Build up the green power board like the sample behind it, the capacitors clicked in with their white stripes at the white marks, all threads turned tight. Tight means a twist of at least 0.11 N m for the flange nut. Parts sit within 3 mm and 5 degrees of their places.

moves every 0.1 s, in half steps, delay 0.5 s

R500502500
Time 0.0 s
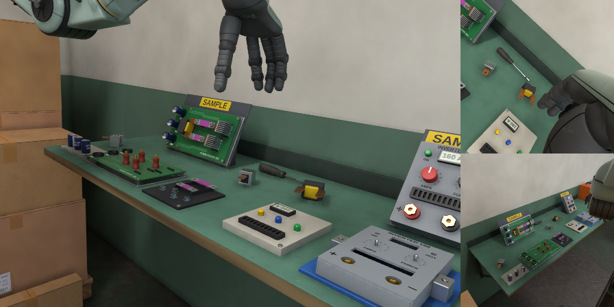C513 R505507420500600500558500582115t519487648i527625649m505626650r484626645e421480431

hold
Ri501500500m501500500r500488501
Ri502500500m502500500r500451492
Ri503500500m502500500r502431465
Rm502500500r503443438
Rr504475446
Rr501495472
Rr500500492
Ri500499500
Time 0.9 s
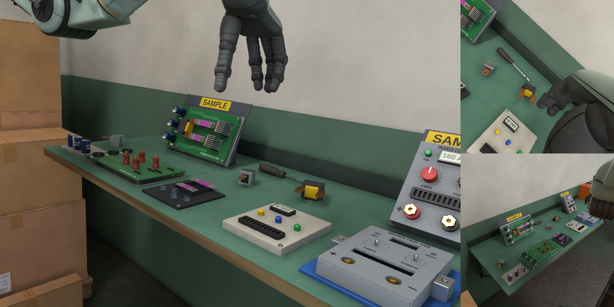C513 R505507420500600500558500582115t519487648i529625649m507626650r483589642e421480431

R494508510500504500500t500504501i500494501m500496500
R483520526500512500500t500507501i500491501m500493500
R475532542500518500500t500509501i500489500m500490500
R468540554500522500500t500510500i500490500m500490500
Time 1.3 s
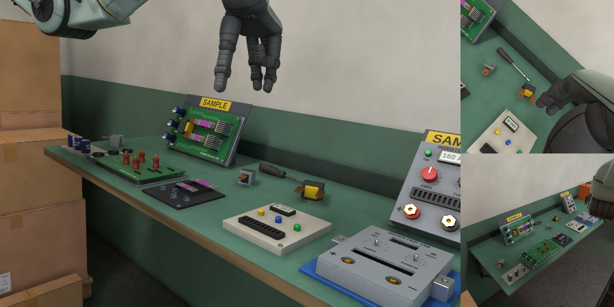C513 R505507420500600500558500582115t519487647i530625649m508626650r487549581e421480431

R464546563500524500500t500510500i500490500m500489500
R459550570500528500500t500510500i500490500m500489500
R456554573502530501500t500510500i500490500m500489500
R456556573502530501500t500511500i500490500m500490500
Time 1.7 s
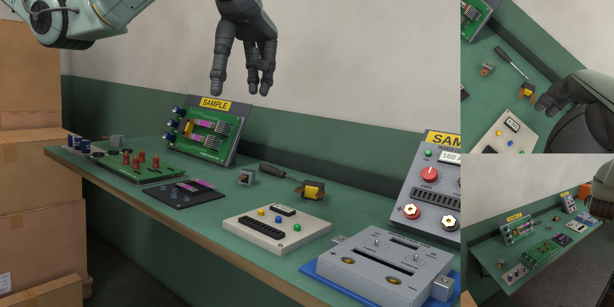C513 R503510424500600500563500578107t520493649i530617650m508620650r487549580e419486434

R459558572499530502500t500511500i500489500m500490500
R459562572499530502500t500510500i500489500m500490500
R459566570502530501500t500510500i500494500m500489500
R461568566502530501500t500509500i500495500m500495500
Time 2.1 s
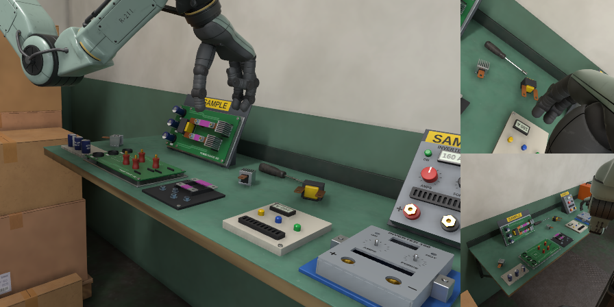C513 R494520438501600500577500564080t520505649i530603650m508606650r487549580e409505444

R462568564500530500500t500503500i500496500m500495500
R462568564500530500500t500503500m500496500
R462568562500530500500t500501500m500499500
R463566561500528500500t500511498i500494499m500495499r500500498
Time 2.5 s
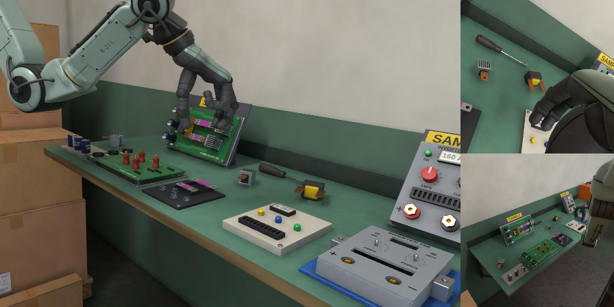C513 R485533454500600500590500544053t520519649i530589650m508593650r487549580e393520458

R468558554500526500500t500502500i501500500m500499500r500499500
R475546542500520500500
R484532528500512500500i500503500r500500501
R493516512500506500500t500499500
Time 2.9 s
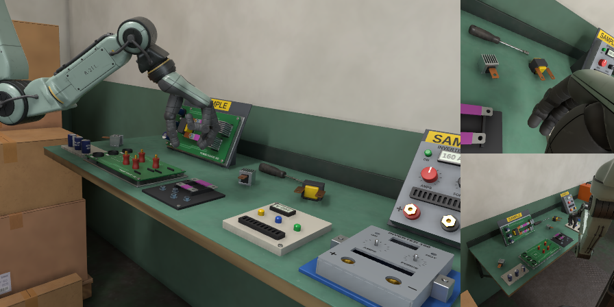C513 R476548468500600500598500521041t520525649i530585650m508586650r487549580e375530469

R499506502
hold
hold
hold
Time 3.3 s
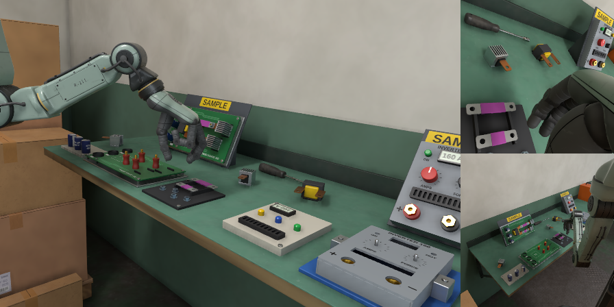C513 R469559479500600500600500504037t520528649i531584650m508584650r487548580e361534475

hold
R501504498
hold
hold
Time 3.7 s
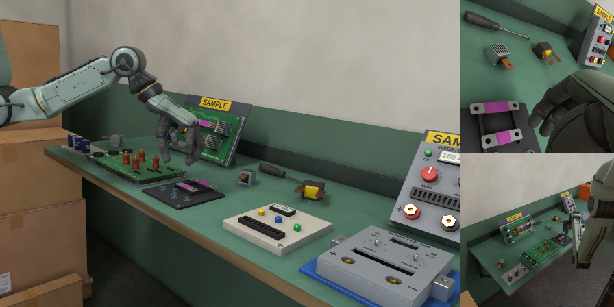C513 R469560480500600500600500502038t520528649i530585650m508585650r487548580e359535476

hold
B500500501
B500500504
B500500509
B500500515
B500500520
B500500525
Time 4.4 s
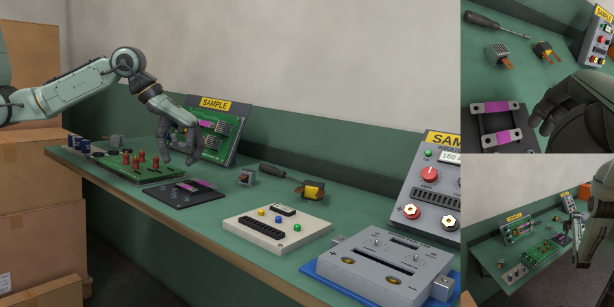C513 R469560480500600500600500502038t520528649i530585650m508585650r487548580e359535476

R499502502 B500500529
B500500534
B500500539
B500500544
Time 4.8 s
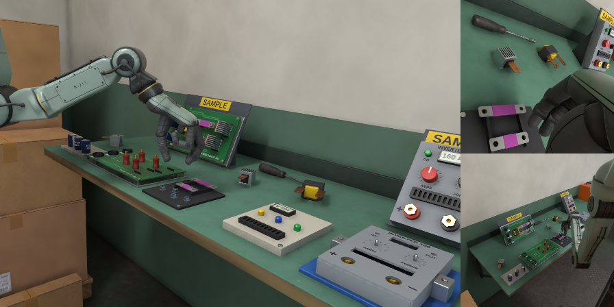C513 R468560485500600500600500505038t520528649i530585650m508585650r487548580e359535477

B500500547
R500502500 B500500551
B500500554
B500500557
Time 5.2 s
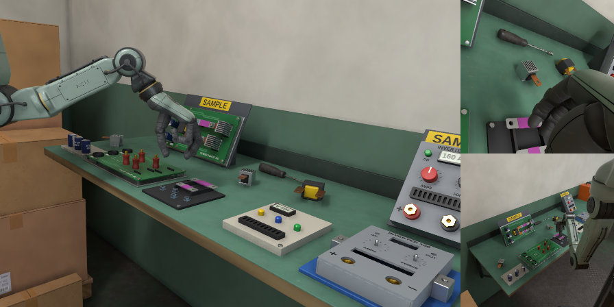C513 R465560498500600500599500515038t520528649i530585650m508585650r487548580e357535479

B500500560
B500500563
B500500565
B500500567
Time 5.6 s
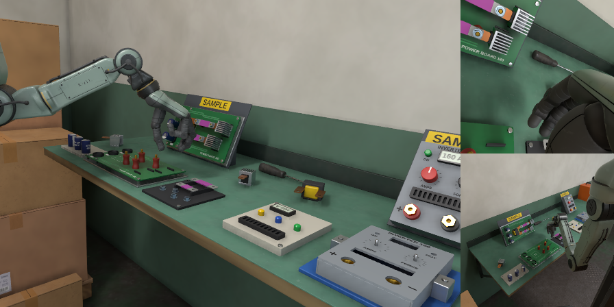C513 R458560518500600500596500529038t520528649i530585650m508585650r487548580e354535483

B500500568
R500502500 B500500569
B500500569
B500500570
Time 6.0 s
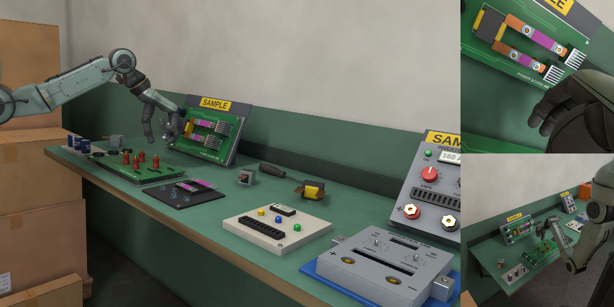C513 R445560541500600500588500547038t520528649i530585650m508585650r487548580e349535487

B500500570
B500500569
B500500567
B500500567
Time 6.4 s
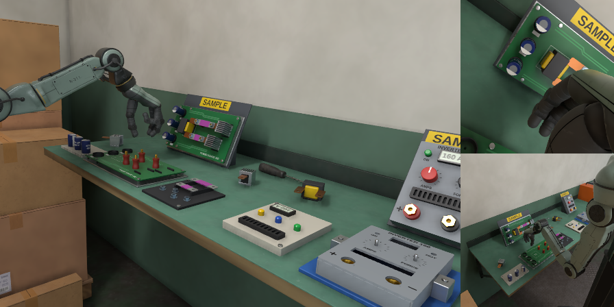C513 R425560563500600500577500564038t520528649i530585650m508585650r487548580e343535490

B500500565
B500500562
B500500560
B500500557
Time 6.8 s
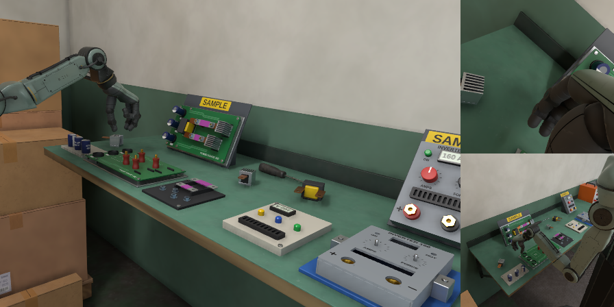C513 R401560581500600500561500579038t520528649i530585650m508585650r487548580e337535492

B500500553
B500500549
R503500499 B500500546
B500500542
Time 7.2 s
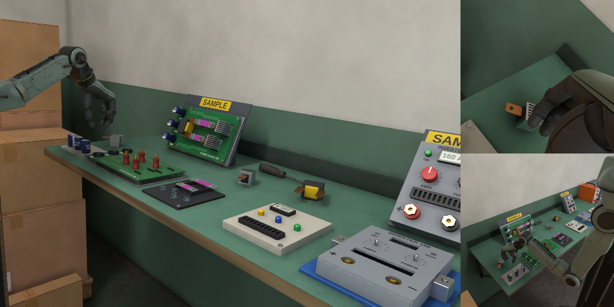C513 R376560593500600499545500590038t520528649i530585650m508585650r487548580e330535493

B500500538
B500500533
B500500529
B500500523
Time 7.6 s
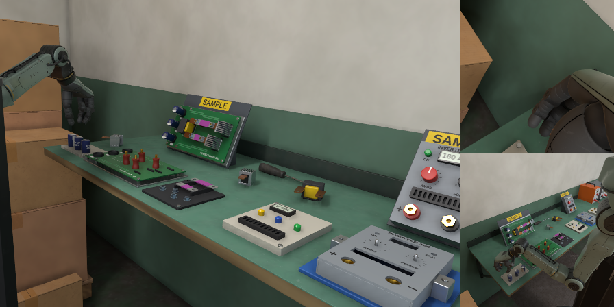C513 R354560598500600499530500596038t520528649i530585650m508585650r487548580e325535492

R503500499 B500500518
B500500513
B500500508
R503500499 B499500503
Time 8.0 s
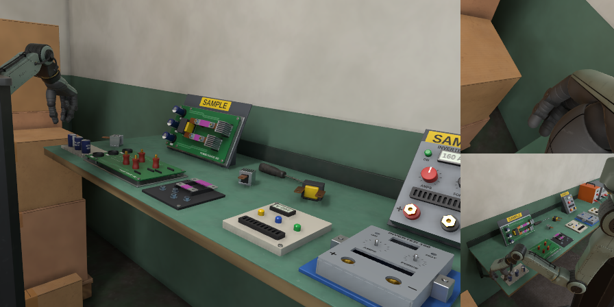C513 R339560600500600500519500598038t520528649i530585650m508585650r487548580e321535491

B493500500
B483500499
B471500499
B461500500
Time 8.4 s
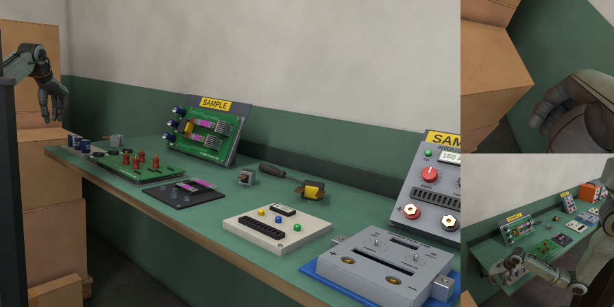C513 R332560600500600500514500599038t520528649i530585650m508585650r487548580e319535490

B453500500
B448500499
B445500499
B443500499
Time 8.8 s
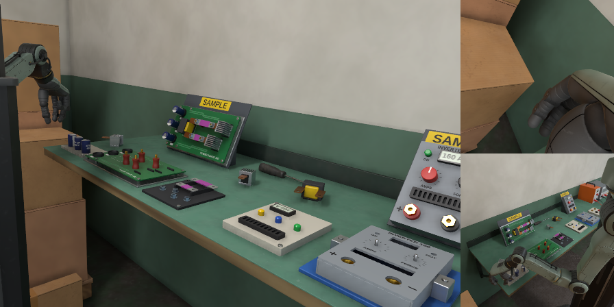C513 R335561597501600499513501599038t520528649i530585650m508585650r487548580e322535488

B445500500
B450500500
B458500500
B466500499
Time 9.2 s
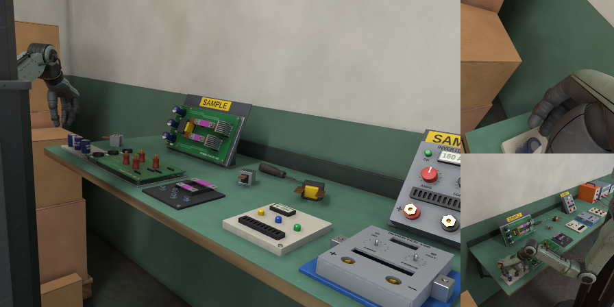C513 R351560582500600500514500599038t520528649i530585650m508585650r487548580e336535474

R497504501500500500500 B476500500
B487500500
hold
hold
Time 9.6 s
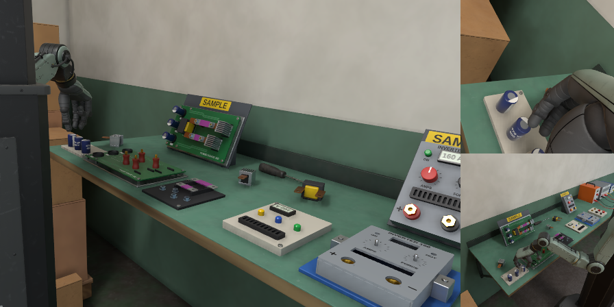C513 R368560565500600500514500599038t520528649i530585650m508585650r487548580e353535458

hold
hold
R503500499
hold
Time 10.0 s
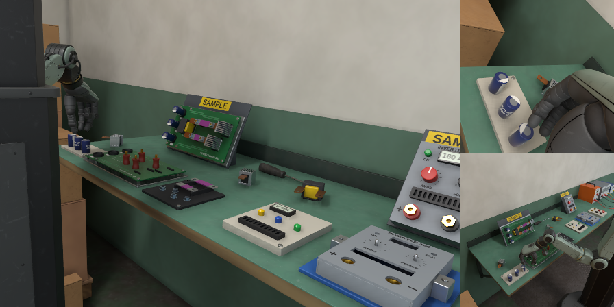C513 R375560559500600500514500599038t520528649i530585650m508585650r487548580e361535450

hold
hold
R501512513500498500500
R503522525500496500500
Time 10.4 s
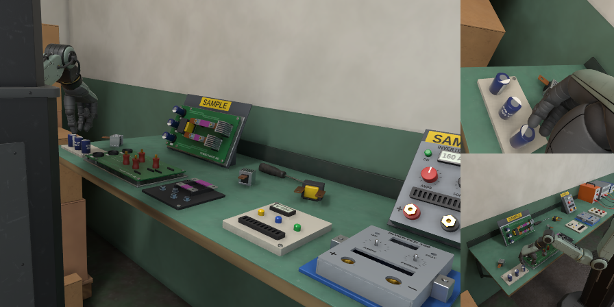C513 R374560559500600500514500599038t520528649i530585650m508585650r487548580e361535450

R505530532500494500500
R502536533500494500500
R501536524500496500500
R500534511
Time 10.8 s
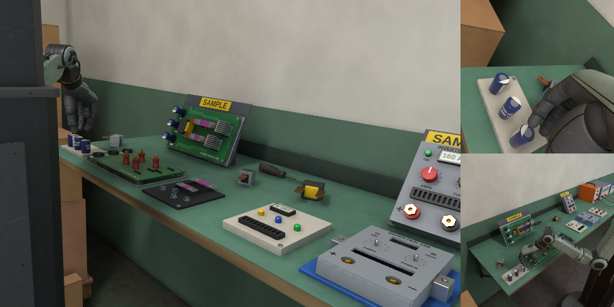C513 R374560560500600500514500599038t520528649i530585650m508585650r487548580e361535450

R501532503
R500526500
R500516500
hold
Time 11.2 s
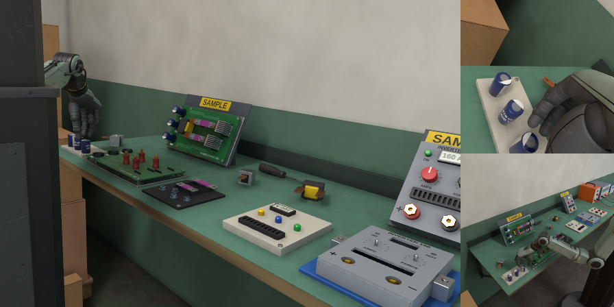C513 R375567567500600499509501600038t520528649i530585650m508585650r487548580e362534455

hold
Rt500502500i500499500m500498500
Rt500505500i500496500m500495500
hold
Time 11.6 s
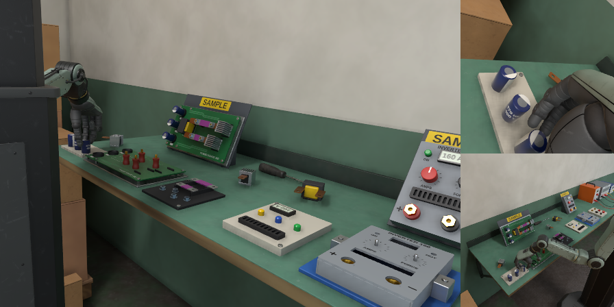C513 R375573567500600499509501600038t520528649i530585650m508585650r487548580e362534455

Rt500504500i500496500m500495500
Rt500504500i500496500m500495500
Ri500496500m500495500
Rt500499500i500496500m500500499
Ri500496500m500501499
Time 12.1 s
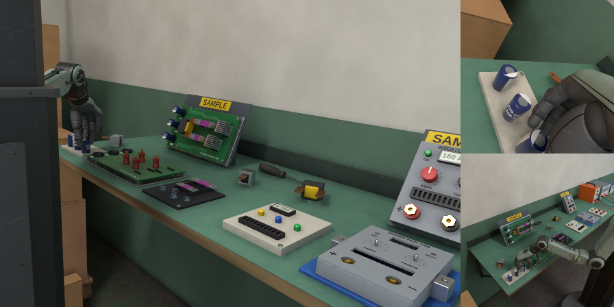C513 R375573567500600500509500600034t520530649i530583650m508582650r487548580e362534454

Ri500496501
Ri500496500
Ri500494500
Rt500508498i500496498m500498499
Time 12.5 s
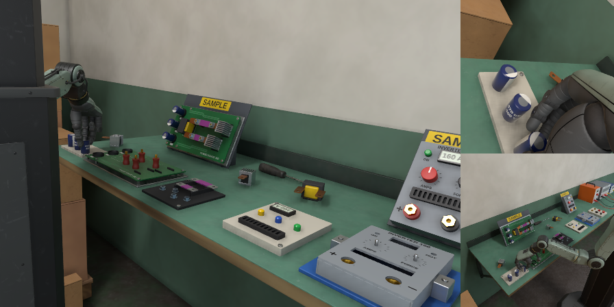C513 R375573567500600500509500600025t520533649i530578650m508578650r487548580e362534454

Rt501519495i499492497m500493497r500500497
Rt502522494i498491496m500491497r500500496
Rt503521494i498489496m500491497
Rt503524492i497487495m499489496r500500496
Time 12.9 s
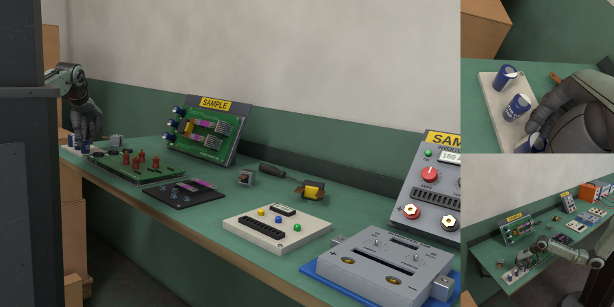C513 R375573567500600500509500600025t520532649i531574651m508579650r487548580e362534454

Rt504529490i497485495m499487495
Rr500500497
Rm500486495r500501497
R500498500r500501497
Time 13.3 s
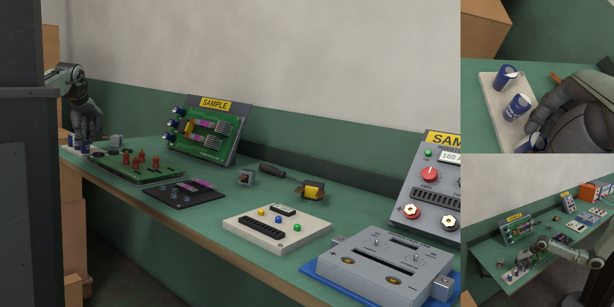C513 R375573567500600500509500600021t519535648i531572650m508578649r487548577e362534454

R500478500
R500454500r500501497
R500438500500498500500
R503432499500496500500t505531489i497484494m499485494r500501498
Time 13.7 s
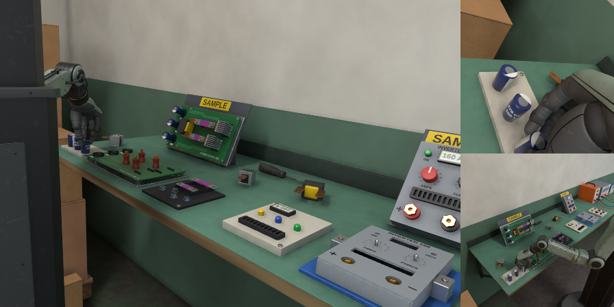C513 R375573567500600500509500600020t519536648i531572650m507577649r487548573e362534454

R513436499500488500500t505535487i497482493m499483493r499502499
R524448499500480500500t506539484i497480492m499482492
R535468499498472499500t506540482i496479491m499481491
R542486497498466499500i496479491
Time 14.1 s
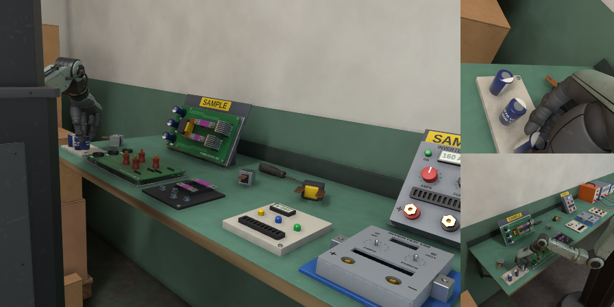C513 R375568568500600500509500600020t519536648i531571650m508577649r487550570e362534455

R546496497499462502500m500480491
R546496499499462502500
R546496499500464500500
R546500497500464500500
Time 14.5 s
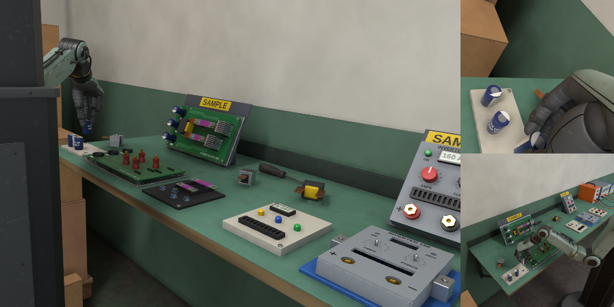C513 R377554567500600500500500600019t520536648i531571650m507577649r486552568e364532460

R545502496498462499500
R545502496498462499500
R546504499500462500500
R546506499500462500500
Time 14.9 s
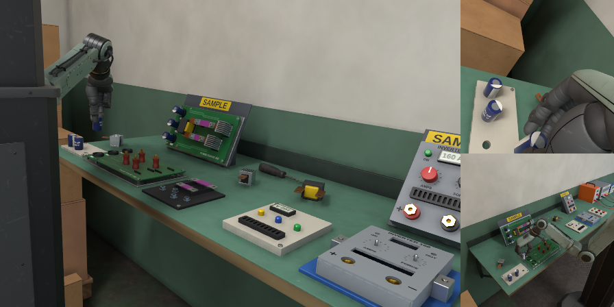C513 R387551567500600500473500596018t520537648i531571650m507577649r486552568e371530466

R546508497500464500500
R545510496498464499500t504538483m500479490
R536526497498470499500
R527544498500478500500
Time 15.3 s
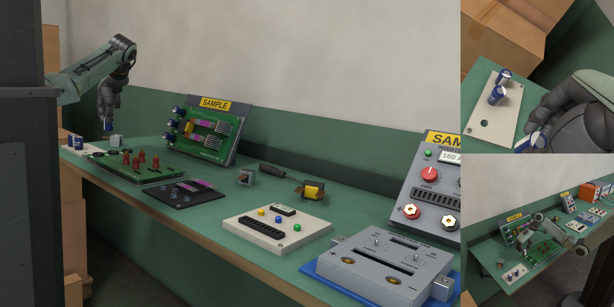C513 R397551566501600500446501584018t520537648i532571650m507577649r486552568e379525473

R513554499500488500500
R504550500
R500532500
hold
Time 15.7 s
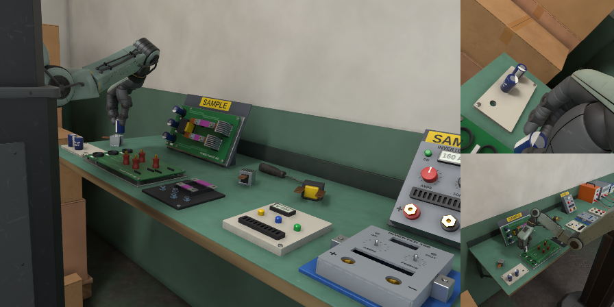C513 R407553566501600500424501566018t520537648i532571650m508577649r486552568e389519480

hold
Rt504533487i496483493m498482492r500500499
R500502500t503527490i496486494m498485493
R500508504503502499500
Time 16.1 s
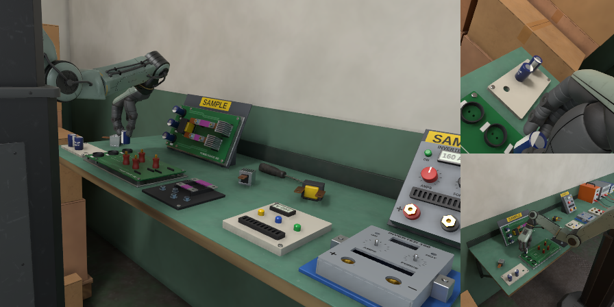C513 R411563566500600499418500557018t520537648i532571650m509577649r486552568e391517482

R503514510505504498500
R503516510507504499500
R504518506504504500500
R503520503503502499500
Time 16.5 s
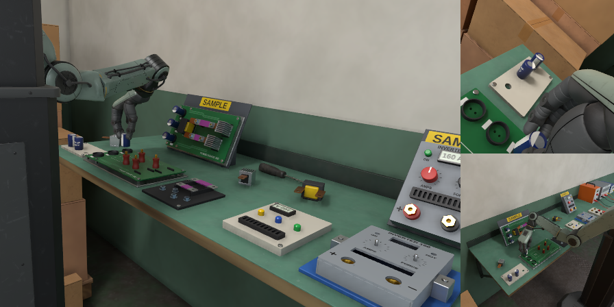C513 R411564566500600500418501557018t520537648i532571650m509577649r486552567e391517482

R500520500
R498520499
R500524500r500500501
R500530500t503530489i497485494m500485493
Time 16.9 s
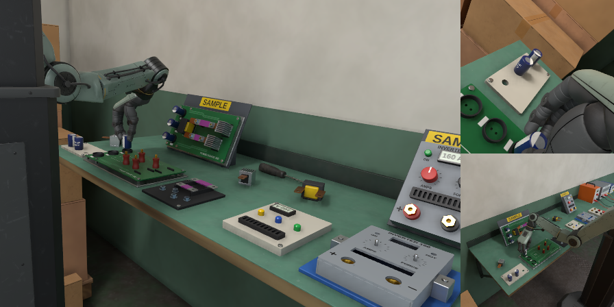C513 R412566567501600503419500559019t520536648i531571650m507577649r486552567e391518481

R500538500t503535486i497483493m500485494
R500540500t504538484i497481493m500483493
R502536501t504540483i497480492m500482493
R500526500
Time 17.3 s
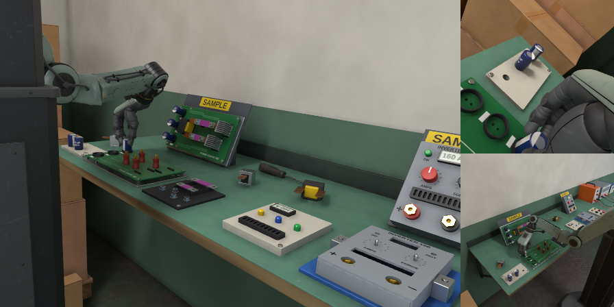C513 R412570568502600504420499560019t520536648i531571649m507577649r486552567e390518481

R500514500
R500504500
R500496500
R500494500
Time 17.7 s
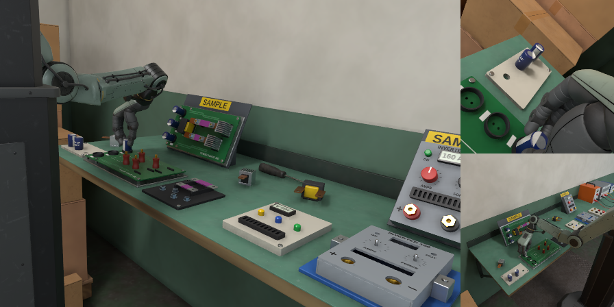C513 R412571568502600505420499560018t520537648i531571649m507576648r486552568e390518481

hold
hold
Rt502521493i497490496m500490496
R500494500t500499500i500499500m500499500
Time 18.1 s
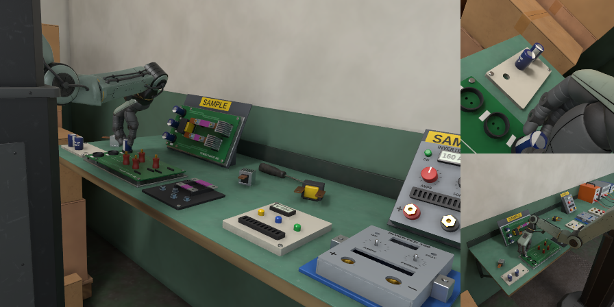C513 R412570568502600504420499560017t521537648i532570649m507577649r486552568e390519480

Ri500501500m500501500
hold
Rt500501499i500501499m500500499
Rt500500499m500501500
Rt499496500i500505500m500504500r500500501
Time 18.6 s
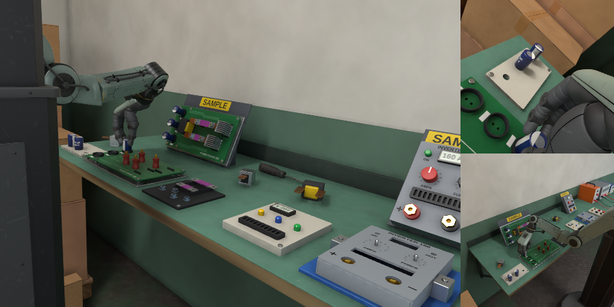C513 R412570568502600504420499560018t521537648i533571649m507578649r486552568e390519480

Rt499495500i500509500m500506500r500498505
R498496499t499496501i498509501r500499506
R498478499i498504500m501501500r500499506
R495460502500498500500t499497500i498504500m501502500r501499506
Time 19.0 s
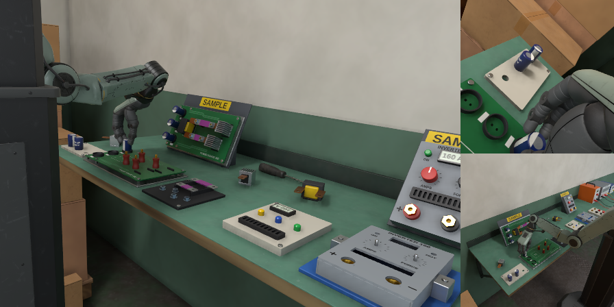C513 R412569568502600504420499560023t521535648i533573649m507580649r486552568e390518481

R475456509499492502500t499498500m501501500r501498505
R451462519497486501500m500500501r500498504
R427474531498478499500m500499500r500499502
R412486538497472501500
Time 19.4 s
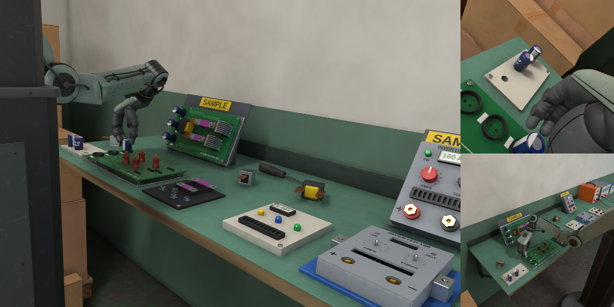C513 R412568568502600504420499560035t520530648i532582650m507585649r486551573e390518481

R405494540497470501500
R405498540497470501500
R405504540497468501500
R405508540497470501500
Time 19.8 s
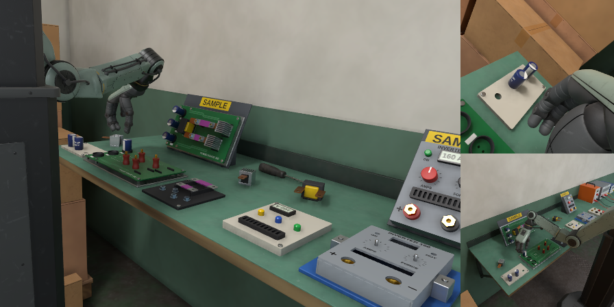C513 R405559571502600503415500553039t519527649i531585649m508586650r486548579e389517484

R409510539499472502500
R419512535499474502500
R441518524500480500500
R464520514500488500500
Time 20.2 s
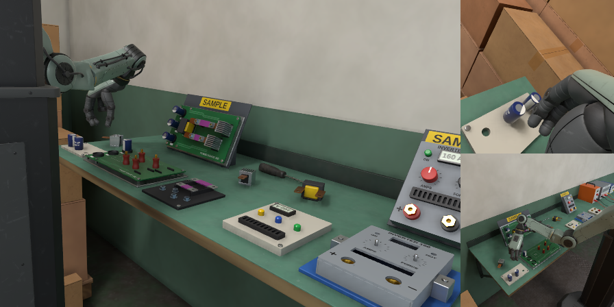C513 R383557579501600501405500532039t519527649i531585649m508585650r487548579e383513493

R485514505
hold
hold
hold
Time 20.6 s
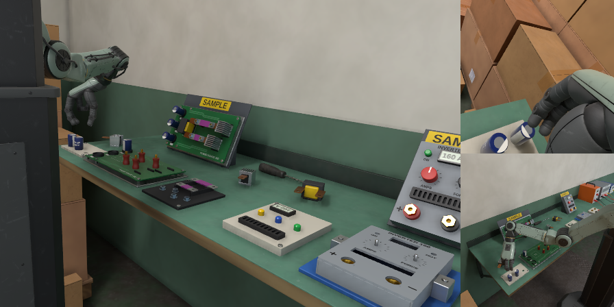C513 R364560587500600500401500512039t519527649i531585649m508585650r487548579e376505504

R486516499
R473530498
R474538496
R484538498
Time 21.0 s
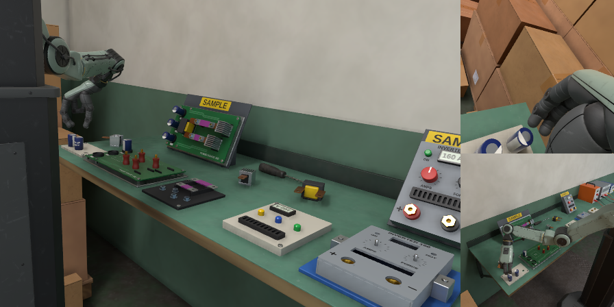C513 R361562588500600499400500508039t519527649i531585649m508585650r487548579e374502507

R493538497
R498532499
R500518500
R500506500
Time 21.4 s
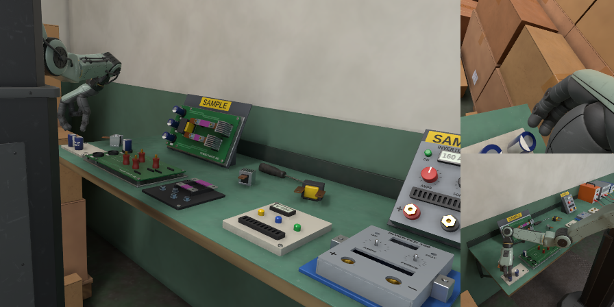C513 R358566588500600500400500508039t519527649i531585649m508585650r487548579e373503507

hold
Rt500501500m500499500
Rt500505500i500497500m500496500
Rm500496500
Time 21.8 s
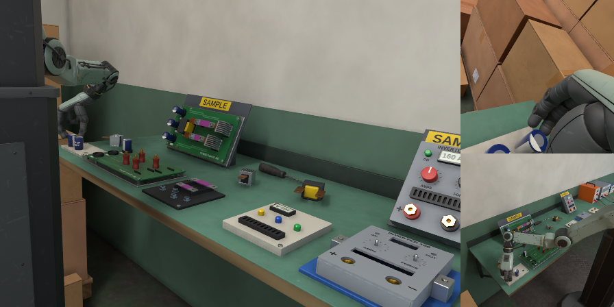C513 R356573588500600499400500508039t519527649i531585649m508585650r487548579e372503507

Rt500504500i500497500m500496500
Rt500504500i500497500m500495500
Ri500497500
Rt500504500i500497500m500499500
Rt500499500i500497501m500501500
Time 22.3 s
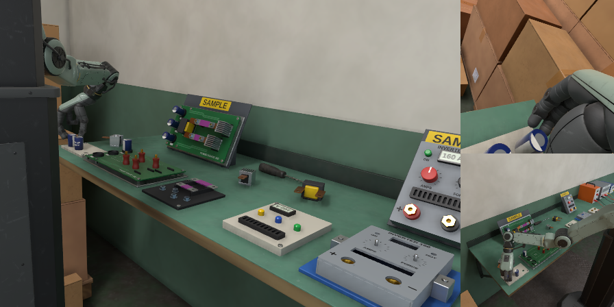C513 R356573588500600500400500508036t519529649i531584649m508584650r487548579e372503507

Ri500497501
Ri500495500
Ri500494500
Ri500494500
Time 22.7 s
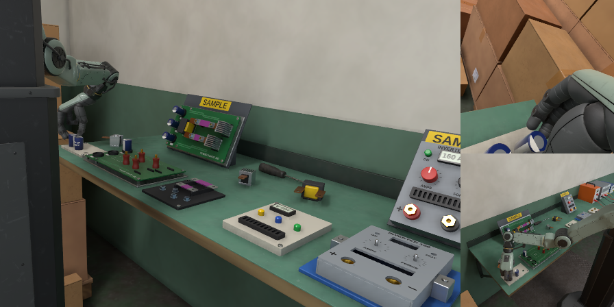C513 R356573588500600500400500508027t520534649i531580649m508579650r487548579e372503507

Rt501508499i500497499m500496499
Rt502519495i499493497m499491497r500500497
Rt502521494i498492496m499491497r500500496
Rt502523493i498489496m499490496
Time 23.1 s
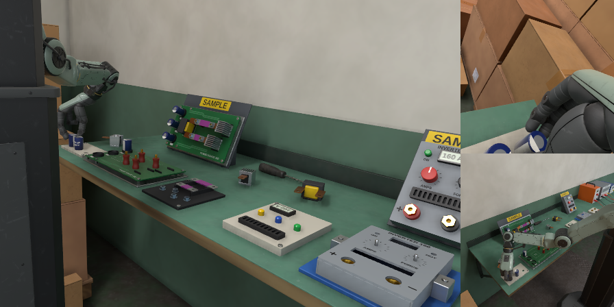C513 R356573588500600500400500508026t520533649i531576650m508580650r487548579e372503507

Rt502526491i498487495m500487495r500500497
Rt502527490i498486495m500486494r500500497
Rt502528490i497484495m500485494r500500497
R500498500i497485495r500501497
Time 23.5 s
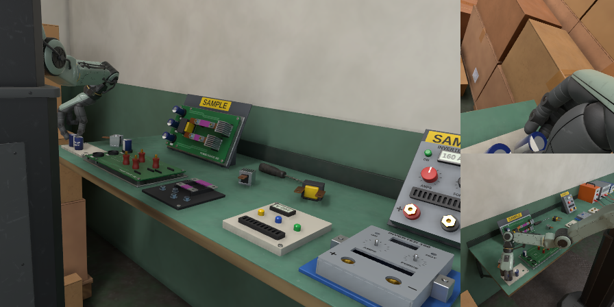C513 R356573588500600500400500508021t520535649i531573650m508578650r487548579e372503507

R500478500r500501497
R500454500
R501438498r500501497
R501434496500502500500t503530489i497484494m499484494
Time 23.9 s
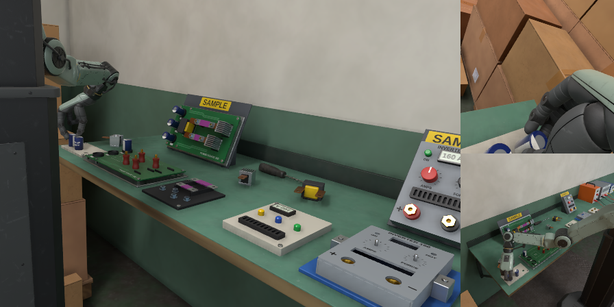C513 R356573588500600500400500508019t520537648i531573650m508578649r487548574e372503507

R506438491500510500500t504534486i497482493m499482492r500501498
R512446485500518500500t505538484i496480492m499480491r500502499
R520466478499528502500t505540482i496479491m499479490
R526486472499534502500
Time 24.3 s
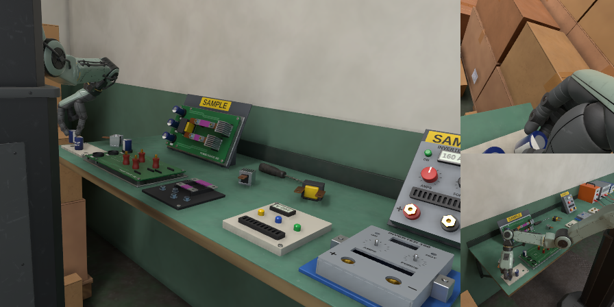C513 R356568588500600500400500509019t519537648i531572650m508578649r487549570e372504506

R527496470497536501500
R527498470498538499500
R526498472500538500500
R527498470500536500500
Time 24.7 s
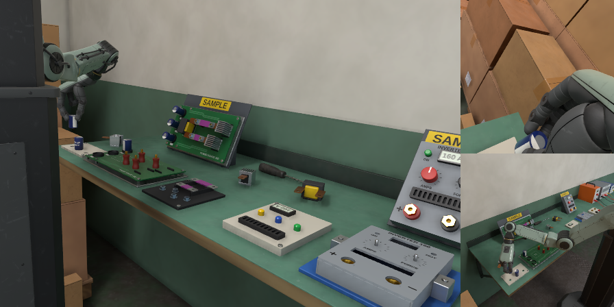C513 R358554586501600501401501516019t520537648i531572650m508578649r487551568e372508503

R529498471500536500500
R527498470500536500500
R527498470498536499500
R526498472498536499500
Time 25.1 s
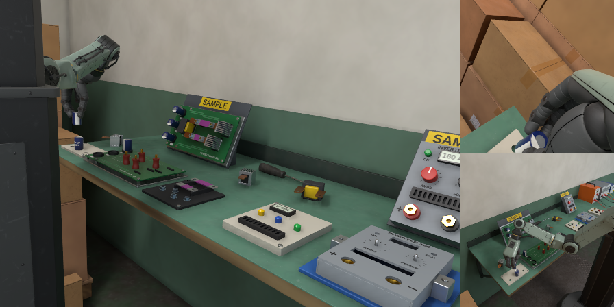C513 R364551580500600500409500542018t520538648i530572650m507578649r487552567e373517491

R526500472500538500500
R527502470500538500500t504539483
R527504470498536499500
R527506470499536497500
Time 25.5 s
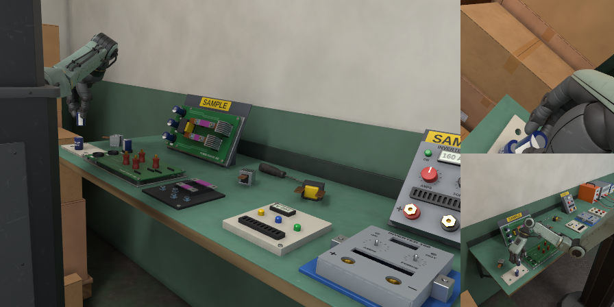C513 R370550573500600500425500566018t520538648i530572650m507578649r487552567e372523480

R527508470501536498500
R526506472500536500500
R527506470500538500500
R527506470500538500500
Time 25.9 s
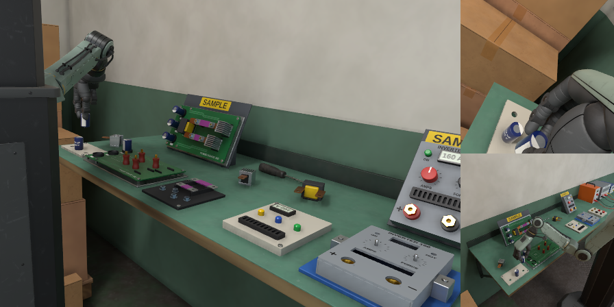C513 R376550567499600500447500585018t520538648i530572650m507578649r487552567e371528470

R525508469498536499500
R526508472498536499500
R526506472500536500500
R526510472501536498500
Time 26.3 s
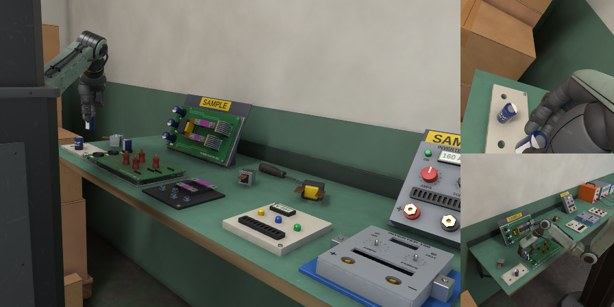C513 R382551560500600500472500596018t519538648i530572650m507578649r487552567e368532461

R522528477499530497500
R516546483498522499500
R508554490t503536485i497480492m500480491
R501550496t501529489i497484494m501483493r500500499
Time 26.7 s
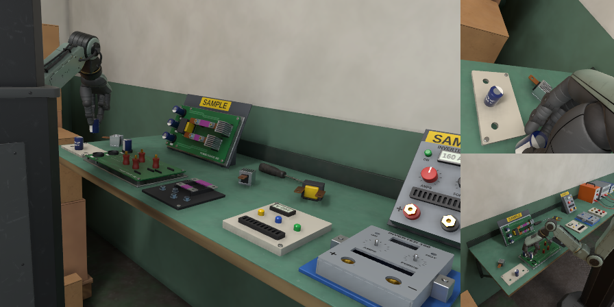C513 R388552554499600500501500600018t519538648i530572650m507578649r487552567e365534453

R500532500501500498500t501527490i497485494m501485493
hold
Rm499484494
R498502499r500500501
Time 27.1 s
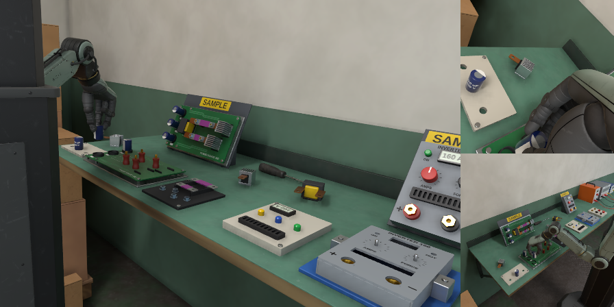C513 R393557549499600500524501597018t519538648i530572650m507578649r487552567e363535445

Rt503528490i498486495
hold
R497504501
R494512504498498499500
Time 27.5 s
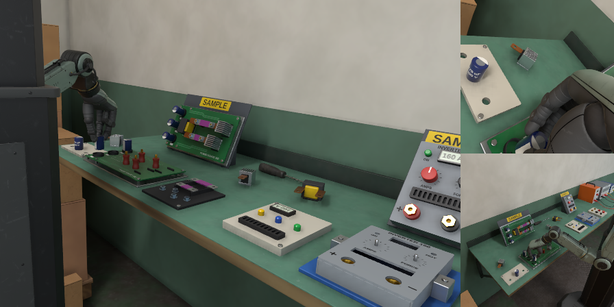C513 R393564548500600500525500597019t518537648i530572650m508578649r487552567e361536442

R491518507496496499500
R493518506499496497500
R497518503
R498520499
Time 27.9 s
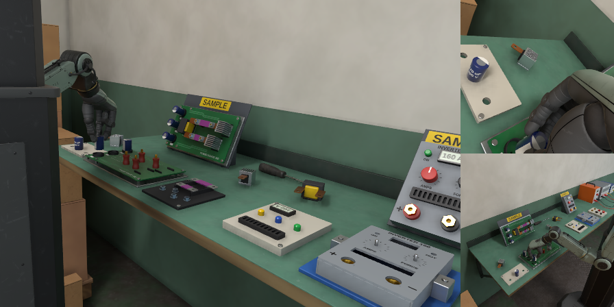C513 R393564548500600500525500597019t518537648i531572650m507578650r487552567e361536442

R500520500
R500524500
R498526499
R498534499t505532488i497484494m500482492
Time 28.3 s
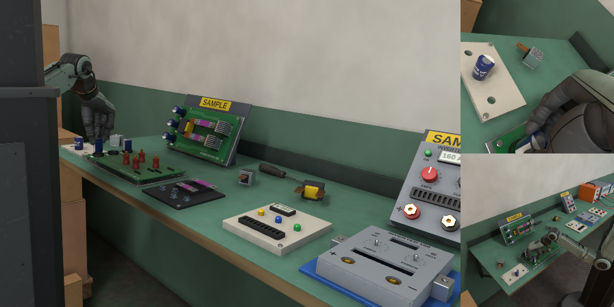C513 R392567549501600498523501597019t518537648i531572650m507578650r487552568e361536443

R498540499t506537485i497483493
Rt507541482i497481492m499480492
R499530497m499480492
R498520499
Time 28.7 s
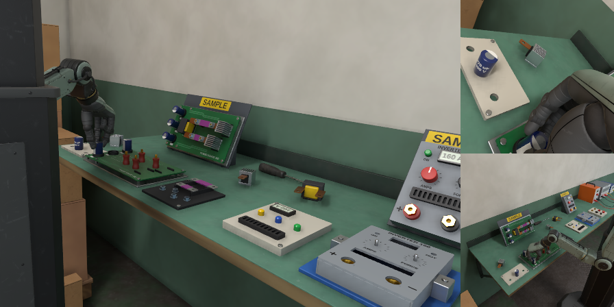C513 R392570550501600499523500597019t518537648i531571650m507578650r487552568e361536442

R498510499
R498498499
R498494499497500501500
hold
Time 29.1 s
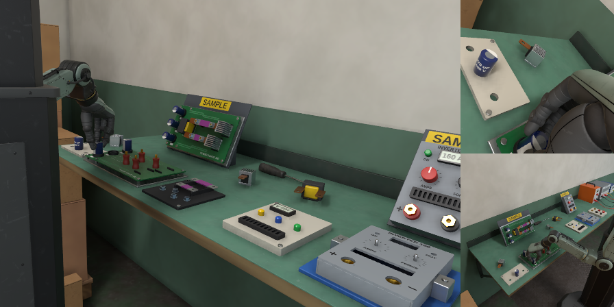C513 R392571550502600500523499597018t518537648i531570649m508578649r487552568e361536441

hold
R498494499t505531488i496487495m500483493
Rt501511497i498496498m500494498
Rt500499500i501500500m500499500
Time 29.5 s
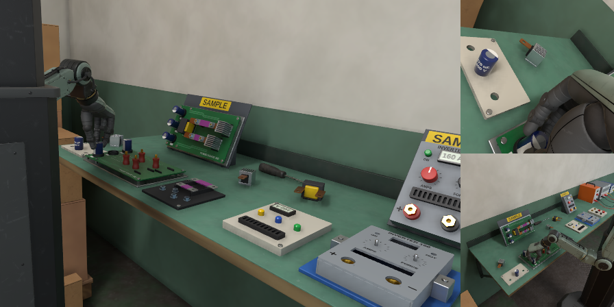C513 R392570549502600499523501597017t518538648i532570649m507579650r487552568e361536442

R500494500i501500500m500500499
Rt500500499i500500499m500500499
Rt500500499i499501500m500500499
Rt500498500i500503500m500502500
Rt501494500i500509500m500505500r500498503
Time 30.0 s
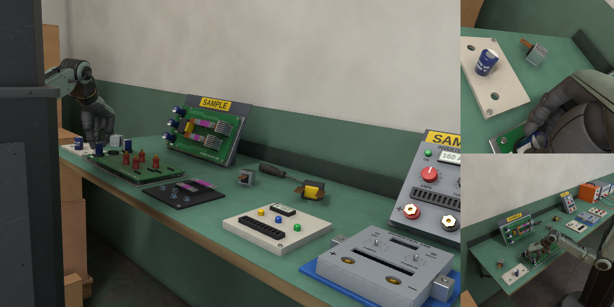C513 R392570549501600498523502597018t518537648i532570649m507579650r487552568e361536442

Rt501494501i499510500m501505500r500497507
R498494499t501497501i498507501m501502500r500497508
R498478499i499502501m501499500r500499507
R500466500t501501500m500497500r500500505
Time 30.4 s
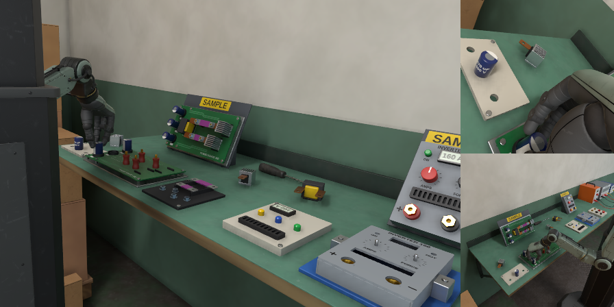C513 R392569550501600498523502597022t518535648i533572649m507581650r487552568e361536442

R500462500m500497500r500500503
R500470500
Rr500500501
R500500500m500499500
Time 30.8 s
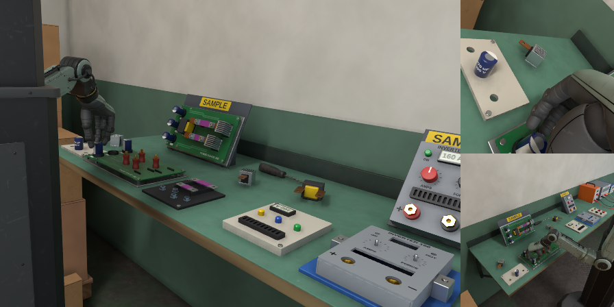C513 R392568549501600498523502597036t518529649i531582649m508586650r487549574e361536442

hold
hold
B498500500
B493500500
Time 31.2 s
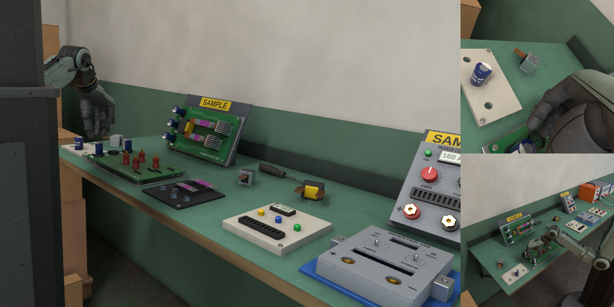C513 R391561549501600498523501597033t519530649i531581650m508583650r487549579e362535445

B485500500
B477500500
B470500500
R503500497 B463500500
B457500500
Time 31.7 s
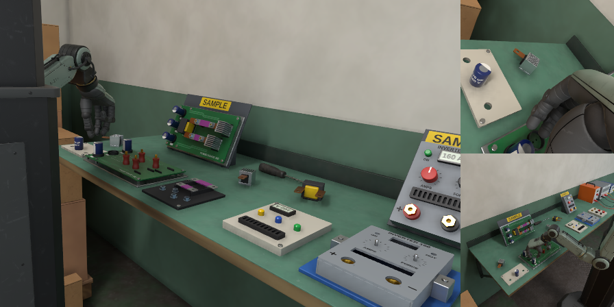C513 R392560549501600498523502597032t519530648i531581650m508582650r487549580e362535445

B451500500
B447500500
B443500500
B440500500
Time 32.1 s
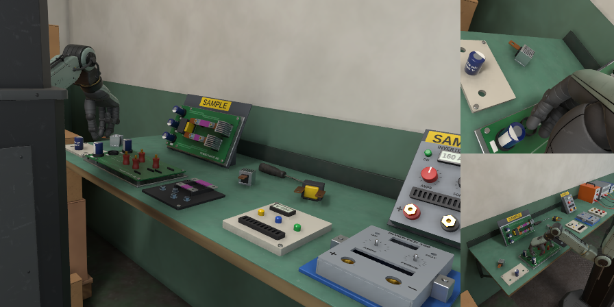C513 R398561543501600498523502597032t519530648i531581650m508582650r487549580e369535438

B439500499
B438500499
B438500500
B439500500
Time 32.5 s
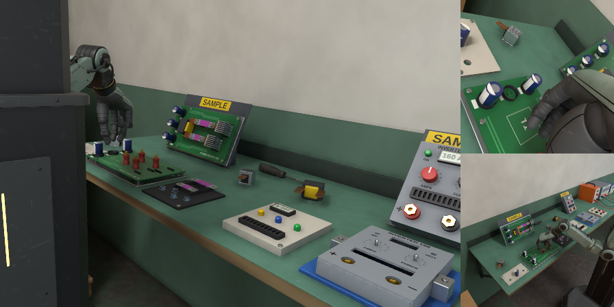C513 R413560528501600498523502597032t519530648i531581650m508582650r487549580e384535424

B442500500
B446500500
B450500500
B455500500
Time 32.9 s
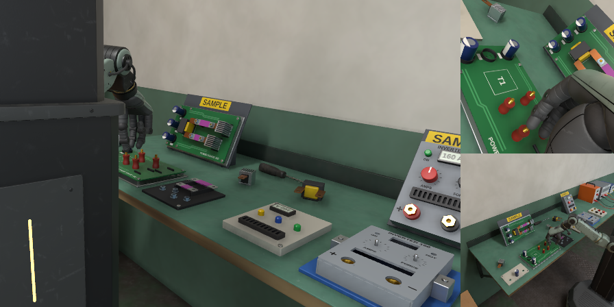C513 R433560509501600498523502597032t519530648i531581650m508582650r487549580e403535405

B461500500
B467500500
B474500500
B482500500
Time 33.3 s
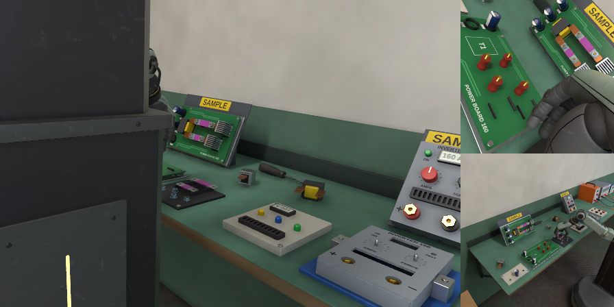C513 R451560491501600498523502597032t519530648i531581650m508582650r487549580e422535387

B490500500
hold
hold
R522500504500502500500t500499500i499502500m500501500
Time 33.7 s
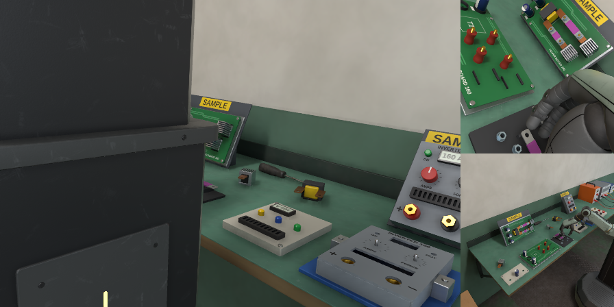C513 R464560479501600498523502597032t519530648i531581650m508582650r487549580e434535374

R552496505t500495500i499505500m500505500
R579492508500504500500t500492500i500508500m500508500
R595492510500506500500t500490500i500510500m500510500
R601492512500506500500t500489500i500511500m500511500
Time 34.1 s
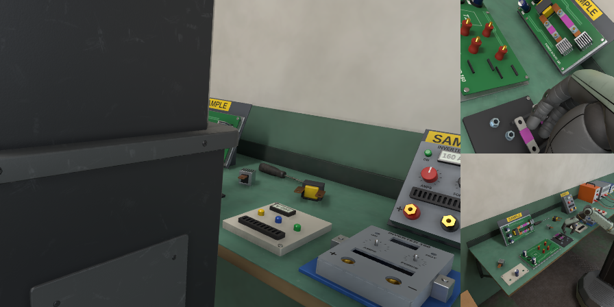C513 R468560475501600498523502597032t519530648i531581650m508582650r487549580e438535371

R605490512500506500500t500491500i500509500m500509500
R607490512503506499500
R605492512503506499500
R606496510501506498500
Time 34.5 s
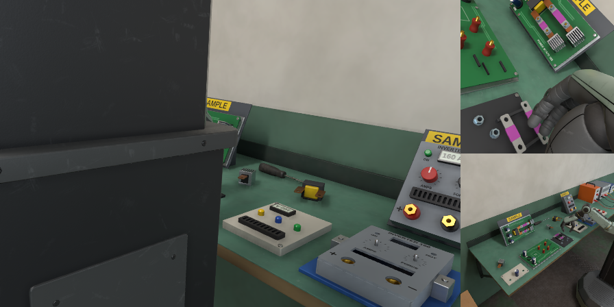C513 R478559476501600498525502597042t519526649i531586650m508586650r487549580e441535375

R607500512501506498500
R605506512501506498500
R605510512501506498500
R607512512501506498500
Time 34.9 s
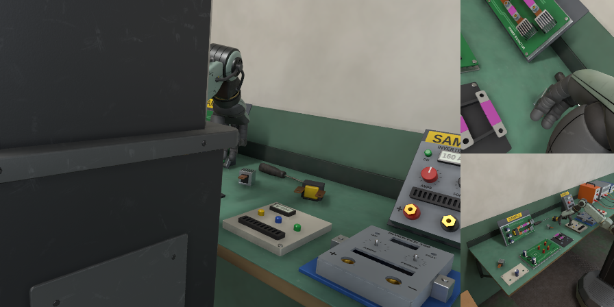C513 R501557479500600499529501596065t519515649i531598650m508598650r487549580e451531384

R605512512503506499500
R601512512503506499500
R592512511501506498500
R576508509
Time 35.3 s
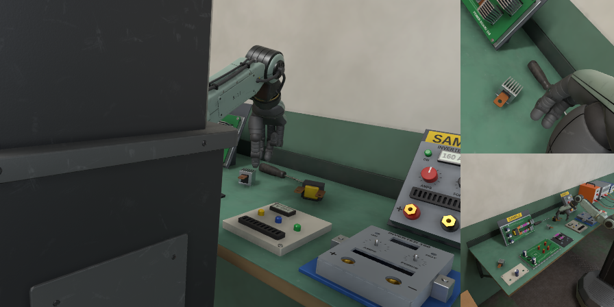C513 R524557482500600499533501594066t519514649i531599650m508599650r487549580e464526392

R555506507
R528506505501502498500
R506504500
hold
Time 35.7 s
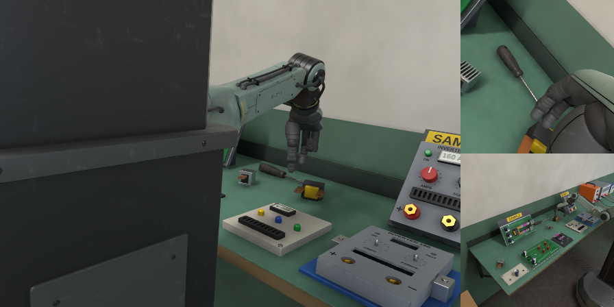C513 R548559485499600499537501593066t519514649i531599650m508599650r487549580e478517399

hold
R502514512
R504526523
R503532531
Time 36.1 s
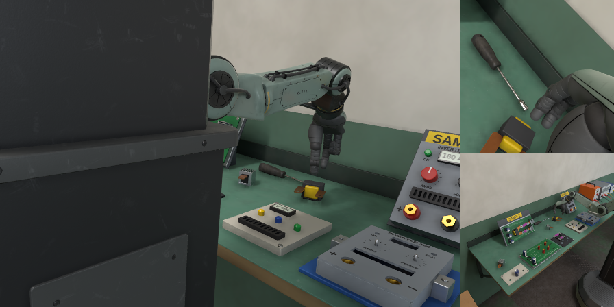C513 R560560486499600499539501592066t519514649i531599650m508599650r487549580e487509403

R502536533501502498500
R502538527
R502538518
R502534512
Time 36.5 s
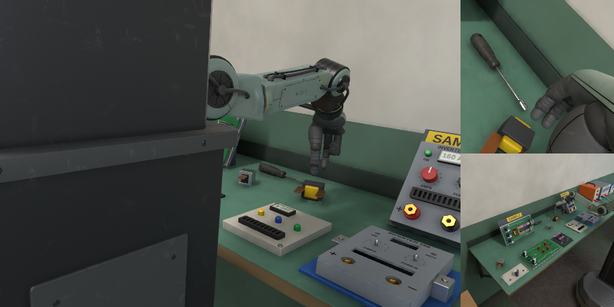C513 R561561487500600500539501592066t519514649i531599650m508599650r487549580e487509403

R500534504
R499530502
R500526500
R500514500
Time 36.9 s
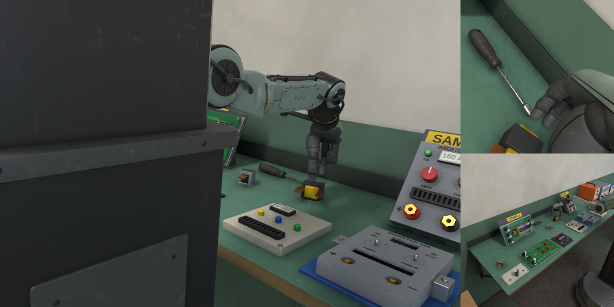C513 R561569494500600499540501592066t519514649i531599650m508599650r487549580e489505408

hold
hold
Rt500505500i500497500m500497500
Rt500507500i500495500m500495500
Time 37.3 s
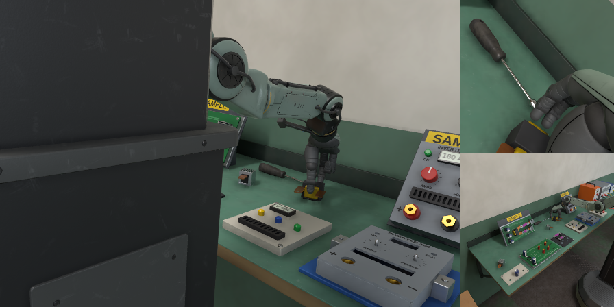C513 R561576495500600499540500592066t519514649i531599650m508599650r487549580e491502410

Ri500495500m500495500
Rt500504500i500495500m500495500
Rt500503500i500495500m500495500
Rt500503500i500495500m500495500
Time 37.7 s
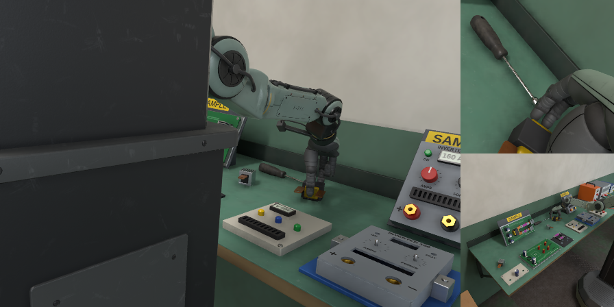C513 R562578495500600500540500592066t519514649i531599650m508599650r487549580e491502410

R500502500t500499500i500494500m500495500
Rt500503500i500498500m500498500
Rt501513498i499495499m500495498r500500497
Rt502522496i499491498m500492497r500500496
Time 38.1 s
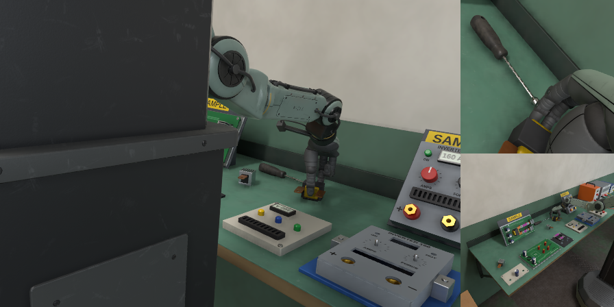C513 R562578495501600500540500592052t519521649i531592650m508592650r487549580e491502410

Rt502523495i499490498m500490497
Rt502524495i499487498m499488497r500500497
Rt502523495r500500497
Rr500500497
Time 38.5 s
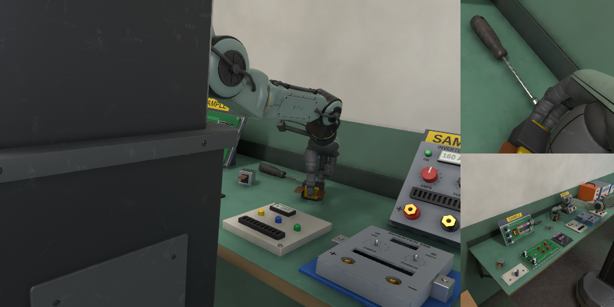C513 R562578495501600500540500592049t519521649i531589650m508589650r487549580e491502410

Rr500501497
R500490500r500501497
R500468500
R500444500m500489497r500501497
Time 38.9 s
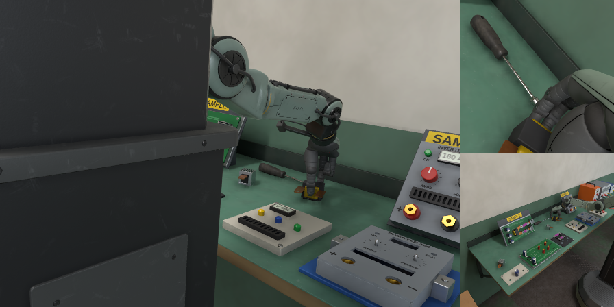C513 R562578495500600500540500592046t519523648i531589650m508589650r487549575e491502410

R498430499
R489430500500496500500
R478434500500492500500r500501499
R459446501499484502500
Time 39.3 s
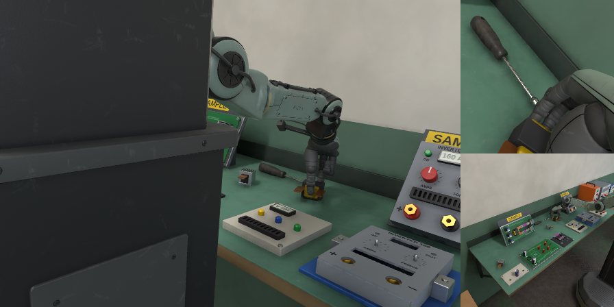C513 R561576495500600500540500592046t519523648i531588650m508588650r487550571e491502410

R432462499499474502500
R413478498499468502500
R404486498500464500500
R401488499500464500500
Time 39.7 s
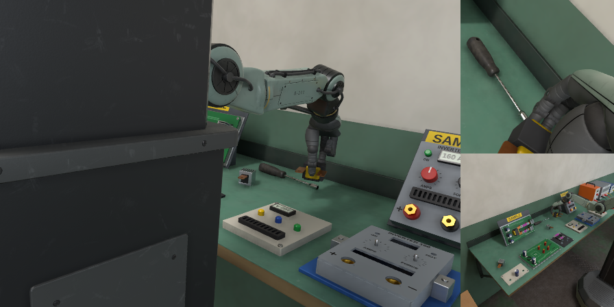C513 R560562495501600500538500593046t519523648i531588650m508588650r487551568e489505408

R401490499499464502500
R403492500499462504500
R401494499499462504500
R404498498499462502500
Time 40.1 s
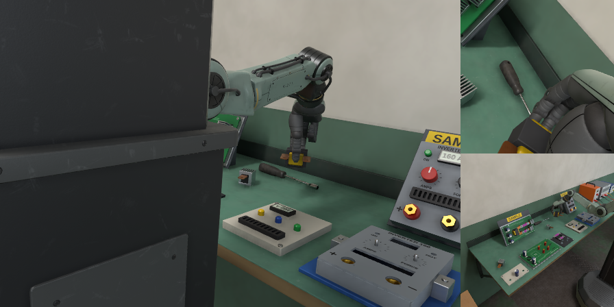C513 R545554495501600500519500598046t519523648i531588650m508588650r487551568e483510406

R402502498499462502500
R401506499499464502500
R401510499499464502500
R401512499499462502500
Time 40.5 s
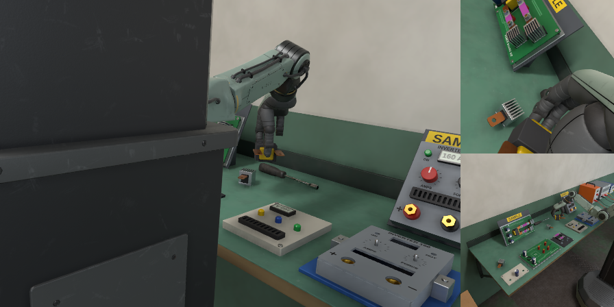C513 R523552495501600500491500600046t519523648i531588650m508588650r487551568e475516403

R401510499501462503500
R406510499499464502500
R410510499499466502500
R423510499499472502500
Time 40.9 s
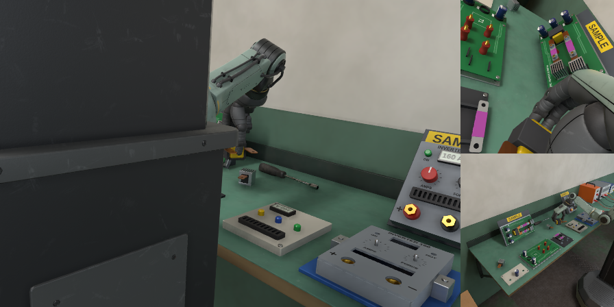C513 R502553494501600500465500594046t519523648i531588650m508588650r487551568e468520402

R438508499499478502500
R460504499501484503500
R483502500
hold
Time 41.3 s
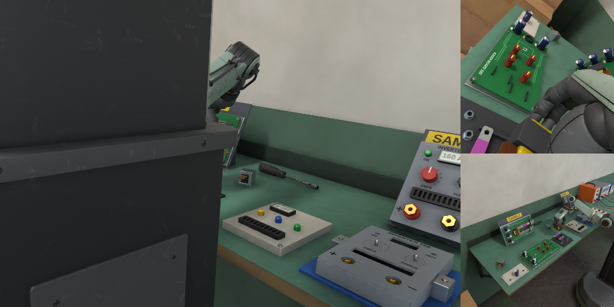C513 R481555494501600500440501580046t519523648i531588650m508588650r487551568e461523402

hold
hold
hold
hold
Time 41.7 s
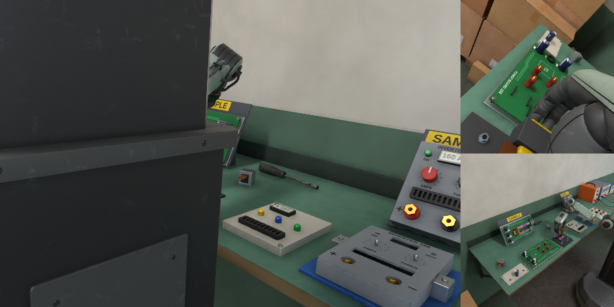C513 R469557494500600500429500570046t519523648i531588650m508588650r487551568e457524402

R499498497
hold
R501500498
hold
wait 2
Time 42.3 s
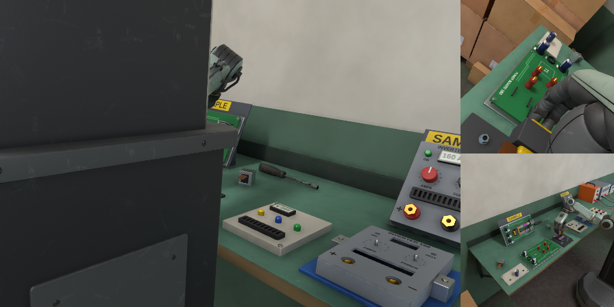C513 R469557494500600500429500570046t519523648i531588650m508588650r487551568e457524402

B504500500
B513500500
B524500500
R494502504499500497500 B533500500
R494502504 B541500500
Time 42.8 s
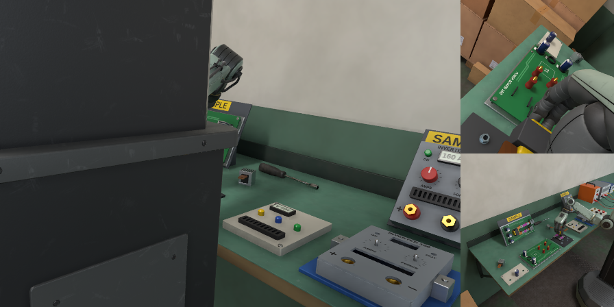C513 R470557493500600500429500570046t519523648i531588650m508588650r487551568e457524402

B548500500
B553500500
B557500500
B559500500
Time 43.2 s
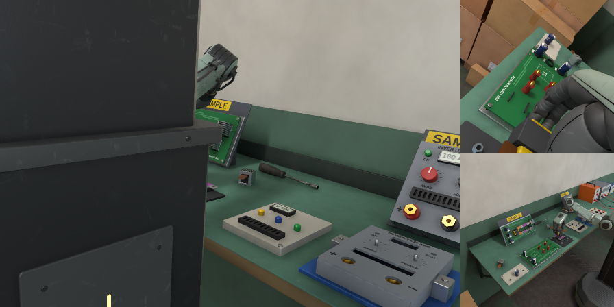C513 R465556498500600501429499570046t519523648i531588650m508588650r487551568e453524406

B559500500
B558500500
B554500500
B549500500
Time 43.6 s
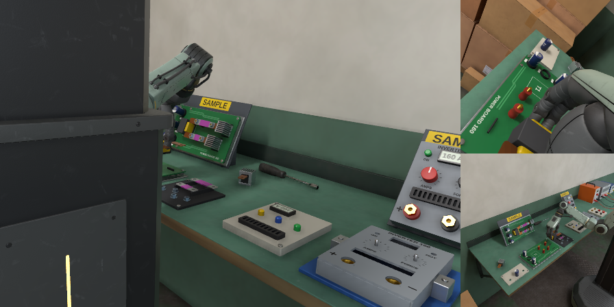C513 R449556513500600500429500570046t519523648i531588650m508588650r487551568e438524420

B543500500
B536500500
B527500500
B518500500
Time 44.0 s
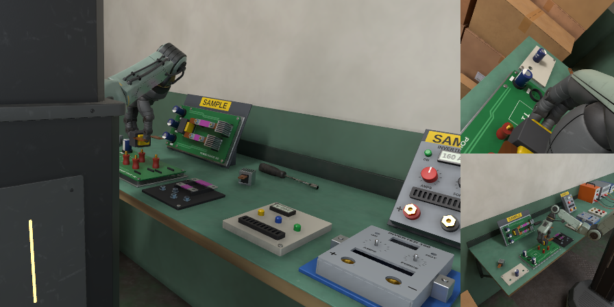C513 R430557532501600500429500570046t519523648i531588650m508588650r487551568e419524439

B508500500
hold
hold
hold
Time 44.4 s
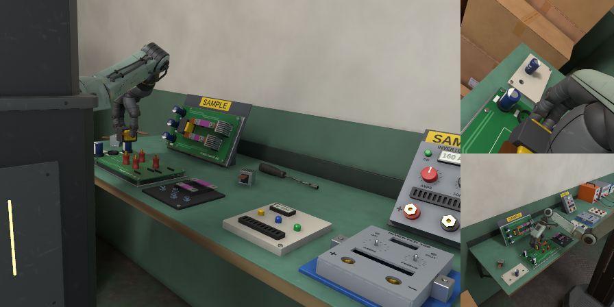C513 R417557544501600500429501570046t519523648i531588650m508588650r487551568e406524452

hold
hold
hold
hold
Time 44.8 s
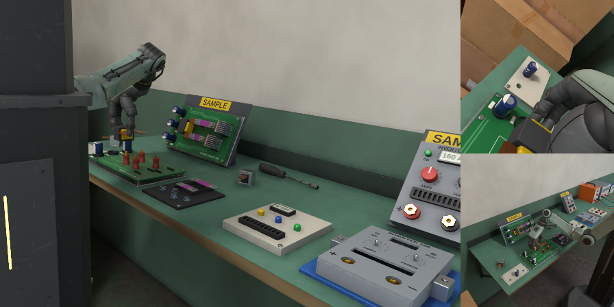C513 R415557546501600500429500570046t519523648i531588650m508588650r487551568e402524456

R501516498
R500534500
R498544499
R500538500
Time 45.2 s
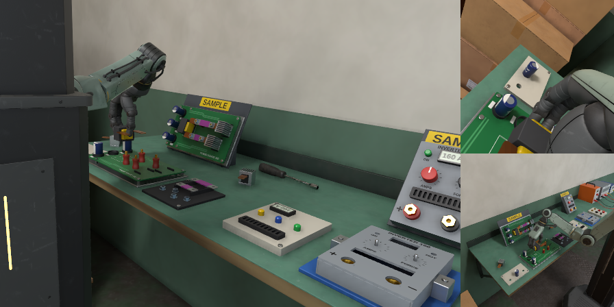C513 R415557547501600500429500570046t519523648i531588650m508588650r487551568e402524455

R500524500
hold
hold
hold
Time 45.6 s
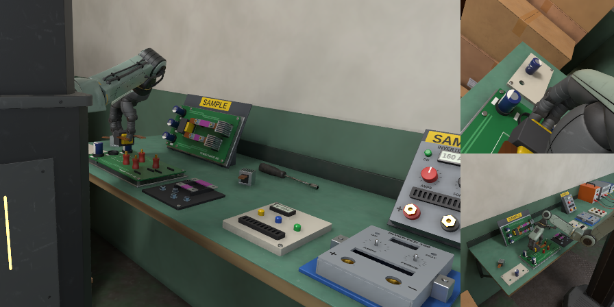C513 R415562546500600500429500570046t519523648i531588650m508588650r487551568e402524455

hold
hold
hold
hold
R498508499
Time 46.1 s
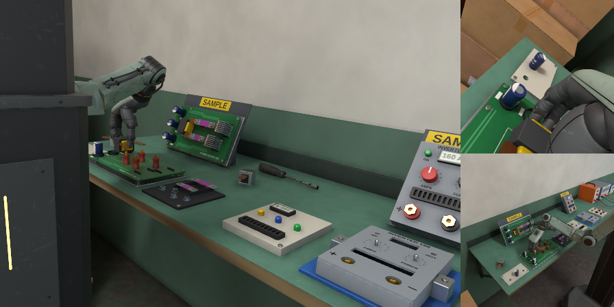C513 R415566546500600500429500570046t519523648i531588650m508588650r487551568e401525454

R497516501
R498518499
R500514500501498503500
R500514500
R500514500500500500500
R498514499t501523495i499488497
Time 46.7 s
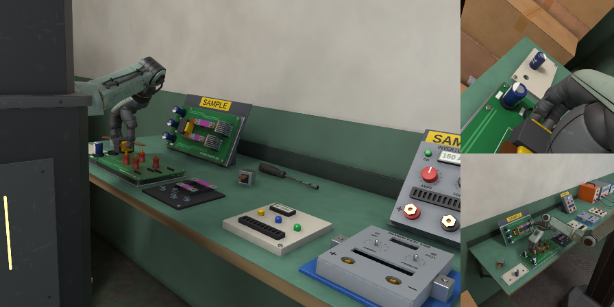C513 R415567547500600500429500570046t519523648i531588650m508588650r487551568e401525454

R498514499
hold
R500502500
hold
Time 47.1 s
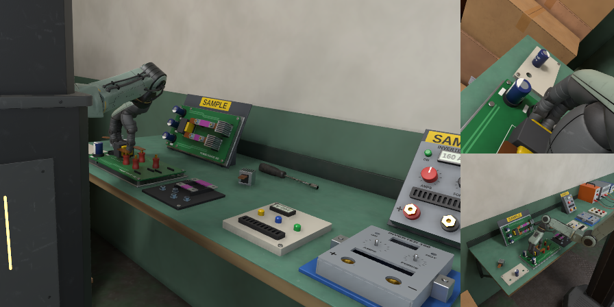C513 R415571547499600500428499570046t520523648i531588650m508588650r487551568e401525453

hold
Rt500512498i499494499m500495499
Rt500501500i500500501m500499500
Rt500499500i500501500m500501500
hold
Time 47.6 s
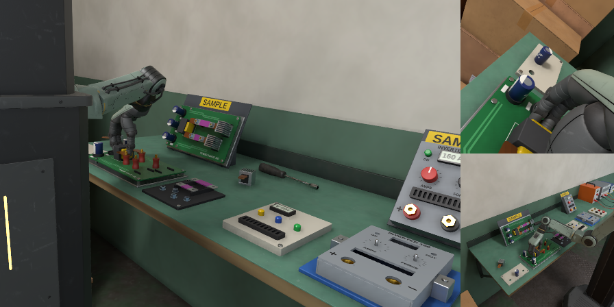C513 R415573547500600500429500570048t519522649i531589650m508589650r487551568e401525453

Rt500500499i500501500m500501500
Rt500499500i500501500m500501500
Rt500496500i500505500m500505500r500500501
Rt500495501i500505500m500505500r500498505
Rt500497500m500504500r500499506
R500494500r500499507
R500472500t500501500r500499506
R498452499500502500500t500504500i500497500m500497500r500498506
R492446503500508500500t500507500i500494500m500494500
R484452507500516500500t500510500
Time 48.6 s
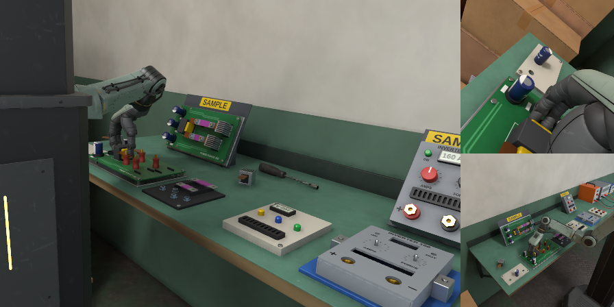C513 R415573547500600500429500570058t519517649i531594650m508594650r487551569e401525453

R476472512500526500500t500504500i500494500m500495500
R467490517500534500500t500503500i500495500m500495500
R465498518500538500500t500499500i500498500m500499500
R465498518500538500500t501507499i499496499m500497499r500501499
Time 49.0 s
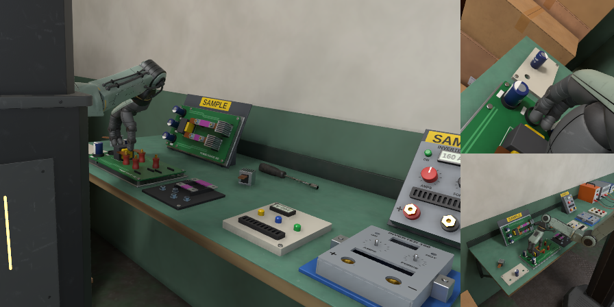C513 R415567547500600500429500570059t519517649i531594650m508595650r487549578e401525454

R465496516500536500500t500501500i500499500m500498500r500501500
R465496516500536500500t500502500i500498500
R467498519500538500500t501509499i500495499m500495499r500500498
R467498519502538501500t500501500i500501500m499500500r500499500
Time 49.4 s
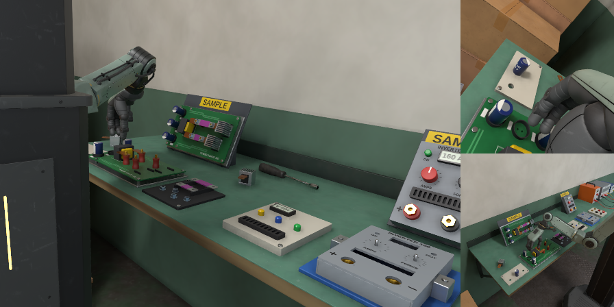C513 R410559549500600500444500583044t519525649i531587650m508587650r487548580e398526452

R465498516502536501500t500498500i500502500m500501500
R465498516501536498500r500500501
R467496519501538498500
R465496518500538500500
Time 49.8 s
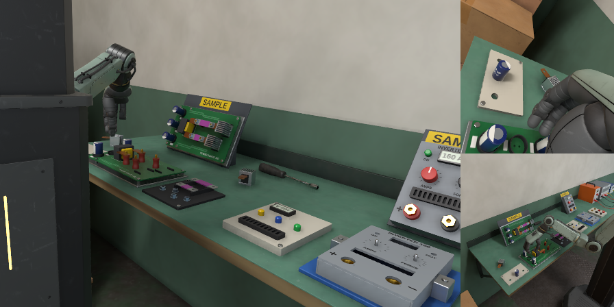C513 R402558553500600500469500595038t519527648i531584650m508585650r487549580e391529448

R465498518500536500500
R465500518500536500500
R465502518500538500500
R465504516500538500500
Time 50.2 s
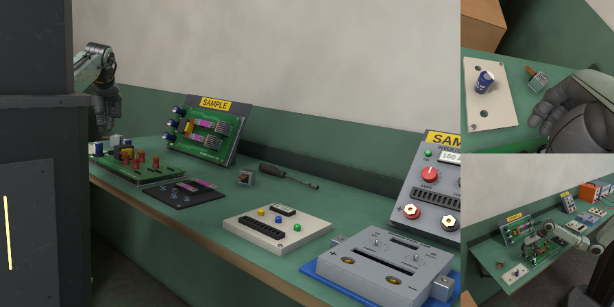C513 R395558557500600500498500600037t520528648i531584650m508584650r487548580e386530447

R467506519500538500500
R467506519500536500500
R465506516500536500500
R465506518500538500500
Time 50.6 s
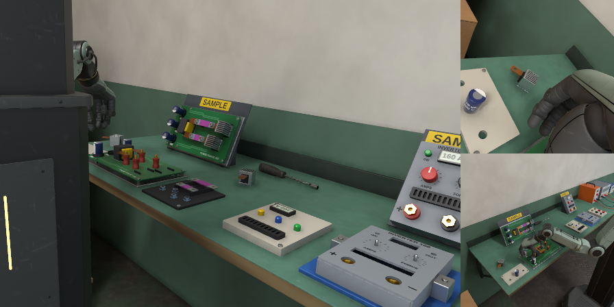C513 R387557561500600500526500597038t520528648i531584650m508585650r487548580e381529450

R465506518500538500500
R465506518500536500500
R465506518500536500500
R467506519500538500500
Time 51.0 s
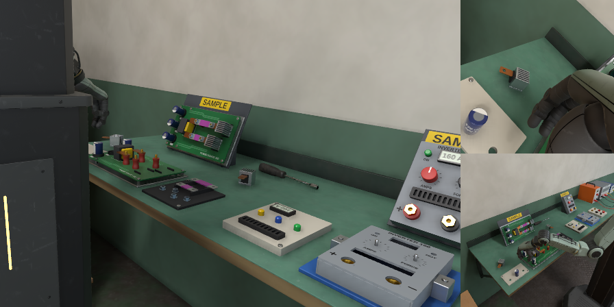C513 R380558565500600500553500585038t520528648i531584650m508585650r487549580e376526455

R467506517500538500500
R467506517500536500500
R467506517500534500500
R470508516500532500500
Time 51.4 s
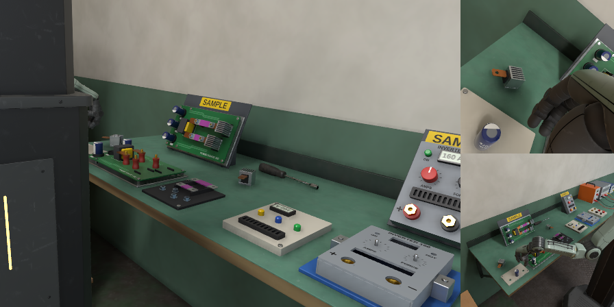C513 R372559569500600500575500566038t520528648i531585650m508585650r487549580e369522463

R478514513500524500500
R486516507500514500500
R495510502
hold
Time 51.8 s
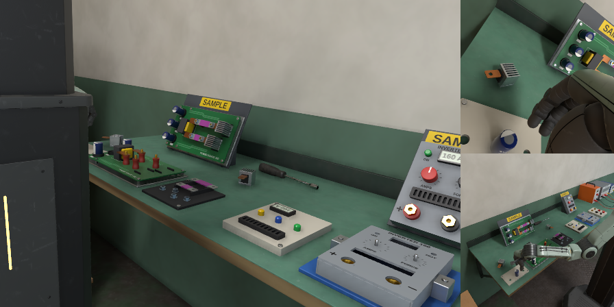C513 R365560573500600501591500542038t520528648i531585650m508585650r487549580e362514474

hold
R511510504
R520522508500498500500
R524528510500496500500
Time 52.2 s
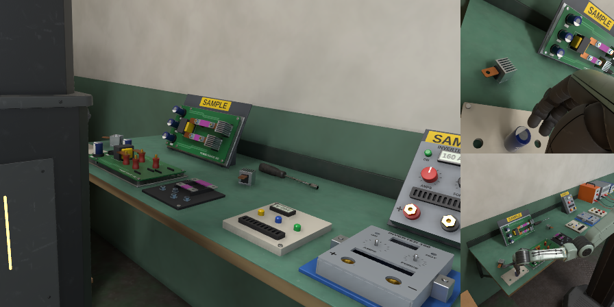C513 R360562576500600500597500525038t520528648i531585650m508585650r487549580e357505482

R522530511500496500500
R514532508
R507530503
R503528499500500500500
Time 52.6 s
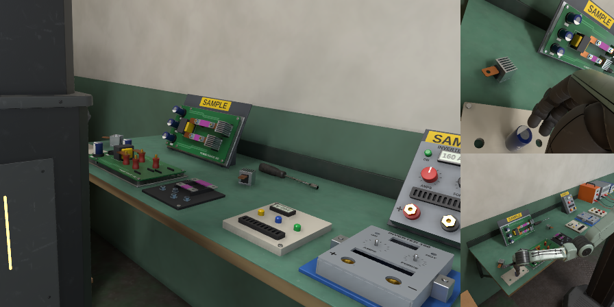C513 R360563576500600501597500525038t520528648i531585650m508585650r487549580e358505482

R500524500
R500514500
hold
R501502498
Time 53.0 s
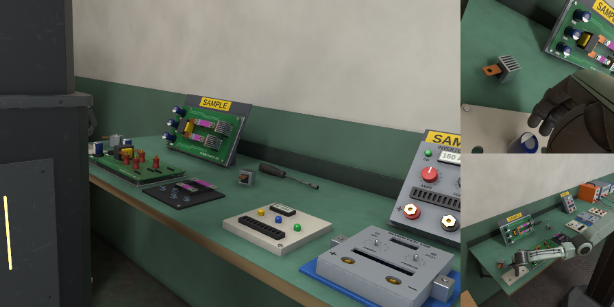C513 R365569578500600500596500527038t520528648i531585650m508585650r487549580e360504483

Rt500503500i500497500m500497500
Rt500505500i500496500m500496500
Ri500495500m500495500
Rt500503500i500495500m500495500
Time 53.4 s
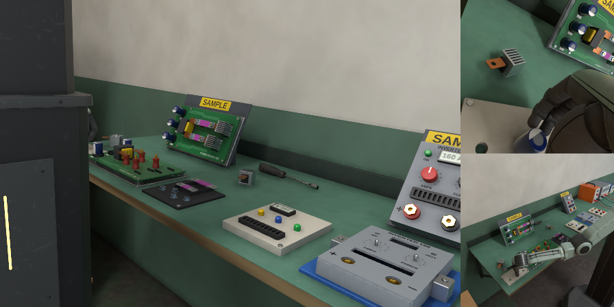C513 R365574578500600500596500527038t520528648i531585650m508585650r487549580e360504484

Rt500503500i500495500m500495500
R500502500i500495500m500495500
Rt500498500i501500500m500495500
Rt500507499i499497499m500497499
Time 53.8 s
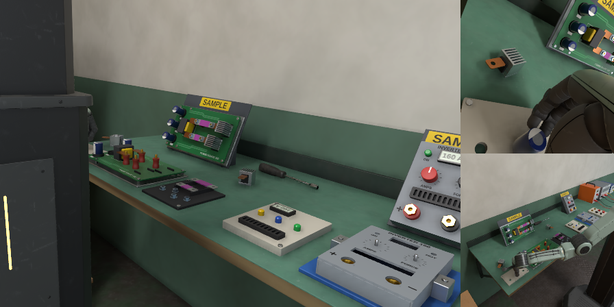C513 R365574578500600500596500527033t520530648i531582650m508582650r487549580e360504484

Rt502525493i498489497m499491496r500500497
Rt503532489i498486495m499488494r500500496
Rt503529490i498486495
Rt503529490i498484495m499486494r500500497
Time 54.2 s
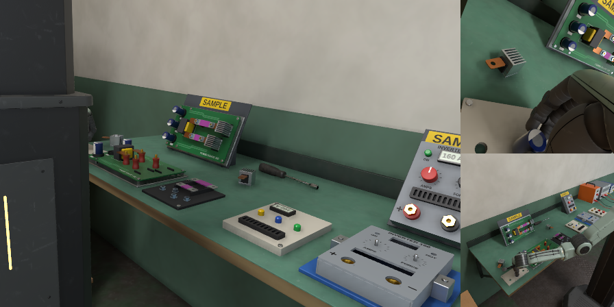C513 R365574578500600500596500527025t520533649i531577650m508576650r487549580e360504484

Rt503530490m499485494r500500497
Rt503531489i497483495r500500497
Rt503532488i497483494m500485493r500501497
R500490500i497482494m500484493r500501497
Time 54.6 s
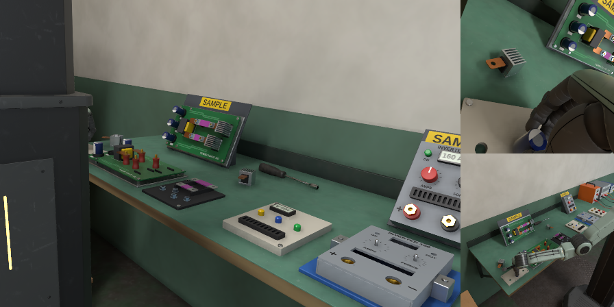C513 R365574578500600500596500527021t520536648i531576650m508575650r487549577e360504484

R500466500t504533487r500501497
R500444500t504534486i497481493r500501497
R500434500500498500500t504535486m499483492
R503434499500494500500t504538484i497479492m499481491r500501498
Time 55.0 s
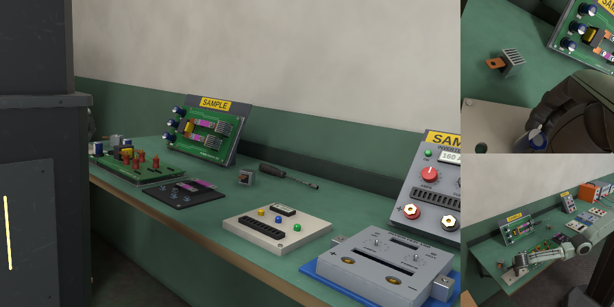C513 R365574578500600500596500527020t520536648i531575650m507575650r487549573e360504484

R508440497500486500500t505540482i496478491m499480490r500501499
R513458494498478499500
R516480491498470499500
R517494490500464500500
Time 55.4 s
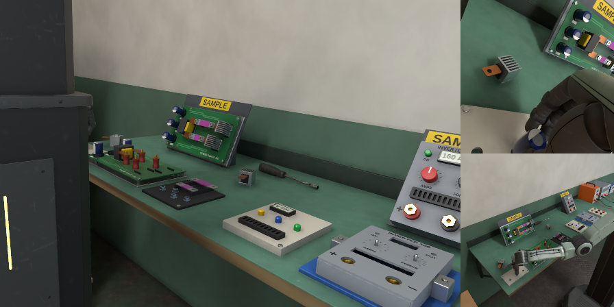C513 R365567578500600500596500527020t520536648i531575650m508575650r487550569e360505483

R517498490500462500500
R519498490500462500500
R519500490500464500500
R519502490500464500500
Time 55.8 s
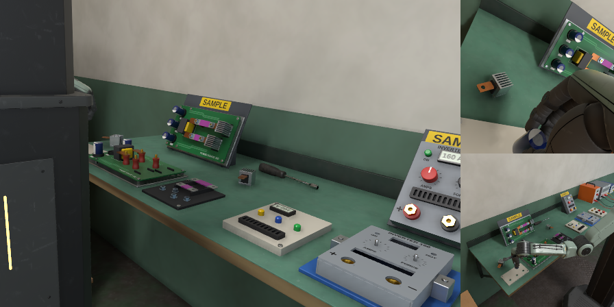C513 R367554578500600500593500536020t520536648i530575650m508575650r487551567e362508480

R519500490502462501500
R519498490502462501500
R519498490500464500500
R519500490500464500500
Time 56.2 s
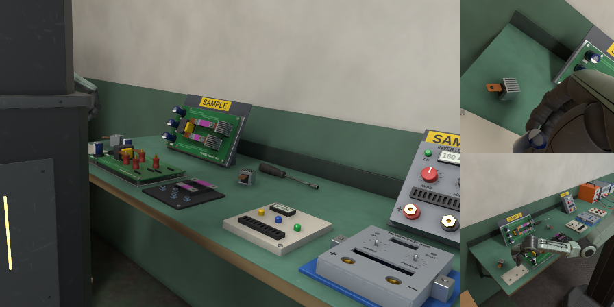C513 R371552576500600500579500561020t520536648i530575650m508575650r487551567e367516472

R519502490499464502500
R519500490499464502500
R519498490500464500500
R520500488500462500500
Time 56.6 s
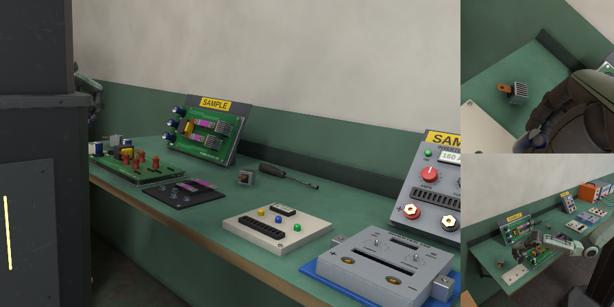C513 R375552573500600500558500581020t520536648i530575650m508575650r487551567e372521465

R519498490500462500500
R519500490500464500500
R519502490500464500500
R519502490499462502500
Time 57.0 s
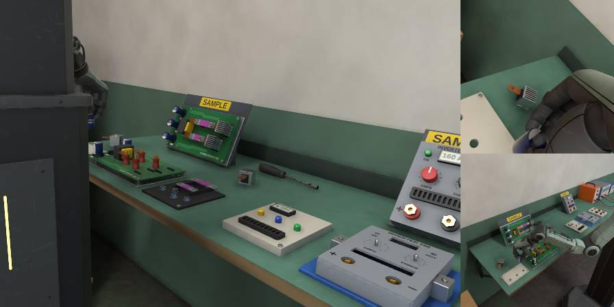C513 R379551572500600500533500594020t520536648i530575650m508575650r487551567e377524461

R519502490499462502500
R519504490500464500500
R519504490500464500500
R519504490499464502500
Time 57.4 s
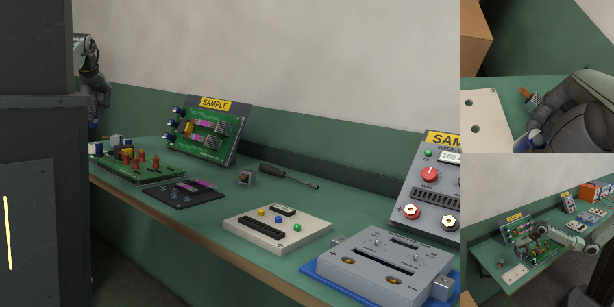C513 R383551569500600500505500600020t520536648i530575650m508575650r487551567e382525459

R519504490500464500500
R519504490500462500500
R519504490499462502500
R519504490499464502500
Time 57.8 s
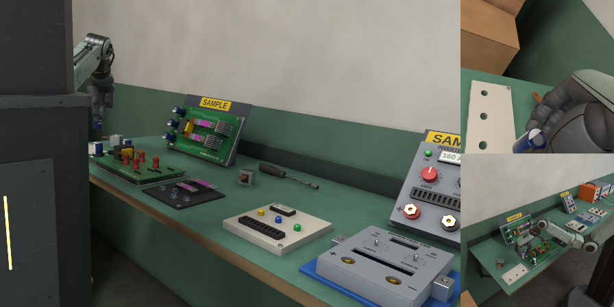C513 R387551567500600500477500597020t520536648i530575650m508575650r487551567e387524459

R517504490500464500500
R519504490500462500500
R519504490500462500500
R519504490500464500500
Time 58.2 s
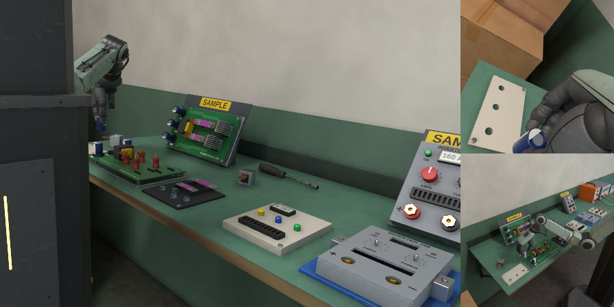C513 R391552565500600500450500587020t520536648i530575650m508575650r487551567e392522462

R519504490498464499500
R519504490498464499500
R517502490500462500500
R516514491500466500500
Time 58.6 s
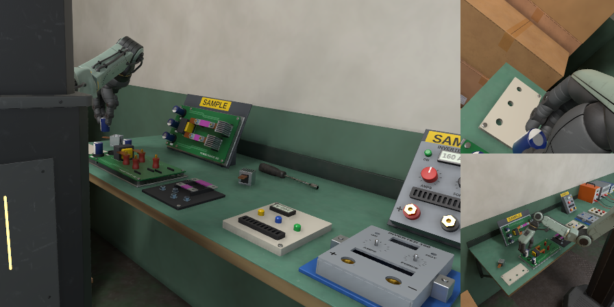C513 R396553563500600500427500569020t520536648i530575650m508575650r487551567e397519466

R514532493498474499500
R509548495498484499500
R503554497500492500500
R500542500
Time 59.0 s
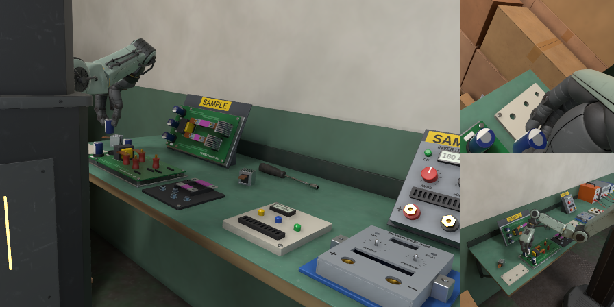C513 R400553561500600500411500546020t520536648i530575650m508575650r487551567e401514472

hold
R500504500
hold
hold
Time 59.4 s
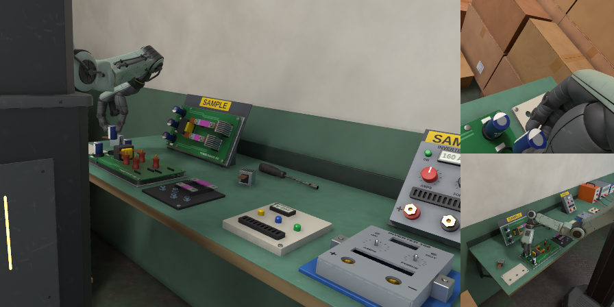C513 R403559559500600500404500526020t520536648i530575650m508575650r487551567e404510476

R500510500500502500500
R500518500500504500500
R500522500
R500520500500502500500
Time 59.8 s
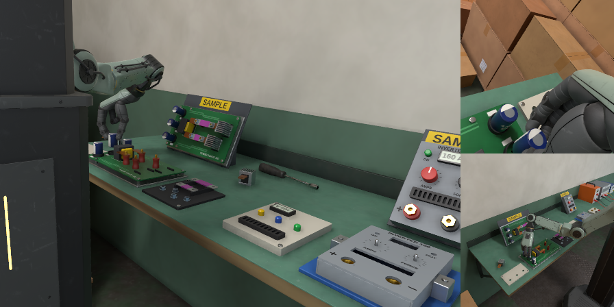C513 R403565559500600500403500525020t520536648i530575650m508575650r487551567e404510476

R500518500
R500518500
R500522500
R500524500
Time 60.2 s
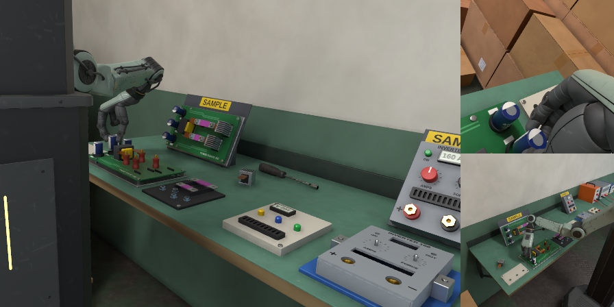C513 R403567559500600500404500527020t520536648i530575650m508575650r487551567e404510476

R501532498
R501540498
R501540498
hold
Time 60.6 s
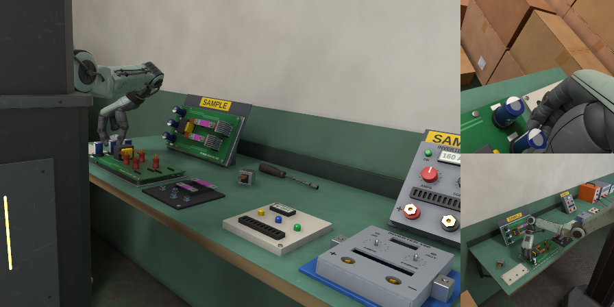C513 R403571559500600500404500528020t520536648i530575650m508575650r487551567e404510476

R500528500
R500516500
R500506500
R500498500
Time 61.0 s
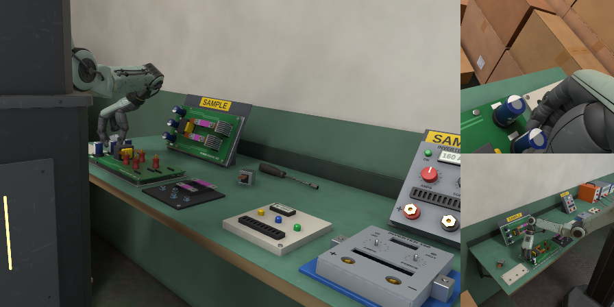C513 R403571559499600501404499527020t520536648i530575649m508574649r487551567e404509476

R501496498
hold
hold
R500496500t503531488i498483494m499485493
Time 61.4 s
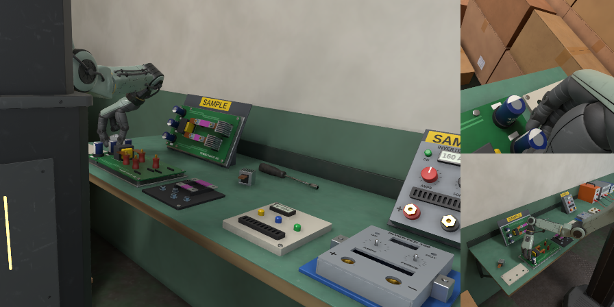C513 R403571559500600500404499528020t520536648i530575650m508575649r487551567e404510476

R500494500t501511497i499494498m500495498
Rt500499500i500501500m500501500
hold
Ri499500500
Rt500500499i499500500m500500499
Rt500498500i500502500m500502500
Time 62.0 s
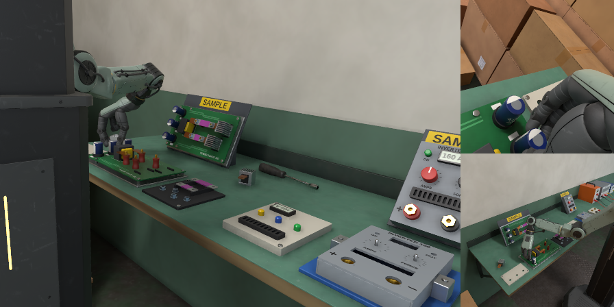C513 R403571559500600500404500528020t520536648i530575650m508575649r487551567e404510476

Rt500496500i500504500m500505500r500499503
R501494498i500505499m500505500r500498507
R501474498t500498501i500502500m500503500r500497508
R506458496500504500500t500498500i500502500m500503500r500499507
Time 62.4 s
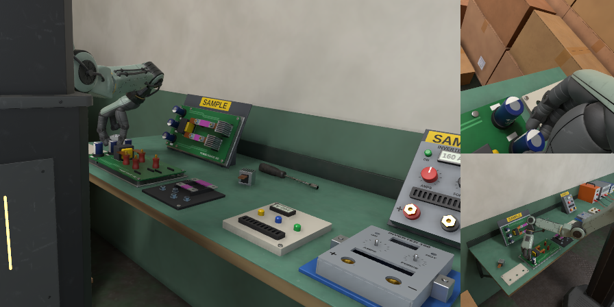C513 R403570559500600500404500528025t520534648i531578650m508577650r487551567e404510476

R529456488500512500500t500495500i500505500m500505500r500500505
R552468478498522499500t500492500i500508500m500508500r500500503
R570480470498530499500t500493500i500507500m500507500
R581492463497536497500r500500501
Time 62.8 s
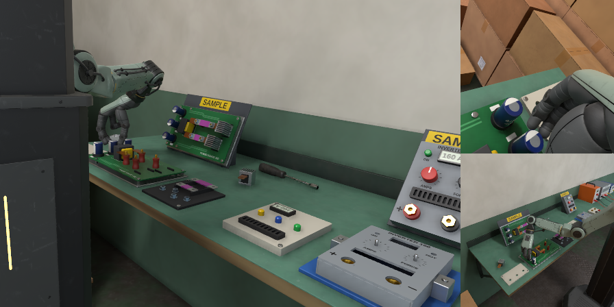C513 R403568559500600500404500528033t520530648i530582650m508582650r487549573e404510476

R586496461497538497500
R586496463497538497500
R587494466497536497500
R585494465497536497500
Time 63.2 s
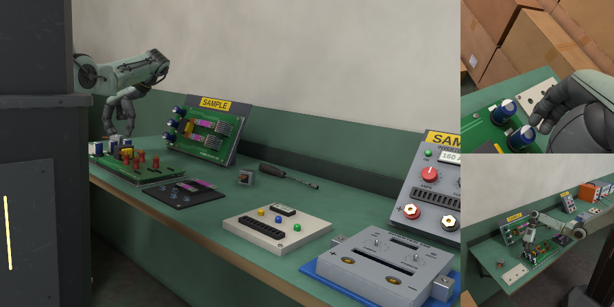C513 R411559556500600500408501539046t519524648i530589650m508589650r487549579e406512472

R586494463497536497500
R586496463497536497500
R586496463497538497500
R586498463497538497500
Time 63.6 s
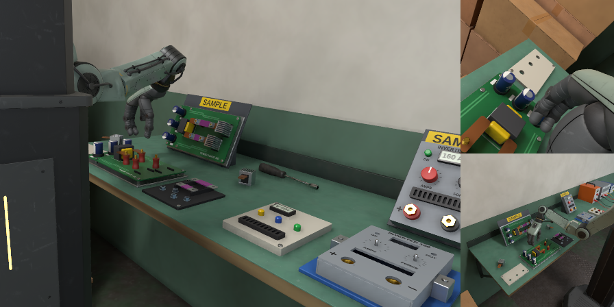C513 R430558548502600497423503564051t519521648i530591650m508591650r487549580e411517463

R586502463496536499500
R586504463496536499500
R588506464497538497500
R586508463496536499500
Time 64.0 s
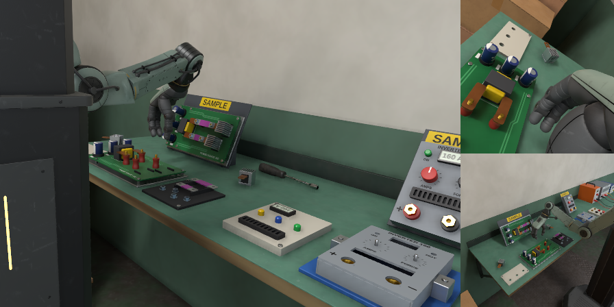C513 R450556540502600495444505583051t519521648i530591650m508591650r487549580e416518457

R586510463496536499500
R587510466496538499500
R587510466496538499500
R586508463497536497500
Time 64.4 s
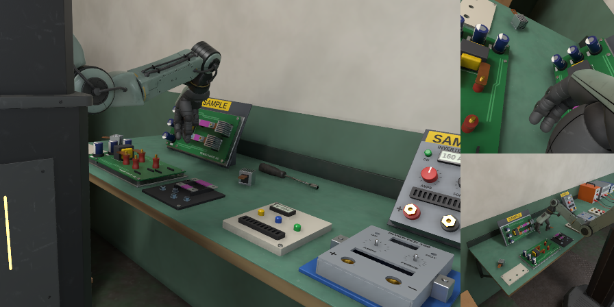C513 R469556532501600492470508595051t519521648i530591650m508591650r487549580e421518452

R586508463497536497500
R585508465496536499500
R582510466496536499500
R572514471499530497500
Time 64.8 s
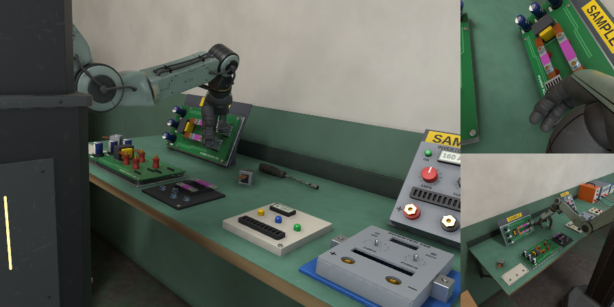C513 R488558524498599489498511599051t519521648i530591650m508591650r487549580e427517449

R547528480499520497500
R521534491499510497500
R505522498
hold
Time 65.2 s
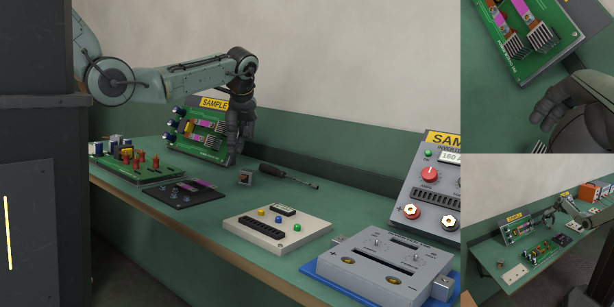C513 R507560515495599487526513596051t519521648i530591650m508591650r487549580e434513447

hold
hold
R501514513
R501528524
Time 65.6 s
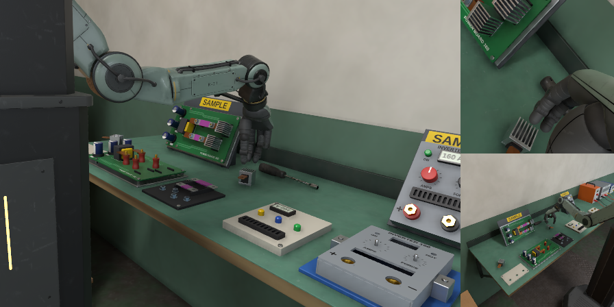C513 R516565512494599487538514591051t519521648i530591650m508591650r487549580e438510446

R501534524
R501534520
R500534511
R499528502
R501516498
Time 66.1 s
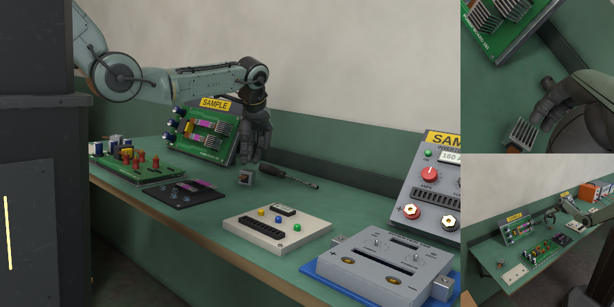C513 R516566513495599487538514591051t519521648i530591650m508591650r487549580e438510447

R501506498500502500500
hold
Rt500502500i500499500m500498500
Rt500506500i500495500m500495500
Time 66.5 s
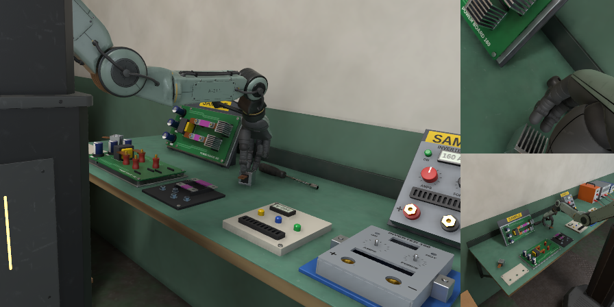C513 R516573517494599487538514591051t519521648i530591650m508591650r487549580e440508449

Rt500505500
Rt500504500i500495500m500495500
Rt500503500i500495500m500495500
Rt500503500m500495500
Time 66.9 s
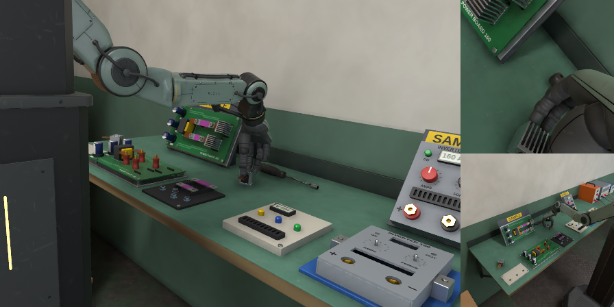C513 R517575517494599487539514591051t519521648i530591650m508591650r487549580e440508449

Rt500503500i500495500m500501500
Rt500502500i500499500m500499500
Rt501509498i500496499m500495498r500500498
Rt501516496i499492498m499491497r500500496
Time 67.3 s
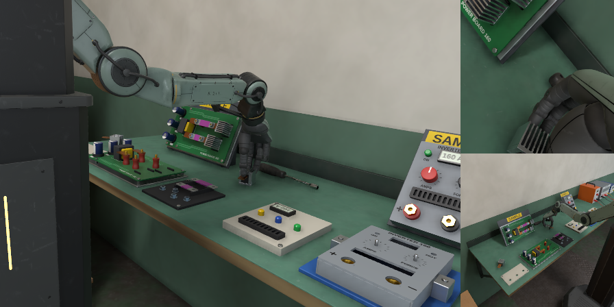C513 R516575517494599487539514591042t519526648i530586650m508586650r487549580e440508449

Rt502518496i499491498m499491497
Rt501518496i499490498m499491498r500500497
Rr500500497
Rr500500497
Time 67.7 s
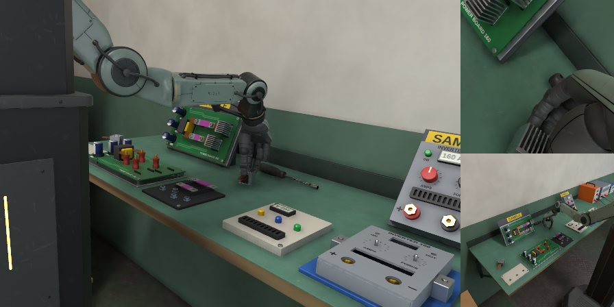C513 R517575517494599487539514591038t519527649i531583650m508584650r487549580e440508449

Rr500501497
R498500499r500501497
R498480499
R500454500r500501497
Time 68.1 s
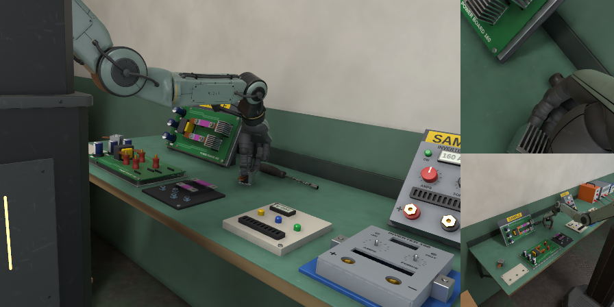C513 R517575517494599487539514591035t520529648i530582650m508582649r487549575e440508449

R502438501
R499434497
R497434492500508500500r500501498
R495440485500516500500
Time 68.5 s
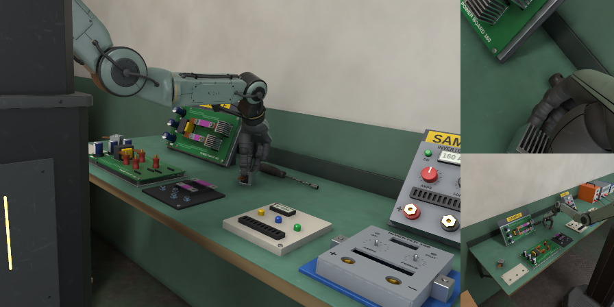C513 R516575517494599487539514591034t519529648i531582650m508582650r487550571e440508449

R491460475499524502500
R487480467499530502500
R484494464500534500500
R484496464500536500500
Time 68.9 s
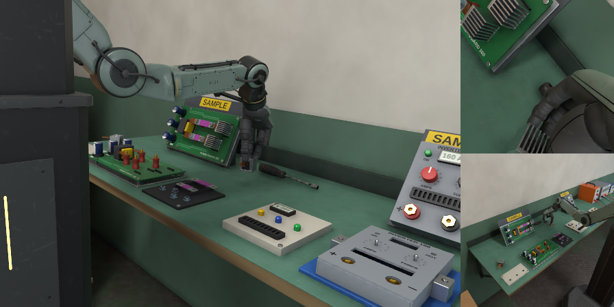C513 R516563517495599487539514591034t519528648i531582650m508582650r487551569e439508449

R485496462497536501500
R487496463497536501500
R486498464500536500500
R485498462500536500500
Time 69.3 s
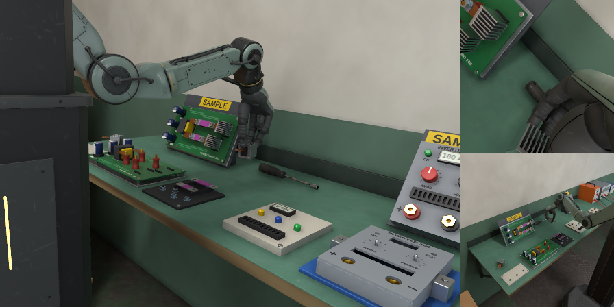C513 R514553512492599489554514583034t519529648i531582650m508582650r487551567e435512446

R485496462497536501500
R485496462497536501500
R485498462498536499500
R485500462500536500500
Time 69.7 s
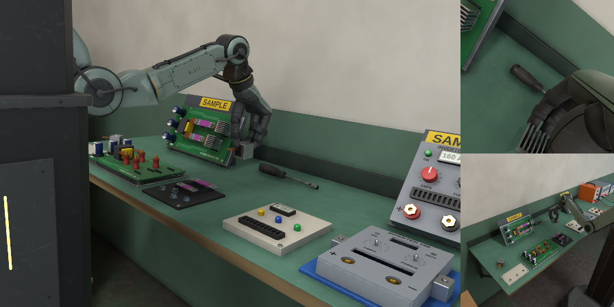C513 R511552503489599491575514565034t519529648i531582650m508582650r487551567e428518442

R484500464499536502500
R484500464497536501500
R485502462497536501500
R485506462500536500500
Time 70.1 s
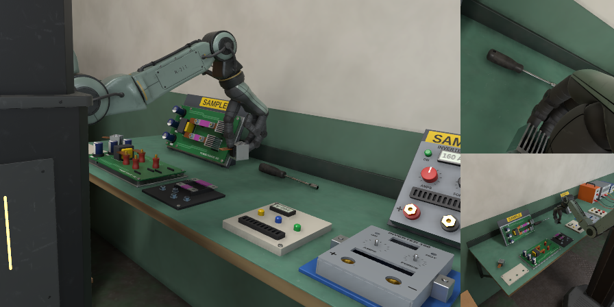C513 R508551495487599495590514541034t519529648i531582650m508582650r487551567e422523439

R485506462500536500500
R484506464497536501500
R484506464497536501500
R484508464499536502500
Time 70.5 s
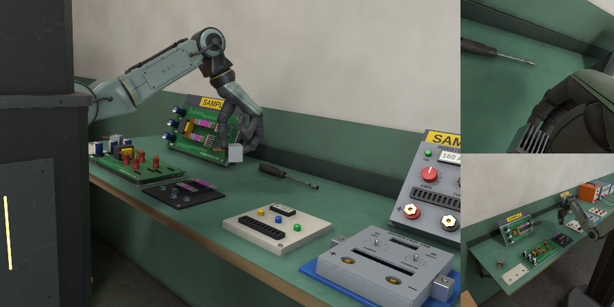C513 R505550487486599498598514514034t519529648i531582650m508582650r487551567e418526437

R485506462500536500500
R485506462498536499500
R485506462497536501500
R484506464499536502500
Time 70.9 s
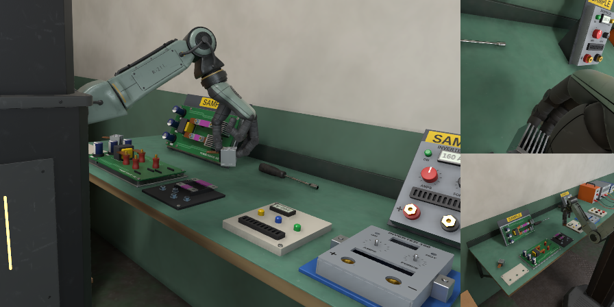C513 R501551478486599502598514486034t519529648i531582650m508582650r487551567e414528434

R486506464500534500500
R485506466498532499500
R488504471497526501500
R490504481499520502500
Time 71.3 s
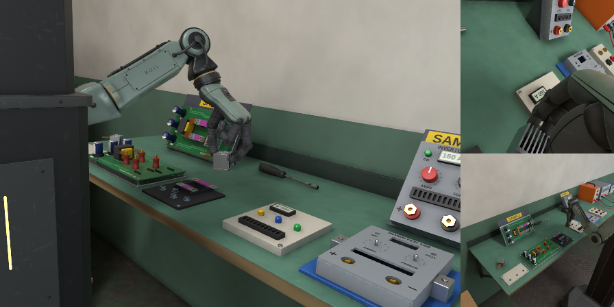C513 R498552470488599506590514459034t519529648i531582650m508582650r487551567e411529432

R497504490
hold
hold
hold
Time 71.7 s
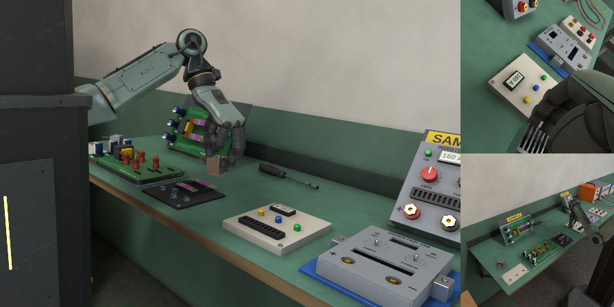C513 R495553462490599509576514437034t519529648i531582650m508582650r487551567e409530431

R498500499
B505500500
B514500500
B524500500
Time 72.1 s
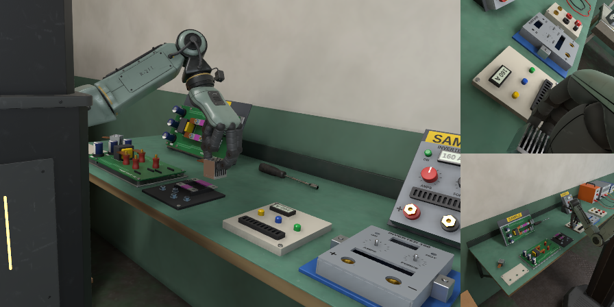C513 R494554460490599510570514430034t519529648i531582650m508582650r487551567e409530431

B533500500
B542500499
B548500499
B553500499
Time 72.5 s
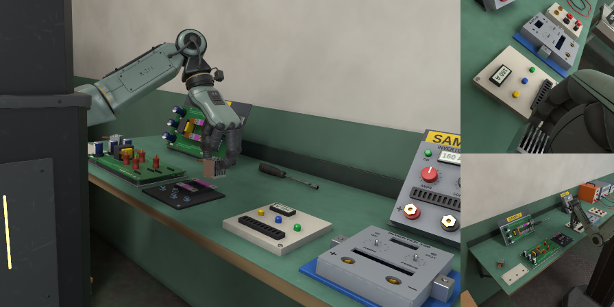C513 R493554460490599510571514431034t519529648i531582650m508582650r487551567e409530431

B556500499
B559500499
B559500499
B557500500
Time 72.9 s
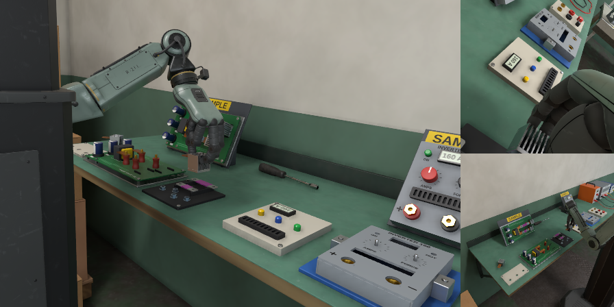C513 R482554471490599510570514430034t519529648i531582650m508582650r487551567e399530441

B553500500
B549500499
B542500499
B534500500
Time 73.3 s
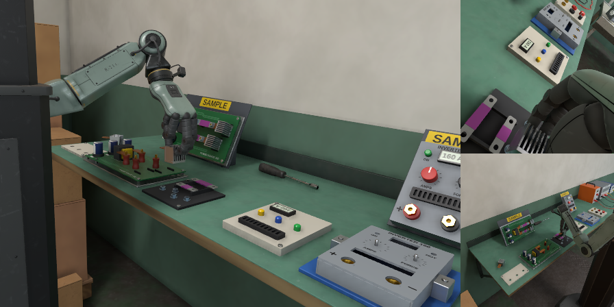C513 R464554489490599510570514430034t519529648i531582650m508582650r487551567e381530458

B526500500
B516500500
B506500500
hold
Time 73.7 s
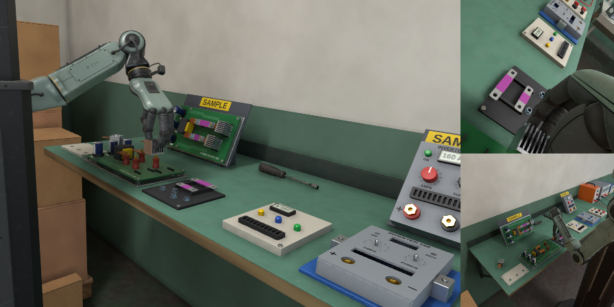C513 R447554505490599510570514430034t519529648i531582650m508582650r487551567e364530475

hold
hold
Rt500518496i499490497m501492497
hold
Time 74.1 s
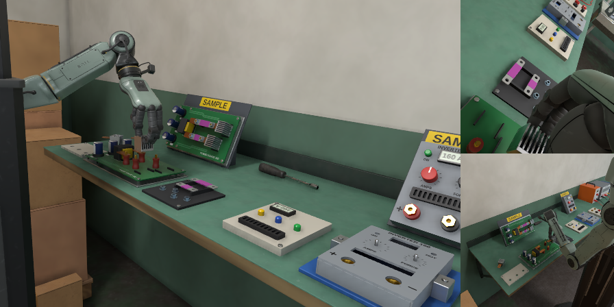C513 R440554513491599509570513430034t519528648i531582650m508582650r487551567e356530483

hold
hold
R501520498
R500538500
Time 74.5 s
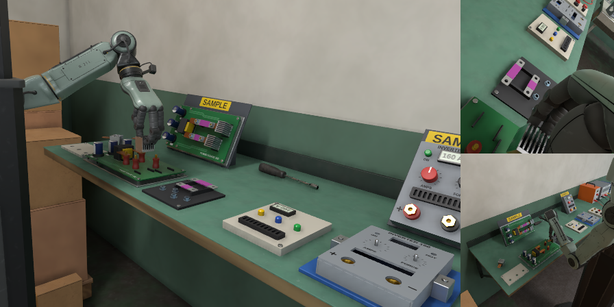C513 R441554512490599510570514430034t519529648i531582650m508582650r487551567e356530483

R500546500
R503540499
R501524496
Rt503519496i499492498
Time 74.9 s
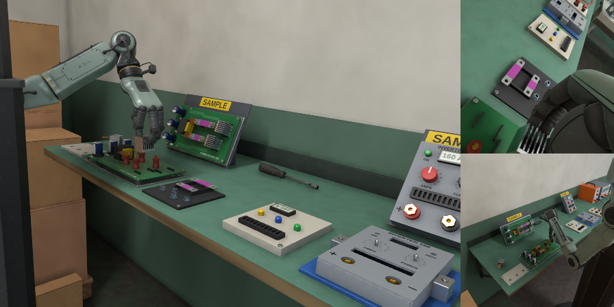C513 R441554512490599510570514430034t518528648i531581649m509582650r487551567e356530483

hold
hold
hold
hold
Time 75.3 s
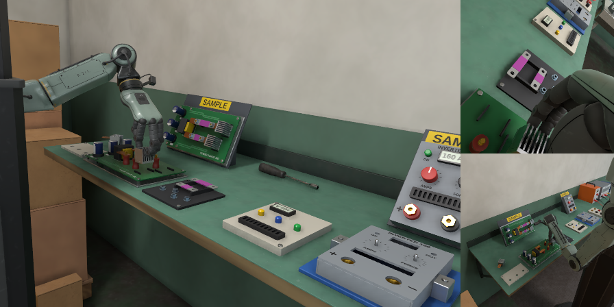C513 R441563512490599510570514430034t518528648i531581649m509582650r487551567e354531482

R503500499
R503500497
hold
hold
hold
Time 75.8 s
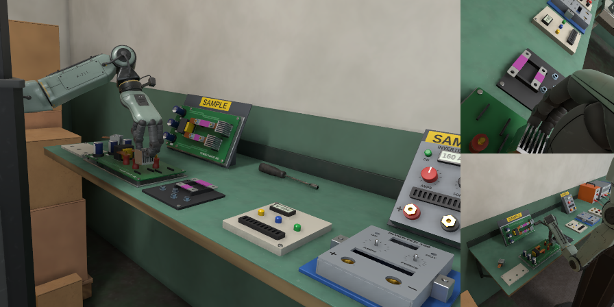C513 R440563512490599510570514430034t519529648i531581650m509582650r487551567e353531481

R503508499504500501500
R502516501507500505500
R500520500507502505500
R501518498
R501516498502500501500
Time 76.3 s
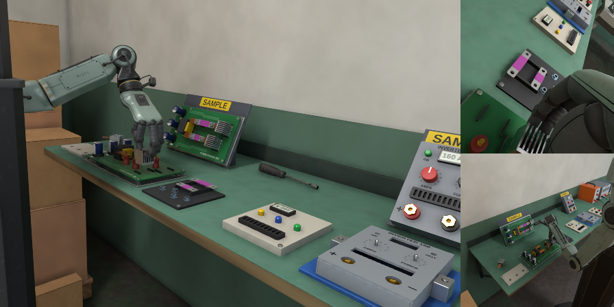C513 R441563512490599510570514430034t519529648i531581650m509582650r487551567e353531481

R501516498
R501516498
R501514498
hold
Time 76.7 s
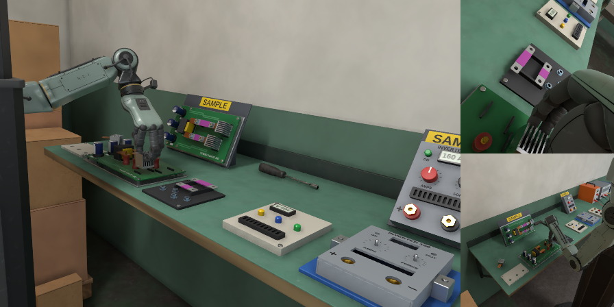C513 R441567512488598514569518430034t519529648i531581650m509582650r487551567e353531481

hold
Rt502514497i499493498m499494498
R503502499t501505499i500498499m500498499
Rt500499500i500501500m500501500
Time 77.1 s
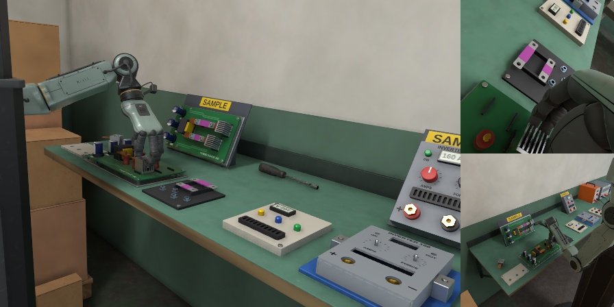C513 R441570512487598514569519430034t519529648i531581650m509582650r487551567e352531480

R503502499500500500500
Rt500499500i500501500m500501500
Ri500501500m500501500
Rt500498500i500503500m500503500
Rt500496500i500504500m500504500
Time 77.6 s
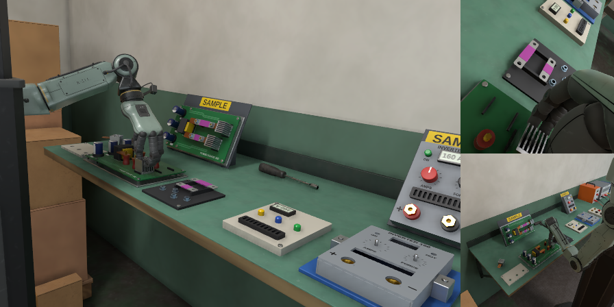C513 R441570512487598514569519431035t520528648i530582649m509582650r487551567e352531480

R501500498t500495500i500503500
R501494498t500498500m500502500r500499503
R501474498i500501500m499501500r500497507
R499456502500498500500t500499500i500503500m499503500r500497508
R494454515500490500500t500497500i500505500m499505500r500499507
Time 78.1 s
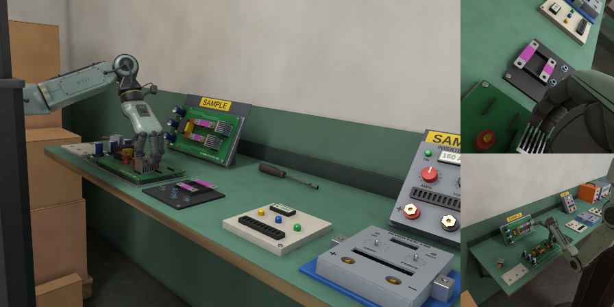C513 R441570512487598514569519431040t519526649i531584650m509585650r487551567e353531480

R486464529500480500500r500500505
R479478541499470497500m500502500r500500504
R474490548499466497500
R472496554499464497500
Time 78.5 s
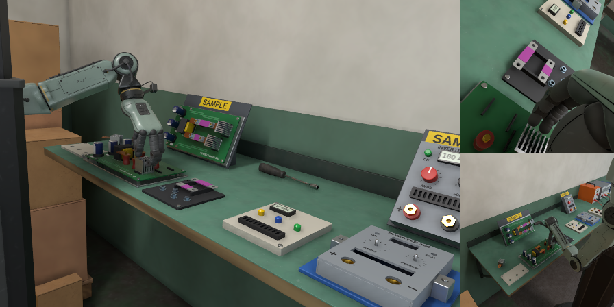C513 R441568512487598514569519430046t519522649i531587650m509588650r487550570e353531480

R474496554501462498500
R475496552501462498500
R475496552501464498500
R473496552501464498500
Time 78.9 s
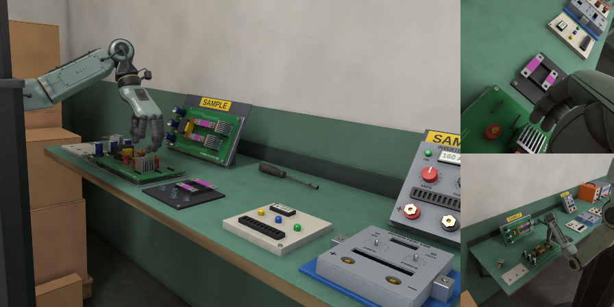C513 R438560518487598512579518441054t519520649i531592650m508593650r487548578e352531482

R473494552501464496500
R473494552500464496500
R473494552499464497500
R475494552501464498500
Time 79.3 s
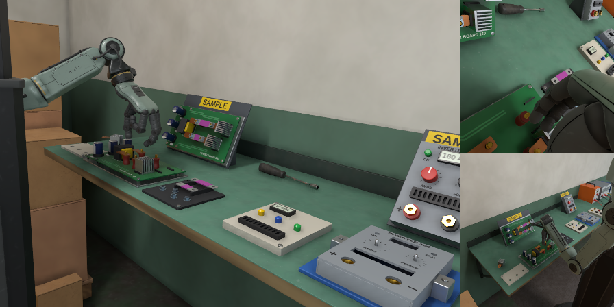C513 R432558530486599507593515465054t519519649i531592650m508593650r487548579e349532483

R475496552501464498500
R473496552501464498500
R473496552501464498500
R473498552503464497500
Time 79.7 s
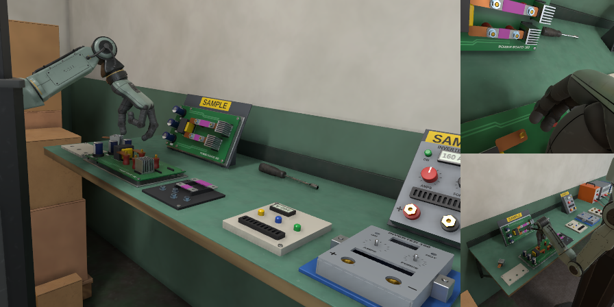C513 R425557541488599502599513492054t519519649i531592650m508593650r487548579e346532484

R473502552503464497500
R474506550503464499500
R473506552504464500500
R473506552505464498500
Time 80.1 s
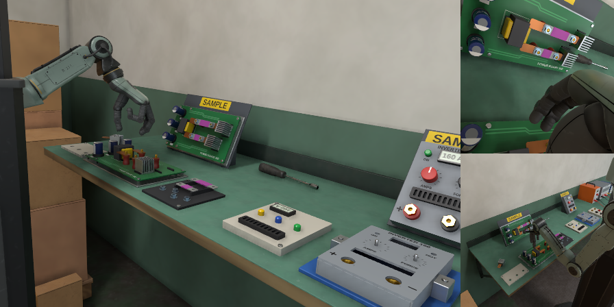C513 R419556553489599498597511520054t519519649i531592650m508593650r487548579e345532485

R474506550505464498500
R474506550504464500500
R473504552504464500500
R473506552503464497500
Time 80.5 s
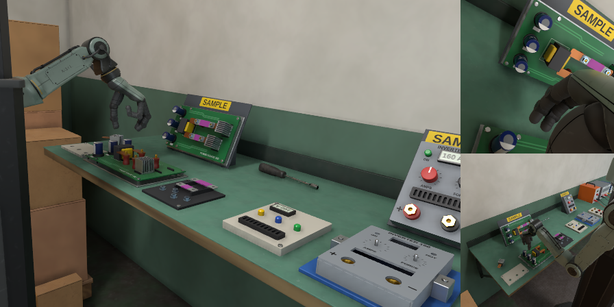C513 R413556565492600496588509546054t519519649i531592650m508593650r487548579e344532487

R474506550503464497500
R474506550504464500500
R474506550504464500500
R474506550503464497500
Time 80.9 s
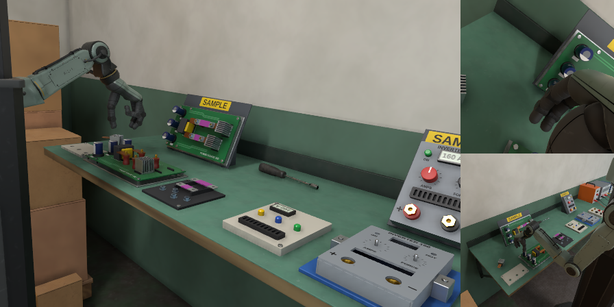C513 R407557577495600497572506569054t519519649i531592650m508593650r487548579e345531490

R475504552503464497500
R474506548504466500500
R477508542504470500500
R484520528503480499500
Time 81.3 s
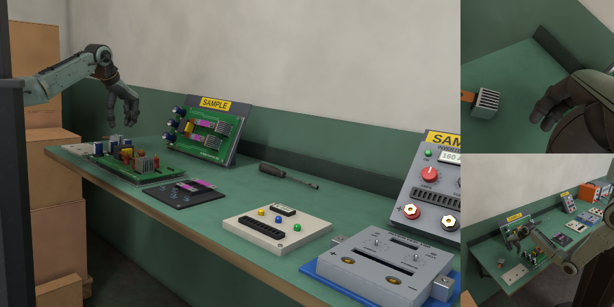C513 R400558589497600498550503587054t519519649i531592650m508593650r487548579e346530494

R494528515502488501500
R499522502
hold
hold
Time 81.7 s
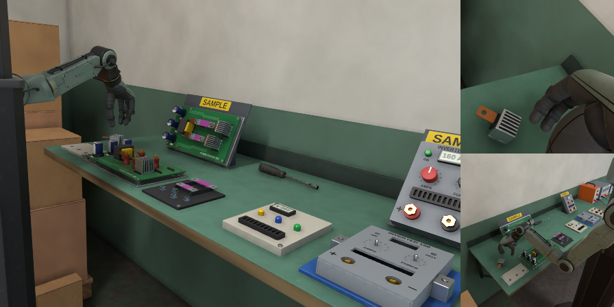C513 R394560600499600499524501597054t519519649i531592650m508593650r487548579e349527500

hold
R499514514
R497528529
R500536528501500498500
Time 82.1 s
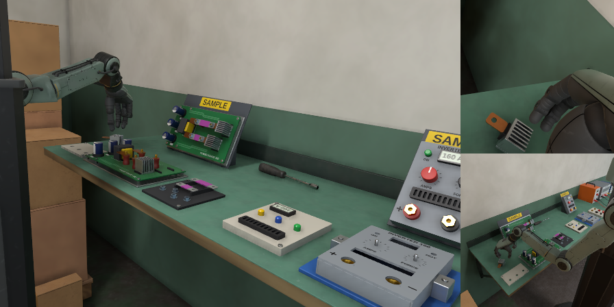C513 R392564605499600500514500599054t519519649i531592650m508593650r487548579e349526502

R502538518
R500536506
R498530499
R499518497
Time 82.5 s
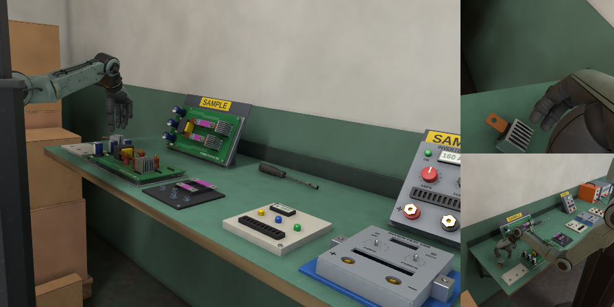C513 R392566606499600500514500599054t519519649i531592650m508593650r487548579e350526503

hold
hold
Rt500502500i500499500m500498500
Rt500506500i500496500m500495500
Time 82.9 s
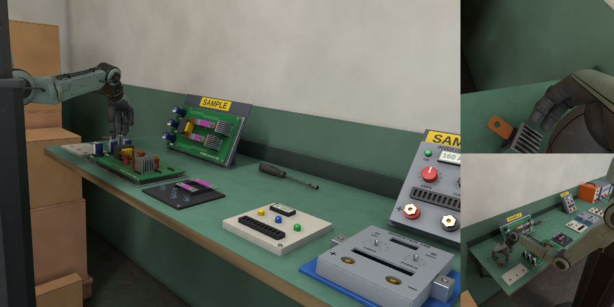C513 R392574610500600500514500599054t519519649i531592650m508593650r487548579e350525505

Rm500495500
Rt500504500i500496500m500495500
Rt500504500i500496500m500495500
Ri500496500m500495500
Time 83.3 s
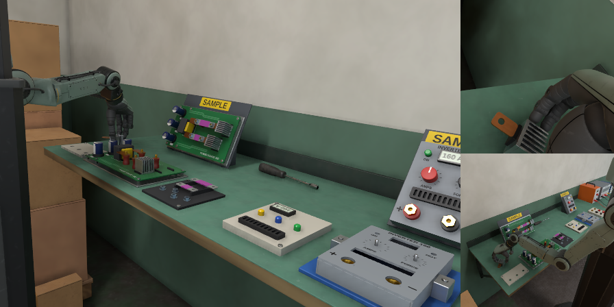C513 R391576610500600500514500599054t519519648i531592650m508593650r487548579e349525505

Rt500504500i500496500m500495500
Rt500499500i500496500m500499500
Rt500500499i500501500m500499499
Rt501508499i500499500m500496499r500500499
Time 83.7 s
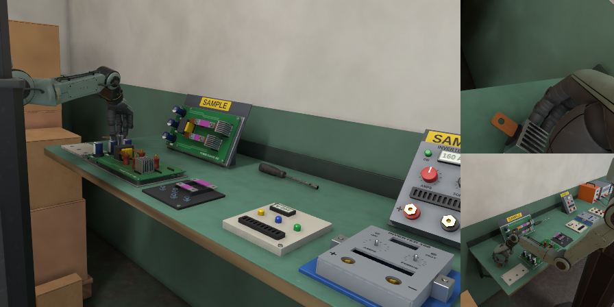C513 R391576610500600500514500599043t519525649i531587650m508586650r487548579e349525505

Rt501516497i499495499m500493498r500500497
Rt502520496i499492498m499491497r500500496
Rt501518496i499492498m499490497r500500496
Rt501518496i499491498m499489497r500500497
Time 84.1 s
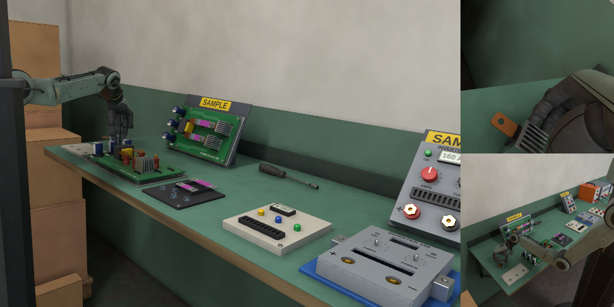C513 R391576610500600500514500599038t519526649i531583650m508583650r487548579e349525505

Rr500500497
Rm500490497r500501497
hold
R503496499r500501497
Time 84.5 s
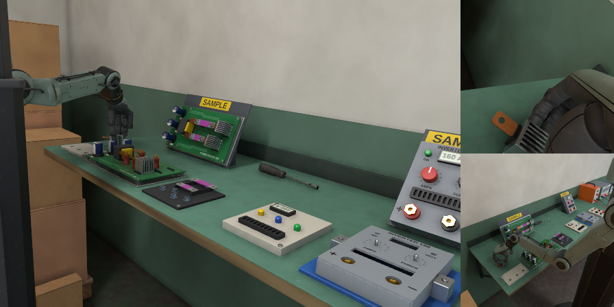C513 R391576610500600500514500599035t520529648i530584650m508583650r487548576e349525505

R503478499
R501456498r500501497
R501440498
R501434496500502500500
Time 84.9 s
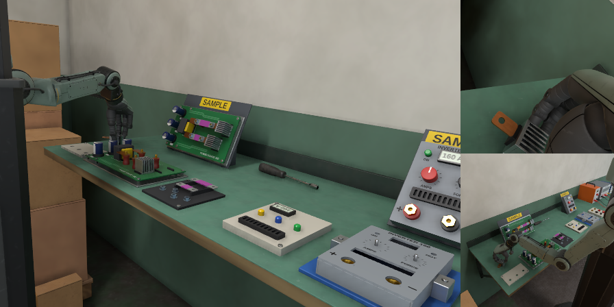C513 R391576610500600500514500599035t520529648i530583649m508582650r487549572e349525505

R502434490499506502500r500501499
R502440479497512501500
R501454464498522499500
R500474451500530500500
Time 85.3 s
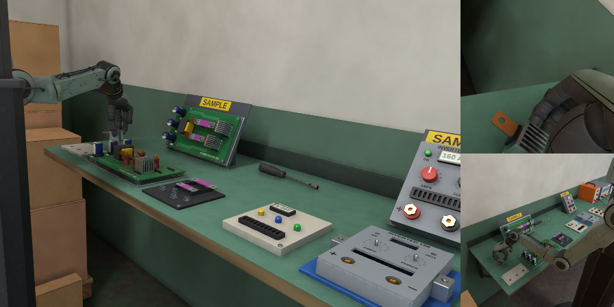C513 R391569610500600501514499599035t520529649i530583649m508582650r487550569e350525505

R499488444500532500500
R500494440500534500500
R502500441499536502500
R501504442497536501500
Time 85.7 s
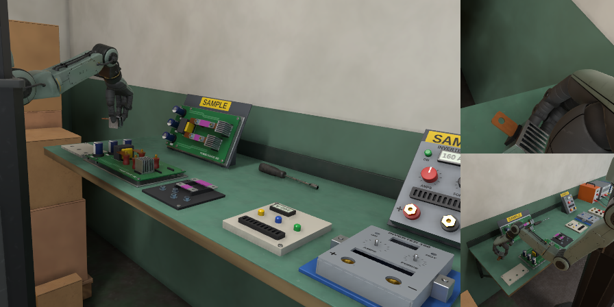C513 R392556607500600500521500598035t520529649i530583649m508582650r487551567e350525506

R501506444498534499500
R499508448500530500500
R500508457500524500500
R502504468498518499500
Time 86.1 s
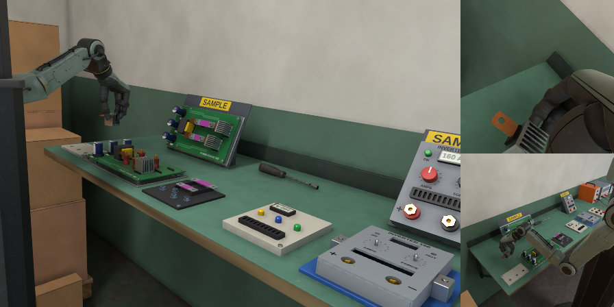C513 R391553595500600501545499589035t520529649i530583649m508582650r487551567e344529497

R502502484497510501500t500519496
hold
hold
R501500498
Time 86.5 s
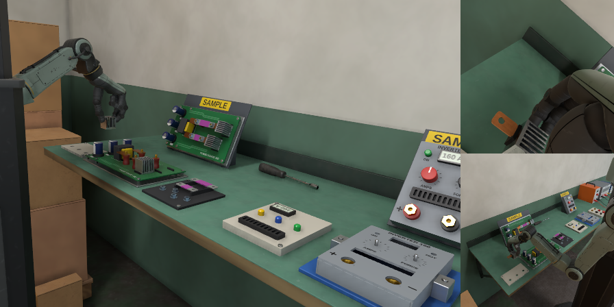C513 R391554584500600501566499576035t520529649i530583649m508582650r487551567e339532488

hold
B495500500
B487500500
B478500500
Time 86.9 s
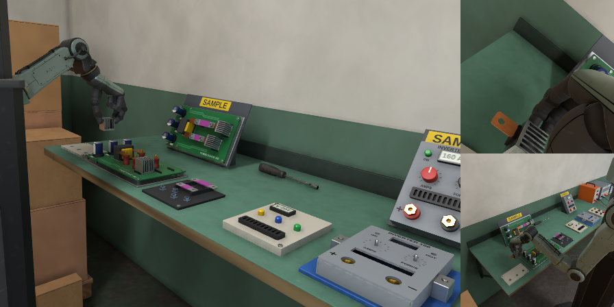C513 R391554581500600500570500571035t519529649i530583649m508582650r487551567e338533486

B470500500
B462500501
B455500501
B450500501
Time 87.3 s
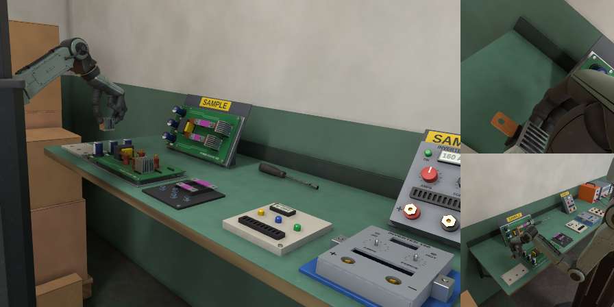C513 R392555580500600500570500571035t519529649i530583649m508582650r487551567e338533486

B446500500
B442500500
B440500500
B439500501
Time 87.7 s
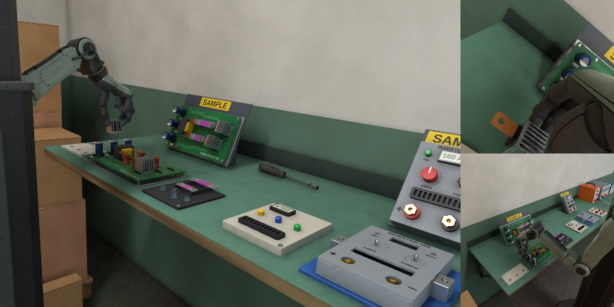C513 R403554569500600500570500571035t519529649i530583649m508582650r487551567e347533477

B440500501
B442500501
B446500500
B450500500
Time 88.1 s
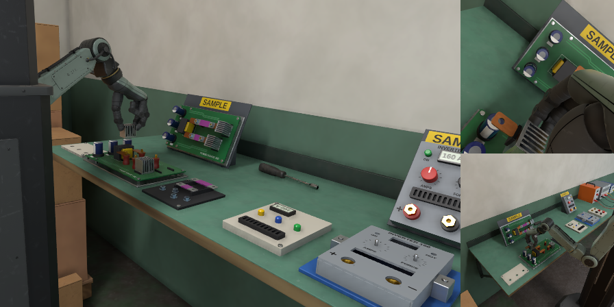C513 R420554552500600500570500571035t519529649i530583649m508582650r487551567e364533460

B456500500
B463500501
B470500501
B478500500
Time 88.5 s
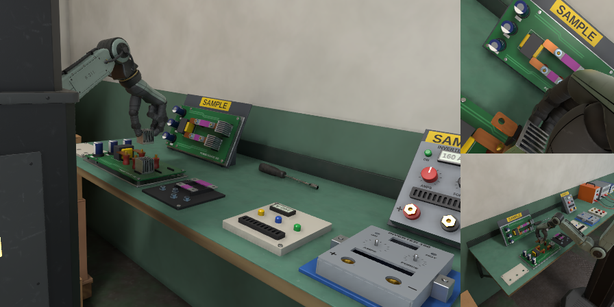C513 R438554534500600500570500572035t519529649i530583649m508582650r487551567e383533442

B488500500
hold
hold
hold
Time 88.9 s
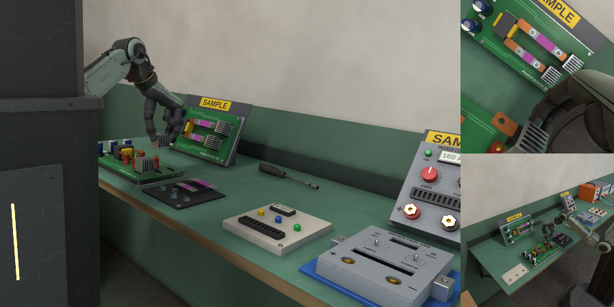C513 R452554521499600500570500572035t519529649i530583649m508582650r487551567e397533428

hold
hold
hold
hold
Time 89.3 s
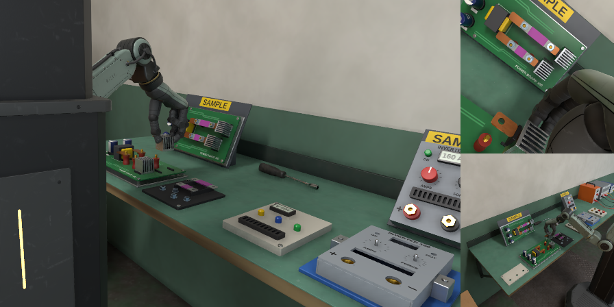C513 R455554518499600500570500572035t519529649i530583649m508582650r487551567e401533424

hold
R503520499
R507538494500502500500
R504546495
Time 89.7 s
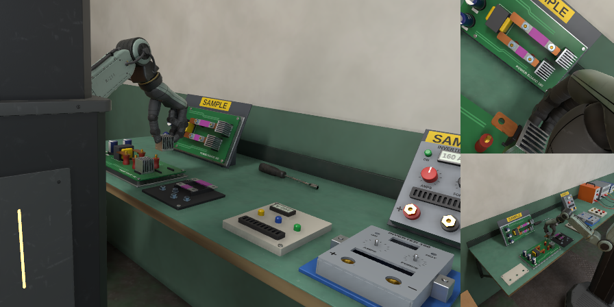C513 R454554518500600500570500572035t519529649i530583649m508582650r487551567e401533424

R501544498
R498530499
R500510500501500498500
R500500500
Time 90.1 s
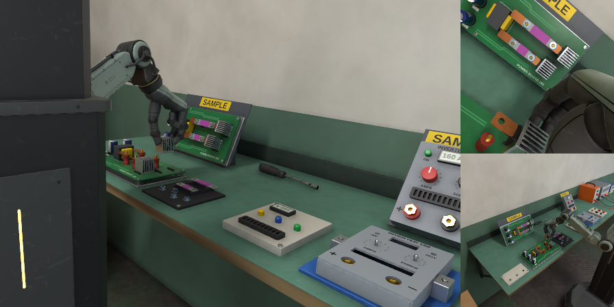C513 R455557518500600500570501572035t519529649i530583649m508582650r487551567e401533423

hold
hold
hold
hold
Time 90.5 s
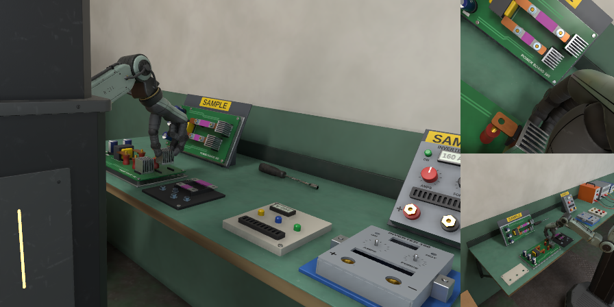C513 R455564517500600500570500571035t519529649i530583649m508582650r487551567e399534420

R497502501
hold
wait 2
R502508501499498502500
R503516499499496502500
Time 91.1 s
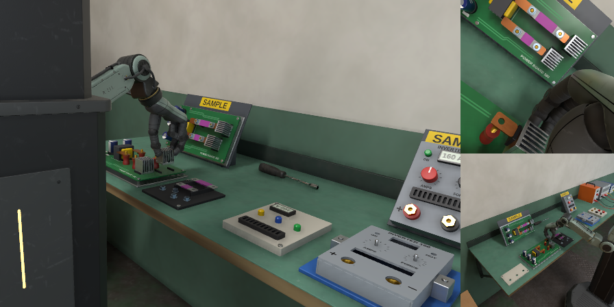C513 R455564517500600500570500571035t519529649i530583649m508582650r487551567e399534420

R503518499500496500500
R501516498
R500516500500498500500
R500516500
R500516500
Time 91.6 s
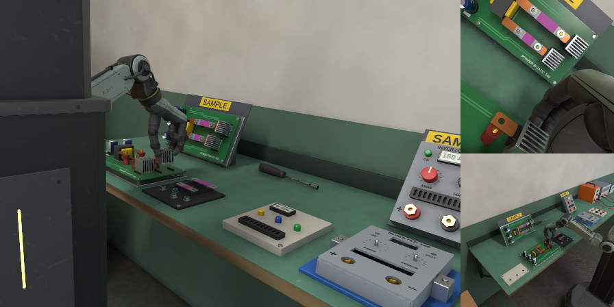C513 R455565518500600500570500572035t519529649i530583649m508582650r487551567e399534420

R500514500
hold
R498504499
hold
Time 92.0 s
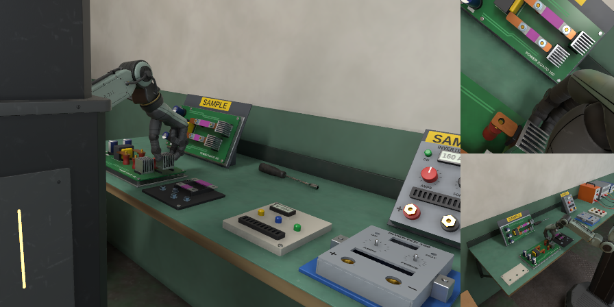C513 R455568518500600500568501573035t519529649i530583649m508582650r487551567e399534419

hold
hold
hold
R500502500t500510498i500496499m500495498
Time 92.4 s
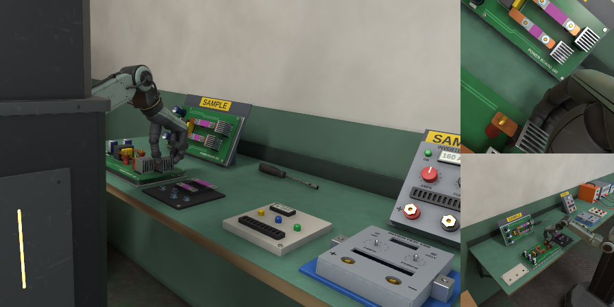C513 R455571518500600500568501573035t519529649i530583649m508582650r487551567e399534419

R500500500t500499500i500499500m500499500
Ri500501500m500501500
hold
Rt500501500i500501500m500501500
Rt500499500i500502500m500501500
Rt500496500i500504500m500505500
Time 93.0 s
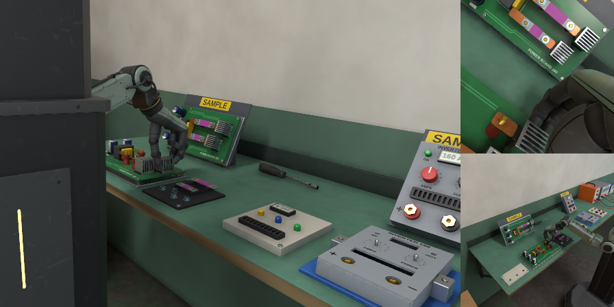C513 R455571518500600500568501573036t519528649i530583649m508582650r487551567e399534419

Rt500495500m500504500
Rt500497500m500504500r500499503
R500498500t501500500r500499506
R501478498r500499506
R503458497t500504500i500499501m500497500r500498509
R517450485t500506500i500496501m500494500
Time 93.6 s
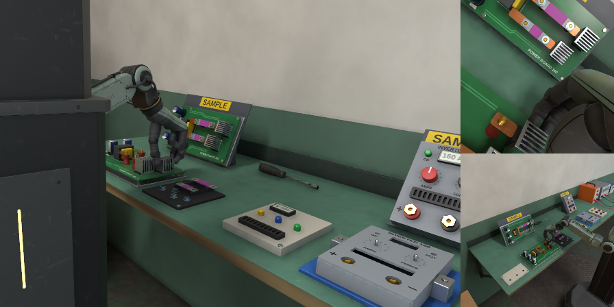C513 R455571518500600500568501573042t519525649i530586650m508585650r487551567e399534419

R534456468501502498500t500506500i500495500m500494500
R556472447503502497500t500505500i500493500m500494500
R570488431503502497500t500505500
R579500426503504497500t500505499i500496499m500497499
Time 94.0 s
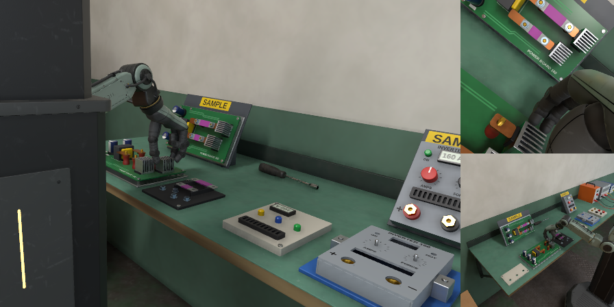C513 R455569517500600500568501573047t519523649i530588650m508589650r487550573e399534419

R576508427t500501500i500499500
R566524438501502496500t499500500
R552540452501502496500t500499500
R528550472
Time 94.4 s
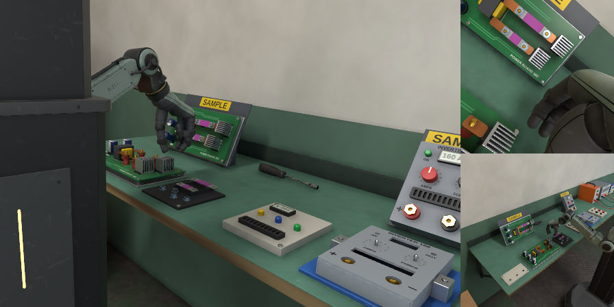C513 R463559511501600501569499573034t520529649i531583650m508582650r487548579e401534418

R507550492
R498532499
R497512501
hold
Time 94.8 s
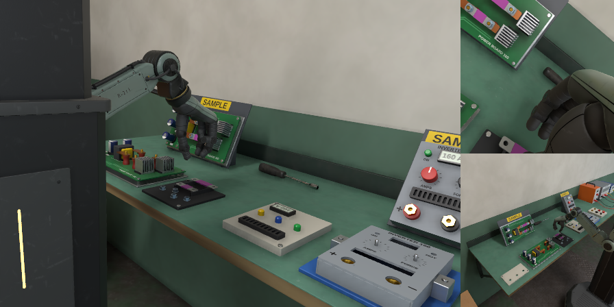C513 R479561496502600503570496571028t520533649i531580650m508579649r487548579e401535413

hold
R507512509
R513524520
R513532522
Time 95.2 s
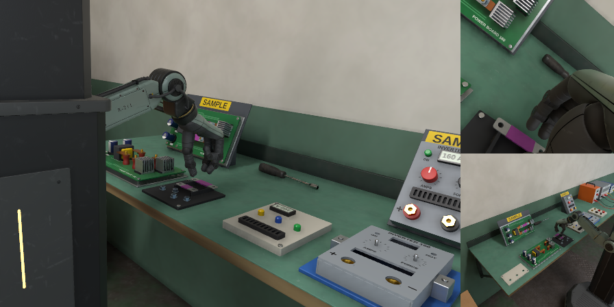C513 R483570492503600504570495571028t520532648i531580650m508579649r487548579e400535411

R510534517
R505534509
R500528500
R499516497
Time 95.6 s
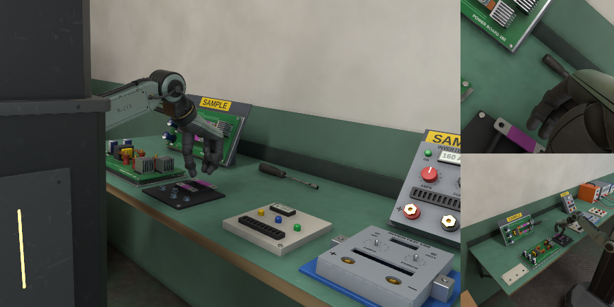C513 R483571493503600504570495571028t520532648i531580650m508579649r487548579e400535411

hold
hold
Rt500501500i500496499m500499500
Rt500505500i500493499m500496500
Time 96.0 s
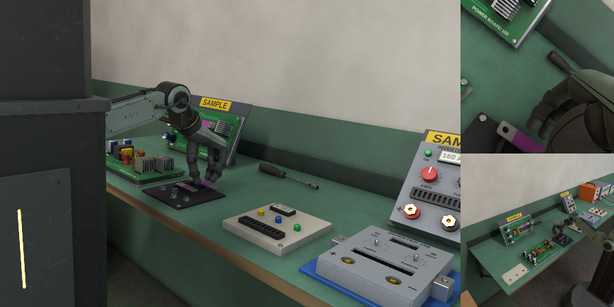C513 R485578497503600503570495571028t520532648i531580650m508579649r487548579e402535413

hold
Rt500504500i500496500m500496500
Rt500499500i500501500m500496500
Rm500496500
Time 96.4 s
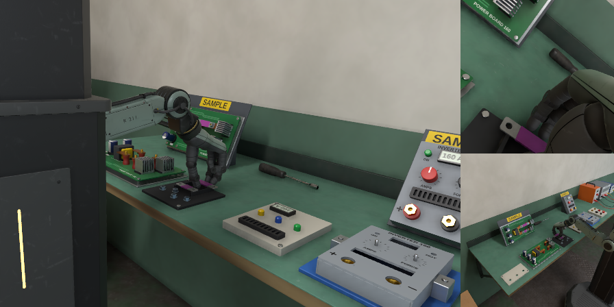C513 R485580496503600504570495571028t520532648i531580650m508579649r487548579e402535413

Rt500504499i500498500m500500499
Rt501512497i499495499m500499499r500500497
Rt501517496i499492498m500496498r500500496
Rm499494498
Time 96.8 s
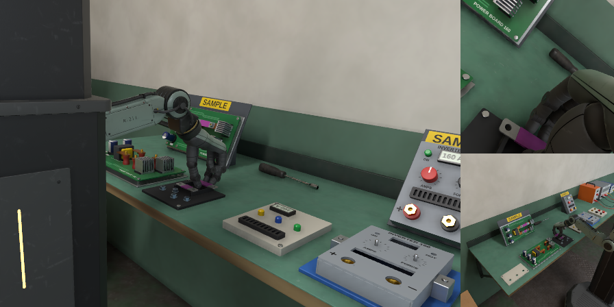C513 R485580496503600504570495571020t520536649i531574650m508576650r487548579e402535413

Rm499493497r500500497
Ri499492497r500500497
Rr500500497
Ri499492498r500501497
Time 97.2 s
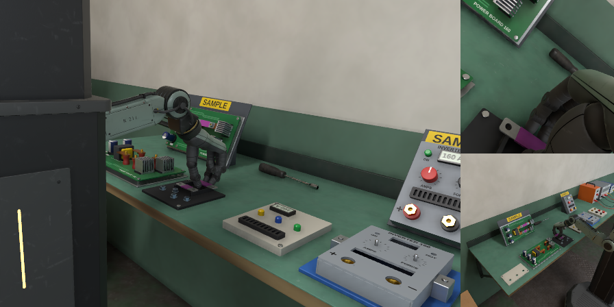C513 R485580496503600504570495571018t520537648i531574650m508575649r487548579e402535413

Rr500501497
R500498500
R500480500r500501497
R499458502
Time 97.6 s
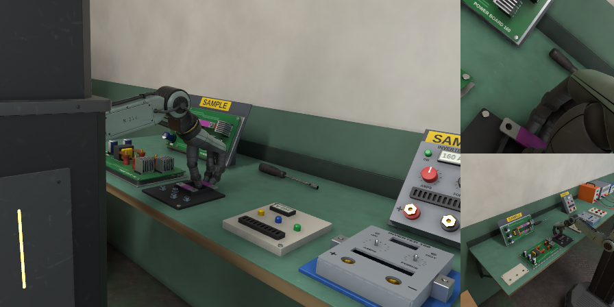C513 R485580496503600504570495571017t519538648i531574650m508574649r487548574e402535413

R499444502
R497440503t502514496r500502499
R487440512
R471446523500500500500
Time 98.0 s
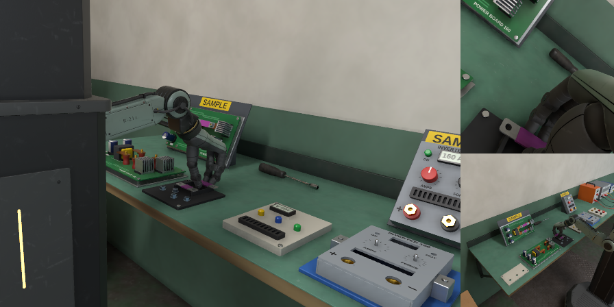C513 R485579496503600504570495571017t519538648i531573650m508574649r487549570e402535413

R452462539
R434476551
R424486560
R421492563
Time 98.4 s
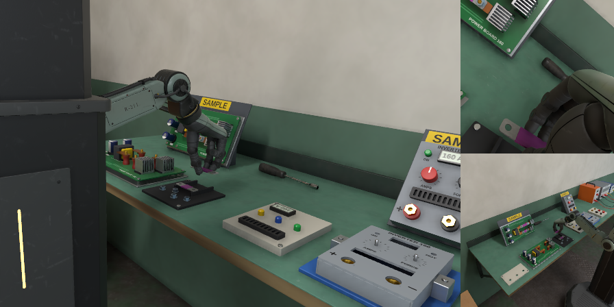C513 R485568497504600504570495571017t519538648i531573650m508574649r487551568e403534414

R421498563
R422504561
R423508564
R423510564
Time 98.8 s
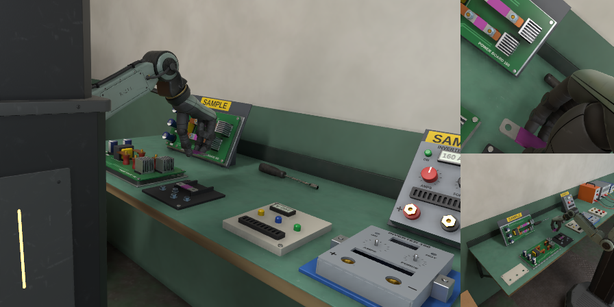C513 R475559505504600504570495571017t519538648i531573650m508574649r487552567e403534417

R425514558
R434516551
R459526533
R481536514
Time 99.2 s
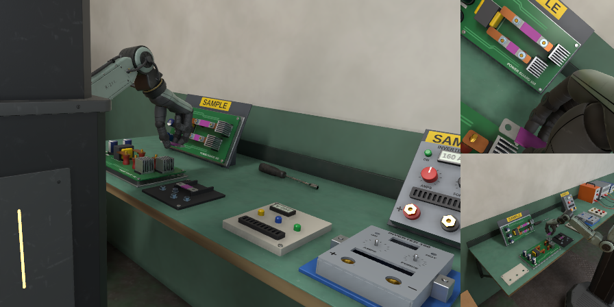C513 R458558518504600503571495571017t519538648i531573650m508574649r487552567e400534421

R494526504
hold
R501502498
hold
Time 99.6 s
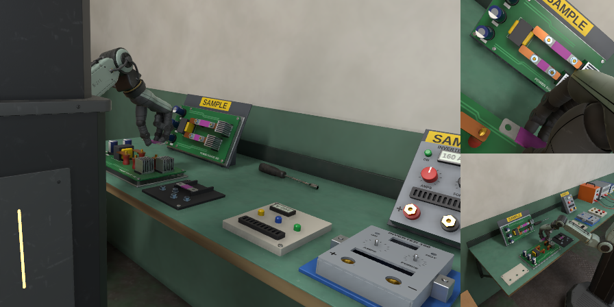C513 R441560531504600503571495571017t519538648i531573650m508574649r487552567e397533427

hold
hold
R500510500500502500500
R502520501499504502500
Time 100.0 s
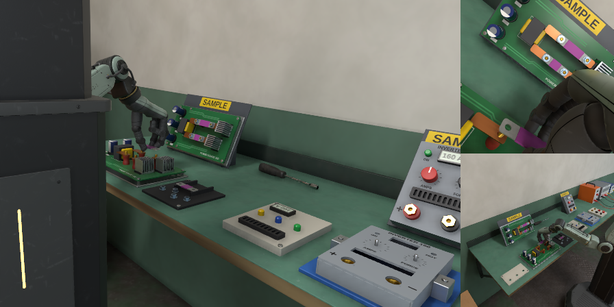C513 R439565533504600504570495571017t519538648i531573650m508574649r487552567e397533427

R502522501499504502500
R502520501
R500520500500502500500
R498518499
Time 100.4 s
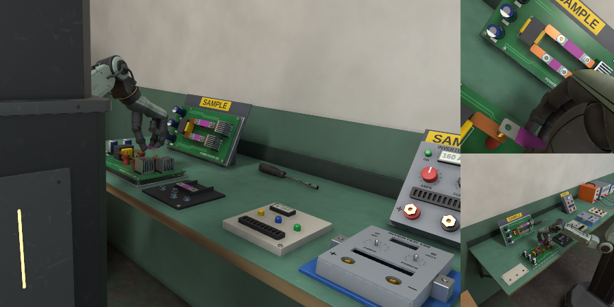C513 R439565533504600504571495571017t519538648i531573650m508574649r487552567e397533427

Ri498492497m500495499
R500504500
hold
hold
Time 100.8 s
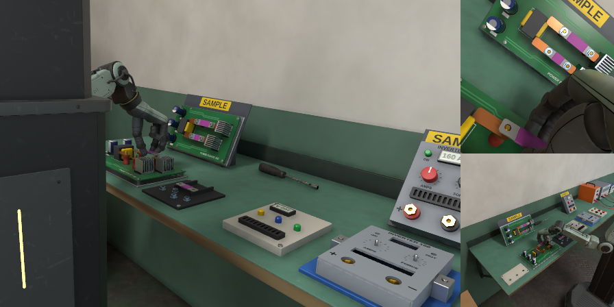C513 R439570533503600503572496569017t519538648i531573650m508574649r487552567e397533427

Rt501507498i500496499m500497499
R500500500t500499500i501500500m500499500
Ri500501500m500501500
hold
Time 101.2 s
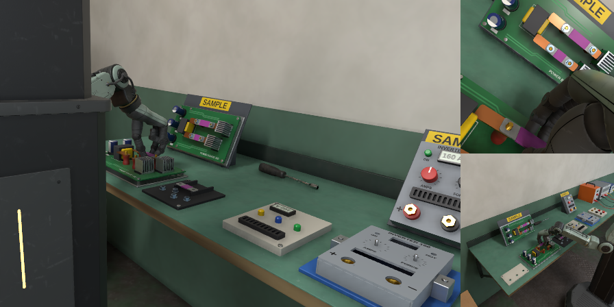C513 R439571533503600503573496569017t519538648i530573650m508574650r487552567e396533426

Rt500500499i499501500m500502500
Rt500499500i500501500
Rt500497500i500504500m500504500
Ri500503500m500503500
R500496500i500503500r500498504
R500476500r500497507
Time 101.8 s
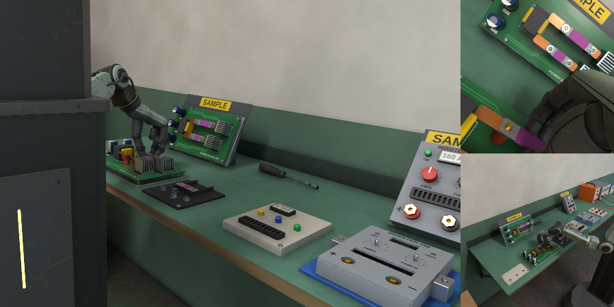C513 R439571533503600503573496569020t519536649i530575650m508576650r487552567e396533426

R502456494r500497508
R513450479r500499507
R527456459r500500505
R542470433500498500500r500500503
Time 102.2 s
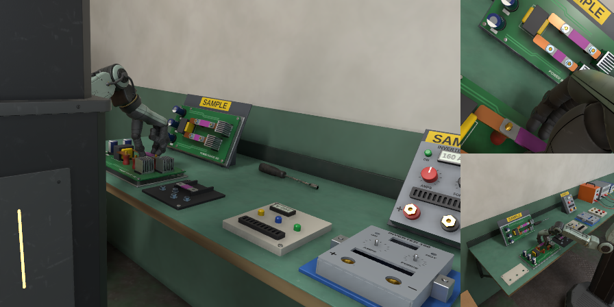C513 R439571533503600503573496569026t519533648i530578650m508579650r487552568e396533426

R553484416
R558492409
R558496409
R556502408499498497500
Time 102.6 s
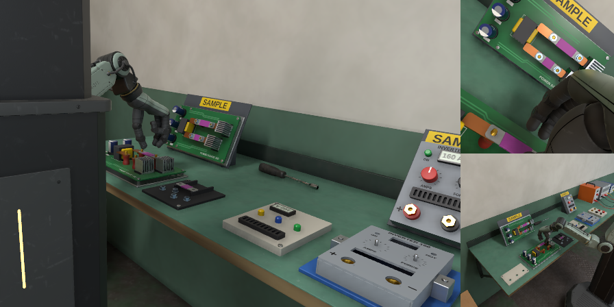C513 R441561530503600503573496569027t519533648i530579650m508579650r487549577e397533427

R556506408
R558512407
R556518413
R547530426
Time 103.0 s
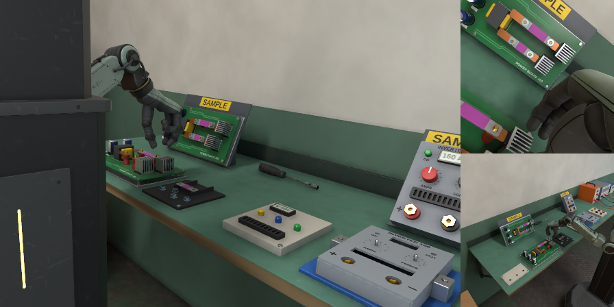C513 R453557512503600504572495569027t519533648i530579650m508579650r487549579e397535416

R536542443498498499500
R519550469
R506548491
R500530500
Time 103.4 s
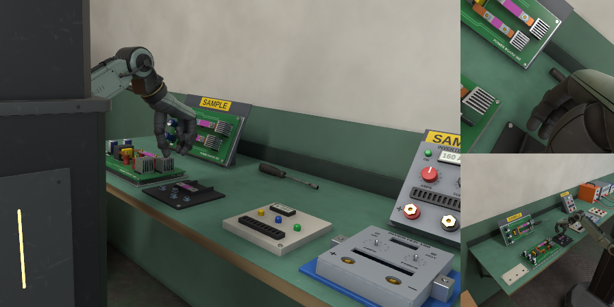C513 R466559492503600504571495570027t519533648i530579650m508579650r487549579e393536406

R499510502
hold
hold
R504514510
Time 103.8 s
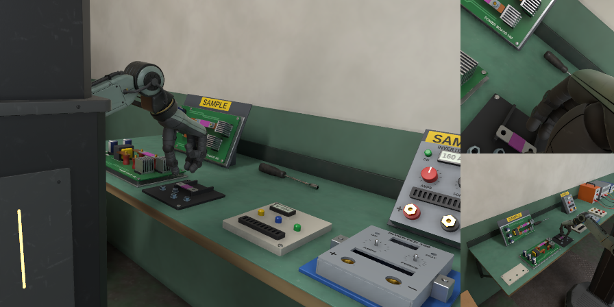C513 R472568482503600504570495571027t519533648i530579650m508579650r487549579e389536402

R512526520
R513532520
R511534515
R505532509
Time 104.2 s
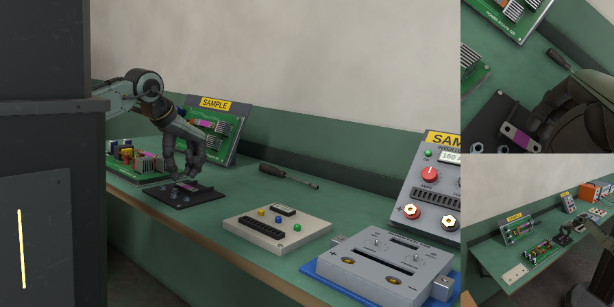C513 R472570482504600503570495571027t519533648i530579650m508579650r487549579e389536401

R501526503
R498516499
hold
hold
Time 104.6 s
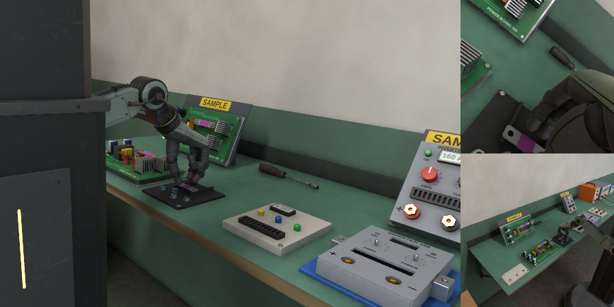C513 R474575485503600503570495571027t519533648i530579650m508579650r487549579e391536403

Rt500501500i500498500m500498500
R500502500t500504500i500495500m500495500
Rm500495500
Rt500504500i500495500m500495500
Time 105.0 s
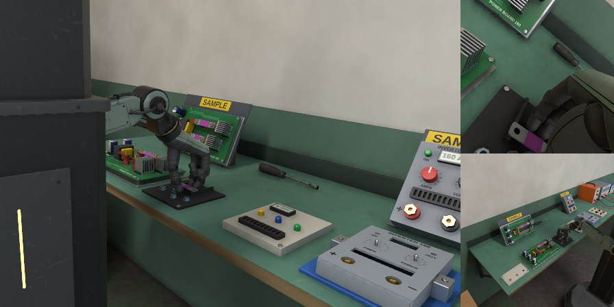C513 R474580486504600503570495571027t519533648i530579650m508579650r487549579e391536403

Rt500499500i500495500m500495500
Rt500502499i500499499m500499499
Rt501509498i500498499m500497498r500500498
Rt502515496i499496498m500496497r500500496
Rt502516496i499494498m499494498
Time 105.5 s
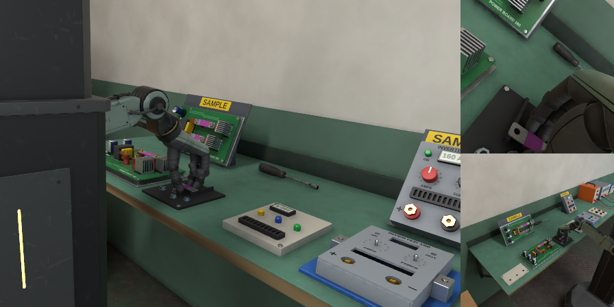C513 R474580486504600503570495571021t519536648i530575650m508575650r487549579e391536403

Ri499493498m499493498r500500497
Rt501514496r500500497
Ri499492498m500493497r500500497
Rr500501497
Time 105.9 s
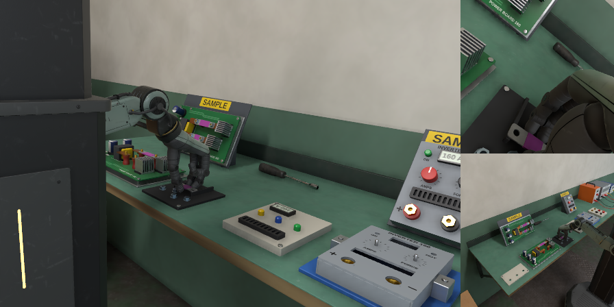C513 R474580486504600503570495571019t519536648i531574650m508573650r487549579e391536403

R500498500r500501497
R500480500
R500456500r500501497
R499442502
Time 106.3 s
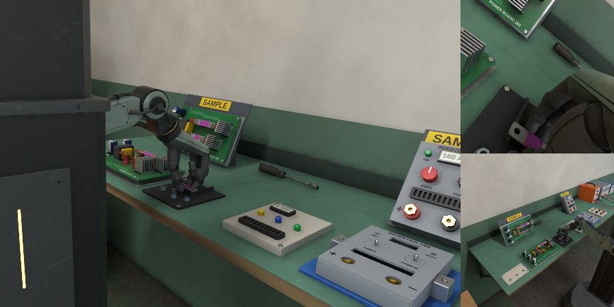C513 R474580486504600503570495571017t520538648i531574650m508573650r487549574e391536403

R497438503
R484440513r500501499
R468446526
R449462542
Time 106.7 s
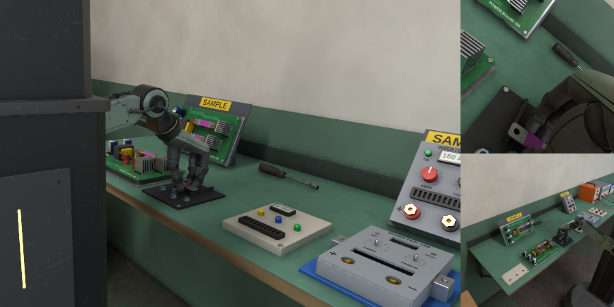C513 R474578486504600503570495571017t520538648i531573650m508573650r487550570e391536403

R432478557
R425488565
R421492568
R420498567
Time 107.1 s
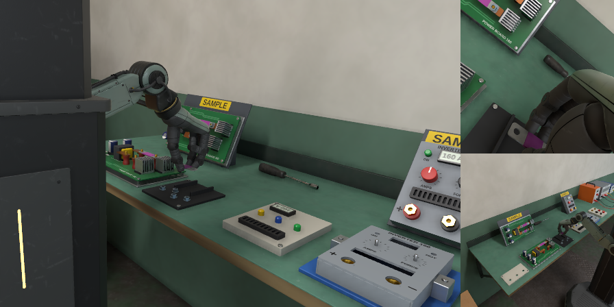C513 R473564487504600504570495571017t520538648i531573650m508573650r487551568e393536405

R420504565
R422508566
R422512566
R424514562
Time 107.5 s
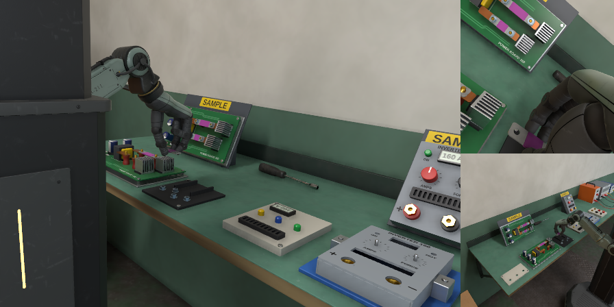C513 R459558499504600503571495571017t520538648i531573650m508573650r487551568e393536407

R433516555
R456526536
R481536516
R495528502
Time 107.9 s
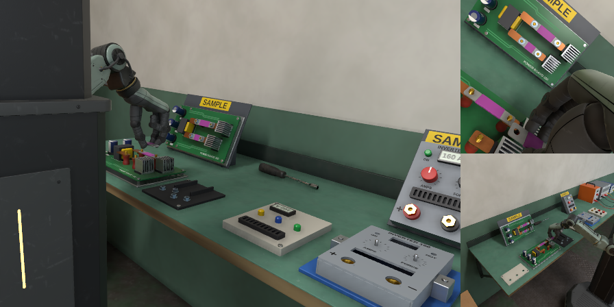C513 R441558513504600503571495571017t520538648i531573650m508573650r487551568e394535412

R500510500502500501500
hold
hold
R501510498
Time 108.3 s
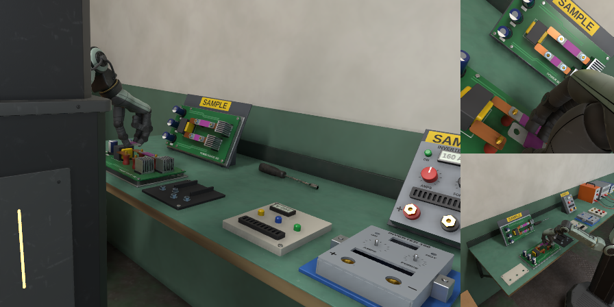C513 R427562525504600503571495571017t520538648i531573650m508573650r487551568e393535419

R501520498503498499500
R503522499
R500520500
R500520500
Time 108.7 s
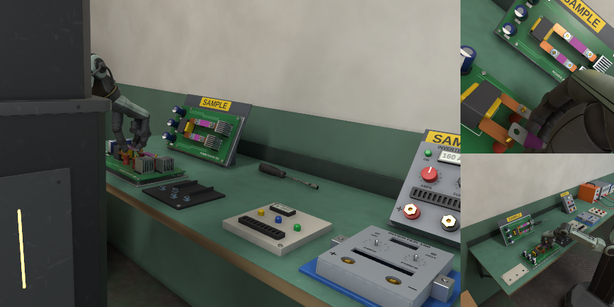C513 R427565526504600504571495571017t520538648i531573650m508573650r487551568e393535418

R500518500
R500510500
R500504500
hold
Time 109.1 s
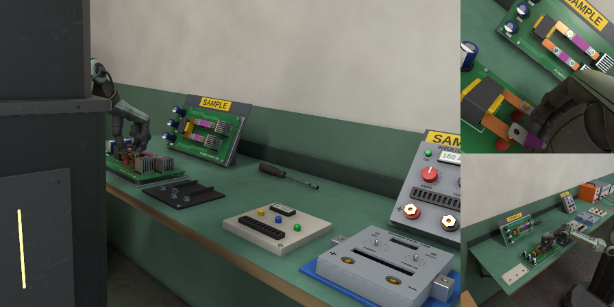C513 R427568525504600505570494571017t520538648i531573650m508573650r487551568e392535416

hold
R500490500
R500478500
R500474500
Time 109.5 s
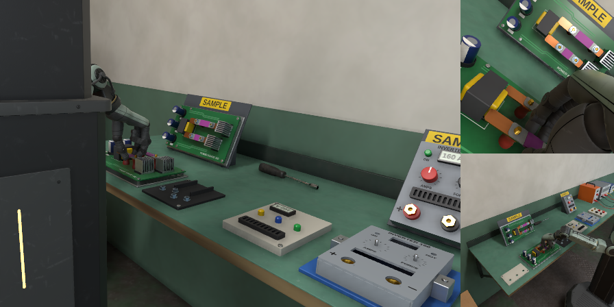C513 R427571526504600505570494571017t520538648i531573650m508573650r487551568e392535415

R500474500
R500484500
hold
hold
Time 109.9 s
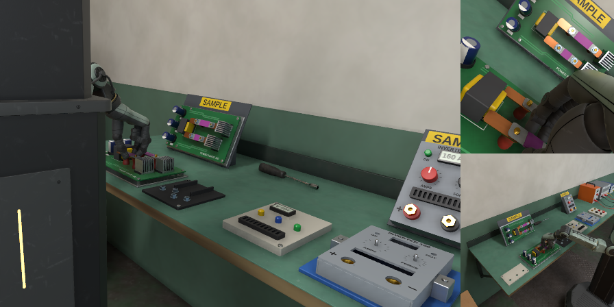C513 R427570526504600505570494571017t520538648i531573650m508573650r487551568e392535415

R500512500
R500520500501500498500
R500522500
R500520500
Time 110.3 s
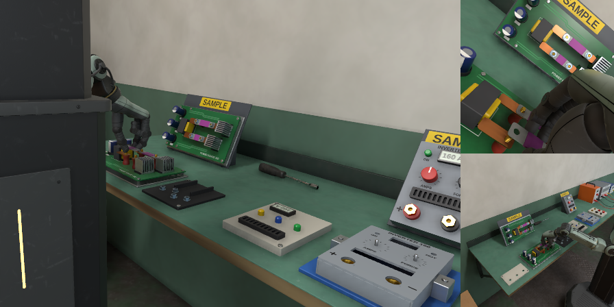C513 R427565526504600505570493571017t520538648i531573650m508573650r487551568e392535417

R500520500
R500518500
R500512500
hold
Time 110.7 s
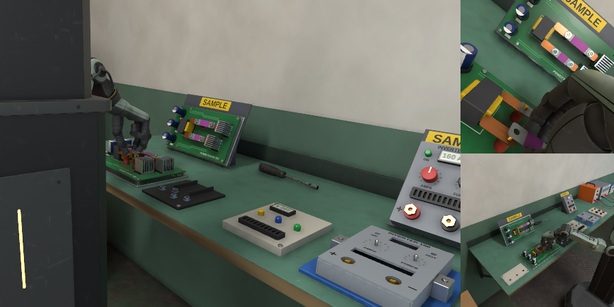C513 R427568526505600505570493571017t520538648i531573650m508573650r487551568e392535416

hold
Rt500507498i499496499m500497499
R500502500t500499500i500499500m500499500
Ri500501500m500501500
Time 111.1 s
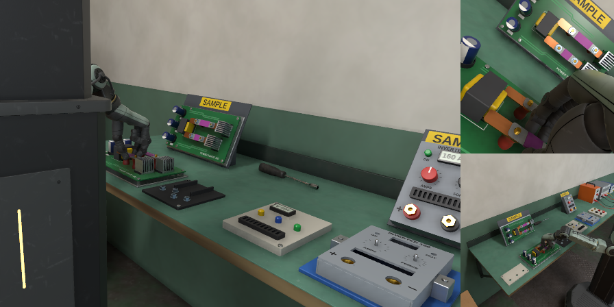C513 R427571526505600505570493571017t520538648i531573650m508573650r487551568e392535415

hold
Rt500500499i500501500m500501500
Rt500499500i500501500m500501500
Rt500496500i500504500m500504500
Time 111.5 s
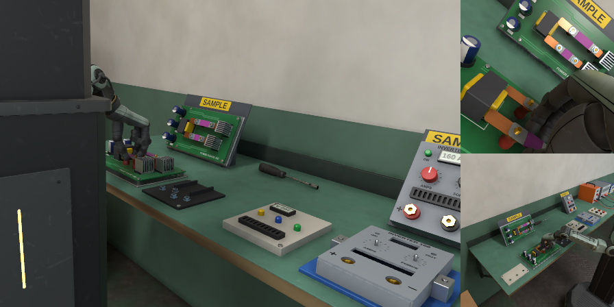C513 R427571526505600505570493571018t519537648i530574650m508574650r487551568e392535415

hold
R500496500t500498500i500503500m500503500r500499503
R498480499r500499506
R498462499i500501500m500501500r500499506
R500452500r500499507
R502454501r500499506
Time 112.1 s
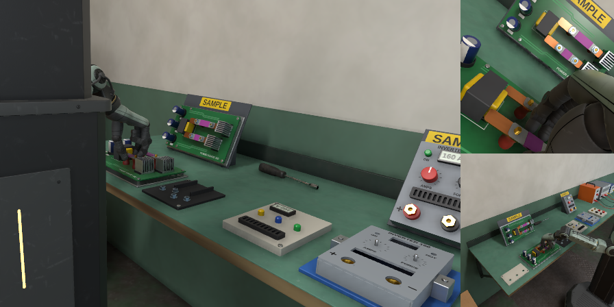C513 R427571526505600505570493571025t519533648i531577650m508577650r487551568e392535415

R502474501r500499504
R500494500r500499502
R498502499498500499500
hold
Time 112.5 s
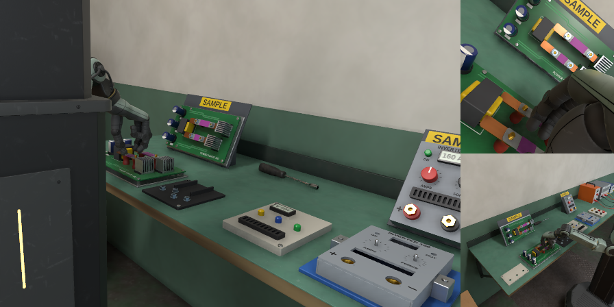C513 R427565526505600505570493571028t519532648i531579650m508579650r487550574e392535416

hold
Rt500500501
Rt500495502i499508502m499495496
Rt500480503i497523503m498480481
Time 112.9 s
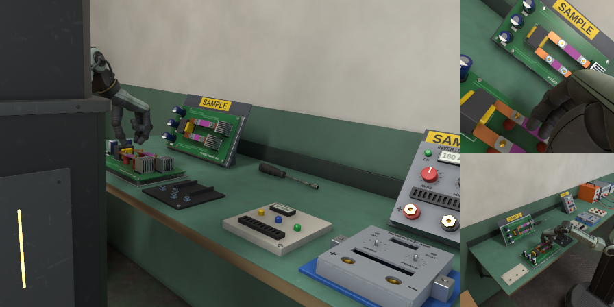C513 R427560526505600505570493571028t519532648i531580650m508580650r487548579e393535418

Rt500466501i492536500m499476462
Rt500463497i493534496m500481452
Rt501475496i493521495m501493463
Ri496509497m501499482
Rm501500493
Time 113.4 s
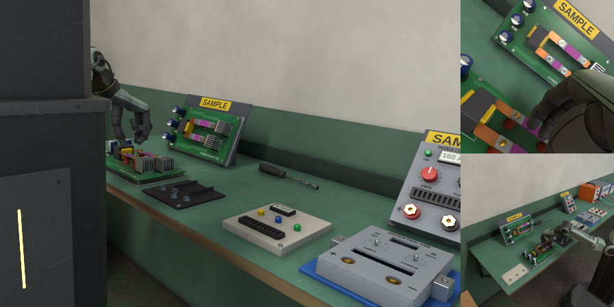C513 R427560526505600505570493571033t519529650i530585652m508576647r487548579e393535418

hold
hold
R514500480t500502501i500492502
R530496458500498500500t500505501i500488502
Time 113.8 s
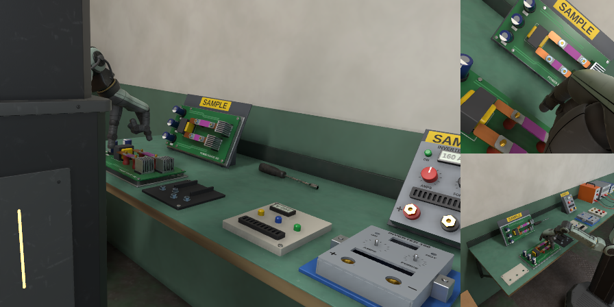C513 R427560526505600505570493571080t520489648i521624649m507552594r487548579e393535418

R544492438499496502500t500508501i500487501
R554490425499496502500t499510501i499489500
R559494418499496502500t499509500i499490500
R560500414497496501500t500507499i500490496
R561504412497494501500t500505499i500490491
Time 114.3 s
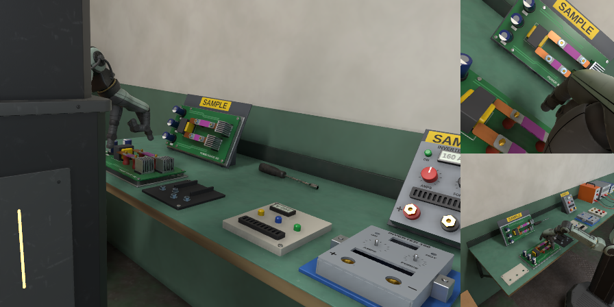C513 R428560524506600504570493571081t520488648i520623649m508552590r487548579e393535417

R562510415t500507500i502491486
R558522420497496501500t500508499i502491485
R550532429497496501500t500509494i502491490
R533552455t501510487i502491495
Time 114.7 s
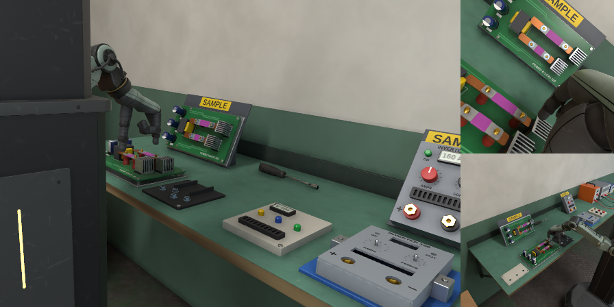C513 R439558508504600505567494574060t519500650i519606650m508552590r487548579e391536406

R515568478t501510483i501491499
R505568493t502510486i501495500
R501556498t501510492i500495500
R498532499t501510497i500496500
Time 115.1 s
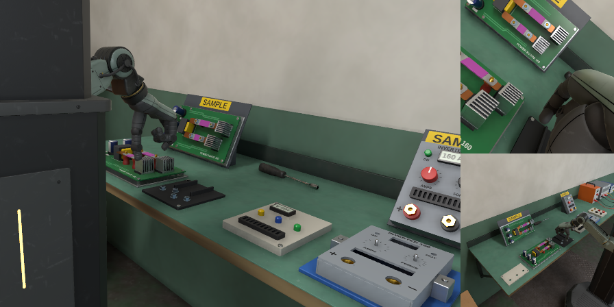C513 R453560490502600504564496576045t520508649i521591635m508552590r487548579e387536398

Rt500508499
R500502500t500503500i500499500
Rt500502500
Rt500502500
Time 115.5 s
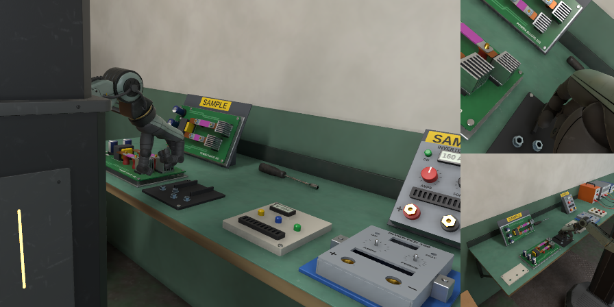C513 R457573483502600503564497577026t521522632i523581630m508552590r487548579e383535395

R501504503t500499500i500499500
R505514509t501502499i501497499m500500498r500500499
R509526516t500502500i500499500m500501500r500500501
R510532519t500502500i500499500r499500500
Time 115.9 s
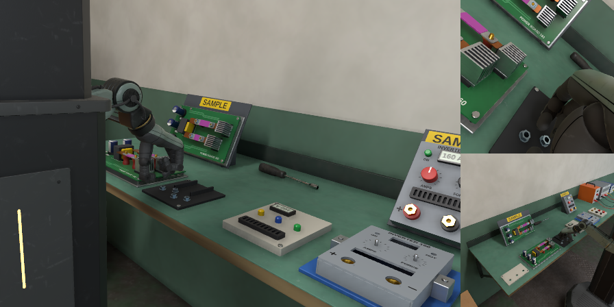C513 R457577483502600503564496577014t522532629i523577631m508552590r487548579e382535394

R509534516t500501500i500502500m500500501r500500501
R504530510t500501500
R499522502i500501500
R498510499
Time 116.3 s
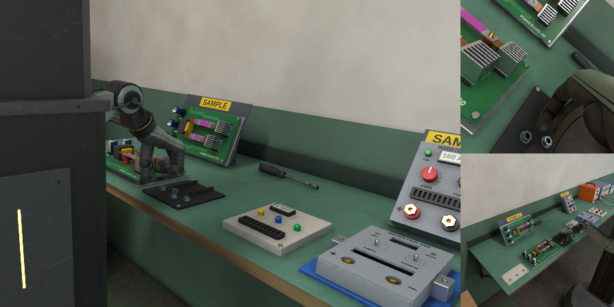C513 R458578484502600503564497577011t522534628i524576630m508552589r487548579e382535394

hold
R500504500
Rt500504500i500496500
hold
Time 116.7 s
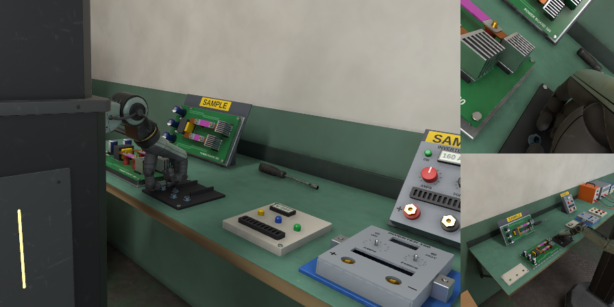C513 R459585487502600503564497577010t522536629i524577630m508552590r487548580e385536396

Ri500495500
Ri500496500
Rt500501500i500496500
Rt500501500i500496500
Rt500498500i500500501
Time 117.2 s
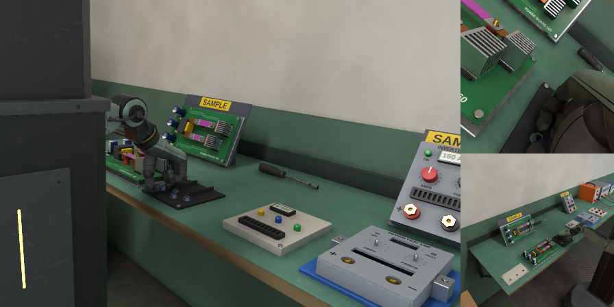C513 R459585487502600503564496577009t522537628i524576630m508552590r487548580e384536396

Rt500501499i500499499m500500499r500500499
Rt501504498i501497498m500500496r500500496
Ri501496499
Rm500500496r500500496
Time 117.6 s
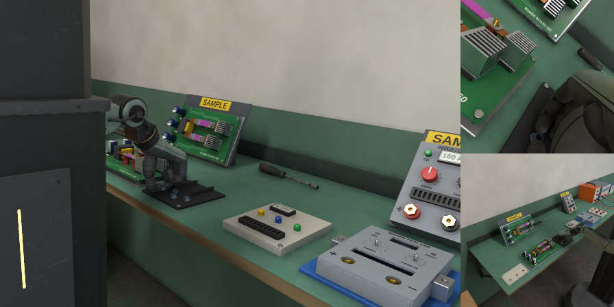C513 R459585487502600503564496577002t522540628i524571630m508552589r487548580e384536396

Rt500504499i500496499m500500496r500500497
Rm500500496r500500497
Rm500500496r500500497
R500502500m500500496r500501497
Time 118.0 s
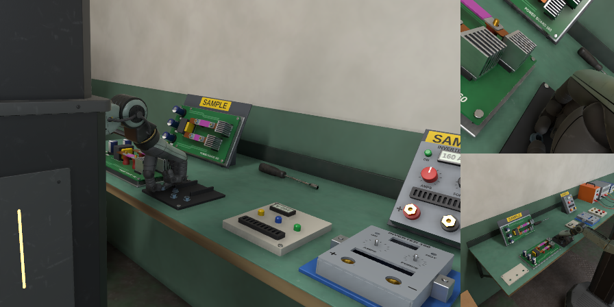C513 R459586487502600503564496577002t522540628i524570630m508552588r487548578e384536396

R500486500m500500496r500501497
R500464500
R500444500t500505499i501495498m500501498r500501497
R500436500
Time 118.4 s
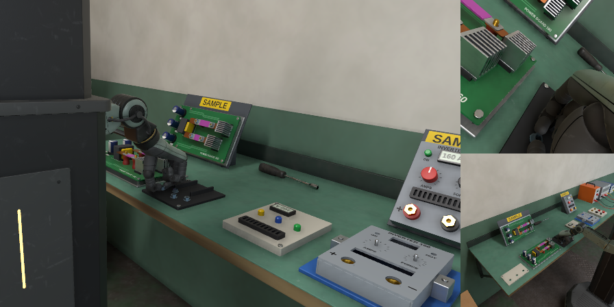C513 R459585487502600503564496577002t522540628i524569630m508552582r487548574e384536396

R498434506500498500500
R495436513500496500500m500501499r499502499
R486442529499492502500
R479450548499486502500
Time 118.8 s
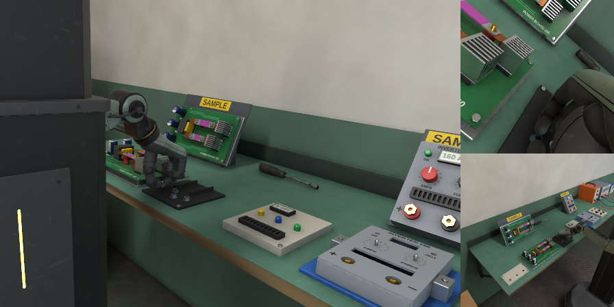C513 R459582487502600503564496577002t522540628i524570631m508553578r487549570e384536396

R468464569500482500500
R460478585500478500500
R454490594500474500500
R452496595499474502500
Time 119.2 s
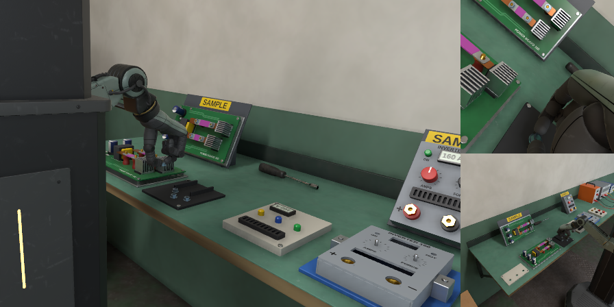C513 R459567488503600503563496578002t522540629i524570631m508554576r486551568e387536399

R454502594499474502500
R454508594502474501500
R454512594502474501500
R455514592502476501500
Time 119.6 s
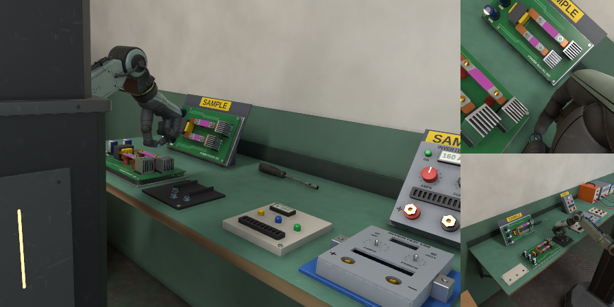C513 R452558502502600503552496585003t522540629i524570631m508554576r486552567e394536407

R463526576502480501500
R476544551502486501500
R488548525
R497540507504498501500
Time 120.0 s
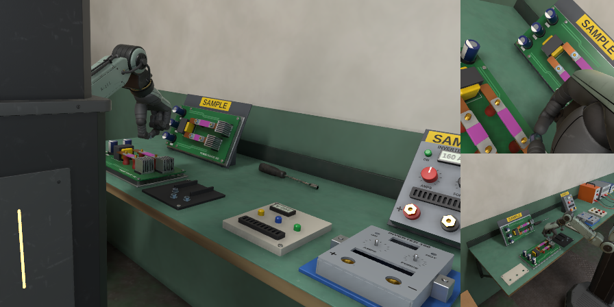C513 R441558523502600502534497594003t522540629i524570631m508554576r486552567e399534421

R500530500
R501524498
R500514500
hold
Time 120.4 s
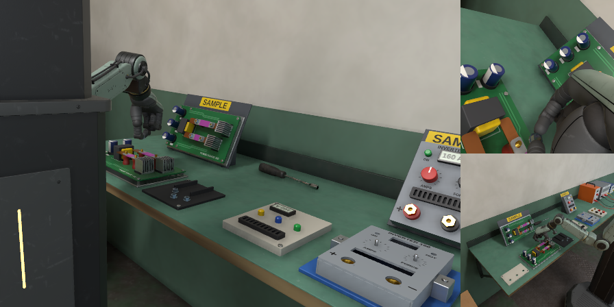C513 R433563540501600502520498598003t522540629i524570631m508554576r486552567e401531431

hold
R501480498
R502456494
R510450480
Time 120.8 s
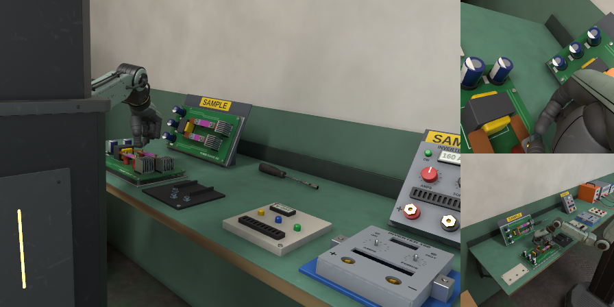C513 R432570541500600503519497598003t522540629i524570631m508554576r486552567e401532430

R520456461
R532470435
R541484417
R545492408
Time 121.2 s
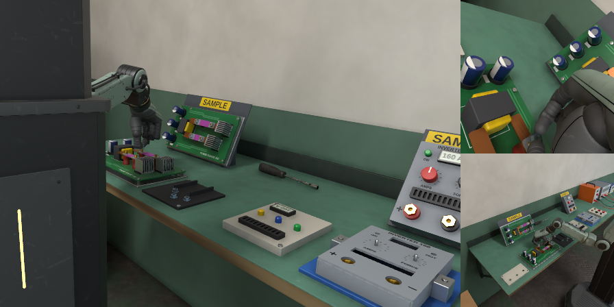C513 R432569541500600504519497598003t522540629i524570631m508554576r486552567e401532430

R547496404498500499500
R547502404
R547508404
R547512404
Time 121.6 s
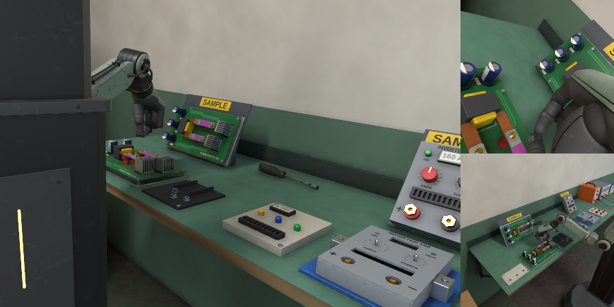C513 R437559532501600504519496598003t522540629i524570631m508554576r486552567e401532426

R545518408
R540532421
R531548437
R519564462
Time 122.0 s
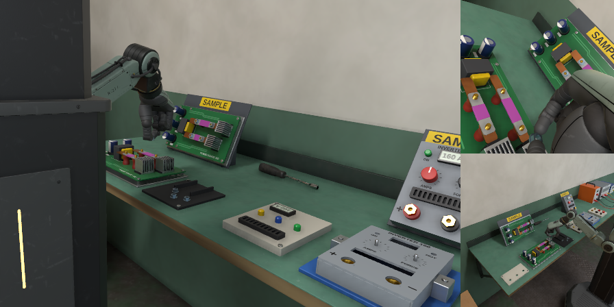C513 R447557512501600504519496598003t522540629i524570631m508554576r486552567e399535415

R509574484
R502566494
R499554497
R500530500
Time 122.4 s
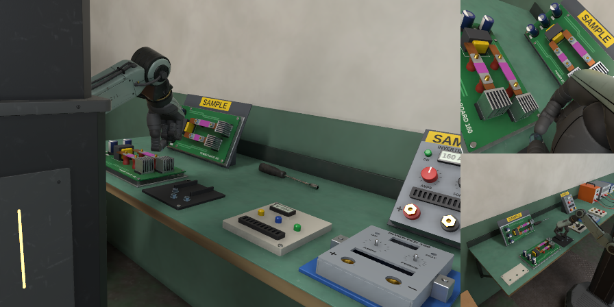C513 R456561493501600504519496598003t522540629i524570631m508554576r486552567e395536407

R500510500
hold
hold
R500510500
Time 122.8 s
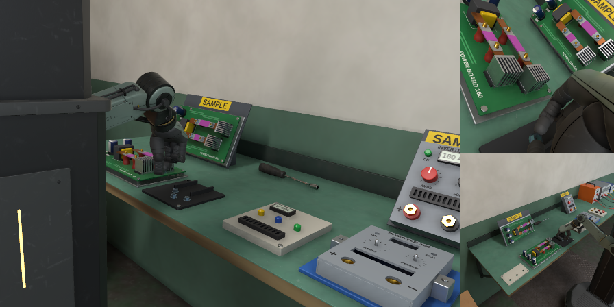C513 R459575488500600503519497598003t522540629i524570631m508554576r486552567e392536403

R500518500
R500518500
R500518500
R500516500
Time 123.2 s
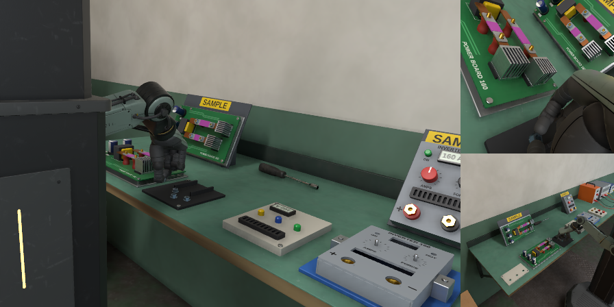C513 R459579487501600503519497598003t522540629i524570631m508554576r486552567e391536403

R500514500
R500512500
R498512499t501503498i501496498
Rt500501499i500499499
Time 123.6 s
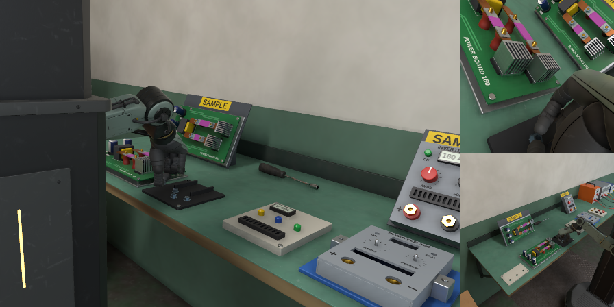C513 R459582488501600503519497598003t522540629i524570631m508554576r486552567e391536403

R500504500t500499500i500501500
hold
Rt500499500i500501500
Rt500498500i500502500
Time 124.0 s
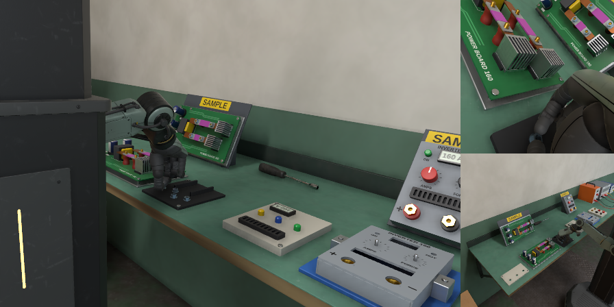C513 R459584488501600503519497598003t522540629i524570631m508554576r486552567e390536403

Rt500496500i499504500m500500501r500499501
Rt500495500i499506500m500499506r500498506
Rt500498500m500498509r501497508
Rm500498509r501497508
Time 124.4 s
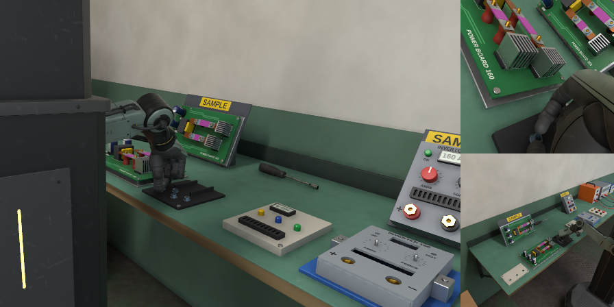C513 R459585488501600503519497598004t522539629i524570631m508554576r486552567e390536402

Rm500500507r500499506
Rr500500504
Rm500500503
hold
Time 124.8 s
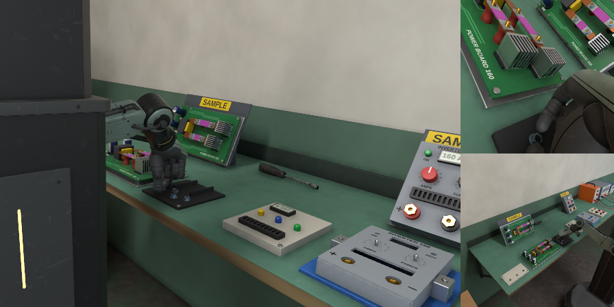C513 R459585488501600503519497598010t522535629i523576631m508553580r486550571e390536402

Rr500500501
hold
R500504500500498500500
R500506500t500501500i500497499
Rt500505500i501494500
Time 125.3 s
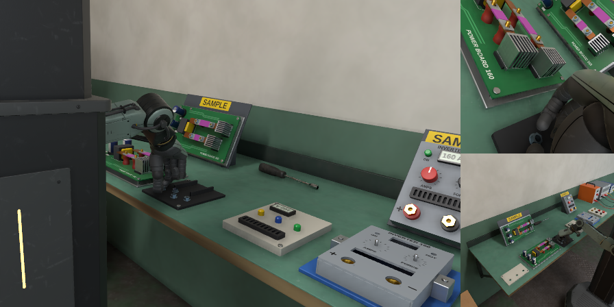C513 R459585488501600503519497598010t522536629i523577631m508552589r487548579e390536402

hold
Ri501495500
Ri500495500
Rt500501500i500495500
Rt500498499i500499499
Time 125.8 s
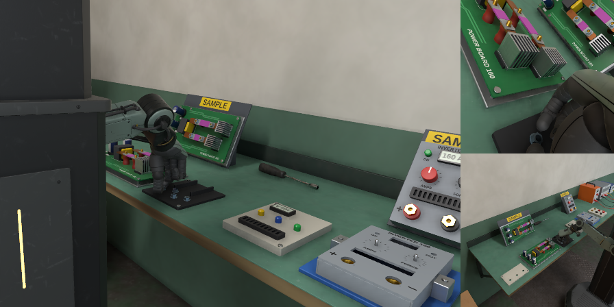C513 R459585488501600503518496598009t522536629i524575631m508552590r487548580e390536403

Rt501501498i501498498m500500497r500500497
Rt501503498i501498498m500499496r500500496
Rt500505499i500496499
Ri500496499m500500496r500500497
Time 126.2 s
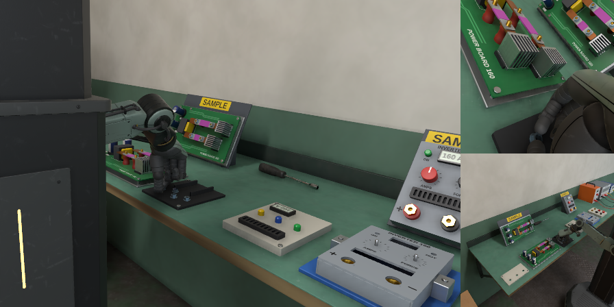C513 R459585488501600503518496598002t522540629i524569631m508552590r487548580e390536403

Rm500500496r500500497
Rm500500496r500500497
R500500500m500500496r500501497
R498480499m500500496r500501497
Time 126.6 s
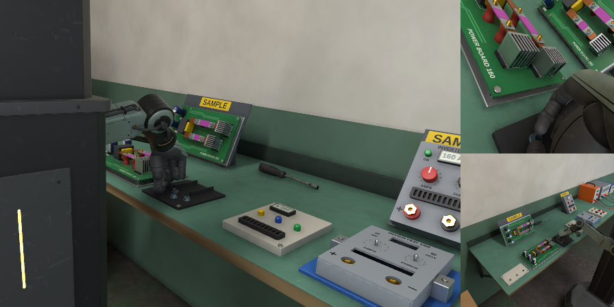C513 R459586488501600503518497598002t523539628i525569630m508551586r487548577e390536403

R500458500
R500442500i501495498m500501497r500501497
R499434502
R497434507
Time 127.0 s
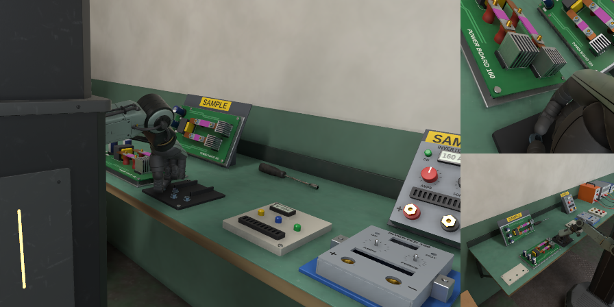C513 R459585488501600503518497598002t522539629i524569631m508551582r487549573e390536403

R493438517m500502499r500502498
R484444535
R475454552
R465468572
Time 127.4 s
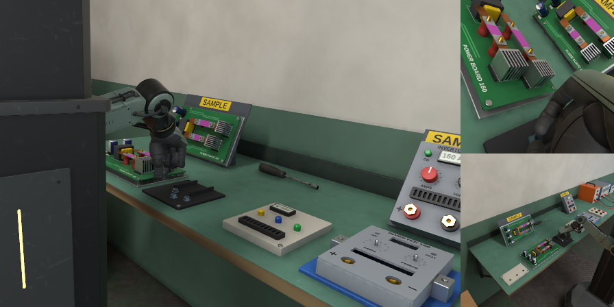C513 R459575487501600504518496598002t522540629i524569631m508552577r487550569e391536403

R457482586
R454492594
R453498596
R454504594
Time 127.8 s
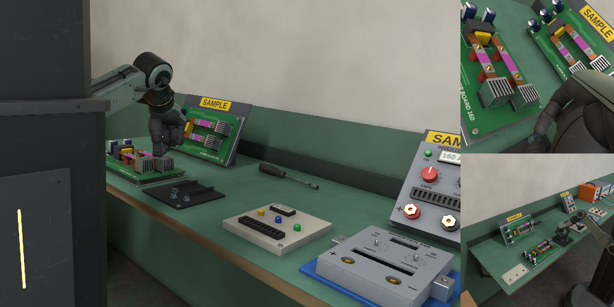C513 R456561493501600503518496598003t522539629i524569631m508554576r487552567e395536406

R454508594
R454512594502502501500
R456518588
R467532567
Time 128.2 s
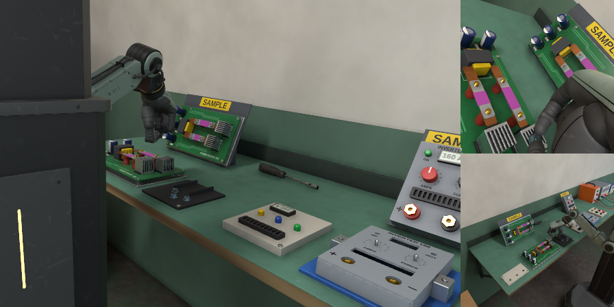C513 R447557512501600503518497598003t522539629i524569631m508554576r487552567e399535414

R479544541
R491544518
R499538504
R501530498
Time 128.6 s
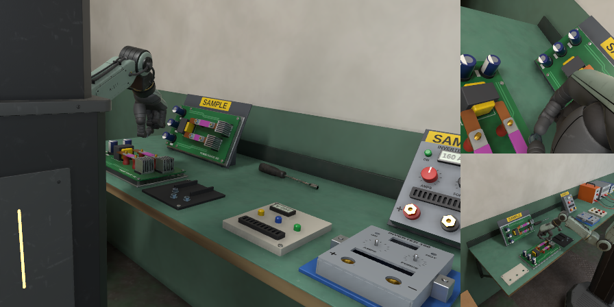C513 R437559533501600502519498598003t522539629i524569631m508554576r487552567e401533426

R501520498
R500512500
hold
hold
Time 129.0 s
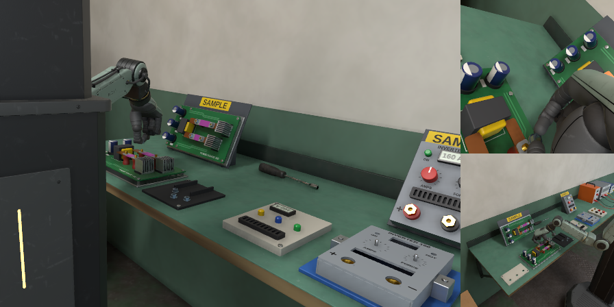C513 R433567541501600503519497598003t522539629i524569631m508554576r487552567e401531431

hold
hold
R502502501
R502504501
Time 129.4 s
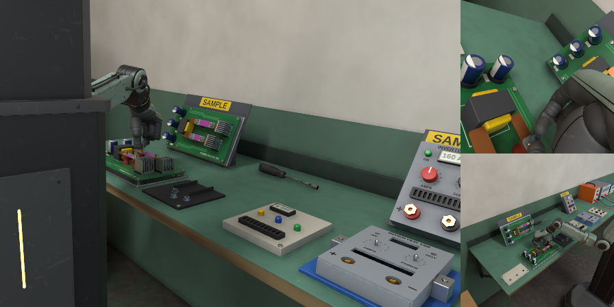C513 R433571541501600503519497598003t522539629i524569631m508554576r487552567e401532430

hold
R500506500
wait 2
Rt501505498i501494497
hold
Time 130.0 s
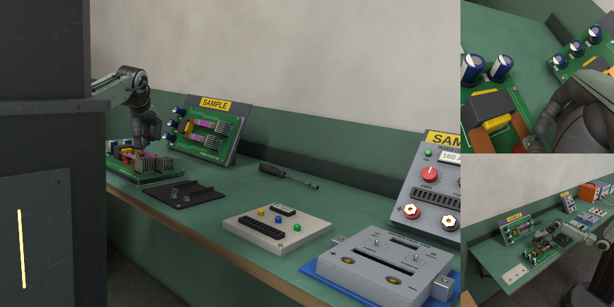C513 R433571541501600503519497598003t522539629i524569631m508554576r487552567e401532430

hold
R500504500
R501506498500502500500
R499504497500516500500
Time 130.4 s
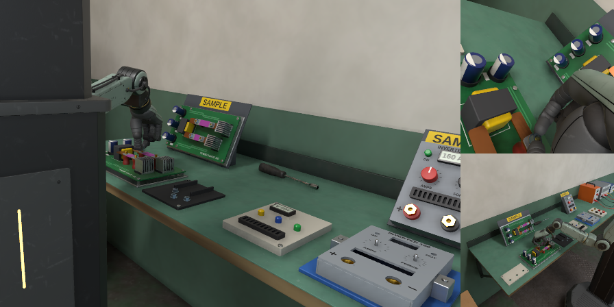C513 R433572541501600503519497598003t522540629i524569631m508554576r487552567e401532430

R499504497500532500500
R499504497500538500500
R499504497500538500500
R499504497500538500500
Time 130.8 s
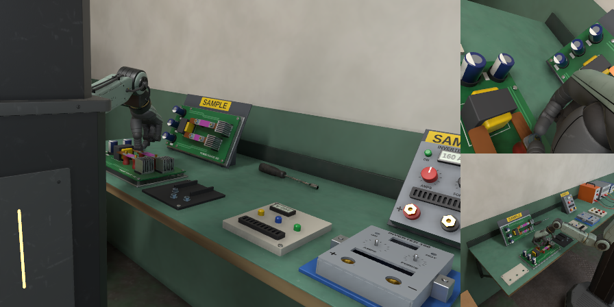C513 R433572541501600503519497598003t522540629i524569631m508554576r487552567e401532430

R499504497501540498500
R499504497498540499500
R499504497497536501500t500503499i501495498
R499502497494522504500t500501499i500498499
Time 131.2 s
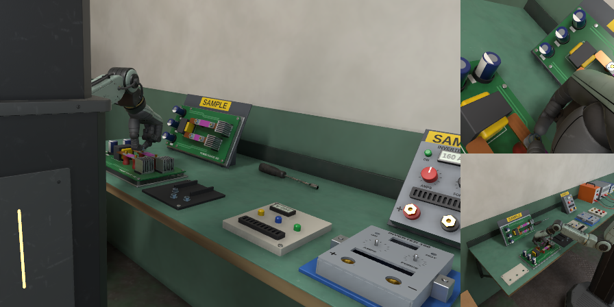C513 R433572541501600503541497591003t522540629i524569631m508554576r487552567e399532429

R498500495490508509500t500499500i500501500
R500500483493500508500
R504500474t500498500
R513502490t500498500i500499499
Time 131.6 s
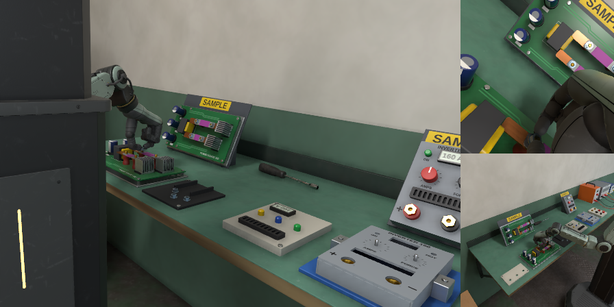C513 R433572540502600503566497575003t522540629i524569631m508554576r487552567e397532430

R517504516i500499499
R499504534t500501500i500501499m500499502r500499502
R476504533t500502500i500502499m500499506r500497507
R465498512t502503500i500502500m500500507r500497507
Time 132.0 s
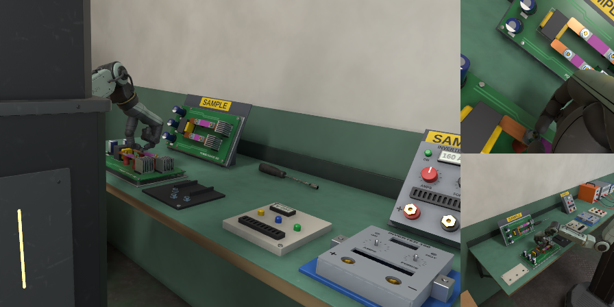C513 R433572538497600498571503571005t522539629i524572632m508554576r487552567e397531433

R470498488t505504499m500499506
R498502471t502502500m500499504r500500503
R526502467t500501500m500499504r500500503
R540506481t499500500r500500503
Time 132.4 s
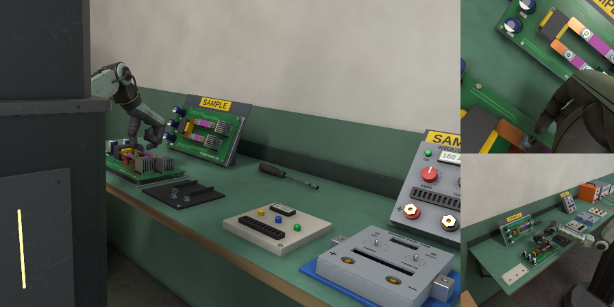C513 R434572541497600497570504571007t519537629i524571631m508554577r487551568e398530435

R529508507i500496499
R502506529
R473504535m499500502r500500501
R464498516t503501500i500501500
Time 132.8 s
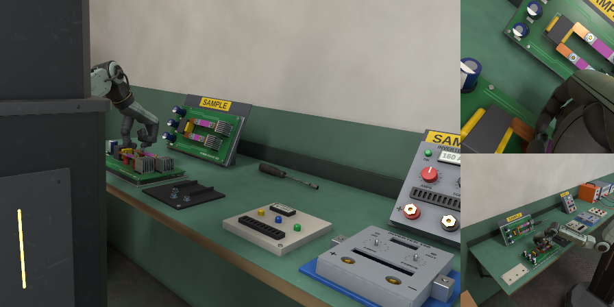C513 R430571539498600498570503571005t523540629i524576632m508552585r487549575e396531433

R470498490t506504500i500501500
R497502469r500500501
R527500465t500501500
R542506480t499500500i499497499
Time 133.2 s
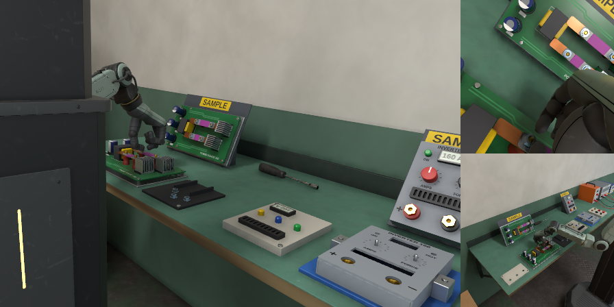C513 R434572540497600498570504571006t517538629i524572631m508552587r487549578e398530435

R529508507
R501504530
R473502535m500500501
R464500516
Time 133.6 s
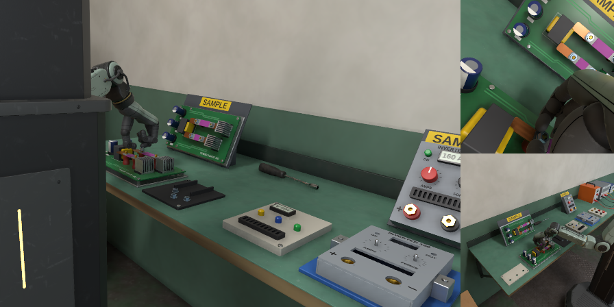C513 R430571539498600499570503572005t523540629i524577632m507552589r487549579e396531433

R470500490t505504499
R497502469
R527500465r500499501
R542504480t499500500i500498499
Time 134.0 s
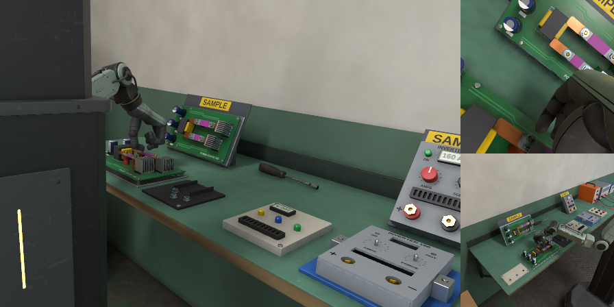C513 R434572540497600498570504571006t518538629i524573631m508552589r487549579e398530435

R531506504
R502506529i500499499
R473504535i500499500
R464500516t503501500
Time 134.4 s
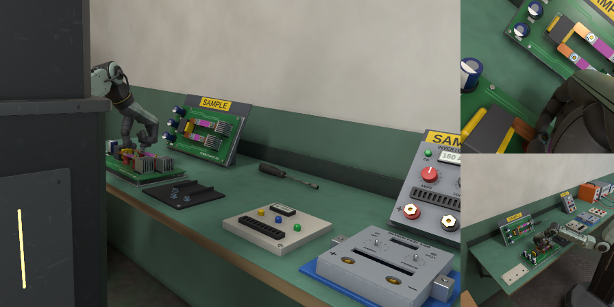C513 R430571540498600499570503572005t523541629i524576632m508552590r487549579e396531433

R470500490t506504499
R497502469
R525498465t500501500
R530502467t499500500i500498498
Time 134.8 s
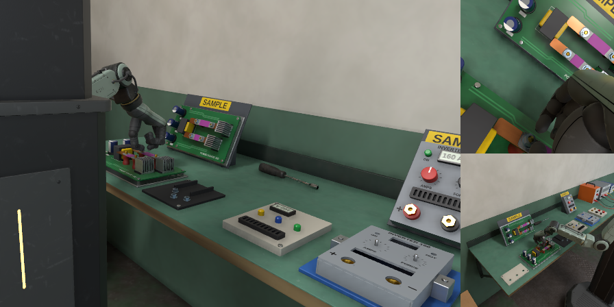C513 R434572540497600498570504571005t517538629i524573630m508552589r487548580e398530435

Ri500496498
Rt500499500i500496498
Ri500499500
hold
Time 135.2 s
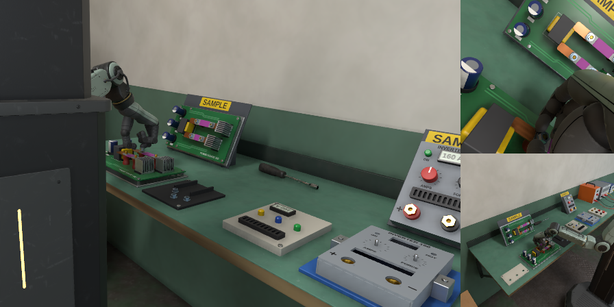C513 R430571540498600499570503572005t523541629i524576633m508552590r487548580e396531433

hold
R513504511
R520506525
R501504535
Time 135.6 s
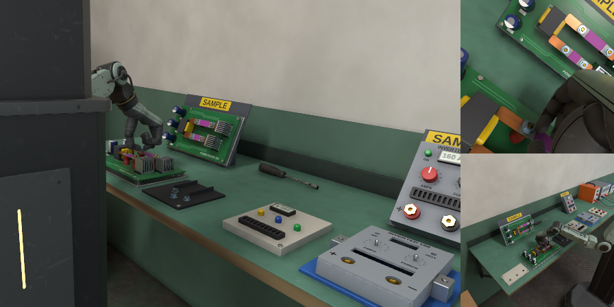C513 R433571536497600498570503571003t522540629i524572630m508552589r487548580e397532430

R474504533
R463500513
R470500488t505505499
R498502471t502502499
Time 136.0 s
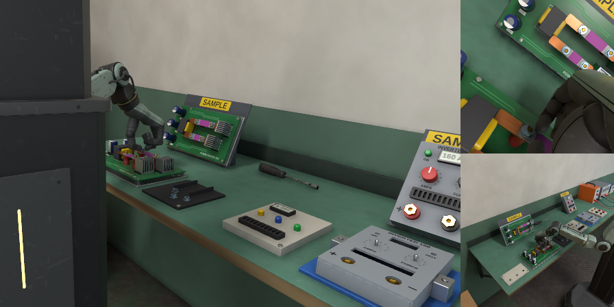C513 R435572538497600498570503571003t522540629i524572631m508552590r487548580e397531432

R526500467t500501500
R540504479t499500500
R530506506
R502506529
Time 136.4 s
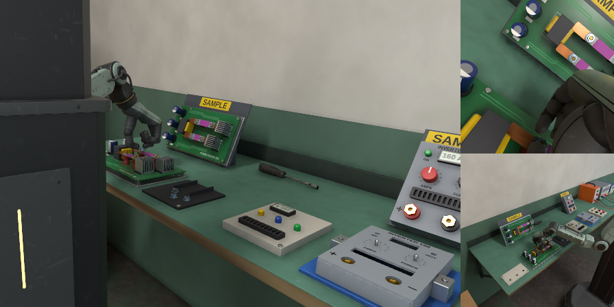C513 R430572541497600498570503571004t522539629i524572631m508552590r487548580e397530436

R473504535
R462500515
R470500490t506504499
R499502470
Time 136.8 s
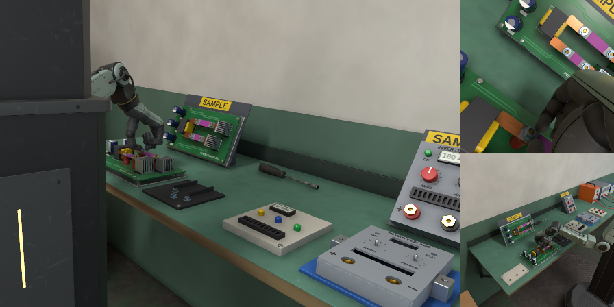C513 R435572538497600498570503571003t522541629i524573631m508552590r487548580e397531432

R526498467t501500500
R540504479t499500500
R529506507
R501504530
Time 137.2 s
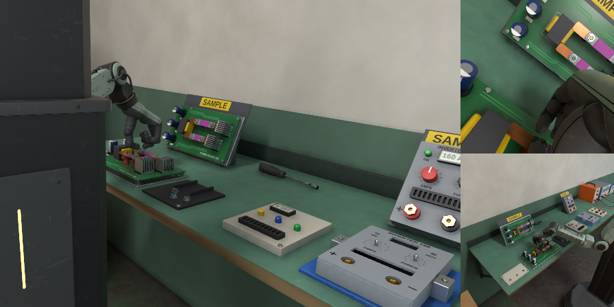C513 R430572541497600498570503571004t521539629i524573631m508552590r487548580e397530436

R473504535
R462500515t503501500
R470500490t505504499
R499502470
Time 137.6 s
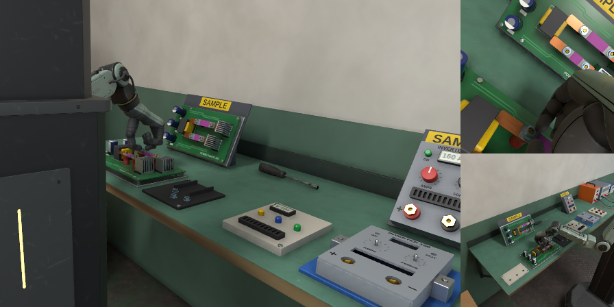C513 R435572538497600498570503571003t523540629i524573631m508552590r487548580e397531432

R527500465
R540504479
R529506507
R501504530
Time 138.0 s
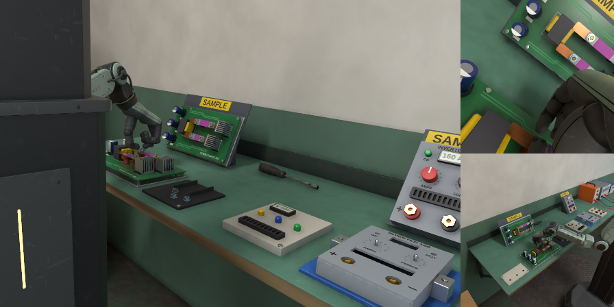C513 R430572541497600498570503571004t522539629i524573631m508552590r487548580e397530436

R473504535
R464500516
R472500489
R497502469
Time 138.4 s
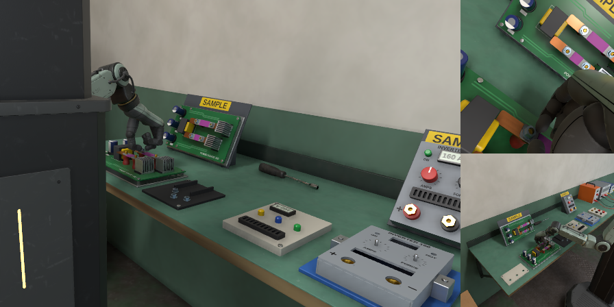C513 R435572538497600498570503571003t523540628i524573631m508552590r487548580e397531432

R524498467
R540504481
R529508507i500496498
R501504530i500498499
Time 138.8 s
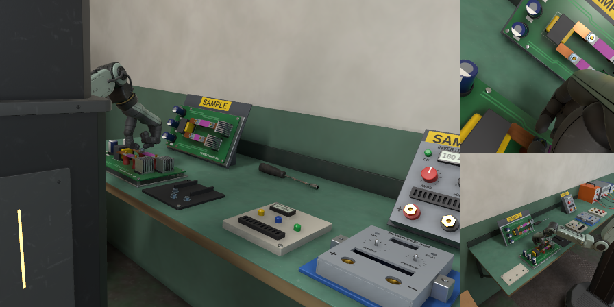C513 R430572542498600498570503571004t522540629i524573631m508552590r487548580e397530436

R473504535t499500500i500499500
R464500516i500500501
R472500489t504504499
R499500470
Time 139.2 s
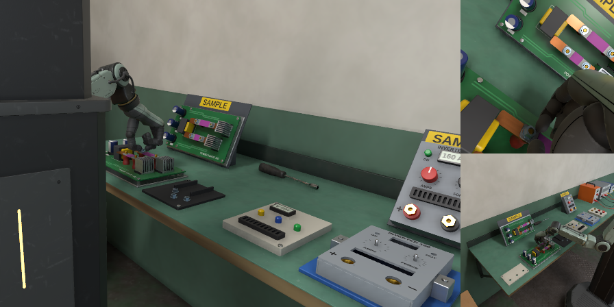C513 R435572538497600498570503571003t523540628i524573631m508552590r487548580e397531432

R526498467
R538506481i500497498
R527508508i500496498
R501504530
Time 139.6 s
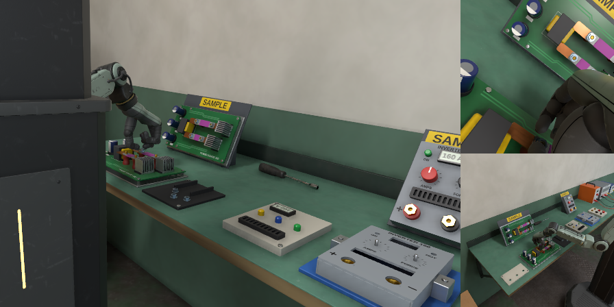C513 R430572541497600498570503571004t521539629i524573631m508552590r487548580e397530436

R475504535i500499500
R464500516i500501500
R472498489
R497502469
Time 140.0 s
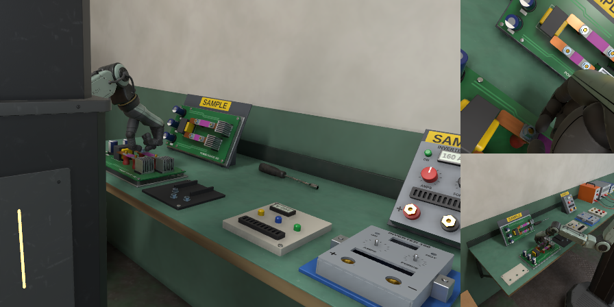C513 R435573538497600498570503571003t523540628i524573631m508552590r487548580e397531432

R523500464
R525502469i500496499
Ri500495499
R501502498i500496499
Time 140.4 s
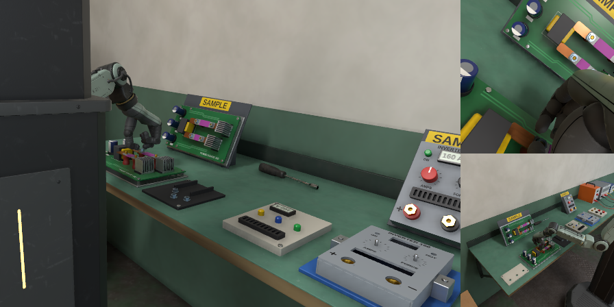C513 R430572541497600498570503571004t522539629i524573631m508552590r487548580e397530436

Ri500499500
hold
Ri500501500
R507502505
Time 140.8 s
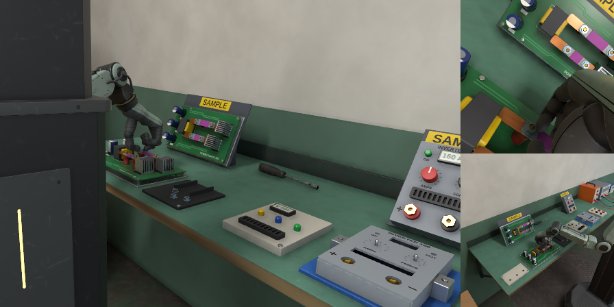C513 R433572536497600498570503571003t523540628i524574631m508552590r487548580e397532431

R519506518
R512506530
R485504537
R467502523t501501500
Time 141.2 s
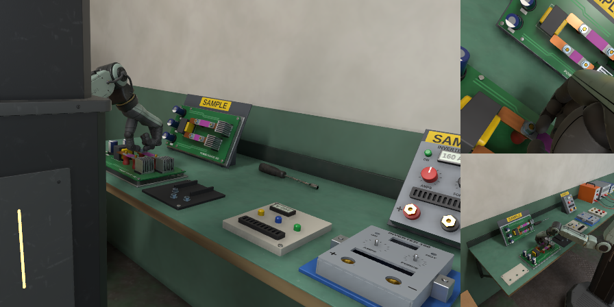C513 R433572536497600498570503571002t523541628i524572631m508552590r487548580e397532430

R462500502t505504499
R483502478t504504499
R514502465t501501500
R534502473
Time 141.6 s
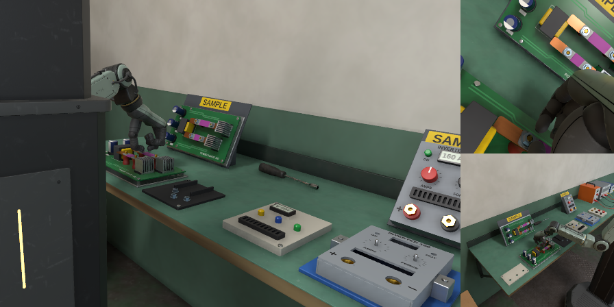C513 R435573540497600497570504571006t519538629i524573631m508552590r487548580e398531434

R538506491t499499500i500495498
R516506519
R485504537i500499500
R468502526
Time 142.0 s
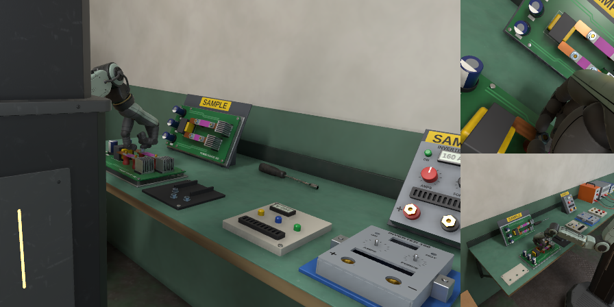C513 R429572540497600499570503572004t523541628i524575632m508552590r487548580e396531433

R464498503
R484502476t503504499
R515500463t501501500
R534502473
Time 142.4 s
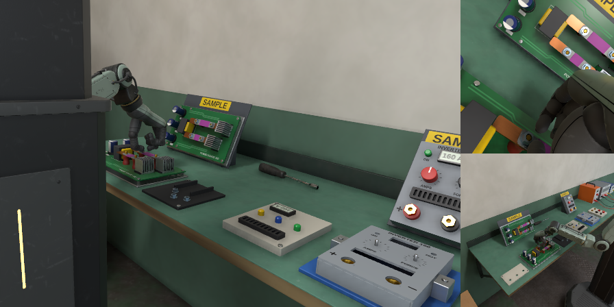C513 R435573540497600498570504571005t520538629i524572630m508552590r487548580e398531434

R538506491
R516506519i500497499
R485504537
R468502526i500499500
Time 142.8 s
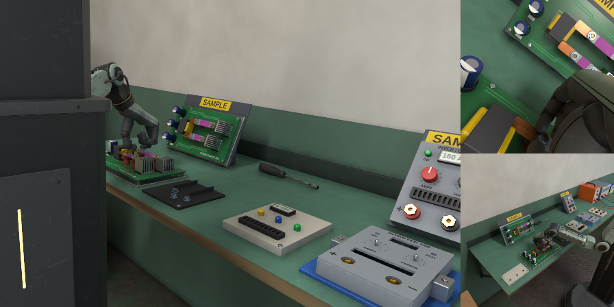C513 R429572540497600499570503572004t523540628i524575632m508552590r487548580e396531433

R464498503t504504499i500501500
R484500476
R512500464t500501500
R534502473i500498499
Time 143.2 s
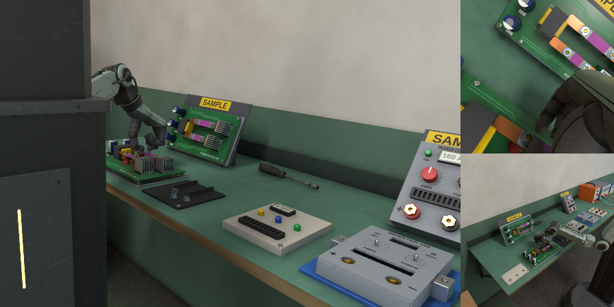C513 R435573540497600498570504571005t520538629i524572631m508552590r487548580e398531434

R537506493
R517506522i500496499
R487504538i500499500
R466502525
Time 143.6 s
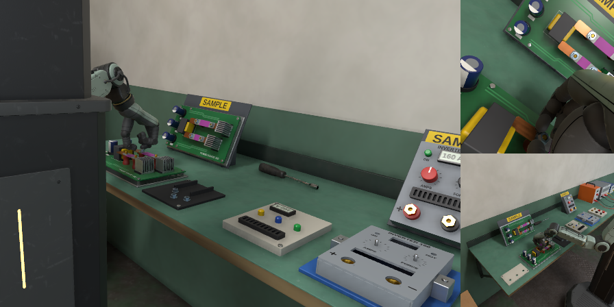C513 R429572540497600499570503571005t523540628i524576632m508552590r487548580e396531433

R462498502
R483500478t504504499
R514500465t501501500
R534502473i500499499
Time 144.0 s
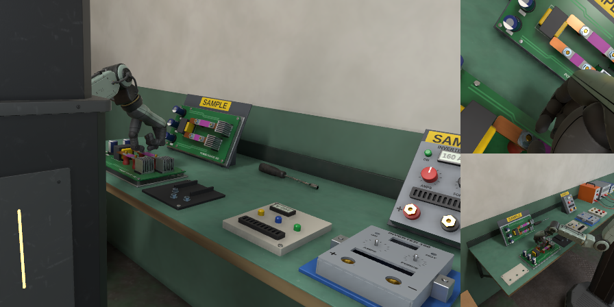C513 R435573540497600498570504571004t520539629i524572630m508552590r487548580e398531434

R544506487
R519504516i500497499
R486502535
R466504527
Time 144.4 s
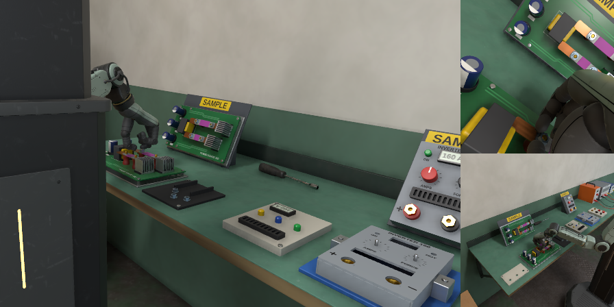C513 R429572540497600499570503572004t523540629i524575632m508552590r487548580e396531433

R464498503i500501500
R485500477t502504498i500501500
R515500463t500501499
R530502469501500498500t500497500i499501500
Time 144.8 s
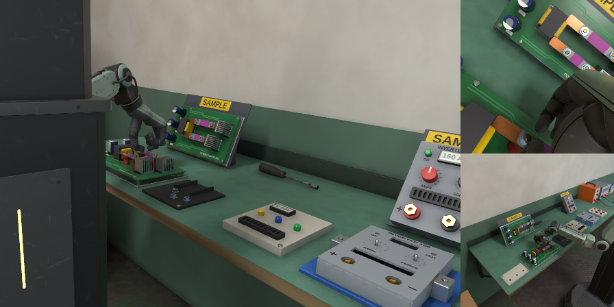C513 R435573540497600498570504571005t521538630i524573630m508552590r487548580e398531434

R525506486503500497500
R509502510505500493500i500500499
R492502520505500493500
R486502518504500495500
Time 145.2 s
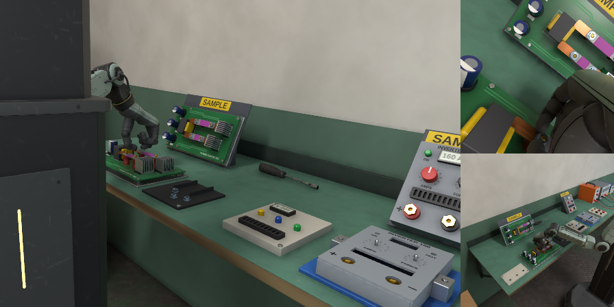C513 R430572540498600499570503571005t522540628i524576632m508552590r487548580e396531433

R493500508
R499500502503500499500
hold
R500502500
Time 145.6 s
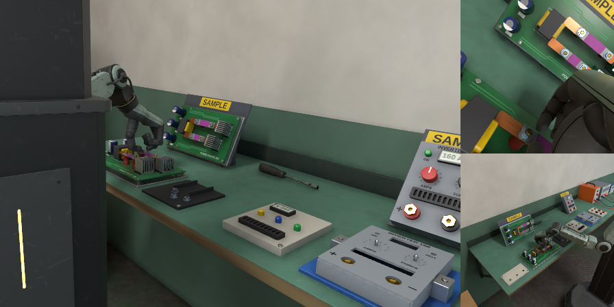C513 R434572538501600501570499571007t522537629i524575630m508552590r487548580e397532431

R500504500500492500500
R499506502500478500500
R500506500501470498500
R500504500503466499500
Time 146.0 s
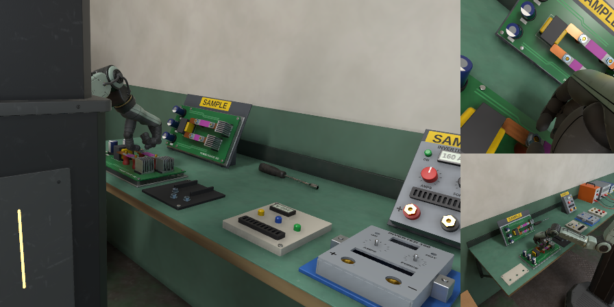C513 R433572540503600503570496571007t522537629i524575630m508552590r487548580e396532431

R500502500503464499500
R501500503502464501500
R499502502502466501500
R502502501500466500500
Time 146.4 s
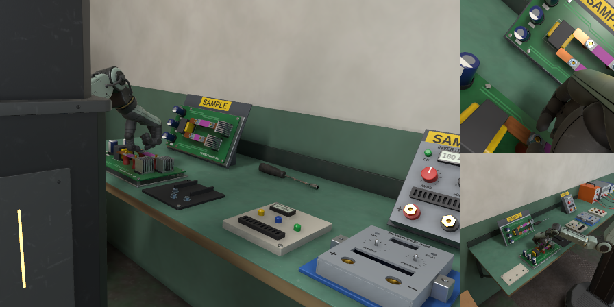C513 R433573541503600503562496578007t522537629i524575630m508552590r487548580e396532430

R500502500500466500500
R499502502500466500500
R500502500500474500500
hold
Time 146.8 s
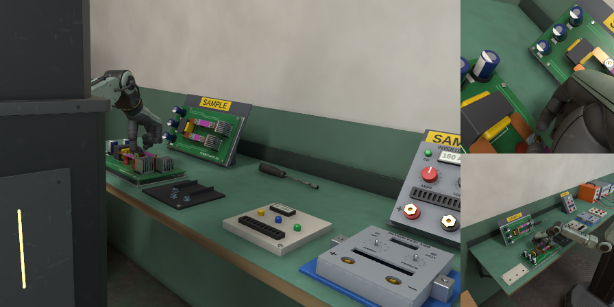C513 R433573541502600505539495592007t522537629i524575630m508552590r487548580e398532428

R501502498499496502500
hold
R500502500t500504500i500497501
Rt500505500i500496501
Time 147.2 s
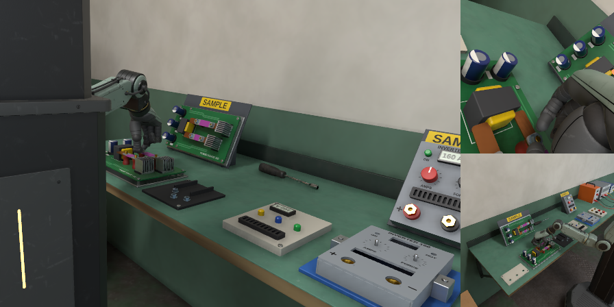C513 R433573541501600505514495599007t522537629i524575630m508552590r487548580e400532428

Rt500505500i501495500
Rt500499500i501494500
Ri501494499
Rt500498499i500498500
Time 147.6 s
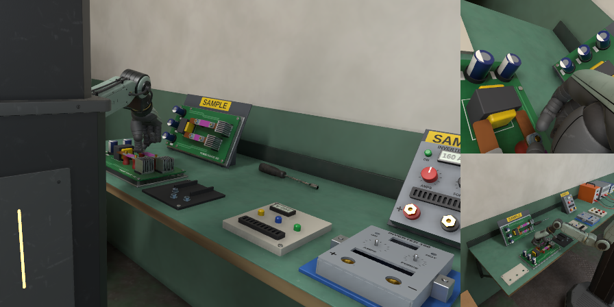C513 R433573541500600505510495599007t522537629i524575630m508552590r487548580e401532429

Rt501509496i501493496m500500498r500501498
Rt502518491i503485490m500500496r500500496
Rt503525486i504480486
Rt503523487m500500496r500500496
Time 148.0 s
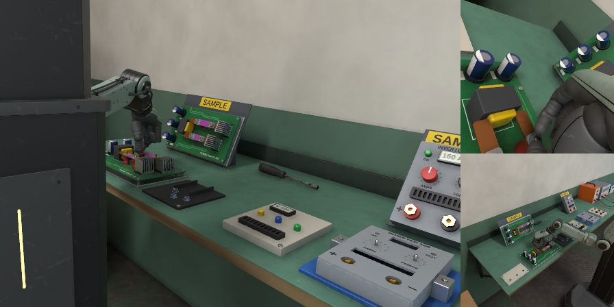C513 R433573541500600505511495599002t522540629i525569631m508552590r487548580e401532429

Rt503524487i505478485m500500496r500500497
Rm501500496r500500497
Rm501500496r500501497
Ri505477484m500500496r500501497
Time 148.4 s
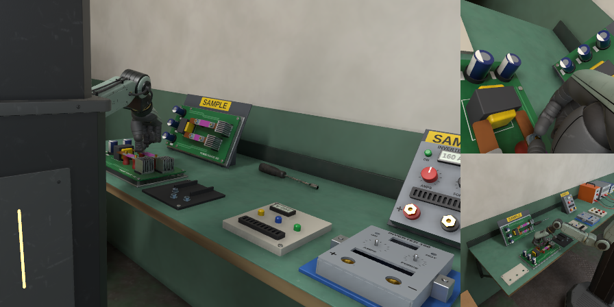C513 R433573541500600505511495599000t522541628i524568631m508552587r487548577e401532429

R500502500500508500500
R500504500500522500500t503522487i505479485m500501497r500501497
R500504500501532498500t503518490i504482488m500501497r500501497
R501504498501536498500
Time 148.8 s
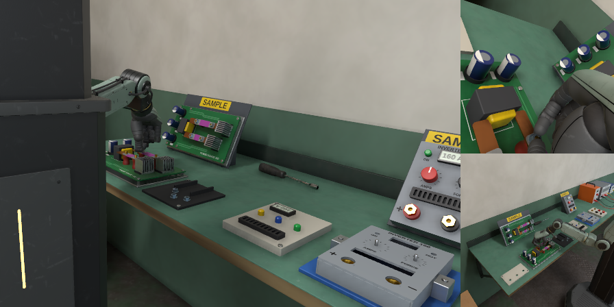C513 R433573541500600505511495599000t522542629i524568631m508552582r487548573e401532429

R501504498500536500500t504520489i504480487m500501499r500502498
R501504498500536500500t505522487i505478485
R501504498500536500500t505524486i505477484
R501504498500536500500
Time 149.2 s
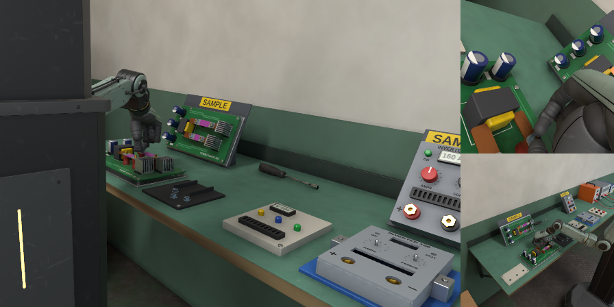C513 R432573541501600505521495598000t521542629i524568631m508553577r487550569e400532429

R501504498500536500500
R501504498500536500500
R501504498500536500500
R501504498498536499500
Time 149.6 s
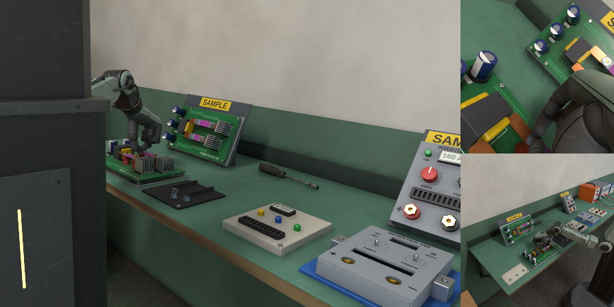C513 R433573541503600505547494588000t521542629i525568631m508554576r486552567e398533428

R501504498498528499500
hold
hold
hold
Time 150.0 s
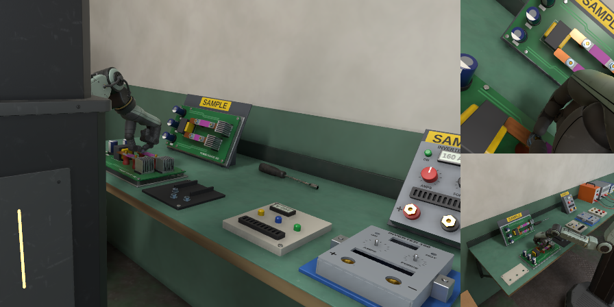C513 R433573540504600505568494573000t520542629i525568631m508554576r486552567e396532429

R500502500
hold
hold
hold
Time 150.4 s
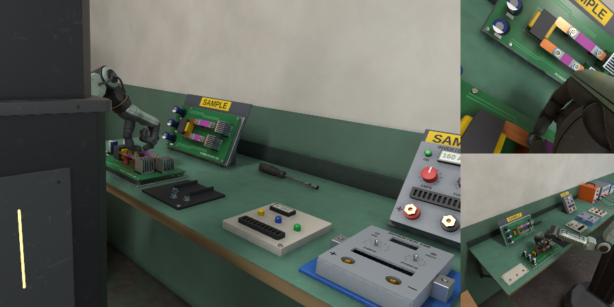C513 R433573540505600504579494561001t519542629i525568632m508554576r486552567e395531432

Rt505515492i503485491
Rt501503499i501497499
Rt500499500i501500500
Ri500501500
Rt500498500i500502500
hold
Rt500495500i499505500
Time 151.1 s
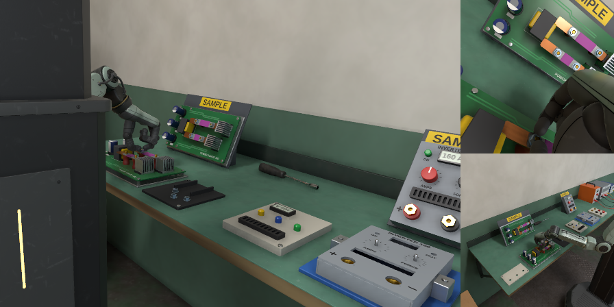C513 R433573540505600503579494562001t519541629i524568632m508554576r486552567e395531432

Rt502495500i499507500m500499506r500498505
Rt502497500i499505499m500498509r500498506
Rt502501500m500498509r500499506
Rm500500507r500499507
Rt501501500r500499506
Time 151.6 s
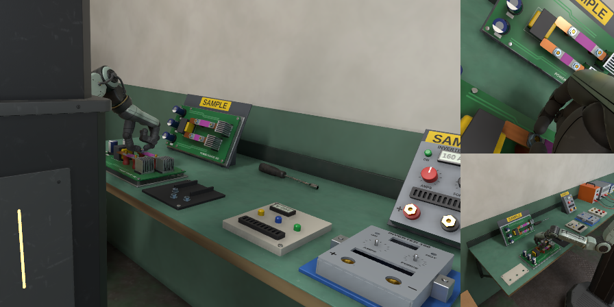C513 R433573540505600503579494561004t519539629i525570632m508554576r486552567e395531432

Rm500501503r500499505
Ri500499500r500499502
hold
R500494500
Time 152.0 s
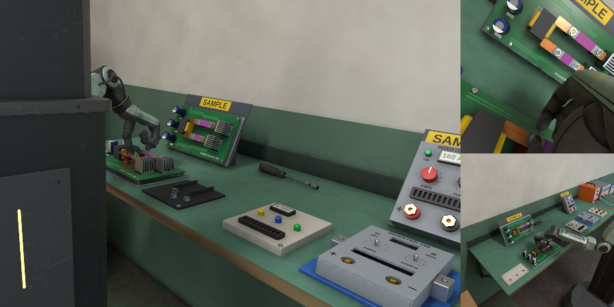C513 R433573540505600503579494561009t521536629i524576631m508552585r487550574e395531432

R500474500
R501456496t501499500i500502500
R507448488499502502500
R516450472499506502500t500499500
R528464446500510500500
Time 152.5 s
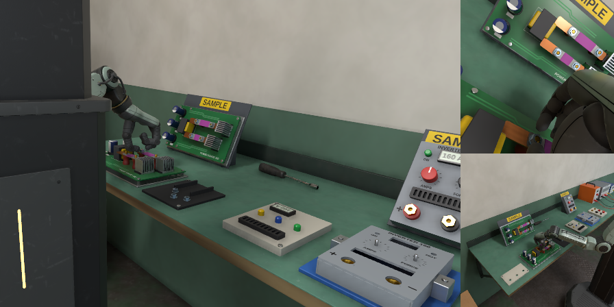C513 R433573540505600503579494561008t522537629i524576631m508553589r487548579e395531432

R538480425498512499500
R545488414497514501500
R546492411499516502500
R548496412500516500500
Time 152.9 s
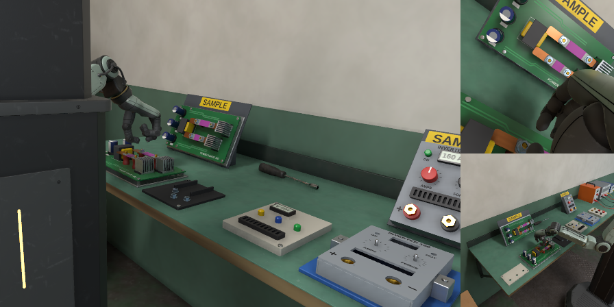C513 R433564539504600504579494561010t522536629i524577631m508553589r487548579e395531433

R549500410498516499500
R547506409497516501500
R546510411497516501500
R546512411498516499500
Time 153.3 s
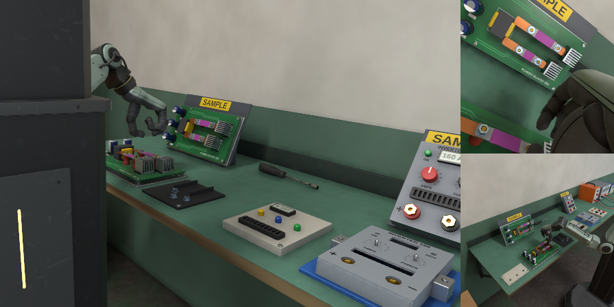C513 R441558524504600503584495554010t522536629i524577631m508553589r487548579e396533425

R545518414498516499500
R541528424498514499500
R533542440498510499500
R518560464498506499500
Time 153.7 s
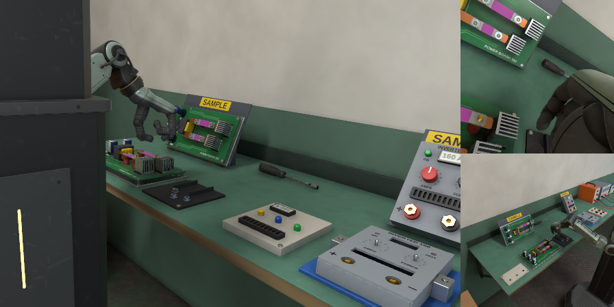C513 R452557505503600503590496543010t522536629i524577631m508553589r487548579e394535413

R508568486
R501562496
R500546500
R500522500
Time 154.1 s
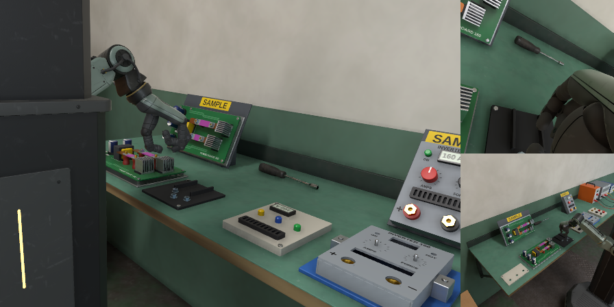C513 R461561486503600502594497533010t522536629i524577631m508553589r487548579e390536403

hold
hold
R507512505
R513526510500498500500
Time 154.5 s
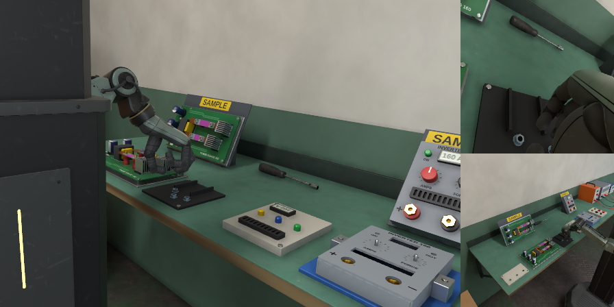C513 R464574481503600501595497530010t522536629i524577631m508553589r487548579e387536398

R517532511500496500500
R517532511
R510530506
R504524501
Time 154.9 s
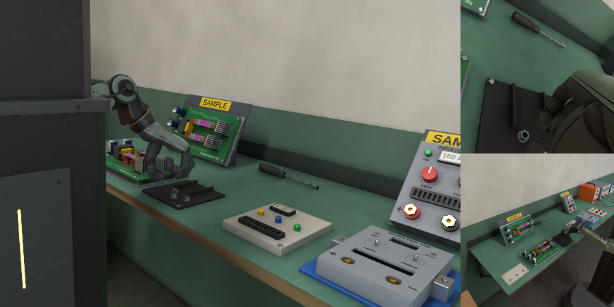C513 R464576481503600501595497530010t522536629i524577631m508553589r487548579e387536397

R500514500
hold
hold
Rt500502500i500498500
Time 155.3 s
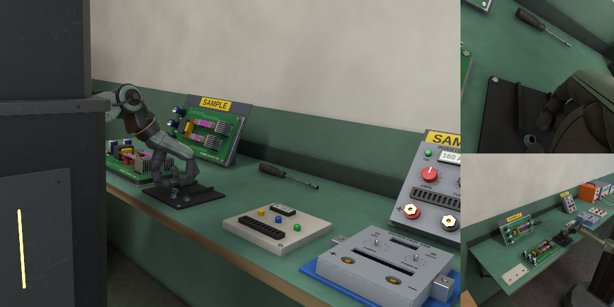C513 R468582483503600501595497532010t522536629i524577631m508553589r487548579e388536400

Rt500505500i500495500
Ri500495500
Ri500495500
Ri501495500
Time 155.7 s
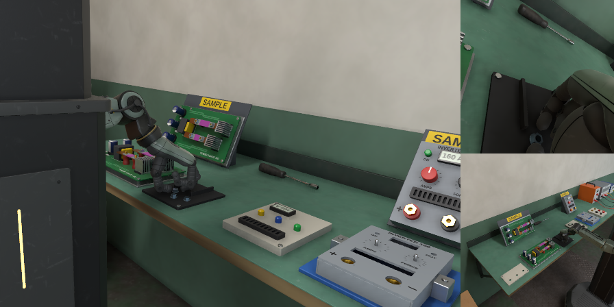C513 R468585484503600501595497532010t522536629i524577631m508553589r487548579e388536400

Ri501495500
Rt500498499i500499499
Rt500501498i500498498m500500499r500500499
Rt501504498i500497498m500500496r500500496
hold
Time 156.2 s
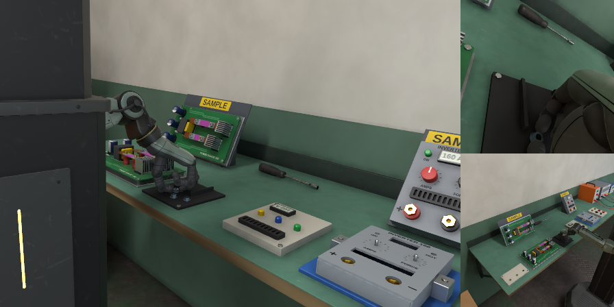C513 R468585484503600501595496532003t522540629i524572631m508553589r487548579e388536400

Rt501505499i501496499m500500496r500500496
Rm500500496r500500497
Rm500500496r500500497
R500500500m500500496r500501497
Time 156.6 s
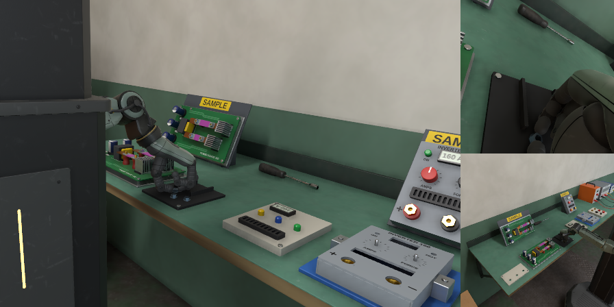C513 R468585484503600501595497532003t522539628i524569630m508553589r487548579e388536400

R500480500
R500456500m500500497r500501497
R500440500m500500497r500501497
R499434502500498500500
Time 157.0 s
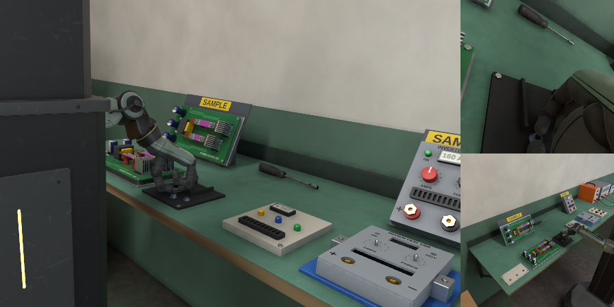C513 R468585484503600501595496532002t523540629i525570631m508553584r487548574e388536400

R496432505500496500500m500501498r500501498
R489436511500492500500
R477446525499484502500
R463456539499476502500
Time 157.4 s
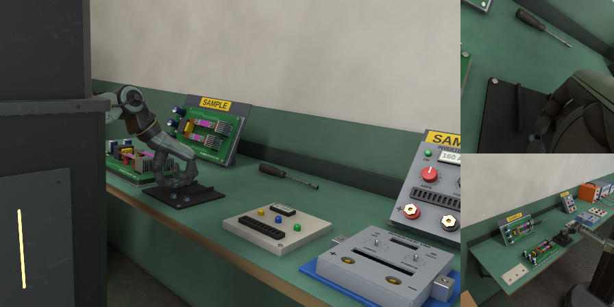C513 R468580484503600501595496532002t523540629i525570631m508553579r487549571e388536400

R452472550500468500500
R447486557500464500500
R445492558500464500500
R445494558499464502500
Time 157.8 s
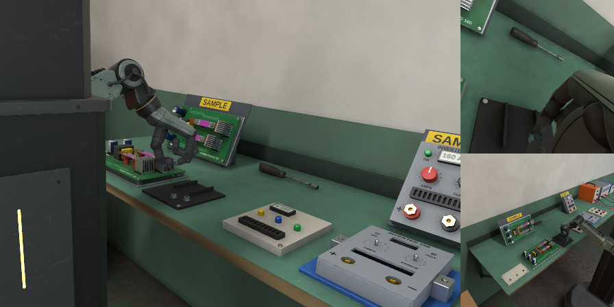C513 R467565485504600502594496535002t523540629i525570631m508554576r487551568e390536402

R447496558499462502500
R447500558502462501500
R445506558502462501500
R445508558501462503500
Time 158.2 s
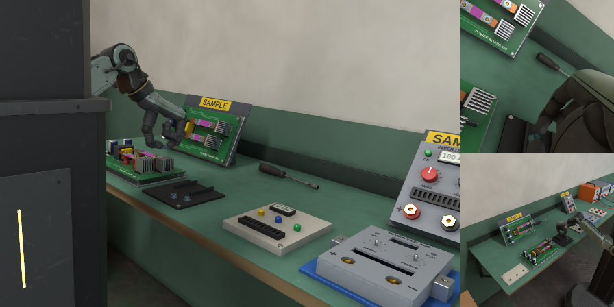C513 R457558495503600502583496555002t523540629i525570631m508554576r487551567e392536405

R445510558501464503500
R447512558502464501500
R447512558502462501500
R448514555501464503500
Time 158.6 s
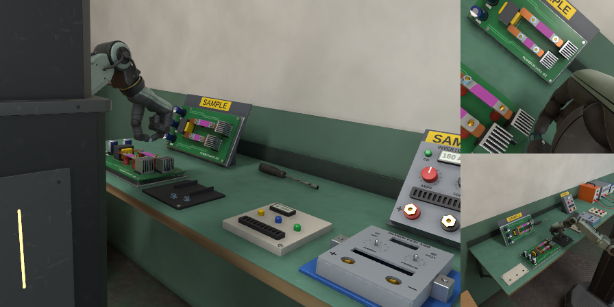C513 R445557508503600502565496576002t523540629i525570631m508554576r487551567e393536409

R459528544502472501500
R472544532502482501500
R487546516502490501500
R497538503
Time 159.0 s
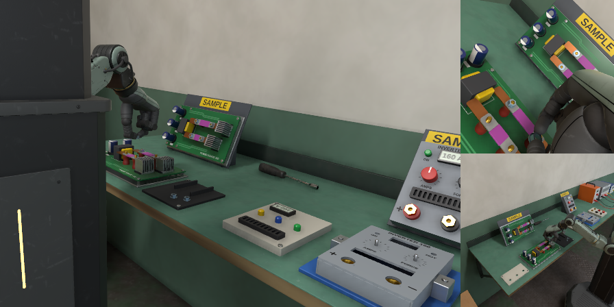C513 R433558521502600503541497591002t523540629i525570631m508554576r487551567e395535415

R501530498
R501522498
hold
hold
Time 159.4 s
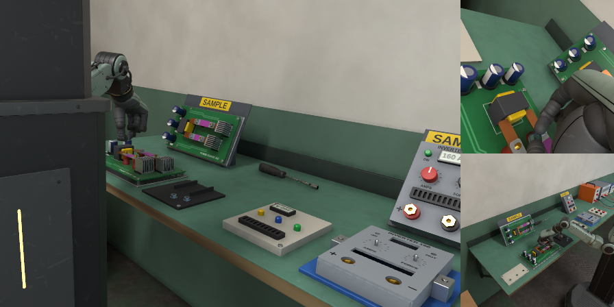C513 R423564530501600503520497598002t523540629i525570631m508554576r487551567e396534420

R500502500
hold
hold
hold
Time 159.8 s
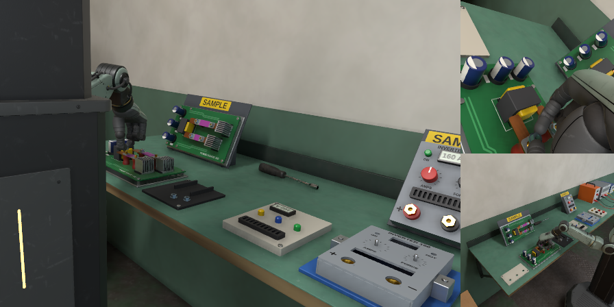C513 R423570531501600504518496598002t523540629i525570631m508554576r487551567e395535419

R503504499
hold
R500506500499500502500
R500506500
R500506500
R500504500
Ri500495497r500501500
hold
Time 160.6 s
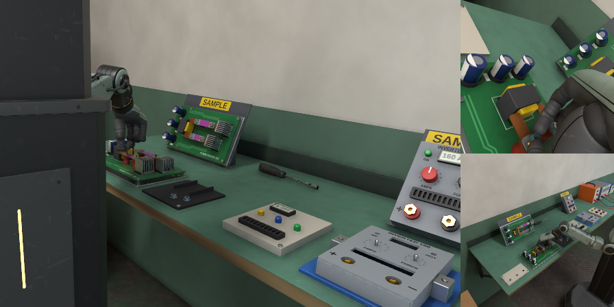C513 R423571531501600504519496598002t523540629i525570631m508554576r487551567e395535418

hold
R500502500
R500504500500504500500
R501504498500516500500
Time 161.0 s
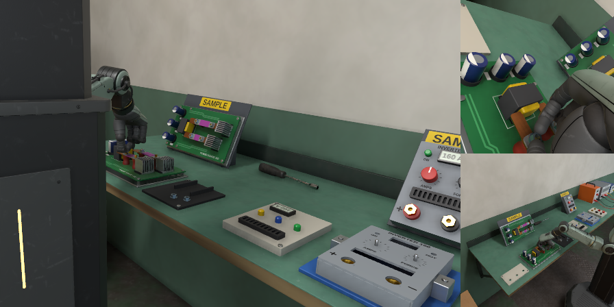C513 R423572531500600503519497598002t523540629i525570631m508554576r487551567e395535419

R501504498500530500500
R499504497500538500500
R499504497500540500500
R499504497498538499500
R499504497499538497500
R499504497501538498500
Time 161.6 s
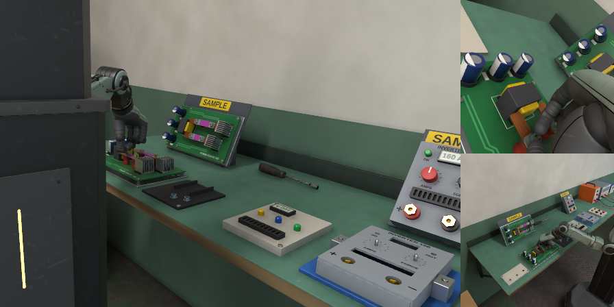C513 R423572531500600504524496597003t523540629i524570631m508554576r487552567e395535418

R499504497500536500500t500503499i501496498
R498502499500522500500t500501500i500499500
R497500497t500499500i500501500
R500500485
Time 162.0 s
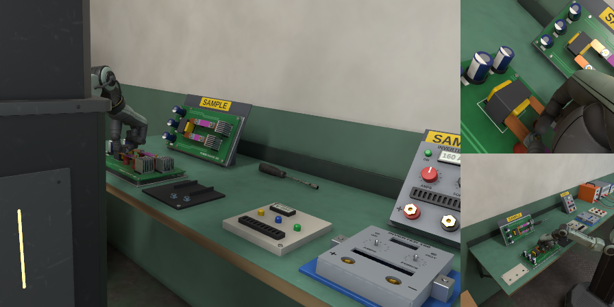C513 R423572530501600503551497586003t523540629i524570631m508554576r487552567e393535418

R503500475497500501500t500498500
R514502491t500499500i500499499
R518502514500500500500t500501500
R500502532t500501500i500501500m500499503r500499502
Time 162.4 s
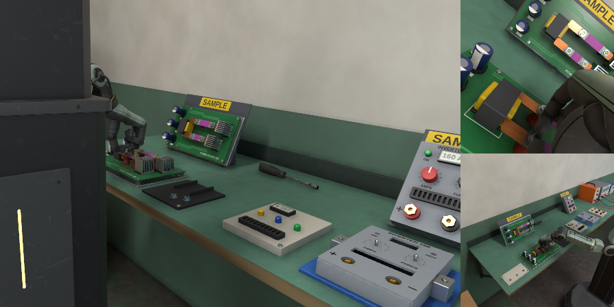C513 R423572530503600503570496571003t522540629i524570631m508554576r487552567e392534420

R475502535i500501500m500499507r500498506
R464502516r500499506
R471504491t504504499m500500505r500499505
R499504470m500500503r500499503
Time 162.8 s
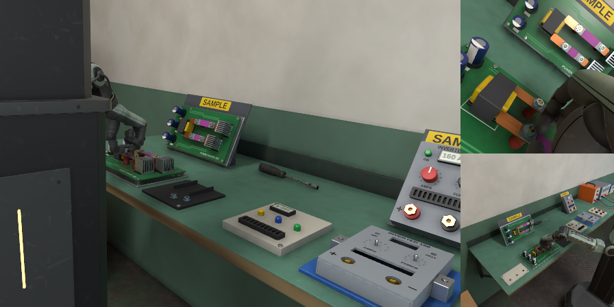C513 R424572527502600502571497571005t523539629i524572631m508554576r487552567e392535418

R527500465t500501500m500499504r500499504
R540502481t499500500
R527504507
R501502530m500500501
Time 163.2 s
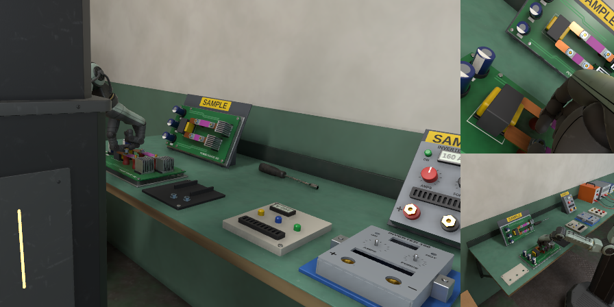C513 R421571532502600502571497571005t522538629i524572631m508553582r487550573e392534423

R475502535m500501502r500500501
R464502516
R470504490t506504500
R498504471t502502500
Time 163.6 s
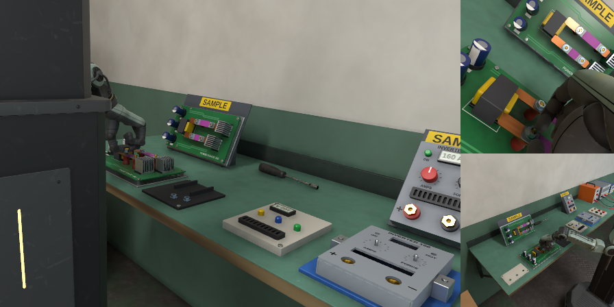C513 R424572528502600502571497571003t523540629i524573631m508552587r487549577e392535419

R527502465r500499501
R540502481
R527504507t499500500r500500501
R501502530
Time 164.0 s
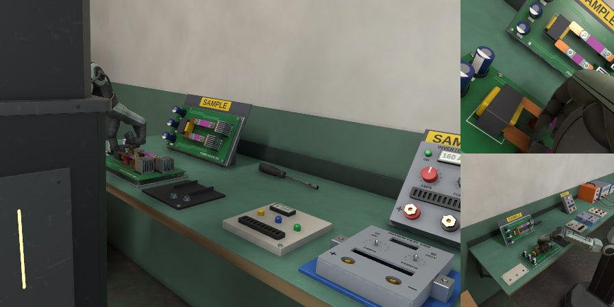C513 R421571532502600502571497571005t521538629i524573631m508553589r487549578e392534423

R475502535
R464502516
R471504491t506504499
R498504471
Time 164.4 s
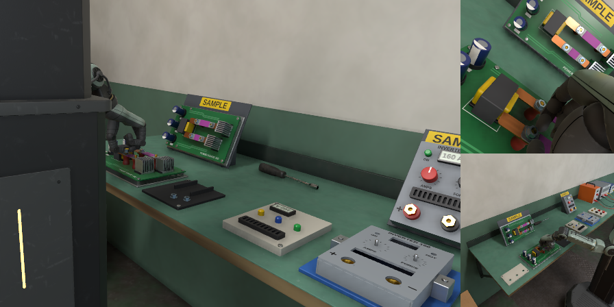C513 R424572528502600503571497571004t523540629i524574631m508553589r487548579e392535418

R525502465t501500500
R538504481t499500500
R527504508i500496499
R501502530
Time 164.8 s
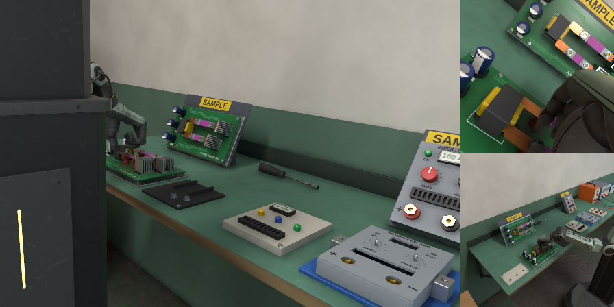C513 R421572532502600502571497571005t521538629i524573631m508553589r487549580e392534423

R475502535i500500499
R464502516i500501500
R472504489t505504499
R499504470
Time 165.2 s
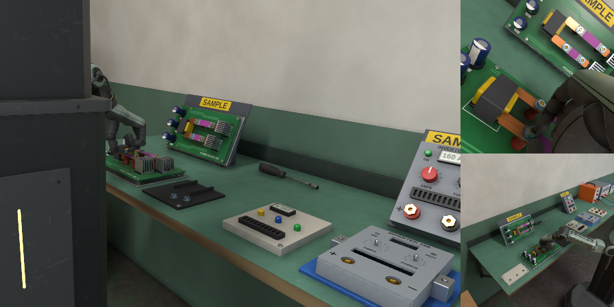C513 R424572528502600503571497571004t523540629i524573631m508553589r487549580e392535418

R523500464t501500500
R525504469i500497499
R509504484t499500500
Ri500497499
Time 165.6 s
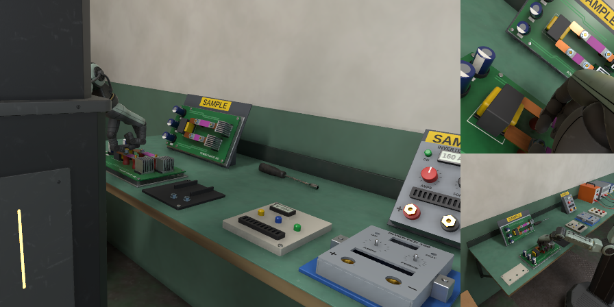C513 R421572532502600502571497571005t521539629i524572630m508553589r487549580e392534423

hold
hold
hold
R513502511
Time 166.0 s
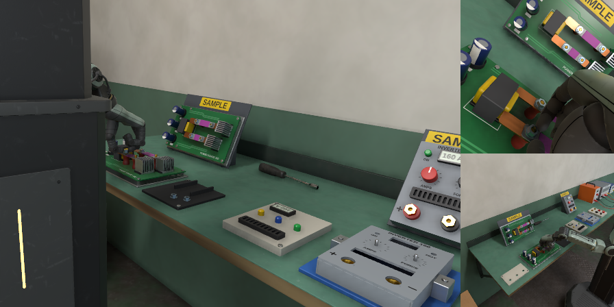C513 R423572527502600503571497571005t523540629i524575631m508553589r487549580e392535417

R519502527
R501502535i500501500
R476502533
R463502513
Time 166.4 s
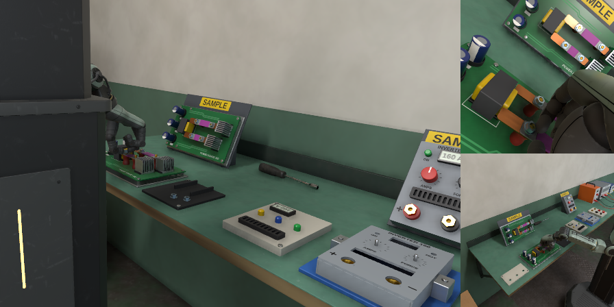C513 R423572526502600502571497571003t522540629i524572630m508553589r487549580e392535417

R470504490t506504499
R497506471
R526502467t501501500
R540504481t499500500
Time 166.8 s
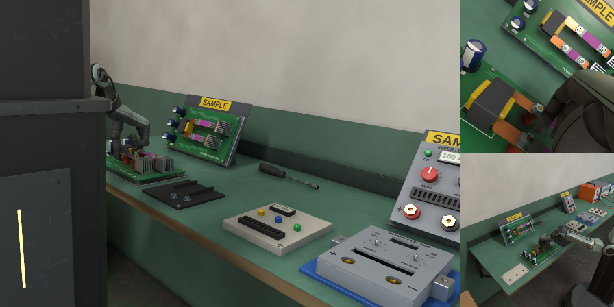C513 R425572530502600502571497571006t518538629i524572630m508553589r487549580e393534421

R529502507i500496499
R502502529
R473502535i500499500
R462504515t504501500
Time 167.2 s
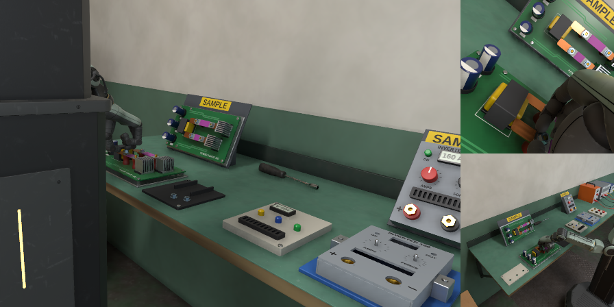C513 R419572530502600503570496571005t523540629i524575631m508553589r487549580e392535420

R469502492t507504499
R497504471
R527502465t500501500
R540504479t499500500
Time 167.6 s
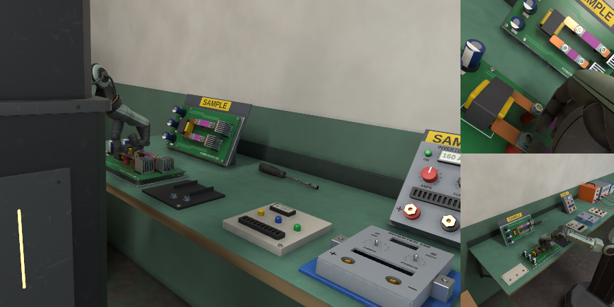C513 R425572530502600502571497571005t519539629i524572630m508553589r487549580e393534421

R530502506
R502502529
R473502535
R464504516
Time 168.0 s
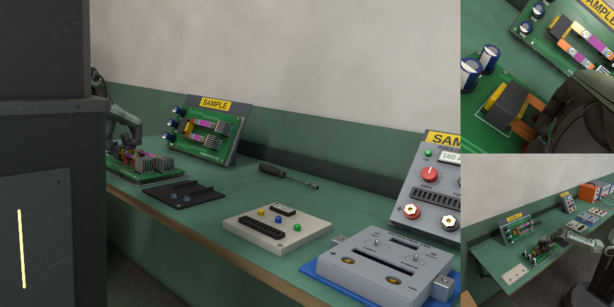C513 R419572530502600503570496571004t523540628i524574631m508553589r487549580e392535420

R471502491t505504499
R497504469
R525500465t501500500
R540504479
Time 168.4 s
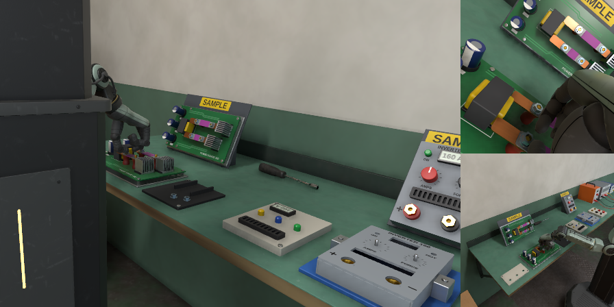C513 R425572530502600502571497571005t519539629i524572631m508553589r487549580e393534421

R529504507
R501502530t499500500
R473502536
R464502516t503502500
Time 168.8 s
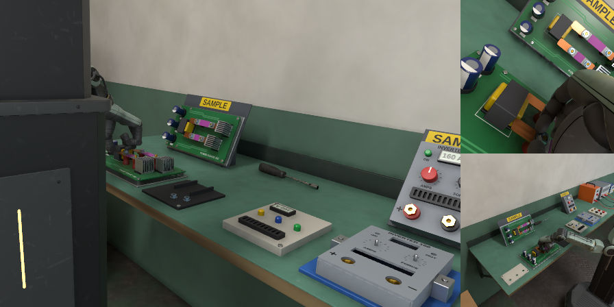C513 R419572530502600503570496571004t523540628i524575631m508553589r487549580e392535420

R472502489t505504499
R499504470t502502500
R527502465
R540504479t499500500
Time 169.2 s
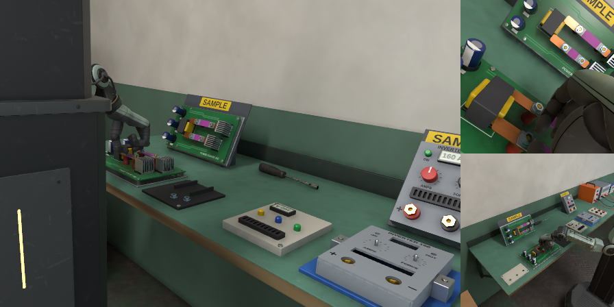C513 R425572530502600502571497571005t519538629i524572631m508553589r487549580e393534421

R529502507
R501502530
R473502535
R462502515t504501500
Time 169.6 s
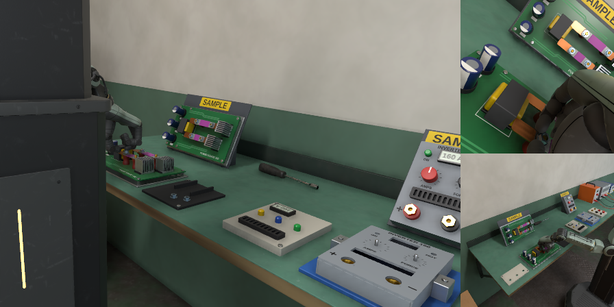C513 R419572530502600503570496571004t523540629i524574631m508553589r487549580e392535420

R471504491t506504499
R499504470
R525500465t500501500
R540504481t499500500
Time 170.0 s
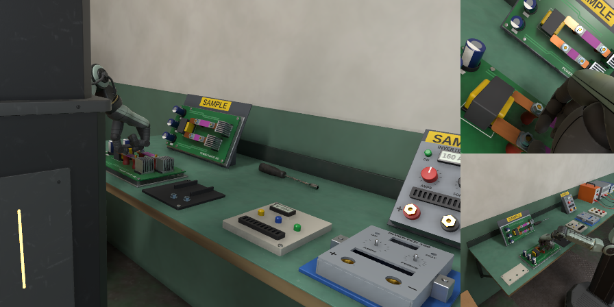C513 R425572530502600502571497571005t519539629i524572631m508553589r487549580e393534421

R529504507
R501502530
R473502535
R464502516
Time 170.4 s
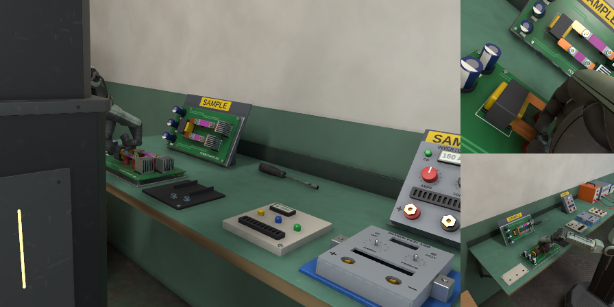C513 R420572530502600503570496571005t523540629i524575632m508553589r487549580e392535420

R471502491t505504499
R497504469
R524502462t500501500
R528504468
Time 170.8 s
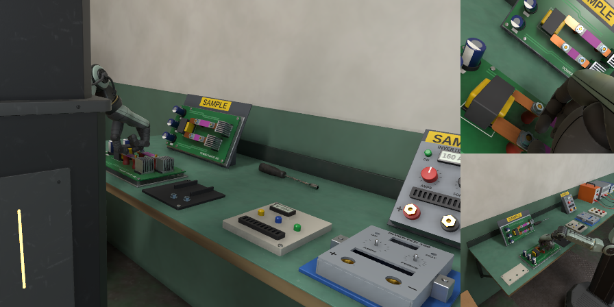C513 R425572530502600502571497571005t519539629i524572631m508553589r487549580e393534421

Rt499500500
Ri500497499
Ri500499500
R499502502
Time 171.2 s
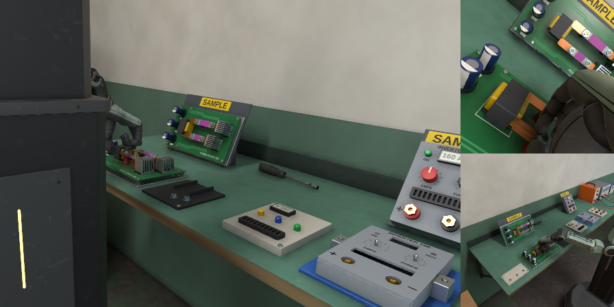C513 R419572530502600503570496571004t523540629i524574631m508553589r487549580e392535420

hold
R507502505
R519502518i500501500
R512502530
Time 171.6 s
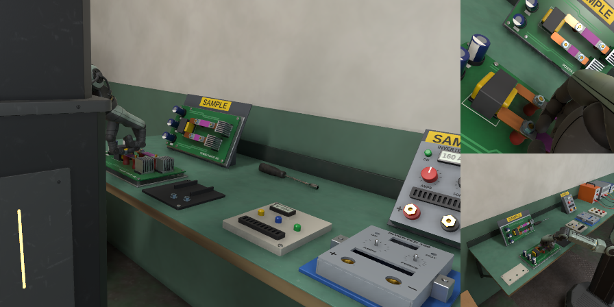C513 R423572526502600503571497571003t522540629i524572631m508553589r487549580e392535417

R485504537
R469502524
R462502502t507503500
R482506480t505504499
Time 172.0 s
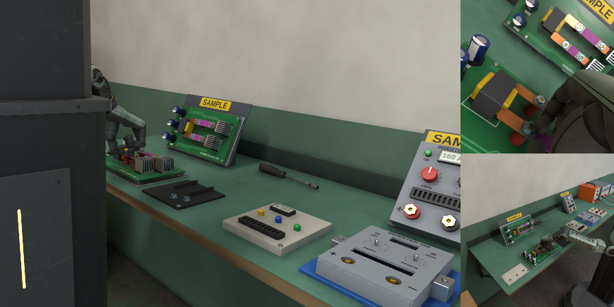C513 R424572526502600503571497571003t522540629i524572631m508553589r487549580e392535417

R513504467t501501500
R534502473i500499500
R537504493
R516502519i500497499
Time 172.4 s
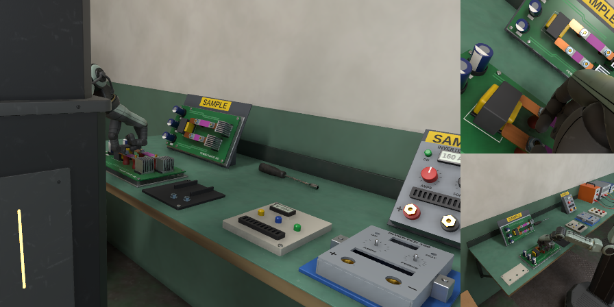C513 R422572532502600503571497571007t519537629i524573631m508553589r487549580e392534423

R485502537i500499500
R466502527
R462502502
R485504479t504504499
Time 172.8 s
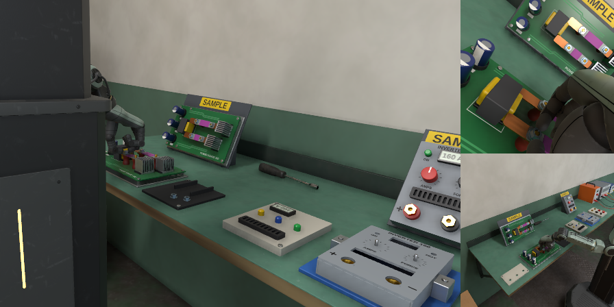C513 R423573528503600502570496571004t523540629i524575631m508553589r487549580e392535418

R514502465t501501500
R533502472
R535504493i500496498
R515504521t499500500
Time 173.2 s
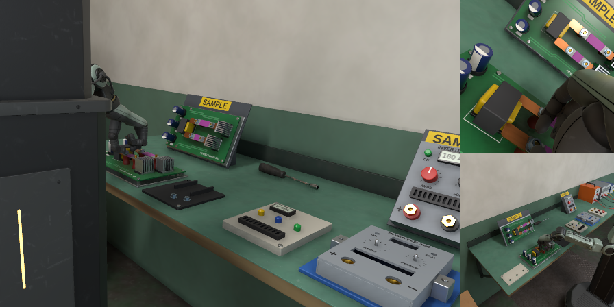C513 R422572532502600503571497571007t520537630i524572631m508553589r487549580e392534422

R485502537
R468502526
R464502503t505504499
R485504479t504504499
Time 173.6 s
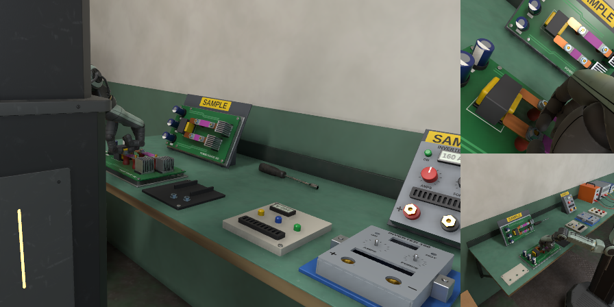C513 R423572528503600503571496571004t523541629i524574632m508553589r487549580e392535418

R514502465t501501499
R533502472
R537504493t499499500
R516502519
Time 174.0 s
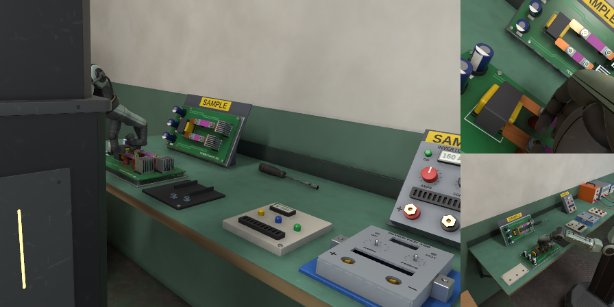C513 R422572532502600502571497571006t520537630i524572631m508553589r487549580e392534422

R485502537
R467502528
R464502503t505504499
R484504476t504504499
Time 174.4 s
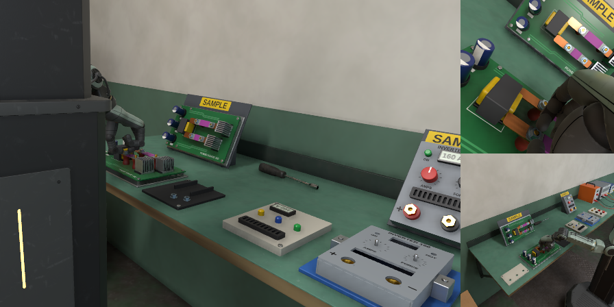C513 R423573528503600503570496571004t523541628i524574631m508553589r487549580e392535418

R515502463t501501500
R534502473
R540504490t499500500
R517500517
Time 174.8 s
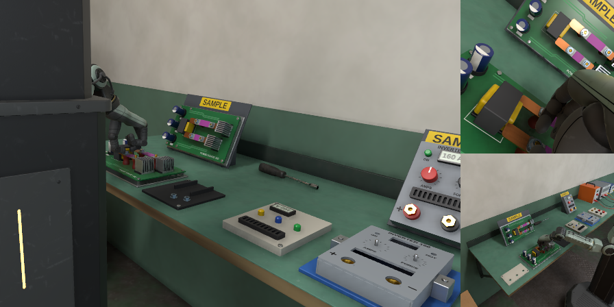C513 R422572532502600502571497571007t520537629i524572631m508553589r487549580e392534423

R486500535
R467504528
R464502503t504504499
R485502477t503504499
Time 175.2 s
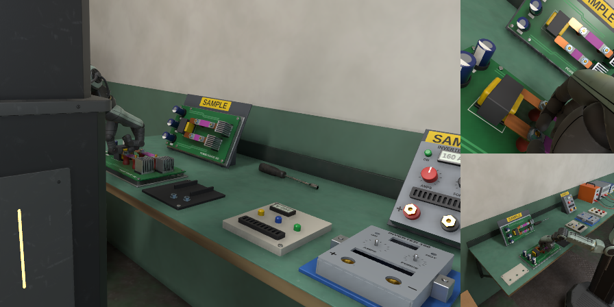C513 R423573528503600502570496571004t523540629i524574631m508553589r487549580e392535418

R515500463t501501500
R530502469t500497500i500502499
R525504486
R510502508
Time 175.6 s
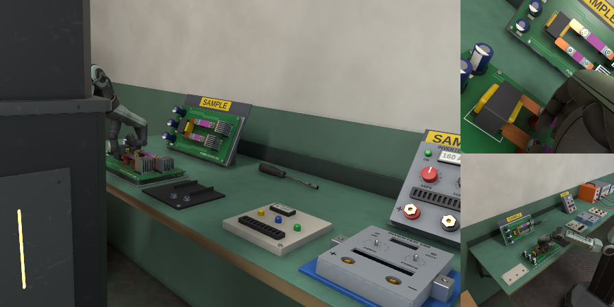C513 R422573532502600502571497571007t520537630i524572631m508553589r487549580e392534422

R493502523
R487502521
hold
R498500499
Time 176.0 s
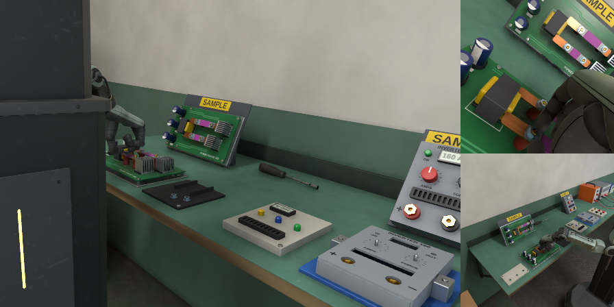C513 R423572527502600503571496571005t522540629i524575631m508553589r487549580e392535418

hold
hold
R499506502500484500500
R499508502501470498500
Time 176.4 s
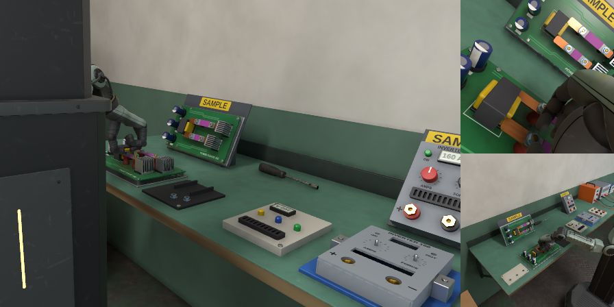C513 R423573530502600502571497571008t522537629i524576630m508553589r487549580e392534421

R502504501503466499500
R500502500503466499500
R500502500503466499500
R500502500502464501500
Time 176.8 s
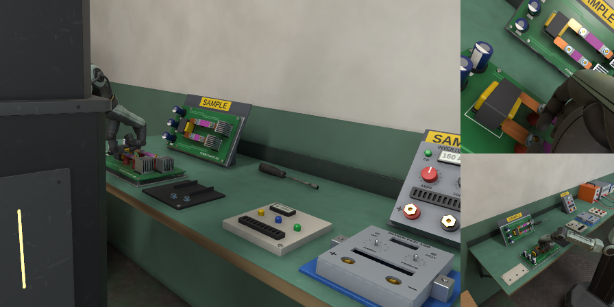C513 R423572530502600502571497571008t522537629i524576630m508553589r487549580e392534421

R499502502502466501500
R501502503500466500500
R500502500500466500500
R500500500500468500500
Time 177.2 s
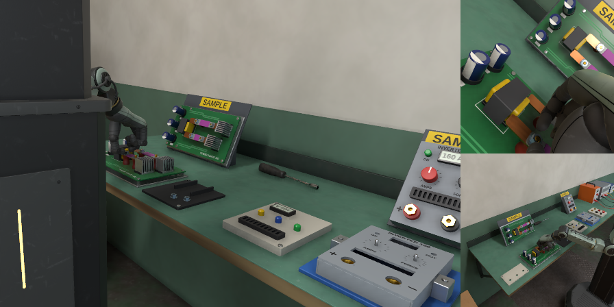C513 R423573531503600504551495586008t522537629i524576630m508553589r487549580e393535418

R500502500499480502500
hold
hold
Rt500503500i500499500
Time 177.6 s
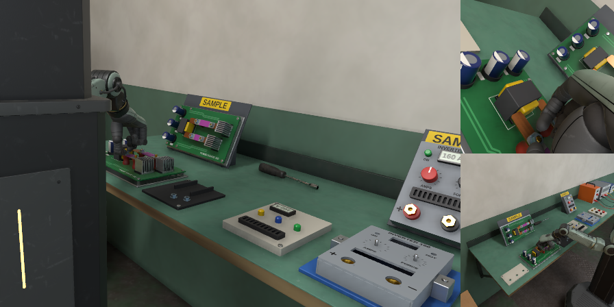C513 R423573531502600505527495596008t522537629i524576630m508553589r487549580e394535417

Rt500506500i500495501
hold
Rt500499500i500495500
Ri501494499
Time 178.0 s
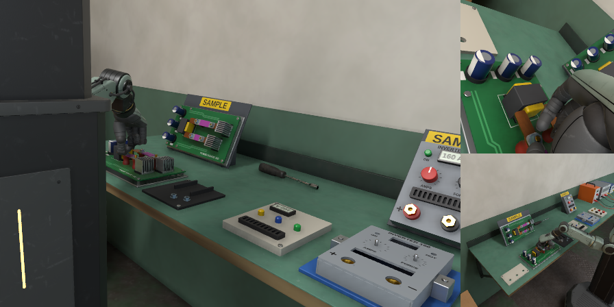C513 R423573531501600505511495599008t522537629i524576630m508553589r487549580e396535418

Ri501494499
Rt501504498i501496498
Rt502514493i502490493m500500497r500500497
Rt503522488i504483488m500500496r500500496
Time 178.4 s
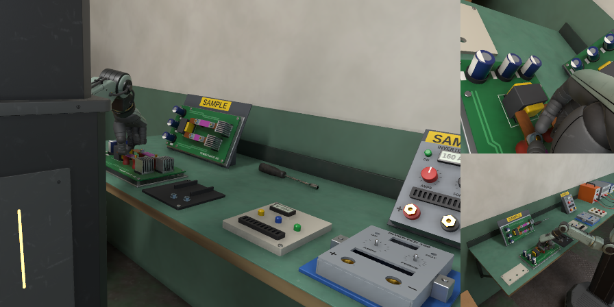C513 R423573531500600505512495599003t522540630i524571631m508553589r487549580e395535418

Rt503524486i504479486
Rt504525486i505478485m500500496r500500497
Rm500500496r500500497
Rm500500496r500500497
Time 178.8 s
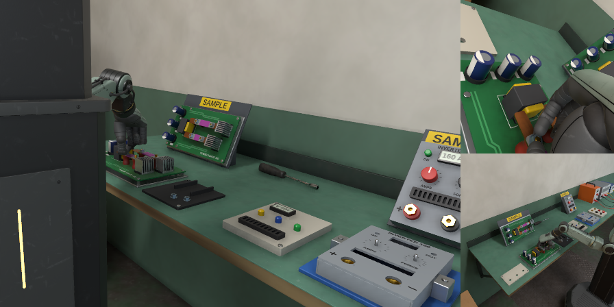C513 R423573531500600505512495599002t522539629i525568631m508553589r487549580e396535418

Rm500500496r500501497
R500502500501502498500m500500496r500501497
R500502500501514498500
R500502500500528500500m500501497r500501497
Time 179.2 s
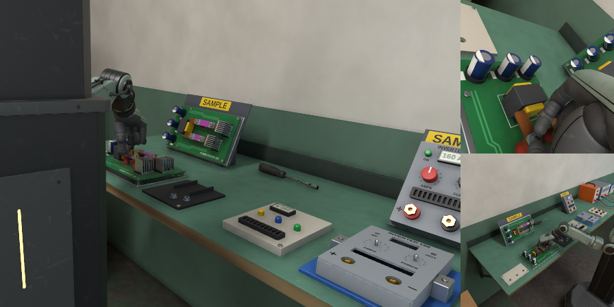C513 R423573531500600505512495599002t522540629i525568631m508553583r487549575e396535418

R501502498502534501500
R501502498502536501500
R501502498500536500500t506525485r500501498
R501502498500534500500
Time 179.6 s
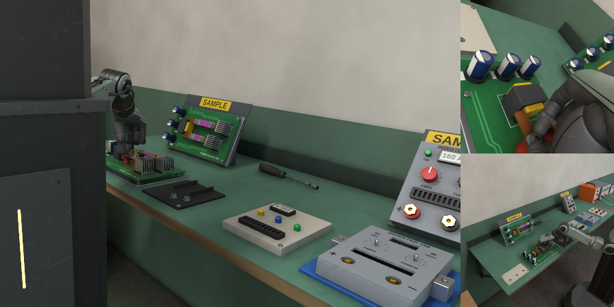C513 R423573531501600505514495599002t522540629i525568631m508553578r487550571e395535418

R501502496500534500500
R501502496500536500500
R501502496500536500500
R501502496500536500500
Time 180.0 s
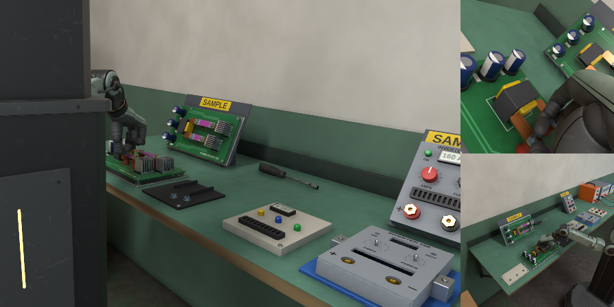C513 R422573531502600505538495592002t519540629i525568631m508554576r487551568e394535416

R501502496498536499500
R501502496498534499500
R501502496500520500500
hold
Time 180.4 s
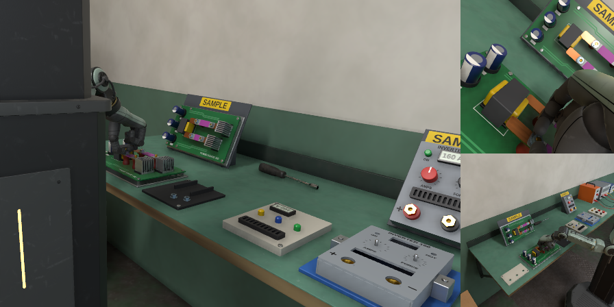C513 R422573531503600505561495579002t519540629i525568631m508554576r487551567e393535418

R501502496500502500500
hold
hold
R501502498500500500500
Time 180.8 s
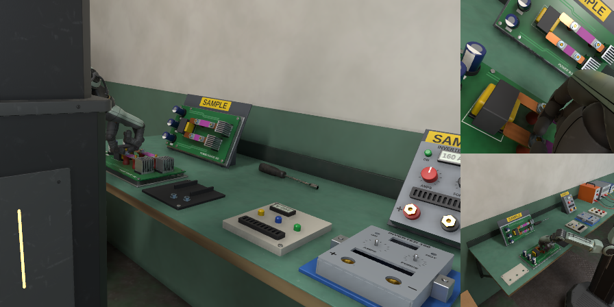C513 R422573531504600503578494562002t518540629i525568631m508554576r487551567e392534422

Rt509525485
hold
hold
R500502500500500500500
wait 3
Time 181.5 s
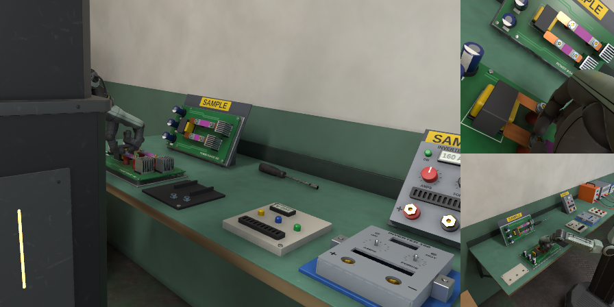C513 R422573531504600504579494561002t518540629i525568631m508554576r487551567e392534422

Ri504479486
Rt505512494i502489494
Rt500499500i500499500
Ri500501500
Rt500499500
Rt500499500i500502500
Rt500498500i499502500
Rt501494500i499506500m500500501r500499501
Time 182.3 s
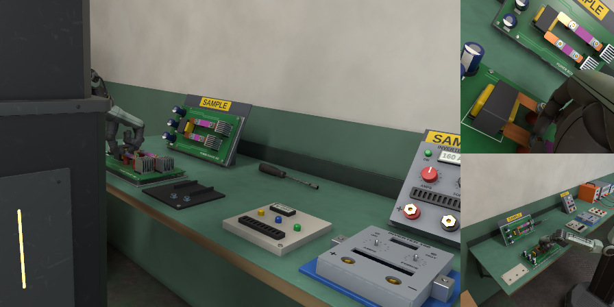C513 R422573531504600504579494562002t519540629i525568631m508554576r487551567e392534422

Rt502496500m500499506r500498506
Rt503499500m500500507
Rt502502500m500500507r500499507
Rm499500507r500499507
Rt501501499i499500499m499499506
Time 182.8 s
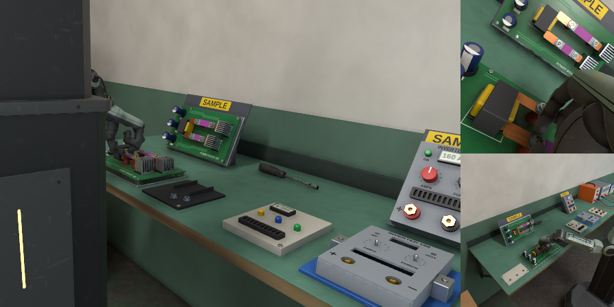C513 R422573531504600504579494561005t518538629i525571631m508554576r487551567e392534422

Rr500500503
hold
Rm500500501r500500501
R501486498
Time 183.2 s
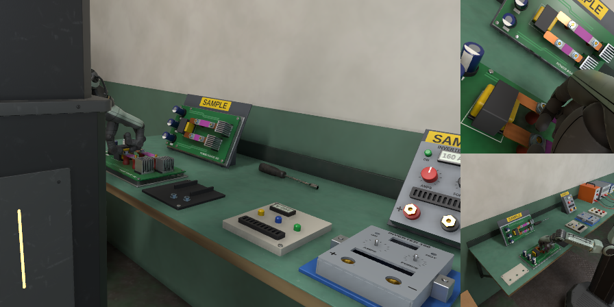C513 R422573531504600504579494561009t521536629i524575631m508554584r487549575e392534422

R501464496497502501500i500501500
R506448490t500499500i500502500
R514442482500498500500
R529454460500496500500
R547472435500496500500
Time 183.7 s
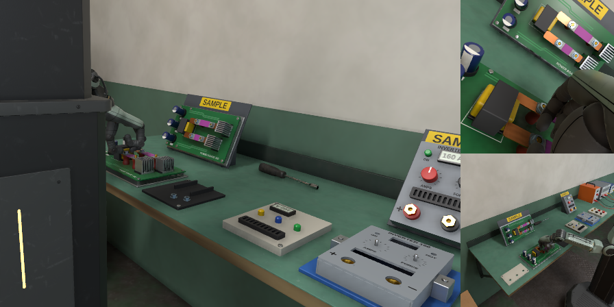C513 R422573531504600504579494561008t522537628i524575630m508552589r487549579e392534422

R559484418499494502500
R563488411497492501500
R563492411498492499500
R563496413498494499500
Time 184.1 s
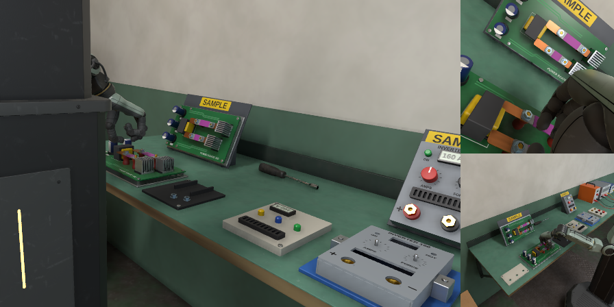C513 R424562528504600503579495561010t522536628i524577630m508553589r487548580e392534423

R561502412498494499500
R561508412500494500500
R562510415500494500500
R559512418498494499500
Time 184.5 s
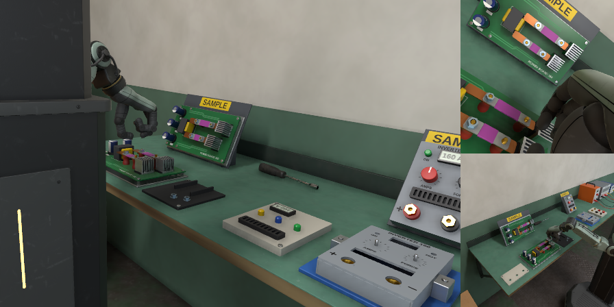C513 R436557512503600503576496565010t522536628i524577630m508553589r487548580e392536411

R557518422498494499500
R554526423498494499500
R545540436498496499500
R526560461
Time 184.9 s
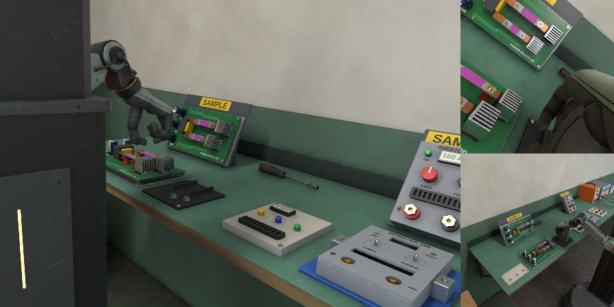C513 R450557492502600503572496569010t522536628i524577630m508553589r487548580e388536399

R513570484
R504564495
R498548499
R497524501
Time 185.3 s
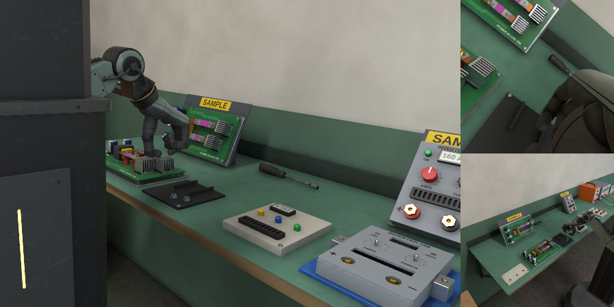C513 R463560475502600503569496573010t522536628i524577630m508553589r487548580e383536396

hold
hold
R505512509500498500500
R509524514
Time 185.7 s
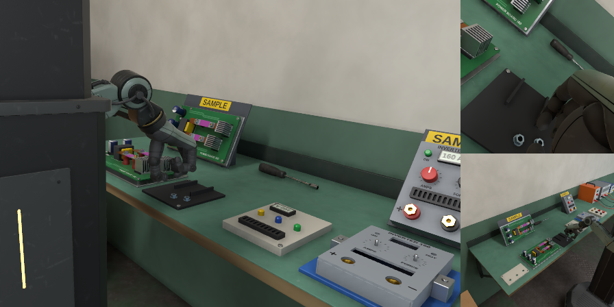C513 R467574469502600503568497573010t522536628i524577630m508553589r487548580e379535395

R512530518
R510532517
R506530511501498498500
R501524503
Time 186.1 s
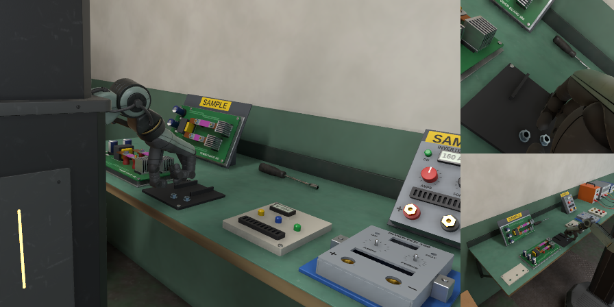C513 R466576469502600503568497573010t522536628i524577630m508553589r487548580e378535394

R498514499500500500500
R500506500
hold
Rt500501500i500498500
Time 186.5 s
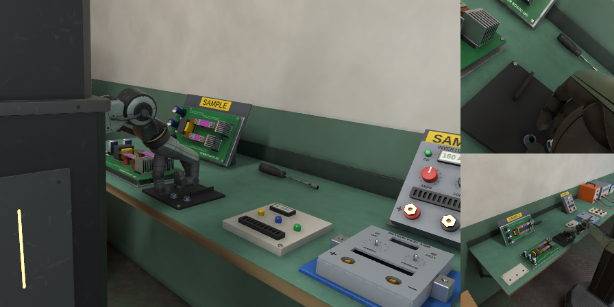C513 R469582473502600502568497574010t522536628i524577630m508553589r487548580e381535396

Rt500504500i500495500
hold
Ri500495500
Ri500495500
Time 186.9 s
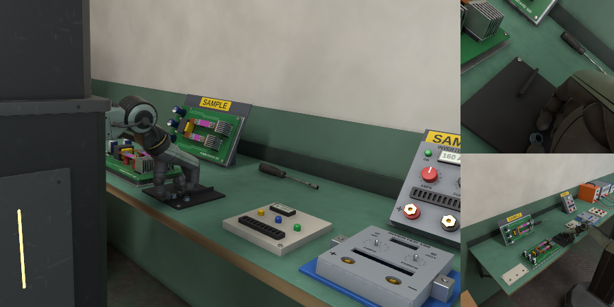C513 R469585473502600502567497574010t522536628i524577630m508553589r487548580e381535396

Rt500501500i500495500
Rt500502500i501495500
Rt500499500i500499499
Rt501502499i501497498m500500498r500500498
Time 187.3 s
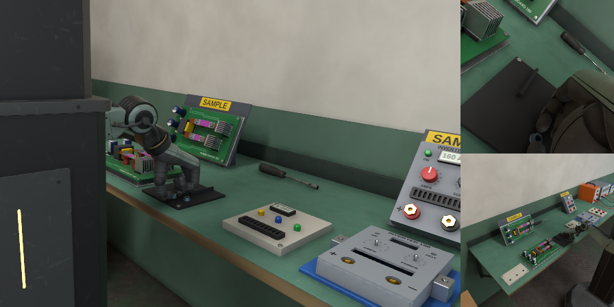C513 R469585473502600503567497574005t522539628i524574631m508553589r487548580e381535396

Rt501504498i501496497m500500496r500500496
hold
Rt500505498i500495498m500500496r500500496
Rm500500496r500500497
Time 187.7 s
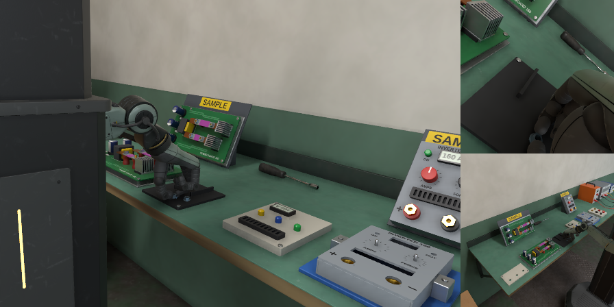C513 R469585473502600503567497574002t522540629i524569631m508552589r487548580e381535396

Rm500500496r500500497
Rm500500496r500501497
R500500500
R500480500m500500496r500501497
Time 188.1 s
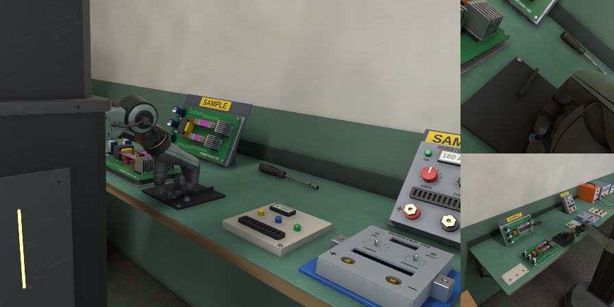C513 R469585473502600502567497574002t523540628i525569631m508553586r487548576e381535396

R500458500
R500442500m500501497r500501497
R500436500
R498436506500498500500
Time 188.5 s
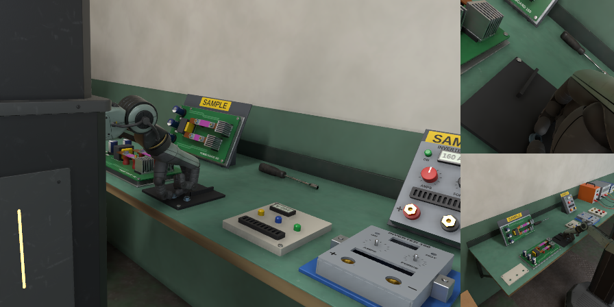C513 R469585473502600503567497574002t523540628i524569631m508553581r487549572e381535396

R494438515500496500500r500501499
R487444533500490500500
R479454552499484502500
R471470572499478502500
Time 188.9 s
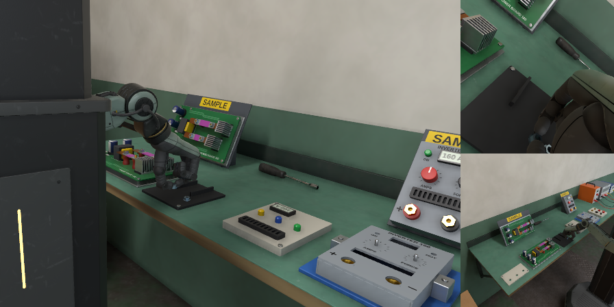C513 R469577473502600503567496574002t523540628i524569631m508553577r487550569e382536396

R465482589500474500500
R462492595500472500500
R462498595501472503500
R462502597501472503500
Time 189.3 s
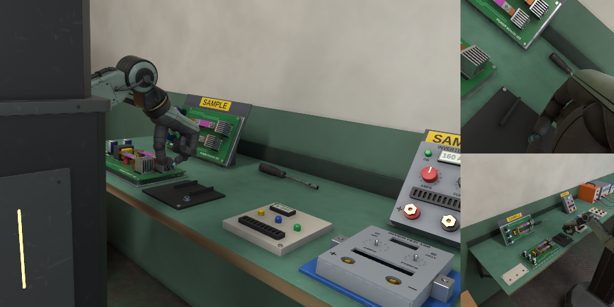C513 R467563477503600503564496577003t523540628i524569631m508554576r487551567e386536399

R460508596502472501500
R460512596502472501500
R465518589502472501500
R473532567502480501500
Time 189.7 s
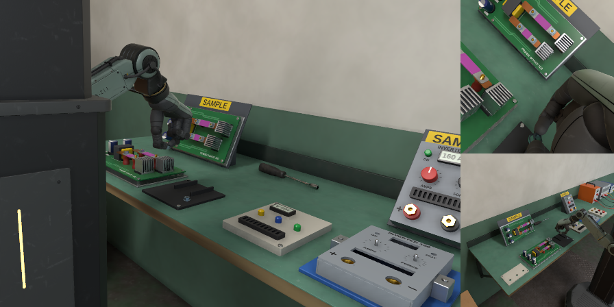C513 R460558495502600502549497587003t523540628i524569631m508554576r487551567e394536407

R484546541502488501500
R493544519
R499536504
R501528498
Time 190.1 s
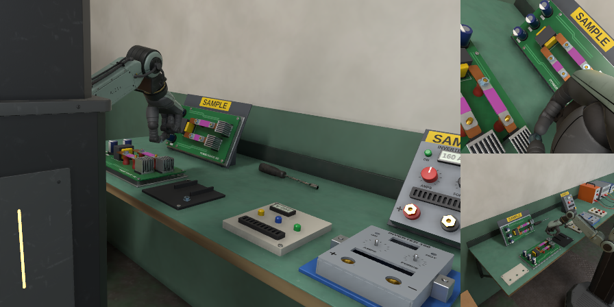C513 R451559516501600502529498596003t523540628i524569631m508554576r487551567e401534418

R501520498
R500512500
hold
hold
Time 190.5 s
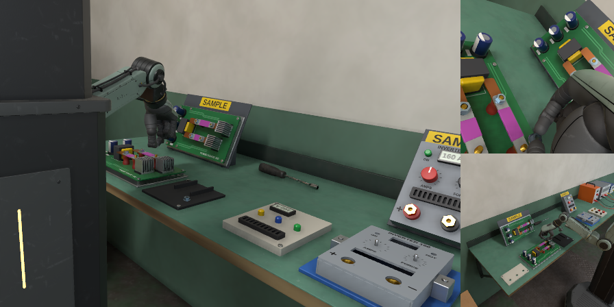C513 R447566527501600502519498598003t523540628i524569631m508554576r487551567e403533424

hold
R503502499
hold
R502504501500498500500
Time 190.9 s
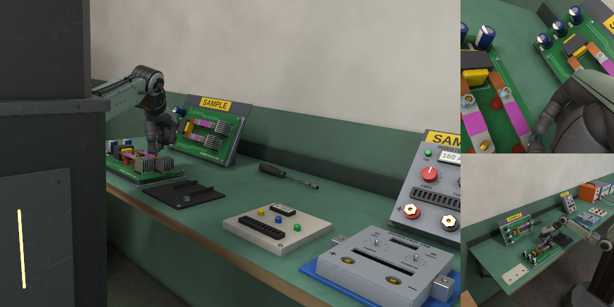C513 R447570527501600503519497598003t523540628i524569631m508554576r487551567e402533422

R502506501
R500506500
R500506500
hold
hold
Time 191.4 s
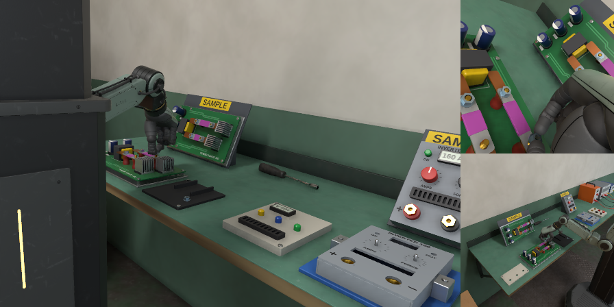C513 R447571527501600503519497598003t523540628i524569631m508554576r487551567e402533422

hold
R500504500
R500504500500504500500
R501504498500518500500
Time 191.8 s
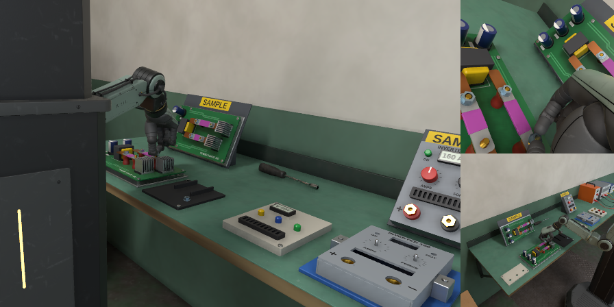C513 R447571527501600503518497598003t523540628i524569631m508554576r487551567e402533422

R501504498500530500500
R499504497500536500500
R499504497500538500500
R499504497500540500500
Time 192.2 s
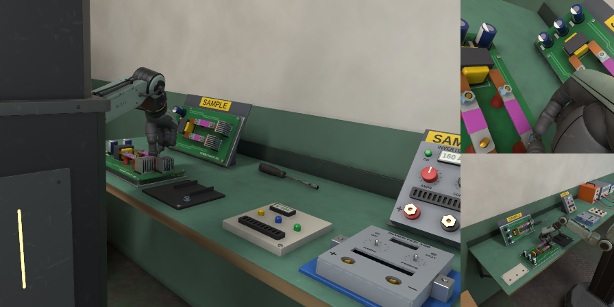C513 R447572527501600503518497598003t522540628i524569631m508554576r487551567e402533422

R499504497501540498500
R499504497501538498500
R499504497497536501500t500503499i501496498
R498502499487522510500t500501500i500499500
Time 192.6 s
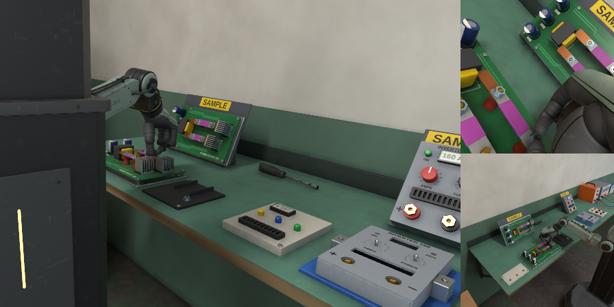C513 R447572527501600503537497593003t522540628i524569631m508554576r487551567e400534421

R499500497483506517500t500499500i500501500
R500498485487500512500
R503498475t500498500
R513502490i500499499
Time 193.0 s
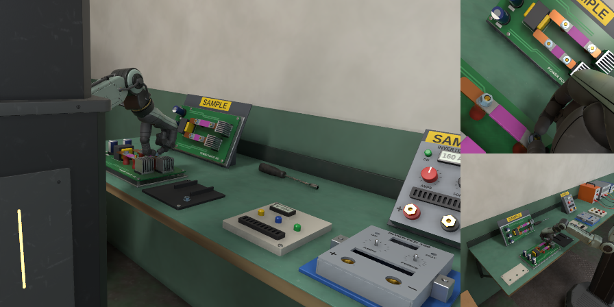C513 R447572526502600503563496578003t522540628i524569631m508554576r487551567e398534420

R518506514
R500506532t500501500m500500501r500499501
R477504536i500502499m500499506r500498506
R467498513t501503500i500502500m500498508
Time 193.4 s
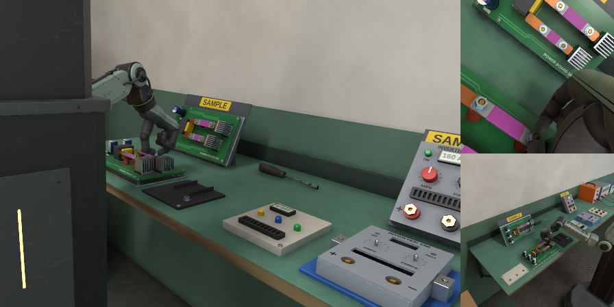C513 R447571525494600494570508571004t522539628i524572632m508554576r487551567e400533426

R472498489t504504499m500499506r500499506
R497500471t501502500m500500505r500499505
R523500468r500499505
R535508482499500502500i500496498m500500503
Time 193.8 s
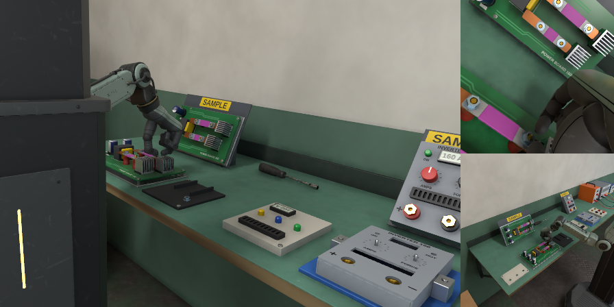C513 R449572526494600493570509571006t521537629i524571631m508554576r487551567e401532428

R529512509i500496498r500500501
R501508530
R475502535m500500502r500500501
R464500514i500500501
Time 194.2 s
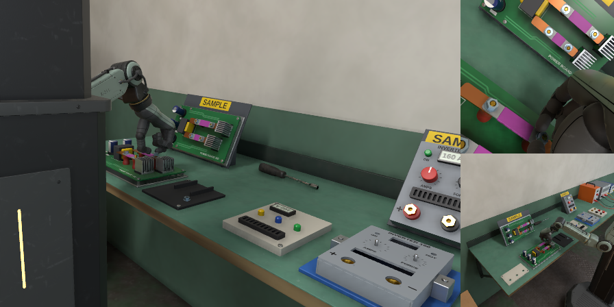C513 R444571526495600494570508571005t523540628i524576632m508552585r487549575e399533426

R470498488t505504499
R497498469
R524500467t500501500i500498499
R535508482t499500500
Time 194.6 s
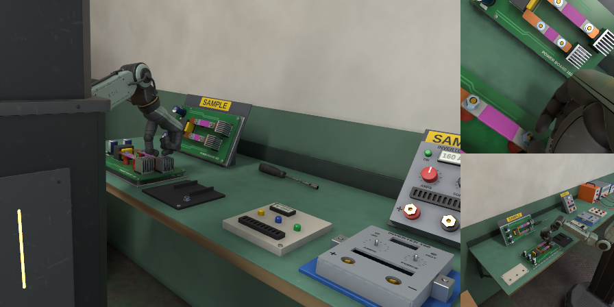C513 R449572526494600493570509571005t519539629i524573630m508552587r487548578e401532428

R526510510i500494497
R500506532i501498499
R475504535i500500501r500500501
R464500514i500501501
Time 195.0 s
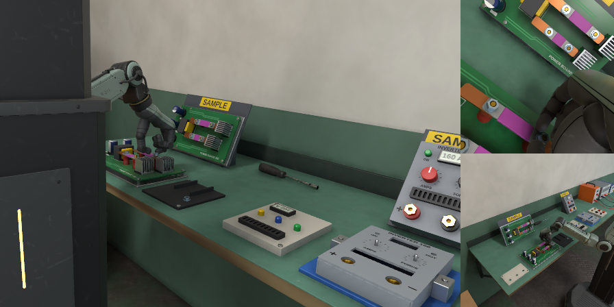C513 R444571526494600494570508571006t523540629i524577633m508552589r487548579e399533426

R473498487t504504499
R499498470
R524500467i500499499
R536508480
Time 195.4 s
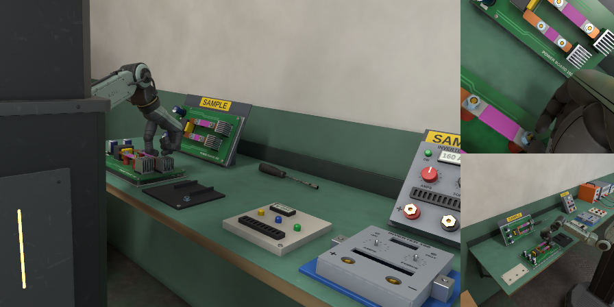C513 R449572526494600494570509571005t519538629i524572630m508552589r487548579e401532428

R529510509i500495497
R501506530i500498499
R475502535
R464498516i500500501
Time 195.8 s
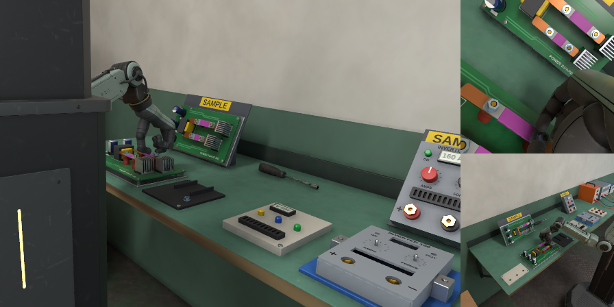C513 R444571526494600494570508571005t522540628i524577633m508552589r487548580e399533426

R470498488
R497500469
R523500464
R528502468
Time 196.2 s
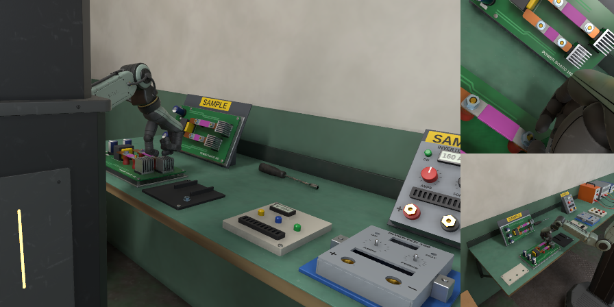C513 R449572526494600493570509571005t520538629i524572630m508552589r487548580e401532428

Ri500496498
Ri500496498
Ri500499499
hold
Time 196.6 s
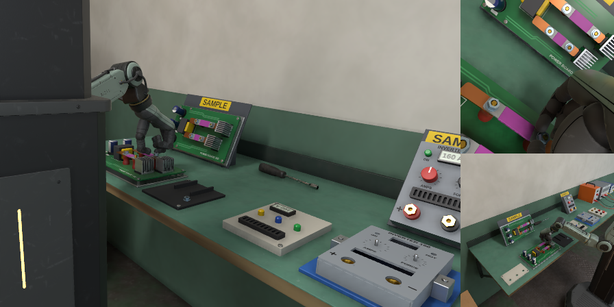C513 R443571526494600495570508571005t523540628i524575632m508552589r487548580e399533426

R500502500
R506504507i500500501
R519508518
R512508530
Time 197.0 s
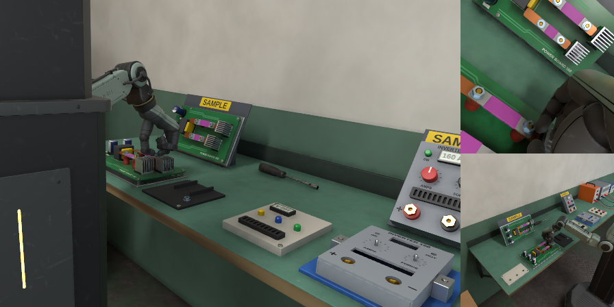C513 R447571521494600494570509571003t523540628i524572630m508552589r487548580e399533424

R486506535
R469500524t501501500
R465498501
R483500478t503504500
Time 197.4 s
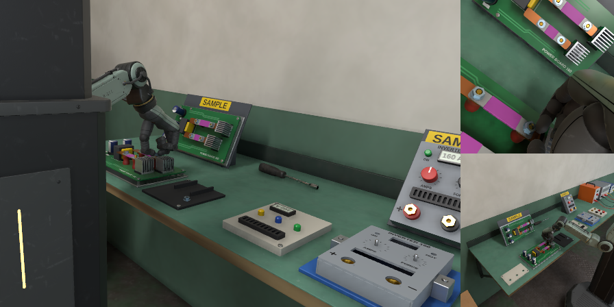C513 R448572522494600494570509571003t523540628i524572630m508552589r487548580e400533425

R512500464t501501500
R533502472i500499499
R539510490t499499500
R517510517i500497499
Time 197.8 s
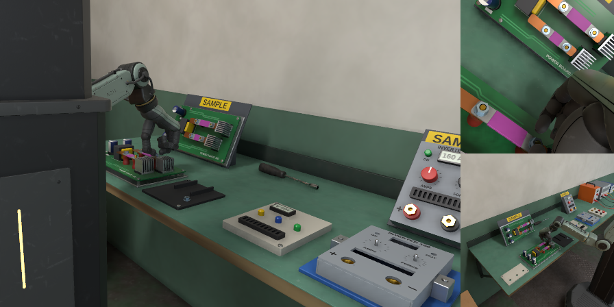C513 R446572528494600494570509571006t520538629i524573631m508552589r487548580e401532429

R485506537i500499500
R467500528
R465498501t505504499
R485498477
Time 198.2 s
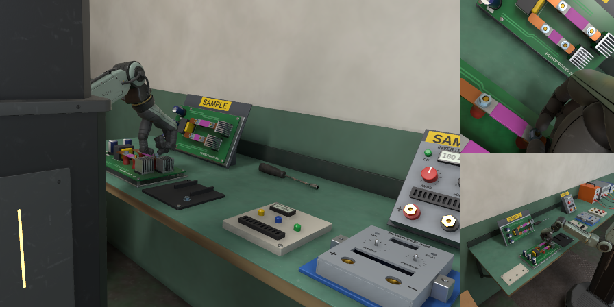C513 R447571524494600494570508571004t523541629i524575631m508552589r487548580e400533425

R512498464t501501500
R533502472i500499499
R538510491t499500500
R516510519i500497499
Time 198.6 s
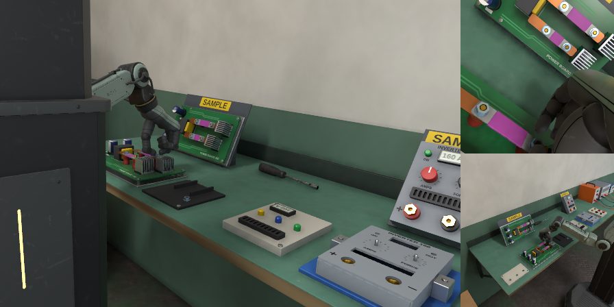C513 R446572528494600494570509571006t520537629i524572631m508552589r487548580e401532429

R486506535
R468500526
R465498501t505503499i500501500
R485498477t504504499
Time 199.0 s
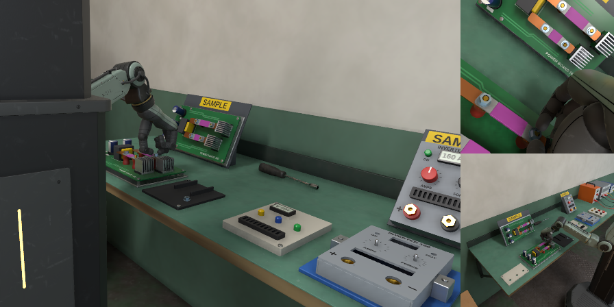C513 R447571524494600494570508571004t523540629i524575631m508552589r487548580e400533425

R514498465t501501500
R534502473i500498499
R535508493
R515508521i500497499
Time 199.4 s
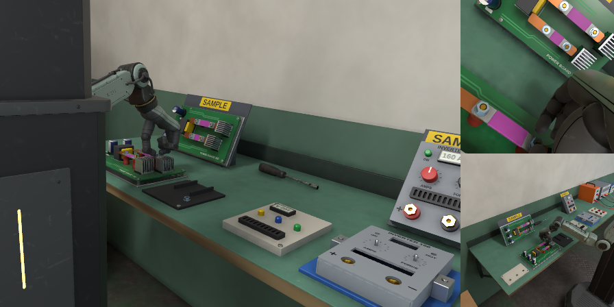C513 R446572528494600494570509571006t520537629i524572630m508552589r487548580e401532429

R485506537i500499500
R468502526
R465498501
R485498477t503504499
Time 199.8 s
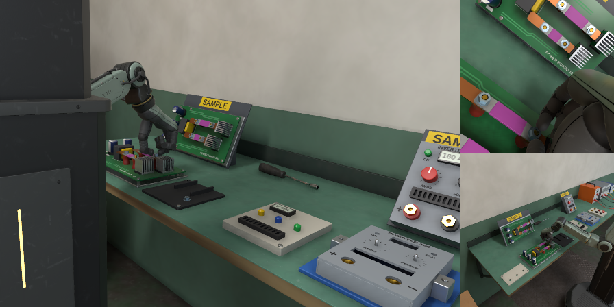C513 R447572523494600494570509571004t523540629i524575631m508552589r487548580e400533425

R512498464t500501499
R533502472i500499500
R538510491t499499500i500495498
R516510519
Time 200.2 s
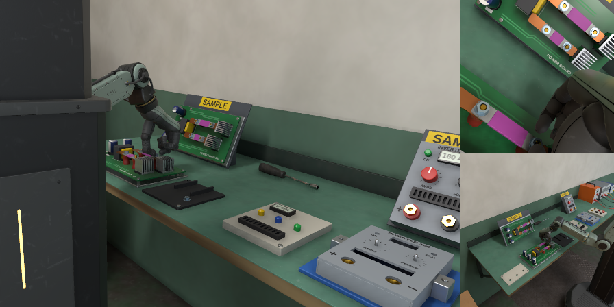C513 R446572528494600494570509571006t521537629i524572630m508552589r487548580e401532429

R486506535
R468500526i500501500
R465496501t504504499
R485498477
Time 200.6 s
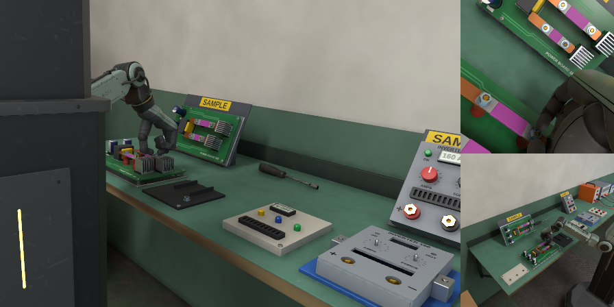C513 R447572524494600494570508571004t523541628i524575631m508552589r487548580e400533425

R514498465t501501500
R534502473i500498500
R536510495
R515510521i500497499
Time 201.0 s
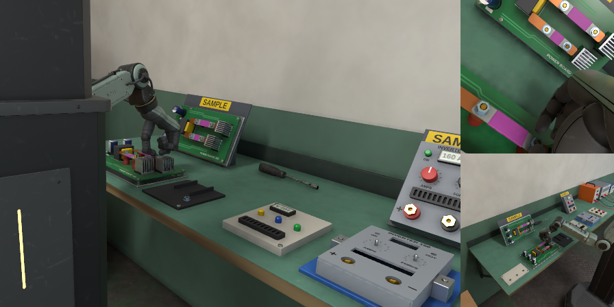C513 R446572528494600494570509571006t520537629i524572630m508552589r487548580e401532429

R486504535
R468500526
R462498502
R484498476t503504499
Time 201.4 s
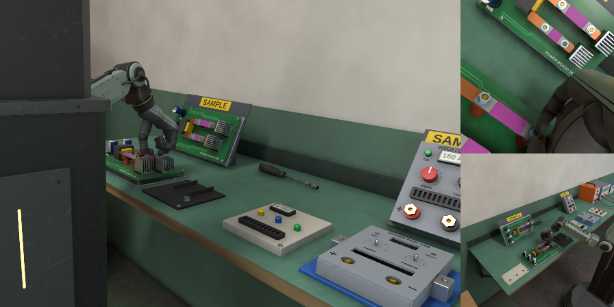C513 R447572523494600494570509571004t523540628i524575631m508552589r487548580e400533425

R514498465t500501500
R529500466i500499500
hold
R506502485i500496498
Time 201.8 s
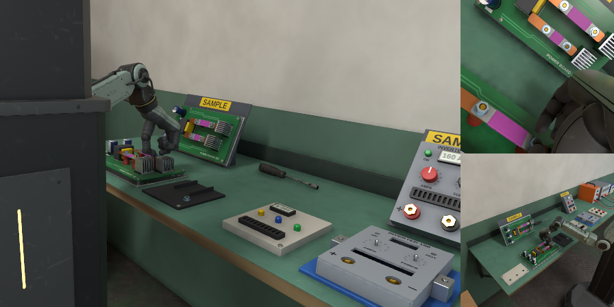C513 R446572528494600494570509571006t521537629i524572630m508552589r487548580e401532429

Ri500497498
Ri500499500
hold
Ri500501501
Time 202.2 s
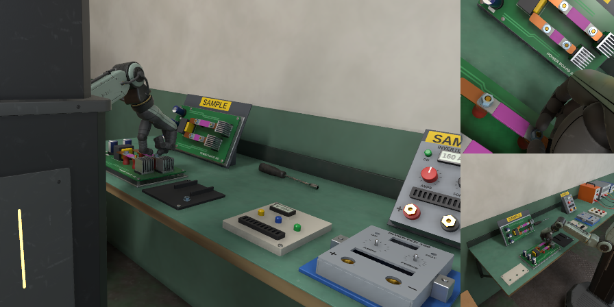C513 R446572524494600494570508571005t522540629i524576632m508552589r487548580e399533425

R502502501
hold
hold
hold
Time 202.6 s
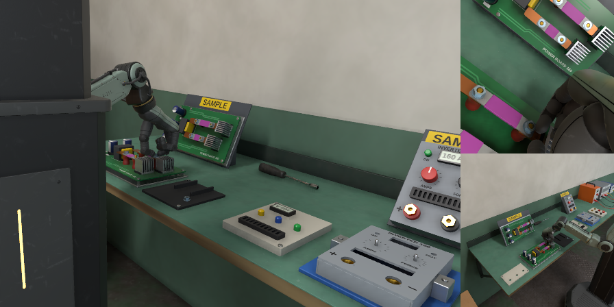C513 R447572522494600494570509571003t522540629i524572630m508552589r487548580e399533424

R500502500
R501502503
R512506513
R518510524
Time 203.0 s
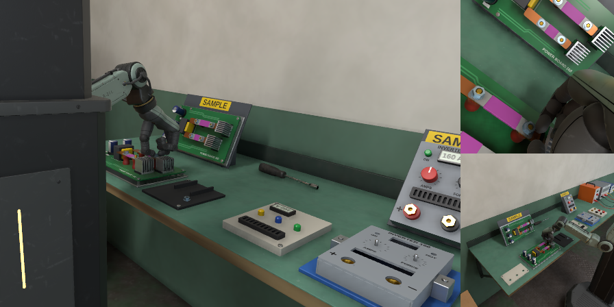C513 R447572522494600494570509571003t522540629i524573631m508552589r487548580e400533424

R500508532
R477504532
R463500513
R469498492t506505499
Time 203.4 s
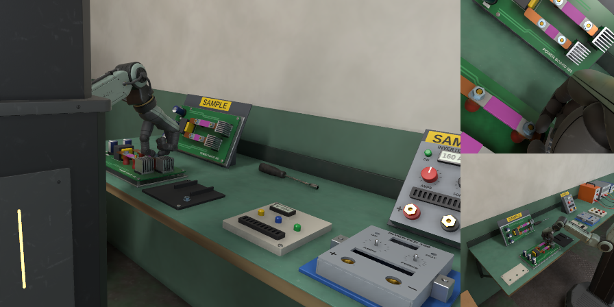C513 R447572522494600494570509571003t522540629i524573631m508552589r487548580e400533424

R498502471
R524500467t501500500
R538506481t499499500
R529510507i500497499
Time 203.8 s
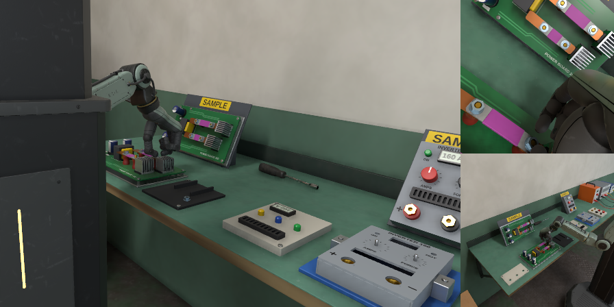C513 R447573527493600493570509571007t518536630i524573631m508552589r487548580e401532429

R501508530
R475504535
R462500515
R470498490t506505499
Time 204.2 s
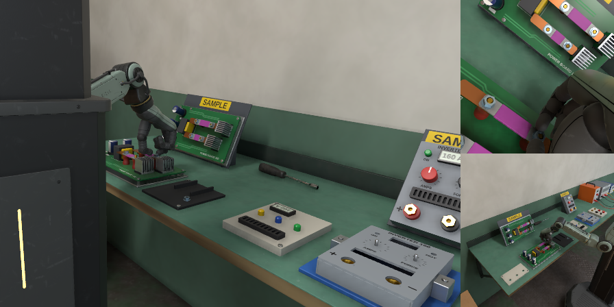C513 R446572524494600494570508571004t523541629i524575632m508552589r487548580e399533425

R499500470
R526498467t500501500
R538506481
R529510507
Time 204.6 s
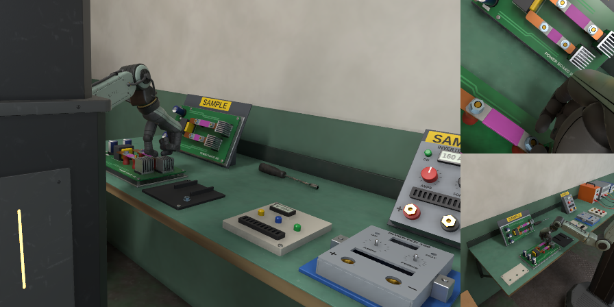C513 R447573527493600494570509571007t518536630i524573631m508552589r487548580e401532429

R501506530
R475502535
R462500515
R470498490t506504499
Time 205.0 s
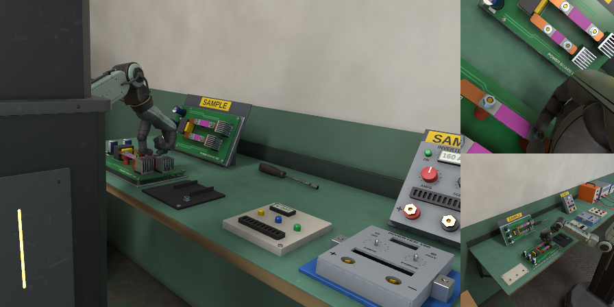C513 R446572524494600494570508571004t523541629i524575631m508552589r487548580e399533425

R499500470
R524500467t501501500
R538506481
R529508507t499500500
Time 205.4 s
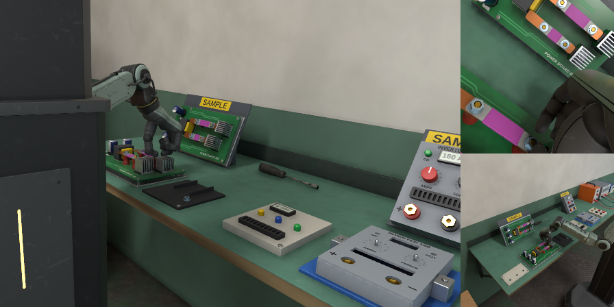C513 R448573527493600494570509571007t517536630i524573631m508552589r487548580e401532429

R501506530
R475504535
R464500516
R470496490t506505499
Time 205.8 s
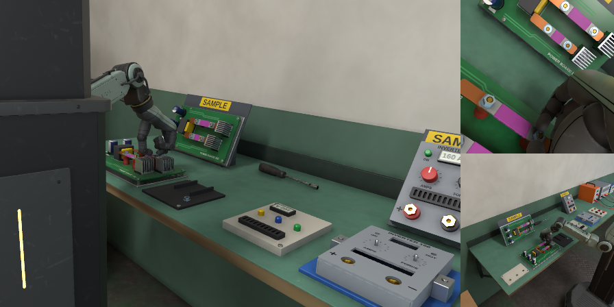C513 R446572524494600494570508571004t523540629i524575631m508552589r487548580e399533425

R497498469t503503499
R524500467t501501500
R540506481t499500500
R529508507
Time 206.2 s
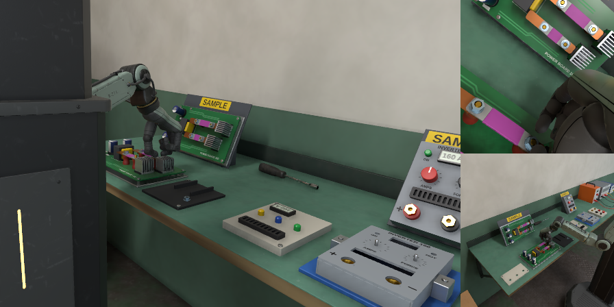C513 R447573527493600494570509571007t518536630i524573631m508552589r487548580e401532429

R502506529
R475504535
R464500516
R470496490t506504499
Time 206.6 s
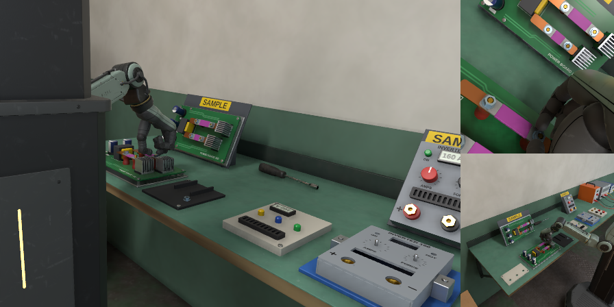C513 R446572524494600494570508571004t523541629i524576632m508552589r487548580e399533425

R499500470
R526500467t500501500
R540506479t499500500
R533508503
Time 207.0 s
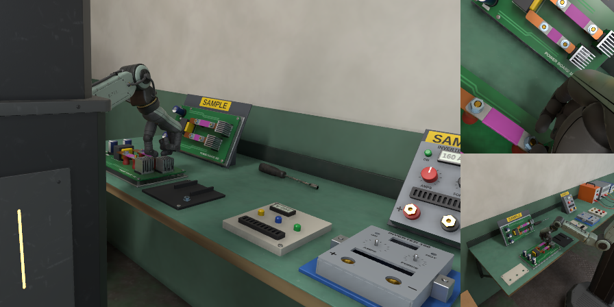C513 R447573527493600494570509571007t518536630i524573631m508552589r487548580e401532429

R504506527
R473504535
R462498515
R469496492t506505499
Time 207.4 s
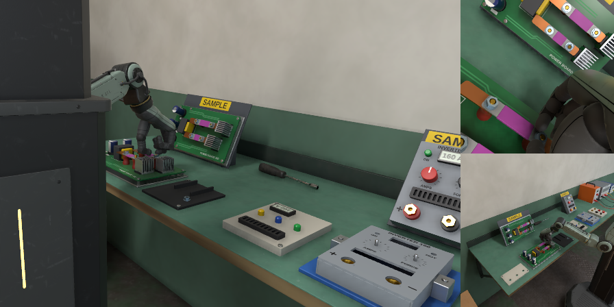C513 R445572525494600494569508572005t523540629i524576632m508552589r487548580e399533426

R499500470t502502499
R523498464
R523502468
Ri500496498
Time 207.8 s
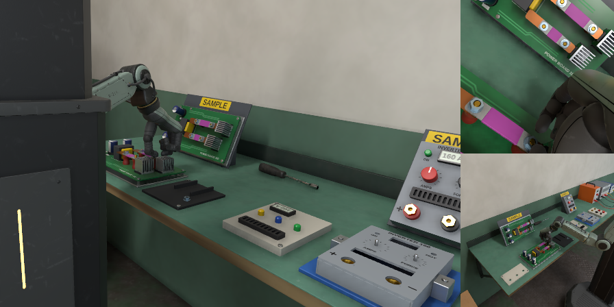C513 R448573527494600493570509571007t517536630i524573631m508552589r487548580e401532429

hold
Ri500499500
hold
Ri500500501
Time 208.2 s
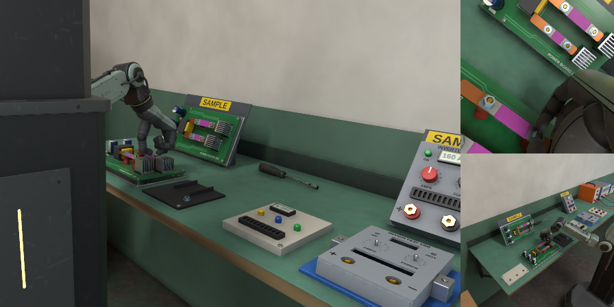C513 R446572524494600494570508571004t523540628i524576632m508552589r487548580e399533425

R506506507
R519510518
R512508530
R488504536
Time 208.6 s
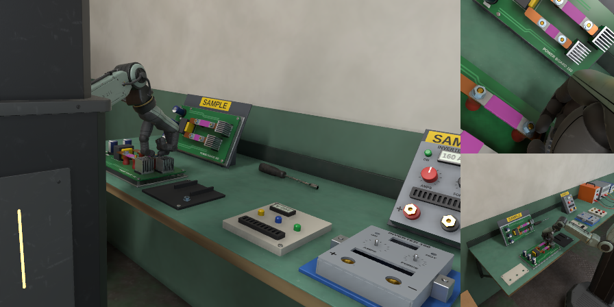C513 R447572522494600494570509571003t523540628i524572630m508552589r487548580e399533424

R469498524t501501500
R462496502t505504499
R482500480t504504499
R513500467t501501500
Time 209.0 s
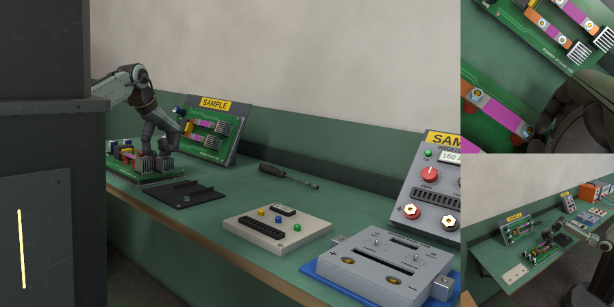C513 R449573524494600494570509571003t523540628i524573631m508552589r487548580e401533426

R533502472i500499499
R535510493i500496498
R515508521t499500500
R487504538
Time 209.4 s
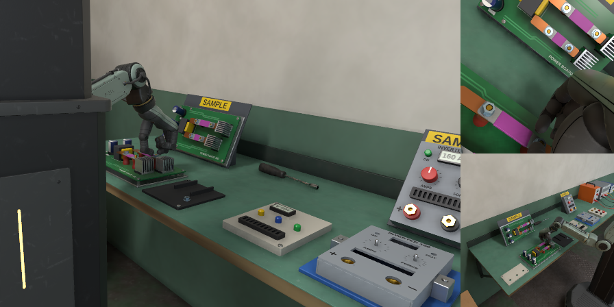C513 R444572527494600494570509571004t522539629i524573631m508552589r487548580e400532428

R468500526
R462496502t505504499
R485500479t504504499
R514500465t501501499
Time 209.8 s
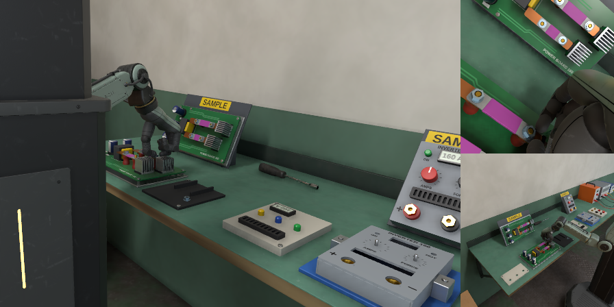C513 R449573523494600494570509571003t523540629i524573631m508552589r487548580e400533426

R530502469501500498500t500497500i500502500
R526506484504502495500i500500498
R510504506507500492500i500501499
R492502520507500492500
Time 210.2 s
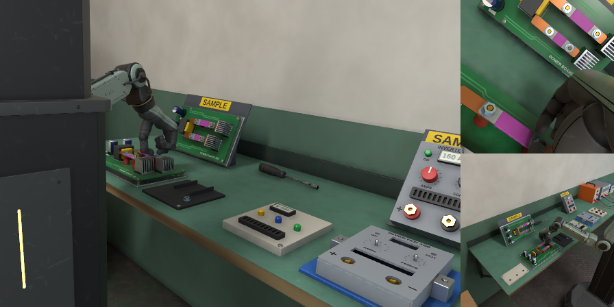C513 R444572527494600494570509571004t522539629i524573631m508552589r487548580e400532428

R486502520507500494500
hold
hold
hold
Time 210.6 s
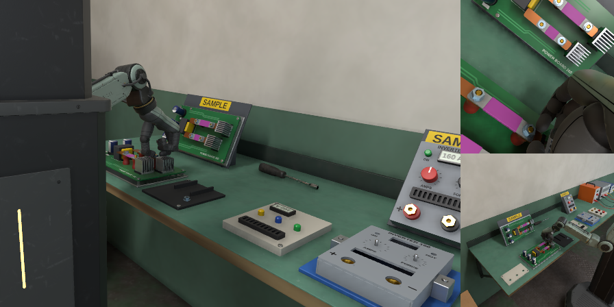C513 R448572523496600496570506571006t522538629i524575631m508552589r487548580e399533424

hold
R499502502
R499502502500498500500
R499504502500486500500
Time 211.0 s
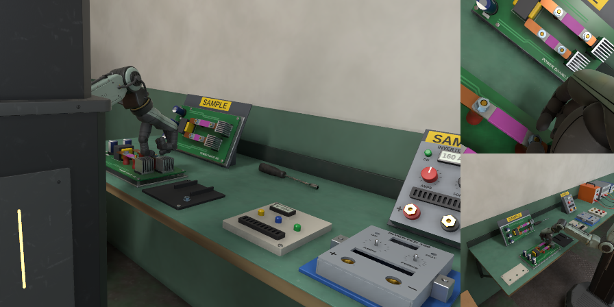C513 R447573526500600500570500571007t522537629i524576630m508552589r487548580e398533423

R498506499500474500500
R498504499500468500500
R500504500500466500500
R502504501500468500500
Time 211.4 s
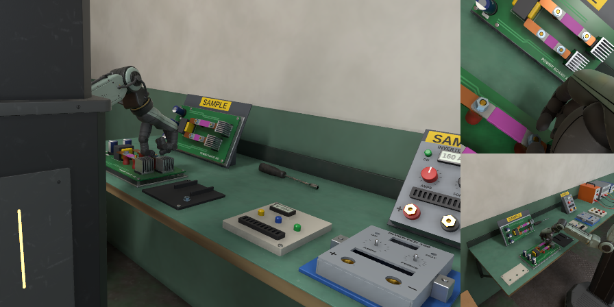C513 R447573526500600500570500571007t522537629i524576630m508552589r487548580e398533423

R500502500500468500500
R500502500502468501500
R499502502502468501500
R499502502500466500500
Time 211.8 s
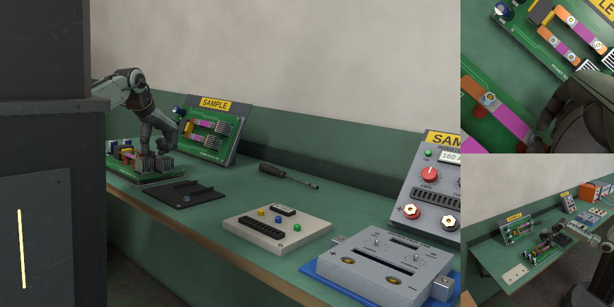C513 R447573526500600500557500582007t523537629i524576630m508552589r487548580e399534422

R500502500500468500500t499499500
R502502501500482500500
hold
hold
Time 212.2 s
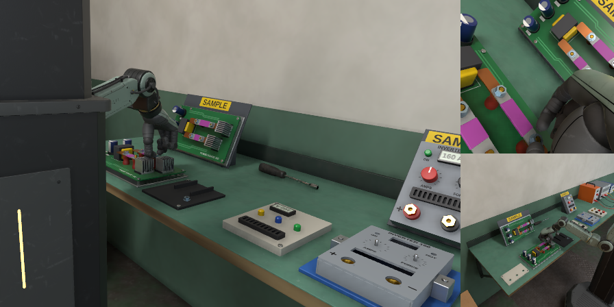C513 R447573527500600500535500594007t523537629i524576630m508552589r487548580e401533422

Rt500501500i500499500
Rt500505500i500496501
hold
Ri500495500
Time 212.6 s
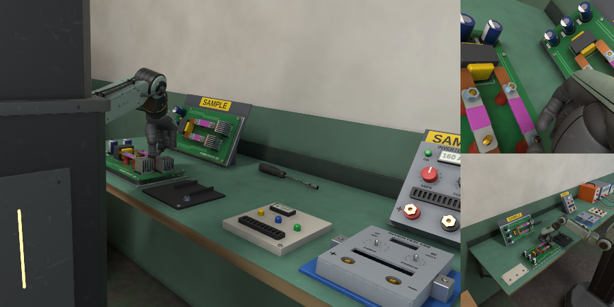C513 R447573527500600500515500599008t522537629i524576630m508552589r487548580e403533424

Rt501498500i501495500
Ri501495500
Ri501495500
Rt500504498i500496498
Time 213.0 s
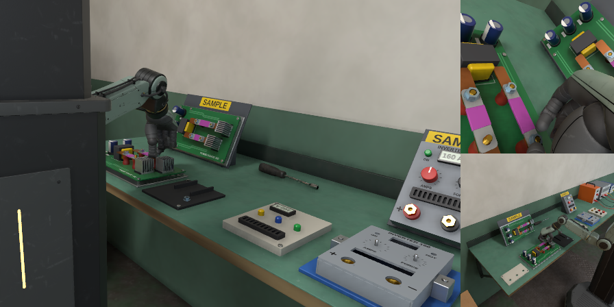C513 R447573527500600500515500599006t522538629i524574631m508552589r487548580e403533424

Rt501514493i502488492m500500497r500500497
Rt502522489i504481487m500500496r500500496
Rt503524487i505478484m500500496
Rt503525487i505477484m500500496r500500496
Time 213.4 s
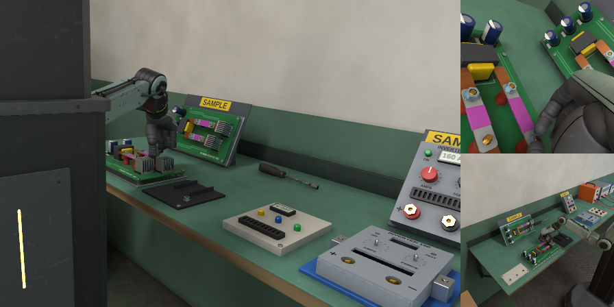C513 R447573527500600500515500599003t522539629i525569631m508552589r487548580e403533424

Rm500500496
Ri505476483m500500496r500500497
R500504500500502500500m500500496r500501497
R500504500500514500500
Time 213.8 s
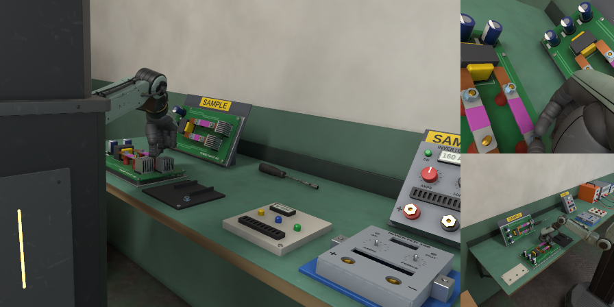C513 R447573527500600500515500599001t522540628i524568631m508552586r487548577e403533424

R500504500500528500500m500501497r500501497
R501504498500534500500
R501504498500534500500m500501498r500501498
R501504498500536500500
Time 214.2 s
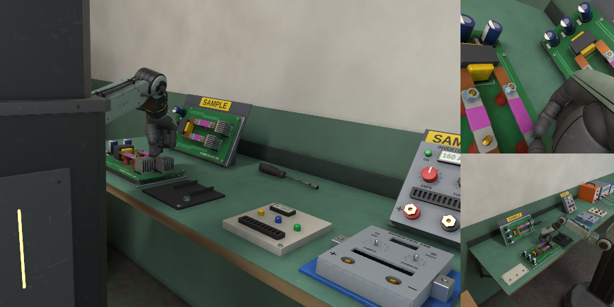C513 R447573527500600500515500599000t521541629i525568632m508552581r487548573e403533424

R501504498500536500500m500501499r500502498
R501504498500536500500
R501504498500536500500
R501504498498536499500
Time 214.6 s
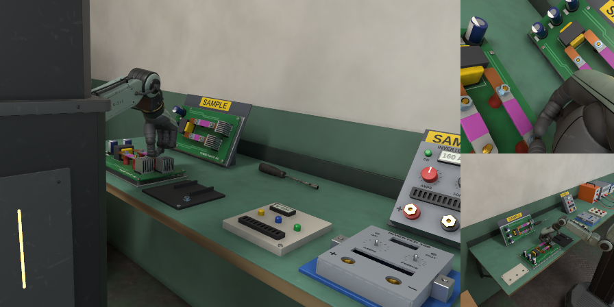C513 R447573527500600500532500595000t521541629i525568632m508553577r487550569e401533423

R501504498498538499500
R501504498500538500500
R501504498500534500500t508524486
R501504498500522500500
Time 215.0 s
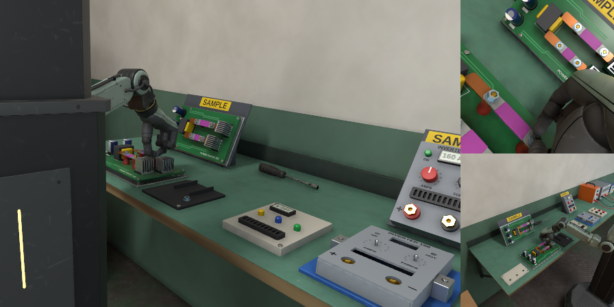C513 R447573527500600501555500583001t520541629i525568632m508554576r487552567e399534422

hold
hold
Rt506519490i503482488
Rt502507497i501493496
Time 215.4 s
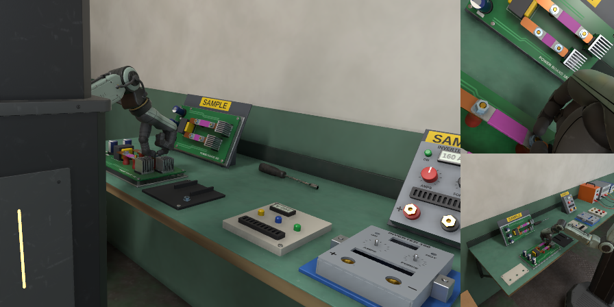C513 R447573526500600500575500566001t518541629i525568632m508554576r487552567e398533424

Rt500499500i500501500
hold
Rt500498500i500501500
Ri500501500
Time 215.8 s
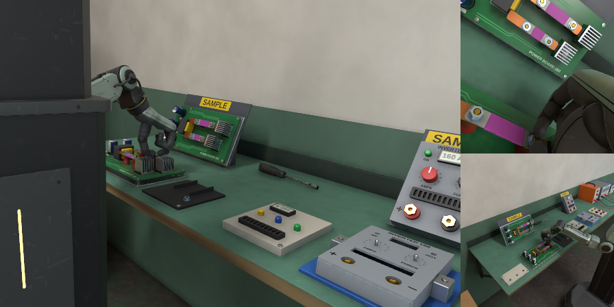C513 R447573526500600501581500558001t519541629i525568632m508554576r487552567e398533425

Rt500496500i499503500
Rt501493501i498509500m500499504r500498504
Rt502496500i498508499m500500507r500497507
Rt503497500i499504499m500500507r500497508
Rt503499500i500500499m500500507r500499507
Rt502500500m500499506r500500505
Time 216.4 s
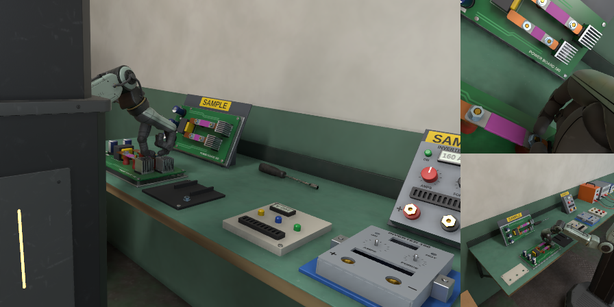C513 R447573526500600500581500558003t519539629i525569631m508554576r487552567e398533425

Rt500502500i500499500m500500503r500500503
Rt500503500i500499500m500500502r500500502
Rm500500502
hold
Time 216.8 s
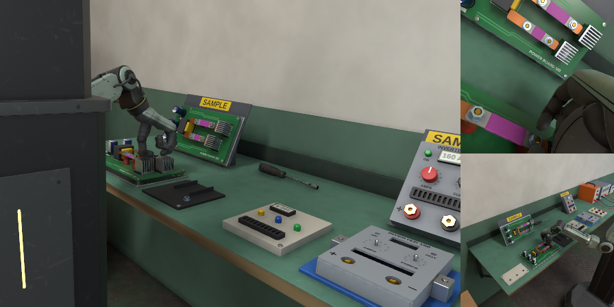C513 R447573526500600500581500558012t521534629i523577631m508554582r487549574e398533425

hold
R498502499
R499504497
hold
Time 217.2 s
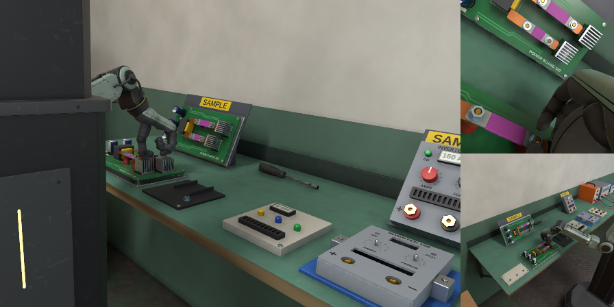C513 R447573526500600500581500558010t522536629i523576631m508553588r487548579e398533425

hold
hold
R500480500
R501456498t500499500i500501500
R503444493
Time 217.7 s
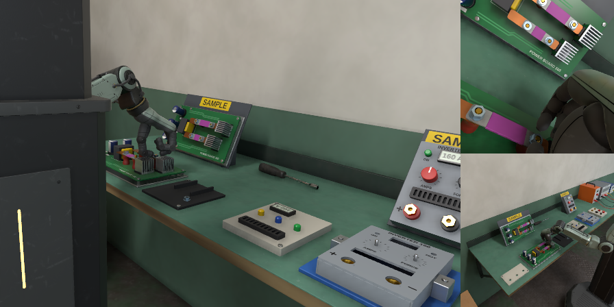C513 R447573526500600500581500558009t522537629i523576630m508553589r487549580e397533425

R508446480
R520460454
R533478429
R540486415501498498500
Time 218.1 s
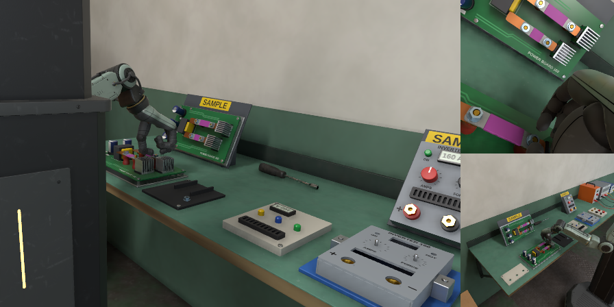C513 R447570526500600501581500558009t522537629i523576630m508553589r487549580e398533425

R542490411
R541494409
R541498409
R543504409499500497500
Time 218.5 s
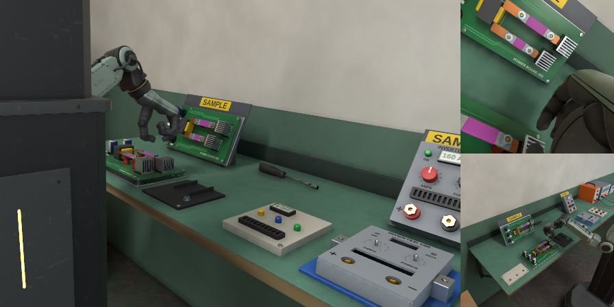C513 R450560519500600501581500558010t522536629i524577631m508553589r487549580e398533424

R543508409
R541512409501500498500
R542516411
R538526420
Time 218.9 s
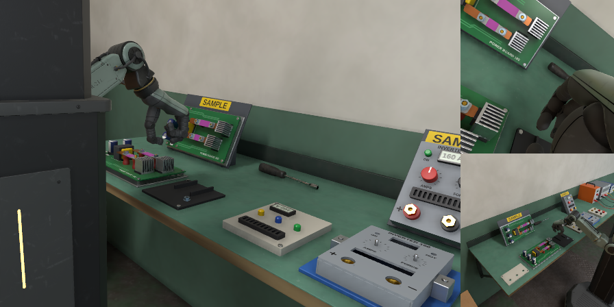C513 R459557499501600502581498559010t522536629i524577631m508553589r487549580e395535411

R530536435499500497500
R519554458
R508566480
R502564494
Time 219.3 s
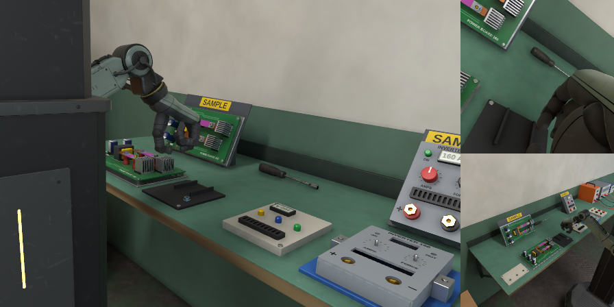C513 R469559479502600503581497559010t522536629i524577631m508553589r487549580e390536402

R500550500
R500530500
hold
hold
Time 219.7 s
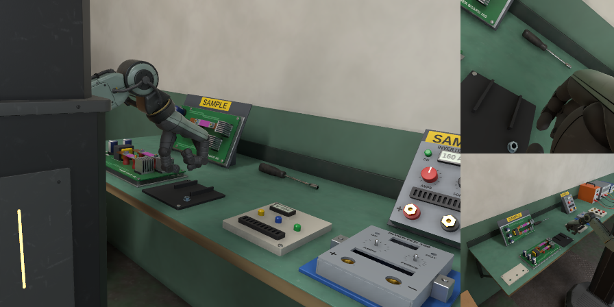C513 R475568466502600502580497559010t522536629i524577631m508553589r487549580e384536398

hold
hold
R505512509500492500500
R511524515500486500500
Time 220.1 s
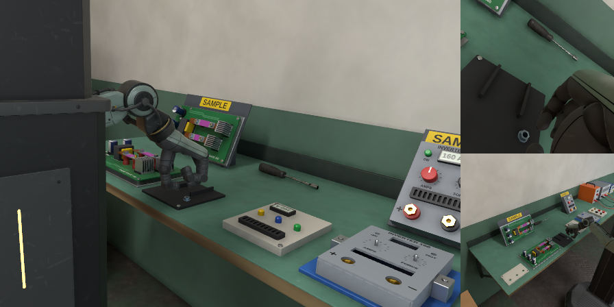C513 R475577466503600502580497559010t522536629i524577631m508553589r487549580e381535396

R513530516500484500500
R511532515500484500500
R507530509500490500500
R503524503
R500514500
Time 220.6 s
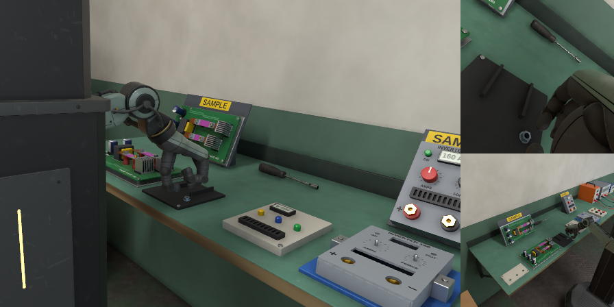C513 R476578467503600502578496562010t522536629i524577631m508553589r487549580e382536397

hold
hold
Rt500502500i500498500
Rt500505500i501495500
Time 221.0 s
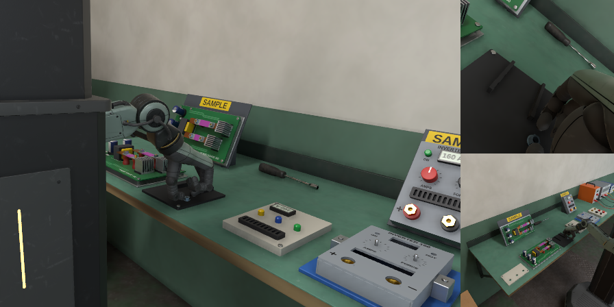C513 R478584470502600502572497569010t522536629i524577631m508553589r487549580e385536399

hold
Ri501495500
Ri500495500
Ri500495500
Rt500499499i500499499
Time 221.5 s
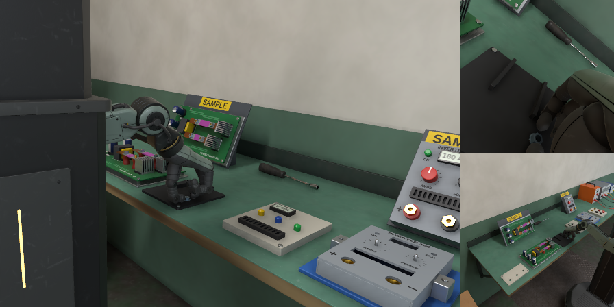C513 R478585470502600502572497569009t522537629i524576631m508553589r487549580e385536399

Rt500502498i500498498m500500498r500500498
Rt501504498i501497498m500500496r500500496
hold
Rt501505498i501496498m500500496r500500496
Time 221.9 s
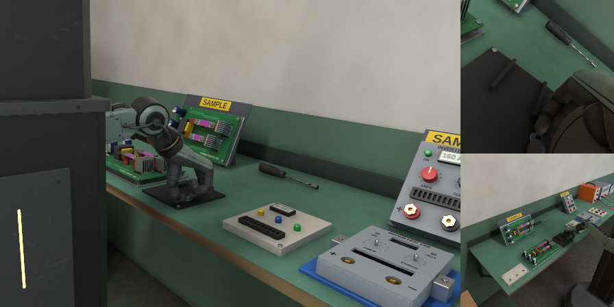C513 R478585470503600502572497569002t522540629i524570631m508553589r487549580e385536399

Rt500505498m500500496r500500497
Rm500500496r500500497
R500500500m500500496r500501497
R500480500
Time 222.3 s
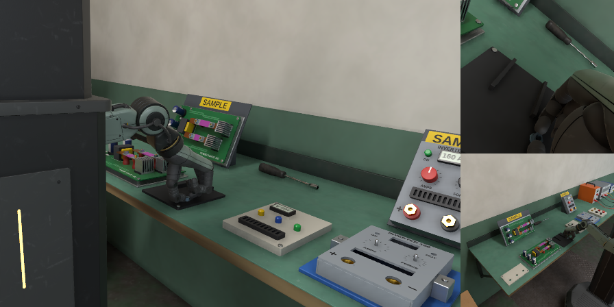C513 R478585470502600502572497569003t522540628i524570630m508553586r487549577e385536399

R500458500t500503499i500497499m500500497r500501497
R500442500m500500499r500501499
R500436500t501502499m500500501r500500501
R496436505500498500500m500500502
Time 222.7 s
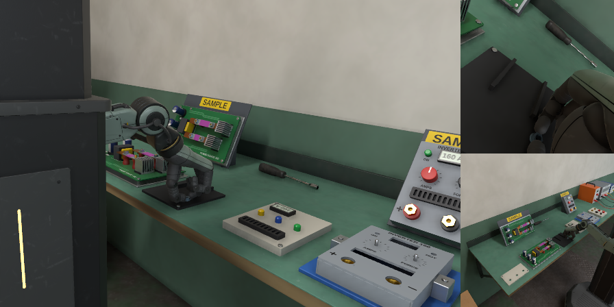C513 R478585470503600502572497569003t522540628i525570630m508553582r487549573e385536399

R490438513500496500500t501503499m500500502
R479446526499490502500
R465454540499486502500t500504498i501496498m500500499
R449468557500480500500m500500498r500501499
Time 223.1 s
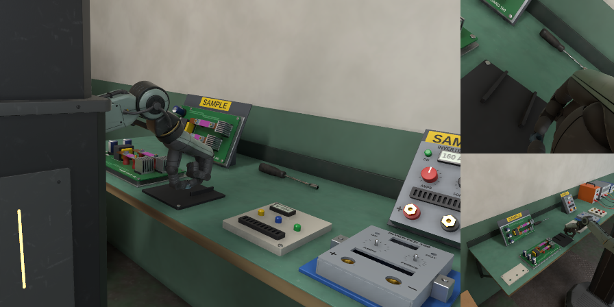C513 R477575470503600502572496569003t522540629i524570631m508553579r487550570e385536399

R438480570500474500500t500505498m500501497r500501498
R433488577501472503500m500501497r500501497
R432494578501474503500
R432500578502474501500
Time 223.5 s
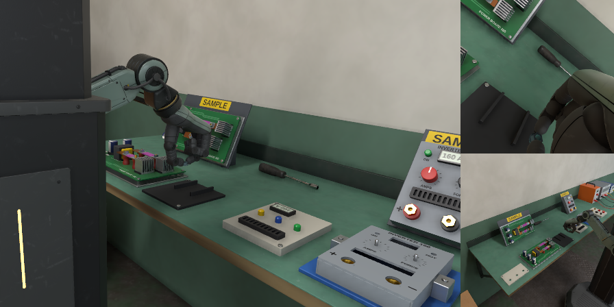C513 R474562474503600502568496573003t523540629i524570631m508553581r487550571e389536401

R432504578502472501500
R433508577501472503500
R435512577501472503500
R435516577502472501500
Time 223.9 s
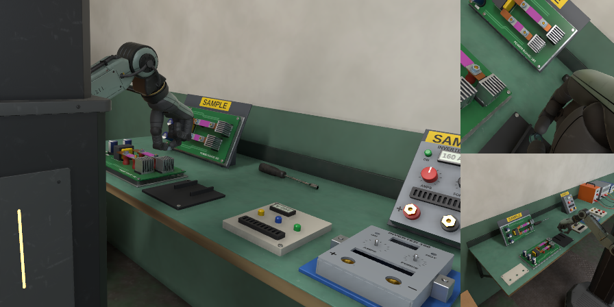C513 R460557489502600503554497584003t522540629i525570631m508554577r487551569e391536403

R436518574502474501500m500500499r500501499
R453532554502482501500
R472546532502490501500
R488546515502494501500
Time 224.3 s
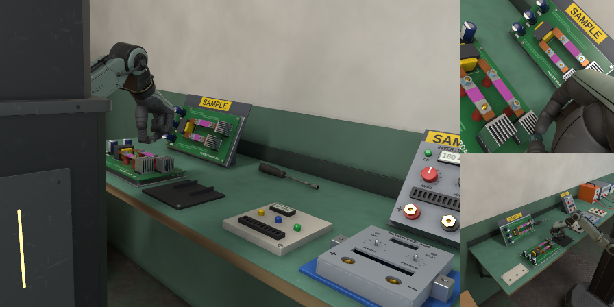C513 R445558506502600503536497593003t522540629i525570631m508554577r487551568e394536408

R497536503
R501526498t501504499
R501520498t501502499i500497499m500500502r500499501
R500512500m500499503r500498503
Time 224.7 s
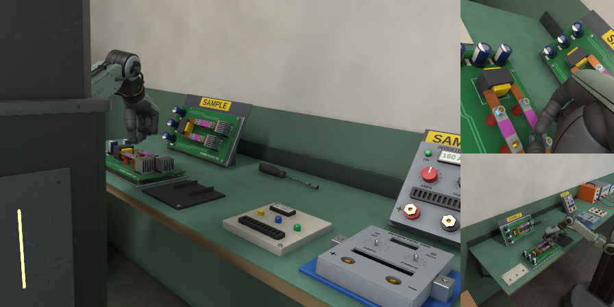C513 R434563520501600503520497598003t522540629i525570631m508554576r487552567e396535415

Rm500499504r500498504
Rm500499504
hold
hold
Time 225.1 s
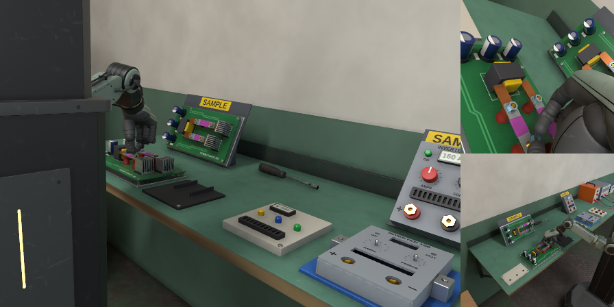C513 R433570521501600503518497598003t522540629i525570631m508554576r487552567e395535414

R502502501
Rr500500501
R502504501
hold
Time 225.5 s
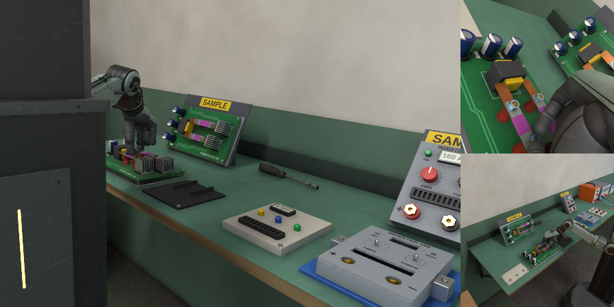C513 R432571521501600503518497598003t523540629i524570631m508553581r487550571e395535413

R500506500
R500506500
hold
hold
R500504500
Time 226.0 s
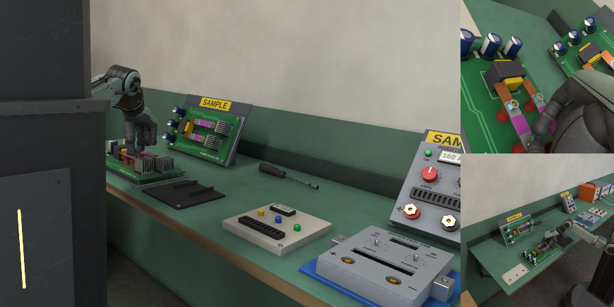C513 R433571521501600503518497598003t523540629i524570631m508553581r487550572e395535413

R500504500500504500500
R501504498500518500500
R501504498500530500500
R498504499500536500500
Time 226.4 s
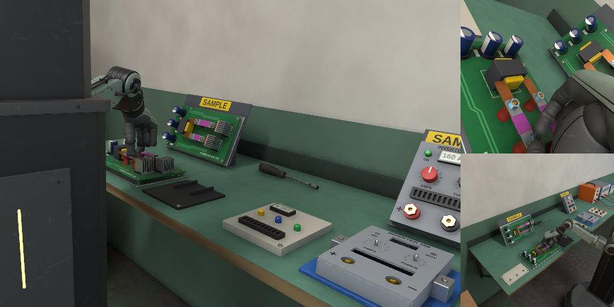C513 R433572521501600503518497598003t523540629i524570631m508553581r487550572e395535413

R498502499500540500500t500503499i501497498
R499502497500540500500t500504499m500500499r500500499
R499502497500538500500m500501498r500501498
R499502497500538500500i501496498m500501497r500501497
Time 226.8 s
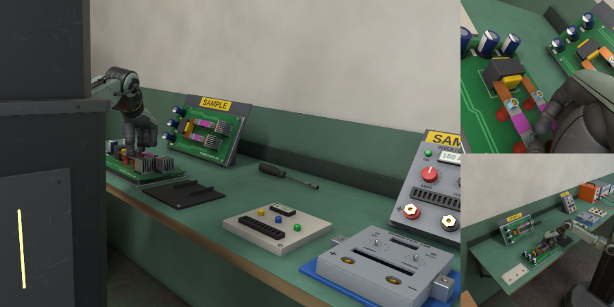C513 R433572521501600503524497597002t523539629i524569631m508553581r487550572e395535412

R500502500500536500500i500497499m500500498r500500498
R498500499500522500500t500501499i500499499m500499501r500499501
R498498495t500499500i500501500
R500500483m500500502r500500502
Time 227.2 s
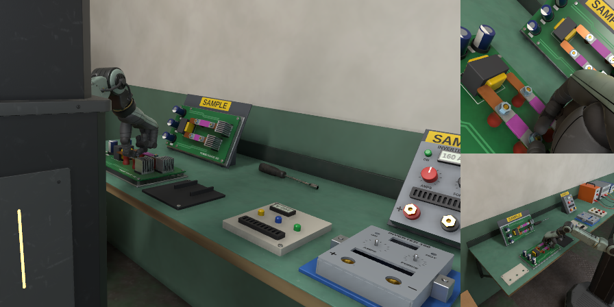C513 R433572521502600503551497586002t522540629i525569630m508553581r487550572e393536411

R505502476t500498500i500501500
R514502491t500499500
R518502514t500501500
R499502534i500501500m500500502r500499502
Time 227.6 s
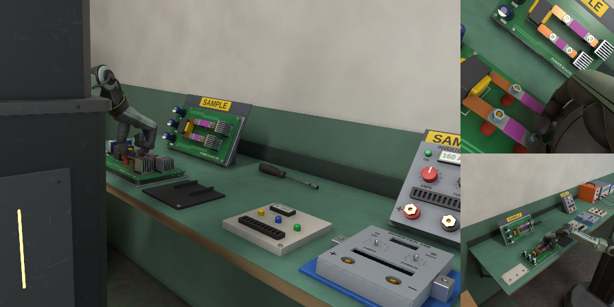C513 R433572520502600503570497571002t522540629i524570631m508553579r487550570e393535413

R475504535m500499505r500499504
R464502514t503503500r500499504
R472504489t504504499m500500503
R499504470m500500502r500500502
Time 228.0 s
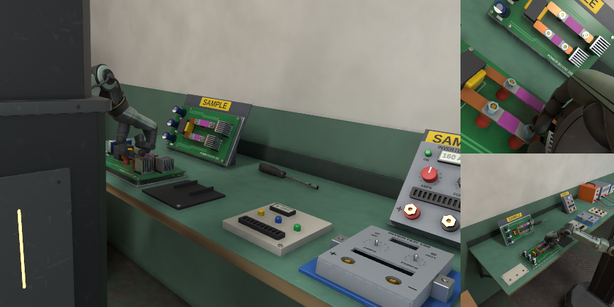C513 R434571517502600503571497571004t521539628i525572631m508553581r487550572e392536411

R526502467i499500500m500500503r500500502
R540504481i499498499r500500502
R529504507
R501502530r500500501
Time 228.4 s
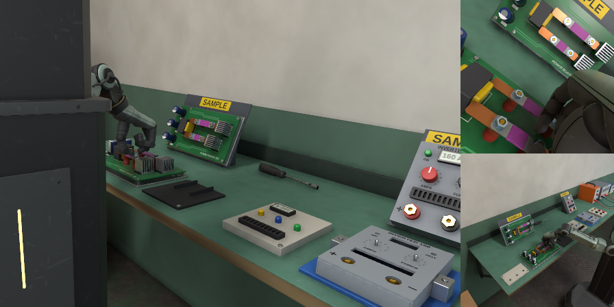C513 R431571522502600503570497571005t521539629i525572631m508552585r487549575e393535415

R473502535
R462502515t503501500r500500501
R469504492t506504500
R498504471t502502500
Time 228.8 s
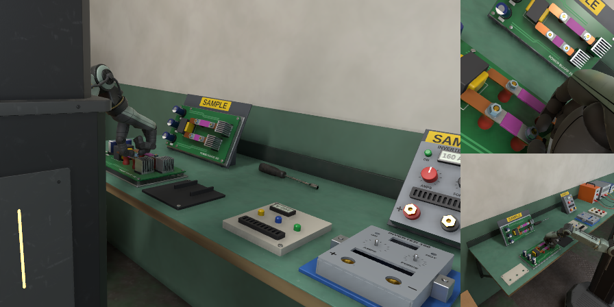C513 R434572518502600503570497571003t522541628i524573631m508552588r487549578e392536411

R526500467m500501501
R540502481
R529504507t499500500
R501502530
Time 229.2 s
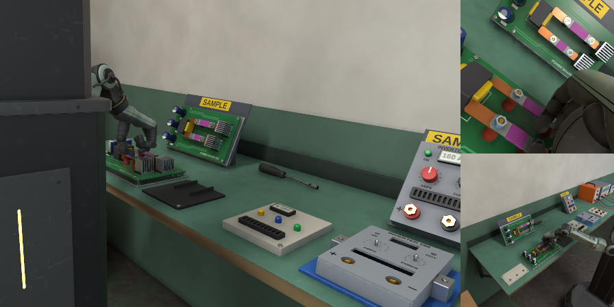C513 R431571522502600503570497571005t521539629i524573631m508552589r487549579e393535414

R473504535
R464502516
R470504490t507504499
R497504471
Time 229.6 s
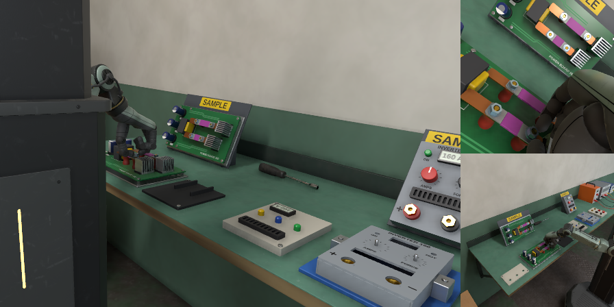C513 R434572518502600503570497571003t523541629i524573631m508553589r487549579e392536411

R526502467t501500500
R540502481t499500500
R529504507i500496499
R501502530
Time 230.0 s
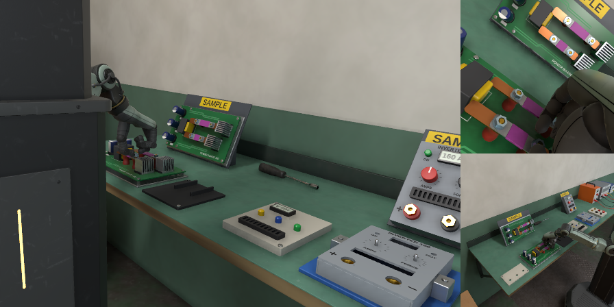C513 R431572522502600503570497571005t520538629i524573631m508553589r487549579e393535414

R473504535i500500499
R462502515t504501500i500501500
R470504490t507504499
R499504470
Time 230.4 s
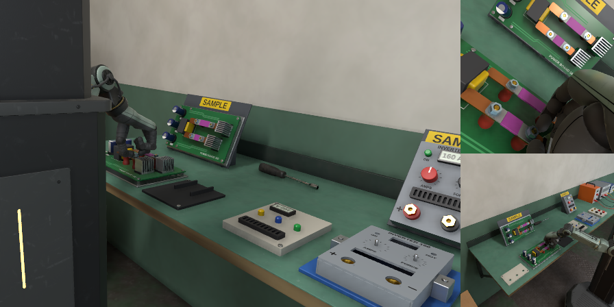C513 R434572518502600503570497571004t523540629i524574631m508553589r487549579e392536411

R525500465t500501500
R525502469t499500500i500497499
R509504484
Ri500496499
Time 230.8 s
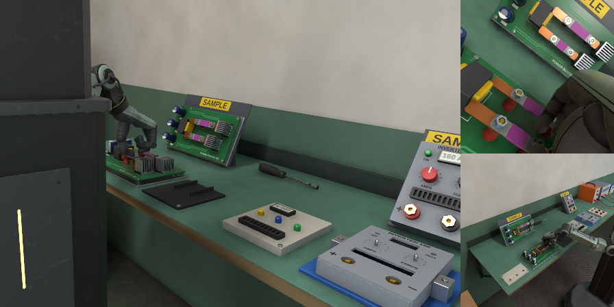C513 R431572522502600503570497571005t521538629i524573630m508553590r487549579e393535414

Ri500499499
hold
hold
R513500511
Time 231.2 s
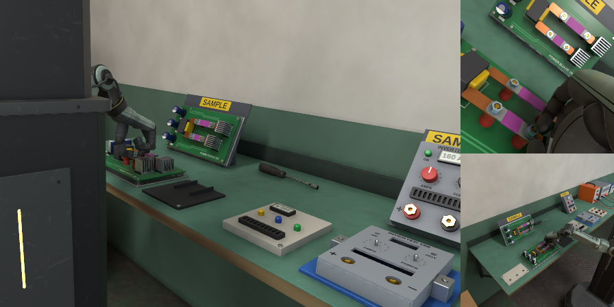C513 R433572517502600503570497571004t523540629i524575631m508553590r487549579e392536409

R520500525
R501502535
R476502533
R464500514i500500501
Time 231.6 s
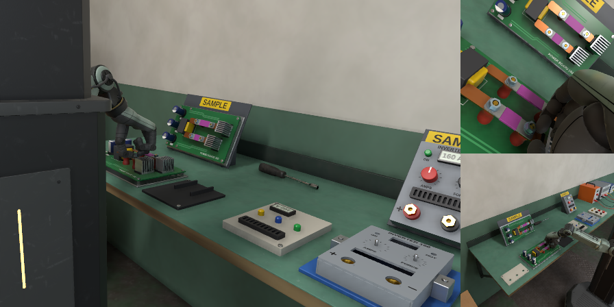C513 R433572516502600503570497571003t522540628i524572630m508553590r487549579e392536409

R470504490t505504499
R497506471
R526502467t500501500
R538502481
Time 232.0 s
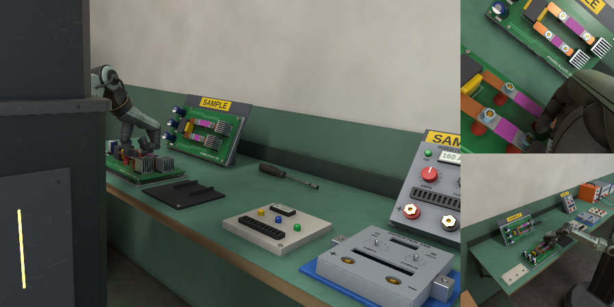C513 R435572520502600502570497571006t519538629i524572630m508553590r487549579e393535414

R529502507i500497498
R501502530i500499499
R473504535t500499500
R464502516
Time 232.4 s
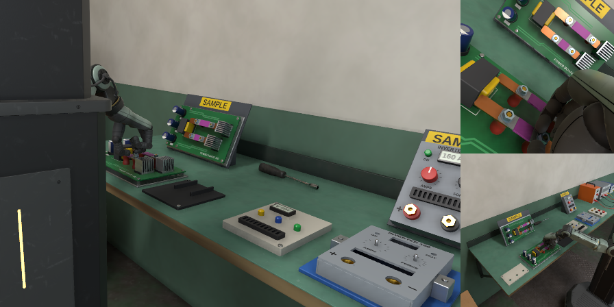C513 R430572520502600503570496571004t523540628i524575632m508553590r487549579e392536412

R471502491t506504499
R499504470t502503499
R525502465t500501500
R538504481
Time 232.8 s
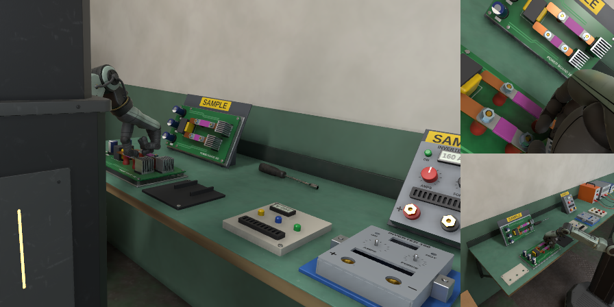C513 R435572520502600502570497571004t519539629i524572630m508553590r487549579e393535414

R529502509
R501502530
R473504535
R464502516
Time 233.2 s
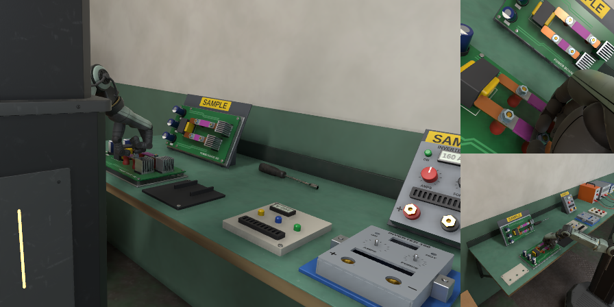C513 R430572520502600503570496571004t523540628i524575631m508553590r487549579e392536412

R472502489t505504499
R499504470
R526500467t500501500
R538504481t499500500
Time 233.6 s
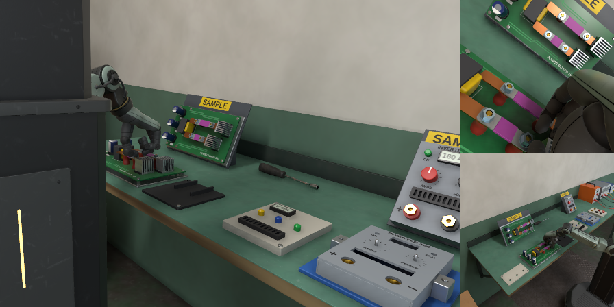C513 R435572520502600502570497571005t519539629i524573630m508553590r487549579e393535414

R529504509
R501502530
R473502535
R464500516
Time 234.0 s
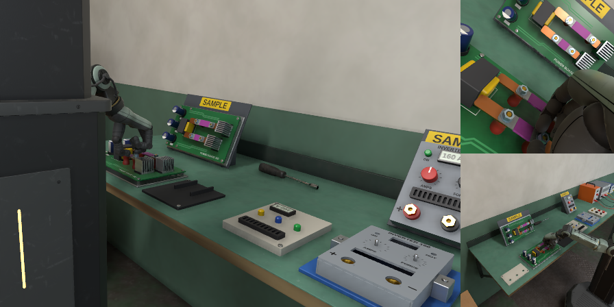C513 R430572520502600503570496571005t523540629i524575631m508553590r487549579e392536412

R471502491t506504499
R497504469
R524502467t501500500
R538504481t499500500
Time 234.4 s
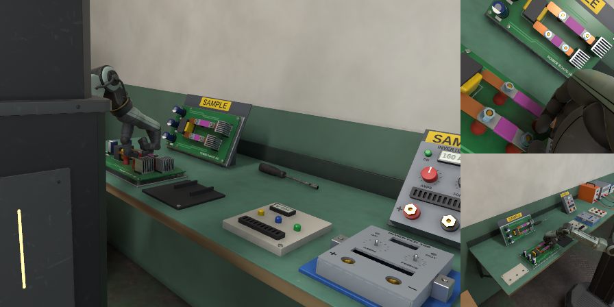C513 R435572520502600502570497571005t519539629i524573630m508553590r487549579e393535414

R529502507i500496499
R503502531
R473504535i500500501
R464502516i500501500
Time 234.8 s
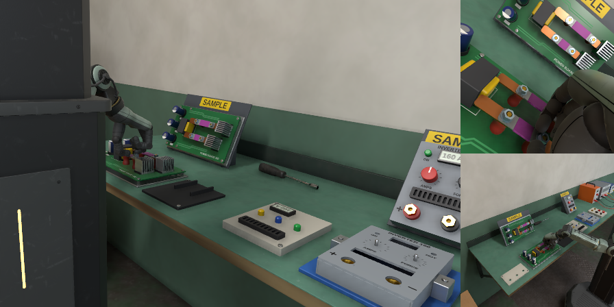C513 R430572520502600503570496571005t523540629i524575632m508553590r487549579e392536412

R471502491t505504499
R497504469
R524500467
R537504482i500497499
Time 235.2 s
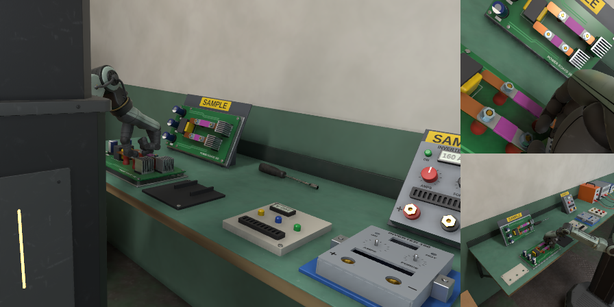C513 R435572520502600502570497571005t519539629i524572630m508553590r487549579e393535414

R529502509t499500500i500496499
R503502531
R473504535
R464502516t504501500
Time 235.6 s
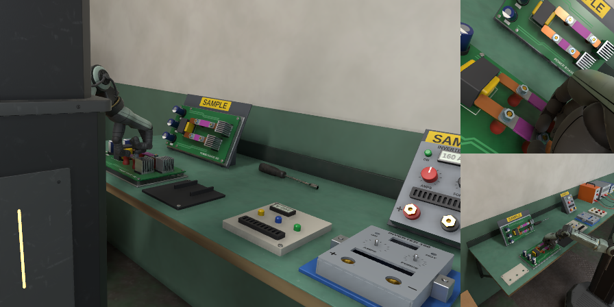C513 R430572520502600503570496571005t523540628i524576632m508553590r487549579e392536411

R472502489t506504499
R497504469
R522500466t500501500
R525504469
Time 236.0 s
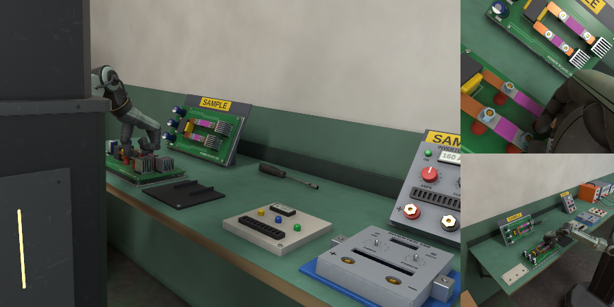C513 R435572520502600502570497571005t519539629i524573630m508553590r487549579e393535414

hold
Ri501497499
Ri500499500
R500502500
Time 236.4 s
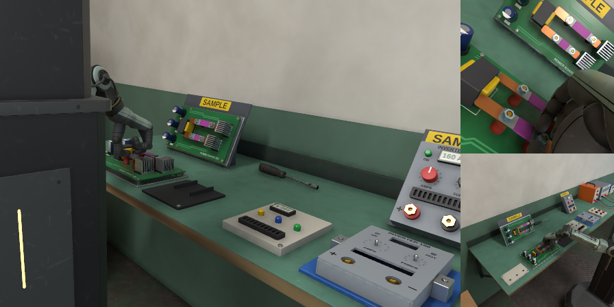C513 R430572520502600503570496571005t523540629i524575632m508553590r487549579e392536411

hold
R506502507
R519504518i500501500
R512502530
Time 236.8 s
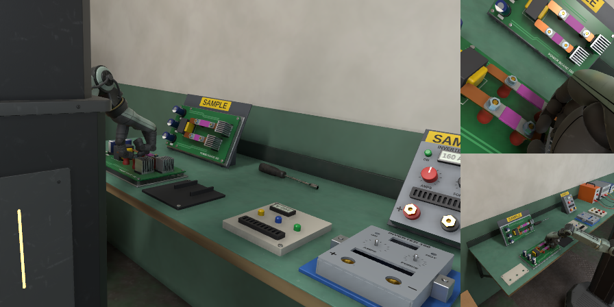C513 R433572516502600503570496571003t522540629i524572630m508553590r487549579e392536409

R485502537
R469502524
R465502501t506504499
R482506480t504504499
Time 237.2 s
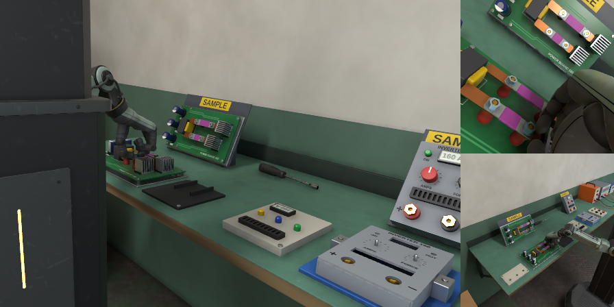C513 R434572517502600503570497571003t522540629i524572631m508553590r487549579e392536410

R511504466t501501500
R533502472i500499500
R537502493t499499500i500496498
R517502522i500497499
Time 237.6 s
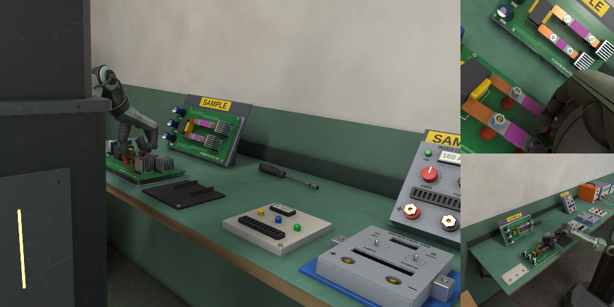C513 R432572522502600503570497571007t520537629i524573631m508553590r487549579e393535415

R485502537i500499500
R466504525
R464502503t505504499
R485504479t504504499
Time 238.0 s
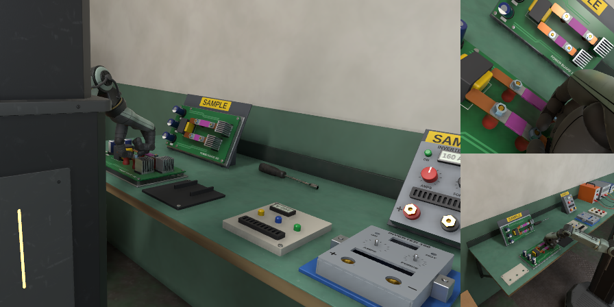C513 R433573518502600503570496571004t523541629i524575631m508553590r487549579e392536410

R514502465t501501500
R533502472
R535504494t499500500
R515502521i500498499
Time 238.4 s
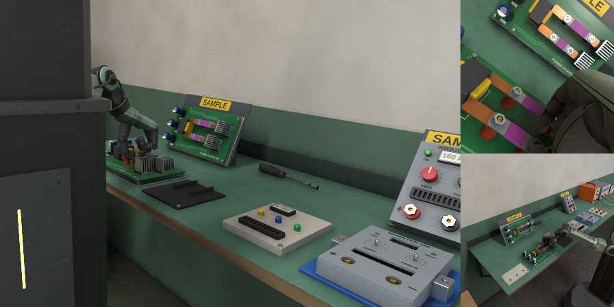C513 R432572522502600503570497571007t520537629i524573631m508553590r487549579e393535414

R485502537
R468502526
R464502503t505504499
R483504478t504504499
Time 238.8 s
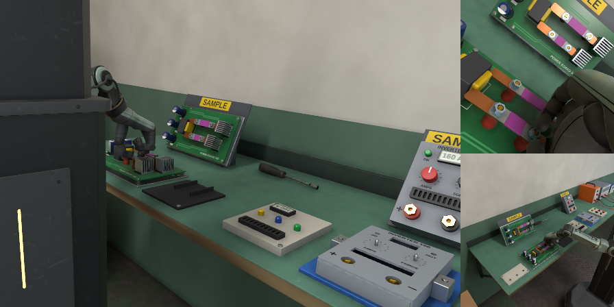C513 R433573518502600503570497571004t523540629i524574631m508553590r487549579e392536410

R514502465t501501500
R534502473
R535502493
R515502521
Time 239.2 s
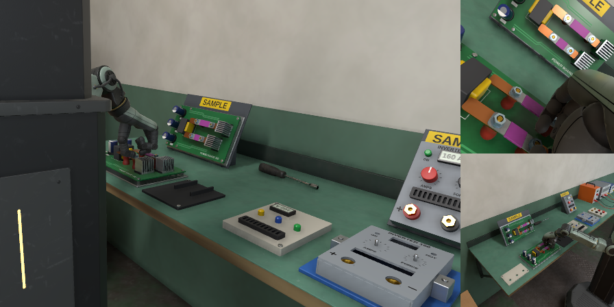C513 R432572522502600503570497571007t520537629i524572630m508553590r487549579e393535415

R485502537
R468502526
R464502503
R483504478t503504499
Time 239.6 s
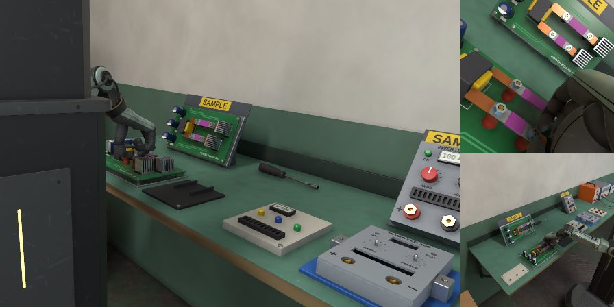C513 R433573518502600503570497571004t523541629i524574631m508553590r487549579e392536410

R514502465t501501500
R534500473
R537502493t499499500
R515502521
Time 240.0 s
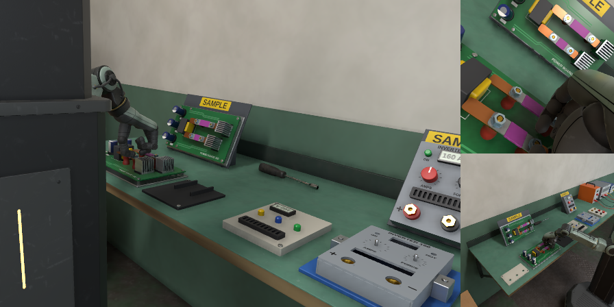C513 R432572522502600503570497571006t520537629i524573630m508553590r487549579e393535414

R485502537
R468502526
R462502502t507503500
R482504480t506505499
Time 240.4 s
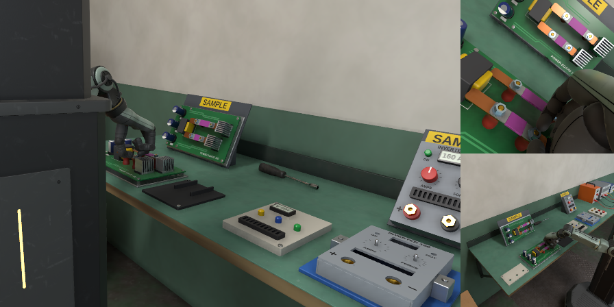C513 R433573518502600503570497571004t523541629i524574631m508553590r487549579e392536410

R511502466t502502499
R533502472t499500500
R539506490
R518502520i500497499
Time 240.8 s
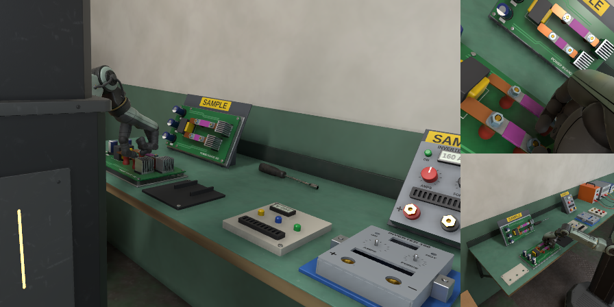C513 R433572522502600503570497571007t518537629i524573630m508553590r487549579e393535414

R485500537i500499500
R468502526
R464502503t505504499i500501501
R485504479i500501500
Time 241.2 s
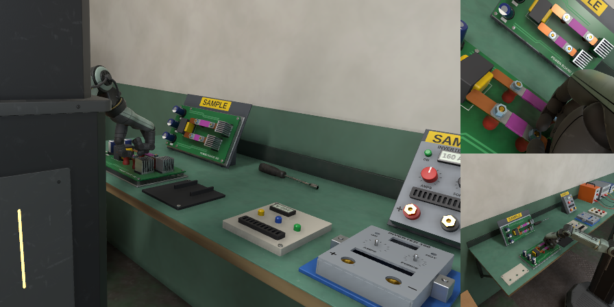C513 R433573518502600503570497571004t523541628i524574631m508553590r487549579e392536410

R515502463
R526500467i500499499
R515504478t499500500i500496499
Ri500496499
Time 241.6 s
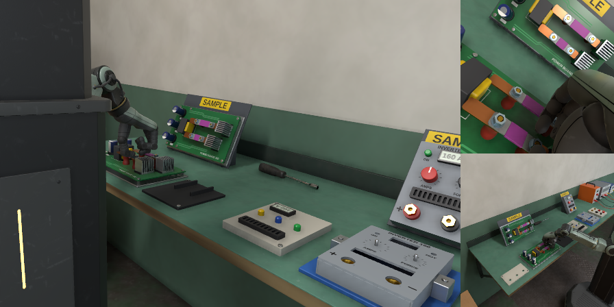C513 R432572522502600503570497571007t520537630i524572630m508553590r487549579e393535414

Ri500499500
hold
hold
R513502511
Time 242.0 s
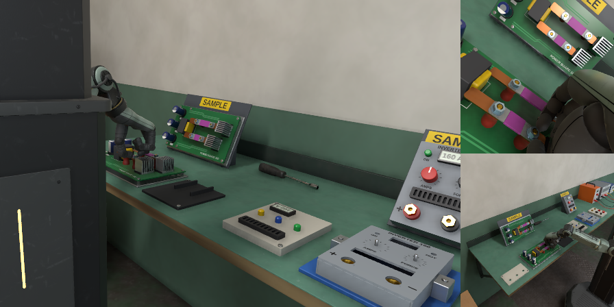C513 R433572517502600503570496571005t523540629i524575631m508553590r487549579e392536410

R520502525
R501502535
R474502533
R464500514t504502499
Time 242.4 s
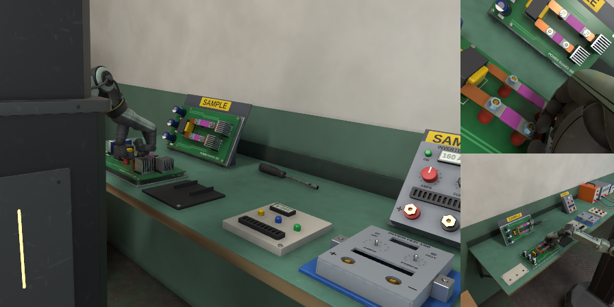C513 R433573516502600503570497571003t522540629i524572630m508553590r487549579e392536409

R470502490t507505499
R497504471t503503499
R526502467t500501500
R538504481
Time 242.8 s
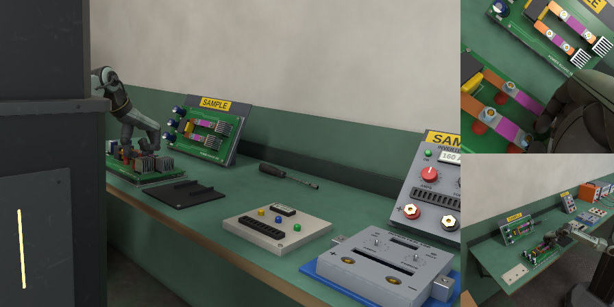C513 R435573520502600502570497571006t519538629i524572631m508553590r487549579e393535414

R527502508t499499500i500497499
R500500532
R473504535
R465502516
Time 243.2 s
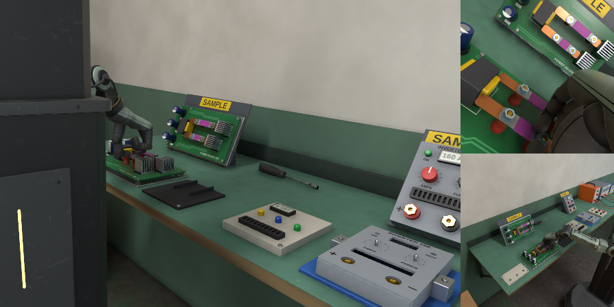C513 R430572520502600503570496571004t523541629i524575632m508553590r487549579e392536411

R475502488t504505499
R500504468
R523500464t500498500i500502500
R529504475i500500499
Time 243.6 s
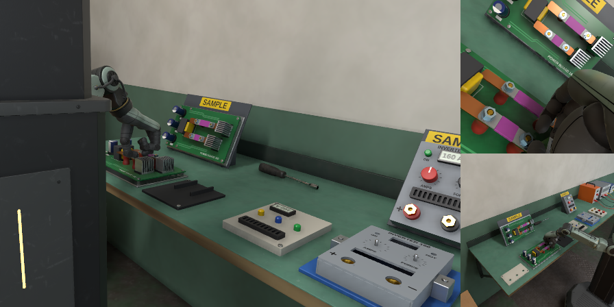C513 R435573520502600502570497571006t520538629i524573631m508553590r487549579e393535414

R519504497i500501499
R502500516t500498500
R489500523t500499500
R487502516
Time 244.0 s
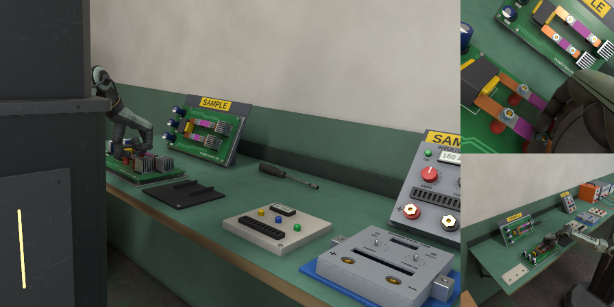C513 R430572520502600503570496571005t523541629i524576632m508553590r487549579e392536411

Ri500499500
hold
hold
R502504501500484500500
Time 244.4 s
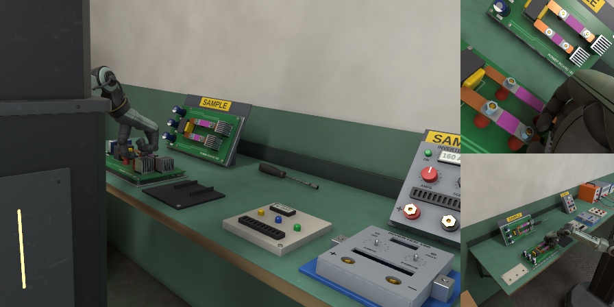C513 R434572518502600503570497571008t522538629i524576630m508553590r487549579e392536411

R501506503500470500500
R502504501500466500500
R500502500500464500500
R500502500500464500500
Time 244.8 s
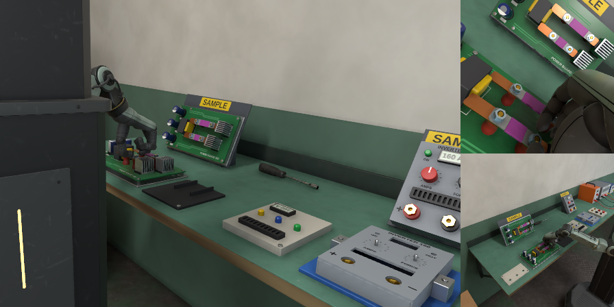C513 R433572520502600503570497571008t522537629i524576630m508553590r487549579e393535413

R500502500500464500500
R499502502502464501500
R499502502502464501500
R500502500500464500500
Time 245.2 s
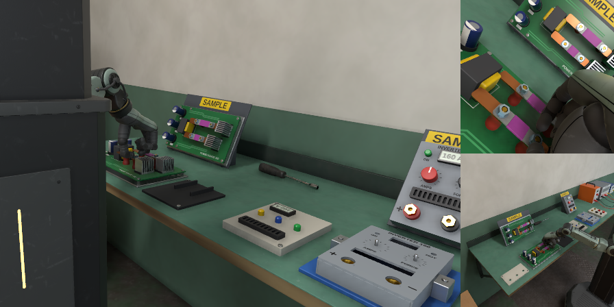C513 R433573521502600503556497582008t522537629i524575630m508553590r487549579e393536412

R502502501500468500500
R502502501500480500500
R500502500
hold
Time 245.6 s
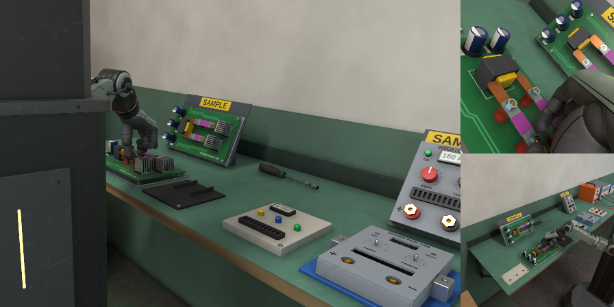C513 R433573521501600503531496595008t522537629i524575630m508553590r487549579e394536412

Rt499501500i500499500
R500502500t499504500i500495500
Rt500504500
Rt500503500i501495500
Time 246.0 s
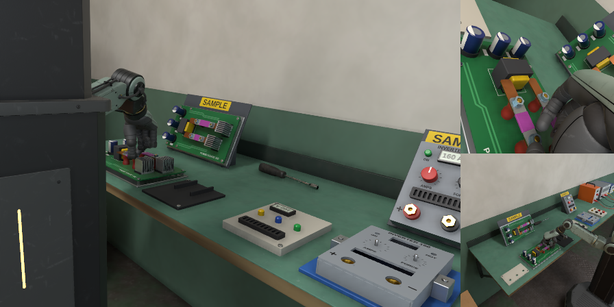C513 R433573521501600504509496600008t523537629i524575630m508553590r487549579e396535414

Rt500498500i501495500
Ri501495500
Rt500499500i499500500
Rt501510496i501493496m500500498r500500499
Rt502519491i503485490m500499496r500500496
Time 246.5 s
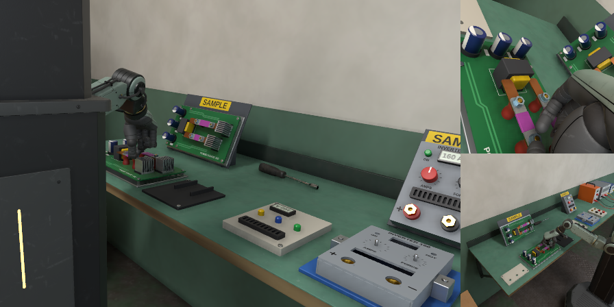C513 R433573521501600504509496600003t522540629i524572630m508553590r487549579e396535414

Rt503523487i505479486
Rm500500496r500500496
Rt503524487i504477485m500500496r500500497
Rm500500496r500500497
Rt503524486m500500496r500501497
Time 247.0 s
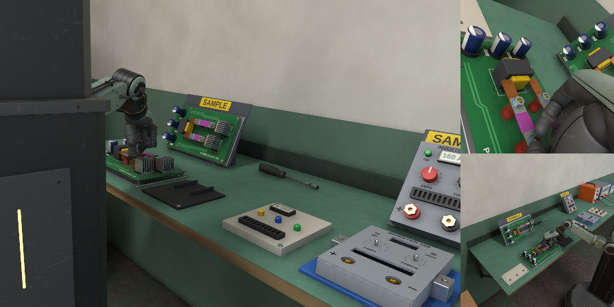C513 R433573521501600504509496600001t522540628i525568630m508553589r487549579e396535414

R500504500500502500500i505477484m500500496r500501497
R500504500500514500500
R500504500500528500500m500501497r500501497
R501504498500534500500
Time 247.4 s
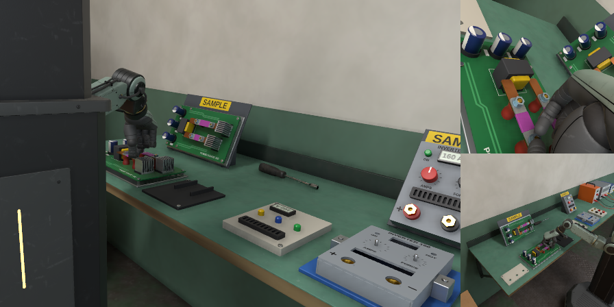C513 R433573521501600504509496600000t522541629i525568631m508552584r487549574e396535414

R501504498500536500500
R501504498500536500500m500501499r500501499
R501504498500536500500
R501504498500536500500
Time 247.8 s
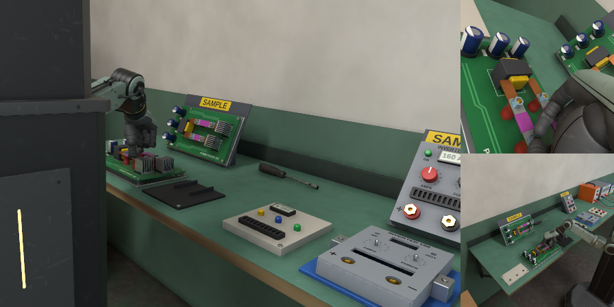C513 R433573521500600504514496599000t522542629i525568631m508552579r487550570e395535413

R501504498498536499500
R501504498498536499500
R501504498500536500500
R501504498500536500500
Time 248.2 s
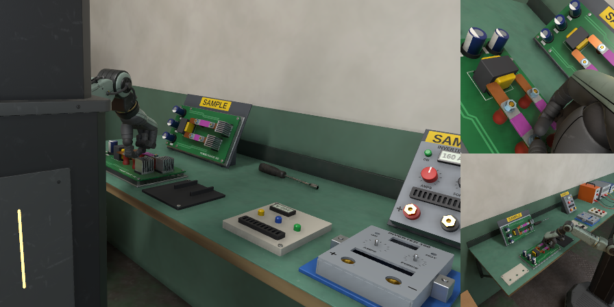C513 R433573521501600504539496592000t521542629i524568631m508554577r487551568e393536411

R501504498500534500500
R501504498500522500500
Rt508524485
hold
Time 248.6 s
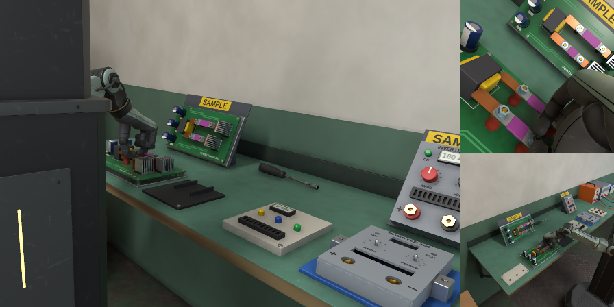C513 R433573521502600503562496579001t519542629i524568632m508554576r487551568e393536412

hold
Rt506519490i504482488
Rt501507497i501493497
Rt499500500i500501500
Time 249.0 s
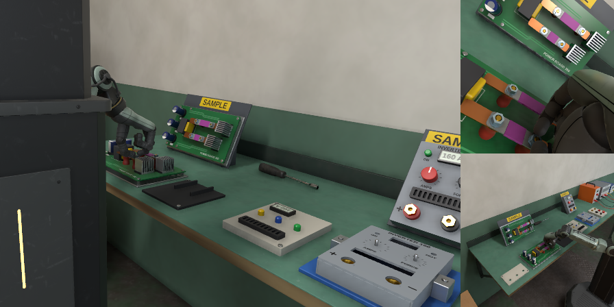C513 R433573520503600503578496563001t518541629i524568632m508554576r487551568e392535414

Rt500499500
Rt500499500
Rt500498500i500501500
Rt500496500i500504500
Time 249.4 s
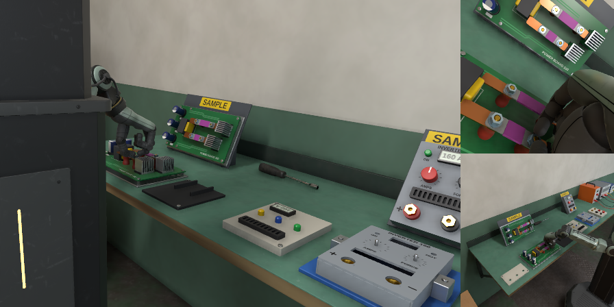C513 R433573520503600503578496563001t519541629i524568632m508554576r487551568e392535414

Rt501493500i499509500m500499504r500499503
Rt502495499i499507499m500500507r500498507
Rt502499499i499503499m500500507r500497508
Rt502502500m500500507r500499507
Ri500499500m500499506r500499505
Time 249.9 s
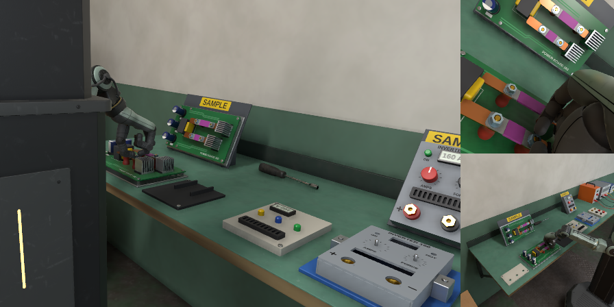C513 R433573520503600503578496562003t519540629i524569631m508554576r487551568e392535414

Rm500499505r500500503
Rt501501500m500500502
Rm500500501r500500501
R500502500500498500500
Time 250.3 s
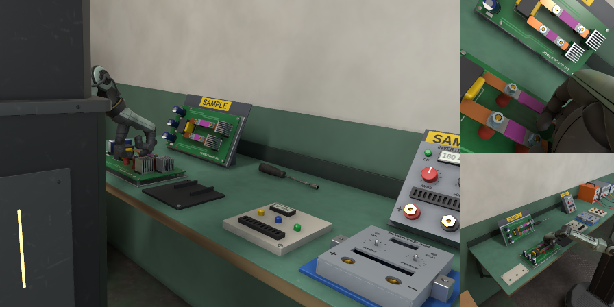C513 R433573520503600503578496563012t520535628i523577631m508554583r487549574e392535414

R500504500500486500500
R500506500500472500500
R500504500500466500500
R500500500500466500500
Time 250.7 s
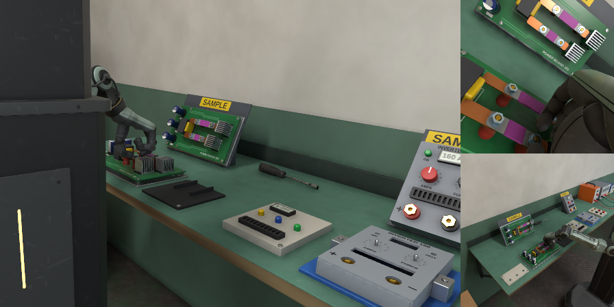C513 R433573520503600503578496563009t522537629i523576631m508553589r487548579e392535414

R502500501500466500500
R501502503500466500500
R499504502500466500500
R500502500500468500500
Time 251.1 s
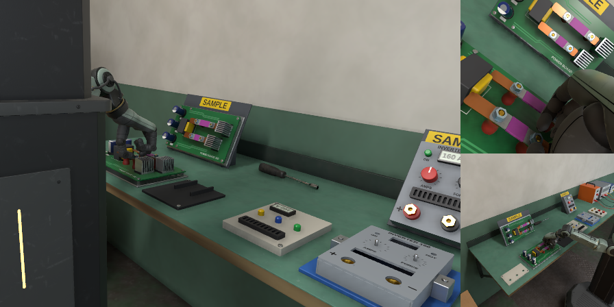C513 R433574520502600503568496573008t522537629i523576631m508553589r487548580e392535413

R500502500500480500500
R500502500
hold
Ri500498500
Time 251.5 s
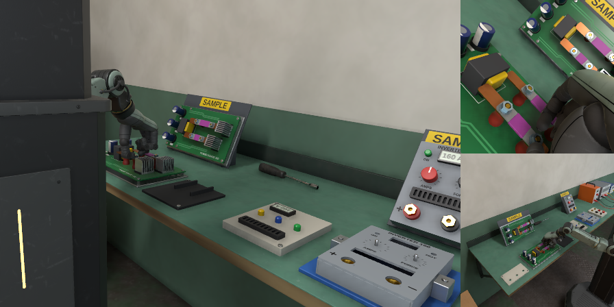C513 R433573521502600503547496588008t522537629i523576631m508553589r487548580e393536411

Rt500504500i501495500
Ri501495500
Ri501495500
Rt500497500i500495500
Ri500495500
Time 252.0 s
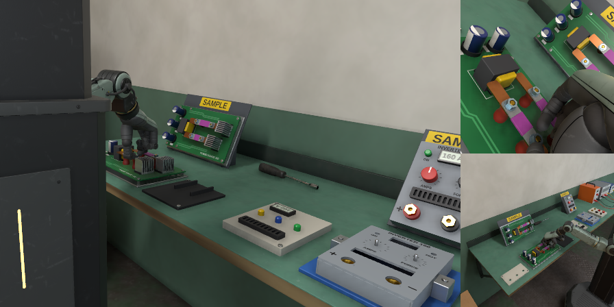C513 R433573521502600503535496593008t522537629i523576631m508553589r487548580e394536411

Rt500503498i500496498
Rt501514494i502489493m500500497r500500497
Rt502522489i504482487m500500496r500500496
Rt503523488i505479485
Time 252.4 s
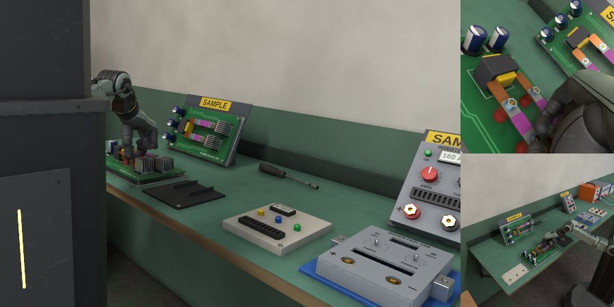C513 R433573521502600503536496593003t522540629i524571631m508553589r487548580e394536411

Rt503524487i505477484m500500496r500500496
Ri505478485m500500496
Rm500500496r500500497
Rm500500496r500501497
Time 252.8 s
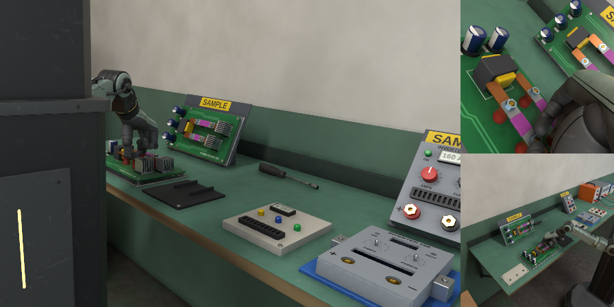C513 R433573521502600503536496593002t522540628i524568631m508553588r487548579e394536411

R500504500500502500500
R500504500500516500500m500500497r500501497
R501504498500530500500m500501497r500501497
R501504498500536500500
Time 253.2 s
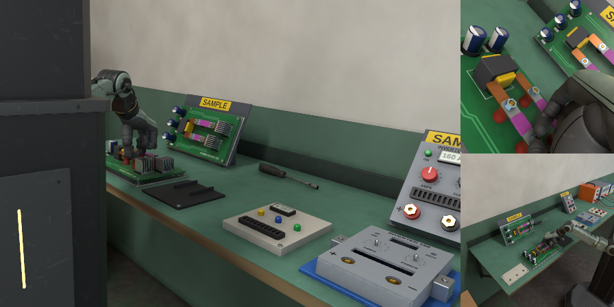C513 R433573521502600503536496593000t522541628i525568631m508553583r487548574e394536411

R501504498500536500500
R501504498500536500500m500500499r500502499
R501504498500538500500
R501504498500538500500
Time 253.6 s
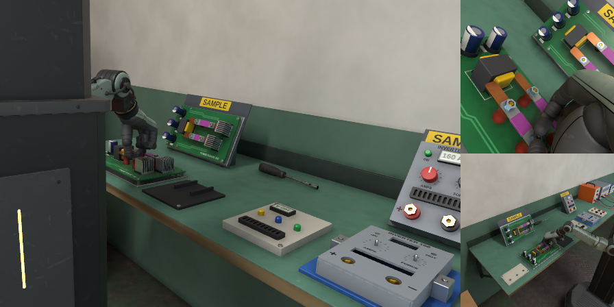C513 R433573521502600503540496591000t522541628i524568631m508553579r487549570e393536411

R501504498500538500500
R499504497498538499500
R499504497498536499500t508524486
R500504500500522500500
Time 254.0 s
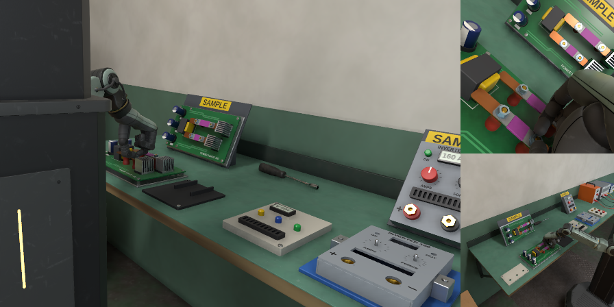C513 R433573521502600503563496577001t520541629i524568631m508554576r487551568e393536412

hold
hold
Rt506518490i504483490
Rt502507497i501494497
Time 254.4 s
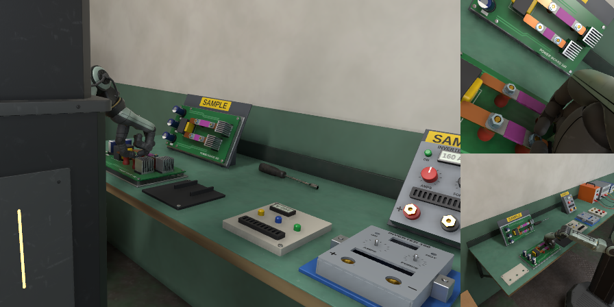C513 R433573520503600502582496557000t518541629i524568631m508554576r487552567e392535415

Rt500499500i500501500
hold
Rt500499500i500501500
Rt500499500i500501500
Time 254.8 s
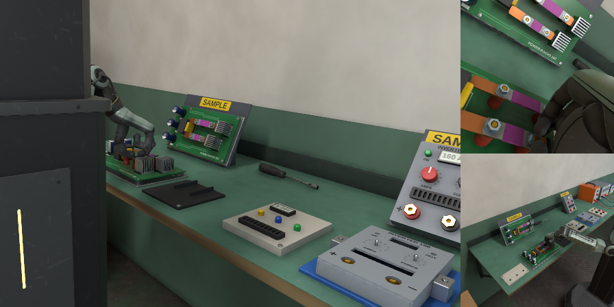C513 R433573520503600502587496548000t519541629i524568631m508554576r487552567e392535417

Rt500496500i499503500
Rt502494500i499508500m500499504r500498503
Rt503495500i499508500m500498508r500497507
Rt503499500i500504500m500498509r500497508
Rt502502500i500499500m499500508r500499507
Rm499501505r500500505
Ri500499500m500501503
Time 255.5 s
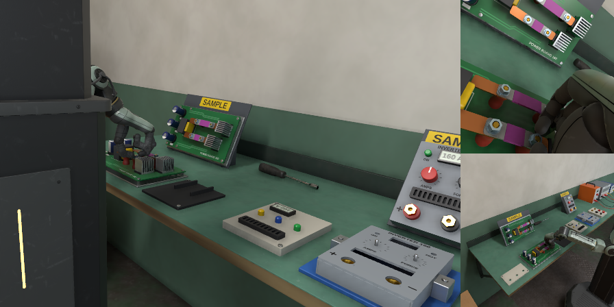C513 R433573520503600502587496548006t519538629i524571631m508554576r487552567e392535417

Rt500501500m500500502r500500502
hold
R500498500m500500501
R500484500
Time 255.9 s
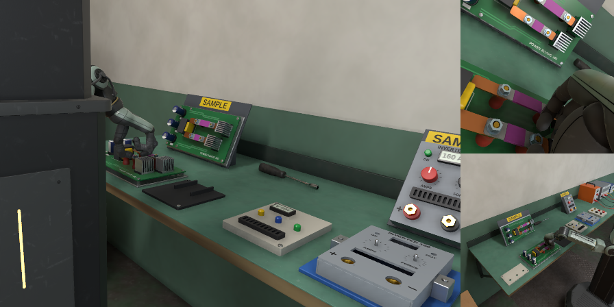C513 R433573520503600502587496549009t522536629i524576631m508552587r487549577e392535417

R500464500
R499450497
R497444497t500498500i500502500
R496438494t500494500i499505500
R493430491t500491502i499508500
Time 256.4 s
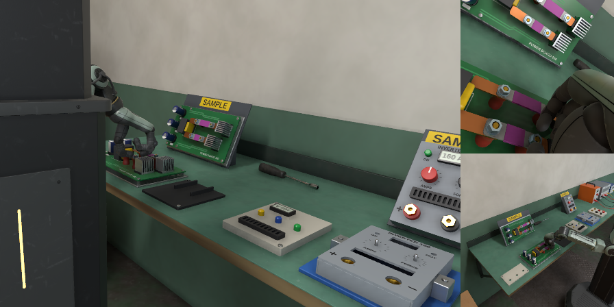C513 R433572520503600502587496549008t522537629i524576631m508552589r487549579e392535417

R492428488t500492501i499508500
R490432487497500501500t500495500
R490444487
R493458491
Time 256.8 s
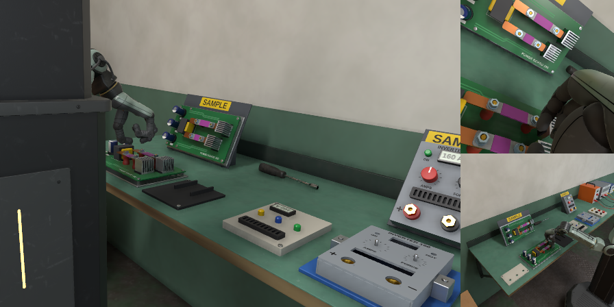C513 R432561520503600502587496548009t522536629i524577631m508552589r487549579e393535419

R495480496
R498494499
hold
hold
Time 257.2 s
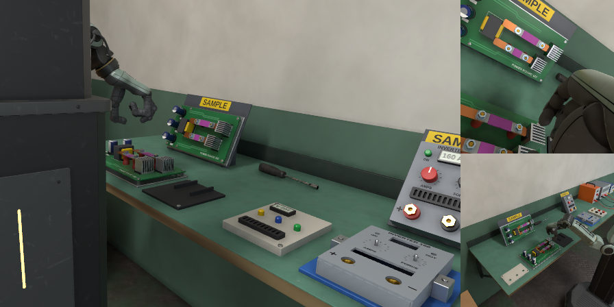C513 R430545517503600502587496548023t522527629i522586631m508552589r487549579e393534424

hold
hold
hold
hold
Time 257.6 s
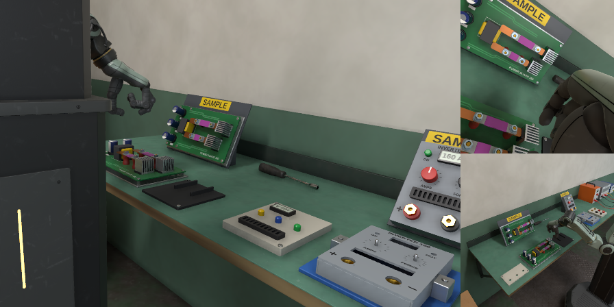C513 R430541516503600502587497549023t522527629i522586631m508552589r487549579e393533426

hold
hold
hold
hold
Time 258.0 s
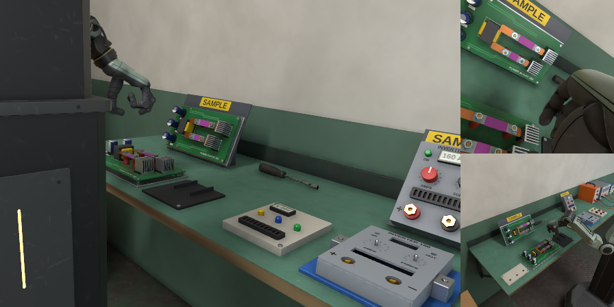C513 R430541516503600502587497549023t522527629i522586631m508552589r487549579e393533426

hold
hold
hold
hold
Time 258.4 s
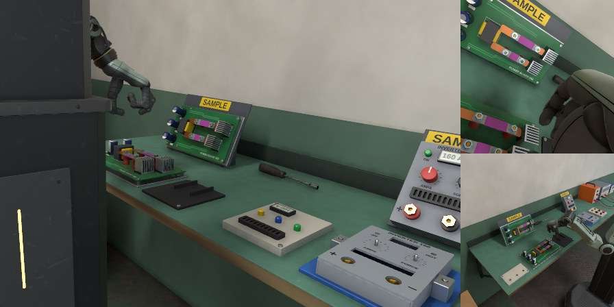C513 R430541516503600502587497549023t522527629i522586631m508552589r487549579e393533426

done
